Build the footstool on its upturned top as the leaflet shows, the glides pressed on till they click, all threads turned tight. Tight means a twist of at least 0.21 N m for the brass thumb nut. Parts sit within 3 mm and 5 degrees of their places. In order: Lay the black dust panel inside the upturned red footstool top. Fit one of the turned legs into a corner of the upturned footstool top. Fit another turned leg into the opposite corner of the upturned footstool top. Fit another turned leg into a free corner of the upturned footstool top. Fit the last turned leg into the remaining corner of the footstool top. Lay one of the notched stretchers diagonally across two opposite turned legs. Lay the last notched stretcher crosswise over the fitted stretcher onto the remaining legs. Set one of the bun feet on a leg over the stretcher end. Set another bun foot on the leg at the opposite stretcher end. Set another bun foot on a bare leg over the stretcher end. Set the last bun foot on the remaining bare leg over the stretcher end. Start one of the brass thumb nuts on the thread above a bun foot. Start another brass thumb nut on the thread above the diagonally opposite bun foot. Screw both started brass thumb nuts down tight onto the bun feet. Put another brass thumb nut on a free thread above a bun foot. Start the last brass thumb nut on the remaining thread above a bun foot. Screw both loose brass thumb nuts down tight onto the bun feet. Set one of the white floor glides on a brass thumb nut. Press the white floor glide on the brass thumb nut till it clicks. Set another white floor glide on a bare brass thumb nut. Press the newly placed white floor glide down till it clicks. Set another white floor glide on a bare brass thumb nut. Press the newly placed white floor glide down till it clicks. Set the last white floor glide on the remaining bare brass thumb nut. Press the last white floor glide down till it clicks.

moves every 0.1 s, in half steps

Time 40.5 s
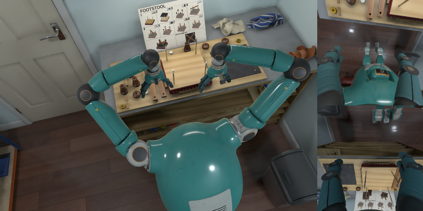C559 R547752426500600500404500473126t500425646i512574647m488574647e616700402 L476749421500600500597500526126t500575645i512426647m488426647e408706392

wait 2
R501500501
R504498504501502501500
R507496504501504501500
R510496506500504503500e511502491
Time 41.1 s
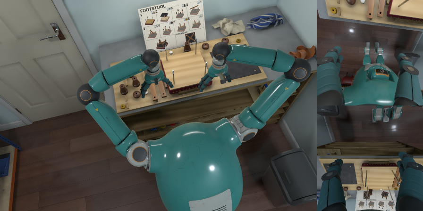C559 R547751427500600500403500475126t500425646i512574647m488574647e617701402 L476749421500600500597500526126t500575645i512426647m488426647e408706392

R513494509502506504500e513504488
R515494510503508505500e516508488
R518494510503508505500e518510489
R519492512503508505500e519512487
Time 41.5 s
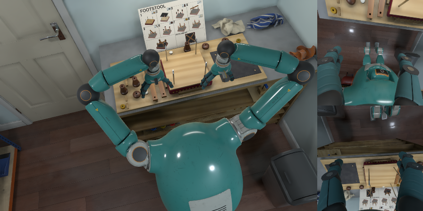C559 R551750429496600502402496480126t500425646i512574647m488574647e621702399 L476749421500600500597500526126t500575645i512426647m488426647e408706392

R522492511502510507500e521514489
R523492513502510507500e523516489
R525492514501510508500e523518489
R525496514501510508500e525522490
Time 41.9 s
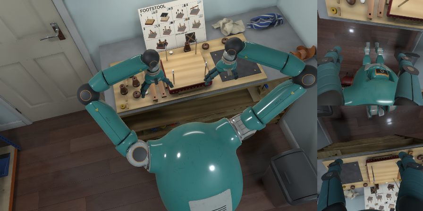C559 R555749432490599503401491487126t500425646i512574647m488574647e626706397 L476749421500600500597500526126t500575645i512426647m488426647e408706392

R522496514502508510500e525526493
R522498514501508511500e527528494
R522500514498508511500e524528497
R519500514498508511500e523530501
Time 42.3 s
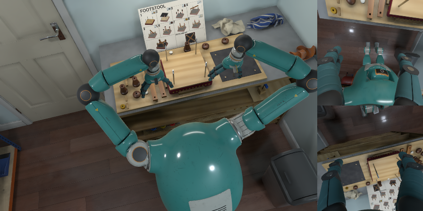C559 R560748435482598504402482493126t500425646i512574647m488574647e632712396 L476749421500600500597500526126t500575645i512426647m488426647e408706392

R516502515498506511500e522534506
R514506515498504511500e519534509
R508508515496502510500e516534512
R504508514495502512500e511532518
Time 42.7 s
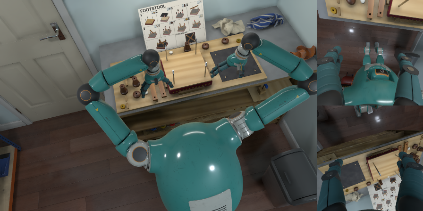C559 R562749438473596502404474497126t500425646i512574647m488574647e636720398 L476749421500600500597500526126t500575645i512426647m488426647e408706392

R499510513494500510500e510532522
R495510512495498509500e506530527
R489512512495496506500e500528530
R485510511496494504500e496526534
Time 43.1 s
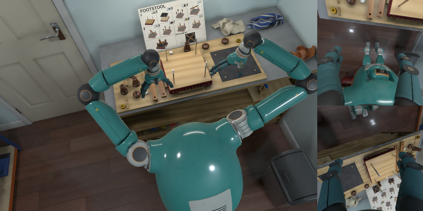C559 R561751440467594498406467497126t500425646i512574647m488574647e637726404 L476749421500600500597500526126t500575645i512426647m488426647e408706392

R481512510495492503500e489520536
R476508509496492502500
R469508508496490502500e483508541
R471508506496488499500e481502537
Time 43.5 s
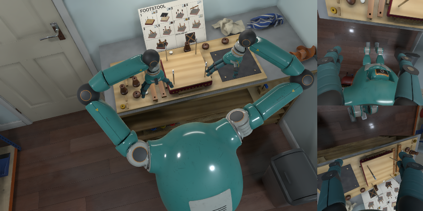C559 R556753442466594492407465492126t500425646i512574647m488574647e634730412 L476749421500600500597500526126t500575645i512426647m488426647e408706392

R473506503498490496500e480500535
R473504503500490494500e477492533
R472504502500490494500e475484528
R473502500501490493500e473482527
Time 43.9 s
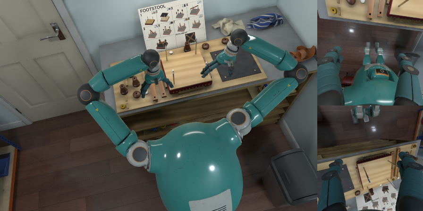C559 R551754443470595489406468485126t500425646i512574647m488574647e629728419 L476749421500600500597500526126t500575645i512426647m488426647e408706392

R476500500501492490500e473478524
R477500499502492489500e473476522
R479500500505494488500e473476519
R482498500505494488500e474474514
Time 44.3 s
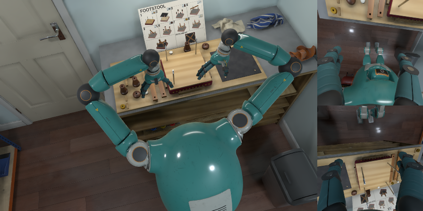C559 R545755443479597489405477478126t500425646i512574647m488574647e623723424 L476749421500600500597500526126t500575645i512426647m488426647e408706392

R486496498505494488500e478474510
R489496498505496488500e479472506
R490498499505498488500e479470503
R492496501505498488500e480470501
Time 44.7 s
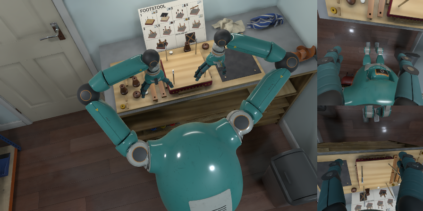C559 R543754443489599493404487475126t500425646i512574647m488574647e618717426 L476749421500600500597500526126t500575645i512426647m488426647e408706392

R494494500506498490500
R497496500505498491500e486478498
R497496500504500493500
R497494500504500493500e488478495
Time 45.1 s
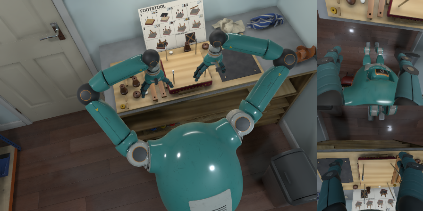C559 R542753443496600496404495473126t500425646i512574647m488574647e615712426 L476749421500600500597500526126t500575645i512426647m488426647e408706392

R499496501504500493500e490480494
R500496500504500496500e493484493
R500498500503500497500
R500498500503500497500
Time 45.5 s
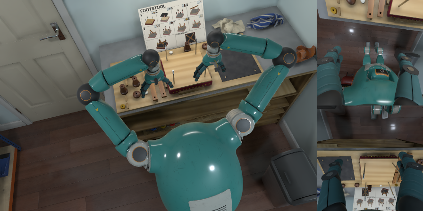C559 R542752443500600499404500473126t500425646i512574647m488574647e613709424 L476749421500600500597500526126t500575645i512426647m488426647e408706392

hold
hold
B501499500
B503496499
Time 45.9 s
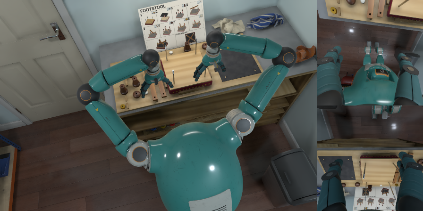C559 R542752443501600500404501473126t500425646i512574647m488574647e613708425 L476749421500600500597500526126t500575645i512426647m488426647e408706392

B506491497
B509485494
B512480493
B515475492
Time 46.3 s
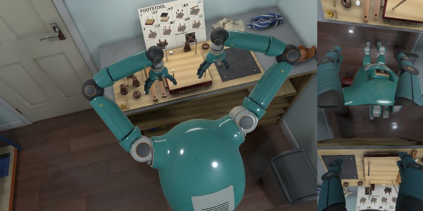C559 R548752448501600500403501475126t500425646i512574647m488574647e619708428 L481749427500600500597500525126t500575645i512426647m488426647e414706398

B518471490
B520468489
B522466488
B522464488
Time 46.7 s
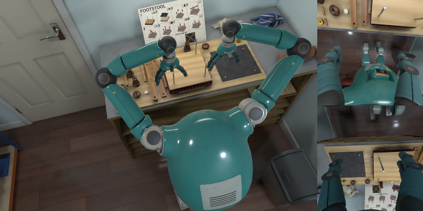C559 R563752459501600500402501478126t500425646i512574647m488574647e633708437 L496749440500600500598500521126t500575645i512426647m488426647e427706414

B522464487
B522464487
B522466488
B521468489
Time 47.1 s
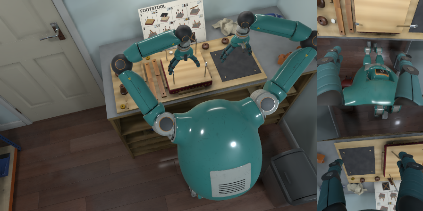C559 R580752471501600500402500482126t500425646i512574647m488574647e649708446 L512749454500600500598500518126t500575645i512426647m488426647e443706431

B519470490
B516474491
B514478492
B511483494
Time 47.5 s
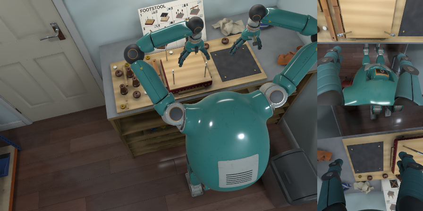C559 R594752479500600500401500485126t500425646i512574647m488574647e662708452 L525749465500600500599500515126t500575645i512426647m488426647e455706443

B507488496
B504493498
hold
hold
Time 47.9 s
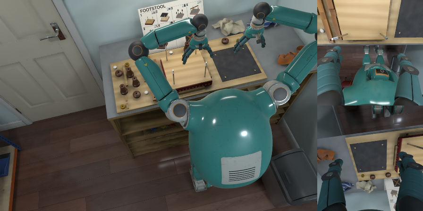C559 R598752481500600500401500485126t500425646i512574647m488574647e666708454 L529749467500600500599500514126t500575645i512426647m488426647e459706446

hold
hold
hold
R503506505500488500500t500503500i500497500m500497500 L506504505t500497500i500503500m500503500
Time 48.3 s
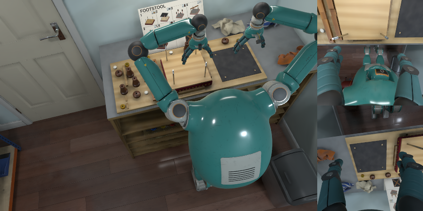C559 R597752481501600500401501485126t500425646i512574647m488574647e665708454 L529749467500600500599500514126t500575645i512426647m488426647e458706446

R505514510501474499500t500512500i500489500m500489500 L513510512t500488500i500512500m500512500
R510526516501456499500i500488500m500488500 L522518520t500488500i500512500m500512500
R513534522501442499500t500510499i500489499m500489499 L531524528501498499500t500490500i500511500m500511500
R517538526501434499500t500507499i500490499m500490499 L539530534t500493500i500511500m500511500
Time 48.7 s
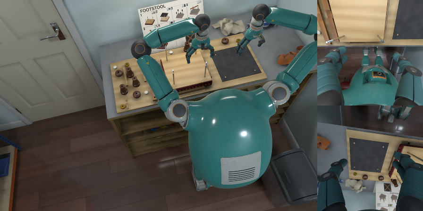C559 R599757485501600500410501456106t500437646i512561647m488561647e667712456 L533752471500600500599500515106t500562646i512439647m488439647e462707450

R517540526503428497500t500506500i500489500m500489500 L545534540500498497500t500494500i500511500m500511500
R516540527504426498500t500506500i500488500m500488500e510516501 L548538542t500495500i500511500m500511500
R516540527503428500500t500506500i500494500m500494500 L547540544500498497500t500494500i500504500m500504500
R517540526504426498500t500508500i500495500m500495500 L546542541503498497500t500493500i500504500m500504500
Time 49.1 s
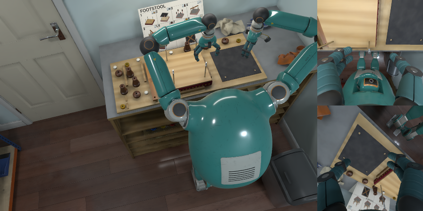C559 R603766491502600502446502416086t500445645i512548647m488548647e669716456 L544760480502600500599498516087t500555646i512451647m488451647e472711457

R516542527504426498500t500508500 L545544540503498497500t500492500i500504500m500504500
R516540527504426498500t500504501i500493500m500493500 L542548537t500499500e538520523
R516540527503428500500t500499500i500499500m500499500 L540554536500498497500t500489499i500512499m500512499e537522522
R517540526503426500500t500500499i500499500m500499500 L539556534501498496500t500498500i500501500m500501500
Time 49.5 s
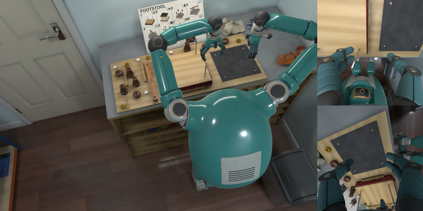C559 R606775496500600504499504400076t500451646i512544647m488544647e671721457 L553771489504600500598496517075t500548646i512456647m488456647e481716463

R517542526503426500500t500513499i500492500m500492500 L536558532t500497500i500502500m500502500
R516540527504428501500t500503500i500501500m500501500 L534558530t500502500i500495500m500495500
R517540529504426501500i500503500m500503500 L536558532503498497500
R519540527503426500500e506512500 L534558530
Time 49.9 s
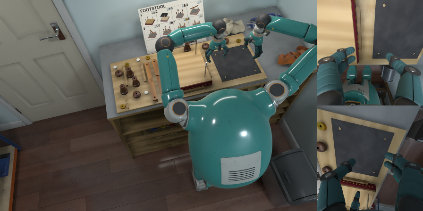C559 R610784502497600504552505415071t500455646i512543647m488543647e674726457 L561783496506600501598494518074t500546646i512456647m488456647e488723468

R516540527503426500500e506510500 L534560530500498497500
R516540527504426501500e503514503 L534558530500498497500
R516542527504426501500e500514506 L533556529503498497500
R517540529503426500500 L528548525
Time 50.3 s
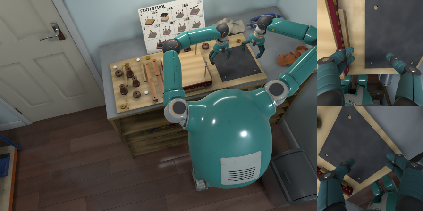C559 R613793508493600503589507456074t500454646i512545647m488545647e674728458 L569796503507600501598492520075t500547646i512455647m488455647e497732471

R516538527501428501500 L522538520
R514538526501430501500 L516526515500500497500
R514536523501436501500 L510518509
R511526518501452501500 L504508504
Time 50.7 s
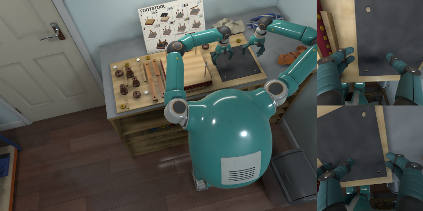C559 R617801514491600499599509505075t500454646i512545647m488545647e673732461 L573803506509600501598491520075t500547646i512455647m488455647e501737472

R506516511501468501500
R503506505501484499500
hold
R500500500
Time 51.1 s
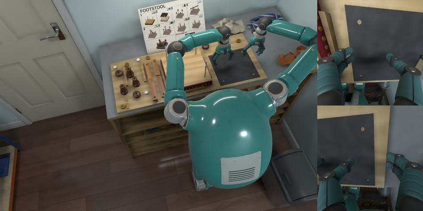C559 R618803515492600498597509521075t500454646i512545647m488545647e672733462 L573803506509600502598491520075t500547646i512455647m488455647e501737472

hold
R498500496 L500500497
R492500485 L493498483
R484500467501502501500 L485494468
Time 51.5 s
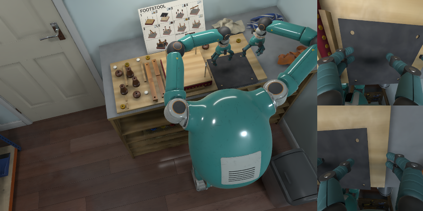C559 R617804514492600498598508520075t500454646i512545647m488545647e673733461 L572803505509600501598491520075t500547646i512455647m488455647e500736472

R474500448 L477492448
R469500435499502501500 L473492434500502500500
R474500442499502501500 L478500446
R482500460 L487510470
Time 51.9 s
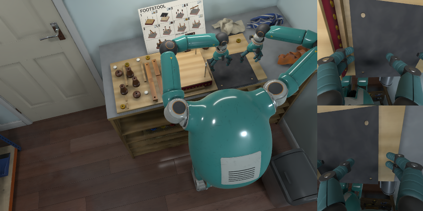C559 R611803502491600499598509519075t500454646i512545647m488545647e676733458 L567802493509600502598491519075t500547646i512455647m488455647e491732471

R490502481 L495510488e493494499
L498504496
R500500500
hold
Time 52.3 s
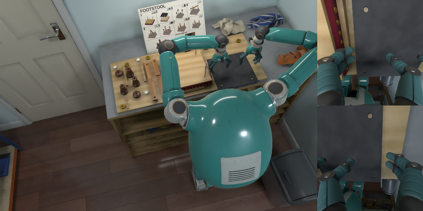C559 R610804499491600499598509519075t500454646i512545647m488545647e676732457 L566803491509600502598491519075t500547646i512455647m488455647e490732471

R499502499 L500502500
R497514497 L501514499
R494528498499500499500 L501526499501502501500
R494532498e494502510 L500530497
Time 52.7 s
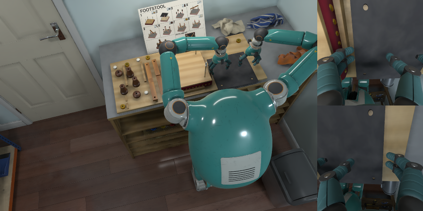C559 R609808499491600498598509519075t500454646i512545647m488545647e675733458 L567807491508600502598492518075t500547646i512455647m488455647e491733471

R494530498 L500526497
R497524497 L499522499
R499522499 L499522499
R500512500 L497518500
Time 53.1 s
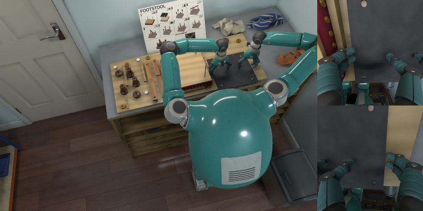C559 R609812498491600498598509519074t500454646i512545646m488545646e674734460 L567810491508600502598492518072t500547646i512457646m488458646e492735472

Lm500495500
R500506500500500500500 Li500496500
Li500495501m500494501
R499504501 Lm500493501
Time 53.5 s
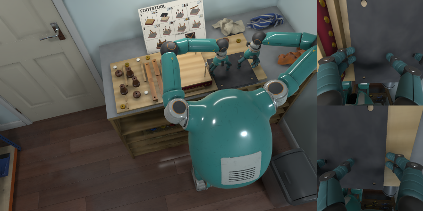C559 R609812498492600499598508519074t500454646i512545646m488545646e674734460 L567810491507600502598493518072t500547646i512457647m488458646e492735472

R492504501 L499510501i500494501m500492501
R484502500 L506508502i500494500m500492500
R480500498 L510504504i500494500m500492500
R481500497m500497501 L510502504
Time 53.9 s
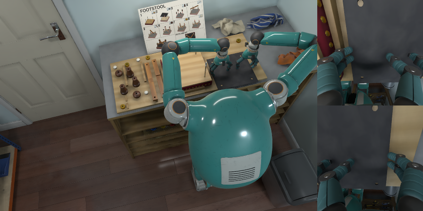C559 R606812498493600498598508518078t500454646i512549646m488549646e673734462 L569810491507600502598493518079t500547646i512451647m488451647e494735472

R486500498m500496501
Ri500496501m500494501 L504502501i500501500
Ri500495501m500492501 Li500503500m500501500
Ri500495501m500492501 Li500504500m500503500
Ri500494500m500492500 Li500504500m500504500
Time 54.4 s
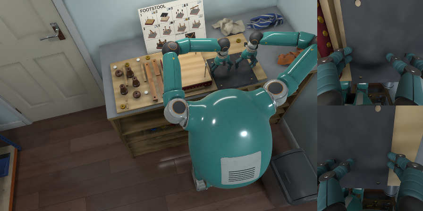C559 R605812498493600499598507519078t500454646i512548647m488549647e672734462 L570810491507600502598492518079t500547646i512452647m488449646e494736472

Ri500494500m500492500 Li500504500m500505501
Ri500494500m500492500 Lm500506501
Ri500494500m500491500 Li500503500
R499496499i500493500 L497492500i500501500m500507500
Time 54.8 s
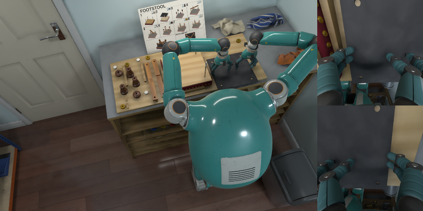C559 R605812498493600499598507519077t500453646i512547647m488547647e672734462 L570810491507600502598492518076t500547646i512455647m488452647e494736472

R501478499m500491500 L493468499500500497500m500507500
R509464502i500497500 L489456498m500502500
R517462502500500503500i500502500m500502500 L483466495500498497500m500499500
R519472503i500504500m500505500 L484484497
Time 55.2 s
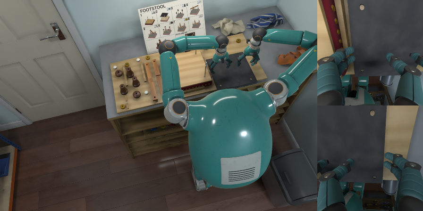C559 R608805498491600499598509519071t500453646i512543647m488541647e674732459 L567802491509600502598490519074t500547646i512455647m488456647e491732471

R509488502499500501500m500505500 L491496498499500499500
R503498500 L497500500m500499500
Rm500502500
hold
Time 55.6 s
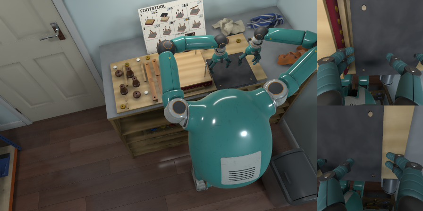C559 R608804499491600498598510519075t500453646i512545647m488545647e675732458 L566802491510600502598490519075t500547646i512455647m488455647e489732471

R499506501 L500508500
R496520502 L496522502
R494530500501498499500 L494530500500500503500
R496530499 L496530502
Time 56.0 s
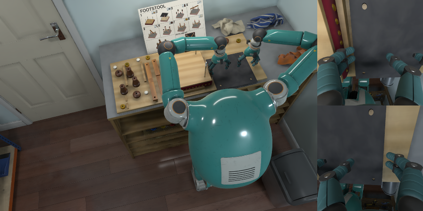C559 R608808499491600498598509520075t500453646i512545647m488545647e674733459 L566806491508600502598491519073t500547646i512457647m488457647e489733471

R497526500 L494532500i500498500
R497524500 L493530499m500496500
R497516500e492498506 L493524499
R499508501 Li500493500m500493500
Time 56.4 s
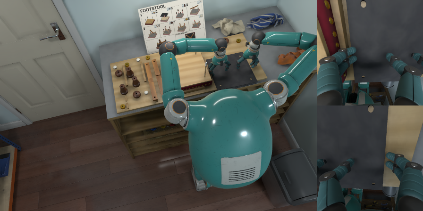C559 R607812499492600499598508520075t500453646i512545647m488545646e674734461 L566809491508600502598492519070t500547646i512460646m488460647e490736472

Li500492500m500491500
L490516499i500491500m500490500
Li500490500m500489500
R494504500 L493514499i500489500m500488500
R487502499499500501500i500501500 L497512500i500488500m500486500
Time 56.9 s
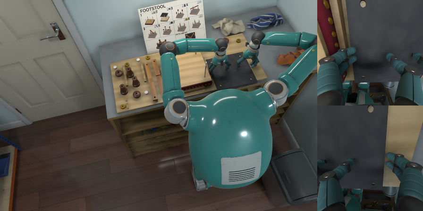C559 R607812499492600499598508519075t500453646i512546647m488546646e673734461 L567809491507600502598492519071t500547646i512459646m488459647e491736472

R481502497 L501508501i500488500m500486499
R479500497 L504506504500498497500i500489500m500487499
R481500497i500499500m500495501 L503504503
Ri500497500m500495500 L499502501
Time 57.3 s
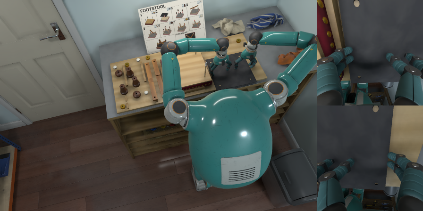C559 R604812498492600498598508519078t500454646i512548647m488549647e671734463 L568809492508600502598492519079t500547646i512451647m488451646e493736472

R496500499m500494500 L497502500
Ri500496500m500493500 Li500497500m500495500
Ri500495500 Li500498500m500497500
R497494500m500494500 L494496500i500499500m500498500
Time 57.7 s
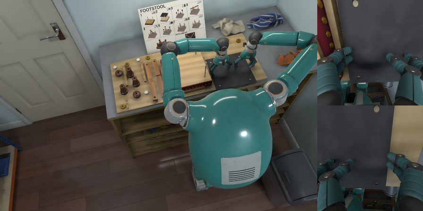C559 R604812498492600498598508520075t500454646i512546646m488546646e671734463 L569809492508600502598491520079t500547646i512450647m488450647e492736472

R499478499i500496500m500494500 L496478499i500500499m500499500
R500452500 L497452500i500501500e498468493
R500424500i500499500m500498500 L501424501i500503500m500503500
R500408500i500501500m500503500 L503406500i500504500m500504500
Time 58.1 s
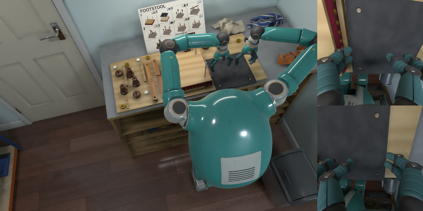C559 R603799498491600498598509520072t500453646i512544646m488542646e672731461 L568797492509600502598491519078t500547646i512452647m488451647e492730471

R503398500i500502500 L503398500m500505500
R503392500 L501392501m500503500
R501390499 L501390501
R500392500e488468495 L501392501i500501500
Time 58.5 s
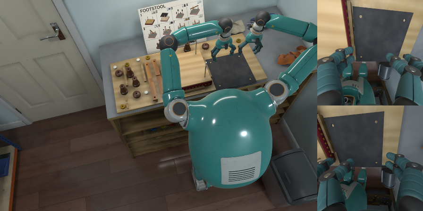C559 R604776498491600499598509519075t500453646i512545646m488545646e672725458 L569773492509600502598491519076t500547646i512454646m488454647e492720467

R500402500e486468498 L501402501
R500418500 L501418501
R501442501 L501440501
R501468501 L500468500
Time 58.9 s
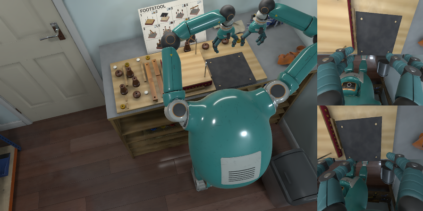C559 R604760498491600498598509519075t500453646i512545646m488545646e670720458 L569757492509600502598491519076t500547646i512454646m488454647e495712464

R500486500 L500488500
hold
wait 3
B500498498
L500500500 B500492491
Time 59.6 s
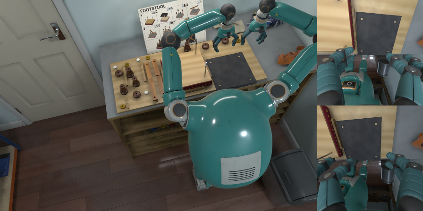C559 R604759498492600498598509519075t500453646i512545646m488545646e670719458 L569757492509600502598491519076t500547646i512454647m488454647e496712463

B500484482
B499478476
B499478475
B500483481
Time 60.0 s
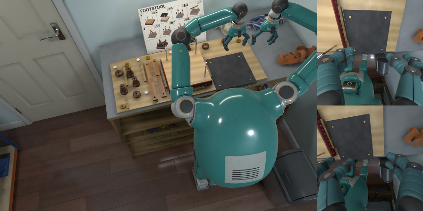C559 R621759496491600499599509513075t500453646i512545646m488545646e683719452 L585757492508600501599492513076t500547646i512454647m488454647e509712468

B500491490
hold
hold
hold
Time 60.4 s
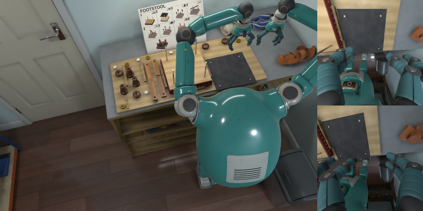C559 R624759495491600499599509511075t500453646i512545646m488545646e686719450 L588756492508600501599491511076t500547646i512454647m488454647e513712469

hold
hold
L496512507500512500500
L492526515500526500500
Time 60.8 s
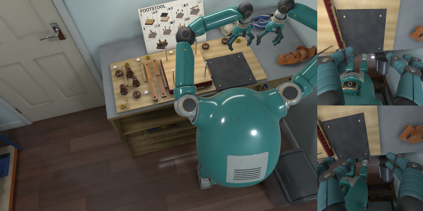C559 R624759495491600499599509511075t500453646i512545646m488545646e686719450 L589757492509600501599491510076t500547646i512454647m488454647e513713470

L490546526500542500500
R499502499500502500500 L488562535500556500500
R490512494500512500500 L484570539500566500500
R478526489500524500500 L483574541500570500500
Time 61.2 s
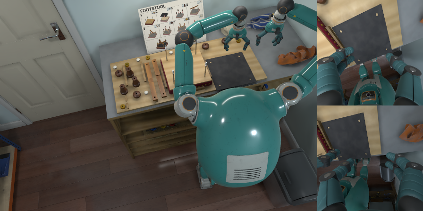C559 R623760494491600500599509507075t500453646i512545646m488545646e686720450 L586770499508600497594491468076t500547646i512454647m488454647e511722474

R463544478499542501500 L483576544500572500500
R449560471499556501500 L483576544500574500500
R441568467499566501500 L484574542500572500500
R437572463499572501500e479496524 L484574542500572500500
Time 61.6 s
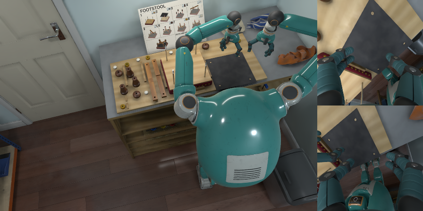C559 R613772489492600503595509469075t500453646i512545646m488545646e685720452 L582786508506600493564491424076t500547646i512454647m488454647e513735478

R437574463499572501500e468494533 L484570539500568500500
R437574463499572501500e459494541 L485564535500562500500
R435576461497574500500e448494550 L489548528503548500500
R435574464499572501500e435498555 L493532517503530500500
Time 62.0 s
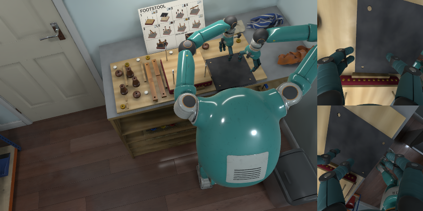C559 R599789480495600507565508424075t500453646i512545646m488545646e675719461 L579800516502600491525491404076t500547646i512454647m488454647e516744479

R440570465499568501500e431502554 L498514509500516500500
R446564468499564501500e428506551
R459548474499550501500e441506539
R474530485499532501500
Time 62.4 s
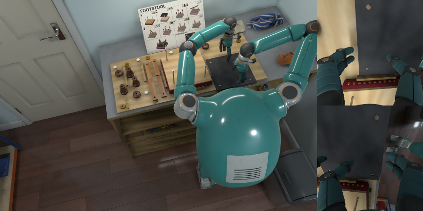C559 R588802474498600509525509404075t500453646i512545646m488545646e660720472 L579801517502600491518491402076t500547646i512454647m488454647e517745479

R488514492499516501500
R497504497
hold
hold
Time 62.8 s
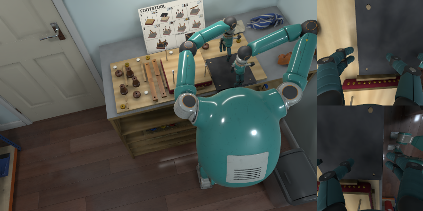C559 R586804473498600509518509402075t500453646i512545646m488545646e658720474 L579802517502600491518491402076t500547646i512454647m488454647e517745479

R506514502 L501514499
R510528504 L504530498500498500500
R510530504 L506536500
R506526502 L506532500
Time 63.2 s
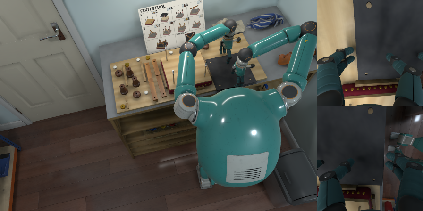C559 R588809473498600508518509402075t500453646i512545646m488545646e659723474 L580807517502600491519491402076t500547646i512454647m488454647e517747479

R501524501 L503526500
R500520500 L500520500
R500512500 L500512500
hold
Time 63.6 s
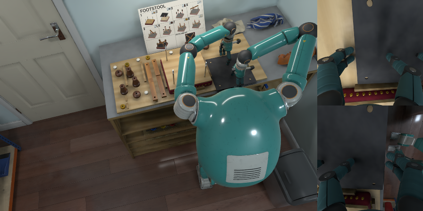C559 R588813473498600509518509402075t500453646i512545646m488545646e658726476 L580811517502600492519491402075t500547646i512455646m488454646e517750479

L501504499500500500500
hold
hold
R501502501
R501504501
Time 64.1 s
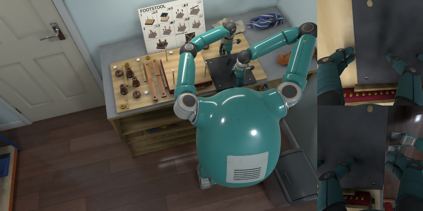C559 R588813473498600509518509402075t500453646i512545646m488545646e658726476 L580811517502600492519492402075t500547646i512455646m488454646e517750479

hold
R500502500
Li500500501
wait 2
R500504500
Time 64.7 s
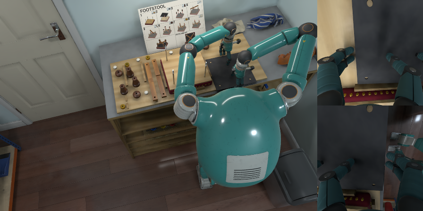C559 R588813473498600509518509402075t500453646i512545646m488545646e658726476 L580811517502600492519492402075t500547646i512455647m488454646e517750479

R500506500
hold
hold
R499502510 L502502491
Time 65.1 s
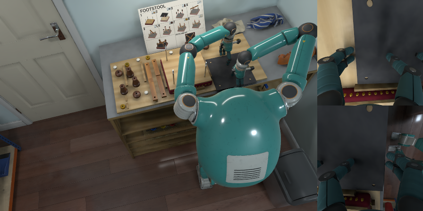C559 R588814473498600509518509402075t500453645i512545646m488545646e658726476 L580811517502600492519492402075t500547646i512454647m488454646e517750479

R498502517 L505502483
R498502520 L507502480
R498502520e497498500 L506502481i500503500
R498502517i500496500e496492499 L505502486
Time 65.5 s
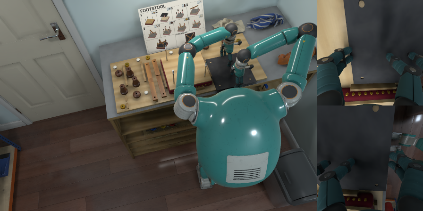C559 R588814476498600508519509402081t500454645i512552646m488552646e658726476 L581810514502600493519493402079t500547646i512450647m488450646e516749480

Rt500504500e497498500 Li500505500m500504501
Rt500510500i500489501m500488501 Li500507500m500506501
R499502510t500518498i500482500m500482500 Li500508500m500508500
R501500508t500524496i500476499m500476499 L501504496i500509500m500508500
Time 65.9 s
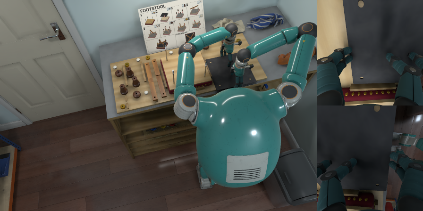C559 R588813476498600509519509402072t500463645i512552646m488552646e658726476 L581810514501600493519493402079t500547646i512450647m488450647e516749480

R501488508t500519496i500477499m500477499 L501490496m500509500
R498470511t500505500i500484500m500484500 L501472496i500510500m500510500
R496444510t500492502i500493500m500492500 L505444491i500514500m500513500
R498424509t500488503i500496500m500496500 L505424488i500515500m500515500
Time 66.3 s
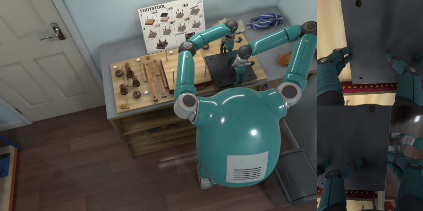C559 R588807476499600508519508402055t500474643i512546647m488546647e659723474 L580804514501600493520492402082t500547646i512448647m488447646e516746479

R498412509t500487502i500497500m500497500 L506412490i500517499m500516499
R498410509t500490501i500497500m500497500e512456471 L505410491i500517499m500517499
R499408507t500492501i500496500m500496500 L504410493i500517499m500517499
R499406507 L504408493i500517499m500516500
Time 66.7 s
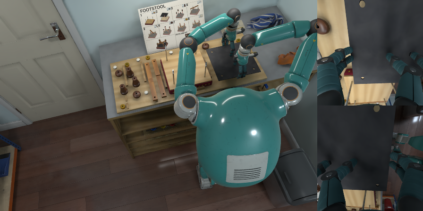C559 R588786476499600508518508402077t500460645i512553646m488554646e662714468 L580783514501600493519492402076t500547646i512453646m488453646e517736478

R499408507t500496500i500494500m500493500 L504408493m500515500
R499408507t500494500i500490501m500490501 L505408491m500514499
R495408506i500488501m500487501e497464476 L499408492
R486412504i500486501m500485501 L491414489m500513499
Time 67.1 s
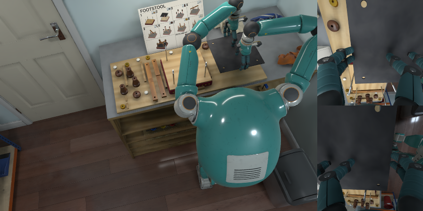C559 R588769476499600508518508402084t500454645i512555646m488555646e663707463 L580766514501600493519492402075t500547646i512455646m488455647e521727475

R462432498t500499500i500484501m500483501 L466434484e474458487
R436456494503498500500i500482500m500482500 L441456480499500499500e436458491
R446480498i500481500m500481500 L452478482e444474494
R475492504501500501500i500481499m500480500
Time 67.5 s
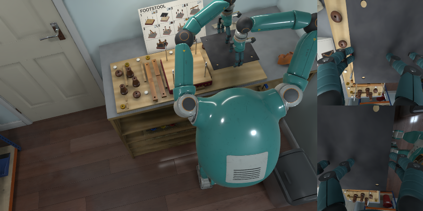C559 R577760474500600508520508402081t500454646i512551646m488551646e654702464 L570757512502600493520493402075t500547646i512455646m488454647e512719473

R498496509i500481499m500480500 L505496488m500513499
Ri500481499m500480499
Ri500481499m500480499 L505498488
Ri500481499m500480499
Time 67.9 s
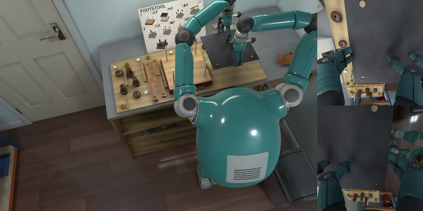C559 R578760474499600508520508402079t500453646i512548646m488548647e654702464 L570757512502600493520493402077t500547646i512452646m488452647e512719473

Ri500481499m500480499 Lm500516499
Ri500481499m500480499 Li500516499
R500500500500500500500t500501500i500481499m500480498 L500500500500500500500i500517499m500517499
Rm500480498 Li500518499m500518499
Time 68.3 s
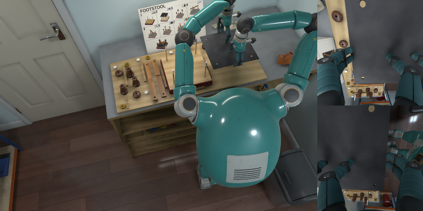C559 R578760473499600507520507402074t500452645i512543647m488543647e654702464 L570757513501600494521494402075t500547646i512454647m488454647e512719473

hold
hold
Rt500503500i500487498m500486498
R496498507 L501498490
R483500504i500488499m500487499 L489498488
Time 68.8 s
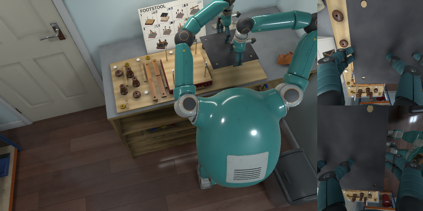C559 R578760473499600507520507402072t500453645i512542647m488542646e653702464 L569757513501600494521494402074t500547646i512455647m488455647e511719473

R466500499t500503500i500489499 L474498485
R446500495t500503500i500490499m500488499 L452500479
R430502492i500491499m500489499 L435500474i500514499
R420504491 L426502472
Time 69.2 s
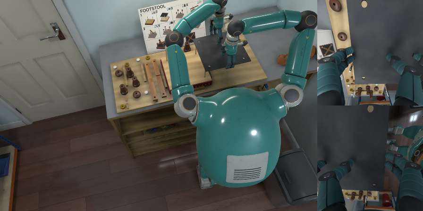C559 R566760470499600507520507402072t500454645i512543647m488543646e643700466 L557758511501600495521494402074t500547646i512456647m488456647e500720472

R419504489i500491499m500490499 L425502473i500513498m500514498
R417502488i500491499 L423502472m500513498
R417502488i500492499e419510514 L423502472
R416504490m500490500 L420500472i500512499
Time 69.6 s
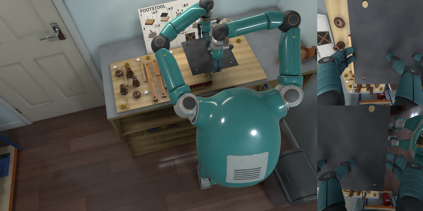C559 R548761466500600508520508402072t500455645i512544646m488544646e626699468 L540759506502600495521495402074t500547646i512456646m488456646e483721468

R417504491499500501500i500492500 L422502474i500511499e428500466
R421502489t500500501m500490500 L426502475m500512499
R431502490t500499501 L433500476m500511499
R447502496 L451500480i500510499
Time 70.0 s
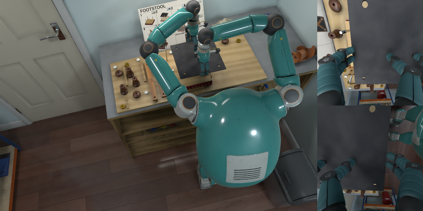C559 R534762463500600507520507402073t500455646i512545647m488545647e609701467 L526759503502600495520494402074t500547646i512456647m488456646e469722462

R463502499t500498500 L468500485
Ri500501500m500501500 L484500494i500499500m500499500
Ri500507500m500508500 Li500491501m500491501
R500498500i500508500m500509500 Li500490501m500490501
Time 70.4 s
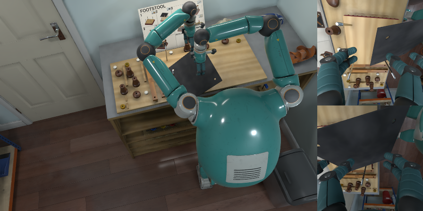C559 R529763463499600507520508402071t500454646i512542647m488541647e605701466 L522759501502600494520494402070t500547646i512459646m488460646e465722459

hold
hold
Lm500498500
hold
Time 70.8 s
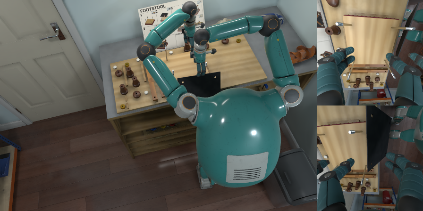C559 R529762463499600507520508402074t500454646i512545646m488545647e605701466 L521759501502600494520493402075t500547646i512455647m488455647e465722459

hold
hold
hold
hold
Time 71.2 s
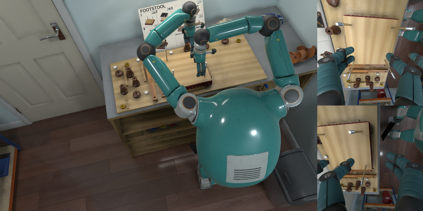C559 R529762463499600508520508402074t500454646i512545646m488545647e605701466 L522759501502600494520493402075t500547646i512455647m488455647e465722459

hold
hold
hold
hold
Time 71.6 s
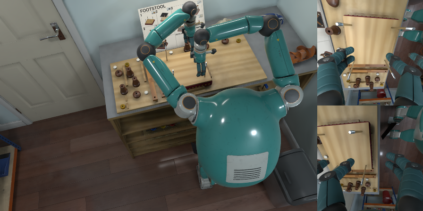C559 R529762463499600508520508402074t500454646i512545646m488545647e605701466 L522759501502600494520494402075t500547646i512455647m488455647e465722459

L481492491502496494500t500496500i500504500m500504500
L459482483505490486500t500488500i500512500m500512500
L430472470508484475500
L405470459511476470500t500497500i500503500m500503500
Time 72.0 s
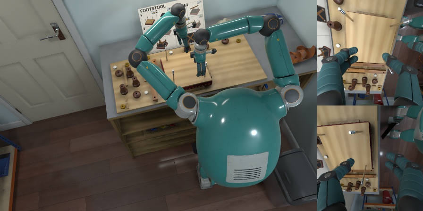C559 R529762463499600507520508402074t500454646i512545646m488545647e605701466 L511755497515599499528495404055t500537646i512465647m488464647e455723451

L389474450505470473500t500486497i500511498m500511498
L386484448499466480500t500495499i500504499m500504499e426510381
L386496445493462483500t500486497i500511498m500511498
L389506442492462485500t500504501i500497501m500497501
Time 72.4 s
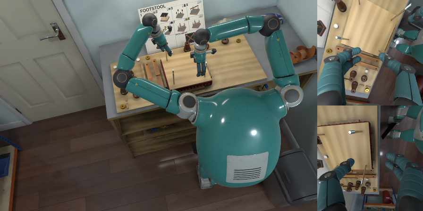C559 R529762463499600507520508402074t500454646i512545646m488545647e605701466 L487752485530595505552488415037t500526644i512473645m488472645e438726425

L389516439491462486500
L390520437490462491500
L395524434483460495500
L399530433475456502500
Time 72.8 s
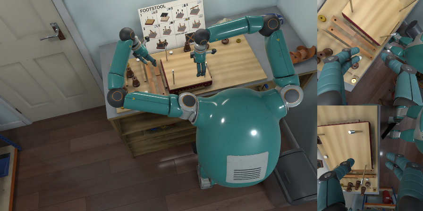C559 R529762463499600507520508402074t500454646i512545646m488545647e605701466 L463757471534594505573477436049t500533645i512467647m488467646e432729401

L401534431470454503500e499508438
L403538428469454505500e502508443
L409540425469454505500e505504443
L416542420469454505500e508500446
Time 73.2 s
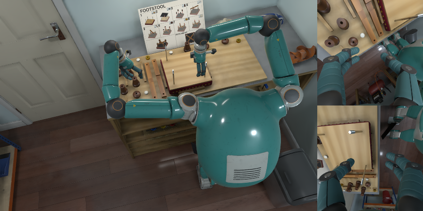C559 R529762463499600508520508402074t500454646i512545646m488545647e605701466 L443766455532595495590468472049t500533645i512467647m488467647e433731388

L424546414464456508500
L429550408455456508500e514480469
L436550406452458509500e520460480
L442552403452458509500e521456489
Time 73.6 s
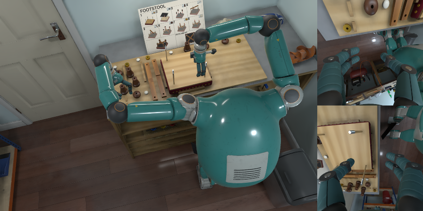C559 R529762463499600507520508402074t500454646i512545646m488545647e605702466 L428777434532591475595470514049t500533645i512467647m488467647e436726380

L447552403454458510500
L452556404454458510500e510476504
L459564402458456514500e512474505
L468568403465456522500e511480496
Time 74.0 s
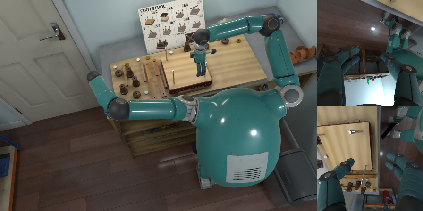C559 R529762463499600507520508402074t500454646i512545646m488545647e605701466 L418790412536583458585489552049t500534645i512467647m488467647e439720380

L478572401469456526500
L486576405472456529500
L493584408474454530500
L503590415476456530500
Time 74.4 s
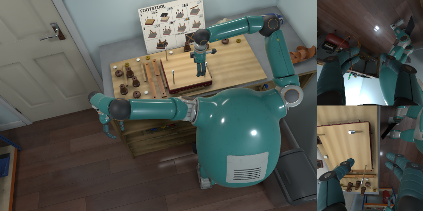C559 R529762463499600507520508402074t500454646i512545646m488545647e605701466 L415808392535581452561519577049t500534645i512467647m488467647e440717379

L518596425488468532500e504498490
L532598437501480533500e509496481
L544602451506484532500e505496488
L552604463509486529500e496504504
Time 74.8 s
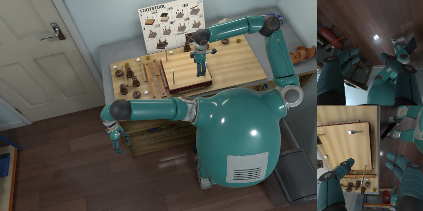C559 R529762463499600508520508402074t500454646i512545646m488545647e605702466 L423830379524587457541532586049t500534645i512467647m488467647e441717377

L555602477511492521500e486516519
L554592487512500511500e478526531
L544568496510504504500e479526530
L530544500507504501500e486522522
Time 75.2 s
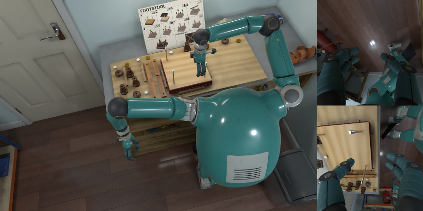C559 R529762463499600507520508402074t500454646i512545646m488545647e605701466 L433848376518591463538528588049t500534645i512467647m488467647e437722383

L514522502
L504506501
L500500500
hold
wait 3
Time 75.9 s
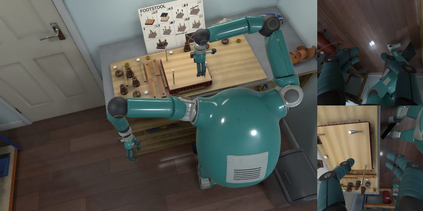C559 R529762463499600508520508402074t500454646i512545646m488545647e605702466 L434850376518592464538527588049t500534645i512467647m488467647e436723384

L497502503500502500500
L496506507500504503500
L495512512500508503500e492506525
L498518514501510501500e491510535
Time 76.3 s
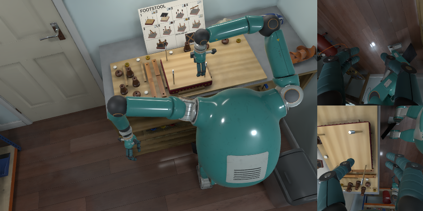C559 R529762463499600508520508402074t500454646i512545646m488545647e605701466 L434851378515592463542528587049t500534645i512467647m488467647e435724387

L501524517503510500500e488516538
L508530518503510500500e488522538
L514536518504510498500e487528536
L525544517507510495500e486536533
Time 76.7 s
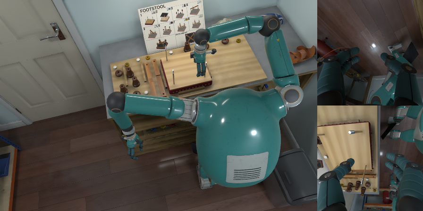C559 R529762463499600508520508402074t500454646i512545646m488545647e605702466 L436859382513593465548525584049t500534645i512467647m488467647e433729395

L533546514508508494500e486540528
L543548509508506491500
L547546507508502488500
L547540504508500488500
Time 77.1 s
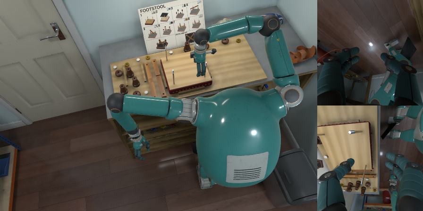C559 R529762463499600508520508402074t500454646i512545646m488545647e605701466 L446869384520593470553516584049t500534645i512467647m488467647e430738400

L545534500508498491500
L541528496507496493500e494530498
L532520497505496494500e495522493
L521512497504498496500
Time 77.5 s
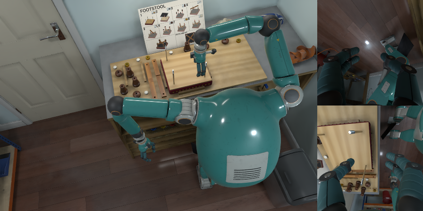C559 R529762463499600508520508402074t500454646i512545646m488545647e605702466 L454874384525593475551509585049t500534645i512467647m488467647e428745400

hold
L501502501
hold
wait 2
L500500500
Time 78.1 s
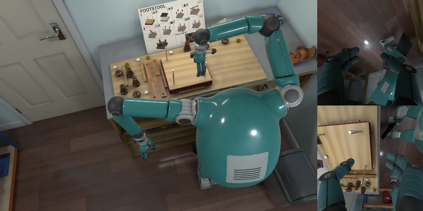C559 R529762463499600508520508402074t500454646i512545646m488545647e605701466 L454875384525594475551508585049t500534645i512467647m488467647e428746400

L506506502500502497500
L513518506501504496500
L520530510501506496500
L531540514501508493500
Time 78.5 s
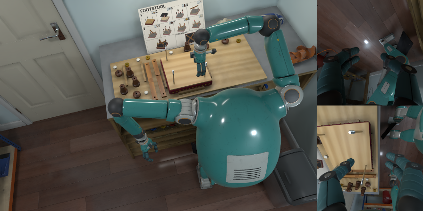C559 R529762463499600508520508402074t500454646i512545646m488545647e605701466 L457878385527593475554507584049t500534645i512467647m488467647e427750400

L539550519502508491500e495558493
L548558524505508491500e498568490
L557564526507510493500e504582493
L566570534508510491500e508588491
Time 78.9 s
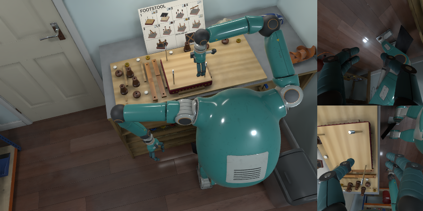C559 R529762463499600507520508402074t500454646i512545646m488545647e605702466 L466889389531592476559501581049t500534645i512467647m488467647e427766399

L572574539509506492500e515594486
L581576542511504494500e522598484
L584574547512502495500e530600481
L585570549513498498500
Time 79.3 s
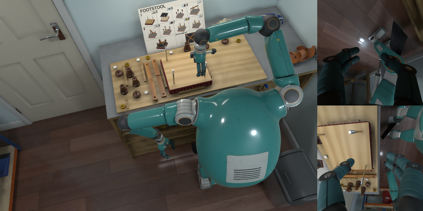C559 R529762463499600507520508402074t500454646i512545646m488545647e605702466 L485907400536592482563491577049t500534645i512467647m488467647e432787396

L585566551514494499500
L583560552514490502500
L578552550513488503500
L572544548513486503500
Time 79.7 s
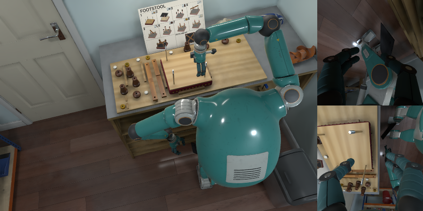C559 R529762463499600508520508402074t500454646i512545646m488545647e605702466 L503920411536593493557484580049t500534645i512467647m488467647e443806391

L564538543510484504500
L555532538507484504500
L547526531507486504500
L538520526506488502500
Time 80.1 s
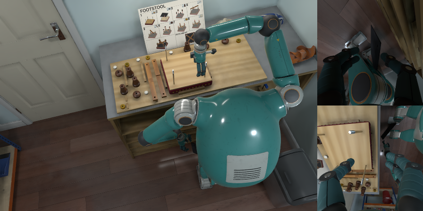C559 R529762463499600507520508402074t500454646i512545646m488545647e605702466 L516927420534594503548480585049t500534645i512467647m488467647e454818387

L528514520503488503500
L519510514503492503500
L510506506
L503502500501498501500
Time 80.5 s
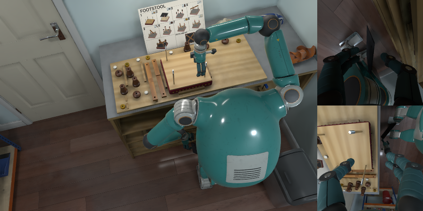C559 R529762463499600508520508402074t500454646i512545646m488545647e605702466 L520929423533594507544479587049t500534645i512467647m488467647e459822385

hold
hold
L501502501t500499500i500501500m500501500
L507510507497500503500t500495500i500505500m500509500
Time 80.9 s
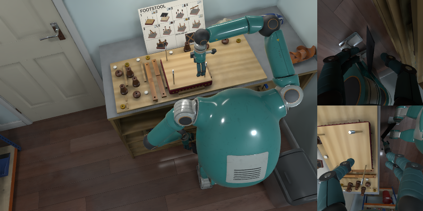C559 R529762463499600508520508402074t500454646i512545646m488545647e605702466 L520930423532594507543479588049t500533645i512467647m488467647e459823384

L513520512496500504500m500510500
L516526512495500503500t500495500i500505500m500505500
L515528510496500504500t500495500i500505500m500504500
L513526506497500503500t500495500i500505500
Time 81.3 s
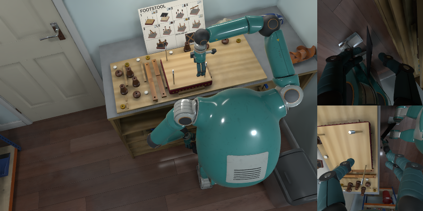C559 R529762463499600508520508402074t500454646i512545646m488545647e605702466 L523935426529596504544483588036t500527645i512473647m488475647e465827388

L510522504t500493499i500505499m500506499
L506522502t500498500i500502500m500501500
L506522502
L506522502
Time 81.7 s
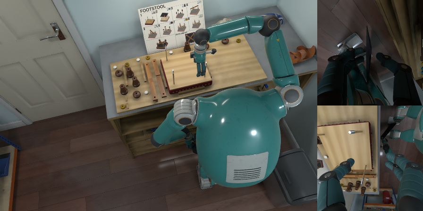C559 R529762463499600508520508402074t500454646i512545646m488545647e605702466 L525940426529596504544484589028t500523645i512477646m488478646e469829390

L507520501
L504512498t500501500
hold
hold
Lt500496500i500504500m500504500
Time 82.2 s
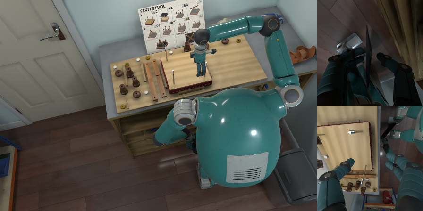C559 R529762463499600508520508402074t500454646i512545646m488545647e605702466 L526943426529596504543483589030t500524645i512477647m488478646e471831391

Li500505500m500505500
Lt500496500i500505500
Lt500496500i500505500m500505500
Lt500496500i500505500m500505500
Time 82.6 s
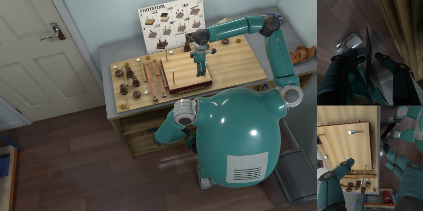C559 R529762463499600508520508402074t500454646i512545646m488545647e605702466 L526943426529596504543483589021t500520645i512481647m488482646e471831391

Lt500496500i500505500m500505500
Lt500496500i500505500m500505500
Lt500496500i500505500m500505500
Lt500496500i500505500m500505500
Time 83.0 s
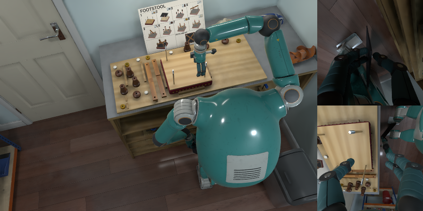C559 R529762463499600508520508402074t500454646i512545646m488545647e605702466 L526943426529596504543484589009t500514645i512488647m488489647e471831391

Lt500496500i500505500m500505500
Lt500496500i500505500m500505500
Lt500496500i500505500m500505500
Lt500495498i500504498m500504498
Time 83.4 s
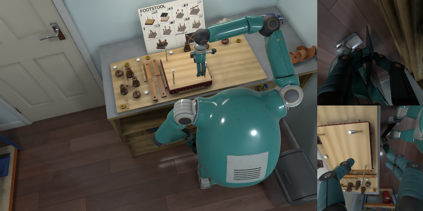C559 R529762463499600508520508402074t500454646i512545646m488545647e605702466 L526943426529596504544483589001t500511646i512493647m488493647e471831391

Lt500484491i500512493m500512493
Lt500474484i500519489m500520489
Lt500473482i500521488m500522487
Lt500473483m500523487
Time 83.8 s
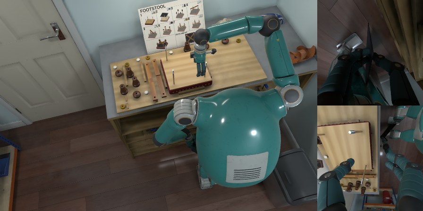C559 R529762463499600508520508402074t500454646i512545646m488545647e605702466 L526943426529596503544484588000t500509644i512494645m488493646e471831391

Lt500474484
Li500520489
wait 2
L489498504500494500500
L479496506500490500500
L473496506500488500500
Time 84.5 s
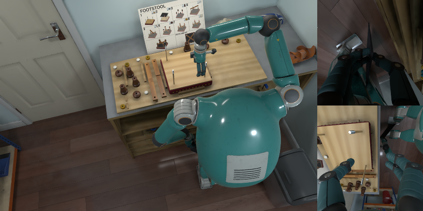C559 R529762463499600508520508402074t500454646i512545646m488545647e605702466 L524942427528596504540484590000t500509644i512494645m488493646e470830391

L473496506500488500500
L476496506500490500500
L479498506500490500500
L487498502
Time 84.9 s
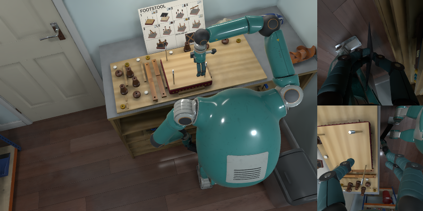C559 R529762463499600507520508402074t500454646i512545646m488545647e605702466 L519942428528596506534484593000t500509644i512494645m488493646e468829389

L494498500
hold
hold
R515486495500504500500 L499498499501496499500
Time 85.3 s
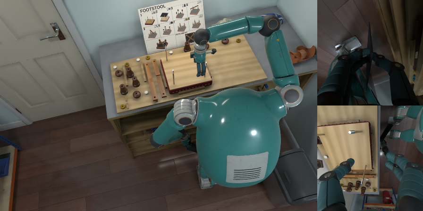C559 R530762463499600507519507402074t500454646i512545646m488545647e605702466 L518942428528596507532484593000t500509644i512494645m488493646e468829389

R535472491500506500500 L497496497501492499500
R566464486497508500500e562494512 L496496496500490500500
R591466487497512500500e586500517 L494494498500486500500
R612480495497514500500e605498510 L491494498500482500500
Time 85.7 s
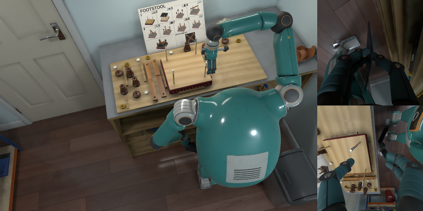C559 R542755460499600507513507401074t500454646i512545646m488545647e618700468 L517941428527596509525484595000t500509644i512494645m488493646e468828386

R620492494496514499500e615500500 L488492495500478500500
R620498494496512499500e619504493 L490490494501478499500
R622500495496512499500 L490492494501478499500
R622500495496514499500 L490492496500476500500
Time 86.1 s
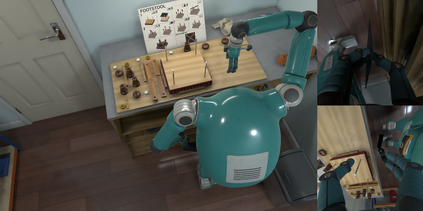C559 R572754459499600504502504400075t500454646i512545646m488545647e644701467 L514939427525596514507484598000t500509644i512494645m488493646e468827379

R623500497497514497500 L491492495500478500500i500519491
R623498497497514497500 L491492495500482500500
R620500494497514497500e614530443 L493494496501484499500
R616500496497512497500e609534434 L496494499501488499500
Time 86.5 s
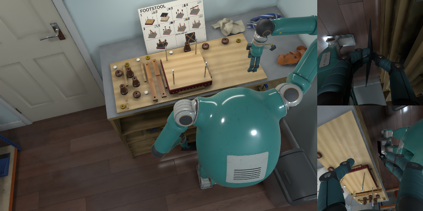C559 R599754458500600502491502400075t500454646i512545646m488545647e670707457 L512938426523596517493484598000t500509644i512494645m488493646e470827373

R607498496496512499500e595538432 L497496497501494499500
R582498498499510499500
R555500498499506499500 L499498501500498500500
R525500498
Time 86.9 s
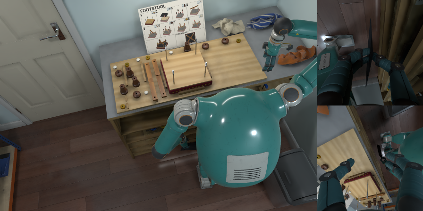C559 R614754457499600500486500401075t500454646i512545646m488545647e686714445 L511937426522596518491484598000t500509644i512494645m488493646e471827371

R507500501 L500500500
hold
Lm500524486
hold
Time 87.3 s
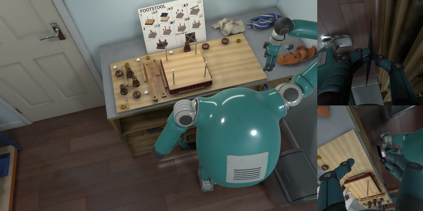C559 R615754457500600500485500401075t500454646i512545646m488545647e687714444 L511938426522596518491484598000t500509644i512494645m488493646e471827371

B494498502
B483495505
B470492509
B459489513
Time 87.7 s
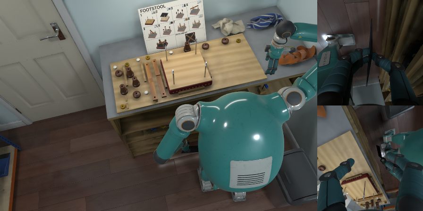C559 R616754450500600499487499401075t500454646i512545646m488545647e688714440 L514938416522596518489484598000t500509644i512494645m488493646e473827364

B451487516
B445485517
B440483518
B438482519
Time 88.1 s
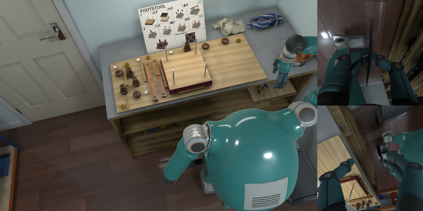C559 R621754428500600500493500400075t500454646i512545646m488545647e693714422 L521938389521596519484484597000t500509644i512494645m488493646e483827335

B440483519
B443484518
B450486516
B458488514
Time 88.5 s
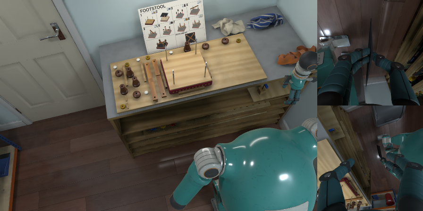C559 R628754406500600500498500400075t500454646i512545646m488545647e700714405 L529938363520596521479483596000t500509644i512494645m488493646e494827306

B467491511
B478494507
B490497503
hold
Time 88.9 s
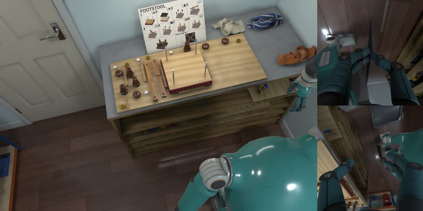C559 R630754399500600500500500400075t500454646i512545646m488545647e703714397 L532937354519596521477483596000t500509644i512494645m488493646e500827294

hold
hold
hold
hold
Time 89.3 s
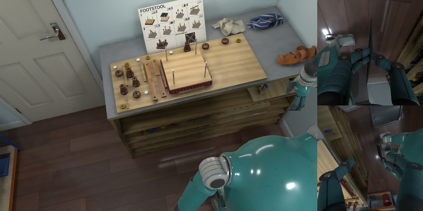C559 R630754400500600500500500400075t500454646i512545646m488545647e703714398 L532938354519596521477484596000t500509644i512494645m488493646e500827295

hold
hold
L499488510
L499476523
L500462540500500497500i500518491m500525485
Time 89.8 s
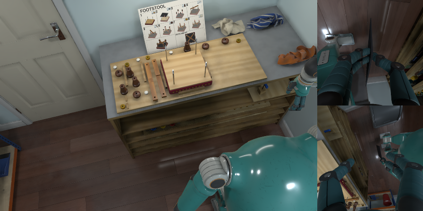C559 R630754400500600500500500400075t500454646i512545646m488545647e703714398 L532935356519596521477484596000t500509644i512494645m488493646e499827295

L500450551498500496500
L500438561497500497500
L497432567497500497500
L499430568498500496500
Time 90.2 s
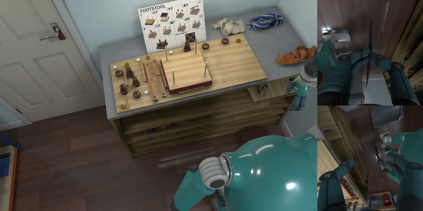C559 R630754400500600500500500400075t500454646i512545646m488545647e703714398 L532922369521596519477486596000t500509644i512494645m488493646e494826300

L497430570498500496500
L500428567498498496500
L501426562497500495500
L501422559497500495500
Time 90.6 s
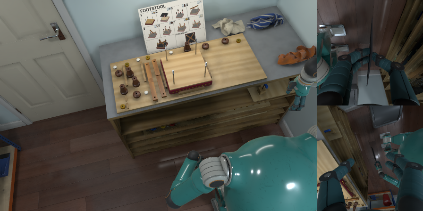C559 R630754400500600500500500400075t500454646i512545646m488545647e703714398 L531907383523596517476488596000t500509644i512494645m488494646e489825308

L502418555
L501414547498500496500
L505412539
L506408535497500497500
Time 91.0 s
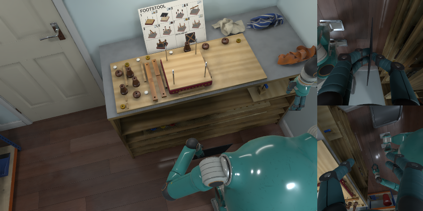C559 R630754400500600500500500400075t500454646i512545646m488545647e703714398 L532888393525596516476490597000t500509644i512494645m488494646e485823317

L506408529496500496500
L507406525497498495500
L508406521
L508406518498500496500
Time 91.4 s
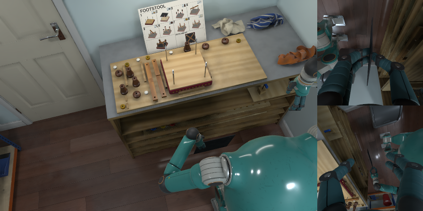C559 R630754400500600500500500400075t500454646i512545646m488545647e703714398 L534867399527595514476493597000t500509644i512494645m488494646e481820326

L508404518497500495500
L508404518
L510404519498500496500e485474562
L510404519497500495500i500517492m500525484e470452570
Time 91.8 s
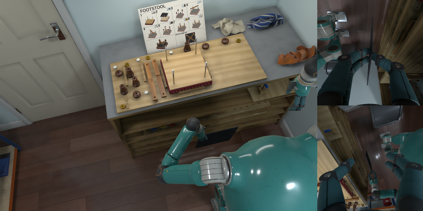C559 R630754400500600500500500400075t500454646i512545646m488545647e703714398 L536846402529595512475495597000t500509644i512494645m488494646e478816337

L508406518e461430572
L510406519498500496500e463424569
L513404519497500495500e472424568
L515406519e479422567
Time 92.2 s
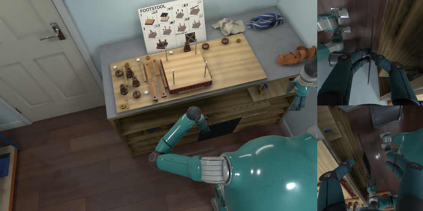C559 R630754400500600500500500400075t500454646i512545646m488545647e703714398 L538825406531595510476498597000t500509644i512494646m488494646e470801353

L517408520498498496500e484420561
L520410520498494496500e492424557
L521414519500492497500e503440554
L522416517501492499500e505432552
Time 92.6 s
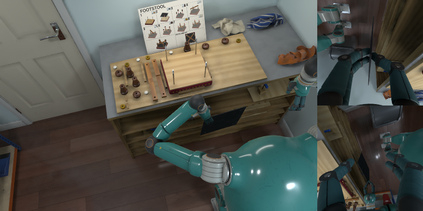C559 R630754400500600500500500400075t500454646i512545646m488545647e703714398 L542806410531594510472499596000t500509644i512494646m488494646e468785366

L524416518500492497500e507428549
L525416520500492497500e508422545
L528416520501492499500e518430546
L528418520501490499500e524430542
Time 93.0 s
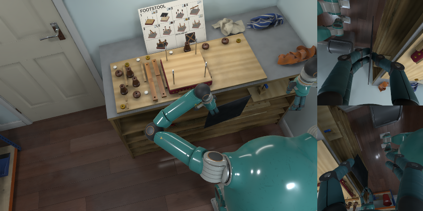C559 R630754400500600500500500400075t500454646i512545646m488545647e703714398 L547788414531594512466499594000t500509644i512494646m488494646e471768377

L528418520500490497500e524426537
L527418518500492497500e526430534
L527418518501492499500e526426528
L528416520501492499500e530428526
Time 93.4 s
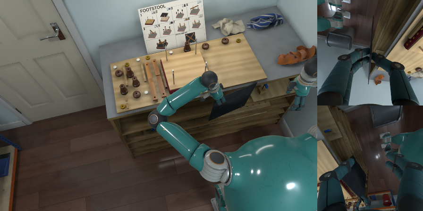C559 R630754400500600500500500400075t500454646i512545646m488545647e703714398 L554770418530594514460499592000t500509644i512494646m488494646e476752384

L527418518501492499500e530430521
L525424517501492499500e526430513
L524432516501492499500e526438510
L516446512501494499500e520452507
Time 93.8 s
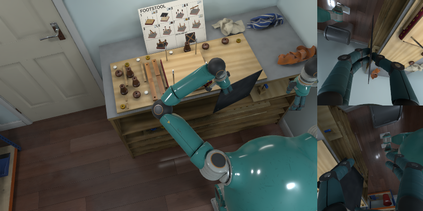C559 R630754400500600500500500400075t500454646i512545646m488545647e703714398 L559753421529594516454499589000t500509644i512494646m488494646e483737388

L509468508e513464498
L504482504501498499500e502476494
Le500490497
hold
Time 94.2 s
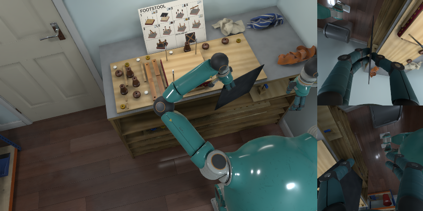C559 R630754400500600500500500400075t500454646i512545646m488545647e703714398 L561749422529594516453499588000t500509644i512494646m488494646e485732388

L500498500
L501498501
L507498507500496497500
L515498513500488497500
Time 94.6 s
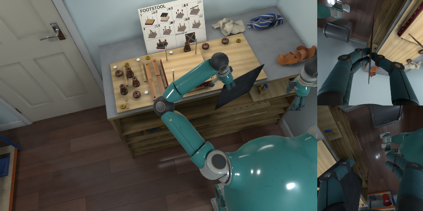C559 R630754400500600500500500400075t500454646i512545646m488545647e703714398 L561749423529594516452500588000t500509644i512494646m488494646e485732388

L525496523500480494500
L536494532499476492500
L542492540499470492500
L548490542498464490500
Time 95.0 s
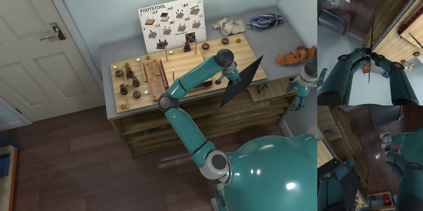C559 R630754400500600500500500400075t500454646i512545646m488545647e703714398 L569748430530593520437503577000t500509644i512494646m488494646e491730392

L549492544498462490500
L551492545498462490500
L551496545498462490500
L552498544499464489500
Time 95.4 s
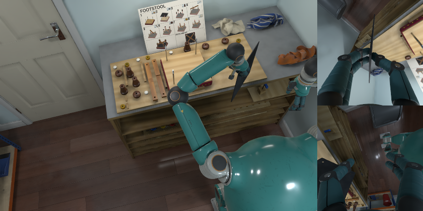C559 R630754400500600500500500400075t500454646i512545646m488545647e703714398 L580746440529592526418511556000t500509644i512494646m488494646e502727397

L554500542501462487500
L552504541499462486500
L552508541499462486500
L552510541500460484500
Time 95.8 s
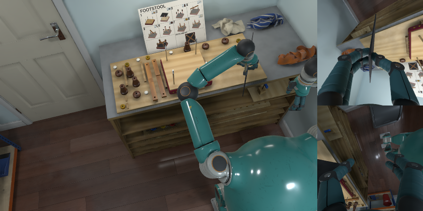C559 R630754400500600500500500400075t500454646i512545646m488545647e703714398 L591747449530590532407520530000t500509644i512494646m488494646e513726401

L553512539500460484500
L555512538500462484500
L553512536500464484500
L549514532500466484500
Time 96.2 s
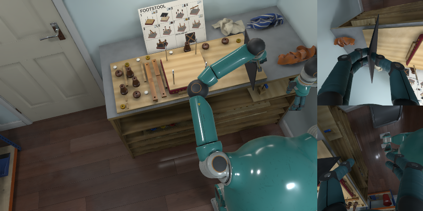C559 R630754400500600500500500400075t500454646i512545646m488545647e703714398 L603750458529587540405531502000t500508644i512493646m488494646e524727403

L541516526502470486500
L535518518502478489500
Re499500501 L533520508502490491500e535562518
L519520506502492491500e538610526
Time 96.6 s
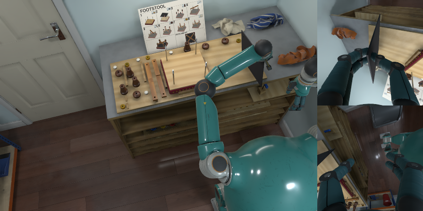C559 R630754400500600500500500400075t500454646i512545646m488545647e703714398 L612754462530584545409539487000t500508644i512493646m488494646e532733406

L502514507501492493500t500476485i500520490m500525484e524584516
L496504504503496497500e504530504
L499496499e501502501
hold
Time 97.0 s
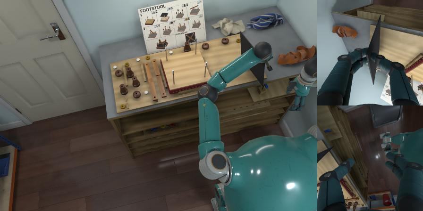C559 R630754400500600500500500400075t500454646i512545646m488545647e703714398 L612756463531583546411542483000t500508644i512493646m488494646e535744408

hold
L508498497504504501500
L515494495507508501500
L523498501510514498500
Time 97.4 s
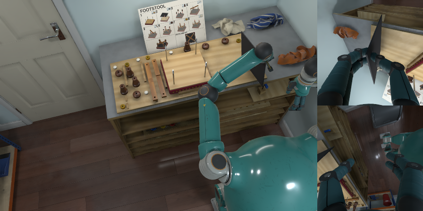C559 R630754400500600500500500400075t500454646i512545646m488545647e703714398 L614755463532582547410542487000t500508643i512493646m488494646e535744408

L523506507507518495500
L506518505506512490500
L484524500506504484500t500477487m500526484
L463526494503498481500
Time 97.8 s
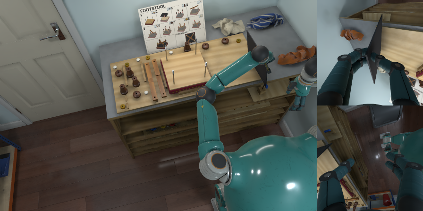C559 R630754400500600500500500400075t500454646i512545646m488545647e703714398 L615758463542577548413549497000t500508643i512493647m488494646e531750408

L453526490502496480500
L448532489502496480500
L450538490502494480500e435574483
L451542492502494480500e448588478
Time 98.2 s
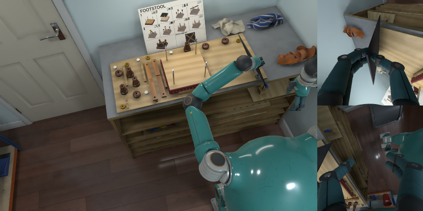C559 R630754400500600500500500400075t500454646i512545646m488545647e703714398 L605763461552569551422562495000t500508643i512493646m488494646e516763406

L453544493500494479500i500521489e459596471
L456548493499494477500e463594467
L457548494499494480500e467586462
L457544491499496480500e479588457
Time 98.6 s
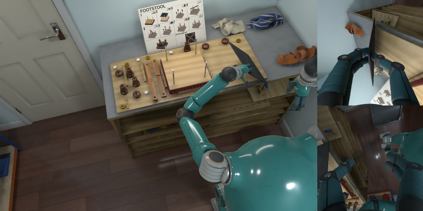C559 R630754400500600500500500400075t500454646i512545646m488545647e703715398 L594772459560560553433574492000t500508644i512493647m488495646e507783399

L461542490499496480500e496596451
L463548491500496482500e501594448
L464550492500496482500e490578445
L467552492500496482500e481564443
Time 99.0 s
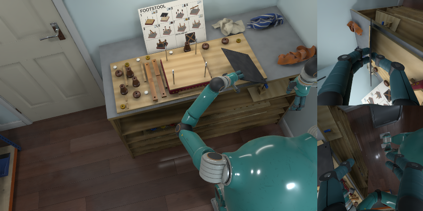C559 R630754400500600500500500400075t500454646i512545646m488545647e703715398 L586782457567550555445583490000t500509644i512493646m488495645e506802387

L468552493502498480500e481558440
L473554495500498479500
L476556494500498479500t500475485m500524485
L478556494500498479500
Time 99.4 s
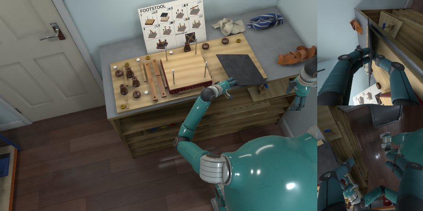C559 R630754400500600500500500400075t500454646i512545646m488545647e703715398 L580793456573539556459591490000t500509644i512494646m488495645e502815373

L480558496499500480500
L484558497499500480500
L487556497500498482500
L493546496500498484500
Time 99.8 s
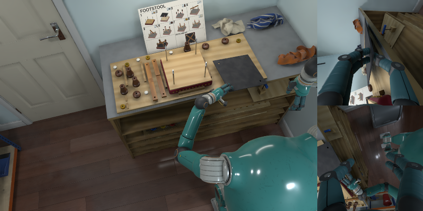C559 R630754400500600500500500400075t500454646i512545646m488545647e703715398 L577804455577529557472595490000t500509645i512494646m488495645e503824361

L497532497501500487500
L497516500
Lm500523487
L500500500
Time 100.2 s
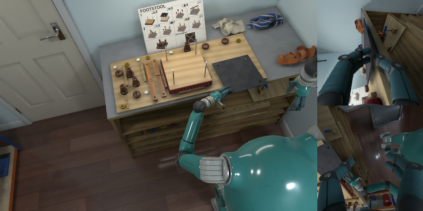C559 R630754400500600500500500400075t500454646i512545646m488545647e703715398 L576809455579522557480597491000t500510645i512494646m488495645e504826357

hold
hold
L500502500499502499500
L499506501499506499500
L497508503500508497500
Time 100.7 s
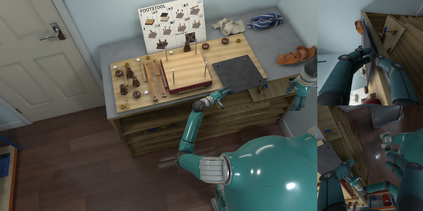C559 R630754400500600500500500400075t500454646i512545646m488545647e702715398 L576810455581521555480598491000t500510645i512494646m488495645e504826358

L497510503500510497500
L500512503500508497500
L500512503500506497500
L501514501500504497500
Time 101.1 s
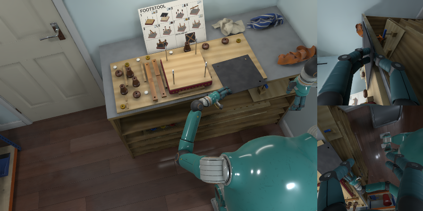C559 R630754400500600500500500400075t500454646i512545646m488545647e702715398 L575813456584519551482598493000t500510645i512494646m488495645e504826358

L500516500501502496500t500479489i500515493m500517491
L500510500t500493497i500505498m500506498
Lt500501500i500499500m500499500
Lt500502500i500498500m500499500
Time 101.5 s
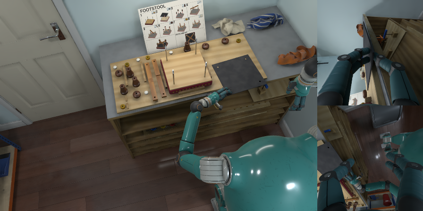C559 R630754400500600500500500400075t500454646i512545646m488545647e702715398 L575814456585517551484599494002t500511645i512492647m488493645e505826357

Lt500503500i500497500m500498500
Lt500504500i500497500m500497500
Lt500510500i500487499m500487500
Lt500508500i500486499m500485500
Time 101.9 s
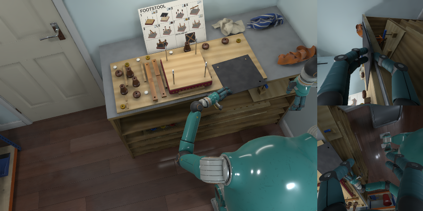C559 R630754400500600500500500400075t500454646i512545646m488545647e703715398 L575815456585517550484598493017t500518645i512484646m488485646e505826358

Li500491500m500489501
Lt500502500i500497500m500496501
hold
Li500501500m500501500
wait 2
L500500482
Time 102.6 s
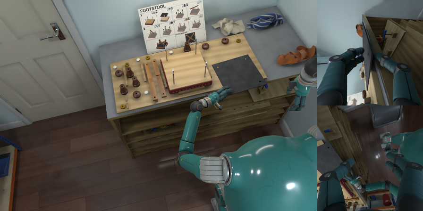C559 R630754400500600500500500400075t500454646i512545646m488545647e703715398 L575814456585517550484598493026t500522645i512479646m488478646e505826358

L502500459
L501498442
L499496438500502500500
L498488442502508504500
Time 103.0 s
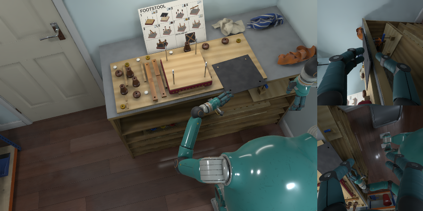C559 R630754400500600500500500400075t500454646i512545646m488545647e703715398 L575814445585518550483598493026t500522645i512479646m488478646e502829349

L498478451505514510500t500505500i500495500m500496500
L496464462511528523500t500514500i500487500m500487500
L494452471519544536500t500521500i500479500m500480500
L491442476524552542500t500520500i500480500m500480500
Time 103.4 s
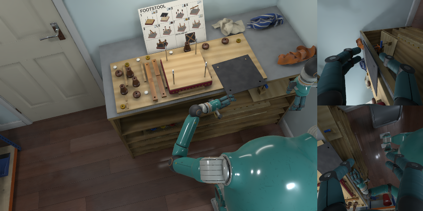C559 R630754400500600500500500400075t500454646i512545646m488545647e703715398 L575807435589529534467594507049t500534646i512468647m488468647e493822354

L493436478524552545500i500487500m500487500
L494434479524552545500
L496434480523552544500t500502500
L497432482523552544500
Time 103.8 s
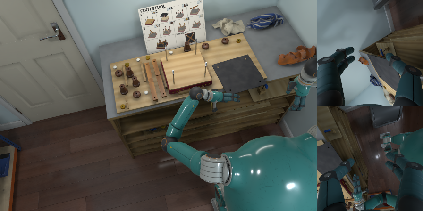C559 R630754400500600500500500400075t500454646i512545646m488545647e702715398 L573794429583555508447574541074t500547645i512455647m488455647e487802375

L499432483523552544500
L498432485523552544500
L499432486523552544500e531382573
L502430489524552545500e529360561
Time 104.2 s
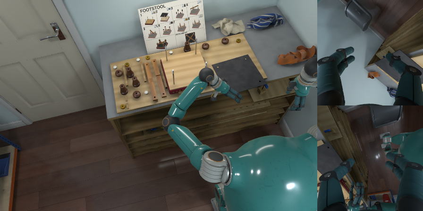C559 R630754400500600500500500400075t500454646i512545646m488545647e702715398 L572780425559580491449546573075t500547645i512455647m488455647e491778392

L501430490524552545500e527346545
L499430492524552545500e530344529
L500432494523552544500e539350516
L502432494522548541500e547358504
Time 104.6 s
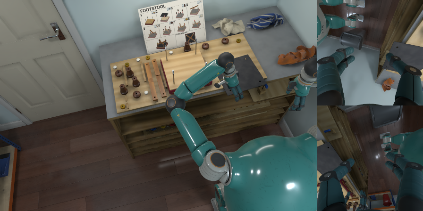C559 R630754400500600500500500400075t500454646i512545646m488545647e702715398 L572767423529595490468519593075t500547645i512455647m488455647e498745399

Re503498497 L502438494521544537500e543378493
L500454494516534527500e533406487
L500472497511520518500e522438487
L500486497505510510500
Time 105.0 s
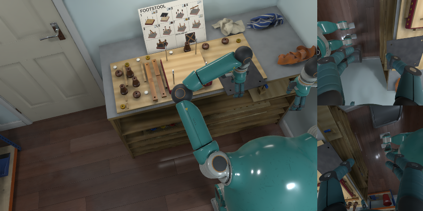C559 R630754400500600500500500400075t500454646i512545646m488545647e703714398 L571755422501600499495501600075t500547645i512455647m488455647e505724397

hold
hold
hold
B501500500
B506502500
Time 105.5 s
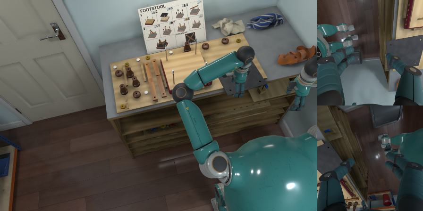C559 R630754400500600500500500400075t500454646i512545646m488545647e703714398 L571755422499600500496500600075t500547645i512455647m488455647e506723397

B516506500
B528510500
L495504509500500500500 B539514499
B547517499
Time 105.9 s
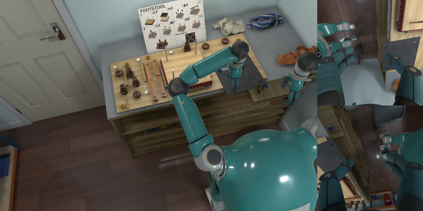C559 R624754410500600500500500400075t500454646i512545646m488545647e697714408 L565755432499600500496500600075t500547645i512455646m488455647e500723407

B554519500
B558520500
L499500501 B559520499
B559521499
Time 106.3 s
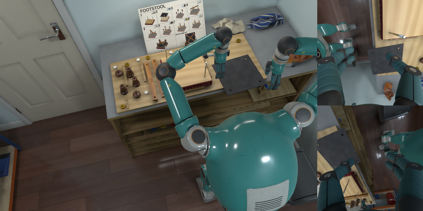C559 R610754433500600500500500400075t500454646i512545646m488545647e683714430 L552755455499600500497500600075t500547645i512455647m488455647e486723430

B557520499
B552518500
B545516500
B536513500
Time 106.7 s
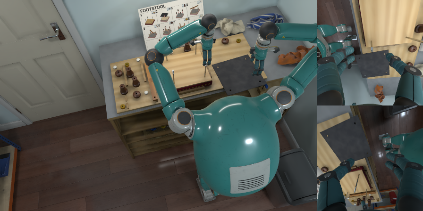C559 R597754454500600500499500400075t500454646i512545646m488545647e670714451 L539755477499600500497500600075t500547645i512455647m488455647e474723451

B526509499
B515505500
hold
hold
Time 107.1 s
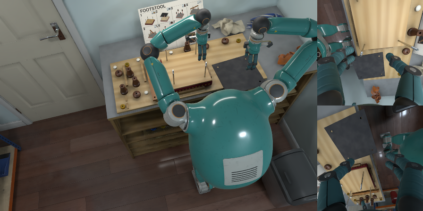C559 R593754461500600500499500400075t500454646i512545646m488545647e666714458 L535755484499600500497500600075t500547645i512455647m488455647e469723458

hold
hold
hold
hold
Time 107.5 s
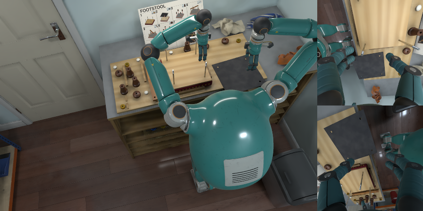C559 R594754460500600500499500400075t500454646i512545646m488545647e666714458 L535755483499600500497500600075t500547645i512455647m488455647e470723458

hold
R506512505500488500500 L513504498500508500500e507490498
R512526516503474500500 L528512498500518500500e517482499
R523542528503456500500 L549518498503530500500e531476501
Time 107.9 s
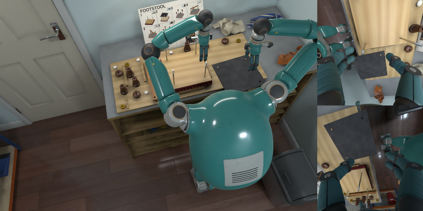C559 R595757462500600500509500400075t500454646i512545646m488545647e668716457 L538756483499600500503500600075t500547645i512455647m488455647e471721458

R531556538504440501500 L568524496504540498500e547486510
R535566542504430501500 L579536495504548498500e555508519
R537568546506426500500 L581544496504554498500
R536568547507424501500 L572558497503558497500
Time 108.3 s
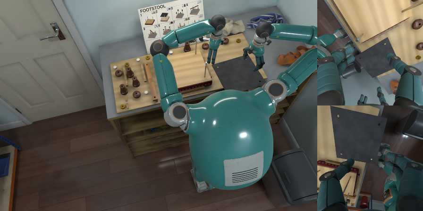C559 R602770471499600502556502417075t500454646i512545646m488545647e675724453 L554764482500600503538497593075t500547645i512455647m488455647e483721461

R535568545506424502500 L562570496503558497500
R535568545504426501500 L551580494503556497500
R537568546504426501500 L544586496503556497500
R537568546503424503500 L540588498503556497500
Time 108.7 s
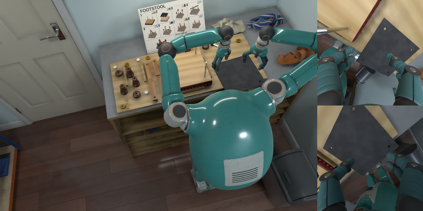C559 R609785481495600502591505460075t500454646i512545646m488545647e680730448 L566781481504600504573495568075t500547645i512455647m488455647e491732466

R537568546503424503500 L537588498503554497500
R535566545503428503500 L534580498501550496500
R531560541503434503500 L531570498501544496500
R523544531501450501500 L523550499503532497500
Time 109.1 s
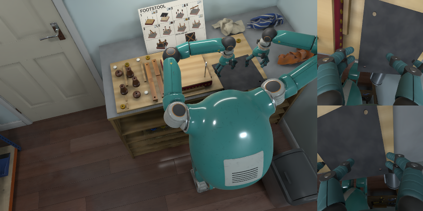C559 R617800490492600498599508512075t500454646i512545646m488545647e682733447 L574798481507600503593492536075t500547645i512455647m488455647e495744468

R515528519501466501500 L514532499501520499500
R508514509 L506514500
L501504499500502500500
R500500500500498500500 L500500500
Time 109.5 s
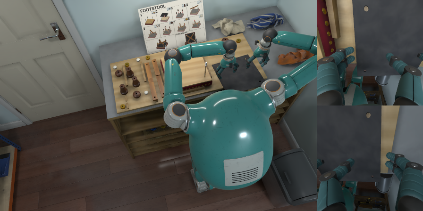C559 R619804493491600497596509527075t500454646i512545646m488545647e682734448 L576802480508600503596491527075t500547645i512455647m488455647e497746469

hold
hold
R493514499501502499500 L497514500
R489528498 L494528498499500499500
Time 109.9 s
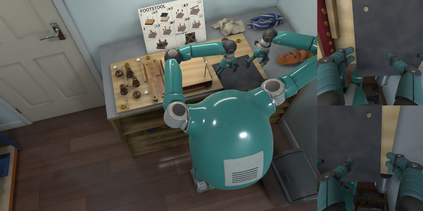C559 R619805493492600498596508527075t500454646i512545646m488545647e681734448 L576803481508600503596491527075t500547645i512455647m488455647e496747469

R490530496 L494532498
R494526498 L497528500
R497524497 L499524499
R499520499e496496504 L500522500
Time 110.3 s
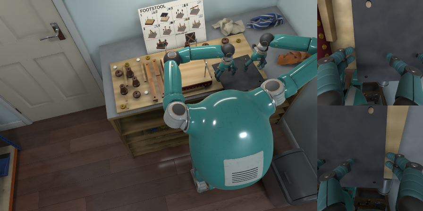C559 R617811492492600498596508527075t500454646i512545646m488545647e681735450 L575809480509600502596491527075t500547645i512455646m488455647e495751469

R500512500 L500512500
hold
hold
R493502499 L509504502
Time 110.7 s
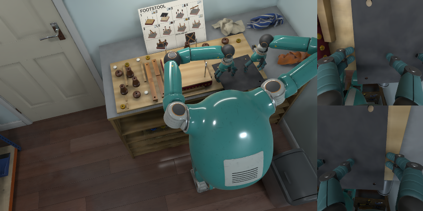C559 R617812492492600498596508527074t500454646i512545646m488545646e680735451 L575811480508600502596491527074t500547645i512455646m488455646e496751469

R484502497 L514502505
R480502496 L519502506
R483502495500500503500 L520500507
R487502497m500495501 L514500505
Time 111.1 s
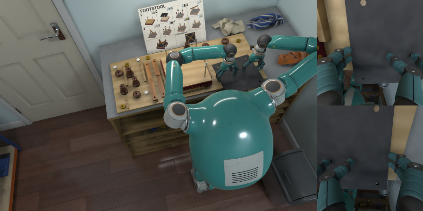C559 R614812491493600498596507526080t500454646i512549646m488551646e679735452 L578811481508600502596492527080t500547645i512450646m488450646e499751469

R491502498i500495501m500493501 L509502502i500506501m500506501
Ri500495501m500492501 Li500506501m500507501
Ri500493501m500491501 Li500507501
Rm500491501 Li500508501m500508500
R496500499i500492500m500490500 L504500501m500509500
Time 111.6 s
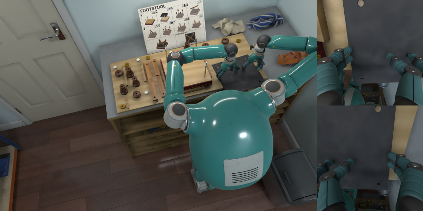C559 R614812491493600499596507527078t500454646i512549647m488549647e679735453 L578810481507600502596493527079t500547646i512451647m488451647e500751469

R496484499i500492500m500489500 L504484501i500509500m500510500
R496462499i500491500m500489500 L504462501i500510500m500510500
R494436498i500490500m500488500 L504434501m500511500
R496420496m500488500 L506418500i500511500m500511500
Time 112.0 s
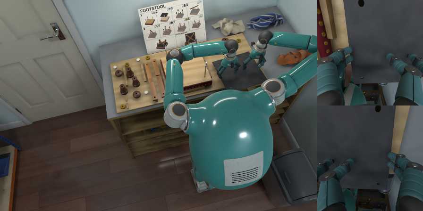C559 R614802491493600498596508527078t500454646i512548647m488549647e680733451 L578801481508600502596492527078t500547646i512451647m488451647e499747469

R494410498i500489500m500487500 L507410501m500512500
R494410498i500489499m500487500 L507408501i500512500m500513500
R494408498m500486500 L506404502i500513499
R493408496i500488499 L506404502m500514499
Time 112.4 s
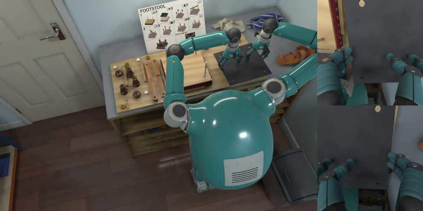C559 R614783491493600499596507526078t500454646i512548647m488548647e680730449 L578782481508600502596492527078t500547646i512452647m488452647e500737467

R493408496i500488499m500485499 L507404501i500513499m500514499
R491408498i500487499 L507406501i500514499m500515499
R484410500m500484499 L500408503
R469418502i500486499e474478530 L486416507i500514499m500515499
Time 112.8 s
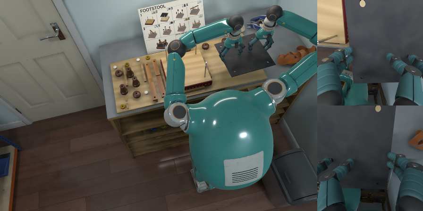C559 R613764492493600499596507526078t500454646i512548647m488548647e678727451 L576762482507600502596492527078t500547646i512452647m488452647e502726464

R442442508m500483499e460474545 L458442514i500515499m500516499
R419466514499502504500i500485499e447476557 L435466520500502497500e440472490
R406488519e441482560 L424486523m500517498e426478488
R403500519i500484498m500482498e437486559 L421498523501502496500i500516498
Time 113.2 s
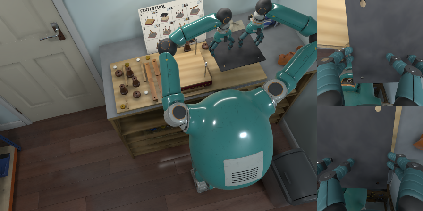C559 R598758495493600498597507525077t500454646i512548647m488548647e668723462 L561757486507600502596492526077t500547646i512452647m488452647e491721462

R405502517500502503500e435486555 L421504523m500518498
R405502517m500481498 L421504523500502497500i500516498
R401502519499502504500i500484499 L421502523500504497500i500516498m500518498
R401506519m500481498 L421504523i500516499
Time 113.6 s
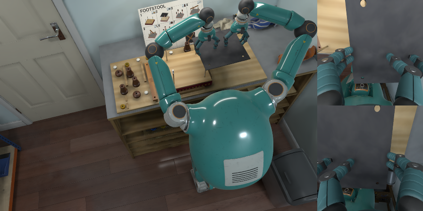C559 R579760500494600498597507523076t500454646i512547646m488547646e653720473 L542758491508600501597492524077t500547646i512453646m488453646e475724460

R400504516499502504500i500484499 L422502525i500517499m500518499
R400504516 L422502525501504499500m500519499e445504478
R402502517500502506500i500483499e418492529 L424504523e444494472
R403504516m500480498e418492523 L425502522e447494472
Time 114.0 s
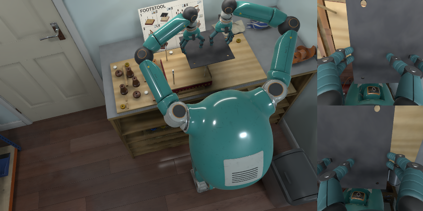C559 R561761505493600498598507521076t500454646i512546646m488547646e636719481 L523759496507600501597493522076t500547646i512454646m488454646e462725455

R405502514500502506500 L426502520501502496500m500519498e453504475
R410502514 L433504521501504496500e462508480
R430500510i500483499 L453500517e475506486
R452500503500500503500m500480498 L475498510i500517498
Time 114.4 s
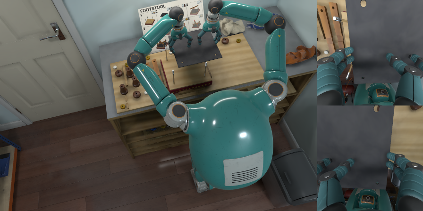C559 R546762508494600499598507520076t500453646i512546646m488546647e621719485 L508761500508600501597492521076t500547646i512454646m488454646e453726450

R472498499 L496498504m500520498
Rm500480498
Li500517499
Ri500483499
R484498491 L508496497i500518499
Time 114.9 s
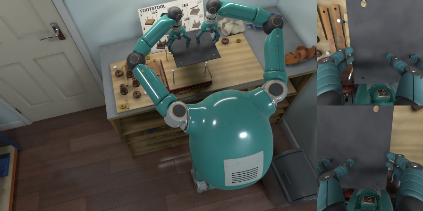C559 R545762508494600499598506520075t500453646i512546647m488546647e618719485 L507761500508600501597492521076t500547646i512454647m488454646e452727450

R472500480 L496498486
R459500471 L484500475m500520498
R451500465 L475500470i500517498
R449500461500500506500 L474500469
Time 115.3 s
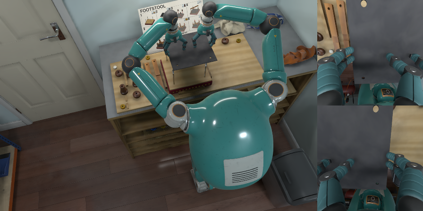C559 R539763503494600499598506520075t500453646i512545647m488546647e615718485 L500761495508600501597492521075t500547646i512455647m488454647e446727445

R454500465 L480500471
R461500471 L487500478501502499500
R470498479m500480498 L496500486
R479498487 L505498494
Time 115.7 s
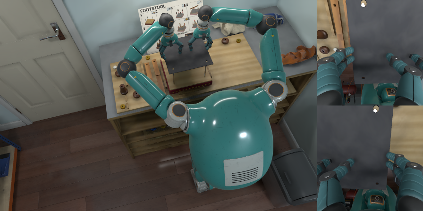C559 R534764499494600500598506520075t500453646i512545647m488546647e611718485 L495762491506600501598493521075t500547646i512455647m488454647e441728440

R485500492 L510500498
R487504494 L513504501
R487506494i500484498 L513506501m500520498
R486506495m500479497 L513506501
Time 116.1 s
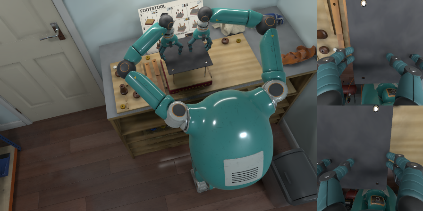C559 R534765498494600500598506520075t500453646i512545647m488546647e611718485 L495764490506600501598493521075t500547646i512455647m488454647e440729440

R487506497 L513504501
R488504495 L513504501
hold
R487498494
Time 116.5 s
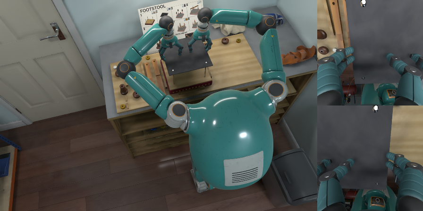C559 R534767498494600500598506520075t500453646i512545647m488546647e611719485 L495765490506600501598493521075t500547646i512454647m488454647e440729440

hold
hold
R488518495 L513518503
R488540495 L514540502
R487558497 L513558501
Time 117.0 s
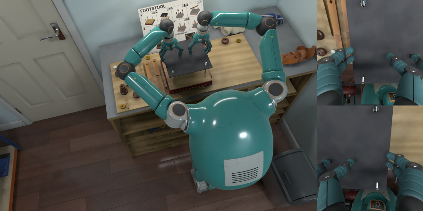C559 R534773498494600500598506520075t500453646i512545647m488546647e611721486 L495771490506600501598494521075t500547646i512454647m488454647e439731440

R486566495e505526510 L513568501
R487570494 L513572501m500521498
R487570494 L513572501
R487572494 L513570501e494524500
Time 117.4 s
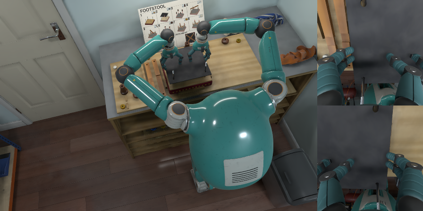C559 R534789498494600500598506520075t500453646i512545647m488545647e612728489 L495787490506600501598493521075t500547646i512455647m488455647e437738439

R487566497 L514566502
R487548497m500479498 L514550502
R488530495t500495500i500490500m500484499 L513532501t500504500i500512499m500516500
R496514496t500493500i500494500m500488500 L504514498t500507500i500508499m500512500
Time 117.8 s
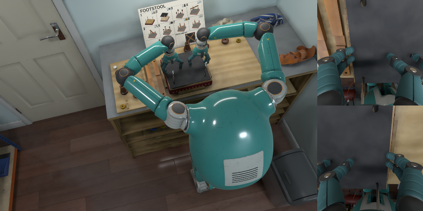C559 R534799498493600500598507520077t500451646i512545647m488546647e612733490 L495797490507600501598493521077t500549646i512455647m488455647e436742439

R504502498i500495500m500489500 L496502496i500507499m500510500
R513498501i500497500m500490500 L487498497i500505500m500508500
R516498503i500500501m500494500 L484498497i500501500m500504500
R511498502i500508500m500499500 L490498496i500493501m500499500
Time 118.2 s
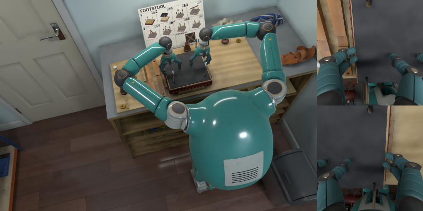C559 R536798499492600500598508520076t500447646i512543647m488538647e616734490 L492797490508600502598492520076t500553646i512459646m488462647e434742437

Ri500509500m500510500 Li500489501m500489500
Ri500508500m500513500 Li500490500m500487499
Ri500505500m500512500 L499500501m500489499
hold
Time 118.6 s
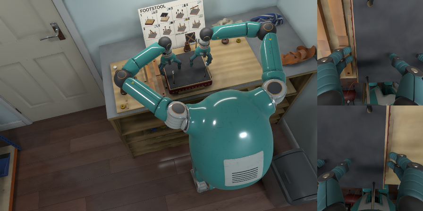C559 R537798499491600499598509520087t500447646i512552647m488550647e616734490 L492797490508600502598491520087t500554646i512449647m488449647e433742436

hold
R510492501 L487490497t500493500i500503500m500504500
R524484500 L468480493t500485500i500512500m500512500
R543474500500500497500 L437480490500500503500t500487500i500512500m500512500
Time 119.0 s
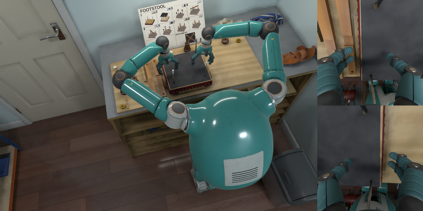C559 R540796499492600499598508520088t500447646i512552647m488552647e619733490 L487794489508600502598492520072t500544646i512455647m488455646e432741434

R561470500500500494500 L408488486499500504500t500493500i500512500m500512500
R575464502500500494500e564476482 L391492481499500504500t500497500i500512500m500512500
R585462503500500494500e569472476 L384494480498500506500t500498500i500510500m500506500
R588460503500500494500 L384492480498500506500t500496500i500505500m500505500
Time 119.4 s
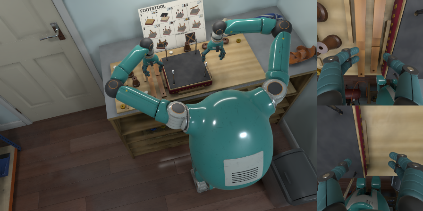C559 R557788499495600499598505520088t500447646i512552647m488552647e632728486 L463792485504600501598495520055t500539646i512468647m488466647e425740421

R587462502501500493500 L387492480498500506500t500495500i500503500m500504500
R577466501 L391492481499500507500t500495500
R567470500500500494500 L398494482t500495500e489486455
R550476501 L423496488499500504500t500496499i500504499m500503499
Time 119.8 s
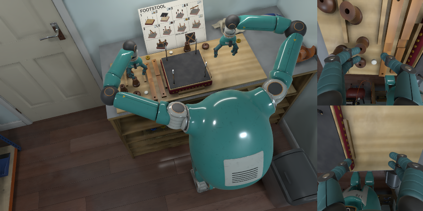C559 R573781500499600500598501520088t500447646i512552647m488552647e645725480 L441791481501600500598499521046t500533646i512469647m488470647e421738409

R531484501 L450496493t500490498i500508499m500508499
R514494502 L476500497t500499500i500500501m500499500
R504498501 Li500497501m500498501
hold
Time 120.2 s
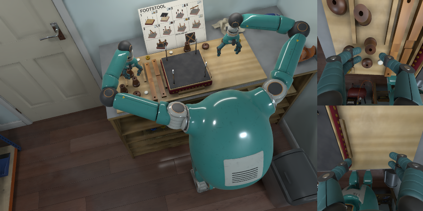C559 R576779500499600500598501520088t500447646i512552647m488552647e649725478 L436791480500600500598500521042t500530645i512471647m488471647e420737407

hold
Lm500499500
hold
L501510501
L503526503
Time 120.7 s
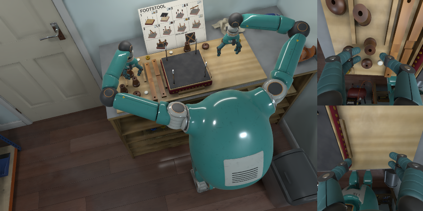C559 R576779500499600500598501520088t500447646i512552647m488552647e648725478 L436792481500600500598500521044t500531645i512470647m488470647e420737407

L502536504
L502534504
L501526501t500492500i500509500m500509500
Lt500488500i500513500m500512500
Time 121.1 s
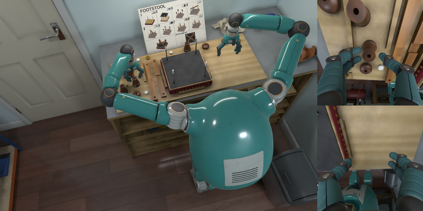C559 R576779500499600500598501520088t500447646i512552647m488552647e648725478 L437799481500600500598500521036t500527646i512474647m488474647e420739408

L500504500t500488500i500513500m500513500
Lt500497499i500503499m500503499
Lt500493497i500506497m500506497
Lt500486495i500511496m500510496
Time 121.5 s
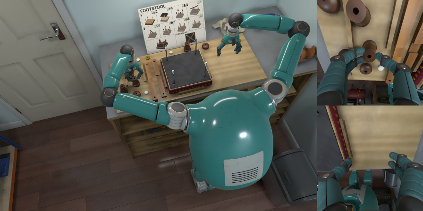C559 R576779500499600500598501520088t500447646i512552647m488552647e648725478 L437799481500600500598500521023t500521645i512481646m488481646e420739408

Lt500483494i500513496m500513496
L503488500
L507466498i500513496
L525444498
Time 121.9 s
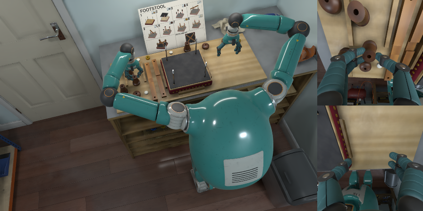C559 R576779500499600500598501520088t500447646i512552647m488552647e648725478 L438794481500600500598500521021t500519645i512481646m488481646e420739408

L555428495
L579418492
L590416489
L594418490500500500500e519472536
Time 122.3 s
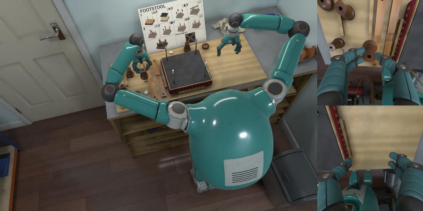C559 R576779500499600500598501520088t500447646i512552647m488552647e648725478 L455776479500600500598500520021t500519645i512481646m488481646e422735412

L594420490
L597418490
L597418490
L597420490e543452548
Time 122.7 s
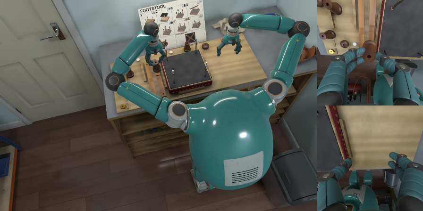C559 R576779500499600499598501520088t500447646i512552647m488552647e648725478 L476758476499600500598501520021t500519645i512481646m488481646e429728423

L594422490e549432535
L601432488e555434535
L613454487e561450546
L620478488
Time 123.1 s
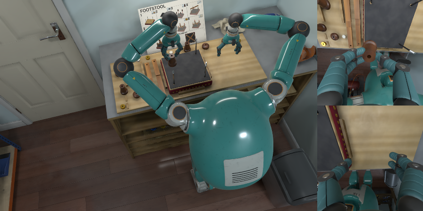C559 R576779500499600500598501520088t500447646i512552647m488552647e648725478 L499746473499600500598501520021t500519645i512481646m488481646e441715432

L623494488
L625502485
L625504485501500499500e579474546
L622504485e585472540
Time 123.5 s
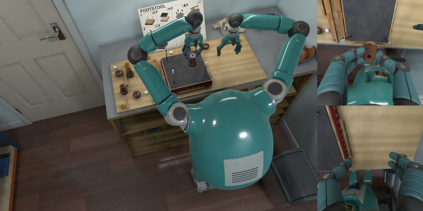C559 R576779500499600499598501520088t500447646i512552647m488552647e648725478 L527746470499600500598501521021t500519645i512481646m488481646e457709443

L618504484e589476536
L596506488e575484527
R500502500 L562514493
L532514497
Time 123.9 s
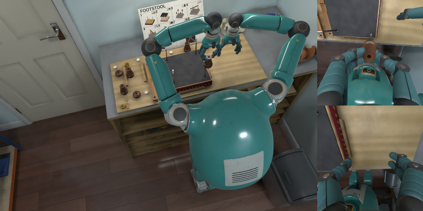C559 R576779500499600500598501520088t500447646i512552647m488552647e648725478 L545749468499600500598501521021t500519645i512481646m488481646e473706450

hold
hold
hold
hold
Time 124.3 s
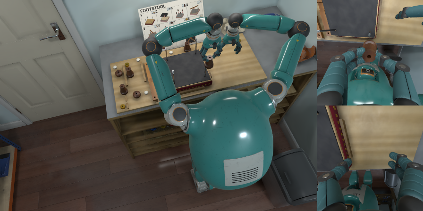C559 R576779500499600500598501520088t500447646i512552647m488552647e648725478 L545749468499600500598500521021t500519645i512481646m488481646e474706450

L494504516
L491508532
L488510538
L491508532
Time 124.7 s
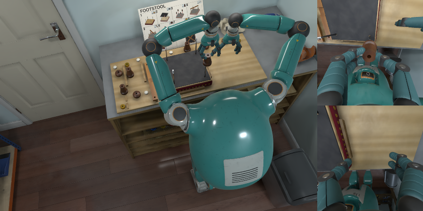C559 R576779500499600500598501520088t500447646i512552647m488552647e648725478 L543751474500600500598500521021t500519645i512481646m488481646e474708451

L493506520
L496504510
L499504504
L500506503
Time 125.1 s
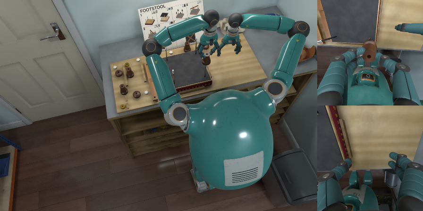C559 R576779500499600500598501520088t500447646i512552647m488552647e648725478 L543752476500600500598500520021t500519645i512481646m488481646e474709452

L500508500
L500508500
L500510500
L500512500
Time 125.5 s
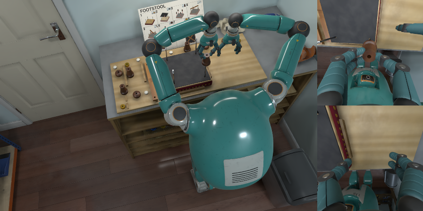C559 R576779500499600500598501520088t500447646i512552647m488552647e648725478 L543754476500600500598500520021t500519645i512481646m488481646e473710453

hold
hold
hold
L500516500
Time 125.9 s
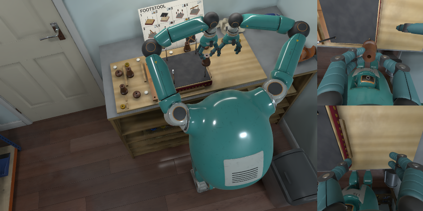C559 R576779500499600500598501520088t500447646i512552647m488552647e648725478 L543755476500600500598500520021t500519645i512481646m488481646e473710453

L500536500
L499558499
L499572499
L500578497e492528512
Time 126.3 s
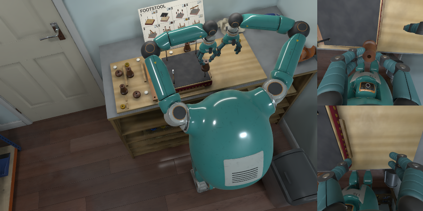C559 R576779500499600500598501520088t500447646i512552647m488552647e648725478 L543768476500600500598500521021t500520645i512481646m488481646e471716455

L501578499e495528512
L500570500e495528512
L499562499
L499542499
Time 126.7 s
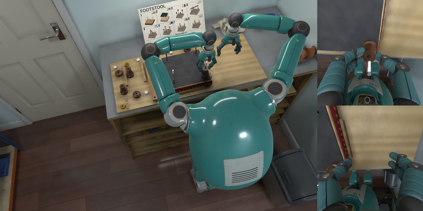C559 R576779500499600500598501520088t500447646i512552647m488552647e648725478 L543783476500600500598500521021t500520645i512481646m488482646e470722458

L501528499t500488496i500510497m500509498
L500514500t500496499i500503499m500503499
Lt500501500i500499500m500499500
L499502499t500502500i500498500m500498500
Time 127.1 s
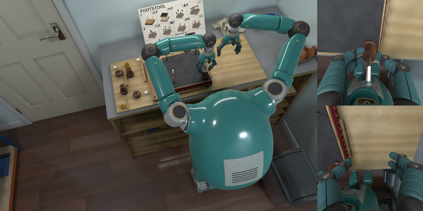C559 R576779500499600500598501520088t500447646i512552647m488552647e648725478 L543785476500600500598500521024t500521645i512480647m488480646e470724458

Lt500503500i500497500m500497500
Lt500504500i500496500m500496500
Lt500509500i500491500m500491500
Lt500507500
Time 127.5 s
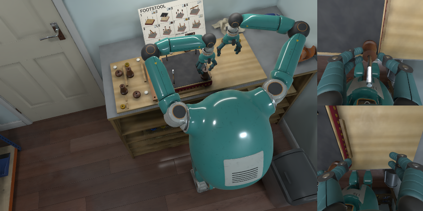C559 R576779500499600500598501520088t500447646i512552647m488552647e648725478 L543786476500600500598500521037t500528645i512474647m488474647e470724458

hold
hold
L500480500
L500456500
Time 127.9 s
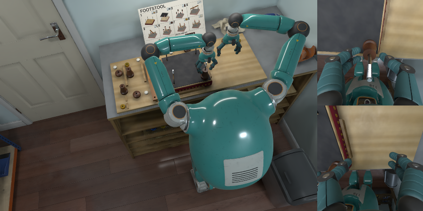C559 R576779500499600500598501520088t500447646i512552647m488552647e648725478 L543782476500600500598500521043t500531645i512470647m488471646e470723458

L501426501
L499404501
L480398504
L459410507
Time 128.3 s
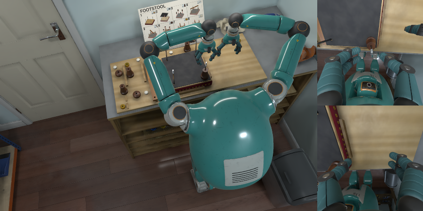C559 R576779500499600500598501520088t500447646i512552647m488552647e648725478 L540762477500600500598500521043t500531645i512470647m488470646e470715454

L427454513e451484468
L399496520
L385522521
L384532523
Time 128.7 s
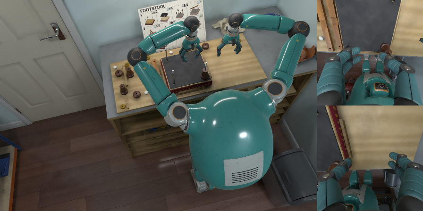C559 R576779500499600500598501520088t500447646i512552647m488552647e648725478 L518762481500600500598500520043t500531645i512470647m488470646e455716447

L388534521
L388534521
L388532521e440526453
L388532521e449524455
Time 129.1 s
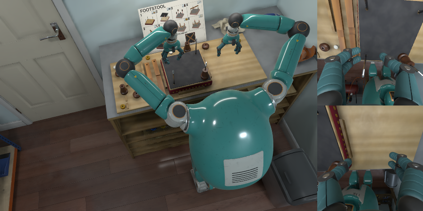C559 R576780500499600500598501520088t500447646i512552647m488552647e649725478 L494769486500600500598500520043t500531645i512470647m488470646e440723437

L388532521e453522453
L387532523
L387534523
L386532520499500501500
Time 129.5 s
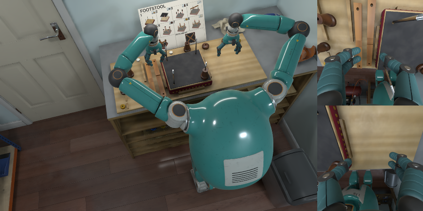C559 R576779500499600500598501520088t500447646i512552647m488552647e648725478 L472775490500600500598500520043t500531645i512470647m488470646e431729428

L389532520
L388532521
L388532521
L388532521e492510491
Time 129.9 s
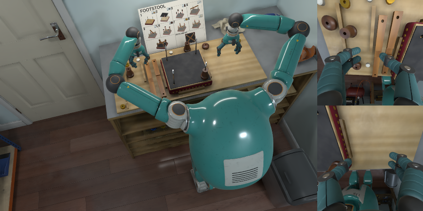C559 R576779500499600500598501520088t500447646i512552647m488552647e648725478 L447782495500600500598500520043t500531645i512470647m488470646e427733423

L394530521
L405528517
L434530511
L462528507
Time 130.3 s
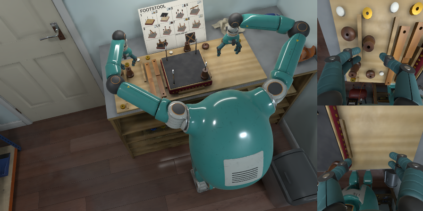C559 R576779500499600500598501520088t500447646i512552647m488552647e648725478 L426790499501600500598499521043t500531645i512470647m488470646e427736424

L485518502
hold
hold
L501498501
L501502501
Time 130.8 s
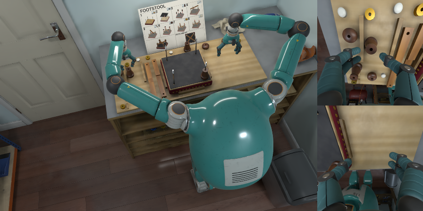C559 R576779500499600500598501520088t500447646i512552647m488552647e648725478 L425791499500600500598500520043t500531645i512470647m488470646e427737424

L503516505
L505528510
L505532510
L503528505t500496500i500504500m500504500
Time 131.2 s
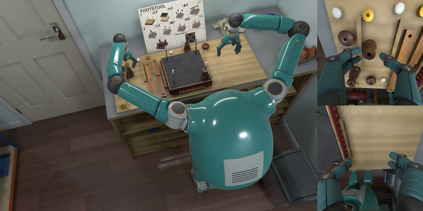C559 R576779500499600500598501520088t500447646i512552647m488552647e648725478 L426797501500600500598500521043t500531645i512470647m488471646e427739426

L501518501t500488500i500512500m500512500
Lt500488500i500512500
Lt500498500i500501500m500501500
Lt500496499i500504499m500504499
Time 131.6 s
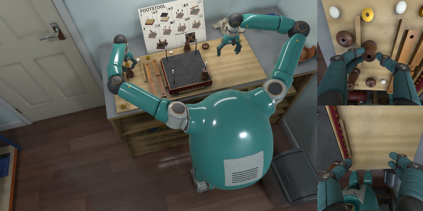C559 R576779500499600500598501520088t500447646i512552647m488552647e648725478 L426798501500600500598500521027t500522646i512479647m488478647e427740426

L500500500t500490496i500508497m500509497
Lt500482493i500514495m500515495
L500498500
L503482500t500490496i500507498m500510497
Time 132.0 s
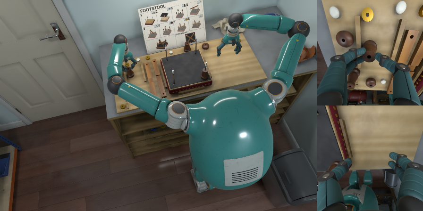C559 R576779500499600500598501520088t500447646i512552647m488552647e648725478 L426798501500600500598500521021t500519644i512482645m488480646e427740426

L511462502t500490497
L537446503
L564436506
L583432506
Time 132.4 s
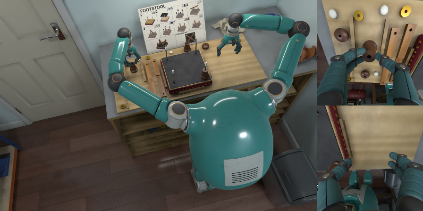C559 R576779500499600500598501520088t500447646i512552647m488552647e648725478 L436786501500600500598500521021t500519645i512482646m488480646e428736427

L591434506e521468521
L593436507
L594436508
L597436508
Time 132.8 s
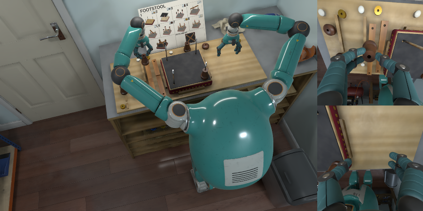C559 R576779500499600500598501520088t500447646i512552647m488552647e648725478 L457771503500600500598500520021t500519645i512482646m488480646e434730432

L594436508
L593434507
L591436506e549464535
L590440507e554454529
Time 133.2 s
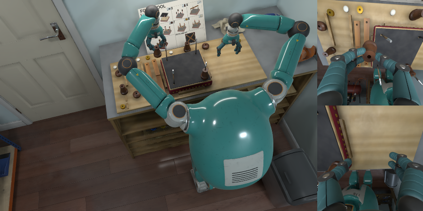C559 R576780500500600499598501520088t500447646i512552647m488552647e648725478 L477757504500600500598500520021t500519645i512482646m488480646e443723440

L580444506e554454524
L560458505e542466516
L540474503
L518486500
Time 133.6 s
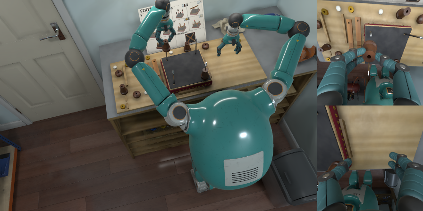C559 R576779500499600500598501520088t500447646i512552647m488552647e648725478 L489749505500600500598501520021t500519645i512482646m488480646e453715444

hold
L500500500
hold
L499502504
L494504519
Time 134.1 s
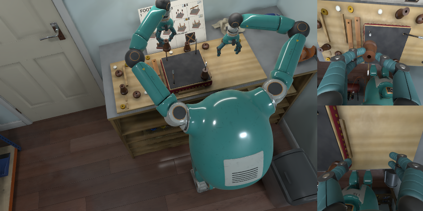C559 R576779500499600500598501520088t500447646i512552647m488552647e648725478 L489749505500600500598500520021t500519645i512482646m488480646e453715444

L492506533
L491508537
L492506533
L494504522
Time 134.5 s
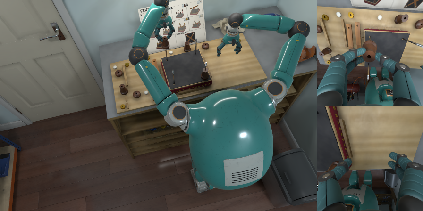C559 R576779500499600500598501520088t500447646i512552647m488552647e648725478 L487750512500600500598500520021t500519645i512482646m488480646e457717449

L498502511
L499504504
L500506503
L500508500
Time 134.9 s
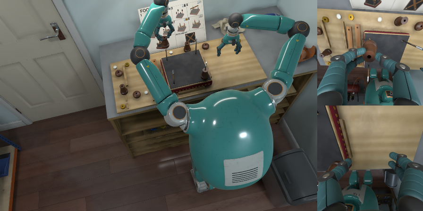C559 R576779500499600500598501520088t500447646i512552647m488552647e648725478 L487751514500600500598500520021t500519645i512482646m488480646e458717449

L500508500
L500510500
L500512500
hold
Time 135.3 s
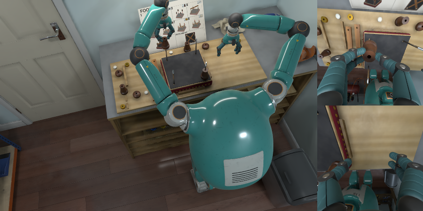C559 R576779500499600500598501520088t500447646i512552647m488552647e648725478 L487754514500600500598500520021t500519645i512482646m488480646e458718449

L500502500
hold
hold
L500516500
L499536499
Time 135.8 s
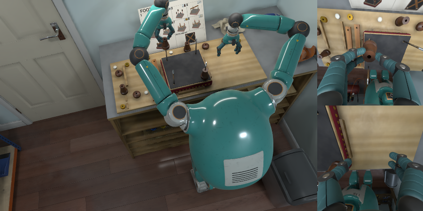C559 R576779500499600500598501520088t500447646i512552647m488552647e648725478 L487755514500600500598500520021t500519645i512482646m488480646e457719449

L499558499
L500570500
L500578500
L499578499
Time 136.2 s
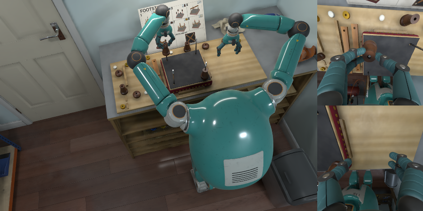C559 R576779500499600500598501520088t500447646i512552647m488552647e648725478 L487770514500600500598500520021t500519645i512482646m488480646e452725449

L500572497
L500560497t500489496m500511497
L500544500
L499528499t500490497i500505499m500509498e497504500
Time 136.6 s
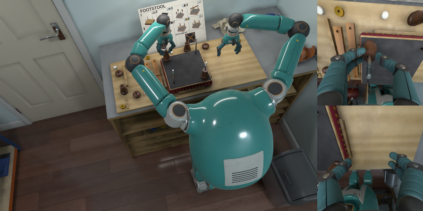C559 R576779500499600500598501520088t500447646i512552647m488552647e648725478 L487783514500600500598500521021t500519645i512482646m488480646e450731450

L499514499t500497499i500502500m500503499
Lt500501500i500499500m500499500
L499504499t500502500i500498500m500498500
Lt500503500i500496500m500496500
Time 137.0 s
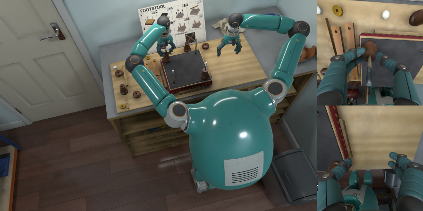C559 R576779500499600500598501520088t500447646i512552647m488552647e648725478 L487785514500600500598500520024t500521645i512481646m488479647e449731449

L500500500t500504500i500495500m500495500
Lt500509500i500491500m500493500
Lm500494500
Li500494500
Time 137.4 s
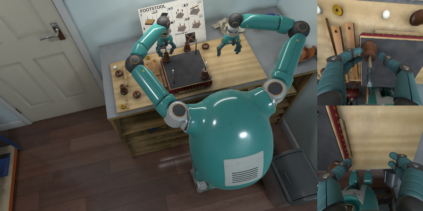C559 R576779500499600500598501520088t500447646i512552647m488552647e648725478 L487785514500600500598500521037t500528645i512474646m488473647e449731449

L500496500
L500484500
L500466500
L501440501
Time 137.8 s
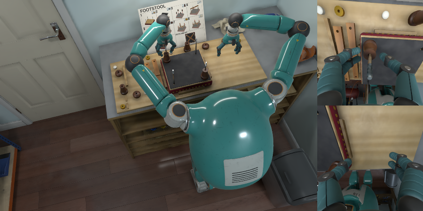C559 R576779500499600500598501520088t500447646i512552647m488552647e648725478 L487783514500600500598500521044t500531645i512470646m488470647e450730449

L501418501
L500410500
L500416500
L500436500
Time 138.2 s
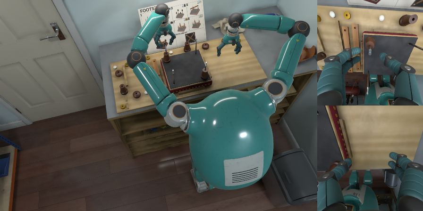C559 R576779500499600500598501520088t500447646i512552647m488552647e648725478 L487763514500600500598500520044t500531645i512470646m488470647e454723449

L501458501
L500480500
hold
hold
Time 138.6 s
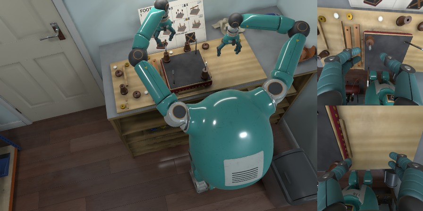C559 R576779500499600500598501520088t500447646i512552647m488552647e648725478 L487757514500600500598500520044t500531645i512470646m488470647e456720449

hold
B500502505
B501508518
B502517535
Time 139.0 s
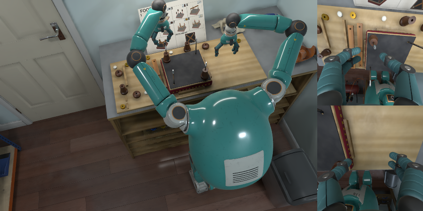C559 R570779500499600499597501523088t500447646i512552647m488552647e645725480 L481757511499600500597501524044t500531645i512470646m488470647e453720447

B503524550
L493502499 B504528560
B504529562
B503527557
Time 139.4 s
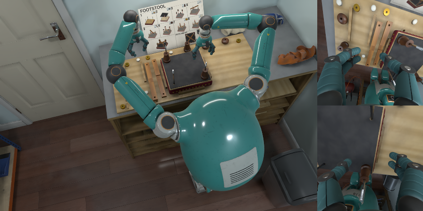C559 R536779499500600499592501540088t500447646i512552647m488552647e615725492 L445758494500600500591500541044t500531645i512470646m488470647e431720427

B502521545
B501513528
hold
hold
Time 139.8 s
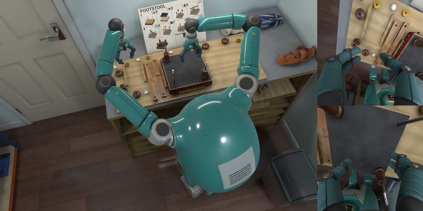C559 R522779496500600499588500547088t500447646i512552647m488552647e598725496 L433757484500600500588500547044t500531645i512470646m488470647e421720414

hold
hold
hold
hold
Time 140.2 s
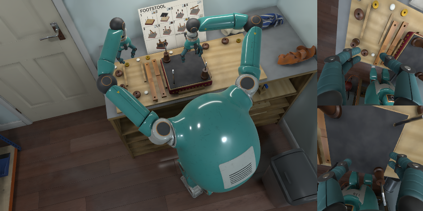C559 R523779496500600499589501546088t500447646i512552647m488552647e599725496 L433757485500600500588500547044t500531645i512470646m488470647e422720414

hold
R501480511t500504500 L498508496
R499456526t500512500i500491500m500491500 L492518491
R495430541t500513500i500489500m500489500 L485530484
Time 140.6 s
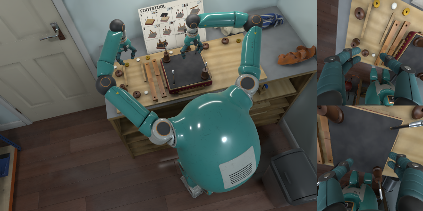C559 R523773500500600499589501546077t500454646i512548647m488548647e598723495 L432760484500600500588500547044t500531645i512470646m488470647e420721413

R495414557t500509500i500489500m500489500 L479538479
R494426580i500489500m500489500 L476550473500502500500
R492454603t500502500i500488500m500488500 L472558468
R493498611501502499500t500505500i500494500m500494500e457504507 L471562466
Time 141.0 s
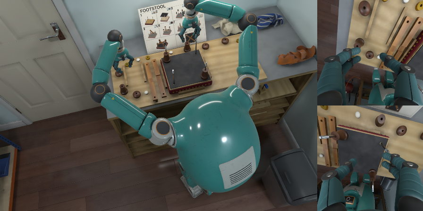C559 R521760519499600499589501546057t500460646i512534647m488534647e591721495 L427771477500600500589500546044t500531645i512470646m488470647e413726406

R494540607i500494499m500494499 L470562468
R496576590t500505499 L471562466
R495602573t500505500 L472558468500502500500
R495610563t500504499i500497500m500497500 L474552472
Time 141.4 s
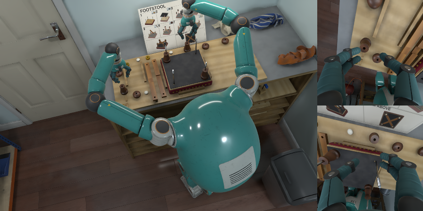C559 R520777537500600499589500546047t500467646i512531646m488530646e584728499 L421785470500600500589500545044t500531645i512470646m488470647e407731398

R496602555503502500500t500512497i500491498m500490498 L480542477
R497580540t500504499i500497500m500497500 L486530482
R499554523t500499501i500502501m500503501 L491518489
R501528508 L496510496
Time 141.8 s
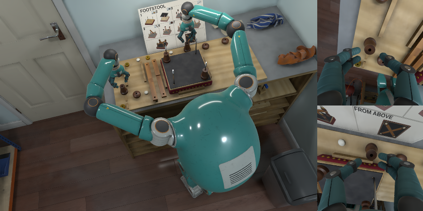C559 R519792545500600499589500545040t500471645i512528646m488528646e580737501 L418791467500600500589500545044t500531645i512470646m488470647e405734394

hold
Rm500501500
hold
R500502500 L500502500
R501516501 L500516500501502499500
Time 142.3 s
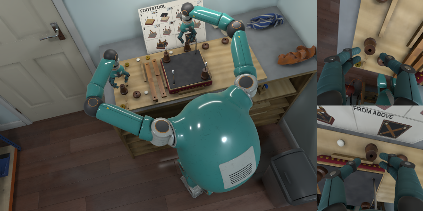C559 R519793545500600500589500545043t500469646i512529647m488530647e580737501 L418791467500600500589500545044t500531645i512470646m488470647e405734394

R503530503501500501500 L500532503
R501532501 L499534504e500506506
R501526501t500504500i500495500m500495500 L500528503t500496500i500503500m500504500
R500518500t500512500i500487500m500488500 L500516500500500500500t500488500i500511500m500512500
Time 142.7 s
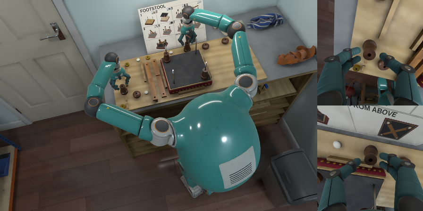C559 R520799545499600500589500545042t500470646i512529647m488529647e582740501 L418797468500600501589499545043t500530645i512471646m488471647e404736394

Rt500512500m500488500 L500510497i500511500m500512500
Rt500502499i500498499m500498499 L500502500t500490500i500511500m500510500
Rt500507498i500495498m500494498 Lt500496499i500502500m500503499
Rt500513495i500490497m500490497 Lt500491496i500505498m500507497
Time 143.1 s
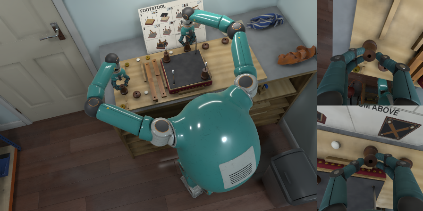C559 R520800545500600500589500545025t500479645i512520646m488521646e582740501 L418798468500600500589500545024t500521646i512481647m488480647e404736394

Rt500517494i500487496m500486496 Lt500485493i500509496m500512495
R500498500 L500498500t500485493i500510496m500513495
R500486500t500516494i500487496m500487496 L506480500t500484494i500511496m500515495
R501468499 L514460499
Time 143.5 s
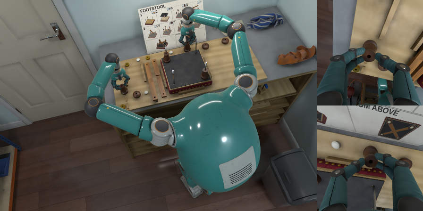C559 R520799545500600500589500545021t500481645i512518646m488519646e582740501 L418797468500600500589500545021t500519644i512481646m488480646e404736394

R504444493 L544446496
R508428485 L573440493
R511414478 L593438491
R514408475e513454488 L601442491
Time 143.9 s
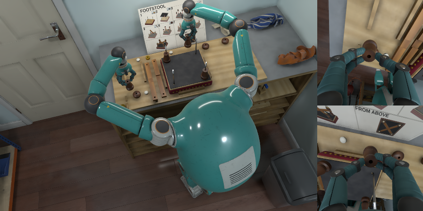C559 R521784542499600501589500545020t500481645i512518646m488519646e584733500 L432785466500600500589500545021t500519645i512481646m488480646e406731396

R514404475e510450485 L607442491e525466530
R515406474499500499500 L606442489e529460531
R515404474 L606440489e535456533
R515408474 L606444489
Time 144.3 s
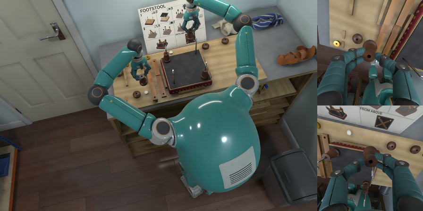C559 R524763537500600500589500545020t500481645i512518646m488519646e586723497 L455772464500600500590500545021t500519645i512481646m488480646e413722403

R518412471 L604444491
R520416462500498500500e516456479 L604442491
R530444441e542460476 L606442489
R541476424499500499500e567478479 L604444491
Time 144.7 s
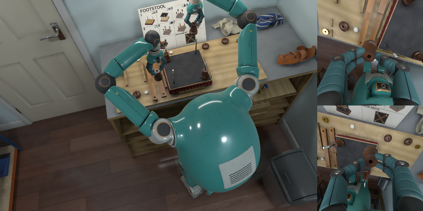C559 R529746528500600501589500546020t500481645i512518646m488519646e591714492 L478759461500600500590500545021t500519645i512481646m488480646e424714412

R543500424 L601448491501498499500
R536512435 L594454490
R520524462 L570470493
R506526487 L548482497
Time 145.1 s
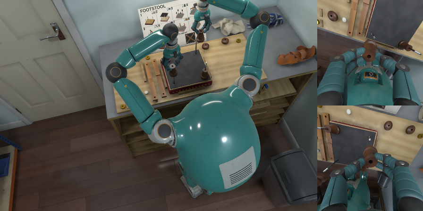C559 R537748514500600500589500545020t500481645i512518646m488519646e604715490 L498750459500600500589500545021t500519645i512481646m488480646e436706419

R499518499 L523494499
hold
L500500500
L500500500
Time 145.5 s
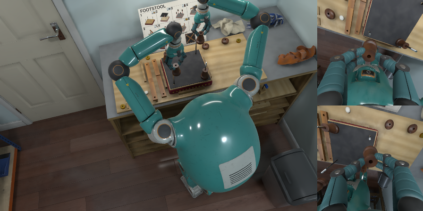C559 R537750514500600500589500545020t500481645i512518646m488519646e604715490 L501749459500600500589500545021t500519645i512481646m488480646e438706420

R499500504 L500502503
R491504519 L491504516497500500500
R482508532501500499500 L482508529496500502500
R480510538504500498500 L481510534
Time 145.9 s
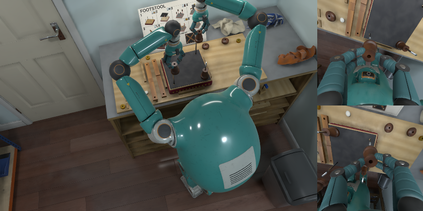C559 R535751518501600500589499545020t500481645i512518646m488519646e601716491 L499750462500600499589501545021t500519645i512481646m488480646e439707421

R481508534 L483508528499500501500e506502505
R487504523 L490504518
R494502513 L495502509
R496502504 L499502504
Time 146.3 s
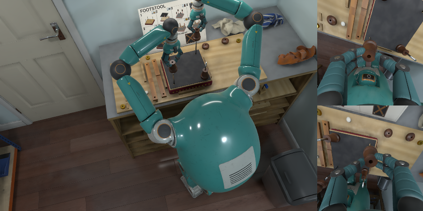C559 R532753523501600501589498545020t500481645i512518646m488519646e597717493 L497751467499600498589502545021t500519645i512481646m488480646e440708422

R499506501 L499506501
R500508500 L500508500
R501508499 L500508500
R501510499 L500510500
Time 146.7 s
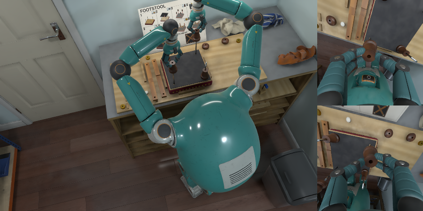C559 R532754523501600502589498545020t500481645i512518646m488519646e597717493 L497753467499600498589502545021t500519645i512481646m488480646e439708422

R500512500e505496497 L500512500
Re501496499 L500508500
hold
hold
L500500500
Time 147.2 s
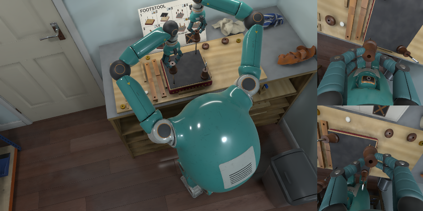C559 R532756523501600502589498545020t500481645i512518646m488519646e598717493 L497754467499600498589502545021t500519645i512481646m488480646e439709423

R500504500 L500502500
R500518500 L500516500
R500534500 L500536500
R500554500 L500556500499500501500
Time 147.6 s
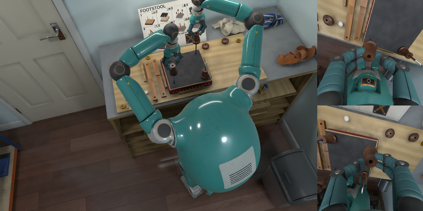C559 R532761523501600502589498545020t500481645i512518646m488519646e599719493 L497760467499600498589502545021t500519645i512481646m488480646e438710423

R500570500 L500570500
R501578501 L500578500
R500576500 L499578499
R500570500e509520505 L499570499
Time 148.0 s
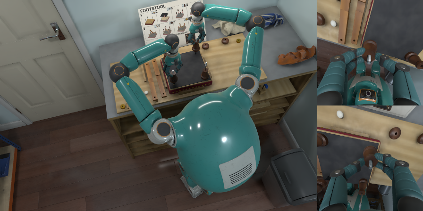C559 R532778523501600501589498546020t500481645i512518646m488519646e601725495 L496777467499600497589502545021t500519645i512481646m488480646e435718426

R500560500e504514504 L500560500
R500544500 L501544499
R500528500t500512496i500490497m500490497 L500528500t500489496i500508497m500512496
R500512500t500504499i500497499m500497499 L499514499t500496499i500503499m500504499
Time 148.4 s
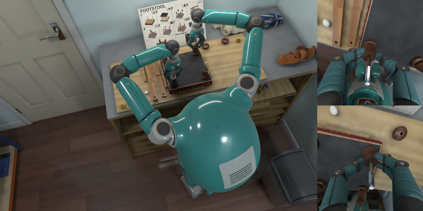C559 R532786523501600502589499546021t500480645i512518646m488519646e602727496 L496785467499600498589502545021t500519645i512481645m488480646e434723428

R500506500t500499500i500501500m500501500 Lt500501500i500499500m500499500
R500502500501500499500t500498500i500502500m500502500 Lt500502500i500498500m500498500
Rt500497500i500503500m500503500 L500502500t500503500i500497500m500497500
Rt500496500i500504500m500504500 Lt500503500i500496500m500496500
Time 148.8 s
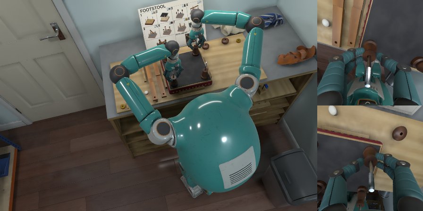C559 R532787523501600502589498546026t500478645i512520647m488521647e602728496 L496785467499600498589502545026t500522645i512479646m488478646e434723428

Rt500491500i500510500m500509500 L500500500t500508500i500492501m500492500
Rt500493500 Lt500508500i500492501
Rt500495500
L500498500t500497500i500503500m500504500
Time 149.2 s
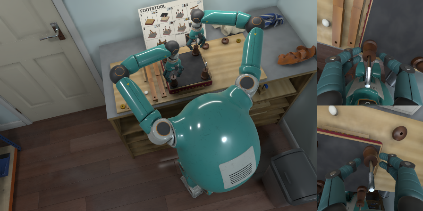C559 R532787523501600502589498546043t500470645i512529647m488530647e602728496 L496785467499600498589502545042t500530645i512471647m488471647e434723428

R501488499 L499480501500492500500t500496500
R505476494 L497458503500480500500t500496500i500505500m500505500
R520470478499500501500 L496428504501464499500t500496500i500505500m500505500e504456480
R536474460 L493406507503450500500t500496500i500505500m500505500e510442474
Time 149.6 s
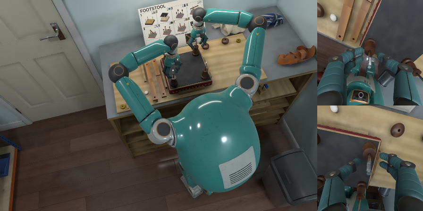C559 R535782520501600502589498546044t500469645i512530647m488530647e604726495 L496774468500600498578501562030t500524645i512478646m488477647e435718426

R544478451499500501500 L477426520501442501500t500496500i500505500m500505500
R545486449496500502500 L460470536500436500500t500496500i500505500m500505500
R534494461 L446530546500436500500t500496500i500505500m500505500
R523498475 L446576546501438501500t500496500i500505500m500505500
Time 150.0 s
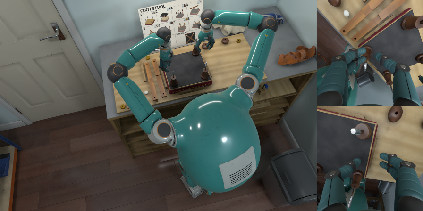C559 R544779510500600500589500546044t500469645i512530647m488530647e615725490 L487772476500600498541501591019t500519645i512483646m488483647e434714423

R510498485 L446600546501438501500t500496500i500505500m500505500
L450600544501440501500t500496500i500505500m500505500
L452598543501442501500t500496500i500505500m500505500e494536513
L456590538503446503500t500496500i500505500m500505500e497534513
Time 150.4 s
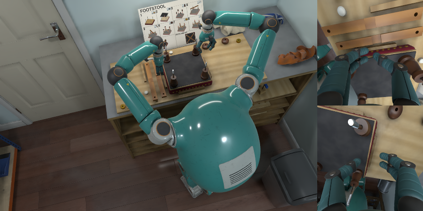C559 R544779509500600500589500546044t500469645i512530647m488530647e617725489 L476793485500600499497501600008t500515645i512489647m488489647e432723426

L465570530503458503500t500496501i500505500m500505500
L476546521501472501500t500496501i500505500m500505500
L488524511500486500500t500496500i500505500m500505500
Lt500494500
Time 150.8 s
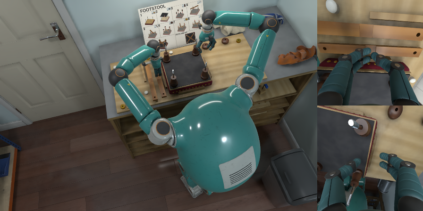C559 R544779509500600500589500546044t500469645i512530647m488530647e617725489 L471802489500600499479501598000t500510646i512495647m488495647e431729428

Lt500498499i500501499m500502499
Lt500493497i500505498m500505498
L500500500t500488494i500510496m500510496
L500512500t500484492i500513494m500513494
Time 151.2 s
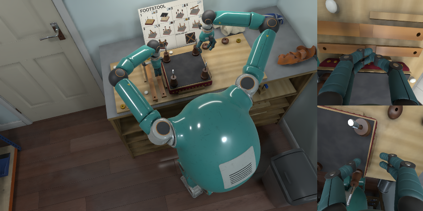C559 R544779509500600500589500546044t500469645i512530647m488530647e617725489 L472802489500600500479500598000t500505644i512498646m488498646e431729428

L503526500t500490496i500508497m500508497
L503534500t500498499i500502499m500502499
L503530500t500500501i500500501m500499500
L503520487t500500499i500499500
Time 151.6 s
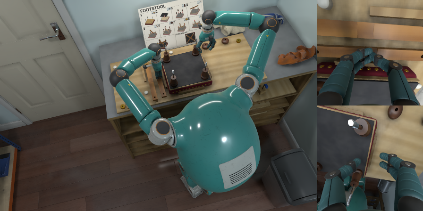C559 R544779509500600500589500546044t500469645i512530647m488530647e617725489 L472809489500600499479500598000t500506645i512497647m488497646e431732429

L505510473
L509502460t500498499i500501499
L511502451m500501500
L512500447i500501500
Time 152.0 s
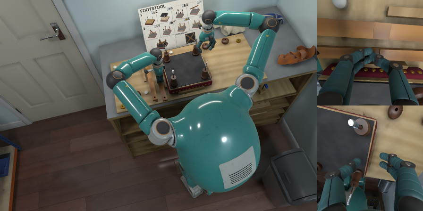C559 R544779509500600500589500546044t500469645i512530647m488530647e617725489 L474810480500600500479500598000t500506645i512498646m488498646e428731426

L512500447
L511500448e486482480
L511500448
L511500451
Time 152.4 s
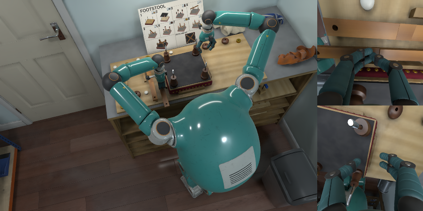C559 R544779509500600500589500546044t500469645i512530647m488530647e617725489 L477810468499600500479500598000t500506645i512498646m488498646e425727422

L510500453
L510500455
L510500458
L509500463
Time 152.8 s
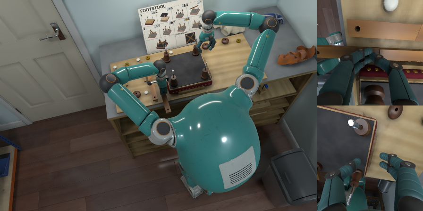C559 R544779509500600500589500546044t500469645i512530647m488530647e617725489 L479810459499600500479500598000t500506645i512497646m488498646e422725418

L508500470
L503486481t500501500i500498500m500497500
L500472494t500508500i500491500m500490500
L497466500t500512501i500486501m500486501
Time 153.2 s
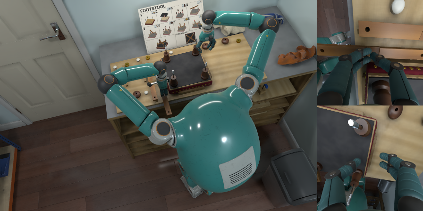C559 R544779509500600500589500546044t500469645i512530647m488530647e617725489 L479806455499600500479500598000t500510645i512493646m488492646e421723416

L496468502t500511501i500487501m500487501e499482489
L496480502e499486492
Li500496500e500494497
Lm500499500
hold
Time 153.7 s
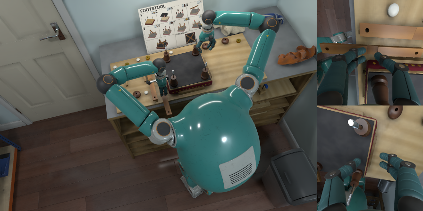C559 R544779509500600500589500546044t500469645i512530647m488530647e617725489 L479802456499600500479500598020t500519646i512482647m488482647e421721414

hold
hold
R485494487500502500500 L491494495
R467486468500504500500 L481486488
R444474443500506500500e460478510 L465476480501500499500
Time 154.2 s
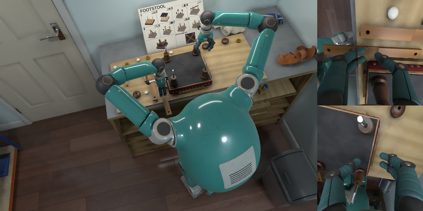C559 R541778506500600500590500544044t500469645i512530647m488530647e614724490 L477801455499600500479500598020t500519646i512482647m488482647e420720412

R427468425499506501500e443468511 L453468472
R418464417499506501500e427464510 L441462467
R416464417499508501500 L434458463
R415466415499508499500 L432458462
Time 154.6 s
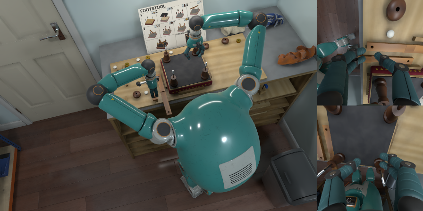C559 R524770489500600500592500539044t500469645i512530647m488530647e599717492 L464793448500600500479500598020t500519646i512482647m488482647e412718397

R414464413499508499500 L432456462
R414466413499508501500e404462487 L434456460
R414474413499508501500e404462479 L435458461500498500500e484498419
R412490412499508501500e398472477 L440462465
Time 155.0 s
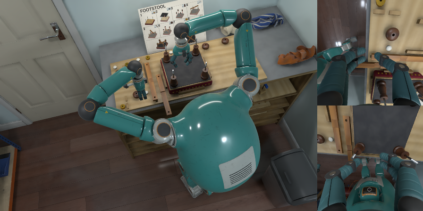C559 R508764472500600500594500534044t500469645i512530647m488530647e578709490 L452785440500600501479500598020t500519646i512482647m488482647e406719378

R415512415499508501500e398482474 L450468472
R428548428499508501500 L463478481
R443580444499508501500 L477484487
R456604456497508500500 L490492494
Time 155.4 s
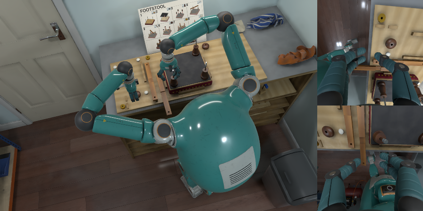C559 R489773454500600500596500528044t500469645i512530647m488530647e558709486 L441778434500600501478499598020t500519646i512482647m488482647e405719369

R464612463500508500500
R467612468500508500500e440542495
R470604471499506501500e446540492
R482580481499504501500
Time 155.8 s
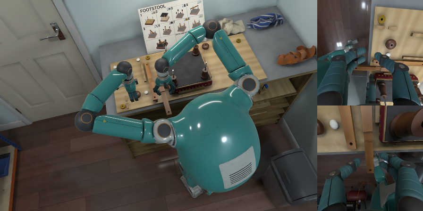C559 R482797446500600500597500522044t500469645i512530647m488530647e544718484 L441778434500600501478500598020t500519646i512482647m488482647e405720368

R491552492
R497526497
R500508500
hold
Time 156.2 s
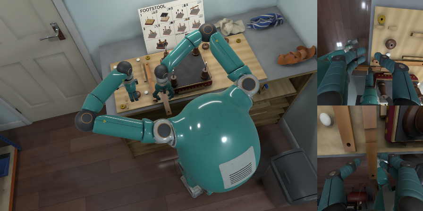C559 R481804445500600500598500522044t500469645i512530647m488530647e541722484 L441778434500600501478499598020t500519646i512482647m488482647e405720368

hold
R503522503
R505542507
R506544505
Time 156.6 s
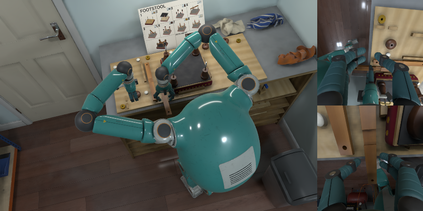C559 R482809446500600500598500522044t500469645i512530647m488530647e541724485 L441778434500600501478500598020t500519646i512482647m488482647e405720368

R503532503t500504500i500496500m500496500
R501520501t500508500i500493500m500492500
Rt500508499i500494499m500494499
R500502500t500502500i500497500m500498500
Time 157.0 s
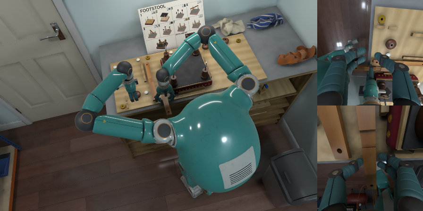C559 R482813446500600500598500522031t500476645i512525646m488524646e540727486 L441778434500600501478499598020t500519646i512482647m488482647e405720368

Rt500504500i500495500m500495500
Rt500499500
Rt500499500i500496500
Ri500495500m500501500
Rt500512497i500492498m500493498
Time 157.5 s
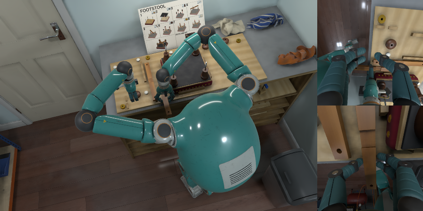C559 R482813446500600500598500522030t500475645i512524647m488522647e540727486 L441778434500600501478500598020t500519646i512482647m488482647e405720368

R497498500t500522492i500484495m500484495
R499480501t500529487i500479492m500476491
R501454501500502500500t500526488i500481493
R503422505500504500500t500525489m500477491
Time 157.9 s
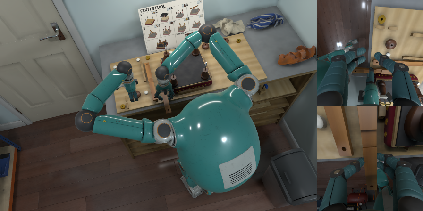C559 R482807447500600500598500521024t500480645i512521646m488521646e541725486 L441778434500600500478500598020t500519646i512482647m488482647e405720368

R506398511500508500500t500523490i500482494m500479492e535442494
R510386522503522500500t500522490i500483494
R515384532503534500500t500521491i500484494m500480492
R518384534500538500500t500520492i500485495m500481493
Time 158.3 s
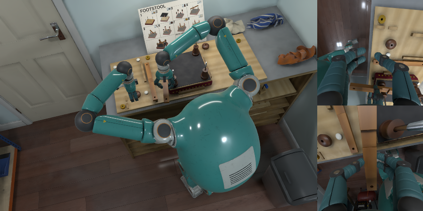C559 R485782452500600501600500502024t500480645i512521646m488521646e550712484 L441778434500600501478500598020t500519646i512482647m488482647e405720368

R521386540501538499500
R524398551501538499500
R529416563501538499500e551466494
R541454584501538499500t500519492i500486495m500482493e557482505
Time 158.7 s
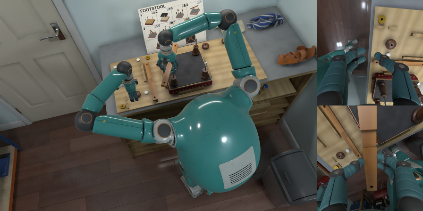C559 R490761464500600502596500473024t500479645i512521646m488521646e561703483 L441778434500600501478499598020t500519646i512482647m488482647e405720368

R547488601504538498500m500482494
R549504607504536498500
R546506599501534499500
R534510570501524499500
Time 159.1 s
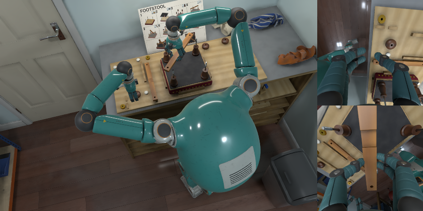C559 R501762486502600503586500449024t500479645i512521646m488521646e574705487 L441778434500600500478500598020t500519646i512482647m488482647e405719368

R520514541501514499500
R508510518
R502504504503502500500
hold
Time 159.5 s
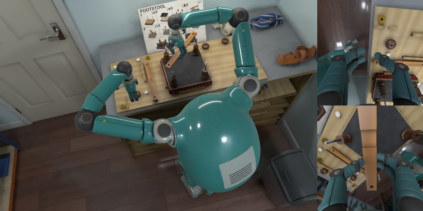C559 R503764489502600504584500445024t500479645i512521646m488521646e576707488 L441778434500600501478500598020t500519646i512482647m488482647e405719368

hold
R509502492
R517504483
R522506482499498499500 L500500500
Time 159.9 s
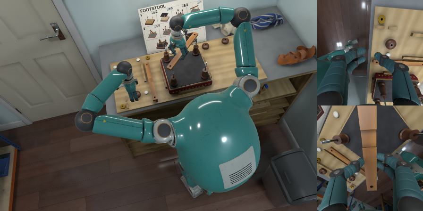C559 R504764488502600504584501445024t500479645i512521646m488521646e578706488 L441778434500600500478500598020t500519646i512482647m488482647e405719368

R519506482
R512504489
R507502495
R503502497
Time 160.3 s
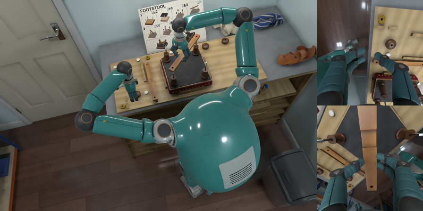C559 R507765485503600503584500446024t500479645i512521646m488521646e581706488 L441778434500600501478500598020t500519646i512482647m488482647e405719368

R501506499
R500510500e500496497
R500512500
R499514499
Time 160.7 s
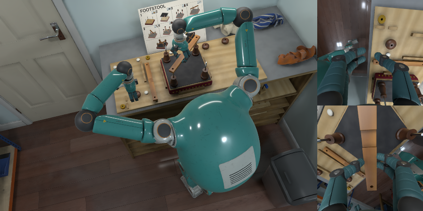C559 R507767485503600503584500446024t500479645i512521646m488521646e581706488 L441778434500600500478500598020t500519646i512482647m488482647e405720368

R500518500
R500512500
R500504500
hold
hold
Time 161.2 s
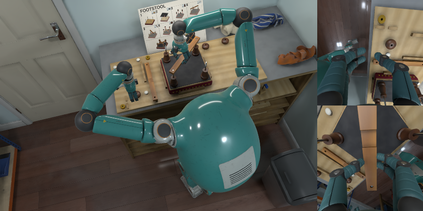C559 R507769485503600503584499446024t500479645i512521646m488521646e581707489 L441778434500600501478500598020t500519646i512482647m488482647e405720368

R500516500
R500534500
R500548500
R499552501
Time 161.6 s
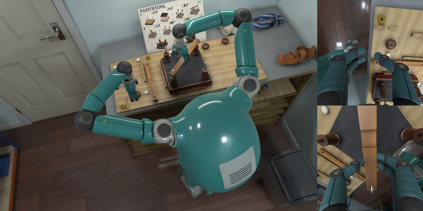C559 R508776485503600503584499446024t500479645i512521646m488521646e580710490 L441778434500600501478500598020t500519646i512482647m488482647e405720368

R500542500
R500528500t500514495i500490497m500486496
R500514500t500505499i500496499m500495499
Rt500499500i500501500m500501500
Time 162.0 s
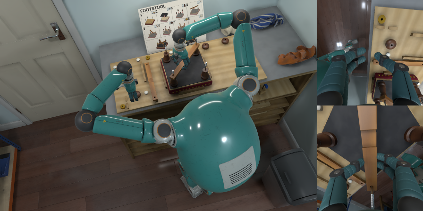C559 R507783485503600503584500446025t500479645i512521646m488521647e580712492 L441778434500600501478500598020t500519646i512482647m488482647e405720368

Rt500498500i500502500m500502500
Rt500497500i500503500m500503500
Rt500497500i500504500m500504500
Rt500493500i500506500m500507500
hold
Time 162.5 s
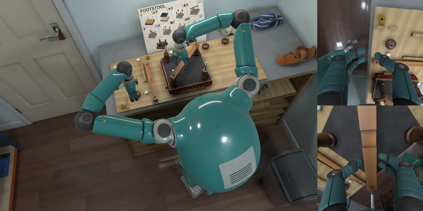C559 R507783485503600503584500446038t500472645i512527647m488528647e580712492 L441778434500600500478500598020t500519646i512482647m488482647e405720368

Ri500504500
hold
R499492499t500499500
R496472499
R478450494500494500500
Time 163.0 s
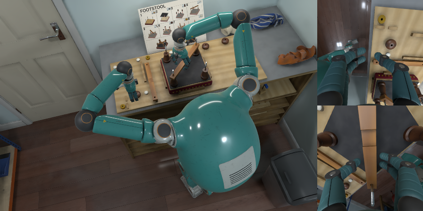C559 R507781485503600503584499446044t500469645i512530647m488530647e579711491 L441778434500600500478500598020t500519646i512482647m488482647e405720368

R450436488500480500500e455474482
R421438481499468501500
R399454475499462501500
R398492474499460501500
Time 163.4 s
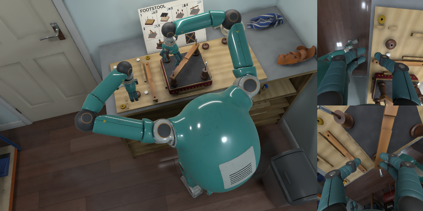C559 R491768481502600503594499465044t500469645i512530647m488530647e565708487 L441778434500600500478500598020t500519646i512482647m488482647e405719368

R412548479499458501500
R427588483499460501500
R435606486499460501500e438556501
R440604487499460504500
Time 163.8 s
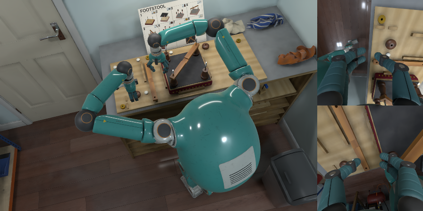C559 R476781477501600502600499491044t500469645i512530647m488530647e548718486 L441778434500600500478500598020t500519646i512482647m488482647e405719368

R442600487500462503500
R451588489499468501500
R464564492499476501500
R480536496499486501500
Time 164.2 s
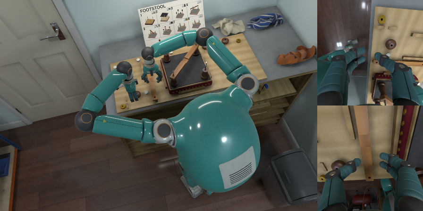C559 R463802474500600500598500520044t500469645i512530647m488530647e537731485 L441778434500600500478500598020t500519646i512482647m488482647e405719368

R491514498
hold
hold
hold
hold
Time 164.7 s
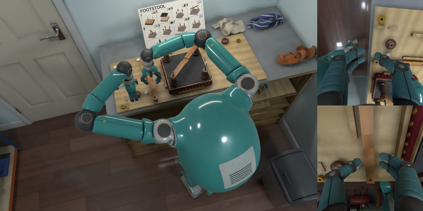C559 R462804474500600500598500522044t500469645i512530647m488530647e536732485 L441778434500600501478500598020t500519646i512482647m488482647e405719368

R499518499
R496534499501500499500
R496538499
R497530500t500504500i500496500m500495500
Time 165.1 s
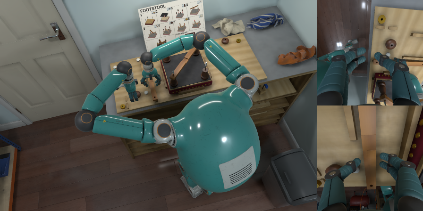C559 R462810474500600500598499522044t500469645i512530647m488530647e534735484 L441778434500600500478500598020t500519646i512482647m488482647e405719368

R500518500t500508500i500493500m500492500
R500506500t500507499i500494499m500494499
Rt500502500i500497500m500497500
Rt500504500i500495500m500495500
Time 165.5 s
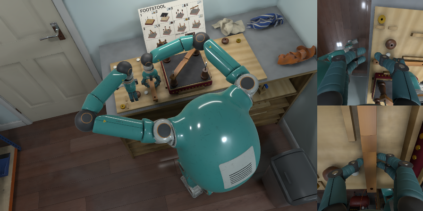C559 R462812474500600500598500522031t500476645i512524646m488523647e534736484 L441778434500600501478500598020t500519646i512482647m488482647e405719368

hold
Rt500502499i500498499m500497499
Rt500513495i500491497m500490496
Rt500523490i500483494m500482493
R500496500t500527487i500480492m500479491
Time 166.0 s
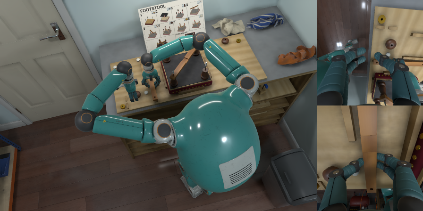C559 R462812474500600500598500522025t500479644i512521646m488520646e534736484 L441778434500600501478500598020t500519646i512482647m488482647e405719368

R503478500t500527488i500479492m500478492
R507454501501498501500m500478491
R523426504501488501500
R539406508501476501500
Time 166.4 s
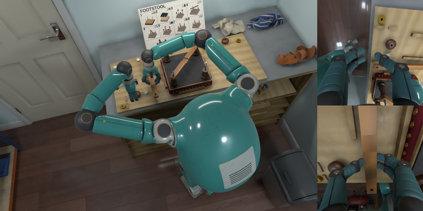C559 R464803474500600501597500526024t500480644i512521646m488520646e537731485 L441778434500600501478500598020t500519646i512482647m488482647e405719368

R549392508501470501500e557434511
R554390508500468500500
R556390509501466499500t500525489m500478492
R557394511503466500500
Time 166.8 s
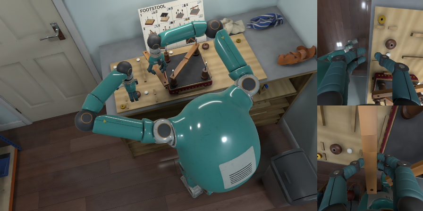C559 R475779476499600501588500548024t500480644i512521646m488520646e550718488 L441778434500600501478500598020t500519646i512482647m488482647e405719368

R566404513501468501500
R580422515501468501500
R600456519501468501500
R615484521501468501500e613500520
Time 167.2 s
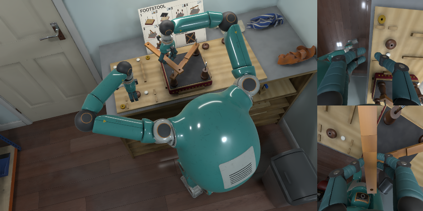C559 R493762479497600502573501568024t500480644i512521646m488520646e568712491 L441778434500600501478499598020t500519646i512482647m488482647e405719368

R617498521501468499500e617506513
R609498519501470499500t500524489i500480492m500479492e608510505
R580498515500478500500
R553498509500486500500
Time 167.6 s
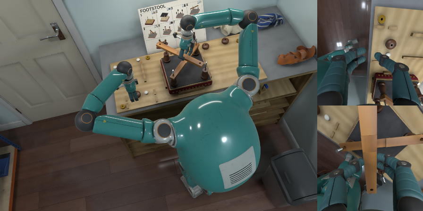C559 R515762484496600502557501582024t500480644i512521646m488520646e591714492 L441778434500600501478499598020t500519646i512482647m488482647e405720368

R526500504
R507500501
hold
hold
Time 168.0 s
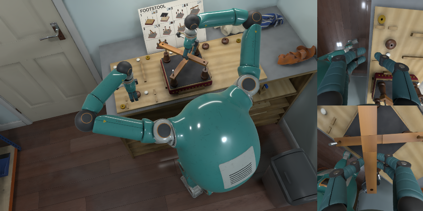C559 R519762484497600501555501584024t500480644i512521646m488520646e595715492 L441778434500600501478499598020t500519646i512482647m488482647e405720368

R506506511501498499500
R513514522
R516516525503498500500
R514512523
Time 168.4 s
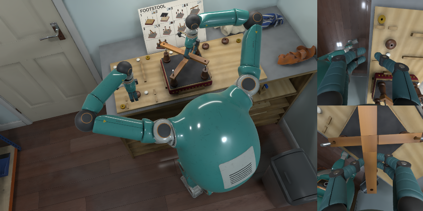C559 R521764488497600502553499584024t500480644i512521646m488520646e597717493 L441778434500600500478500598020t500519646i512482647m488482647e405720368

R508508515
R505504507501500499500
R501504501
R500506500
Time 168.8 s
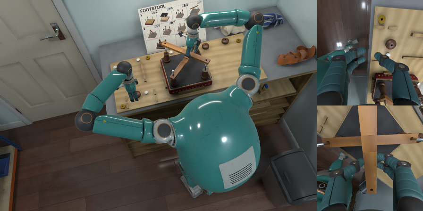C559 R522766490498600503553498585024t500480644i512521646m488520646e598718493 L441778434500600501478500598020t500519646i512482647m488482647e405720368

R500510500
R500512500
R500516500
R500518500
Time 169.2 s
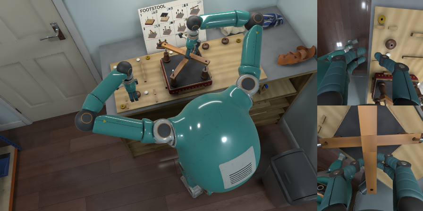C559 R522768490498600503553498585024t500480644i512521646m488520646e598719493 L441778434500600501478500598020t500519646i512482647m488482647e405720368

R500512500
hold
hold
R500520500
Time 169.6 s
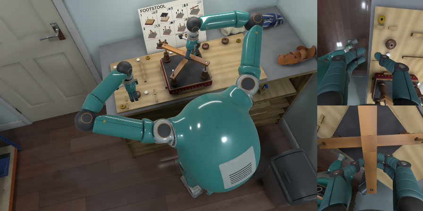C559 R522770490498600503553498585024t500480644i512521646m488520646e598720494 L441778434500600501478500598020t500519646i512482647m488482647e405720368

R500542500e504510504
R501552501e504512504
R500546500
R501536499
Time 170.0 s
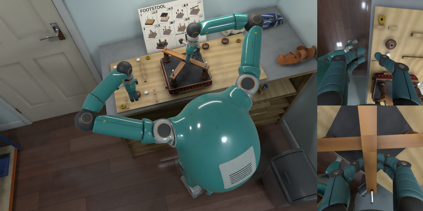C559 R522780490498600503553498585024t500480644i512521646m488520646e599723495 L441778434500600500478500598020t500519646i512482647m488482647e405720368

R500522500
R500512500
hold
hold
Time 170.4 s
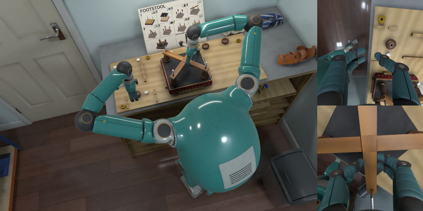C559 R523783490498600503553498585024t500480644i512521646m488520646e599724495 L441778434500600501478500598020t500519646i512482647m488482647e405720368

hold
Rt500513496i500489497m500489497
R500498500t500501500i500499500m500499500
R500496500t500499500i500501500m500501500
R500492500t500498500i500503500m500503500
R500474500t500497500i500504500m500503500
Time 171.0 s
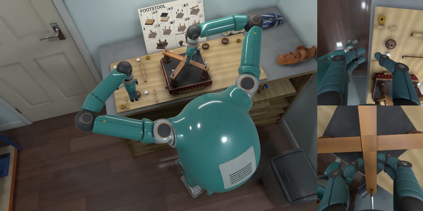C559 R523782490498600503553498585030t500477645i512523646m488523647e599724495 L441778434500600500478500598020t500519646i512482647m488482647e405720368

R500452500t500497500m500504500
R500422500t500497500i500503500m500504500
R500404500t500497500i500502500
R501416499t500497500i500502500m500502500e495464485
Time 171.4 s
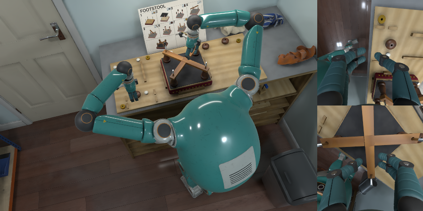C559 R522764490498600503553499585037t500473645i512527646m488527647e598719493 L441778434500600501478500598020t500519646i512482647m488482647e405720368

R501444499
R500472500
hold
hold
hold
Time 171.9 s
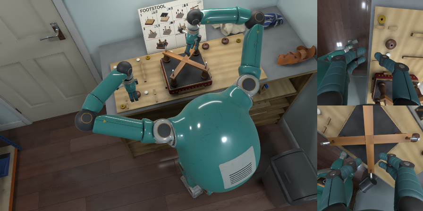C559 R523759490498600503553498585039t500471645i512528646m488528647e598715492 L441778434500600500478500598020t500519646i512482647m488482647e405720368

B500500495
R500500500 B500500480
B499499464
B499499455
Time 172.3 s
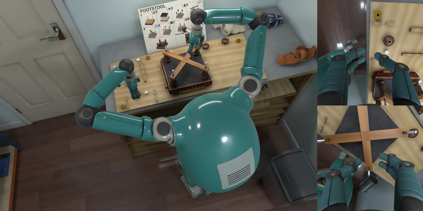C559 R527759490498600503557498582039t500471645i512528646m488528647e604715488 L443778438500600501482499598020t500519646i512482647m488482647e405720376

B499499458
B499500472
hold
hold
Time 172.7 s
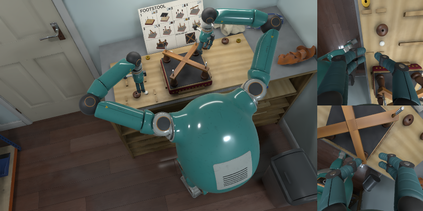C559 R540759491498600504565498576039t500471645i512528646m488528647e614715482 L451778447500600500492500600020t500519646i512482647m488482647e406719388

hold
hold
hold
hold
hold
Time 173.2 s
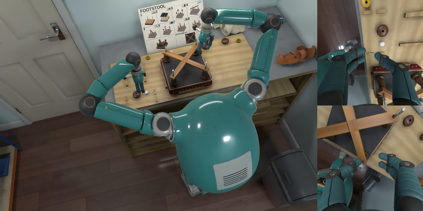C559 R539759491498600503565498576039t500471645i512528646m488528647e614715482 L451778447500600500492500600020t500519646i512482647m488482647e406720387

R504508520t500492501i500508500m500508500 L496508504t500507500i500493500m500493500
R508520542500498500500t500489501i500511500m500511500 L491516508500502500500t500515500i500485500m500485500
R514534569499496499500t500490500i500510500 L487526512500506500500t500520500i500480500m500480500
R518542591499494499500 L481536518500506500500
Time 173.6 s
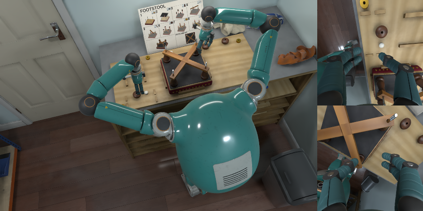C559 R541763499499600503564499577058t500462646i512536647m488536647e614718484 L449781449500600501494499600046t500532646i512469647m488469647e405721388

R522548605499492499500 L474546523500508500500
R524552609500494500500e491530516 L472552526500510500500
R522554608500494500500m500501500e487528515 L471556527499508501500
R522558605501494499500e477534520 L472554526499508501500
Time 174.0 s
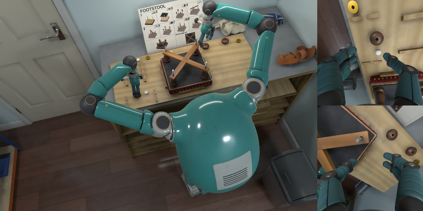C559 R545773520499600501560500580062t500460645i512539646m488538647e612725487 L444790453500600500500500600062t500540646i512461647m488461647e404724391

R520572595501494499500e473536522 L474546523500508500500
R517586584500494500500 L478538518501506501500
R513592570500496500500 L487528512501504501500
R512592559501496499500 L492518509
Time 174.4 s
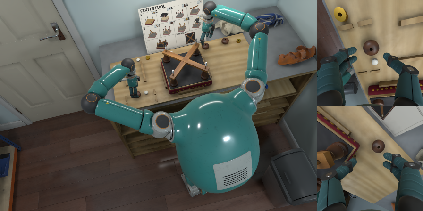C559 R549792541500600499556501583062t500460645i512539646m488539647e606735492 L439801458500600500505500600062t500540646i512461647m488461647e404727394

R508570542 L496508504500502500500
R506546527
R502520513
R500506503
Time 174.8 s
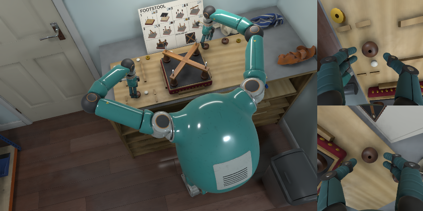C559 R551803547500600500555500584062t500460645i512539646m488539647e603741494 L438802459500600500506500600062t500540646i512461647m488461647e404727394

hold
hold
R499518499 L499520501
R498538496 L499538501
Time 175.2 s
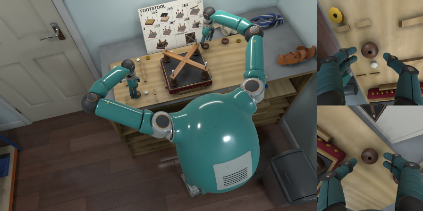C559 R551804547500600500555500583062t500460645i512539646m488539647e603741494 L438803459500600500506500600062t500540646i512461647m488461647e404728395

R498542496 L499542501
R499530499t500504500i500496500m500496500 L500532500501500499500t500496500i500504500m500504500
R499518499t500512500i500488500m500488500 L499520499t500488500i500512500m500512500
R500508500t500512500i500488500m500488500 Lt500488500i500512500m500512500
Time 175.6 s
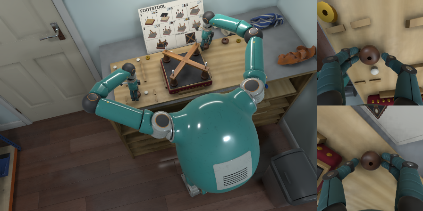C559 R550812547500600500555500584048t500467645i512532647m488532647e603745494 L438810459501600500505500600048t500533646i512468647m488468647e403730396

R500502500t500502500i500498500m500498500 L500502500t500497499i500502499m500502499
Rt500507499i500494499m500494499 Lt500491497i500507498m500507498
Rt500514497i500490498m500490498 Lt500485496i500511497m500512497
Rt500518495i500486497m500486497 Lt500482495i500514497m500515497
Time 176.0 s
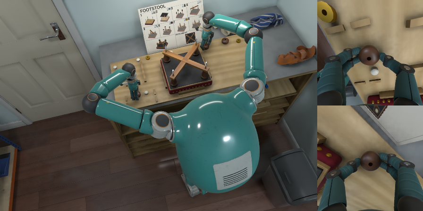C559 R550812547500600500555500584039t500472645i512527646m488528646e603745494 L438811459501600500505500600039t500528645i512472646m488472646e403731396

R500498500m500486497 L500496500
R500488500t500517495i500486497m500485496 L503480500t500483495i500514497
R500472497 L510460501500502500500e505480497
R498454490499498501500i500487497m500485496 L534442501500516500500
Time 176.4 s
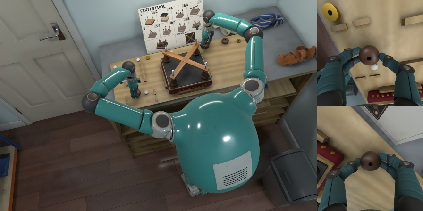C559 R550808546500600500555500584038t500472645i512527646m488528646e604744494 L440805459500600500507500600039t500528645i512472646m488472646e404729396

R493440483 L559428499500532500500
R490430472 L577422501500540500500
R486422464 L584422502500544500500
R485420460e506456490 L589424502500544500500e534458540
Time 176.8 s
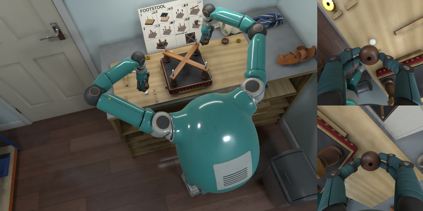C559 R548792540499600500554500584038t500472645i512527646m488528646e606737492 L456788459500600501538499593039t500528645i512472646m488472646e408722401

R486422458e505456488 L591424500500544500500e537460543
R486424456e502462489 L588424500500544500500e539462543
R483426453e501464490 L587424502499544499500e544462544
R480430450 L589428502499544499500e550462547
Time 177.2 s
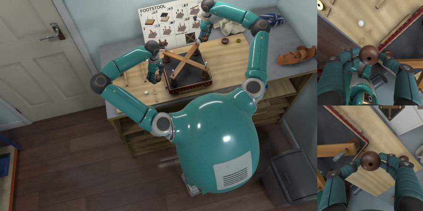C559 R544775530500600500555500584038t500472645i512527646m488528646e607728490 L476771459500600500566500575039t500528645i512472646m488472646e417713410

R480432447 L595432501500546500500e557462547
R483444450497500500500 L595450501500544500500e560468547
R484454454 L592466501500540500500
R486468464 L574482501500530497500
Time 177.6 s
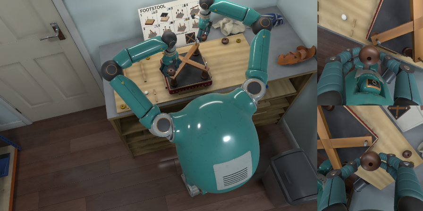C559 R541764520500600500555501584038t500472645i512527646m488528646e607722487 L496761459499600500586501550039t500528645i512472646m488472646e430706421

R491482476 L551492500500520497500
R494492489 L524498500
hold
R500500500
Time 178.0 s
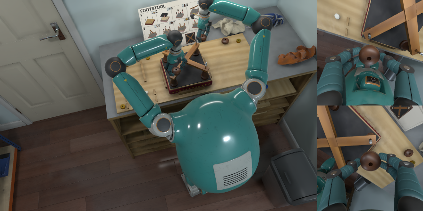C559 R540762517500600499555501584038t500472645i512527646m488528646e607721487 L501761459500600500589500545039t500528645i512472646m488472646e434705425

hold
R499502501 L497502503
R485504511 L490506515
R472506523 L482508529
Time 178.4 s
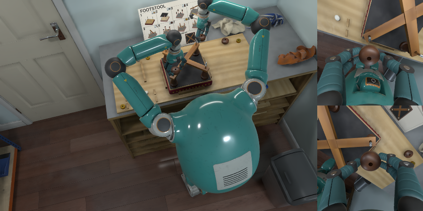C559 R538763519500600499555501584038t500472645i512527646m488528646e605721487 L499762461500600500589500545039t500528645i512472646m488472646e434706425

R468508525 L479508532
R470508522 L483508528
R481504515 L488506519
R491502508 L494504510
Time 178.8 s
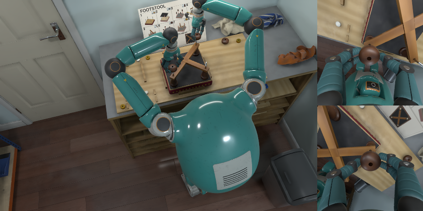C559 R532764523500600499555501584038t500472645i512527646m488528646e598722489 L496763467500600500589500545039t500528645i512472646m488472646e433709426

R497504503503500500500 L499504504
R499506501 L500506500
R500508500 L500508500
R500508500 L500508500
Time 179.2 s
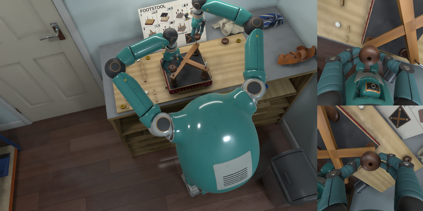C559 R532765523500600500555500584038t500472645i512527646m488528646e598722489 L496764467500600500589500545039t500528645i512472646m488472646e433709427

R500510500 L500510500
R500512500 L500514500
R500508500
hold
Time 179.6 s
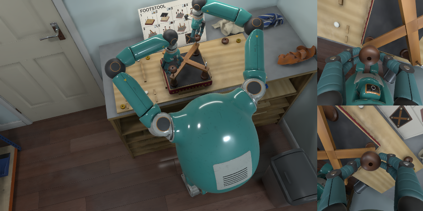C559 R532767523500600500554500584038t500472645i512527646m488528646e598723490 L496766467500600500589500545039t500528645i512472646m488472646e432710427

hold
R500514500 L500514500e501500501
R500530500 L500530500e499504501
R500540500 L500540497
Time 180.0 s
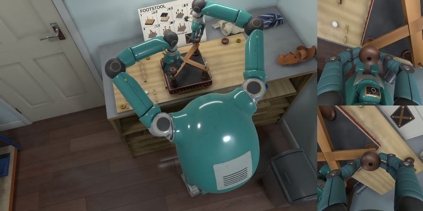C559 R532772523500600500555500584038t500472645i512527646m488528646e599724490 L496771467500600500589500545039t500528645i512472646m488472646e432711427

R500542500 L500540497
R499534499 L500534500
R499522499t500513496i500490497m500489497 L500524500t500487497i500510498m500510498
R500512500t500504499i500497499m500496499 L499512499t500496499i500503499m500503499
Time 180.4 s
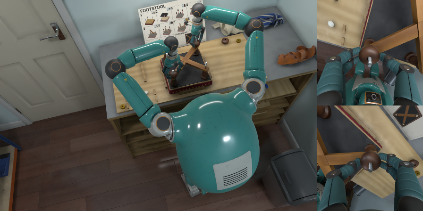C559 R532778523500600500554500584039t500472645i512527646m488528646e600728491 L496777467500600500589500545039t500528645i512472646m488472646e432714429

Rt500499500i500501500m500501500 L499506499t500501500i500499500m500499500
R500502500t500498500i500502500m500502500 Lt500502500i500498500m500498500
Rt500497500i500503500m500503500 L500502500t500503500i500497500m500497500
Rt500496500i500504500m500504500 Lt500503500i500496500m500495500
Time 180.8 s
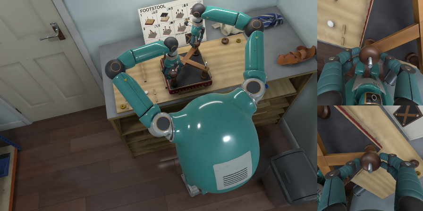C559 R532779523500600500554500584044t500469645i512529646m488531646e600728491 L496778467500600500589500545045t500532645i512470646m488470646e431714429

Rt500491500i500510500m500509500 Lt500509500i500491500m500491500
hold
hold
R500498500 L500496500
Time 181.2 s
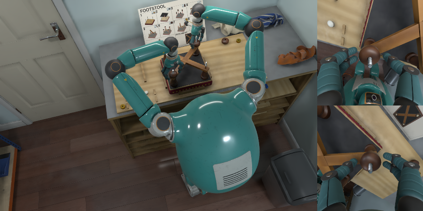C559 R532779523500600500554500584060t500461645i512538646m488538646e600728491 L496777467500600500589500545060t500540645i512462646m488462646e431714429

R500486500e497488497 L500478500
R503472503e497480495 L495458503500504500500
R513454506 L471440512500516500500
R526448515 L443438522500530500500
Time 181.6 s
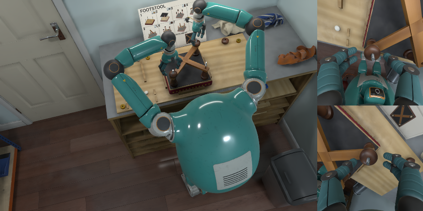C559 R534771524500600500554500584061t500460645i512539646m488539646e600725490 L492767468500600500593500538061t500540645i512461646m488462646e431711426

R544454528 L418474532500540500500
R559476536 L400522537499544501500
R566510543 L395546541499546501500
R565542541 L395548541501548501500e459540477
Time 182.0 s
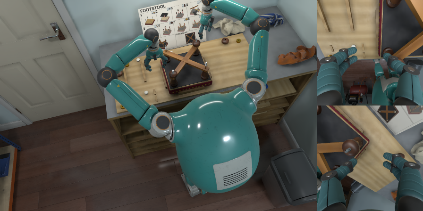C559 R547769532500600500555500584061t500460645i512539646m488539646e605724489 L471771477500600500600500505061t500540645i512461646m488462646e422718422

R565556539 L396550539501548501500e468536482
R565556539 L397550538500548500500e471538485
R563556540 L397548538500548500500
R562558539 L396548539501548501500
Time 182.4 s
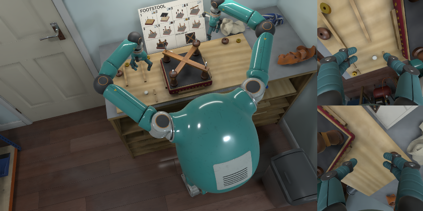C559 R559780540499600500554501584061t500460645i512539646m488539646e613730489 L451781484501600500597499474061t500540645i512461646m488462646e415727418

R563558540 L395550541501550501500
R563556540501500499500 L398550540500550503500
R563556540 L399550539500548503500
R563554540 L399548539500548500500
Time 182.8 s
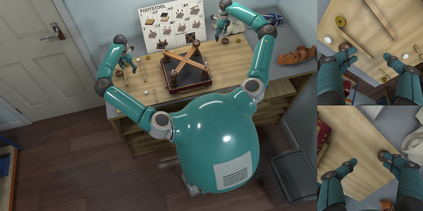C559 R574794550500600500554500584061t500460645i512539646m488539646e618736489 L425793494500600500579500438061t500540645i512461646m488462646e413735420

R559550536 L400546537500546500500
R549542530e503516503 L410542532501542501500
R535532520e500510503 L429532526501534501500
R522518514e499506501 L454520518501524501500
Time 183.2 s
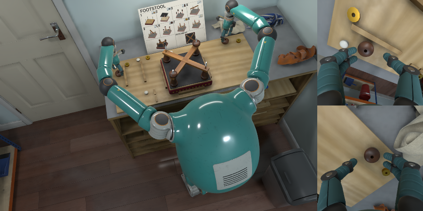C559 R584802555500600499554501584061t500460645i512539646m488539646e619741489 L408801501501600500559500419061t500540645i512461646m488462646e416743426

R510508506 L479508508
hold
L500502500
R500500500
R500502500 L501502501
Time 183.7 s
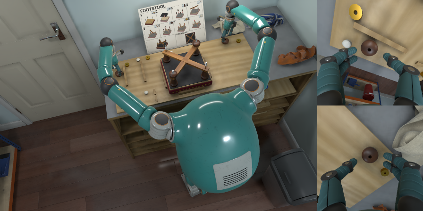C559 R584803556500600500554500584061t500460645i512539646m488539646e619741489 L406802501500600501556500417061t500540645i512461646m488462646e417743427

R499518499 L504518504499500501500
R499536499501502499500 L506536508
R499542499 L505540507
R499532499t500504500i500496500m500496500 L502534504t500496500i500504500m500504500
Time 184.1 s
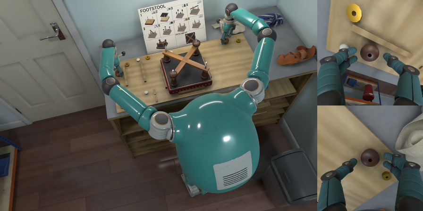C559 R584809556501600500555499584061t500460645i512539646m488539646e619743489 L407808503500600500556500417061t500540645i512461646m488462646e418746429

R499518499t500512500i500488500m500488500 L500518500t500488500i500512500m500512500
Rt500512500i500488500m500488500 L500506500t500488500i500512500
R500502500t500502500i500499500m500499500 Lt500498500i500501500m500501500
Rt500507499i500495499m500495499 Lt500493499i500505499m500505499
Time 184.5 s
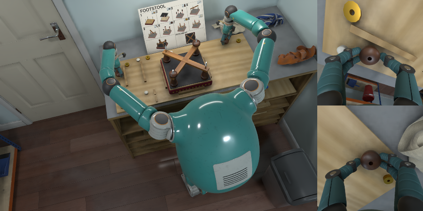C559 R584812555501600500555499584043t500470645i512530647m488530647e619744489 L407810503500600500556500417043t500531645i512471646m488470647e418748429

Rt500513497i500490498m500490498 Lt500487497i500509498m500510498
Rt500518495i500486497m500486497 Lt500482495i500514497m500515497
R499496499i500486497 L500498500
R497478495t500517495i500485497m500487497 L503482500t500483495i500514497m500514497
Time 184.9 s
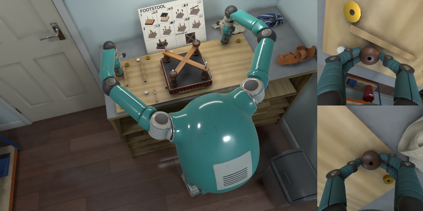C559 R584812555501600500555499584039t500472645i512528646m488528646e619744489 L407810503500600500556500417039t500528645i512472646m488472646e418748429

R492458485 L507462501
R480444453m500487497 L527440503500502500500
R468442421 L551428505e510454504
R460442403499500501500 L574430507500504500500e513454506
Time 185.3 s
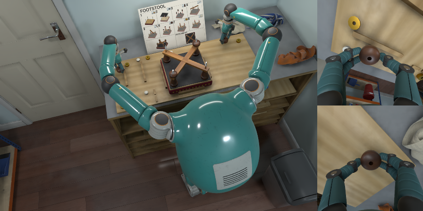C559 R580801546501600501555499584038t500472645i512528647m488527646e625738486 L413799503500600500556500417039t500528645i512472646m488472646e419741429

R457444395 L590438510499506499500
R455446394497500500500 L596444510499506499500
R455444394 L597442511500504500500
R455446394e510468482 L597444511500504500500
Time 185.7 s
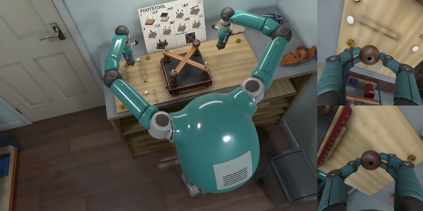C559 R571789523501600501555499584038t500472645i512528647m488527646e632732480 L433785505499600500552500415039t500528645i512472646m488472646e423734432

R454446392 L597442511499504499500
R455446394 L596442513500504497500
R455446394496500502500 L596444513501506499500
R454446392 L596444510500506500500
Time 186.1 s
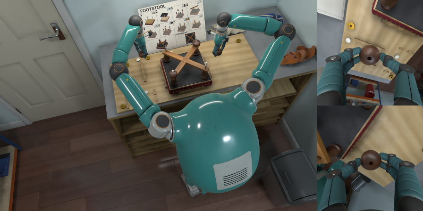C559 R561777500500600501555499583038t500472645i512528647m488527646e633726477 L454773508500600500549500413039t500528645i512472646m488472646e433728437

R454446392 L596442510500504500500
R455448396e470464503 L590446510500504500500
R459450405e463460502 L580454509500504500500
R469462427e469468502 L557476508500504500500
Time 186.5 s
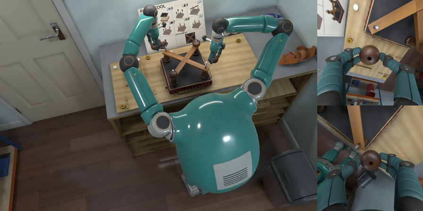C559 R552766477500600501555499583038t500472645i512528647m488527646e626718478 L474761510500600499546500411039t500528645i512473646m488472646e446722443

R479476452 L534496504
R489488477 L514504502
L504502501
hold
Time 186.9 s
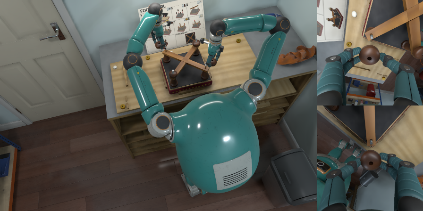C559 R549762471500600500555500583038t500472645i512528647m488527646e623715478 L479761510500600499545500411039t500528645i512473646m488472646e449722444

R500500500
R499500501 L501500501
R485502511 L516502506
R474506520 L530506511
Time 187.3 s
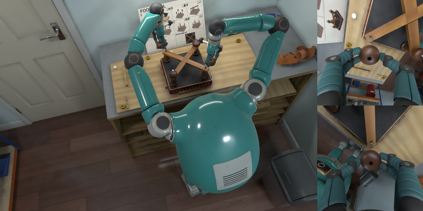C559 R547763472500600500555500583038t500472645i512528647m488527646e622715479 L481761511500600499545500411039t500528645i512473646m488472646e451722445

R473508524 L533506514
R476506521 L529506512
R482504514 L520504507
R489502506501500501500 L512502505
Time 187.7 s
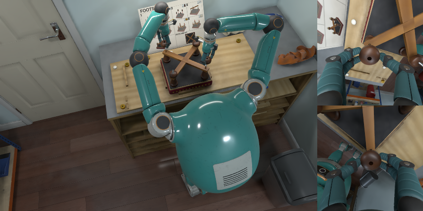C559 R543764476500600500555500583038t500472645i512528647m488527646e617716481 L487762513500600499545500411039t500528645i512473646m488472646e457723447

R495504503 L506502502
R499506501 L500506500
R500508500 L499508499
R500510500 L499510499
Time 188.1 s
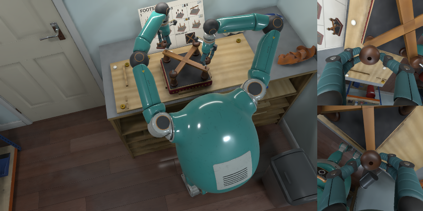C559 R542765477500600500555500583038t500472645i512528647m488527646e617717482 L487764513500600499545500411039t500528645i512473646m488472646e457723448

R500512500 L500512500
R500512500 L500512500
hold
L500502500
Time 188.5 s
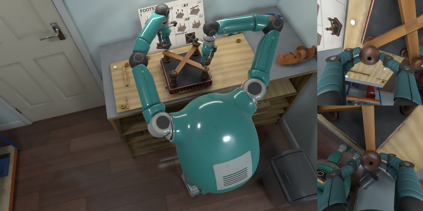C559 R542767477500600500555500583038t500472645i512528647m488527646e617717482 L487766513500600499545500411039t500528645i512473646m488472646e456724448

hold
hold
R501514499 L500514500
R503530500 L501530501
R501540501e502510504 L500540500e489514498
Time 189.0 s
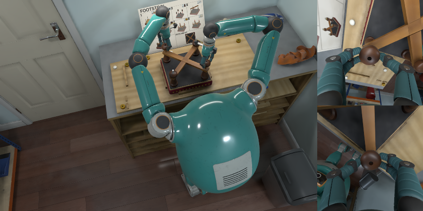C559 R542771476500600500555500583038t500472645i512528647m488527646e617719483 L487770513500600499545500411039t500528645i512473646m488472646e455726448

R500542500e502508504 L500542500e489514498
R500534500 L500534500e489512498
R500524500t500513496i500489497m500491498 L500524500t500487497i500510498m500510498
R500512500t500504499i500496499m500497499 L500512500t500496499i500503499m500504499
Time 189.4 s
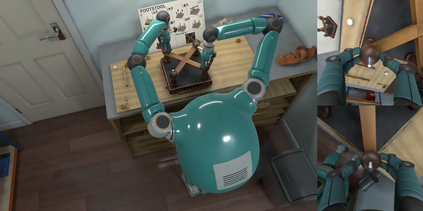C559 R542778476500600500555500583039t500472645i512528647m488528646e618721483 L487777513500600499545499411039t500529645i512472646m488472646e453728448

R500504500t500499500i500501500m500501500 L499504501t500501500i500499500m500499500
Rt500498500i500502500m500502500 Lt500502500i500498500m500498500
Rt500497500i500503500m500503500 L500502500t500503500i500497500m500497500
Rt500496500i500504500m500504500 Lt500504500i500496500m500496500
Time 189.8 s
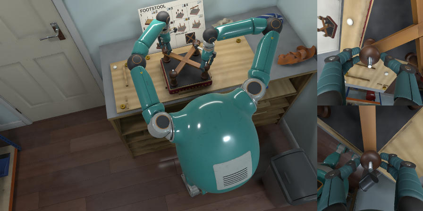C559 R542778476500600500555500583045t500469645i512531647m488530646e618721484 L487777513500600499545500411045t500532645i512470646m488470646e453729448

Rt500491500i500509500m500509500 Lt500509500i500491500m500491500
hold
hold
Ri500502500
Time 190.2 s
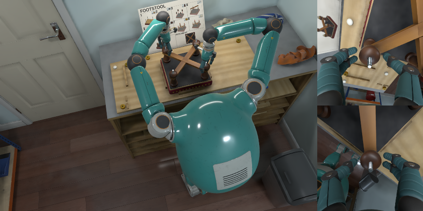C559 R542778476500600500555500583060t500461645i512539647m488538646e618721484 L487777513500600499545500411061t500540645i512462646m488462646e452729448

R500498500 L500496500
R500482500 L500480500
R501462501 L497464497500496500500t500496500i500504500m500504500
R505434507 L482464478500476500500t500490500i500505500m500510500
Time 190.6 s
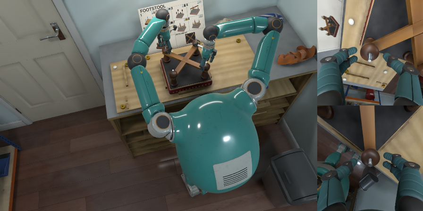C559 R543774477500600500555500583061t500461645i512539647m488538646e618720483 L487773513500600499546500411060t500539645i512462646m488462646e453727448

R515420516t500504500i500496500m500496500e509476484 L461476457500454500500t500495500m500505500
R535438542t500505500i500490500m500495500e529486480 L444500443501440499500t500495500i500505500m500505500
R555472567501498499500t500505500i500495500 L438524434501434499500t500496500i500505500m500504500
R565512581t500505500i500495500m500495500 L436536433500432500500i500505500
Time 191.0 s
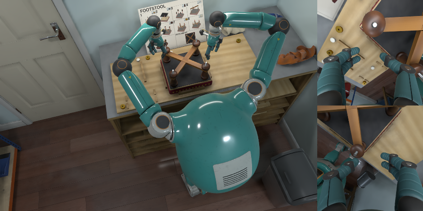C559 R551762488500600500554500584051t500465645i512532647m488534646e624718479 L474773500500600501582500443044t500531645i512469646m488470647e437724438

R566538580t500505500i500496500m500495500 L436538433497432500500i500502500
R564548578t500504500 L436534433499430499500t500492498i500506499m500506499
R564548578m500498500 L436534430500430500500t500500501i500501500m500501500e435500432
R563548577t500508498i500493498m500494499e530520487 L436534430499432501500t500502500m500499500e443498428
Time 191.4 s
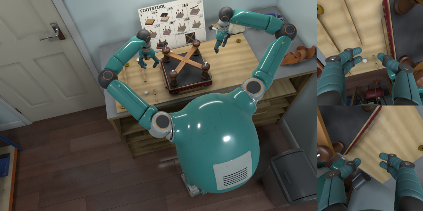C559 R565773505500600500554501584042t500470645i512529647m488530646e633725476 L460781485500600501600500491037t500527645i512472646m488474646e420725424

R564550578t500503500i500497500m500498500 L436534430500430500500e447500427
R563548580t500499500i500501500 L436536433500430500500
R564550578t500497501 L436536433500432500500
R564548578 L436534433500430500500
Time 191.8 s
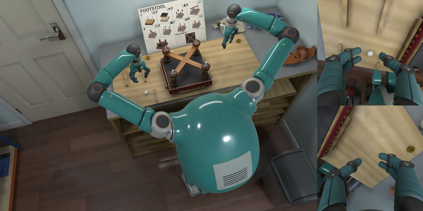C559 R579783522500600499554501584040t500471645i512528646m488528646e638730475 L446789470500600501591500542041t500530645i512472646m488472646e409726407

R563548577501500499500 L438534432497430500500
R564550578 L435536432497430500500
R563550577 L436536433500432500500
R563548577e484518518 L438536432500432500500
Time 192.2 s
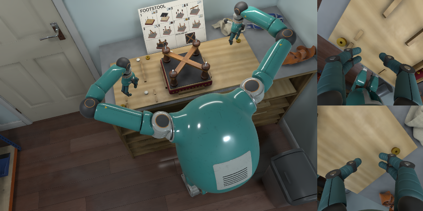C559 R593794539500600499554501584040t500471645i512528646m488528646e637735477 L432797455500600501557499582041t500530645i512472646m488472646e402729389

R563548577e477520523 L438534432499432501500
R560546571e472522526 L441532437499436501500
R552544565 L447530445500444500500
R537536546504500498500 L459522459500458500500
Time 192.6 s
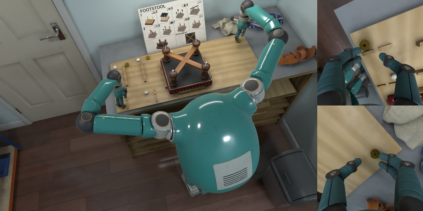C559 R606804554500600499554501584040t500471645i512528646m488528646e631740483 L420804442500600500515500599041t500530645i512472646m488472646e400731372

R520528526 L474512472499472501500
R508514512501500499500 L488506487499486501500
R502506504 L496502496
hold
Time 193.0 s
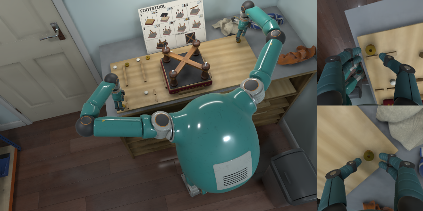C559 R607807556500600500554500584040t500471645i512528646m488528646e628742485 L417805439499600500505500600041t500530645i512472646m488472646e401732368

hold
R494512498500502500500 L500514503
R493524496 L498528506
R493528496 L497530503
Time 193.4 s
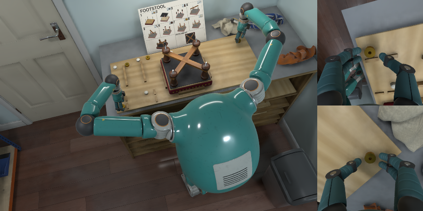C559 R606810556501600500555500584040t500471645i512528646m488528646e629743485 L417809440499600500505500600041t500530645i512472646m488472646e400732369

R496522499t500504500i500496500m500496500 L499524501501502499500t500497500i500504500m500504500
R499514499t500512500i500488500m500489500 L500516500t500489500i500511500m500511500
R500506500t500504500i500497500m500497500 L500508500500500500500t500489500i500511500m500511500
Rt500502500i500498500m500498500 Lt500498500i500501500m500501500
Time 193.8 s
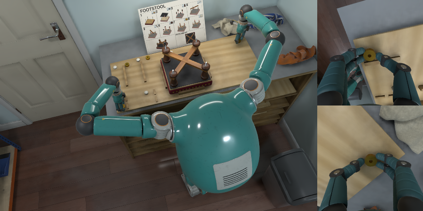C559 R606813556501600500555500584027t500478645i512522646m488522646e629744485 L417812440500600500506500600024t500521645i512480647m488480647e400733370

Rt500504500i500495500m500495500 Lt500494498i500505498m500505498
Ri500495500m500495500 Lt500488496i500509497m500510497
Ri500495500m500495500 Lt500484494i500513496m500513496
Rt500504498i500498499m500497499
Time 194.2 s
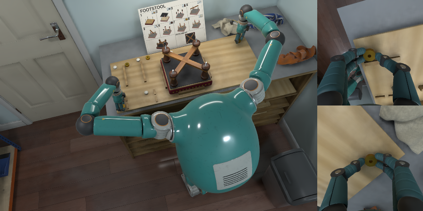C559 R606813556500600500555500584023t500479646i512519647m488520647e629744485 L417812440500600500506500600021t500520645i512482646m488481646e400733370

Rt500510496i500494497m500493497 Lt500485494m500513496
R499498499t500515494i500490496m500489496 L500496500
R497482497 L504478501t500490497i500507498m500509498
R490464496501498501500t500515494i500489497m500488496 L512458505500496500500
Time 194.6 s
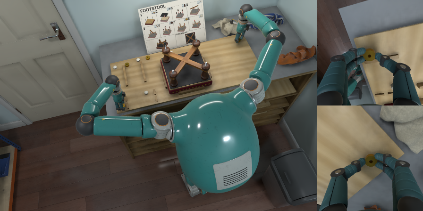C559 R606811555501600500555500584021t500481645i512518646m488519646e629744485 L417810440500600500506500600021t500520645i512482646m488481646e400733370

R465450485501482501500 L538442517500476500500m500509497
R440442474500464500500 L567432530500456500500t500489496i500508498
R422440468499454499500t500516494i500488496m500486496 L587432537500444500500t500487495i500510497m500511496e508474560
R411442464500450500500 L596436542500440500500t500485495i500511497m500512496e513468573
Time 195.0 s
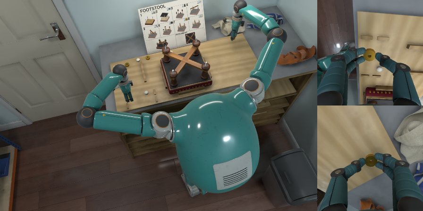C559 R592798550500600500530500595020t500481645i512518646m488519647e629739484 L433794447500600500473500596021t500520645i512482646m488481646e401729377

R407444463500450500500 L600438543500438500500t500484494i500511496m500513495e519468584
R407444463500450500500m500486495 L600440543500436500500e525466586
R407444463499450501500 L602440545501436499500t500485494e534462586
R410446463497450500500 L600440543501436499500e545458585
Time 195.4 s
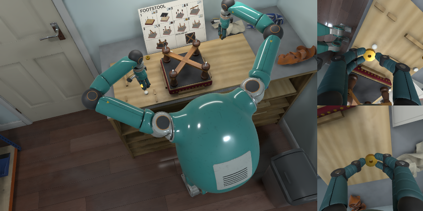C559 R572786541500600500492500600020t500481645i512518646m488519647e623734485 L455781456500600500432500573021t500519645i512482646m488481646e407722396

R410446463500450500500 L600440543501436499500e552456580
R408444462500450500500 L599440542501436499500e561452576
R408444462500450500500 L599440542500436500500e569448569
R410444463500452500500 L599440542500438500500
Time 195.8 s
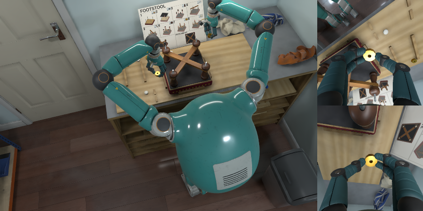C559 R552774533500600500456500590020t500481645i512518646m488519647e613729489 L477768465499600500406499534021t500519645i512482646m488481646e420711413

R416448466500454500500e440474508 L599448542501440499500
R423454469499458501500e442476505 L593460540501444499500
R440464477499468501500e456482501 L570482530501458499500
R462476485500478500500 L542504519501474499500
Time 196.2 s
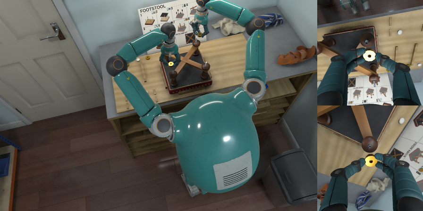C559 R537764527500600500432500574020t500481645i512518646m488519647e600724490 L495761473500600500400500498021t500519645i512482646m488481646e436703424

R481488491 L519508509501488499500
L504504501500496500500
R500500500
hold
R500500500 L499500499
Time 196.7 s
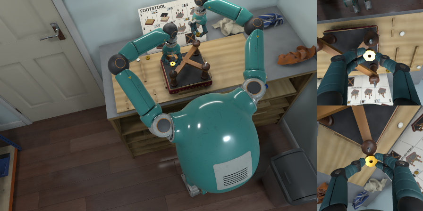C559 R535764526500600500431500572020t500481645i512518646m488519647e598724490 L496762473500600500400500495021t500519645i512482646m488481646e438703426

R495502493501500501500 L499502489
R491506486 L500506476
R490506484501500501500 L501506472
R491506486500500503500 L500506476
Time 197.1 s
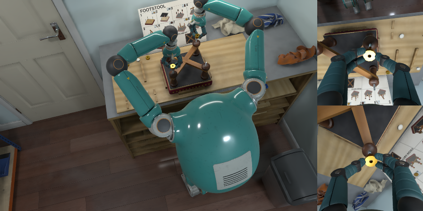C559 R534765524499600501431499572020t500481645i512518646m488519647e599724490 L496763469500600500400500495021t500519645i512482646m488481646e436703424

R494504492500500503500 L499504483
R497502495 L499502492
R499502499 L501504496
R499506499 L501506499
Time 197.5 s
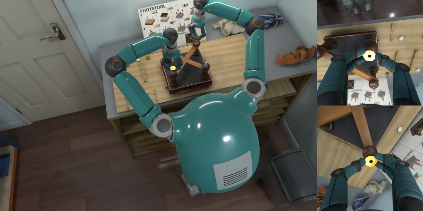C559 R533765523498600501431498572020t500481645i512518646m488519647e600724490 L496764467500600500400500495021t500519645i512482646m488481646e435702423

R500508500 L500508500
R500508500 L500508500
R500510500 L500510500
R500514500 L500512500
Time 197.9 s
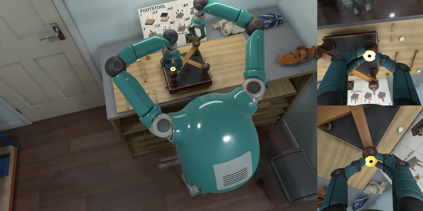C559 R533767523498600501430498572020t500481645i512518646m488519647e600725490 L496766467500600500400500495021t500519645i512482646m488481646e435703423

L500508500
hold
R501500501 L500500500
hold
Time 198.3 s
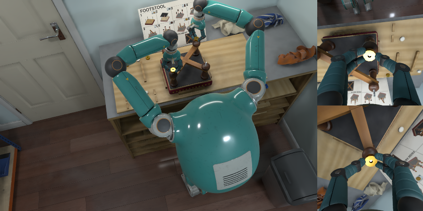C559 R533769523498600501430498572020t500481645i512518646m488519647e600726490 L496767467500600500400500495021t500519645i512482646m488481646e435703423

hold
hold
R501508501t500513495i500490496m500487495 L500508500t500484493i500511496
R500518500t500512496i500491497m500488495 L500516500i500512496m500514495
R501518501t500511496i500492497m500489496 L500518500
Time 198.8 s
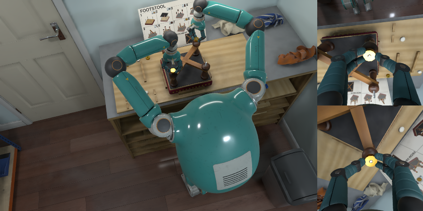C559 R533770523498600501430498572020t500481645i512518646m488519646e601726491 L496769466500600500400500495020t500519645i512482646m488481646e435704424

R501512501500506500500t500510496m500490496 L501512501501506499500t500483493
R501506501500538500500 L501504501501538499500
R500506500499576499500 L501504501500576500500t500482493i500513496m500514495
R500504500499602499500t500513495i500490497m500488496e498488496 L501504501499602501500e494522513
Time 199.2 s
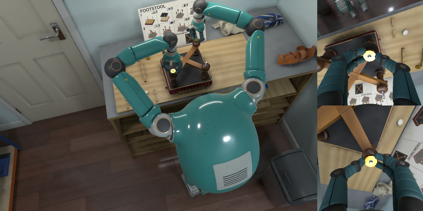C559 R532771523498600501453498588021t500481645i512518646m488519646e601726491 L496770467501600501403500523020t500520645i512483646m488482646e433707425

R501504499497614500500t500516494i500488496m500486495 L501504501499614501500i500512496
R501506499497620500500t500518493m500485494 L503504503500620500500
R500504497497622500500i500487495e496488496 L504504501499622499500
R500504497497622500500i500487496 L504504501500622500500e495526514
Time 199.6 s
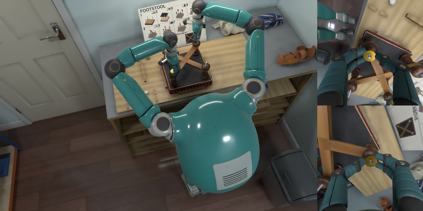C559 R532771523500600502538498593020t500482645i512518646m488519646e600724490 L496770467501600500455500589020t500520645i512483646m488482646e432713428

R500504497497620500500 L504504501500620500500
R500506497497620500500t500516494m500485495 L504504498500622500500
R500506497496620499500e491488495 L504504498500622500500e497526513
R500504497494620500500 L504504498500620500500
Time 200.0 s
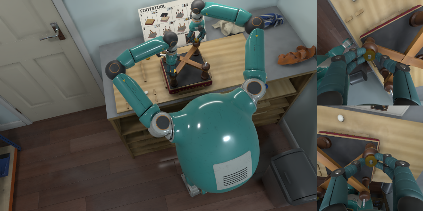C559 R532771523502600502596498529020t500482645i512518646m488519646e598721489 L496770467500600500541500591020t500519645i512483646m488482646e431718431

R500504497497622500500 L505504497500620500500
R497506497497620500500 L504504496500622500500e499524513
R497506497497620500500t500515494i500489496m500487496 L504506496500622500500
R497506497496620502500 L501506496499622499500
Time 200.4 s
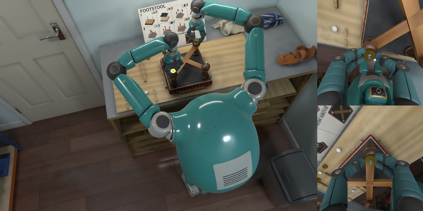C559 R532771523502600500582498443020t500481645i512518646m488519646e597718488 L496770467500600501597500525020t500519645i512482646m488482646e430723433

R497506497496620502500e494486495 L501504496497620500500
R497504497497620500500 L501504496499620501500e502526513
R497504497497620500500 L501506496499620499500
R496506499497620500500 L500506497499622499500e496526507
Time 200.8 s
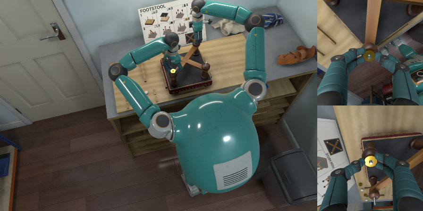C559 R533772524501600498507498400020t500481645i512518646m488519646e597715486 L496770467499600500580501440020t500519645i512482646m488481646e430729436

R496506499497620500500 L498504496499622499500t500484493
R496506499497620500500 L499506499499620499500e499520507
R496506499497618503500t500511496i500492498m500490497e500492497 L499506499500620500500t500488496i500510497m500511497e497496497
R496506499499610501500t500504499i500497499m500497499e498482490 L499506499500612500500t500496499i500503499m500504499e495478490
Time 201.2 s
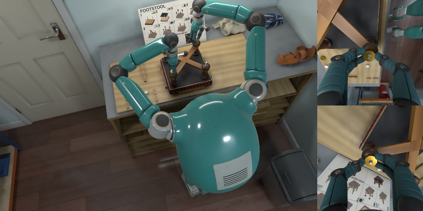C559 R533772523500600498435498424020t500481645i512518646m488518646e597712485 L496770466500600501515501401020t500519645i512482646m488481646e430731436

R496506499499588501500t500499500i500501500m500501500 L497506500497588500500t500501500i500499500m500499500
R496506502499520501500t500499500i500502500m500502500 L500506500497520500500t500502500i500498500m500498500
R496506502500450500500t500498500i500504500m500504500 L500506500500450500500t500503500i500497500m500497500e500486494
R496502502501410501500t500497500i500504500m500504500 L500502500500410500500t500503500i500497500m500497500
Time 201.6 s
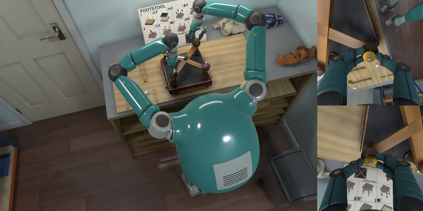C559 R533772524499600499416498446025t500478645i512520646m488520646e597711484 L496771466500600501486500401026t500522645i512479646m488478646e430729435

R496498499503392500500i500503500 L500498500500392500500i500497500m500498500
R499500499503388500500 L501500501500386500500t500502500i500497500e502476491
R499500499503388500500i500502500m500501500 L501500501500386500500t500502500m500499500
R499500499503388500500t500499500m500501501e499510504 L501498501500386500500
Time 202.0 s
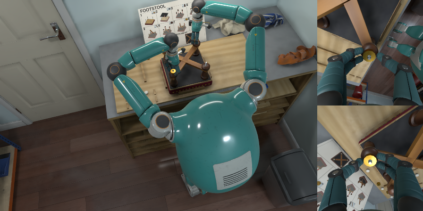C559 R532772523500600498483498402031t500475645i512523646m488523646e597715486 L496771466500600500564500423031t500524645i512476646m488476646e430724433

R499500499503388500500m500501501 L500498500500388500500t500502500m500499500e503470487
R499498499503386500500t500499500i500501501 L500500500500386500500
R499498499503388500500m500501500 L501498501501388501500
R501502499503388500500 L500500503500388500500
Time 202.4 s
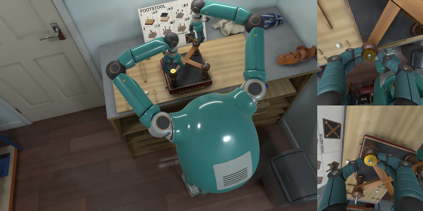C559 R532772523501600499562499422033t500474645i512525647m488524647e597718487 L496771466499600500600501497034t500526645i512476646m488475646e431718431

R501500499501390501500 L500500503500388500500
R501500499501390501500e506508502 L499500501500388500500
R500500500503388500500 L500500500500388500500
R501500499503388500500 L499500499500388500500
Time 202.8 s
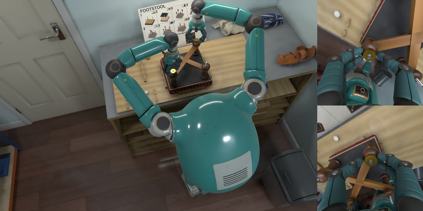C559 R532772523501600500600499494034t500474645i512525647m488525647e598720488 L496771467500600499569500573034t500526645i512476646m488475646e432714429

R501500499500388500500 L499500501500388500500
R501500501500388500500 L499498501500386500500e508472485
R500500500501388501500e503508503 L499498501500386500500
R501498499503388500500 L499498499500388500500
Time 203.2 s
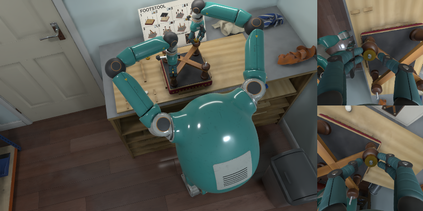C559 R532772523500600500570500571034t500474645i512525647m488525647e599723490 L496770467501600500490500599034t500526645i512476646m488475646e433709426

R501500499503390500500 L499500499500388500500
R500502500501388499500 L497500500499388501500
R501500501501388499500t500504500i500495500m500496500e500506503 L499500499500388500500t500497500i500503500m500504500e513470485
R501500501500388500500t500505500i500494500m500495500 L500500500500388500500t500496500i500504500m500505500
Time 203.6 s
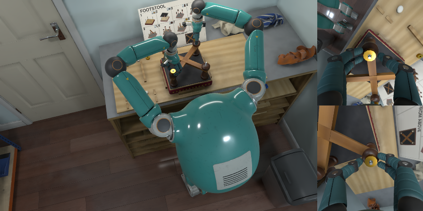C559 R532772523501600500494500600032t500475645i512524647m488524647e599725490 L496770467501600500419500559033t500526645i512476646m488476646e435703423

R501500499501390501500t500505500i500494500m500495500 L500500497500388500500i500504500
R500502500503398500500t500501500i500499500m500499500 L499502499500396500500t500496500i500504500m500504500
R501500501503420500500t500508497i500493498m500494498 L500500500500420500500t500496500i500503500m500503500e515476486
R500500500500486500500t500517493i500486495m500487496 L500500500500488500500t500493498i500505499m500506498
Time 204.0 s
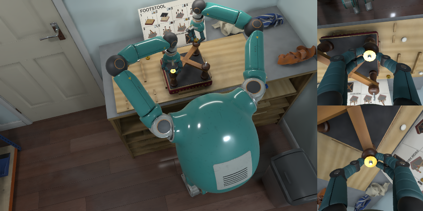C559 R532772523500600501429500570024t500479645i512519647m488520646e599728491 L496770467501600500401501489024t500521645i512480646m488480647e438698420

R500500500499558499500t500524490i500482493m500482494e497492497 L500500500500558500500t500482492i500513495m500515494
R499500501497598500500t500521491i500484494 L500500500500598500500t500474487i500520492m500521491
R500498500497614500500 L501498501500612500500t500477489i500517493m500519493
R500498500497620500500t500517493i500488496m500485495e500486494 L501498501500618500500t500477490i500518493m500519493
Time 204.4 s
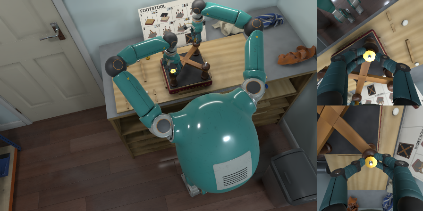C559 R532772523500600500482500598020t500481645i512517646m488520646e599726491 L496771467501600500412501548019t500519644i512483646m488482646e435703423

R500500500497618500500m500486495 L503498500500618500500e490524515
R500498500497620500500 L503498500500620500500t500478490i500517494
R500500500497620500500t500516494i500489496 L503500500500620500500i500516494m500518493
R501500499497620500500 L503500500500620500500t500479491m500517494e492524512
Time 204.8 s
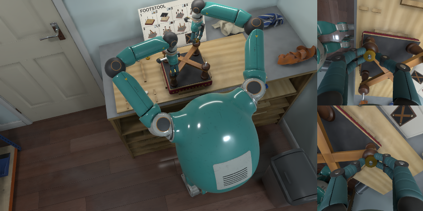C559 R532772523500600500566500576020t500481645i512517646m488520646e598723490 L496771467500600499482501598019t500519644i512483646m488482646e433709427

R500500497497620500500 L503500500500620500500i500515494m500516494
R500500497497620500500t500515494i500490496m500487496e498482493 L504500498500620500500t500480491
R500500497497618500500 L503500497500618500500t500481492i500514495
R500500497497618500500t500514494m500488496 L503500497500618500500m500516494
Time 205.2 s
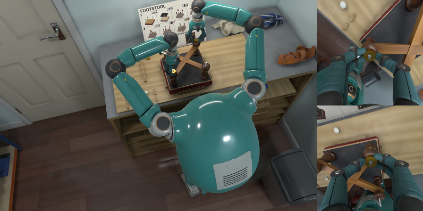C559 R532772524500600500600500496020t500481645i512517646m488519646e598720488 L496771467500600499566501575020t500519644i512483646m488482646e432714429

R498500496497620500500i500491497 L503500497500620500500e495524512
R498500496497618500500t500515494 L503500497500620500500
R498500496499618501500i500490497m500487496 L503500497500620500500
R497500497499618501500e499482492 L501500496499618499500e496524510
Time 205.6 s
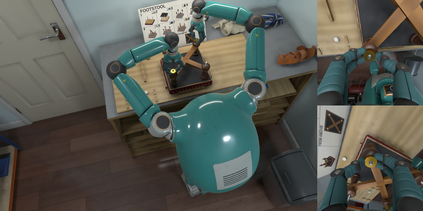C559 R533772524500600500559500419021t500481645i512517646m488519646e598718487 L496771467499600500600501495020t500519644i512482646m488482646e431720432

R496500496499618501500 L500500497499618499500
R496500496497620500500 L500500497499620499500t500482493i500514495m500515495
R496500496496620502500e495482490 L500500497499620499500t500483493e498522509
R494500498499620501500 L500500497500620500500
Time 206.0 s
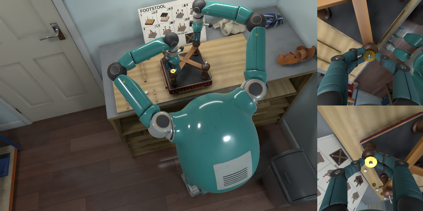C559 R533772523500600499474499404020t500481645i512517646m488519646e598714486 L496771467499600500559500420020t500519644i512482646m488482646e430726434

R494500498499620501500 L500500497500620500500i500513495
R494500498499618501500 L499500499499622499500t500484493
R494500498499616501500t500511496i500493498m500491497 L499500499499618499500t500488496i500510497m500511496e499514504
R496500499499608501500t500504499i500498499m500497499 L500500500499608499500t500496499i500503499m500504499e498492496
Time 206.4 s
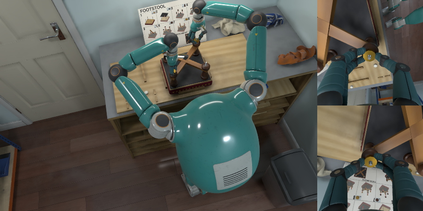C559 R533772523500600501408500460021t500480645i512516646m488519646e597710484 L496771466500600501474501403020t500519644i512482646m488482646e430731436

R494500500497592500500t500499500i500501500m500501500 L500500500500594500500t500501500i500499500m500499500
R494500500500554500500t500499500i500502500m500502500 L501502499500554500500t500502500i500498500m500498500
R497500500500520500500t500498500i500504500m500504500 L501502499500520500500t500502500i500497500m500497500
Rt500497500i500505500m500504500 L500500500t500503500i500496500m500496500
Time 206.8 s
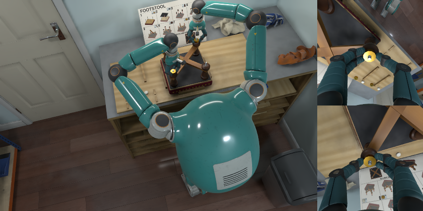C559 R533772523500600501400500503026t500477646i512519646m488521646e596708483 L496771466500600501435501424025t500522645i512480646m488479647e430731436

Rt500498499
R500500500500494500500i500502500 L499500501500494500500i500497500m500497500
R499500501500464500500t500499500i500503500m500501500 L500500500500464500500t500501500i500498500
R499500501501428501500 L500500500500428500500t500501500e501480493
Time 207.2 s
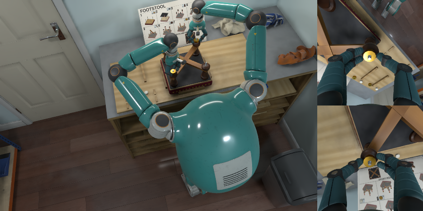C559 R532772523500600500400500492032t500475645i512523646m488524646e596709483 L496771466500600501444501417031t500524645i512476646m488476647e430730436

R500500503503402500500m500501500e506512505 L500500500500402500500t500502500i500499500
R501500501503388500500 L500500500500388500500
R497500500503382500500 L501500501500382500500
R499502501501380499500 L501500501500380500500e504472490
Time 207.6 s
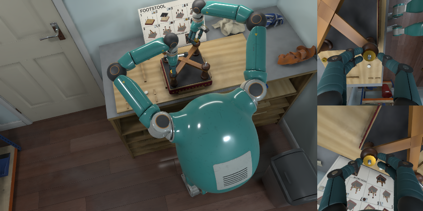C559 R532772523499600500437500422034t500474645i512524646m488525646e597712485 L496771466500600501521501402034t500526645i512476646m488475647e430725434

R499500501501382499500 L501500501500380500500
R499500499503382500500e499512507 L500498500500380500500
R499500499503380500500 L500500500500380500500
R499500499503380500500 L499500501500382500500e503472487
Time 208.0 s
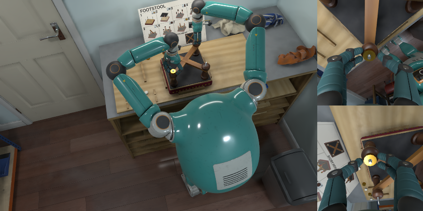C559 R532772523500600500521500402034t500474645i512525646m488525646e598716487 L496771466500600500589500455034t500526645i512476646m488475647e431720432

R500500500503380500500 L499500501500380500500
R499500499503382500500 L500498500500382500500
R499500499503382500500 L500500500501382501500e505472486
R499500499503382500500 L499500501501382501500
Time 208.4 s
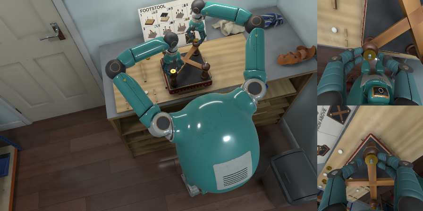C559 R531772523500600500589500455034t500474645i512525646m488525646e598719488 L496771467500600500591500541034t500526645i512475646m488475647e432714429

R501500499501380499500e500508503 L499498501500380500500
R501500499501380499500 L499500501501380499500
R501500499503382500500 L499500501501382501500e510470485
R501500499503382500500 L500500500500382500500
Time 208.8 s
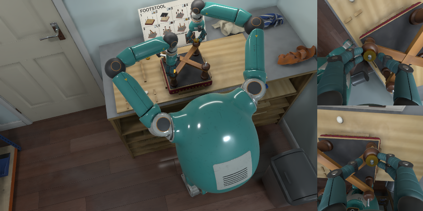C559 R532772523500600500591500542034t500474645i512525646m488525646e598722489 L496771467500600500524500597034t500526645i512475646m488475647e433708426

R503500500501380501500 L500498500500380500500
R501500499501380501500e503510503 L499500499500380500500e512470484
R500500500503382500500 L499500499500382500500
R500500500503380500500t500503500i500497500m500497500 L499498499500382500500t500498500i500503500m500504500
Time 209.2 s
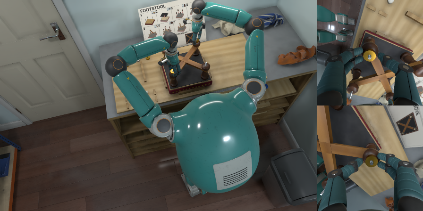C559 R532772522500600500524500597034t500474645i512525646m488525646e599724490 L496771467500600500439500579034t500526645i512475646m488475647e436702423

R503502500501382499500t500505500i500496500m500495500 L500500500500382500500t500496500i500504500m500505500e522468484
R503500500503382500500i500496500 L500500500500382500500i500504500m500505500
R501500501503392500500t500505500i500496500m500495500e501506501 L500500500500392500500t500496501i500504501m500504500e509486492
R500500500501410499500t500502500i500499500m500498500 L499500499500410500500t500496501
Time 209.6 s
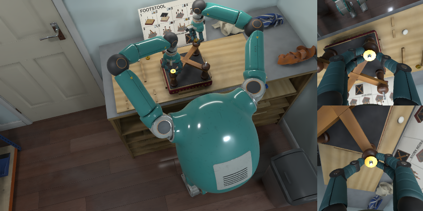C559 R532772523500600500442500581025t500479645i512521646m488521647e599727491 L496771467500600500400500506025t500522645i512480647m488480647e440696420

R497500500500474500500t500511496i500492498m500491497 L499500499499474501500t500494498i500505498m500506498
R500500500499550501500t500515494i500490497m500489496 L500500500499550501500t500483493i500513495m500515495e480532520
R500500500497596500500t500511496i500494498m500492497 L500502500500596500500t500480490i500516493m500518493
R497500500497612500500t500511496i500494498m500491497 L499500501501612499500t500482492i500512495m500515494
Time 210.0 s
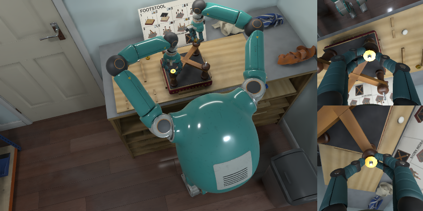C559 R532772522500600500450500587021t500481645i512518646m488520646e599727491 L496771467499600500401500515021t500520645i512482646m488482646e436701423

R499498499499618499500t500513495i500493497m500490496e497484495 L500500500500618500500i500513496m500516495
R499500499497620500500i500492497m500489496 L500500500499620501500t500485494i500512496m500514495
R499500499497618500500t500514494i500491497m500488496 L500500500500618500500t500488496i500509497m500511496
R500498500497618500500t500516493i500489496m500486495 L501500499500618500500i500510497m500512496
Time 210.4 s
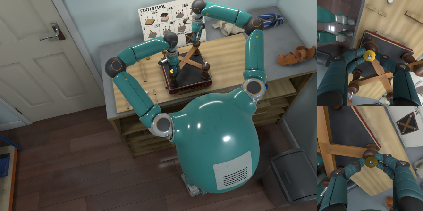C559 R532772523500600500545500589021t500481645i512518645m488520646e599724490 L496771467500600500459500591021t500520645i512482646m488482646e433708426

R499498499497620500500t500518491i500487495m500484494e498484493 L501500499500618500500i500509497e492522512
R499500499497620500500t500519491i500486495m500483494 L501500499500618500500t500488496i500508498m500511497
R500498497497618500500t500520491m500482494 L501500499500620500500
R500498497497618500500t500520490i500485494m500482493 L501500499500620500500t500489496m500510497
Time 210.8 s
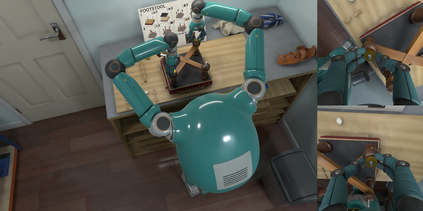C559 R532772523500600500598500520020t500482644i512518645m488520646e598722489 L496771467500600500546500589021t500520645i512482646m488482647e431714429

R498498496497616500500e498484493 L501500499500616500500i500507498e498516509
R498498496497616500500 L501502499500616500500e499508504
R498498496499616501500t500521490 L501502499500616500500t500491497i500506498m500509497
R497498495499618501500 L501500499500618500500t500490497i500507498
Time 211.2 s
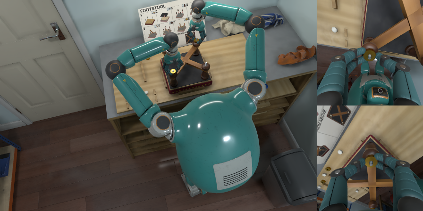C559 R532773524500600500578500437020t500482644i512517645m488519646e598718488 L496771467500600500598500522021t500520645i512482646m488482647e431718431

R497498495497618500500 L500500497499618499500t500489496m500510496e496524510
R496498496496618502500e497482492 L500502497499620499500t500488496i500509497m500512496
R494498495497618503500 L500502497501620499500t500489496i500508497m500511496
R494498495499618501500 L500502497501620499500t500491497i500507498m500509497
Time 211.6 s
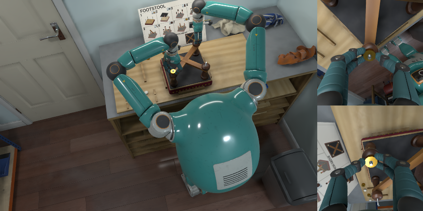C559 R533773524500600500500500400020t500482644i512517645m488519646e598715486 L496771467500600500578500438021t500520645i512482646m488482647e430723433

R494498495497620500500 L500502497499620499500t500490497i500508498m500510497
R493498496499618501500e492480491 L499500499499620499500t500488495i500509497m500512496e501524511
R493498496499618501500e492478488 L500502500500618500500t500487495i500510497m500513496
R493498496499618501500t500519491i500487495m500485494e491480489 L500502500500618500500t500489496i500508498m500511497e502520510
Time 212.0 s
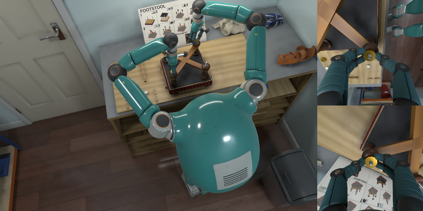C559 R533773523501600500422500437020t500481644i512517645m488519646e597711484 L496771466500600500500500400021t500520645i512482646m488482647e430729435

R491498498499610501500t500508497i500495498m500493498e492482491 L500500500499612499500t500495499i500503499m500504499e501500501
R491498498499594501500t500499500i500501500m500501500e491484492 L500502500499596499500t500501500i500499500m500499500
R493498499499532501500t500499500i500502500m500502500e496494496 L500502497500532500500t500502500i500498500m500498500
R494500500501456501500t500499499i500504500m500504500 L500502497500456500500t500503500i500497500m500497500e501488496
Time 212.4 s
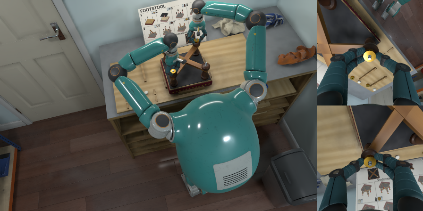C559 R533772523500600500400500491024t500477645i512518645m488519646e596709483 L496771466500600500444500417024t500522645i512481646m488480647e430730436

R497500500501408501500t500500499i500504500 L500500500500408500500t500504500i500496500m500496500
R499500501501386501500 L500500500500388500500t500503500i500496500e502470489
R497500503503380500500 L500500500500382500500i500497500m500497500
R499500501503378500500 L500498500500380500500i500498500
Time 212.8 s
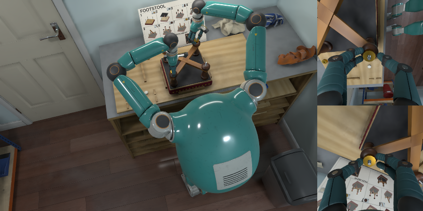C559 R532772523500600500435500424029t500476645i512521645m488523646e597712485 L496771466500600500518500402032t500525645i512476646m488476647e430724433

R497500500503380500500t500502500 L501500501500380500500e504474490
R500500500503382500500 L501500501500382500500t500501500i500499500
R499500499503380500500t500502500e500510506 L501498501500380500500
R500500500501380499500 L499500501500380500500
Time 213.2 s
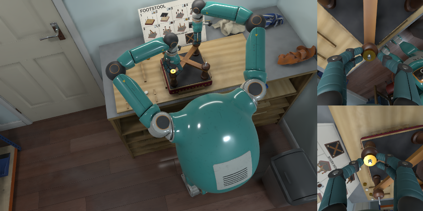C559 R532772523500600500519500402028t500477645i512521645m488523646e598716487 L496771466500600500588500453034t500526646i512475646m488475647e430719431

R499500499503382500500 L499500501500382500500
R499502499503386500500t500500499 L499500501500384500500
R500500500503386500500t500499500 L501498501500386500500
R500500500503382500500i500499500e502510504 L500500500500382500500
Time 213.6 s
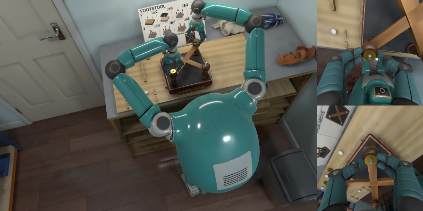C559 R532772523500600500588500452028t500478644i512523645m488523646e598720488 L496771467501600500593499538034t500526646i512475647m488475647e431715429

R500500500503382500500 L499500501500382500500
R499500499503380500500 L499500501500382500500e509470487
R501500499503380500500 L499500501500380500500
R501500499501382499500i500498500 L499500499499380501500
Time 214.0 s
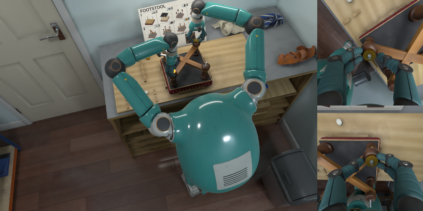C559 R532772523500600500592500538029t500477644i512522645m488523646e599722489 L496771467500600501528499596034t500526646i512475647m488475647e433709427

R501500499501382499500 L499500499499382501500e512472487
R500500500503380500500i500499500e503510503 L499500501500382500500
R501500499501380501500 L499498501501380501500
R501500499503382500500t500499500 L499498499500380500500
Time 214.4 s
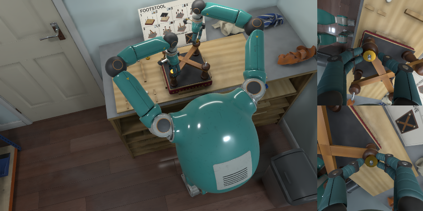C559 R532772522500600500528500596028t500477644i512521645m488523646e599725490 L496771467500600500443500582034t500526646i512475647m488475647e436703424

R501500501503380500500i500501500m500501500e500508503 L499500499500380500500e517468483
R500500500501380499500t500499501i500501501m500500501 L499500499500382500500t500498500i500501500m500503499
R501500499501390499500t500503501i500498501m500497501 L501500499500390500500t500495500i500505500m500506499e509484492
R501502501503400500500 L500500497500400500500t500495500m500506500
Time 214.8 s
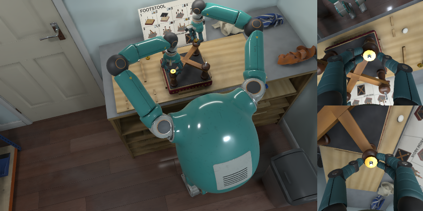C559 R532772522500600500445500583029t500477645i512522646m488523646e599727491 L496771467500600500400500509030t500524645i512476647m488477646e439698421

R500500503501432501500t500504500i500496500m500495500 L500500500500434500500t500495500i500505500m500505500
R500500500500472500500t500504499m500497499 L500500500500472500500i500501500m500501500
R500500500t500516494i500490497m500489496 Lt500488496i500508497m500508497
Rt500525488i500483493m500481492 Lt500482492i500513495m500513495
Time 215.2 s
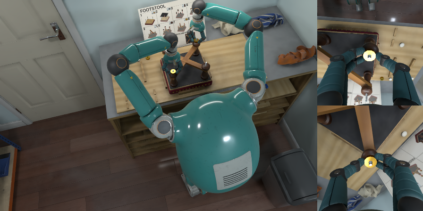C559 R532772522500600500422500563022t500480645i512518646m488520646e599728491 L496771467500600500402500478022t500520645i512480646m488481647e440696420

R500500500500502500500 L500500500500502500500t500485494i500511496m500511496
R500498500500528500500t500523490i500486495m500481493 L501500501500530500500t500485494i500512496m500513496
R499498501499566501500t500522490 L501500501500566500500
R499498501497596500500t500518493i500489497m500484495e498488496 L501500501500594500500t500483493i500513496m500514495
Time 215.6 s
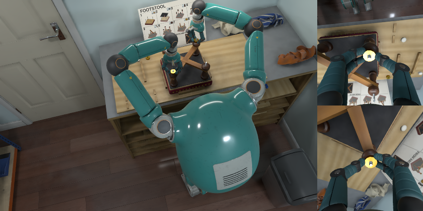C559 R532773522500600500433500574019t500481644i512516645m488519646e599728491 L496771467500600500400500494020t500519645i512481646m488482646e438698421

R499498501497610500500t500515494i500492497m500487496 L501500501500610500500t500482493i500514496
R499500501497616500500t500514495i500493497 L501500501500618500500t500482492m500514495
R500500500497618500500t500513495m500488496e498486496 L501500501500620500500
R500500500497620500500i500493498 L503500500500620500500t500483493i500513496m500513496
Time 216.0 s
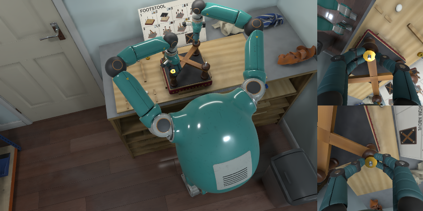C559 R532773523500600500520500598020t500481645i512517645m488520646e599725490 L496771467500600500436500577020t500519645i512482646m488482646e435705425

R500500500497620500500t500514495 L503500500500618500500t500484494i500512496
R500500500497620500500t500516494i500490497m500486496 L503500500500618500500m500512496e492524512
R501500499497620500500t500518493i500488496m500484495e500486494 L504500498500620500500t500485494i500511496
R501500499497620500500t500519492m500483494 L504500498500620500500t500486494m500511496
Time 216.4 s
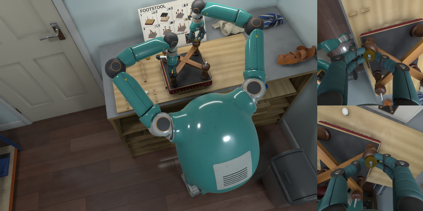C559 R532773523500600500589500545020t500481645i512517646m488520646e599723489 L496771467500600500520500598020t500519645i512482646m488482646e433711428

R501500499497618500500t500517493i500489496m500484495 L503500497500620500500t500486495i500510497
R500500497497618500500m500485495e497484495 L503500497500618500500m500510497
R500500497497620500500 L503500497500618500500
R501500496499618501500t500516494i500491497m500486495 L503500497499618499500t500487495e496522510
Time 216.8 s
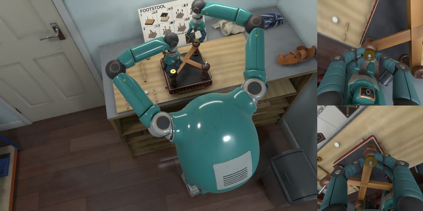C559 R532773524501600500591499458020t500481645i512516645m488520646e598720488 L496771467500600500589500546020t500519645i512481646m488481646e431717431

R500500494499618501500t500515494 L501502496499620499500
R498500496497618500500m500487496e497482492 L501502496500620500500t500489496i500510497m500510497
R497500495497618500500i500492497 L500502497500618500500i500509497m500509497
R497500495499620501500 L500502497500620500500
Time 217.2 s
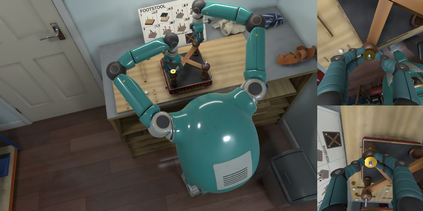C559 R533773524501600500525500403020t500481645i512516645m488519646e598716487 L496771467500600500591500459021t500519645i512481646m488481647e430723433

R496500496499620501500 L500502497499620499500e498522509
R496500496496618502500 L500502497499618499500
R496500496497618500500 L499502499499620499500
R494500498499620501500e494480489 L499502499499622499500m500510497
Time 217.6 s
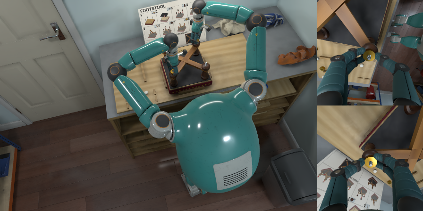C559 R533773523500600500439500420020t500481645i512516645m488519646e598713485 L496771466500600500525500403021t500519645i512481646m488481647e430728435

R494500498499618501500t500513495i500493498m500489496 L499502499500620500500t500490496m500509497e501522508
R494500498499612501500t500506498i500497499m500495499 L499502499500612500500t500495499i500504499m500504499e501502501
R494500498497598500500t500499500i500501500m500501500 L500502500500598500500t500501500i500499500m500499500e500492497
R496500499500538500500t500499500i500502500m500502500 L500502500499538499500t500502500i500498500m500498500
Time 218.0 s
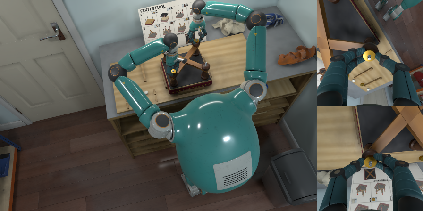C559 R533773523500600500400500490022t500479645i512516645m488520646e596709483 L496771466500600500446500416022t500520645i512481646m488481647e430730436

R497500500501462501500t500498500i500503500m500503500 L500502500499464499500t500502500i500497500m500497500
R499502501501412501500t500498499i500504500m500504500 L501502499499412501500t500503500i500496500m500496500
R500502503503390500500i500504500 L501498499500390503500t500503500e502474491
R499500501501382499500t500499499 L500498500501382501500m500498500
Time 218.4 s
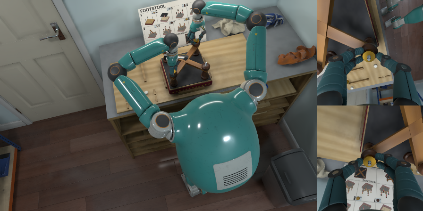C559 R532773523500600500418500443030t500475645i512520645m488523646e597712485 L496771466500600499494499400030t500523645i512477646m488476647e430727435

R500500500501380499500t500499500 L500500500500380500500t500502500e501472487
R499500501503380500500i500501500e503512505 L501500501500380500500i500499500m500499500
R501500501503380500500i500501500 L501498501501380501500
R500498500503380500500i500502500 L501498501501382501500t500501500
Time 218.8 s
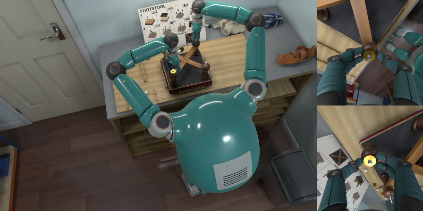C559 R532772523500600500494500400032t500474645i512522645m488524646e598715486 L496771466500600500574500433033t500525645i512476646m488475647e430721432

R501502501503382500500i500502501m500501500 L501502501500382500500e502476489
R499500501503384500500i500502501 L500500503501382499500
R497500500503384500500 L499500501500384500500
R499500499501384499500e499510504 L499500501500386500500
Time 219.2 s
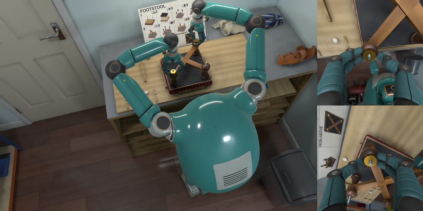C559 R532773523500600500573500432033t500474645i512524646m488525646e599719488 L496771467500600500599500514033t500526646i512475646m488475647e431716430

R500500500501382499500i500501500 L500500503500382500500
R499500499503382500500 L500498500500380500500
R499502499501382501500 L499500501500382500500
R501500499503380500500e504512504 L499500501500380500500
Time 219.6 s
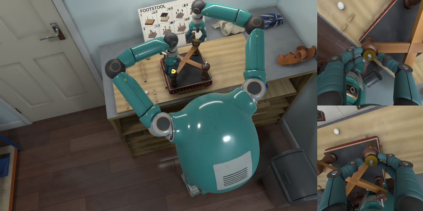C559 R532773523500600500599500514034t500474645i512525646m488525646e599722489 L496771467501600500551500586034t500526646i512475647m488475647e432712428

R501500499503380500500 L499500501500380500500
R501500499503382500500 L499498499499382501500e513468485
R500500500501382499500 L499500499499382501500
R501500499501380499500e497506503 L500500500501380501500
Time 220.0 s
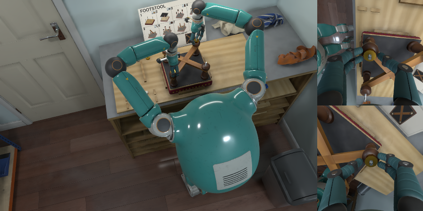C559 R532773523500600500551500586034t500474645i512525646m488525646e599725490 L496771467500600500465500594034t500526646i512475647m488475647e435705425

R503502500501380501500m500499500 L499500499500380500500t500499500i500501500m500501500
R503498500501382501500t500504500i500495500m500495500 L499498499500382500500t500495500i500505500m500505500
R501500501503382500500 L500500500500382500500e517468483
R500500500503388500500t500504500m500495500 L500500500500388500500t500495500i500505500m500505500e512480489
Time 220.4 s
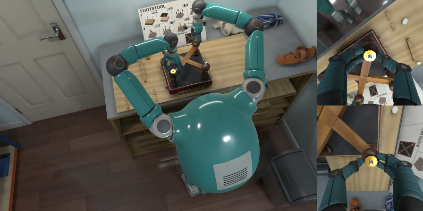C559 R532773523500600500476500597030t500476645i512523646m488522647e599727491 L496771467500600500409500541028t500523646i512478647m488478647e438699422

R500500500503398500500t500504500i500496500m500496500 L500500497500398500500t500496499i500502499m500503499
R500502500500454500500t500503499i500497499m500497499 L499500499500454500500t500487495i500509497m500509497
R499500499499528499500t500514495i500489496m500489496 L501498501500530500500t500479491i500515495m500516494
R499500499499582499500t500522490i500483494m500482493e500484494 L501500501500582500500t500478490i500516494m500517493
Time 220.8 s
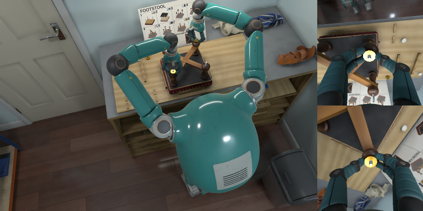C559 R532773523500600500437500578022t500480645i512518646m488520646e599728491 L496772467500600500400500500020t500519645i512482646m488482646e438699421

R499500499497606500500t500519492i500487495m500484494 L501500501500606500500m500517494
R500498500499614501500t500517493i500488496 L501500501500614500500t500479491i500514495m500515494
R500498500499614501500i500489497m500485495 L501498501500614500500t500480492m500515495
R500500500497616500500t500516494 L503498500500616500500t500481492m500514495
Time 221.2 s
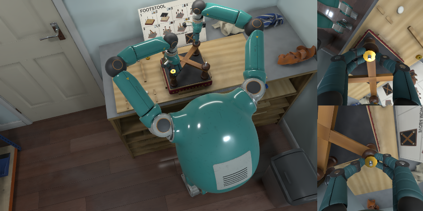C559 R532773523500600500515500599021t500481644i512517646m488519646e599726490 L496772467500600500432500573020t500519645i512482646m488482646e435705425

R500500500497616500500i500489496e497482495 L503500500500616500500i500513495
R499500499497616500500m500486495 L503500500500616500500t500482492
R499500499497616500500t500517493i500488496m500484495 L503500500500616500500t500483493i500512496m500513495e492524512
R499500499497616500500t500516494i500489496m500486495 L503500500500616500500
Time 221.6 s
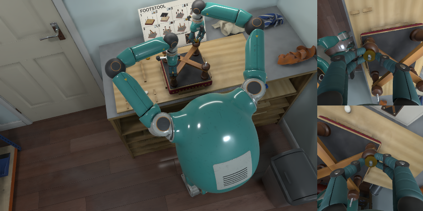C559 R532773523500600500585500552021t500481645i512517646m488519646e599723489 L496772467500600500512500599020t500519645i512482646m488482646e432711428

R499500499497614500500t500517493i500488496m500485495 L501500499499614499500t500484494m500512496
R499500499497608500500t500508497i500494498m500493498 L501500499499608499500t500492497i500506498m500506498e494522510
R500500497499598501500t500499500i500500501m500501500 L501500499500598500500t500501500i500500499m500500501
R498500496499546501500t500498500i500502500m500502500 L501500499500548500500t500502500i500499500m500499500
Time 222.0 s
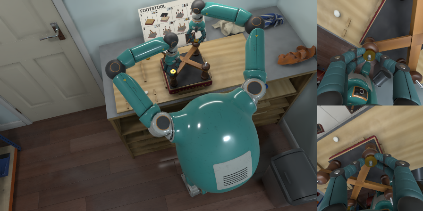C559 R532773523500600501597500475023t500479645i512518646m488520646e599720489 L496771467500600500580500560022t500520645i512481646m488481647e431716430

R498500496499472501500t500498500i500503500m500503500 L501500499500472500500t500503500i500498500m500498500
R497500497500420500500t500497500i500504500m500504500 L500500500500420500500t500503500i500497500m500496499
R499500499503398500500t500498500m500503500e501508501 L500500500500398500500t500503500i500497500e505472486
R501502499503390500500 L499500501501390501500
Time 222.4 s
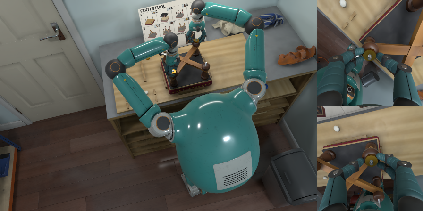C559 R532773523500600500598500520030t500476645i512523646m488524646e599722489 L496772467500600499546500589029t500524645i512478646m488478646e432713429

R501500499501388501500m500499500 L497498500501388501500t500500501i500499501m500499501
R501500501501396501500t500504500i500495500m500491500 L499500499500396500500t500494501i500504501m500508501
R501500501503406500500m500490500e500506503 L500500500500406500500t500498500i500500501m500500501
R501500499501434499500m500495500 L499500501500434500500t500490497i500508498m500507498
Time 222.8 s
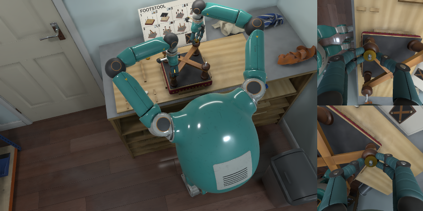C559 R532773523499600500563500578025t500478645i512521646m488520647e599724490 L496772467500600500478500598026t500522646i512479647m488480647e433709427

R499500499500470500500t500499501m500502500 L499500499500470500500t500482492i500514495m500513495
Rt500511496i500491497m500491497 Lt500473487i500521492m500520492
Rt500521491i500483494m500482493 Lt500474487i500521492
Rt500523490i500482493m500480492 Lt500473486i500521491m500519492
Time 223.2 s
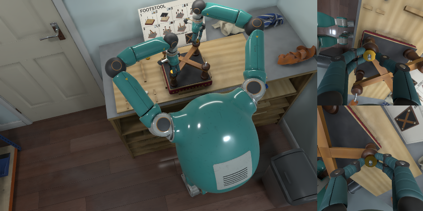C559 R532773523500600500544500590021t500480645i512518646m488518647e599725490 L496772467500600500458500591020t500519645i512482646m488483646e433708426

R499500499500522500500t500525488i500480492m500478491 L500498497500522500500
R499500499500554500500t500527486i500478491m500476490 L501498499500554500500e497506503
R499500499497568500500t500524488i500481492m500478491 L501498499500570500500
R500500497497568500500t500525487i500480491m500477490 L501498499500570500500
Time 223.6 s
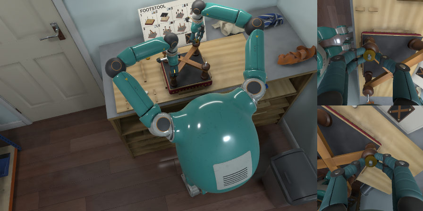C559 R532773523500600500570500571020t500481644i512518646m488518646e599724490 L496772467500600500488500599019t500519644i512482646m488483646e433710427

R500500497499566501500t500520491i500484494m500481493 L500498497500568500500
R500500497499564501500t500521490i500483493m500480492e501488496 L500498497500566500500
R500500497499562501500t500524488i500481492m500478491 L500498497500564500500
R500500497497562500500t500527486i500479490m500476489 L500498497500562500500
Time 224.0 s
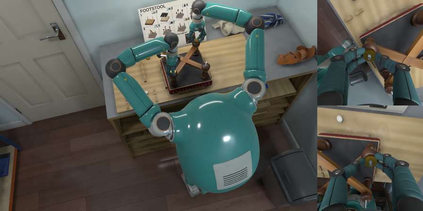C559 R532773523500600500594500535020t500481645i512518646m488518646e599722489 L496772467500600500531500595019t500519644i512482646m488483646e432713429

R500500497497564500500 L500498497501564499500
R498500496499564501500i500479491m500476490 L500498497501564499500e496508502
R498500496499564501500 L500498497500564500500
R498500496499564501500 L501498496500564500500
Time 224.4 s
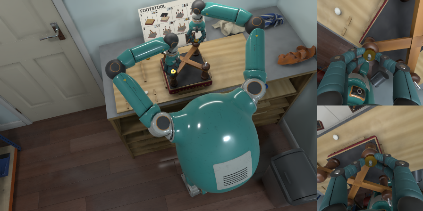C559 R532773523500600500598500482019t500481645i512517646m488518646e599721489 L497772467500600500575500566020t500519644i512481646m488483646e431716430

R498500496499564501500 L500498497501564499500
R498500496499564501500 L501498496501564499500
R497500495499564501500e504488493 L501498496500564500500
R497500495499562501500 L500498497500562500500
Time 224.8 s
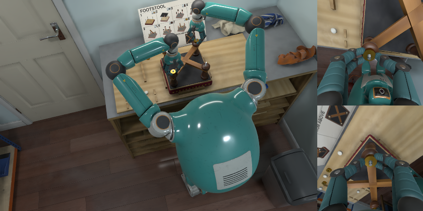C559 R532773523501600500579499439019t500481645i512517646m488518646e598719488 L497772466500600500597500523020t500519644i512481646m488483645e430719431

R497500495499552501500 L500498497500552500500
R497500495500536503500 L500498497500536500500
R498500496500526503500 L500498500501526499500t500474487i500524490e499500499
R497500497500522503500 L501498501501522499500
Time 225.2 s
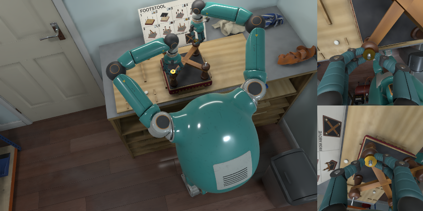C559 R532773523500600500557500418019t500481645i512517646m488517646e598718488 L496772466500600500600500493019t500518644i512479646m488484645e430721432

R496500496501520501500 L501498501500520500500
R496500496501520501500 L501498501499520499500
R496500496500522500500 L501498501500522497500
R496500496499522501500 L501498501501522499500
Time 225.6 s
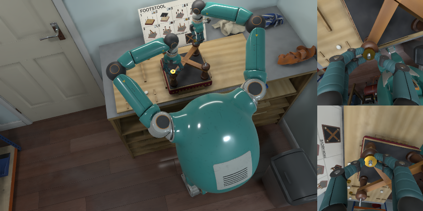C559 R532773523500600500546500411019t500481645i512517646m488517646e598718487 L496772466499600499598500480019t500517644i512479646m488484645e430722432

R496498496499522501500 L501500501501522499500
R497498497501522501500 L501500501500522497500
R496498496501520501500 L501498501500520497500
R496500496499522501500 L503500503500522500500t500476488i500526489m500516493
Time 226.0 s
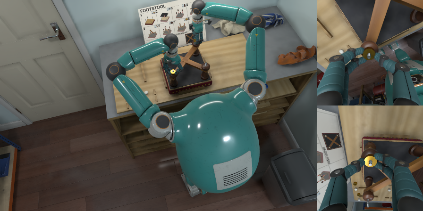C559 R532773523500600500529500404019t500481645i512517646m488517646e598717487 L496772465500600500593500463018t500517644i512479646m488485645e429723433

R496500496499522501500 L503500503500522500500
R500500500501490499500 L500500500501490499500
R500500500503482500500 L500500500501482499500
hold
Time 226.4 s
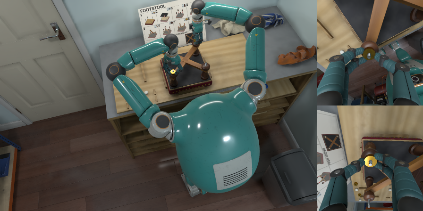C559 R532773523501600500529500404019t500481645i512517646m488517646e598718487 L496772465500600500593501463018t500517644i512479646m488485645e429723433

hold
R500500500500500500500
Rt500522490i500484494m500482493 L500500500499506499500t500481492i500522492m500510496
Rt500520492i500487495m500485495 L500500500499520499500t500484494i500520493m500508497
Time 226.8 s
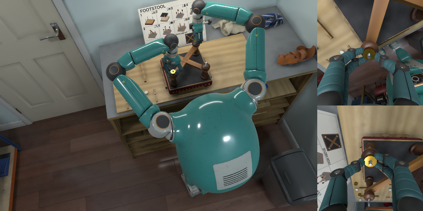C559 R532773523500600500529500404019t500481645i512517646m488517646e598718487 L496772465500600500592500461018t500517644i512479646m488485645e429724433

Rm500485494 L499500501500536500500t500483493i500521492m500509497
L499500501500552500500t500479490i500523490m500511495
L499500501500552500500t500476488i500525489m500514494
L499500501500538500500t500475488i500526489m500515494
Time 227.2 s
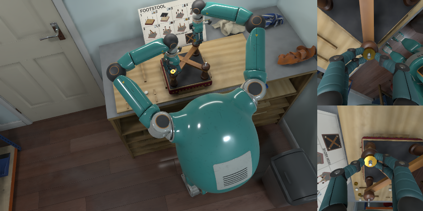C559 R532773523500600500529500404020t500480645i512517646m488517646e598718487 L496772466500600500575500434018t500518644i512479646m488486645e429726434

Rt500522490i500485494m500484494 L500500500500526500500m500514494
Rt500524488i500483493m500481493 L500500500500522500500e497498497
R500500500t500527486i500480491m500479491 L500500500500498500500
Lt500474487i500529488m500514494
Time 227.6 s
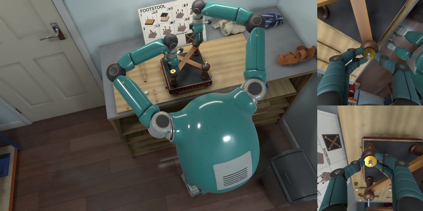C559 R533773523500600500529500404019t500481645i512517646m488517646e598717487 L495772465499600500567501426018t500518644i512479646m488487645e429726434

hold
hold
hold
R500500500500512500500t500528486m500478491 L500500500500510500500
R500500500500524500500 L499500501500522500500
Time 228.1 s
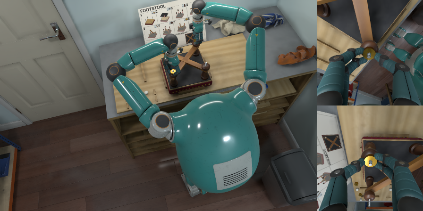C559 R533773523500600500528500404019t500481645i512517646m488517646e598718487 L495772465499600500568501427018t500518644i512479646m488487645e429726434

R499500499500528500500 L500500503500526500500
R499500499500528500500 L501500501500524500500i500529487m500511495
R499500499500518500500 L503500503499516499500
hold
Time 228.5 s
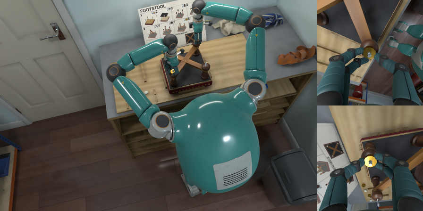C559 R533773523501600499510499400019t500481645i512516646m488517646e598717487 L495772466499600500555501416015t500517644i512479646m488490644e429727434

Li500530487m500508496
hold
L504500501500504500500
L503500503500516500500
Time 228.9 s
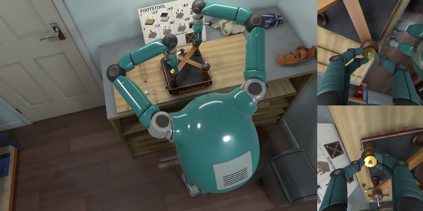C559 R533773523501600499509499400019t500481645i512516646m488517646e598717487 L495772466499600500554501416015t500517644i512479646m488490644e429727434

L503500503499526499500
L504500504499532499500
L504500504499532499500i500530486m500505498
L504502504500522500500
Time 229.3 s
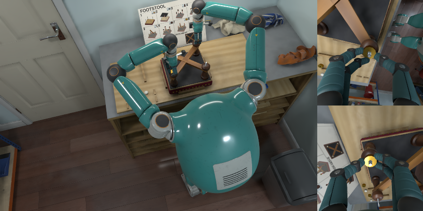C559 R533773523501600499509499400019t500481645i512516646m488517646e598717487 L494772466499600500536500407015t500517644i512479646m488492643e429729434

hold
hold
Rt500522490i500485494m500483493 L506500502t500480491i500524491m500503499
R497498497t500508497i500495498m500494498 L506498502t500493498i500508498m500501500
R497496497t500499500i500501500m500501500 Lt500501500i500499500m500499500
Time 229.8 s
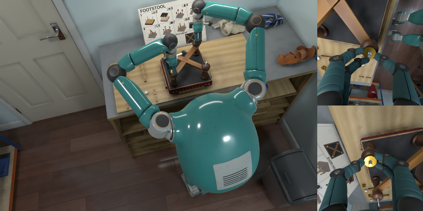C559 R533773523501600499509499400020t500480645i512517646m488517646e598717487 L494772466498600500533501406015t500517644i512478646m488492644e429729435

R499494499t500498500i500502500m500502500 L506494502t500502500i500498500m500498500
R499482499501502501500t500498500i500503500m500504500 L504484501t500503500i500497500m500497500
R500470500t500497500i500504500m500505500 L501470501t500503500i500496500m500496500
R503456500t500496500i500507500m500507500 L500454500t500506500i500496500m500486501e505464488
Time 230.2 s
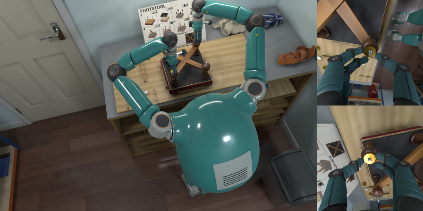C559 R533769523500600500508500400027t500476645i512520646m488521646e598716487 L495768466499600500532501405022t500521645i512475647m488489644e430727435

R501448499t500497500 L499446499i500499500m500487502e507450483
R500452500 L497452500m500490502
R500468500 L497466500t500502501m500495502
R500486500 L499484499499500499500m500497501
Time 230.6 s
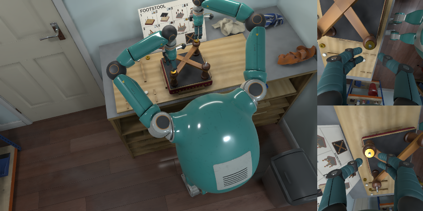C559 R533760523500600500508500400035t500473645i512526646m488526646e597713485 L494758466499600500532501405035t500526645i512474647m488476646e431720432

hold
L500500500
hold
B500500499
B500498491
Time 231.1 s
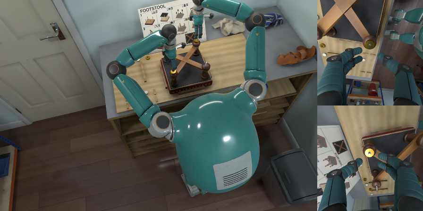C559 R533759523500600500508500400036t500473645i512526646m488526646e597712485 L495758466499600500532500405036t500527646i512474647m488474647e431720432

B501495475
B501492458
B501490446
B501488438
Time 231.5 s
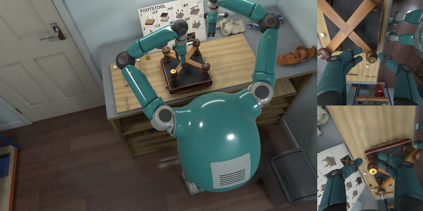C559 R556759524500600500494500400036t500473645i512526646m488526646e611712479 L511758473499600500519500402036t500527646i512474647m488474647e441720445

B501488434
B501488437
B501490445
B501492459
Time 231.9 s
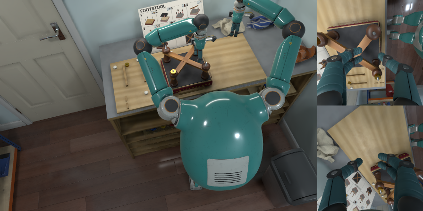C559 R588759521500600500476500403036t500473645i512526646m488526646e634712466 L534758479499600500501500400036t500527646i512474647m488474647e461720465

R497498500 B500495475
B500498491
hold
R497500500
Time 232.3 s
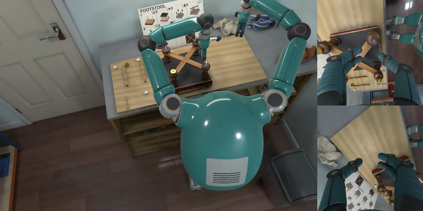C559 R592759520500600500474500404036t500473645i512526646m488526646e640712462 L537758479499600500498500400036t500527646i512474647m488474647e466720469

hold
hold
L482504505500498500500t500501500i500499500m500498500e484494491
L458508514500496500500t500502500i500498500m500497500e462490480
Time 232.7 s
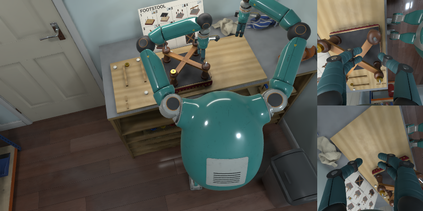C559 R593759520500600500474500404036t500473645i512526646m488526646e639712462 L534758480499600500499500400037t500528646i512474647m488473647e464719468

L432514523500492500500e440502474
L411520531500490500500i500498500e426516469
L399522536500490500500t500501500e421524465
L393524536500488500500e424524459
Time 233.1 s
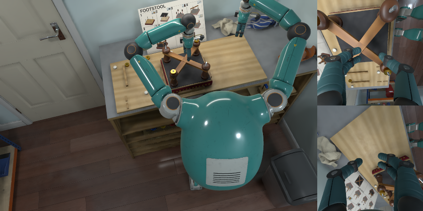C559 R592759520500600500474500404036t500473645i512526646m488526646e639712462 L515762487500600500506500400041t500529646i512472647m488471647e449722461

L392524535500488500500
L393524536500488500500
L392524538499488501500
L392524538500488503500
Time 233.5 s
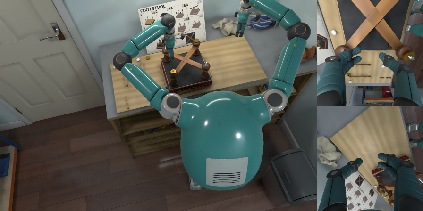C559 R592759520500600500474500404036t500473645i512526646m488526646e639712462 L491768495500600499516499401041t500530646i512471647m488471647e435727452

L393530536501488501500
L394538535501488501500e462514458
L399546533500488500500e471512466
L401550533500488500500
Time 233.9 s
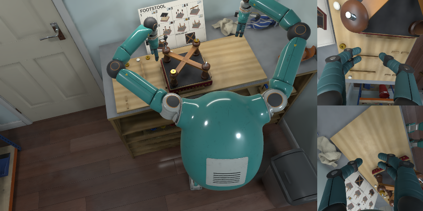C559 R592759520500600500474500404036t500473645i512526646m488526646e639712462 L468777503500600499525499403041t500530646i512471647m488471647e427731443

L403554534501488501500
L404556533501488501500
L403558532501488501500
L403556532501488501500
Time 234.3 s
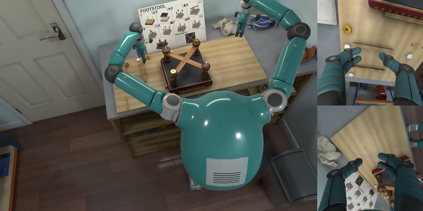C559 R592759520500600500474500404036t500473645i512526646m488526646e639712462 L447789510500600500534500406041t500530646i512471647m488471647e423736440

L406556531500488500500
L406556531500488500500
L408554531500488503500
L415548529500490503500
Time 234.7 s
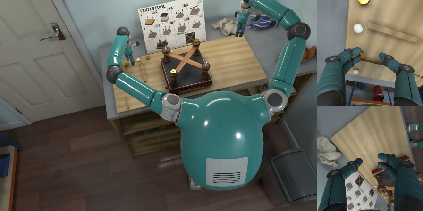C559 R592759520500600500474500404036t500473645i512526646m488526646e639712462 L427801517500600499542499409041t500530646i512471647m488471647e424741442

L438536522501492501500
L458524514
L481510507501498501500
hold
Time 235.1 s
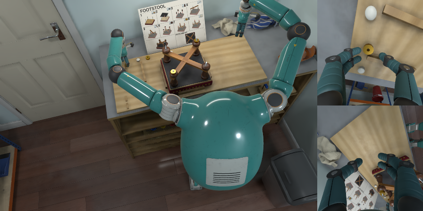C559 R592759520500600500474500404036t500473645i512526646m488526646e639712462 L419805520500600500545500411041t500530646i512471647m488471647e425745446

hold
hold
L502512504
L503524508
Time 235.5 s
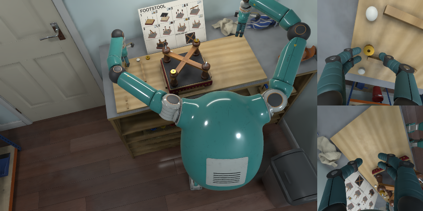C559 R592759520500600500474500404036t500473645i512526646m488526646e639712462 L419807521500600500545500411041t500530646i512471647m488471647e425745446

L505530507
L503524503t500495500i500504500m500505500
L501514501t500488500i500512500m500512500
L500506500t500495499i500503499m500504499
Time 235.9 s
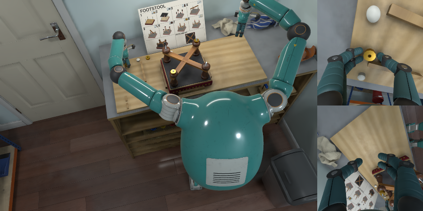C559 R592759520500600500474500404036t500473645i512526646m488526646e639712462 L420811522500600500545500411027t500522646i512478647m488478647e426747447

Lt500497500i500502500m500502500
Lt500498500i500501500m500501500
Lt500491498i500507499m500507499
Lt500485495i500512497m500512497
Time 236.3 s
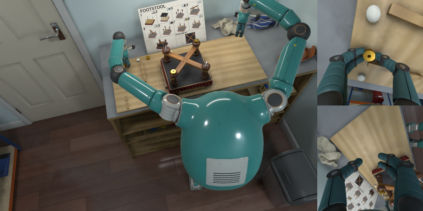C559 R592759520500600500474500404036t500473645i512526646m488526646e639712462 L420812521500600500545500411024t500520646i512479646m488479647e426747447

L501498499t500483493i500513496m500514495
L504480498t500487495i500509497m500512496
L515460495t500489496i500508498
L546448484m500511497
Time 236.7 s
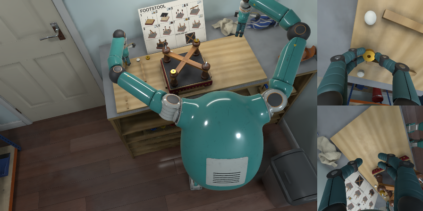C559 R592759520500600500474500404036t500473645i512526646m488526646e639712462 L422806520500600500545500411021t500518645i512481646m488480647e425745446

L575446473
L591448466t500487495i500509497m500513496
L600450463t500486494i500510496m500514495e493470478
L604452461t500484494i500512496m500515495e498470485
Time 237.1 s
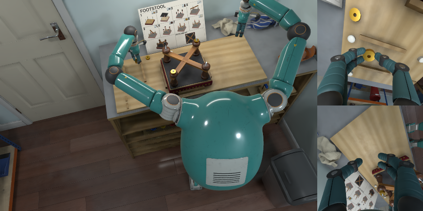C559 R592759520500600500474500404036t500473645i512526646m488526646e639712462 L443794513499600501545501411020t500518645i512482646m488480647e423739441

L604452461500498497500
L604452461i500511496
L603452462
L605452462
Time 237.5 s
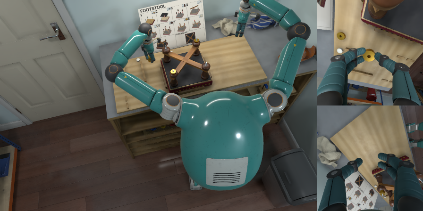C559 R592759520500600500474500404036t500473645i512526646m488526646e639712462 L465784504500600501546501411020t500518645i512482646m488480647e424735441

L604452461
L605456459e527478529
L607458461
L608464459
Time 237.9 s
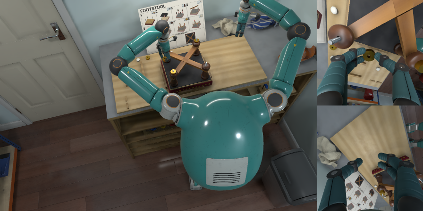C559 R592759520500600500474500404036t500473645i512526646m488526646e639712462 L488775495500600501546501411020t500518645i512482646m488480647e430731447

L610470461
L611472459
L612472458e562474547
L609472458e571468544
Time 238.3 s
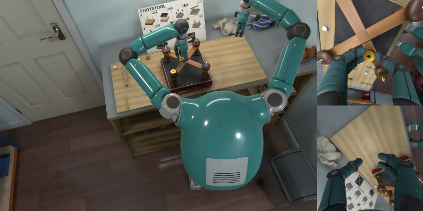C559 R592759520500600500474500404036t500473645i512526646m488526646e639712462 L512769485500600500545501411020t500518645i512482646m488480647e442726458

L609474458e579470543
L605474459e580474539
L597476463e580472530
L573482471
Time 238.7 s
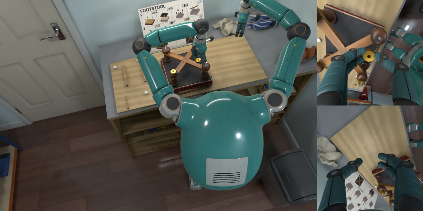C559 R592759520500600500474500404036t500473645i512526646m488526646e639712462 L534763477499600500545500411020t500518645i512482646m488480647e460720466

L548488481
L524494491
hold
hold
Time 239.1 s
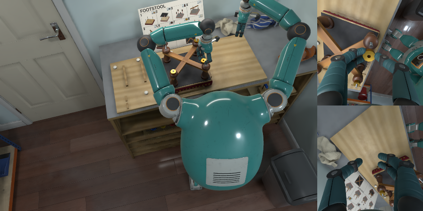C559 R592759520500600500474500404036t500473645i512526646m488526646e639712462 L539762475500600500546500411020t500518645i512482646m488480647e466718468

hold
hold
L509504502
L516506503
L517508505501500501500
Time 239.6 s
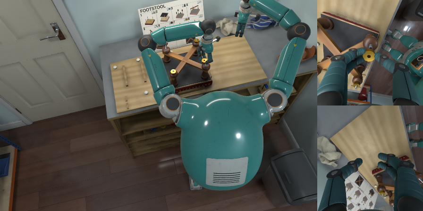C559 R592759520500600500474500404036t500473645i512526646m488526646e639712462 L540763475500600500545500411020t500518645i512482646m488480647e467718469

L516506503
L511504502
L504502501
L501504501
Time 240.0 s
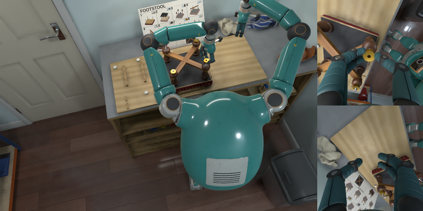C559 R592759520500600500474500404036t500473645i512526646m488526646e639712462 L543764476499600501545501411020t500518645i512482646m488480647e470719470

L500506500
L500508500
L500510500
L500512500
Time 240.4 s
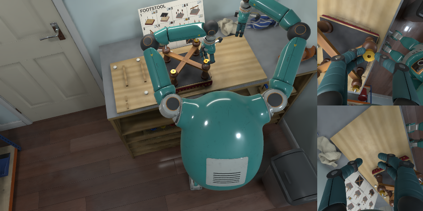C559 R592759520500600500474500404036t500473645i512526646m488526646e639712462 L543766476499600501546501411020t500518645i512482646m488480647e469719470

L500512500
hold
hold
hold
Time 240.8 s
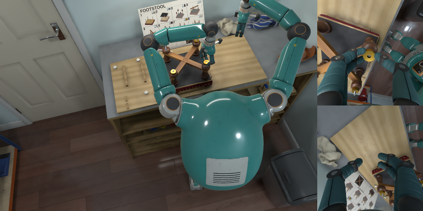C559 R592759520500600500474500404036t500473645i512526646m488526646e639712462 L543767476499600501545501411020t500518645i512482646m488480647e469720470

L499510499
L499520499t500488495i500508497m500512496
L499516499t500496499i500503499m500504499
L499506499t500501500i500499500m500499500
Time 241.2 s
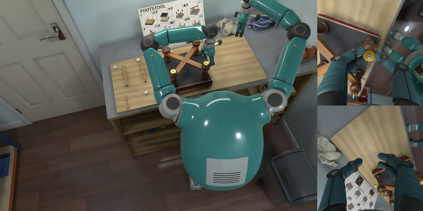C559 R592759520500600500474500404036t500473645i512526646m488526646e639712462 L543770476500600501545501411021t500519645i512482646m488480647e469722471

L499502499t500502500i500498500m500498500
Lt500503500i500497500m500497500
Lt500504500i500496500m500496500
Lt500508500i500492500m500493500
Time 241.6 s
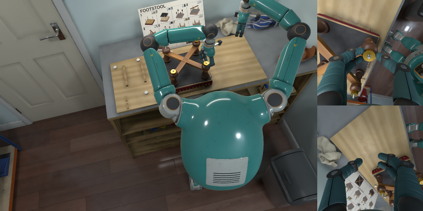C559 R592759520500600500474500404036t500473645i512526646m488526646e639712462 L543770476499600501545501411028t500522645i512478646m488476647e469722471

Lt500507500m500495500
hold
hold
R496500496500488500500t500497500i500502500m500503500 L500488500
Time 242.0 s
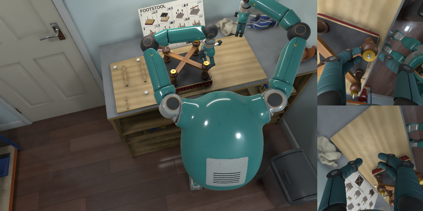C559 R592759520500600500474500404036t500473645i512526646m488526646e639712462 L543770476499600501545501411041t500529645i512471646m488472647e469722471

R490500491500474500500 L499476501
R484502485500456500500 L491466508500492500500
R478502480501442499500 L478462516500480500500
R473502479503434500500 L459470525500466500500e472480480
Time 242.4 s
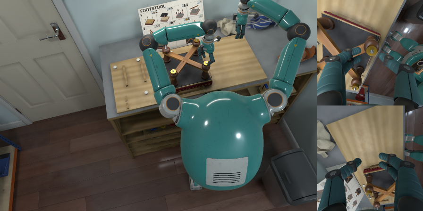C559 R589760517500600500504500400041t500471645i512528646m488529646e640713463 L540764477499600500552501414041t500529645i512471646m488472647e468719469

R470502476501428501500 L445482535500456500500
R472504475500428500500 L440492538500450500500
R473504476501428499500 L436500539499448501500
R473504476501426499500 L435504541499448501500
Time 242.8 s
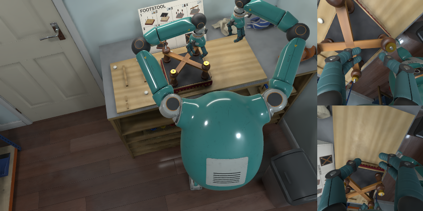C559 R583760512500600500556500417041t500470645i512528646m488529646e640714464 L528761485499600500579500438041t500529645i512471646m488472647e458718465

R473504476500426500500e495502503 L436504539501450501500
R473504476500428500500 L436504539501450501500
R472502475500428500500 L437504541500448500500e466500478
R473502476500428500500 L437504541500448500500
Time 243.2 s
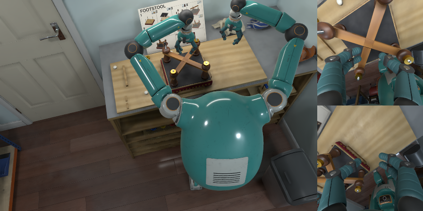C559 R577761506500600500591500459041t500470645i512528646m488529646e638715465 L514762494499600499596500473041t500529645i512471646m488472647e449719460

R473502476500428500500 L437504541501450501500
R472504475503426500500 L436504539501450501500
R470504476501426501500 L436504539500448500500
R472502478500428500500e489504506 L436504539500448500500
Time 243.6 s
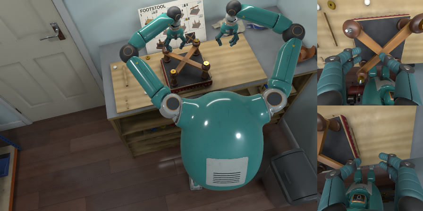C559 R571762501500600500599500514041t500470645i512528646m488529646e636717467 L500763503500600499599500512041t500529645i512471646m488472647e444721457

R473502476500428500500e486502507 L435504541501448501500
R472504475500428500500e488506508 L437506541501450501500
R473504476500426500500 L439510539501450501500
R473502476503426500500 L441518536501450501500
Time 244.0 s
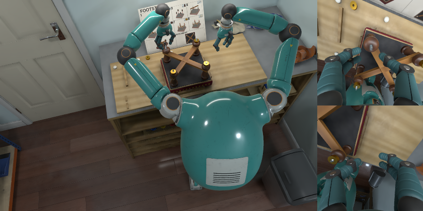C559 R564762496500600500577500564041t500470645i512528646m488529646e633718468 L486764512500600499587500549041t500529645i512471646m488472647e441722455

R473504476503428500500 L444530533500448500500
R473504476500428500500 L448538532500448500500
R472504478500428500500 L452546530501450501500
R472502478500428500500e481504507 L456554528501450501500
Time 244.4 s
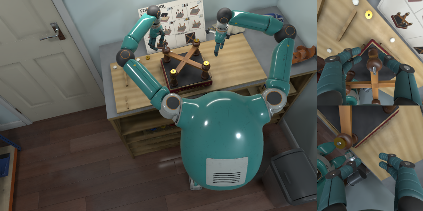C559 R558763490500600500532500595041t500470645i512528646m488529646e629721471 L474772519500600499561500579041t500529645i512471646m488472647e439726455

R472502475500426500500 L459558525501448501500e494514500
R472502475501426501500 L462560522501448501500
R473502476501426501500 L463558524501450501500
R475506477501428499500 L463562524500450500500
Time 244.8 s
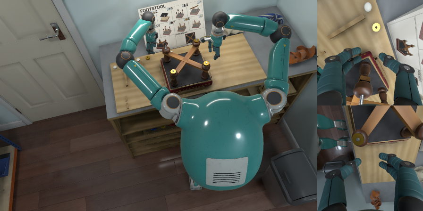C559 R552764485500600500476500597041t500470645i512528646m488529646e625723473 L466785525500600499526500597041t500529645i512471646m488472647e438730456

R472504478501428499500 L463558524500450500500
R472502475501428501500e479496503 L462560522501450501500
R472504475501428501500e484484497 L465558522501450501500
R473502476500430500500e477494501 L469550520501456501500
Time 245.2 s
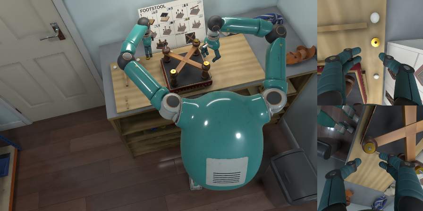C559 R547764480500600500434500576041t500470645i512528646m488529646e620722474 L459797529500600500493500600041t500529645i512471646m488472647e438736458

R476504479500436500500e476506506 L473542516500466500500
R482502487500454500500 L481528513500476500500
R490502491500470500500 L491518508501484501500
R496500496500484500500 L495508503501492501500
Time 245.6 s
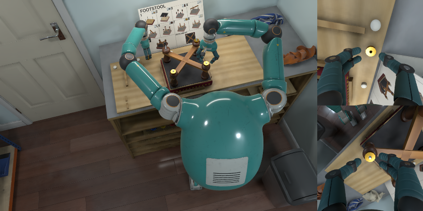C559 R542765476500600500409500541041t500470645i512528646m488529646e616724475 L453805533500600500468500595041t500529645i512471646m488472647e439739460

hold
L500500500
hold
R500502500 L500502500
R501514499 L503512503
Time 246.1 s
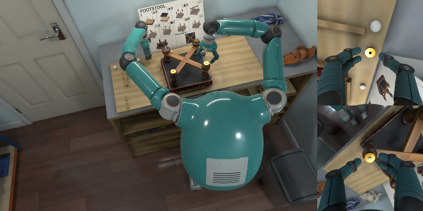C559 R542765476500600500408500538041t500470645i512528646m488529646e615724475 L453806533500600500467500594041t500529645i512471646m488472647e439739460

R503526500 L504522504
R504528501 L504526504
R501522501t500504500i500497500m500496500 L503524503t500496500i500503500m500505500
R500514500t500511500i500489500m500488500 L501516501t500488500i500511500m500512500
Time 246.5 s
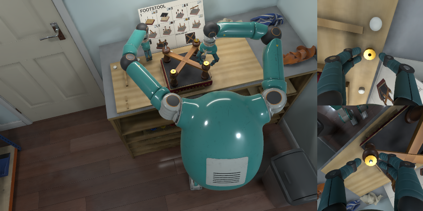C559 R543770476500600500408500538041t500471645i512528646m488529646e616727476 L454810534500600500467500594041t500529645i512471646m488472647e440742461

R500506500t500511500 L500506500t500489500i500511500
R500502500t500504499i500497499m500497499 Lt500495500i500504500m500506500
Rt500508497i500494498m500494498 Lt500501500i500504500m500501500
Rt500513495i500491497m500490496 Lt500493498i500504499m500506498
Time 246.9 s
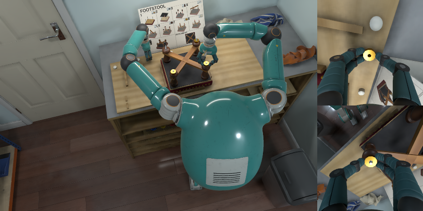C559 R543771476500600500408500538023t500480645i512519645m488521646e616727476 L454811534500600500467500594024t500521646i512480647m488480647e440742461

Rt500513495m500489496 Lt500486495i500509497m500510496
Rt500511496i500493498m500491497 Lt500481492i500512496m500514495
Rt500510497i500494499m500492498
Lt500483493i500512496m500514495
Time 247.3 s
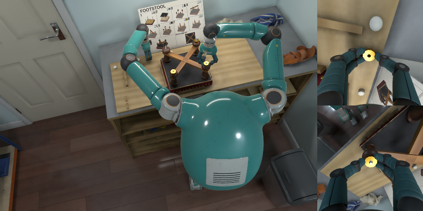C559 R543771476500600500408500538021t500481644i512517645m488520646e616727476 L454812534500600500467500594020t500518645i512481646m488481647e440742461

hold
hold
L503478500
L507456498500496500500
L517442493501474499500
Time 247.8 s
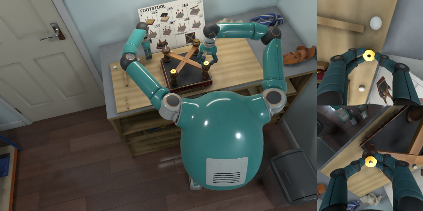C559 R543771476500600500408500538021t500480645i512517646m488520646e616727476 L455807534500600500466500594020t500518645i512481646m488481647e440740461

L525436487500448500500
L533430484500434500500
L540430482501428501500
L543432482500426500500e506458490
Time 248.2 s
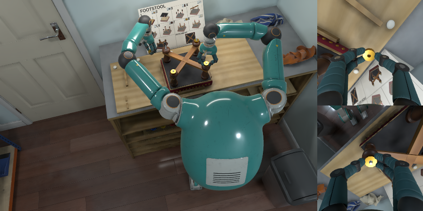C559 R543771476500600500408500538021t500480645i512517646m488520646e616727476 L462792530500600501428499570020t500518645i512481646m488481647e439733458

L541430480500424500500
L541428480500426500500
L543430479500426500500
L544432480500426500500
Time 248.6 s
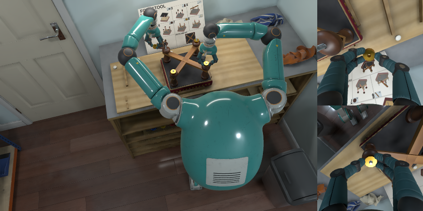C559 R543771476500600500408500538021t500480645i512517646m488520646e616727476 L471777526500600501402499521020t500518645i512481646m488481647e442724456

L545436479500426500500
L548442479500430500500
L548452479500436500500
L537468482499452499500e515476498
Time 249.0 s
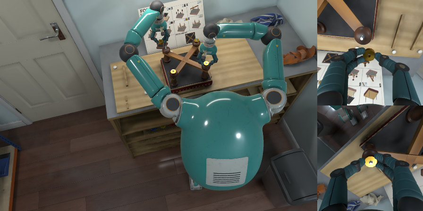C559 R543771476500600500408500538021t500480645i512517646m488520646e616727476 L481764521499600501405499470020t500518645i512481646m488481647e445718456

L525484487499468499500
Ri500493497 L514494493500484500500
hold
hold
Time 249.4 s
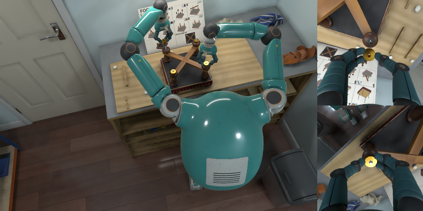C559 R543771476500600500408500538021t500480645i512517645m488520646e616727476 L485762519499600500410499456020t500518645i512481646m488481647e446715456

hold
hold
L504502490500500497500
L507506480
L507508477500500497500
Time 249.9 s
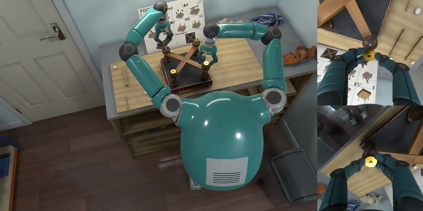C559 R543771476500600500408500538021t500480645i512517645m488520646e616727476 L486763516501600500410501456020t500518645i512481646m488481647e445716455

L507506480501500496500
L505504486
L501502493
L501504499
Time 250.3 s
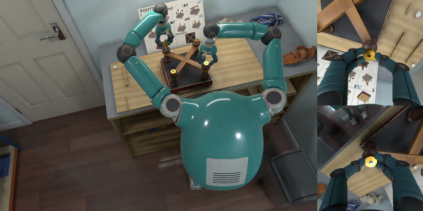C559 R543771476500600500408500538021t500480645i512517645m488520646e616727476 L486764513502600501410502456020t500518645i512481646m488481647e442716453

L500506500
L500508500
L500508500
L500510500
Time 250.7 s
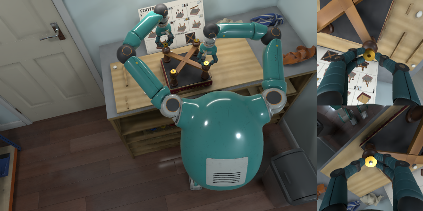C559 R543771476500600500408500538021t500480645i512517645m488520646e616727476 L487765513502600501410502456020t500518645i512481646m488481647e442716453

L500514500
hold
L500502500
hold
hold
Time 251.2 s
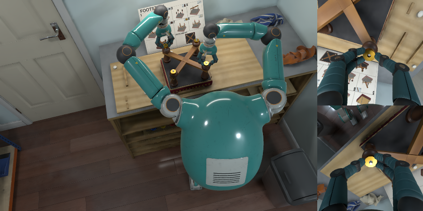C559 R543771476500600500408500538021t500480645i512517645m488520646e616727476 L486767513502600501410502456020t500518645i512481646m488481647e442717453

Rt500513495i500491496m500490497 L500508500t500485495m500513496
R499502501t500514494i500490496m500489497 L500518500t500486495i500511496m500512496
Rt500515494i500489496m500488497 L500518500t500487495
R500502500501508501500 L500510500500506500500t500488496i500509497m500511497
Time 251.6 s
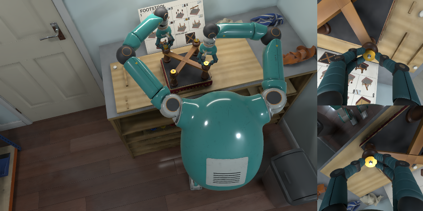C559 R543771476500600500408500539020t500481645i512517645m488519646e616728476 L486770513502600501410502456020t500519645i512481646m488481646e441718453

R499502499500540500500t500518493i500488496m500487496 L499504501500538500500t500489496i500508497m500510497
R497502500499574499500t500520492i500486495m500485495 L499504501500576500500m500509497
R497502500497600500500t500521491i500485494m500483494e502476491 L499506501500602500500e500508506
R499502499499614501500m500484494 L500506503500614500500t500490497i500507498
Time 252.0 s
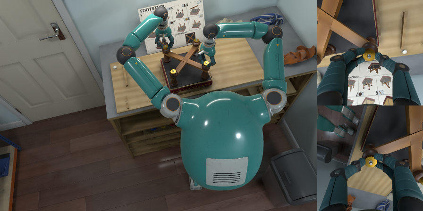C559 R542771476500600500446500584020t500481645i512516645m488519646e617724475 L486770514502600500401502514020t500519645i512481646m488481647e441719453

R499502499497618500500t500520492i500486495 L500504503499620501500t500489496i500508498
R499502499497618500500t500517493i500487495m500486495e502472489 L501504501497620500500
R499502499497620500500t500518493i500486495m500484495 L501504501497620500500
R499502499497618500500t500517493 L500504500500620500500
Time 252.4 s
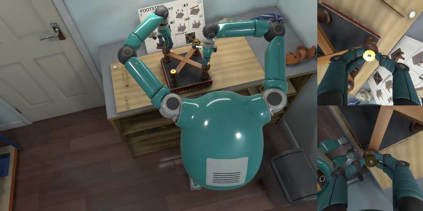C559 R542771476500600501532499595020t500482645i512517645m488520646e617718472 L487770514501600498448502585021t500519645i512481646m488481646e442722456

R500502497497618500500e499470486 L500506500500622500500e502508504
R500502497497620500500t500516493i500486495m500485495 L500506500500622500500
R498502496496620502500 L501504499499620501500
R498502496494620500500e498470485 L501504499499620501500i500509497m500510497
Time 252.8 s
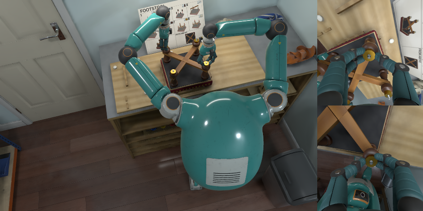C559 R542772477500600501594500534020t500482645i512517645m488520646e617713469 L487770514499600498534502594020t500518645i512481646m488481647e442724457

R500502494494618500500t500515494i500486495 L500504497499620499500t500489496
R498502493497618500500 L499504499499622499500
R497502492497618500500m500486496e493468478 L499506499500622500500e497506503
R495502493497618500500e491464476 L499504499500620500500
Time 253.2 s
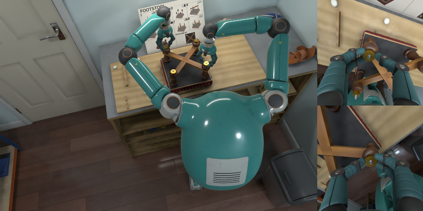C559 R543772477501600500586500448020t500481645i512517645m488519646e616706465 L487770514498600500595502531020t500518645i512481646m488481647e442725457

R495502493496618502500e491466476 L499504499500620500500
R494504492496618502500 L499506499500620500500t500488496m500511497
R493502493497620500500i500488496m500488496 L496504499500620500500
R493502493497620500500 L497504500499622499500
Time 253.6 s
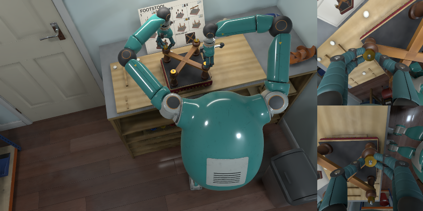C559 R543772477501600500513500401020t500480645i512516645m488518646e614699460 L487770513499600502584502446020t500519645i512481646m488481647e440727457

R491504495499620501500e483464471 L497504500499622499500
R491504495497616503500t500513495i500492497m500492497 L497506500500620500500t500491497i500507498m500508498
R491502495496606502500t500505498i500497499m500497499e492490491 L497506500500610500500t500497499i500502499m500503499
R493502496497586500500t500500499i500501500m500501500e507520517 L497506500500588500500t500501500i500499500m500499500
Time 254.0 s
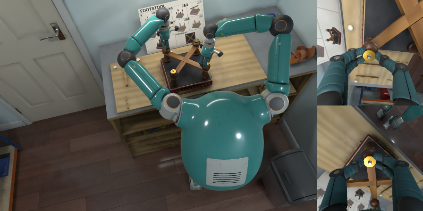C559 R543772477500600500436500423022t500478645i512515645m488517646e612693456 L487770513500600503517502401022t500519645i512481646m488481647e439730457

R493502499499520501500t500499500i500503501m500503501e518548540 L499506501500520500500t500502500i500498500m500498500
R494502500501448501500t500499500i500505501m500505501e518554543 L500504503500450500500t500503500i500497500m500496500e503492500
R497502500501406501500t500499500i500505500m500505500 L501502501499410501500t500504500i500496500m500495500
R499500499503390500500 L501498501500396500500t500504500
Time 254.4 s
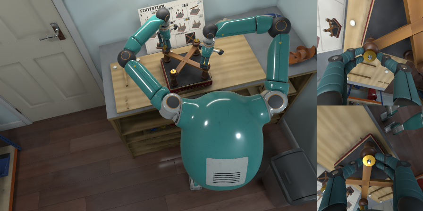C559 R542772477500600500461500408029t500475645i512519645m488522647e616703463 L487771513499600502544502410029t500523646i512478646m488477647e440729457

R500500500503388500500 L500500500500390500500t500503500
R500500500501388499500 L499500501500388500500i500499501e504488498
R499500501501388499500m500501500 L500500503500388500500
R500500500501386501500i500502501m500502500e502526515 L501498501500388500500
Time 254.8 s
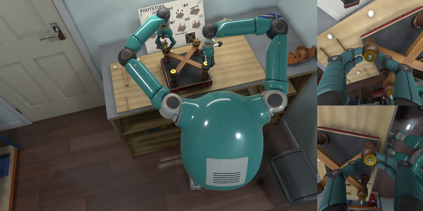C559 R542772477500600500552500415031t500475645i512521645m488523646e616710468 L487771514499600500598502482034t500526646i512475647m488475647e441727457

R500500500501386501500i500503501 L500500500500388500500
R500498500503388500500 L499500501503390500500
R499500499503388500500t500499500 L499500501503390500500e500488494
R499500499503386500500e499514507 L499500501500388500500
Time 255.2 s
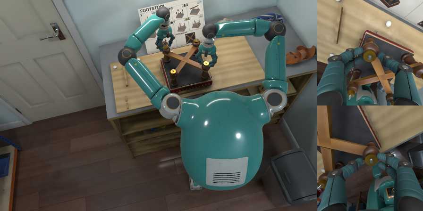C559 R542772476500600500599500483033t500474645i512524646m488525646e617716471 L487770514499600500579501561034t500526646i512475647m488475647e441725457

R501500499503388500500 L499498501500388500500
R501500499503386500500e502522510 L499500501500388500500
R500500500501386501500 L499498501503390500500
R500500500501388499500 L499500499503390500500
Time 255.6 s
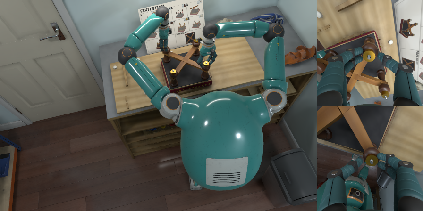C559 R542772476500600500578500563034t500474645i512524646m488525646e617720473 L487770514500600500508500600034t500526646i512475647m488475647e441724456

R501500499501388499500e498520509 L499500499500388500500e500490494
R501500499503388500500 L499500499500388500500
R503500500501388501500 L500500500501390501500
R503500500501388501500 L500500500501390501500e502486494
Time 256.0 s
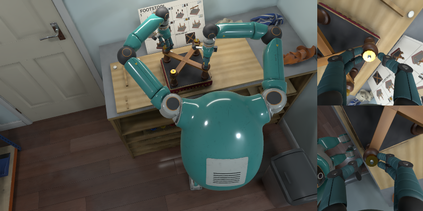C559 R542771476500600500504500600034t500474645i512524646m488525646e616725475 L486770514500600500431500573034t500526646i512475647m488475647e441722455

R501500501503386500500 L500498500501388501500
R500500500503388500500t500504500i500497500m500497500e498518506 L500498497500390500500t500496500i500505500m500505500
R500500500503388500500t500505500m500496500e497500500 L500502497500388500500t500495500i500506500
R501500501503388500500i500496500m500496500e504496498 L500502500501390501500t500495500i500506500m500506500
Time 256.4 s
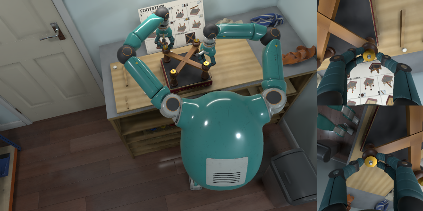C559 R542771476500600501428499569028t500478645i512522646m488522646e616729476 L486770514500600500400500498026t500522646i512479647m488479647e442719454

R501500501501398501500t500504500i500496500m500496500 L500500500501400501500t500499500i500501500m500501500
R501502501500420500500t500503500m500496500 L500500500500420500500t500494498i500505498m500505498
R500502500500486500500t500510496i500494498m500493498 L499500501500488500500t500487495i500510496m500510496
R499500499500556500500t500521491i500486495m500485495e505482494 L499500501500558500500t500484493i500512495m500512495
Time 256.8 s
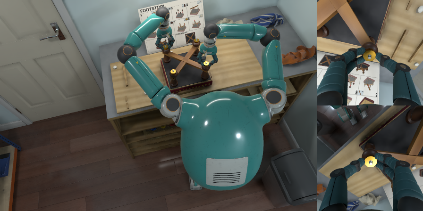C559 R543772476499600500410499543022t500480645i512518645m488520646e616731477 L487770514499600500405499468021t500520645i512481646m488481646e442718454

R499500499499598499500t500527487i500483493m500480492 L499498501499598499500t500483493i500514495m500513496
R497500500499614499500t500522490i500487495m500482493 L499498501499612499500t500485494i500513495m500511496e497508503
R497498500497618500500t500516493i500491497m500485495 L499498501500618500500t500487495i500512496m500510497
R499498499497620500500 L501498501500620500500t500486494m500511496
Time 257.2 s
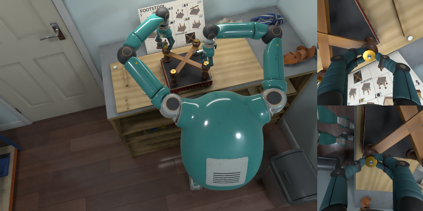C559 R542772476500600501472499596020t500482645i512517645m488520646e617725475 L487770514500600500413500549021t500519644i512481646m488481646e442720455

R499500499497620500500t500515495i500492498m500486496e502472489 L500498500500620500500t500484493i500514495m500513495e499508504
R499500499497620500500t500516494i500490497m500485495 L500500500499620499500t500485494i500513495m500512496
R500498497497618500500t500515494i500491497m500486495 L500498500500620500500t500486494m500511496
R500500497497618500500e501472487 L500498500500618500500t500484493i500514494m500513495
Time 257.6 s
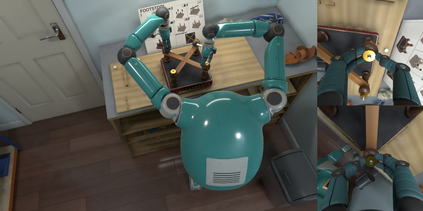C559 R542772477500600501557499582020t500482645i512517646m488521646e617719473 L487771514500600500484500599021t500519644i512481646m488481646e441723455

R500500497497616500500i500490497m500485495 L500498500500616500500t500486494i500513495m500511496e499506501
R500500497497614500500t500516493e499482492 L500498500500616500500t500482492i500516494m500515494
R498500496497616500500 L500498500500616500500t500479490i500518493m500517493
R500500494496618502500t500515494 L499498499500616500500
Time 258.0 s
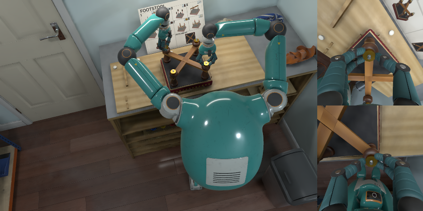C559 R542772477501600501600499508020t500482645i512518646m488521646e616714470 L487771514500600500565500576020t500519644i512482646m488481646e441725456

R500500494496620502500 L499498499500620500500t500480491
R498500493496620502500e496470483 L499498499500620500500e499504501
R495500493497618500500 L499498499499620499500
R495500493497618500500t500514494i500491497m500487495 L499498499499618499500
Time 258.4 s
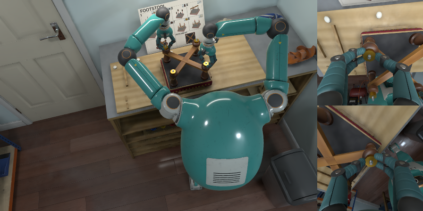C559 R542772477501600500576500435020t500481645i512517646m488520646e616708467 L487771514500600500600500507020t500519644i512482646m488482646e441727457

R497500495496618502500i500492498m500487496e494468479 L497498500500618500500
R497500495496618502500 L497498500501620499500
R494500495497618500500 L497498500500620497500e500504503
R493500496497618500500 L499498501499620499500
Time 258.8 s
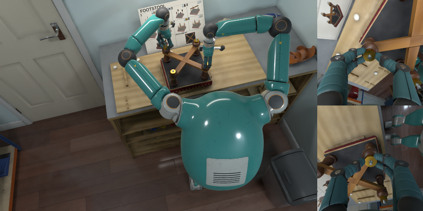C559 R543772477501600499486499401021t500480645i512517646m488519646e615702462 L487771513500600499560499420020t500519644i512482646m488482645e440729457

R493500496499618501500 L499498501500620500500
R494500498499618501500t500512496i500495498m500491497 L500498500500618500500t500483493i500514495m500513496
R494500498499608501500t500505498i500498499m500496499e494486489 L500498500499608499500t500493498i500506499m500505499e500502500
R493500499499594501500t500499500i500501500m500501500e500502503 L500500500499596499500t500501500i500499500m500499500
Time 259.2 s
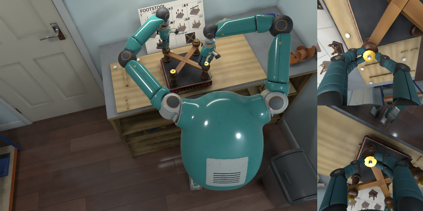C559 R543772476500600500417500444022t500479645i512516645m488519646e614696458 L487771513500600500480500402022t500520645i512481647m488481646e440730458

R494500500499558501500t500499500i500503500m500502500 L500500500500560500500t500502500i500498500m500498500
R497500500499522501500t500498500i500504500m500504500 L500500500500522500500t500503499i500497499m500497499
Rt500497499i500504500m500505500
R499502499500500500500m500503500 Li500498500m500498500
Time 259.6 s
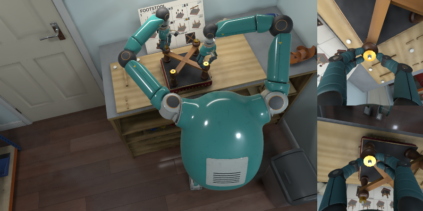C559 R542772476499600500408499460030t500475645i512521646m488524646e614696459 L487771513500600500462500407027t500523644i512478646m488478645e440730458

Lt500501501i500497501m500498501
R500500500500494500500i500501500 L500500500500496500500t500502501m500498501
R500500500500464500500i500502500 L500500500500464500500t500502501m500498500
R500500500503428500500i500503500m500501500 L500500500500428500500t500502501m500498500
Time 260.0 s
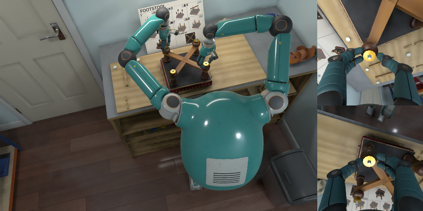C559 R542772476499600500417499444032t500474645i512523646m488524646e614697460 L487771513500600500480500402031t500525645i512476647m488476646e440730458

R501500501503402500500 L500500500500402500500i500499500
R501500501503388500500t500500501i500501501 L500500500500388500500
R500500500503382500500i500501501 L500500500501382501500e500488494
R500500500503382500500 L501500501501380501500
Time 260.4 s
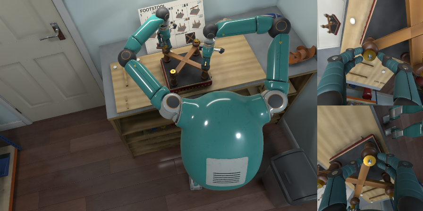C559 R542772476500600500487500401034t500474646i512525647m488525646e616705465 L487771513500600500560500420034t500526646i512475647m488475646e440729457

R500500500503382500500 L503498500501380501500
R500500500503380500500e501528517 L503498500500380500500
R500502500503380500500 L500500500501382499500
R500500500503382500500 L499500501501382501500e500488494
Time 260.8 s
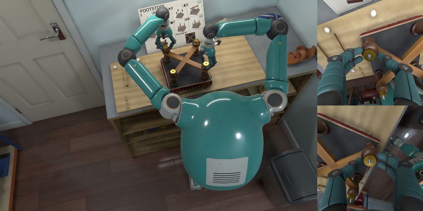C559 R542772476500600500569500428034t500474646i512525647m488525646e617712469 L487771513501600500600499496034t500526646i512475647m488475646e440728457

R500500500503382500500 L499500501501380501500
R500500500503382500500 L501498501501380501500
R501502499503380500500e499526513 L500500500500380500500e504490498
R500500500503380500500 L501500501500380500500
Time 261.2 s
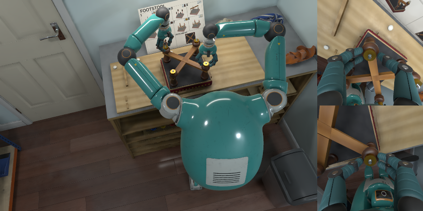C559 R542772476500600500600500509034t500474646i512525647m488525646e617718472 L487770514500600500565500576034t500526646i512475647m488475646e441725456

R501500499503382500500 L499500501501382501500
R500500500501382501500 L499500501501382501500e501490496
R501502499501380501500 L499498501500380500500
R501502499503382500500e495522509 L499498499500380500500
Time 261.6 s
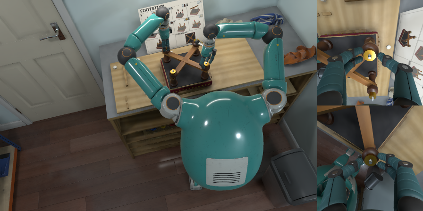C559 R542772476500600500555500583034t500474646i512525647m488525646e617725475 L487770514500600500481500598034t500526646i512475647m488475646e441723456

R500500500503382500500 L499500499501382501500
R500500500503380500500 L499500499501380501500
R503502500500380500500 L499502499500380500500e502488494
R501500501503380500500t500504500i500496500m500497500e498520506 L500500500500380500500t500496500i500504500m500502501
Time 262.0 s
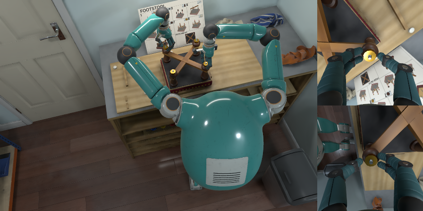C559 R542772476500600499469501595034t500474646i512525647m488525646e616730477 L487771514500600500411500546033t500526646i512475647m488475646e442721455

R501500501503382500500t500506500i500495500m500496500 L500498500500382500500t500495500i500505500m500504501
R500498500503384500500i500495500m500496500e500498500 L499498499501384501500t500495500i500505500
R501502501501392501500t500504500i500495500m500496500e501492499 L499500499501392501500t500496500i500504500m500506500
R501500501501410501500t500504499i500497499m500498500 L501500499500410500500t500493497i500506498m500506498
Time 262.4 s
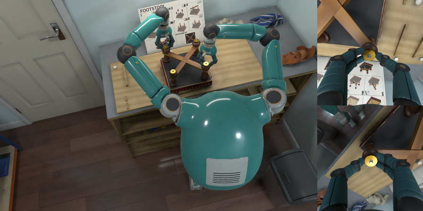C559 R543772476500600500409500541024t500480646i512521647m488521646e616731477 L486770513500600500406500466024t500521646i512480647m488479647e442718454

R500502500500476500500t500514494i500490496m500491497 L501502499500476500500t500483493i500513495m500513495
R500500500499550499500t500521490i500484493m500485494 L499502501500550500500t500478490i500516494m500517493
R499500499499594499500t500518492i500486495m500486495 L499500501499594499500t500481492i500513495m500513495
R499498499499612499500i500486496e505472491 L501500501499612499500t500486495i500510497m500510497
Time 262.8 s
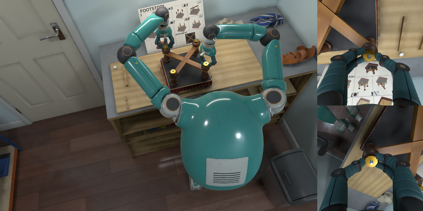C559 R543772476500600500431500573020t500482645i512519646m488519646e616730477 L486770514500600499400500504020t500519645i512482646m488481646e442719454

R499498499497618500500t500518492i500485495 L501500501500618500500t500487495e499506501
R500498500497620500500m500486495 L501500501500620500500t500485495
R500498500497618500500 L503500500500618500500t500483493i500512496m500512496
R499498501499620499500 L503500500499620499500t500487495i500510497m500510497
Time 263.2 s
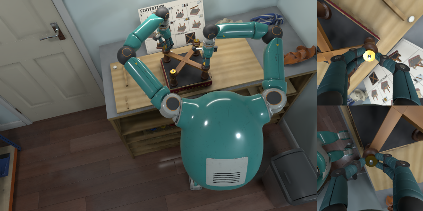C559 R542772476500600499514501599020t500482645i512519646m488519646e617725475 L486770514500600500441500581021t500519645i512482646m488481646e441721455

R500498500499620499500e503468487 L503500500499620499500t500485494i500511496m500511496
R500498500497618500500t500518493i500486495m500487496 L503500500500618500500t500483493i500512496m500512496e499506501
R501498501497616500500 L503500497500618500500t500482493i500513496m500513496
R501498501497614500500 L503500497500614500500
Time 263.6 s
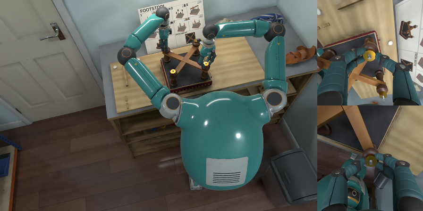C559 R542772476500600500585500552020t500481645i512518646m488518646e617718472 L487770514500600500525500597020t500519645i512482646m488481646e441724456

R500498500497616500500t500517493i500488496m500489497 L503500497500616500500t500483493i500512496m500512496
R500498500497618500500t500516494m500490497 L503500497500618500500e497506500
R501498499499620499500t500515494i500489497m500491497 L503500497497620500500t500484494i500511496m500511496
R501498499499620499500i500490497 L500500497497620500500
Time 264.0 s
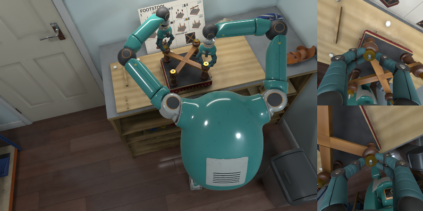C559 R542772477500600500594500466021t500481645i512518646m488519646e617713470 L487770514500600500591500542020t500519645i512482646m488481646e441725456

R501500499497620500500t500514494i500491497m500492497 L500500497500620500500t500485494
R501500499497618500500t500514495 L500500497500620500500t500486495i500510497m500509497e497506500
R501498499497620500500t500513495 L500500497499620499500t500490497i500507498m500507498
R500500497497620500500 L500500497499620499500
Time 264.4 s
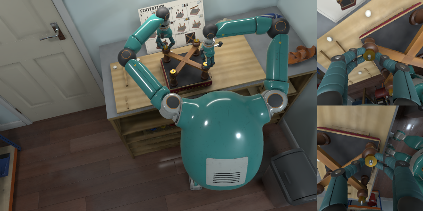C559 R542772477500600500532500405021t500481645i512518646m488519646e617707466 L487770514500600500589500455021t500519645i512482646m488481646e440727457

R500500497497618500500 L500502497500620500500t500488495i500508497m500508497
R500498497497618500500e491464476 L499502499500618500500t500490497i500507498m500507498e500506500
R500500497499620499500 L499500499499620499500
R498500496499618499500t500512496i500493498m500494498 L499500499499618499500t500491497m500507498
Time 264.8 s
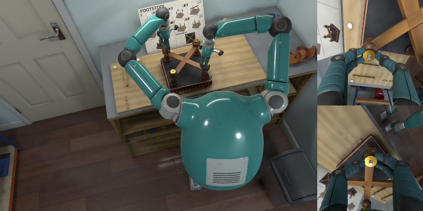C559 R543773477501600501446501416021t500481645i512518646m488519646e615700462 L487770513500600500521500402021t500519645i512481646m488480646e440729457

R498498496497610500500t500505498i500497499m500497499e495484488 L499502499500612500500t500496498i500503499m500503499
R498500496499594501500t500499500i500501500m500501500 L499502499500596500500t500501500i500499500m500499500
R500500497499532501500t500499500i500502500m500502500 L500500500500532500500t500502500i500498500m500498500
R499500499500456500500t500498500i500503500m500503500 L500500500500456500500t500503500i500497500m500497500e503492500
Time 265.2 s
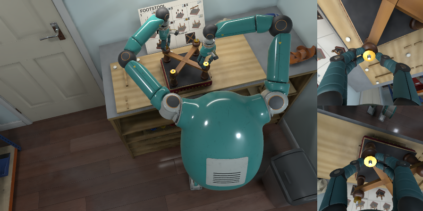C559 R543772477500600500417500445025t500478646i512520646m488520646e614697459 L487771513500600500479500402025t500521645i512480646m488478647e440731458

R499500501500408500500t500497500i500505500m500504500 L501500501500408500500t500504500i500496500m500496500
R499500501503388500500m500503500 L500500500500388500500
R499500501503382500500t500498499 L500500500501382501500
R500500500503382500500m500501500 L500500500501380501500t500501500i500498500e501486496
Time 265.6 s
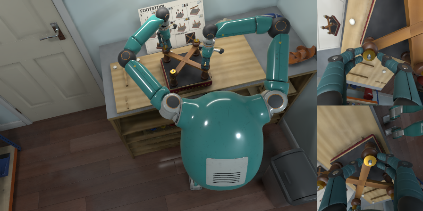C559 R542772477500600500484500401032t500475645i512524646m488523646e616704465 L487771513500600500558500418032t500525645i512476647m488475647e440730457

R500500500503382500500t500499500i500501500m500501500 L501500501500380500500t500501500
R500500500503380500500 L501498501500380500500t500501500
R499502499503380500500e502528515 L501500501501382501500
R499500499503382500500m500501500 L500500503501382501500e501488496
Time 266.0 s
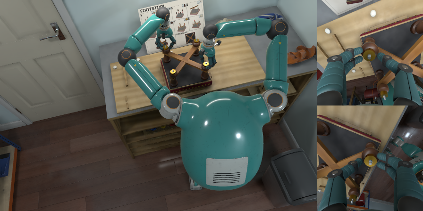C559 R542772477500600501559501419033t500474646i512524646m488524646e617711469 L487771514500600500599500484034t500526645i512475647m488475647e440728457

R500500497501382499500m500501501 L499500501500382500500
R500500500503382500500 L499498501501382501500
R500502500501384501500e501524511 L499502501501382501500
R500500500501386501500 L500500500501384501500
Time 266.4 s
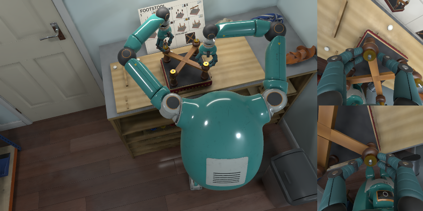C559 R542772476499600500600501505034t500474646i512525646m488525647e617717472 L487771514500600500567500574034t500526645i512475647m488475647e441726456

R501500499503386500500e501520508 L500500500501386499500e501484493
R501500499503382500500 L500500500501382499500
R501500499503380500500 L497498500500380500500
R500502500503380500500e496524510 L497500500500380500500
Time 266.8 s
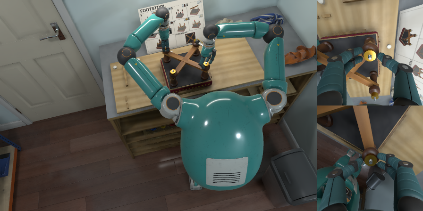C559 R542772476500600500559500581034t500474646i512525646m488525647e617723474 L487771514500600500485500599034t500526645i512475647m488475647e441723455

R500500500503382500500 L500500500500382500500
R501500499503382500500 L500500500500382500500
R503502500501380499500 L499502499499380501500
R501500501501382499500 L499500499501382501500e504486496
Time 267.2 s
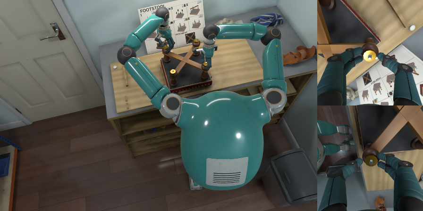C559 R542772476500600500473500596034t500474646i512525646m488525647e616728476 L486771514500600500413500550034t500526645i512475647m488475647e441721455

R501500501501380501500e498520506 L500500500501380501500
R503500500501382501500t500502500i500499500m500498500 L500498497500382500500t500499500i500502500m500502500
R501500501503390500500t500505500i500496500m500494500e501498501 L501498499500390500500t500495500i500505500m500505500
R499500501503400500500t500505500e499492499 L500500500500400500500m500505500
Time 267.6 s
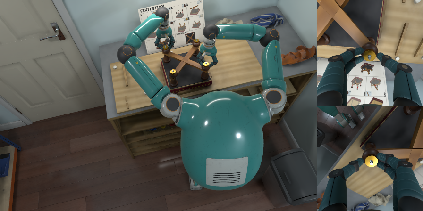C559 R543772476500600500410500544028t500477646i512523646m488522647e616731477 L487770514500600500405500468028t500523645i512478647m488478647e442718454

R500498500503434500500t500505500i500496500m500495500 L500500500500432500500t500495500i500505500m500505500
R500502500500474500500t500501499i500500501m500499499 L499502499500472500500t500496499i500503499m500503499
R500500500t500507497i500495498m500493497 Lt500487495i500510497m500510497
Rt500513495i500490497m500489496 L500500500t500478489i500517493m500517493
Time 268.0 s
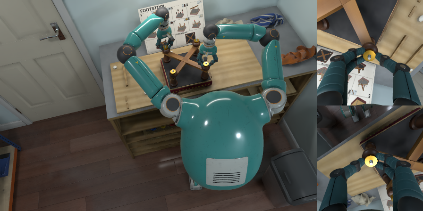C559 R543772476500600500403500524023t500480645i512521646m488519646e616731477 L486771513500600500414500449021t500519645i512481646m488481646e442718454

Rt500517493i500487495m500486495 L500500500500502500500t500478490m500517493
R501500499500526500500t500517493i500487496m500486495 L500498500500528500500i500517493m500518493
R501500499499564499500 L500498500500566500500t500478491i500518494
R499498499497594500500t500516494e501476493 L501498501500596500500
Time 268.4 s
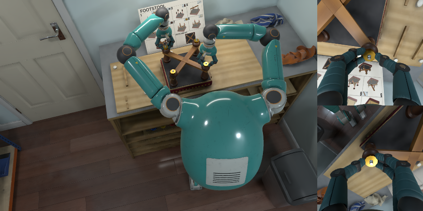C559 R543773476501600500415501553021t500482644i512519646m488519646e616730477 L486771514500600500402500479020t500519644i512482646m488482646e442719454

R499500499497612500500i500488496 L501498501500610500500i500517494
R500500500497618500500t500515494m500487496 L501500501500618500500t500479491m500516494
R500498500497618500500i500489496e504472490 L501500501500620500500t500480492i500515495m500515495
R500500500499618499500 L501500501497618500500t500482492i500514495m500514495e502508504
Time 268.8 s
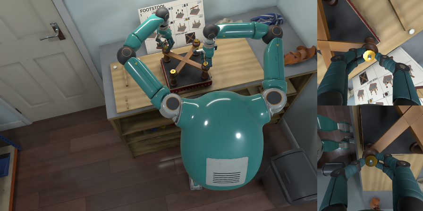C559 R542773476500600499487501599021t500481645i512519646m488518646e617725475 L486771514500600500422500562020t500519645i512482646m488482646e441721455

R500500500499620499500 L503498500499618499500i500513495m500513495
R500498500497620500500t500517493i500488496m500486495 L503500500500620500500t500483493
R501500499497620500500t500519491i500486495m500484494e503470487 L501500499500620500500m500512496
R501500499497620500500t500521491 L501500499500620500500t500484494
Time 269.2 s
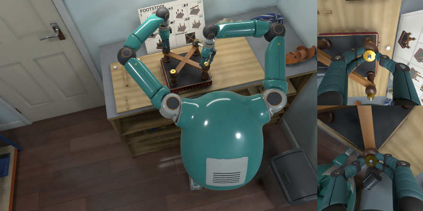C559 R542773476500600500570500571020t500481645i512519646m488518646e617719472 L487771514500600500500500600020t500519645i512482646m488482646e441723456

R503500500497618500500t500520491 L501500499500618500500i500512496e499504501
R503498500497618500500 L501500499500618500500
R501498499499620499500m500485495e499468483 L503500497500620500500
R501500499499620499500 L501500499497620500500
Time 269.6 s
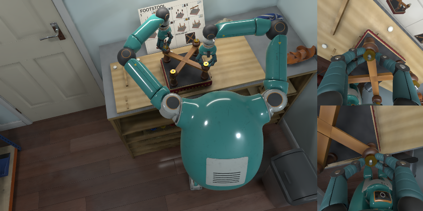C559 R542773476500600500600500501020t500481645i512519646m488518646e617712469 L487771514500600501570499571020t500519645i512482646m488482646e440725456

R501500499497618500500e497468482 L500500497497620500500t500485494m500511496
R503500497497620500500 L500500497500620500500i500511496
R503500497497618500500 L500500497500618500500e497506500
R501500496497618500500t500519492i500488496m500486495 L500500497500618500500
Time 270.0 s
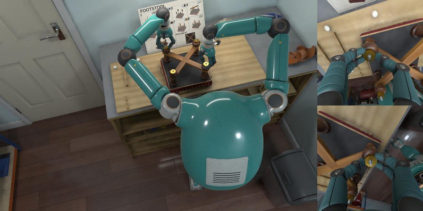C559 R542773477500600501555501416020t500481645i512518646m488518646e616706465 L487771514500600500598500479020t500519645i512482646m488482646e440727457

R501500496497620500500e490464475 L500500497499620499500
R501500496497620500500 L500500497499620499500
R500500494497618500500 L499500499500620500500e500506503
R500500494497618500500 L499500499500620500500
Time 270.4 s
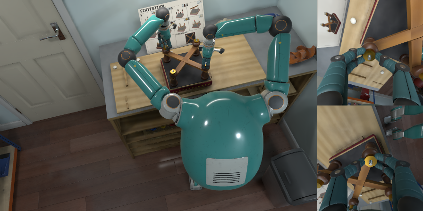C559 R543773477500600501468501405020t500481645i512518646m488518646e614699460 L487771513500600500544500410020t500519645i512482646m488482646e440729457

R500500494497616500500t500517493i500490497m500488496 L499500499500618500500t500487495m500510497
R498500496497610500500t500508497i500495498m500494498e489482485 L499500499499610499500t500494498i500505499m500505499
R498500496497598500500t500499500i500501500m500501500e499500501 L500500500499598499500t500501500i500499500m500499500
R498500496497540500500t500498500i500502500m500502500e510522519 L500500500500540500500t500502500i500498500m500498500
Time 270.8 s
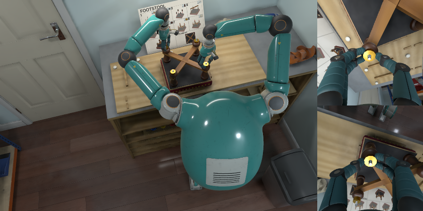C559 R543773477501600501414501448022t500479645i512519646m488518646e613695457 L487771513500600500476500403022t500520645i512481646m488481647e440731458

R498500496500464500500t500498500i500503500m500503500e518540532 L501500499500464500500t500503500i500497500m500497500
R499500499501412501500t500498500i500504500m500504500 L501500499500412500500t500503500i500496500m500496500e500492497
R500500500501390501500i500503500m500503500 L500500500501390501500t500503500
R500500500503382500500 L500500500501382501500
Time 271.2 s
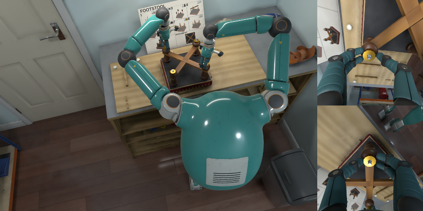C559 R543773476500600500461500408030t500476645i512523646m488522646e616703463 L487771513500600500537500407030t500524645i512477646m488477647e440730457

R500502500503380500500 L501502501500380500500e503488497
R499500501503382500500 L501498501500382500500t500501500i500499500m500499500
R500500500503380500500 L500498500500380500500t500501500
R499500499503382500500e501524514 L501500501501382501500t500501500m500499500
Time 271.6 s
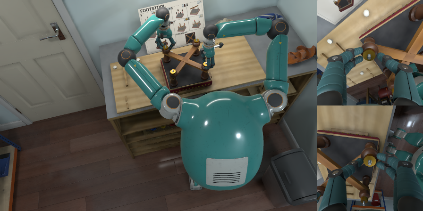C559 R542773476500600500548501412030t500476645i512523646m488523646e617711468 L487771513500600500596500471032t500525645i512476647m488476647e440728457

R500500500503382500500t500499500i500501500m500501500 L500500503501382501500
R500500500503380500500 L499500501500382500500e503488497
R500500500503380500500m500501500 L499500501500380500500
R499500499503384500500t500499500i500501501m500501500e498518509 L499500501501382501500
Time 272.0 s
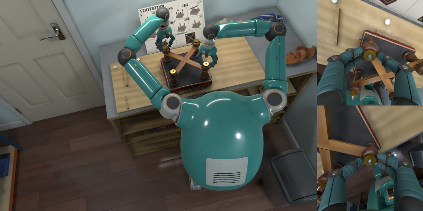C559 R542773476500600500598500482032t500475645i512524646m488524646e618717472 L487771514500600500583500556033t500526645i512476647m488475647e441726456

R500500500503386500500m500501500 L500500500501384501500
R501500499503386500500e501518508 L500500500500386500500
R501500499503382500500 L499500501500384500500
R501500499503380500500 L499498501501382501500
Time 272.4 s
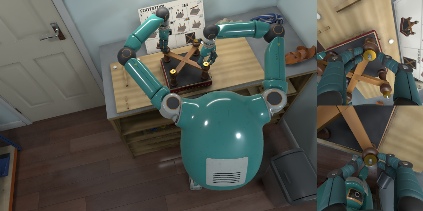C559 R542772476500600500577500564033t500474645i512525647m488524646e617721473 L487771514500600500510500599033t500526645i512475647m488475647e441724456

R500502500501380499500 L499500499501380501500e501486493
R500500500501382499500e496520507 L499500499500380500500
R503500500501382501500 L499500499500380500500
R503498500501380501500 L500500500501380501500
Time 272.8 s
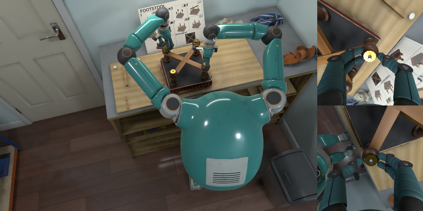C559 R543772476500600500498500600033t500474645i512525647m488524646e617727475 L487771514500600500428500570033t500526645i512475647m488475647e441722455

R501500501503382500500t500501500i500499500 L500500500501382501500i500501500m500501500e502484494
R500500500503382500500t500505500i500495500m500496500 L499500499501382499500t500496500i500505500m500505500
R500500500503382500500i500495500 L500498497501382499500
R501502501503388500500t500505500i500495500m500496500e501502501 L500502497500388500500t500496500i500505500m500505500
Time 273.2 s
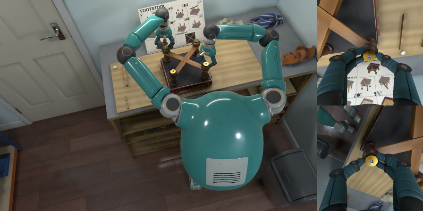C559 R543773476500600500421500562026t500478645i512521647m488522646e616732477 L486771513500600500401500489026t500522645i512479647m488479647e441719454

R501500501503398500500t500501500i500499500m500499500e504488498 L500500500500398500500i500501500m500501500
R501498499500450500500t500507498i500494498m500495499 L500500500500450500500t500492498i500506498m500507498
R500500497497526500500t500516493i500486495m500488496 L500500500500526500500t500481492i500514494m500515494
R499500499497580500500t500521491i500482493m500483494 L500500500500580500500t500474487i500521491m500521491
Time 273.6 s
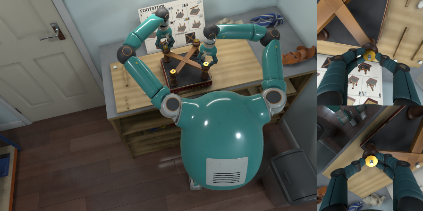C559 R543773476500600499414500550021t500482644i512520646m488520646e616731477 L486771513500600500403500475020t500519644i512482646m488482646e442719454

R499500499499604499500t500520491e505472491 L500500500500604500500t500477489i500518493m500518493
R500500500499612499500t500521491i500482494m500483494 L501498501500610500500i500518493m500519493
R500500500500612500500 L501498501500612500500
R500500500497612500500i500483494 L501498501499614501500t500478490m500518493e502506504
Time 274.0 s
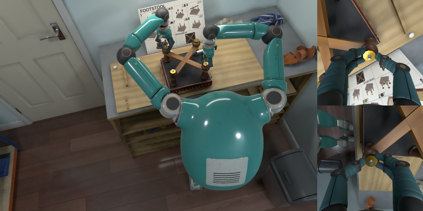C559 R542773476500600500479500598020t500482645i512519646m488519646e617725475 L486771514500600500416500555019t500519644i512482645m488482646e441721455

R500500500497612500500t500520491m500484494 L503498500499612501500i500518494
R500500500497612500500t500519492i500484495m500485495e502472489 L503500500500612500500i500517494
R500500500497614500500 L501500499499614499500
R501500501497614500500t500518492i500485495m500486495 L501500499499614499500t500479491m500517494e499506501
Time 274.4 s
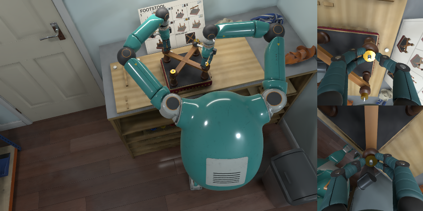C559 R542773476500600500559500581020t500481645i512519647m488519646e617720473 L487771514500600500486500599019t500519644i512483646m488482646e441723455

R501500501499612499500t500517493i500486495m500487496 L501500499500612500500t500480491i500515494m500516494
R501500499499606499500t500509497i500494498m500494498 L501498499500606500500t500490497i500508498m500508498
R501500499497596500500t500501500i500501500m500501500e501474487 L501500499500596500500t500501500i500500501m500499500
R501500499499546501500t500499500i500502500m500502500 L501500499500546500500t500501500i500498500m500498500
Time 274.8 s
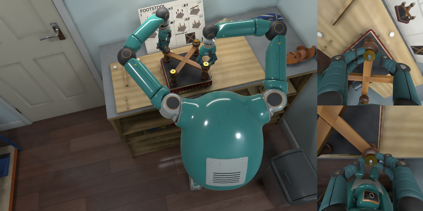C559 R542773476500600500598500521023t500479646i512520647m488520646e617715470 L487771514500600500555500584023t500521645i512481647m488481646e441725456

R503500497500474500500t500498499i500503500m500503500 L500500497500474500500t500502500i500498500m500497500
R501500499500424500500t500497499i500504500m500504500 L500500500500424500500t500503500i500497500m500497500
R501500499503402500500m500503500 L499500501500402500500i500497500
R500500500503396500500t500498500e501522511 L497500500500396500500t500501499i500498499e502486494
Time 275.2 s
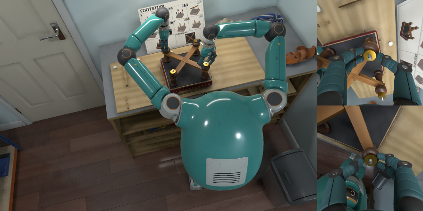C559 R542773476500600500577500563030t500477645i512524647m488523646e618718472 L487771514500600500511500599028t500524645i512479646m488478646e441724456

R501500499501394499500t500499501i500499500m500501501 L499500499501394501500t500501500i500501500
R503500500501400501500t500508501i500495500m500492501 L500500500501400501500t500492501i500504501m500504501
R503502500501410501500t500509501m500490501 L500500500500410500500t500491501m500504500
R501500501501438499500t500505500i500498500m500494500 L500500500500438500500t500496500i500505500m500505500
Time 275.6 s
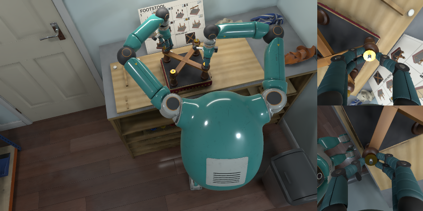C559 R543773476500600500509500600023t500481646i512522647m488518648e618723474 L487771514500600500436500577023t500520646i512480647m488480647e441722455

R499500499501472499500i500498499m500499499 L499500499500472500500t500499499i500502499m500501499
Rt500514494i500489496m500490496 Lt500486495i500510496m500510497
Rt500524488i500480493m500481492 Lt500475489i500518493m500518493
R499500501t500530484i500475490m500475489 L500500500t500468483i500524489m500523490
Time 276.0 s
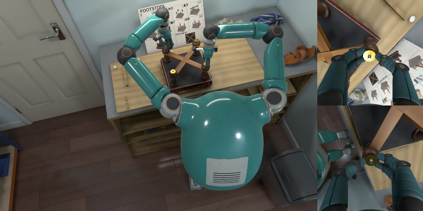C559 R543773476500600500502500600019t500483645i512520646m488517647e617724475 L486771514500600501432500573020t500519645i512482646m488482646e441722455

Li500523490
R499498501499508501500m500478490e500492497 L501500499500506500500t500470484i500523490m500523490
R497498500499536501500e504482493 L501500499500536500500
R497498500500564500500 L501500499500564500500
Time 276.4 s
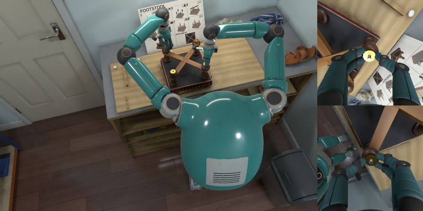C559 R543773476500600500520500598019t500483645i512520646m488517646e618722474 L487771514500600501445499584019t500518645i512482646m488482646e441722455

R497498500500570500500 L501498499499570499500
R497498500499568501500 L501500499499568499500e500500500
R497498500499566501500 L503500497500566500500
R497498500497566500500 L503498497500566500500
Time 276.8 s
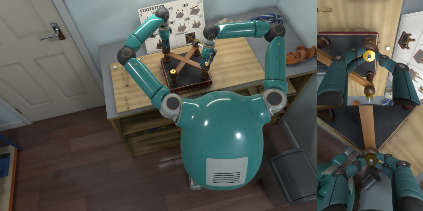C559 R542773476500600500560500580019t500483645i512520646m488517646e618719473 L487771514500600500486500599019t500518645i512482646m488482646e441723455

R496498502497566500500t500526487i500479492m500480492 L501498499500566500500
R496498502500564500500t500521490i500483494m500485494 L503500497500566500500
R497498500500562500500t500523489i500481493m500482493 L503500497500566500500
R499498501499564501500t500526487i500479492m500480492e499482492 L503498497500566500500
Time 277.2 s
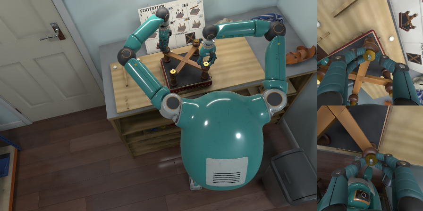C559 R542773476500600500593500537019t500482645i512520646m488517646e617717471 L487771514500600500540500592019t500518645i512482646m488482646e441725456

R499498501499564501500t500529484i500476490m500477490 L503498497500564500500
R499498501499562501500 L503500497500564500500
R499498501499562501500 L503500497497564500500
R499498501500564500500t500523489i500481493m500482493e496480489 L503498497497566500500e501500501
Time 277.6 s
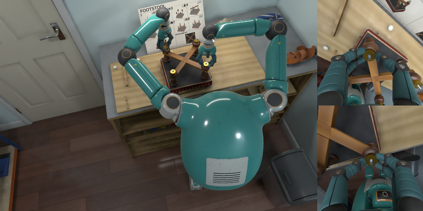C559 R542773476500600500600500491019t500483645i512520646m488517646e617713470 L487771514500600500577500564019t500518645i512482646m488482646e441726457

R499498501499564499500t500520491i500483494m500484494 L503498497500566500500
R499498501499564501500t500522489i500482493m500483493 L501498496501564499500
R499498501499564501500t500525488i500480492m500481492 L501498496499564499500
R499498501500562500500t500522489i500482493m500483493e498478487 L503498497499566499500
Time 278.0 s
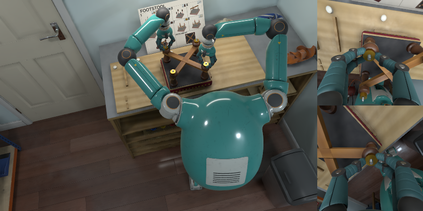C559 R541773477500600500584500445019t500483645i512520646m488517646e616710468 L487771514500600500598500521019t500518645i512482646m488482646e441727457

R500498500500562500500t500520491i500483494m500484494 L503498497499566499500
R500498500499564501500t500522490i500481493m500483493 L501498496500566500500
R500498500499564501500t500520491i500483494m500484494 L501498496500566500500
R500498500500564500500 L501498496499564499500
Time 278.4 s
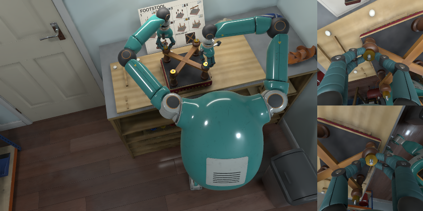C559 R542773477500600500549500413019t500482645i512520646m488517646e616706465 L487771513499600500596501473019t500518645i512482646m488482646e440728457

R500498500500564500500t500523489i500481493m500482493 L500498497499564499500e500500500
R500498500499562501500t500526486i500478491m500480491 L500498497499566499500
R500498500497564500500t500529485i500476491m500477490e495478485 L500498497500566497500
R500498500497564500500i500476490 L500498497501564499500
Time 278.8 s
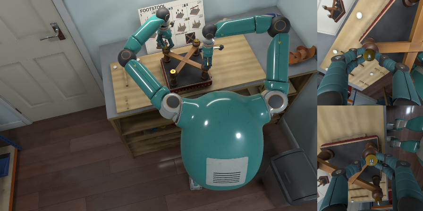C559 R542773477500600500504500400019t500483645i512520646m488517646e615702463 L487771513500600500573500431019t500518645i512482646m488482646e440729457

R500498497500564500500m500478490 L501498496500564500500
R501498499500560500500e498492493 L501500499497560500500
R501498499499546499500e503504503 L501500499499546499500t500472485i500526489m500522491
R503498497500530500500m500481491 L501500499499530499500
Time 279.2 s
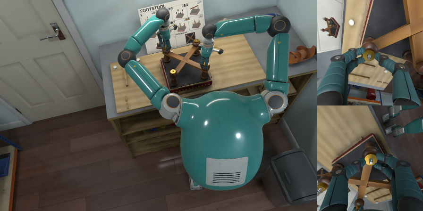C559 R542773478500600500466500406018t500483645i512520646m488515646e614700462 L487771513500600500542500409019t500518645i512481646m488482646e440730457

R503498497500522500500 L501498499500524500500
R503498497500522500500 L501498499500522500500
R501498496500522500500 L501498499499522499500
R501498496497522500500 L501498499499522499500
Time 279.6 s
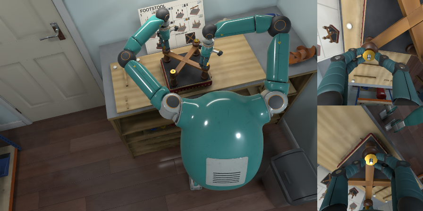C559 R542773478500600501453501412018t500483645i512520646m488515646e614699461 L487771513500600500529500404019t500518645i512481646m488482646e440730457

R501498496497522500500 L501498499500522500500
R501498496500522500500 L501498499500522500500
R501500499500494500500 L501498499500494500500
hold
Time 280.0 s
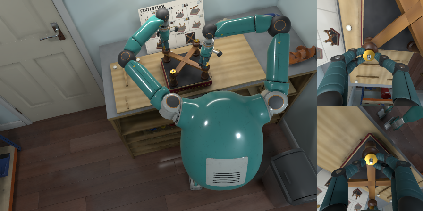C559 R542773478500600500448500414018t500483645i512521646m488514645e614699461 L487771513500600500524500403019t500518645i512481646m488482646e440731457

hold
Rt500529484m500482492
hold
L501500499500506500500
L500500497500516500500
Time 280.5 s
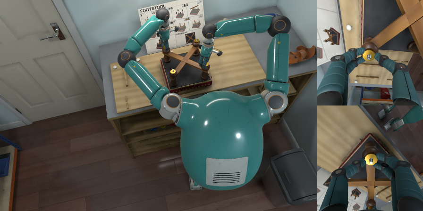C559 R542773478500600500449500414018t500483645i512521646m488514645e614699461 L487771513500600501521501402019t500518645i512481646m488482646e439731457

L500498497499530499500
L500498500497548500500
L500500500499556501500
L501500499500544500500
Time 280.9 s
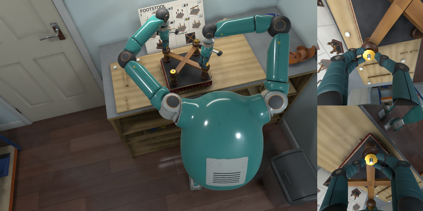C559 R542773478500600500449500414018t500483645i512521646m488514645e614699461 L486771513500600501489501401019t500518645i512480647m488483646e439732458

L501500499500480500500
hold
hold
hold
R501500499
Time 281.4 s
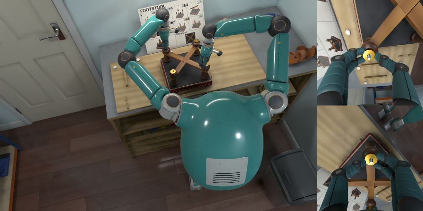C559 R542773478500600500449500414018t500483645i512521646m488514645e614699461 L487771513500600501501501400019t500518645i512481646m488482646e439732458

R501500499500506500500 L500500500499506499500
R501500499500514500500 L500500500499520499500
R501500499500520500500 L500500500499528501500
R501500499500524500500e505508507 L501500499499532501500
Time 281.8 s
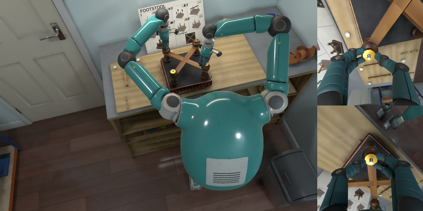C559 R542773478500600500441500419018t500483645i512521646m488515646e614699461 L486771513500600501490501401019t500518645i512481647m488483646e439732458

R501500499500520500500 L501500499500526500500
Ri500475489m500484493 L501500499499516499500
hold
Rt500528485i500474489m500487495 Lt500472486i500528488
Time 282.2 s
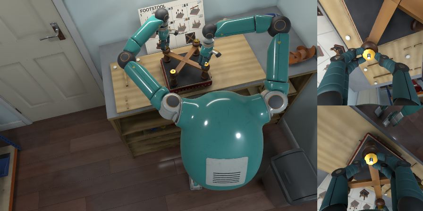C559 R542773478500600500435500424016t500483645i512521646m488512645e614700462 L486771513501600501478501402019t500518645i512480647m488484646e439732458

L504500498499502501500
L504500498499504501500
L504500498499510501500
L504500498500514500500
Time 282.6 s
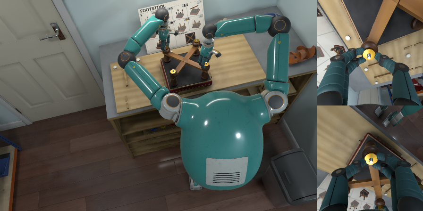C559 R542773478500600500435500424016t500483645i512521646m488512645e614700462 L486771513500600501475501403019t500518645i512480647m488484646e439732458

L504500498499516499500
L504500498497514500500
hold
Lm500517492
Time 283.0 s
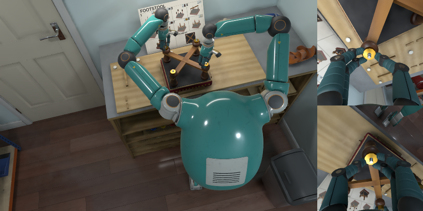C559 R542773478500600500435500424016t500483645i512521646m488512645e614700462 L486771514500600500468500405018t500518645i512480647m488486646e439733458

L507500495500502500500
hold
hold
R503498497t500515494i500486496m500493498 Lt500485494i500515495m500509496
R503496497t500501500i500499500m500499500 L507498498t500501500i500501500m500501500
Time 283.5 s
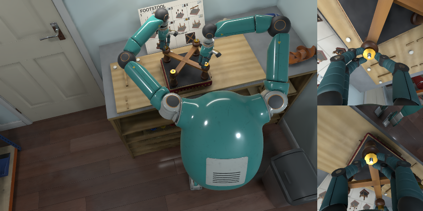C559 R542773478500600500435500424017t500483645i512521646m488513645e614700462 L486771514500600501468501405018t500518645i512479647m488486646e439733458

Rt500499500i500501500m500501500 L507496498t500502500i500499500m500499500
R503494497t500498500i500502500m500502500 L505492497t500502500i500498500m500498500
R505486497t500497499i500503499m500503499 L505474497t500503500i500497500m500497500
R507476498t500494500i500506500m500510500 L501454493t500499500i500500499m500501500
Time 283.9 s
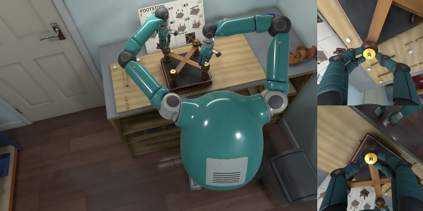C559 R542771478500600500434500425024t500479645i512524647m488516646e615699461 L486769513500600500467500406025t500521645i512477647m488482647e440732458

R514462499500492500500t500493500i500505500m500511500 L485446471500498500500t500504500i500497500m500494500
R521454503500486500500t500495500i500501500m500508501 L464454447500496500500i500498500
R530454505499480499500i500498500 L452496428500494500500t500504500m500494500e442490436
R533460505500476497500i500498500 L447544418500494500500m500497500
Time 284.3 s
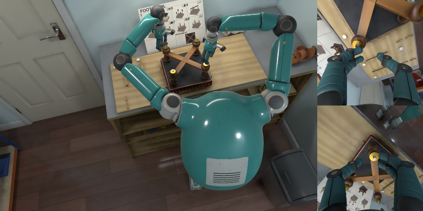C559 R547762478500600500442500419036t500473645i512527647m488525646e619698459 L480762503500600501469501405032t500525645i512475647m488477647e433728450

R529470504501482499500e525506498 L447572418497492500500
R519480503500488500500e519510503 L447578421499492499500m500499500
L448580422499494499500
R503498500 L448578422500494500500
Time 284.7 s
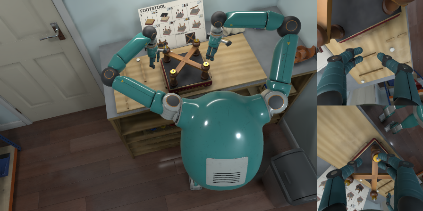C559 R551758479500600500450500413036t500473645i512526647m488526646e623699459 L470776488500600500474500404033t500526645i512475647m488475647e419732430

L448578422500494500500
R500500500 L448578422497494500500
L451576425497494500500
L456570432500494500500
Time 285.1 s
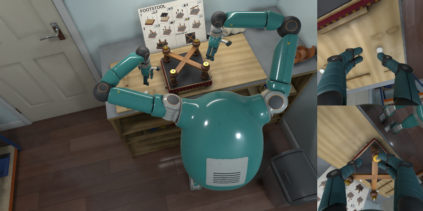C559 R551758479500600499450500413036t500473645i512526647m488526646e623699459 L457796469500600500479500402034t500526645i512475647m488475647e414730408

L469556451
L483540474500498500500
L492522491
hold
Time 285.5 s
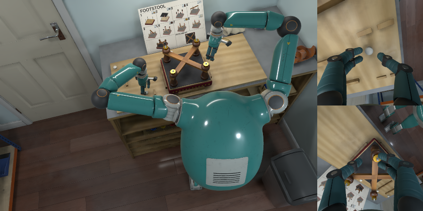C559 R551758479500600499450500413036t500473645i512526647m488526646e623699459 L453805461500600500481500402034t500526645i512475647m488475647e414728400

hold
hold
hold
L500516503
L500530503
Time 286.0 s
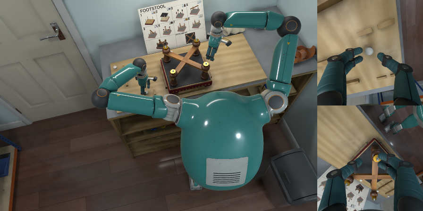C559 R551758479500600499450500413036t500473645i512526647m488526646e623699459 L453806462500600500481500402034t500526645i512475647m488475647e414729401

L499532501
L499526501t500496500i500505500m500505500
L500516500t500489500i500512500m500512500
L500506500t500491500i500509500m500509500
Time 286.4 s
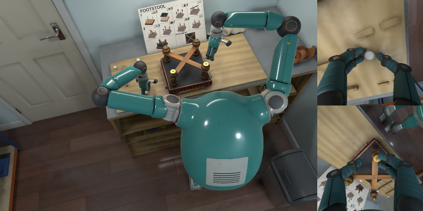C559 R551758479500600499450500413036t500473645i512526647m488526646e623699459 L453812462500600500481500402025t500521645i512479647m488480647e414729403

Lt500496499i500504499m500504499
Lt500492497i500508497m500507497
Lt500487494i500511495m500512495
Lt500487495
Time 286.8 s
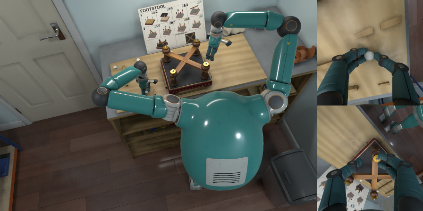C559 R551758479500600499450500413036t500473645i512526647m488526646e623699459 L453812462500600500481500402015t500516645i512485646m488484646e414729403

L500498500t500490496i500507498m500509497
L503482500t500492497i500505499m500508498
L507464501500496500500
L526444501500478500500
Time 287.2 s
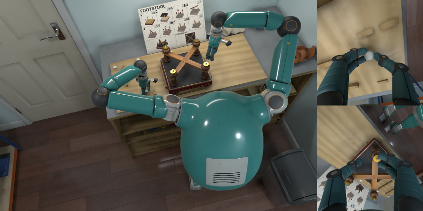C559 R551758479500600499450500413036t500473645i512526647m488526646e623699459 L453808462500600500482500402015t500516644i512485646m488484646e414729402

L546430503500460500500
L564422503500448500500
L574422504500440500500t500490497i500507498m500509497
L577422504500436500500t500489496i500508497m500510496
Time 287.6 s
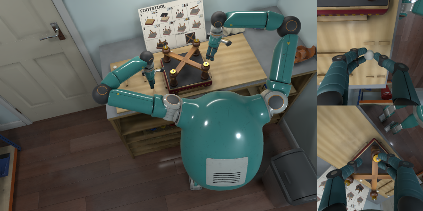C559 R551758479500600499450500413036t500473645i512526647m488526646e623699459 L466792462500600500519500402015t500516645i512485646m488484646e414729408

L577422504501436499500t500487495i500509497m500512496
L577420504500436497500e522496581
L575422502499436499500i500510497e531484583
L572426503500440500500
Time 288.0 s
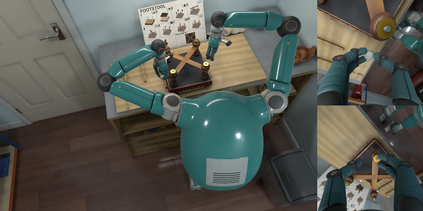C559 R551758479500600499450500413036t500473645i512526647m488526646e623699459 L482774463500600500562500421014t500516645i512485646m488484646e419729426

L564434503500446500500
L548450503499458499500
L531468501499472499500t500489495i500507497m500510496
L514486499500486500500t500491497i500505498m500508497
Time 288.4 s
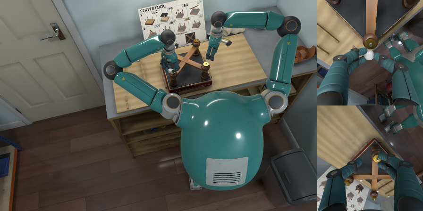C559 R551758479500600499450500413036t500473645i512526647m488526646e623699459 L493763463500600500583500444014t500516645i512486646m488484646e426725438

hold
L500500500
hold
L501502501
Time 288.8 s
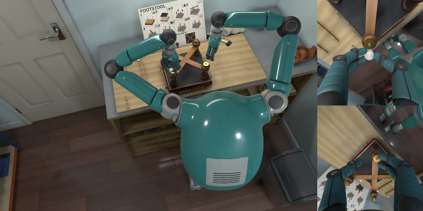C559 R551758479500600499450500413036t500473645i512526647m488526646e623699459 L494762463500600500584500446015t500517645i512485646m488484646e426724438

L503504508500500497500
L507508514498500496500
L510508516
L508506515500500497500
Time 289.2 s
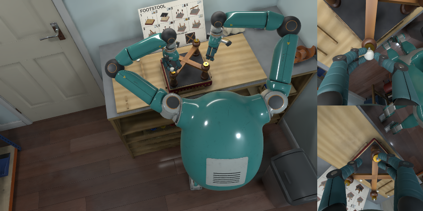C559 R551758479500600499450500413036t500473645i512526647m488526646e623699459 L495764466502600499584498446015t500517645i512485646m488484646e427725440

L505504510500500497500
L503504505
L500504503
L500506500
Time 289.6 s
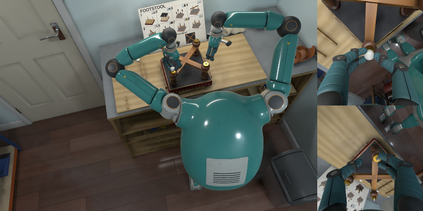C559 R551758479500600499450500413036t500473645i512526647m488526646e623699459 L496765467503600499584497446015t500517645i512485646m488484646e427726441

L500508500
L500508500
L500510500
L500512500
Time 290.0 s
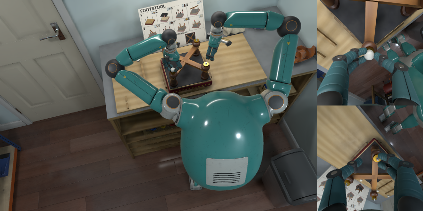C559 R551758479500600499450500413036t500473645i512526647m488526646e623699459 L496767467503600499584497446015t500517645i512485646m488484646e427726440

L500508500
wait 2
Lt500493497i500504499m500506498
Lt500497499i500501499m500502499
Lt500501500i500499500m500499500
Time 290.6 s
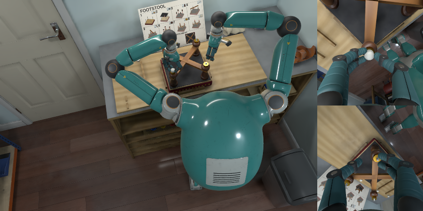C559 R551758479500600499450500413036t500473645i512526647m488526646e623699459 L496767467503600499584497446016t500517645i512484646m488483646e427727440

Lt500502500i500498500m500498500
Lt500503500i500497500m500497500
Lt500504500i500496500m500496500
Lt500512500i500488500m500488500
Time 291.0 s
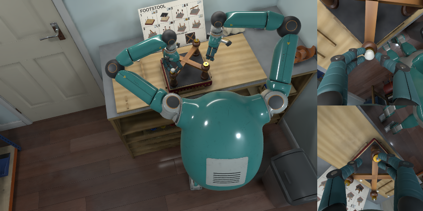C559 R551758479500600499450500413036t500473645i512526647m488526646e623699459 L496767467503600499584497446024t500522645i512481646m488480647e427727440

Lt500519500i500480500m500481500
Lt500516500i500482500m500483500
Lt500510500
Li500495500
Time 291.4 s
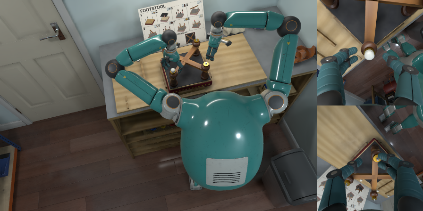C559 R551758479500600499450500413036t500473645i512526647m488526646e623699459 L496767467503600499584497446061t500539645i512462646m488462647e427727440

hold
hold
L500502500499500501500
L500502500500500503500
L500500500502500504500
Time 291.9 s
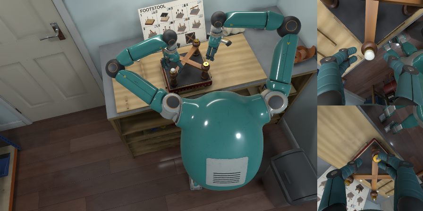C559 R551758479500600499450500413036t500473645i512526647m488526646e623699459 L496768467502600500584498446062t500540645i512461646m488461647e427727441

L500500500502500504500
L500510500
L499520499499500501500
L497530500
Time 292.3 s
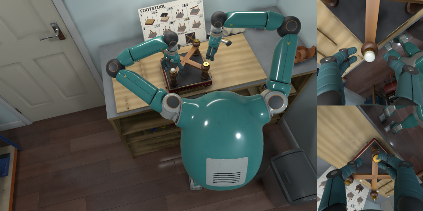C559 R551758479500600499450500413036t500473645i512526647m488526646e623699459 L496771467500600499584500446062t500540645i512461646m488461647e427727442

L497540500
L499560499
L500574500e491518498
L500564500
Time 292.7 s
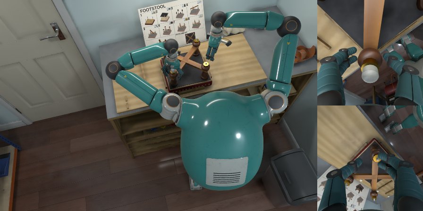C559 R551758479500600499450500413036t500473645i512526647m488526646e623699459 L495784467500600499584500446062t500540645i512461646m488461647e426731442

L500546500
L500532500
L500526500
L501524499
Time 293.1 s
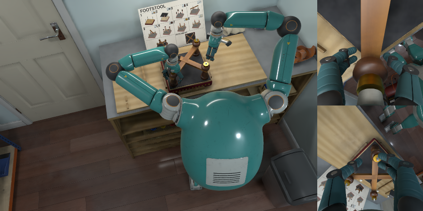C559 R551758479500600499450500413036t500473645i512526647m488526646e623699459 L496790467500600499584500446062t500540645i512461646m488461647e425734442

L500524500
L499530499
L499536499
L499538499
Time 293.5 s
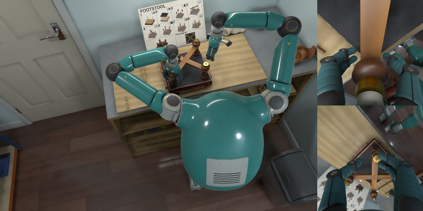C559 R551758478500600500450500413036t500473645i512526647m488526646e623699459 L496791467501600501584500446062t500540645i512461646m488461647e425734442

L497538497
hold
hold
R507498501 L500516497
R520498499 L501490499
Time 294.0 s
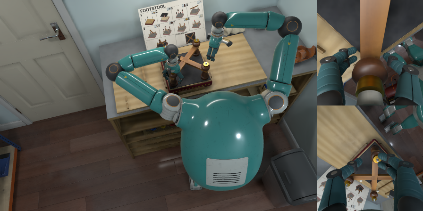C559 R552758478500600499450500413036t500473645i512526647m488526646e624699459 L496791467501600499584499446062t500540645i512461646m488461647e425734442

R535498494 L501448501
R549498487 L501404501e510460495
R563500483 L503380500
R571502483 L496380502t500496500i500504500m500504500
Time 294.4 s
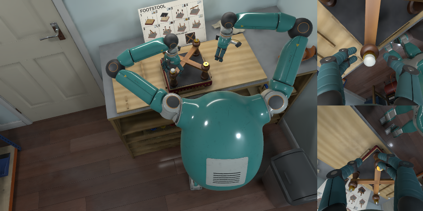C559 R564758476500600500450500413036t500473645i512526647m488526646e634700456 L496770467500600500584500446061t500540645i512461646m488461647e427728441

R573502484501500499500e570518479 L467406516t500488500i500512500m500512500
R570500484e567520476 L435438534t500488500i500512500m500512500
R561500485e556514472 L409482545t500498500i500501500m500501500
R550500488 L398520549t500493498i500505499m500505499
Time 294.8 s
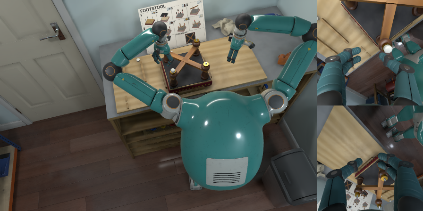C559 R577758473500600500450500413036t500473645i512526647m488526646e649703450 L484759474500600499584499446042t500530646i512471647m488471647e424726436

R536500492 L396542552t500498500i500501500m500501500
R524502494 L398552552t500493499i500506499m500507499
R511500496 L398554549t500489497i500509498m500509498
R503500500 L398554549500500503500t500499500i500501500m500501500
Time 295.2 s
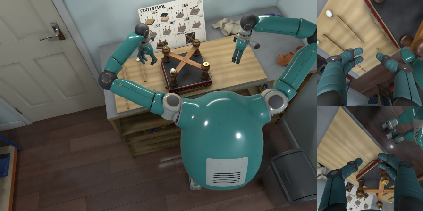C559 R583758471500600500450500413036t500473645i512526647m488526646e654705447 L459771486500600499584499446026t500521643i512477645m488477645e419730427

L400554550t500496500i500504500m500504500
L401554549t500506502i500498501m500498501
L401554549501502501500
L401554549
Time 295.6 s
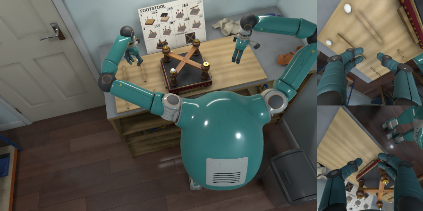C559 R583758471500600500450500413036t500473645i512526647m488526646e654705447 L437782497500600499584499445032t500525645i512476646m488476646e417734426

L402554550e506512524
L402552550500500503500
L402552550
L404554548
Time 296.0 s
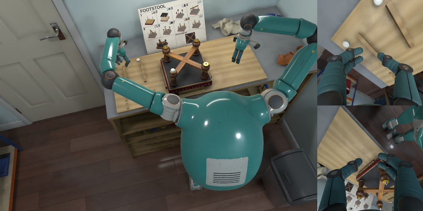C559 R583758471500600500450500413036t500473645i512526647m488526646e654705447 L415794507500600498584499446033t500526645i512476646m488476646e419738433

L407550548
L416546546
L442540532
L467534519500502503500
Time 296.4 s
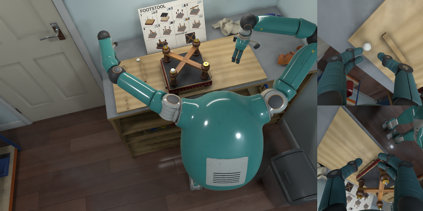C559 R583758472501600500450500413036t500473645i512526647m488526646e654705447 L399804515500600498584499445033t500526645i512476646m488476646e425745445

L486520509
hold
hold
L501500501
hold
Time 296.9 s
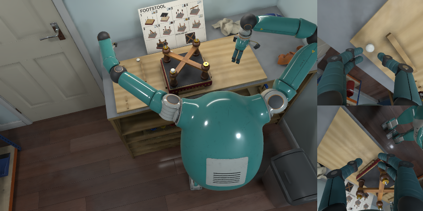C559 R583758471501600500450500413036t500473645i512526647m488526646e654705447 L398805516499600498583500445033t500526645i512476646m488476646e426747447

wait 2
R503502500
hold
R500500500
hold
L500506503
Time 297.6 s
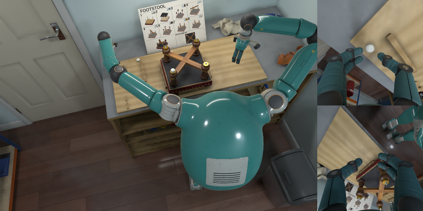C559 R583758471501600500450500413036t500473645i512526647m488526646e654705447 L398805516499600498583500445033t500526645i512476646m488476646e426747447

L505518507503498497500
L506528508
L506530505501500499500
L503522503t500493500i500506500m500507500
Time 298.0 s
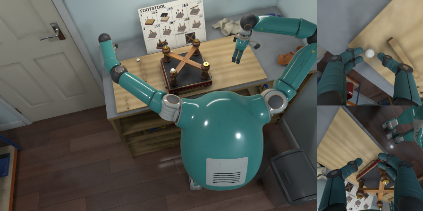C559 R583758471501600500450500413036t500473645i512526647m488526646e654705447 L399810518500600500584500446033t500526645i512476646m488476646e427749448

L501512501t500488500i500511500m500511500
Lt500489500i500511500m500511500
Lt500496499i500503500m500503500
Lt500492496i500504498m500505497
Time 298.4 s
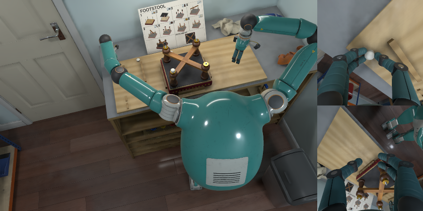C559 R583758471500600500450500413036t500473645i512526647m488526646e654705447 L399812518500600500584500445017t500518646i512484647m488483647e427750448

Lt500487494i500508497m500510496
Lt500487494i500509496
L503490500t500487495i500510496m500512496
L507472498i500509497
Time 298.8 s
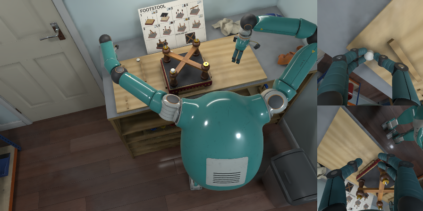C559 R583758471501600500450500413036t500473645i512526647m488526646e654705447 L399812518500600500584500445014t500515644i512485646m488484646e427750448

L527458494500506500500t500492497i500505498m500509497
L561456485500520500500t500493498
L588456476500530500500
L605460472501536499500t500492497i500506498
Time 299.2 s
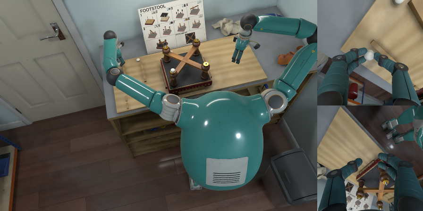C559 R583758471501600500450500413036t500473645i512526647m488526646e654705447 L409803515500600500578500437014t500516645i512485645m488484646e422743440

L610462472500536497500t500489496i500507498m500510497e487470467
L613462472499536499500t500488495i500508497m500511496e494472479
L616464472499538499500t500487495
L614464470499536499500
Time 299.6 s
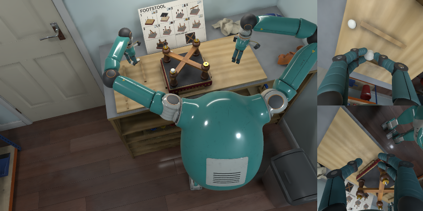C559 R583758471501600500450500413036t500473645i512526647m488526646e654705447 L436794508499600500555501416013t500515645i512486645m488484646e420738435

L613462472500536497500t500488495
L613464472500536497500
L615464473499538499500
L613462472499536499500
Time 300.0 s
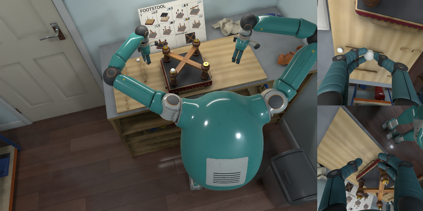C559 R583758471501600500450500413036t500473645i512526647m488526646e654705447 L461785502500600501530501404013t500515645i512486645m488484646e422736438

L613462472499536499500t500489496i500507498e528484538
L613464472499536499500t500493497i500505499m500508497
L614466470499536499500
L616466472499538499500
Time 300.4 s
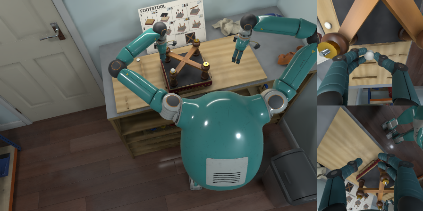C559 R583758471501600500450500413036t500473645i512526647m488526646e654705447 L482778496500600500506500400014t500516645i512485646m488484646e429733447

L616468472499538499500t500492497
L614468470499536499500e563480556
L614468470500536497500
L614468470500536497500
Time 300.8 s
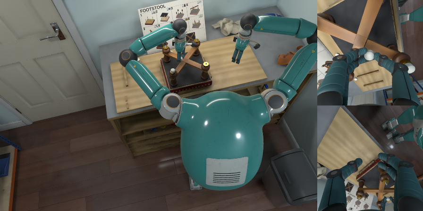C559 R583758471501600500450500413036t500473645i512526647m488526646e654705447 L510770488500600500474500403014t500516645i512486646m488484646e443730460

L613470472500536500500
L609470473500534500500
L593474476499530499500e577474528
L568480480500522497500e557466511
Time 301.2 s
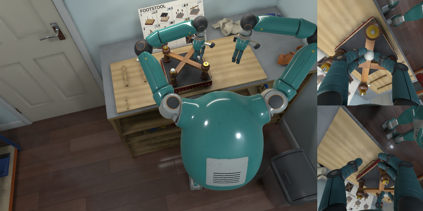C559 R583758471501600500450500413036t500473645i512526647m488526646e654705447 L534764482500600500451499413014t500516645i512486646m488484646e462725470

L542488489501512499500e536472502
L517496496500506500500e514486499
hold
L500500500
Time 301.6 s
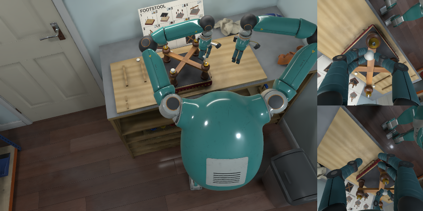C559 R583758471501600500450500413036t500473645i512526647m488526646e654705447 L539762481500600500445500416014t500516645i512486646m488484646e467721470

hold
L501502496501500499500
L506506487506500500500
L510508480507500501500
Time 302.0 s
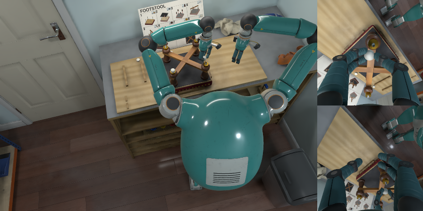C559 R583758471501600500450500413036t500473645i512526647m488526646e654705447 L540763479500600502445501416014t500516645i512486646m488484646e467721470

L514506478507500501500
L510506482507500501500
L506504490506500500500
L502502494
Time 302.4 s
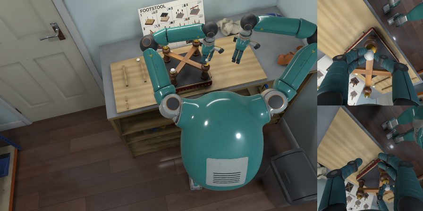C559 R583758471501600500450500413036t500473645i512526647m488526646e654705447 L542764476500600507445505416014t500516645i512486646m488484646e468720470

L501504499
L501506499
L500508500
L500510500
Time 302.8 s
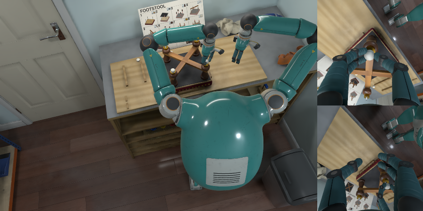C559 R583758471501600500450500413036t500473645i512526647m488526646e654705447 L542765475500600507445506416014t500516645i512486646m488484646e468721470

L500512500
L500512500
hold
hold
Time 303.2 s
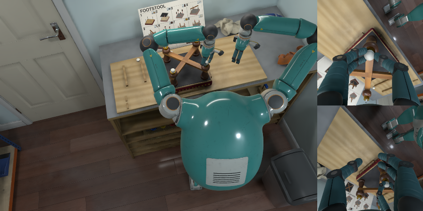C559 R583758471501600500450500413036t500473645i512526647m488526646e654705447 L542768475500600507445506416014t500516645i512486646m488484646e468722471

hold
Lt500495498i500503499m500505498
Lt500499500i500501500m500501500
Lt500501500i500499500m500499500
Lt500502500i500497500m500497500
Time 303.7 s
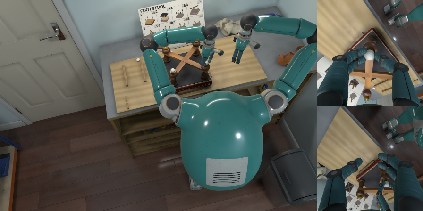C559 R583758471501600500450500413036t500473645i512526647m488526646e654705447 L542768475500600507445506416017t500518645i512485646m488483646e468722471

Lt500503500i500496500m500496500
Lt500506500i500493500m500493500
Lt500515500i500485500m500486500
Lt500519500i500480500m500482500
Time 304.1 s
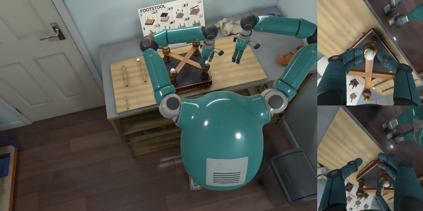C559 R583758471501600500450500413036t500473645i512526647m488526646e654705447 L542767475500600507445506416038t500528645i512474646m488473646e468722471

hold
Li500491500m500491500
hold
hold
hold
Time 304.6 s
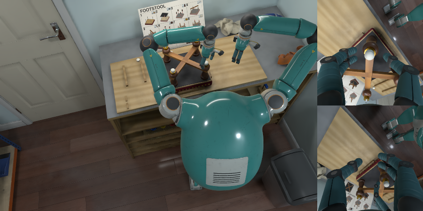C559 R583758471501600500450500413036t500473645i512526647m488526646e654705447 L542768475500600507445506416061t500539645i512462646m488461646e468722471

L500502500496500502500
L500502500492500501500
L500500503490500499500
L500502503493500499500
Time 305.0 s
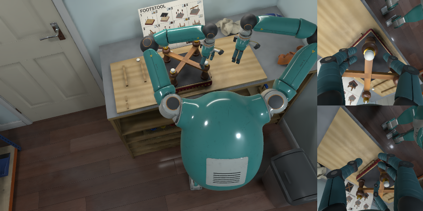C559 R583758471501600500450500413036t500473645i512526647m488526646e654705447 L542768476500600502445501416061t500539645i512462646m488461646e469723471

L501512501
L501522501
L500532500
L499546501e496516504
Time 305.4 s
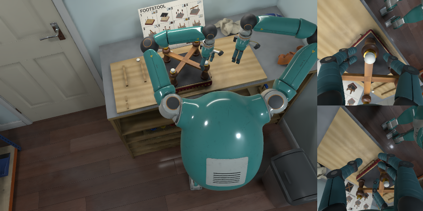C559 R583758471501600500450500413036t500473645i512526647m488526646e654705447 L542772476500600500445500416061t500539645i512462646m488461646e468726472

L499564501e496526507
L500572500e495532509
L500560500
L500540500
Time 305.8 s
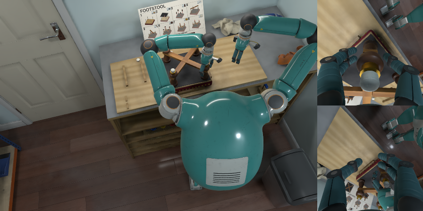C559 R583758471501600500450500413036t500473645i512526647m488526646e654705447 L542786476500600500445500416061t500539645i512462646m488461646e467731474

L500528497
L501524499
L500524500
L499526501
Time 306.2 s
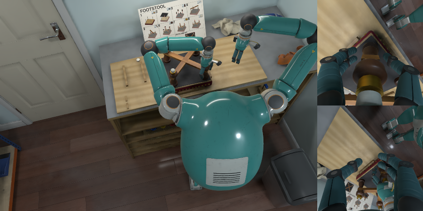C559 R583758471501600500450500413036t500473645i512526647m488526646e654705447 L542790476500600501445501416061t500539645i512462646m488461646e467734474

L497532500
L497536500
hold
hold
L499516499
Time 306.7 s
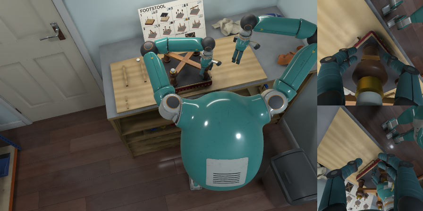C559 R583758471501600500450500413036t500473645i512526647m488526646e654705447 L543791476501600502446502416061t500539645i512462646m488461646e467735474

L500492500
L501450501
L501408501e506448487
L499386504500492500500e506436481
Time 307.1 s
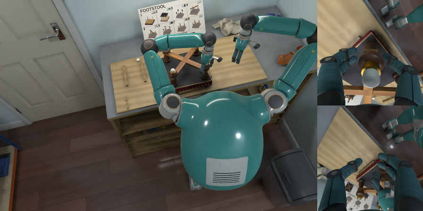C559 R583758472501600500450500413036t500473645i512526647m488526646e654705447 L543781476500600501445500416061t500539645i512462646m488461646e468729473

L491388513500480500500t500496500i500504500m500504500e502442480
L467428540499462501500t500488500i500512500m500512500e485464481
L446474567499448501500m500512500
L433510585499444501500t500499500i500501500m500501500
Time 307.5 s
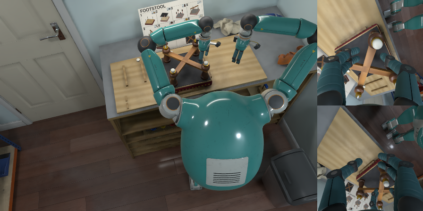C559 R583758471501600500450500413036t500473645i512526647m488526646e654705447 L536765484500600500469500405043t500530645i512470646m488470647e465721469

L429526589500446500500t500494499i500505499m500505499
L429532589500448500500t500499500i500501500m500501500
L429534589500448500500t500493499i500506499m500506499
L430538588501448501500t500498501i500502501m500502501
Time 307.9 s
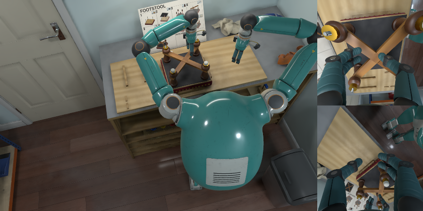C559 R583758471501600500450500413036t500473645i512526647m488526646e654705447 L521771504501600499509498400037t500527645i512473646m488473646e457727468

L430544588501446501500t500497500i500502500m500503500e490518502
L436556582501448501500t500491498i500507499m500507499e493524505
L438566576501448501500t500501500i500501500m500501500e496530507
L442574572500448500500
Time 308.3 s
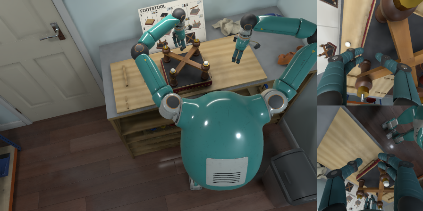C559 R583757471500600500450500413036t500473645i512526647m488526646e654705447 L508780520500600499543498410027t500521644i512477646m488477646e455732469

L446580567500448500500i500497501
L449578564501450501500
L457574555501454501500
L468560539501464501500
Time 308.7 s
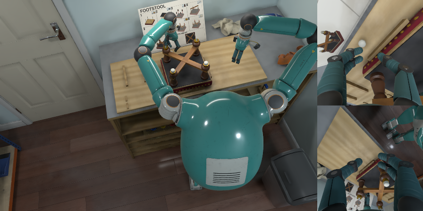C559 R583758471501600500450500413036t500473645i512526647m488526646e654705447 L496799536501600498577498436034t500526645i512475647m488476646e458741472

L482542524503476500500
L491520510
L497506503500498500500
hold
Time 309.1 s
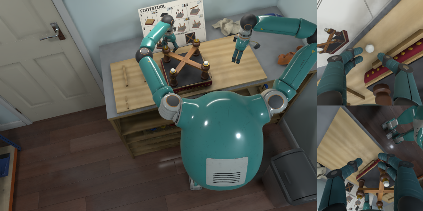C559 R583758471501600500450500413036t500473645i512526647m488526646e654705447 L493805540502600499584498445034t500526645i512475647m488475647e459745473

hold
L504514504503500503500
L507526507
L509530505503500503500
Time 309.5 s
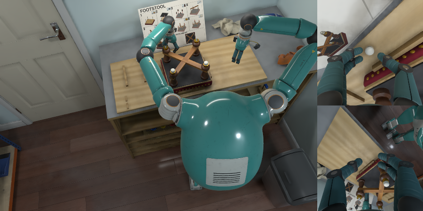C559 R583758471501600500450500413036t500473645i512526647m488526646e654705447 L493807540501600500584499445034t500526645i512475647m488475647e460746474

L503524503501500501500t500497500i500504500m500504500
L501516501t500489500i500512500m500512500
Lt500489500i500512500
L500502500t500498500i500502500m500502500
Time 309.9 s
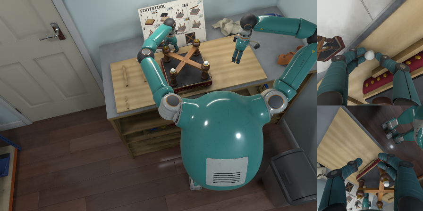C559 R583758471501600500450500413036t500473645i512526647m488526646e654705447 L494811541500600500584500445018t500518645i512484647m488483647e460748474

Lt500495498i500504498m500504498
Lt500490496i500507497m500508497
Lt500488495i500509496m500510496
L500498500
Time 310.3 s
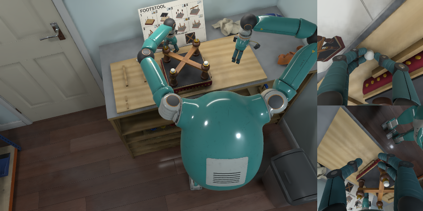C559 R583758471501600500450500413036t500473645i512526647m488526646e654705447 L494811541500600500584500445015t500517645i512485646m488484646e460748474

L503482500t500488495i500509497m500510496
L508460497m500510497
L523436486
L538420478
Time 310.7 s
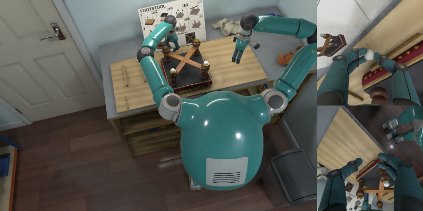C559 R583758471501600500450500413036t500473645i512526647m488526646e654705447 L496806540500600500584500445014t500516644i512486646m488485646e460744474

L552412471t500487495i500509497
L560412468m500511496
L563412465e523450499
L563410465e531446498
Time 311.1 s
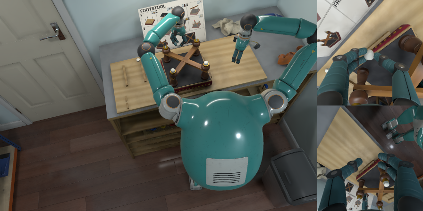C559 R583758471501600500450500413036t500473645i512526647m488526646e654705447 L509784532500600501584501445014t500516644i512486646m488485646e464734473

L562410466
L563414465
L566424462499500499500
L566442462
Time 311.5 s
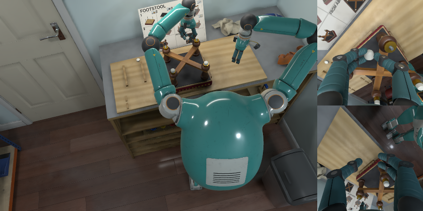C559 R583758471501600500450500413036t500473645i512526647m488526646e654705447 L523766524500600500584500445014t500516644i512486646m488485646e471724472

L553470470
L536494481
L516502490
hold
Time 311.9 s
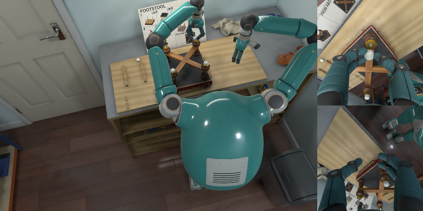C559 R583758471501600500450500413036t500473645i512526647m488526646e654705447 L531762519500600500584500445014t500516644i512486646m488485646e476722473

L500502500
hold
hold
hold
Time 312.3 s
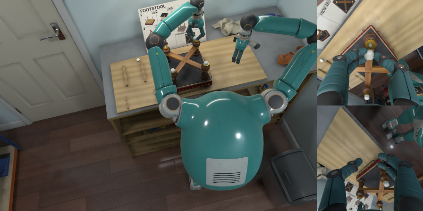C559 R583758471501600500450500413036t500473645i512526647m488526646e654705447 L531762519500600500584500445014t500516644i512486646m488485646e476722473

L505502507499500499500
L509506514498500496500
L512508513
L509508511500500497500
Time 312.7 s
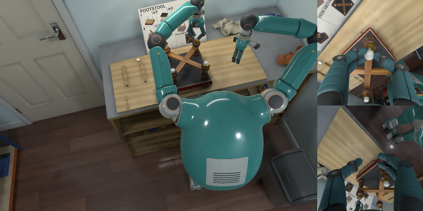C559 R583758471501600500450500413036t500473645i512526647m488526646e654705447 L533763522502600499583498445014t500516644i512486646m488485646e478723473

L507504507
L503502505
L501502501
L500506500
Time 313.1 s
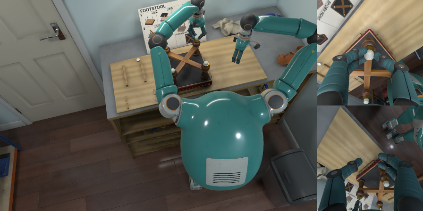C559 R583758471501600500450500413036t500473645i512526647m488526646e654705447 L534764523503600499584497445014t500516644i512486646m488485646e479723474

L500508500
L500510500
L500512500
L500512500
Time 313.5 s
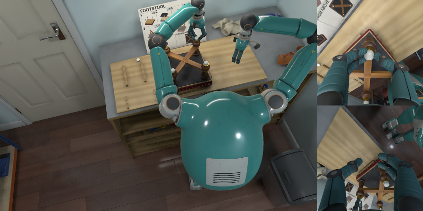C559 R583758471501600500450500413036t500473645i512526647m488526646e654705447 L534766523502600499584497445014t500516644i512486646m488485646e478724474

L500508500
hold
hold
Lt500490496i500507498m500508497
Lt500497499i500502499m500503499
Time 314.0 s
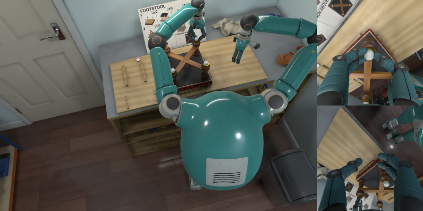C559 R583758471501600500450500413036t500473645i512526647m488526646e654705447 L534767523503600499584497445014t500516644i512486646m488485646e478725474

Lt500501500i500499500m500499500
Lt500502500i500498500m500498500
Lt500503500i500497500m500497500
Lt500504500i500496500m500496500
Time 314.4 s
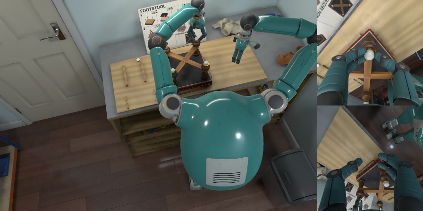C559 R583758471501600500450500413036t500473645i512526647m488526646e654705447 L534767523503600499584497445019t500519645i512483646m488482646e478725474

Lt500512500i500487500m500487500
Lt500520500i500479500m500480500
Lt500516500
Li500489500
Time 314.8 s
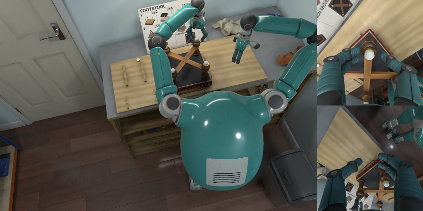C559 R583758471501600500450500413036t500473645i512526647m488526646e654705447 L534767523503600499584497445054t500536645i512466646m488465647e478725474

hold
hold
hold
L500502500
L500502500500500503500
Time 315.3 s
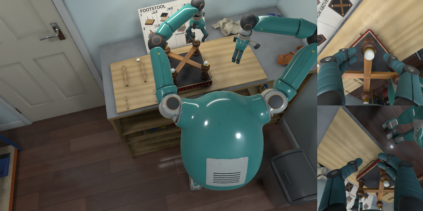C559 R583758471501600500450500413036t500473645i512526647m488526646e654705447 L534767523502600499584497445061t500539645i512462646m488462646e478725474

L500500500502500504500
L500500500
L500510500501500501500
L497520500
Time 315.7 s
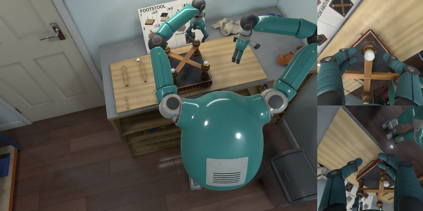C559 R583758471501600500450500413036t500473645i512526647m488526646e654705447 L534769523500600500584500445061t500539645i512462646m488462646e478725474

L497530500
L499540501
L499560501
L500574500
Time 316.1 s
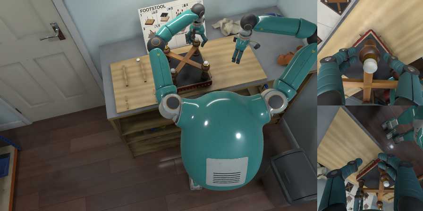C559 R583758471501600500450500413036t500473645i512526647m488526646e654705447 L533779523500600500584500445061t500539645i512462646m488462646e476729475

L500564500
L500544500
L500530500
L500526500e499506501
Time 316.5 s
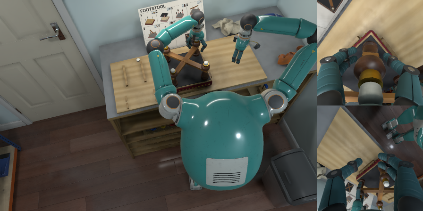C559 R583758471501600500450500413036t500473645i512526647m488526646e654705447 L533789523500600500584500445061t500539645i512462646m488462646e475735476

L499526499
L501524499
L500530497
L499538499
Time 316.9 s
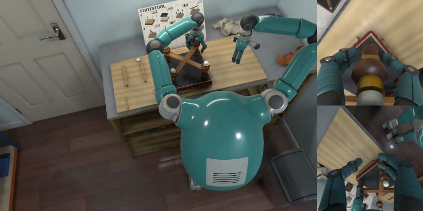C559 R583758471501600500450500413036t500473645i512526647m488526646e654705447 L534790523501600501584499445061t500539645i512462646m488462646e474735476

hold
hold
hold
hold
L499518499
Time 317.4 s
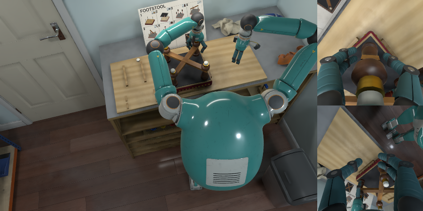C559 R583758471501600500450500413036t500473645i512526647m488526646e654705447 L534791523502600501584499445061t500539645i512462646m488462646e474735476

L500494500
L501454501
L503410500
L501386499
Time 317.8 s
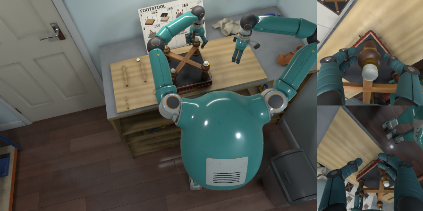C559 R583758471501600500450500413036t500473645i512526647m488526646e654705447 L534778523501600500584499445061t500539645i512462646m488462646e476731476

L497384500t500496500i500504500m500504500
L473402503499496501500t500488500i500512500m500512500
L445426505499490501500i500512500m500512500
L412464505500486500500t500499500i500501500m500501500
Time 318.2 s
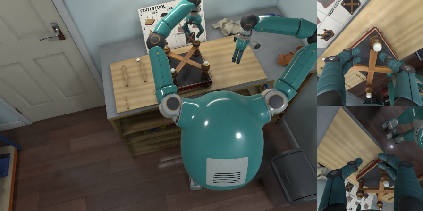C559 R583758471500600500450500413036t500473645i512526647m488526646e654705447 L526758524500600500586500449041t500529645i512471646m488471646e477722473

L393496507500486500500t500494499i500505499m500505499e425494476
L383516506499486501500t500499500i500501500m500501500
L386520506499484501500t500493499i500506499m500506499
L384522507499484501500t500498501i500502501m500502501
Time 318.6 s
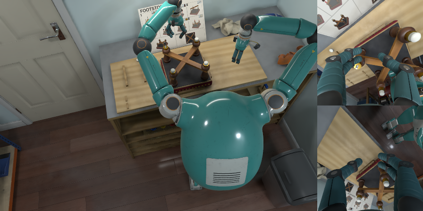C559 R583758471500600500450500413036t500473645i512526647m488526646e654705447 L500761525500600500591500460035t500526645i512474646m488474646e460722467

L384522507500484500500t500497500i500502500m500502500
L387526507500484500500t500491498i500507499m500507499
L390534507500484503500t500501500i500501500m500501500
L397550505500486503500t500503501
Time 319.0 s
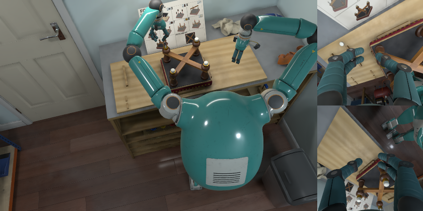C559 R583758471500600500450500413036t500473645i512526647m488526646e654705447 L476768527499600500596500471028t500522644i512477646m488477646e447726462

L405566504499486501500i500497501m500497501
L411576504499484501500
L415580505500484500500
L417580504500484500500e472526483
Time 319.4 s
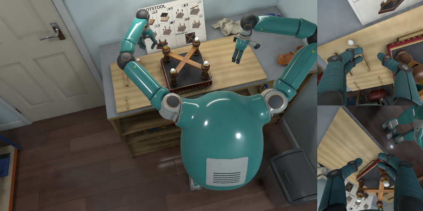C559 R583758471500600500450500413036t500473645i512526647m488526646e654705447 L459782528500600499598500481033t500526645i512475647m488475647e438734457

L417580504501484501500
L421576505501486501500
L428572503499488501500
L449558503499490501500
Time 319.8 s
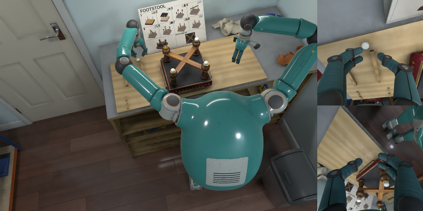C559 R583758471500600500450500413036t500473645i512526647m488526646e654705447 L440801529499600498600501493033t500526645i512475647m488475647e434740455

L475540502
L492520501
hold
hold
hold
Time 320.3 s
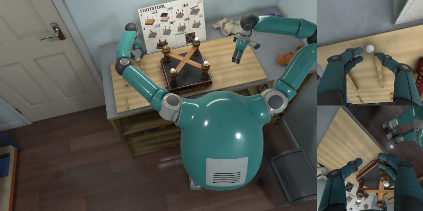C559 R583758471500600500450500413036t500473645i512526647m488526646e654705447 L438805529499600498600501494033t500526645i512475647m488475647e434742455

L500514506503498500500
L501528508504498498500
L500532506
L500526503501500499500t500496500i500504500m500504500
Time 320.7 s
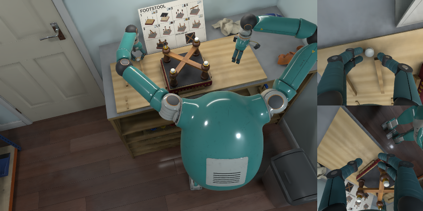C559 R583758471501600500450500413036t500473645i512526647m488526646e654705447 L438809530500600500600500495033t500526645i512475647m488475647e434744456

L500516503t500488500i500512500m500512500
L500508500t500496499i500503499m500503499
Lt500498500i500502500m500503500
Lt500499500i500501500m500501500
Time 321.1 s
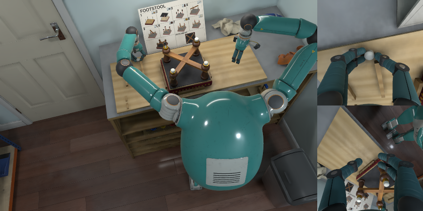C559 R583758471501600500450500413036t500473645i512526647m488526646e654705447 L438812530500600500600500495021t500519645i512481646m488481646e434745456

Lt500493498i500506499m500507499
Lt500487496i500511497m500511497
L500498500t500489496i500509497m500509497
L503480500t500491497i500506498
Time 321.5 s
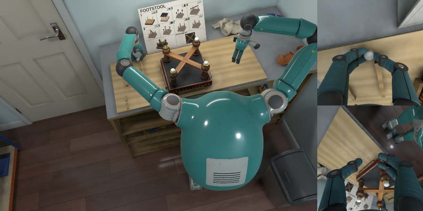C559 R583758471501600500450500413036t500473645i512526647m488526646e654705447 L438812530500600500600500495015t500516645i512485646m488484646e434745456

L507460498500498500500t500491497i500506498
L522436493500488500500
L540418488500474500500
L560412481500462500500
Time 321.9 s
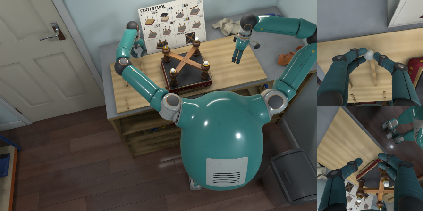C559 R583758471501600500450500413036t500473645i512526647m488526646e654705447 L443799529500600501600500504014t500516645i512485646m488484646e433740454

L575418476500456500500e504454490
L579420474500454500500t500490496i500507498m500509497
L579420474500452500500
L580422472499450499500
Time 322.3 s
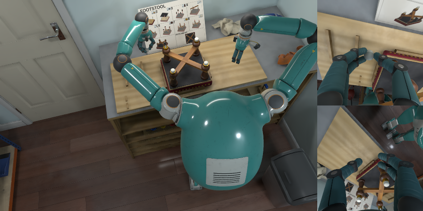C559 R583758471501600500450500413036t500473645i512526647m488526646e654705447 L460781523500600501593500538014t500516645i512485646m488484646e434731452

L580422472499452499500
L579422474499452499500
L582426474500452500500
L587446471500452500500t500489495i500508497m500510496
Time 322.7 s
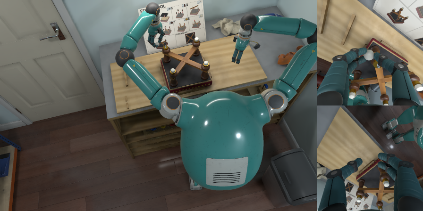C559 R583758471501600500450500413036t500473645i512526647m488526646e654705447 L477763517500600501573500568014t500516645i512485646m488484646e439723454

L586472472500458500500t500487495i500509497m500511496e530470511
L563498481499470499500m500512496e520482507
L535514488499484499500t500487495e507500507
L512516495
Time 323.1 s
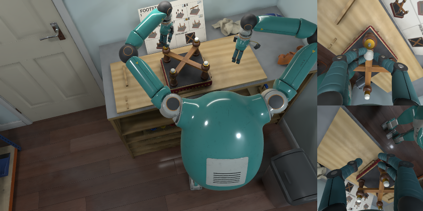C559 R583758471501600500450500413036t500473645i512526647m488526646e654705447 L491761512500600500556500583013t500515645i512485646m488484646e444720456

L501506499500498500500
L500500500
hold
L499502501
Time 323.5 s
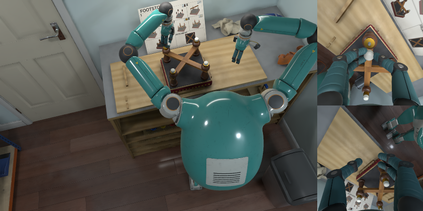C559 R583758471501600500450500413036t500473645i512526647m488526646e654705447 L491762512500600500555500584013t500515645i512485646m488484646e444720456

L490504505499500499500
L484506510
L482508511497500500500
L484508510
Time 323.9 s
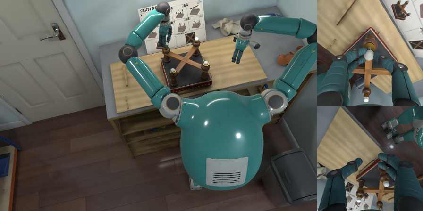C559 R583758471501600500450500413036t500473645i512526647m488526646e654705447 L488764514500600498555501584013t500515645i512485646m488484646e443721457

L489506506
L493502505
L497504503
L500506500
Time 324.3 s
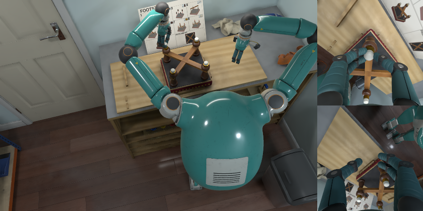C559 R583758471501600500450500413036t500473645i512526647m488526646e654705447 L487765514500600498555501584013t500515645i512485646m488484646e443722457

L500508500
L500508500
L500510500
L500512500
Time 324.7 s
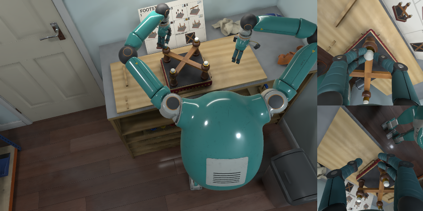C559 R583758471501600500450500413036t500473645i512526647m488526646e654705447 L487767514500600498555501584013t500515645i512485646m488484646e443723457

hold
hold
hold
L501502499t500494498i500505498m500506498
Lt500501500i500501500m500501500
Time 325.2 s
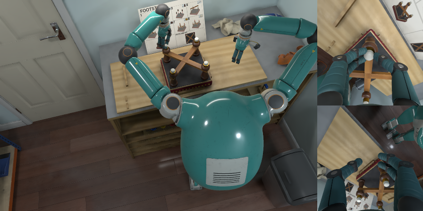C559 R583758471501600500450500413036t500473645i512526647m488526646e654705447 L487767514500600498555501584013t500515645i512485646m488484646e442723457

L500502500t500501500i500498500m500498500
Lt500502500i500497500m500497500
Lt500503500i500496500m500496500
L500502500503500500500t500508500i500491500m500492500
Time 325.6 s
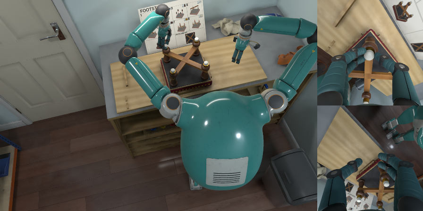C559 R583758471501600500450500413036t500473645i512526647m488526646e654705447 L487768514500600498555501584020t500518645i512483646m488481647e442723457

L500510497t500516500i500484500m500485500
L498518496t500519500i500481500m500482500
L497528497
L499540499t500508500i500492500
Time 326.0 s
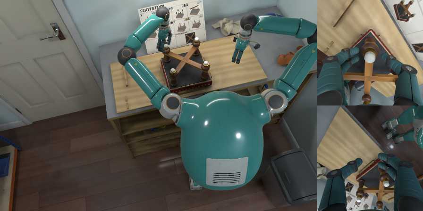C559 R583758471501600500450500413036t500473645i512526647m488526646e654705447 L487771514500600500555500584056t500537645i512465646m488464647e441724456

L499560499
L500572500
L500562500
L500544500e496508499
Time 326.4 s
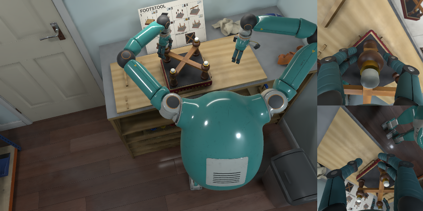C559 R583758471501600500450500413036t500473645i512526647m488526646e654705447 L487785514500600499555500584061t500540645i512462646m488461647e439730457

L501532499
L501526499
L500524500
L499524499
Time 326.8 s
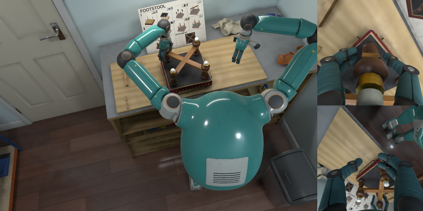C559 R583758471500600500450500413036t500473645i512526647m488526646e654705447 L487790514500600500555500584062t500540645i512462646m488461647e439731457

L499532499
L499538499
hold
L497538497
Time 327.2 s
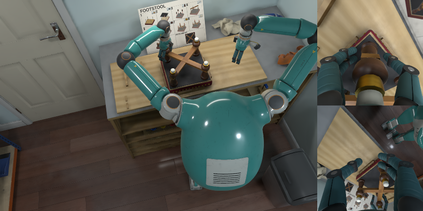C559 R583758471500600500450500413036t500473645i512526647m488526646e654705447 L487791514501600501555498584062t500540645i512461646m488461647e438731456

hold
hold
Rt500491500i500509500m500509500 L497522497
Rt500483500i500517500m500518500 L499504499
Rt500476500i500524500m500524500 L500472500
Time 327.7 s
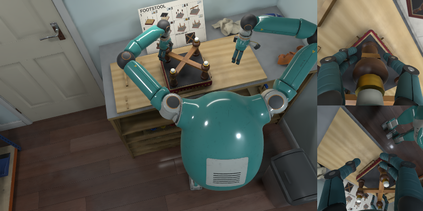C559 R583758471501600500450500413045t500468645i512530647m488530647e654705447 L487790514501600500555499584062t500540645i512461646m488461647e438731457

R500498500t500475500i500527500m500527500 L504438501
Rt500474500i500527500m500527500 L504410501
Rt500478501i500521500m500524500 L501400499
Ri500513499 L496400496e515460495
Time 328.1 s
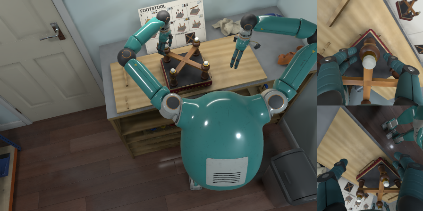C559 R583758471500600500450500413117t500433646i512566647m488567647e654705447 L487773514500600500555500584062t500540645i512461646m488461647e441725456

R500502500i500508499m500507499 L488408489t500504500i500496500m500496500e509462490
Rt500495499 L466432470t500512500i500487500m500487500e483476471
R501500499t500497499 L443458447499500501500t500520500i500480500m500480500
L428480434t500525500i500475500m500478500
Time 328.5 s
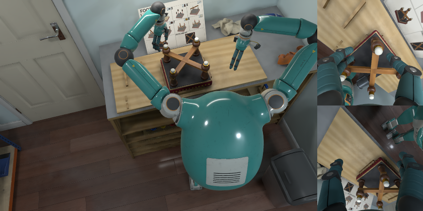C559 R583758471500600500450500413126t500425646i512574646m488574647e654705447 L480758507500600500555501584084t500551646i512450647m488450647e437720450

L426492432t500522500i500479500m500480500
L426496432t500513500m500487500
L429496432497500500500t500506500i500492499m500490499
L435496437t500505500i500496500
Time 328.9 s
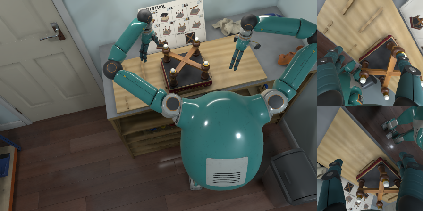C559 R583758471500600500450500413126t500424646i512574646m488574646e654705447 L464756492499600499555501584126t500573646i512428647m488429647e425723434

L443498447t500502500
R501500499 L456498459499500501500
L472498475
L487500488499500501500
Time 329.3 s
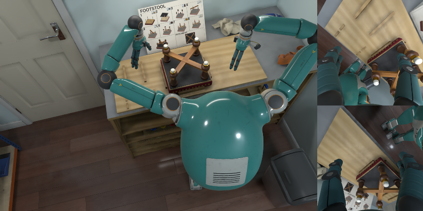C559 R583758471500600500450500413126t500424645i512574646m488574646e654705447 L454756483499600499555501584126t500574646i512426647m488426646e419725424

hold
hold
hold
hold
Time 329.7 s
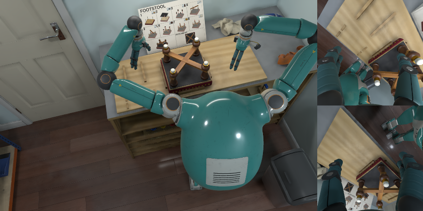C559 R583758471500600500450500413126t500424645i512574646m488574646e654705447 L454756482499600499555502584126t500574646i512426647m488426646e419725423

hold
hold
hold
hold
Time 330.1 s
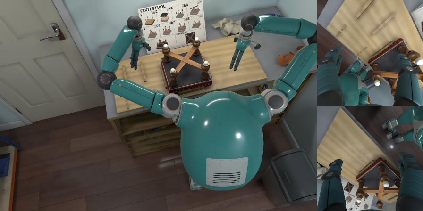C559 R583758471501600500450500413126t500424645i512574646m488574646e654705447 L454756482499600499555502584126t500574646i512426647m488426646e419725423

done
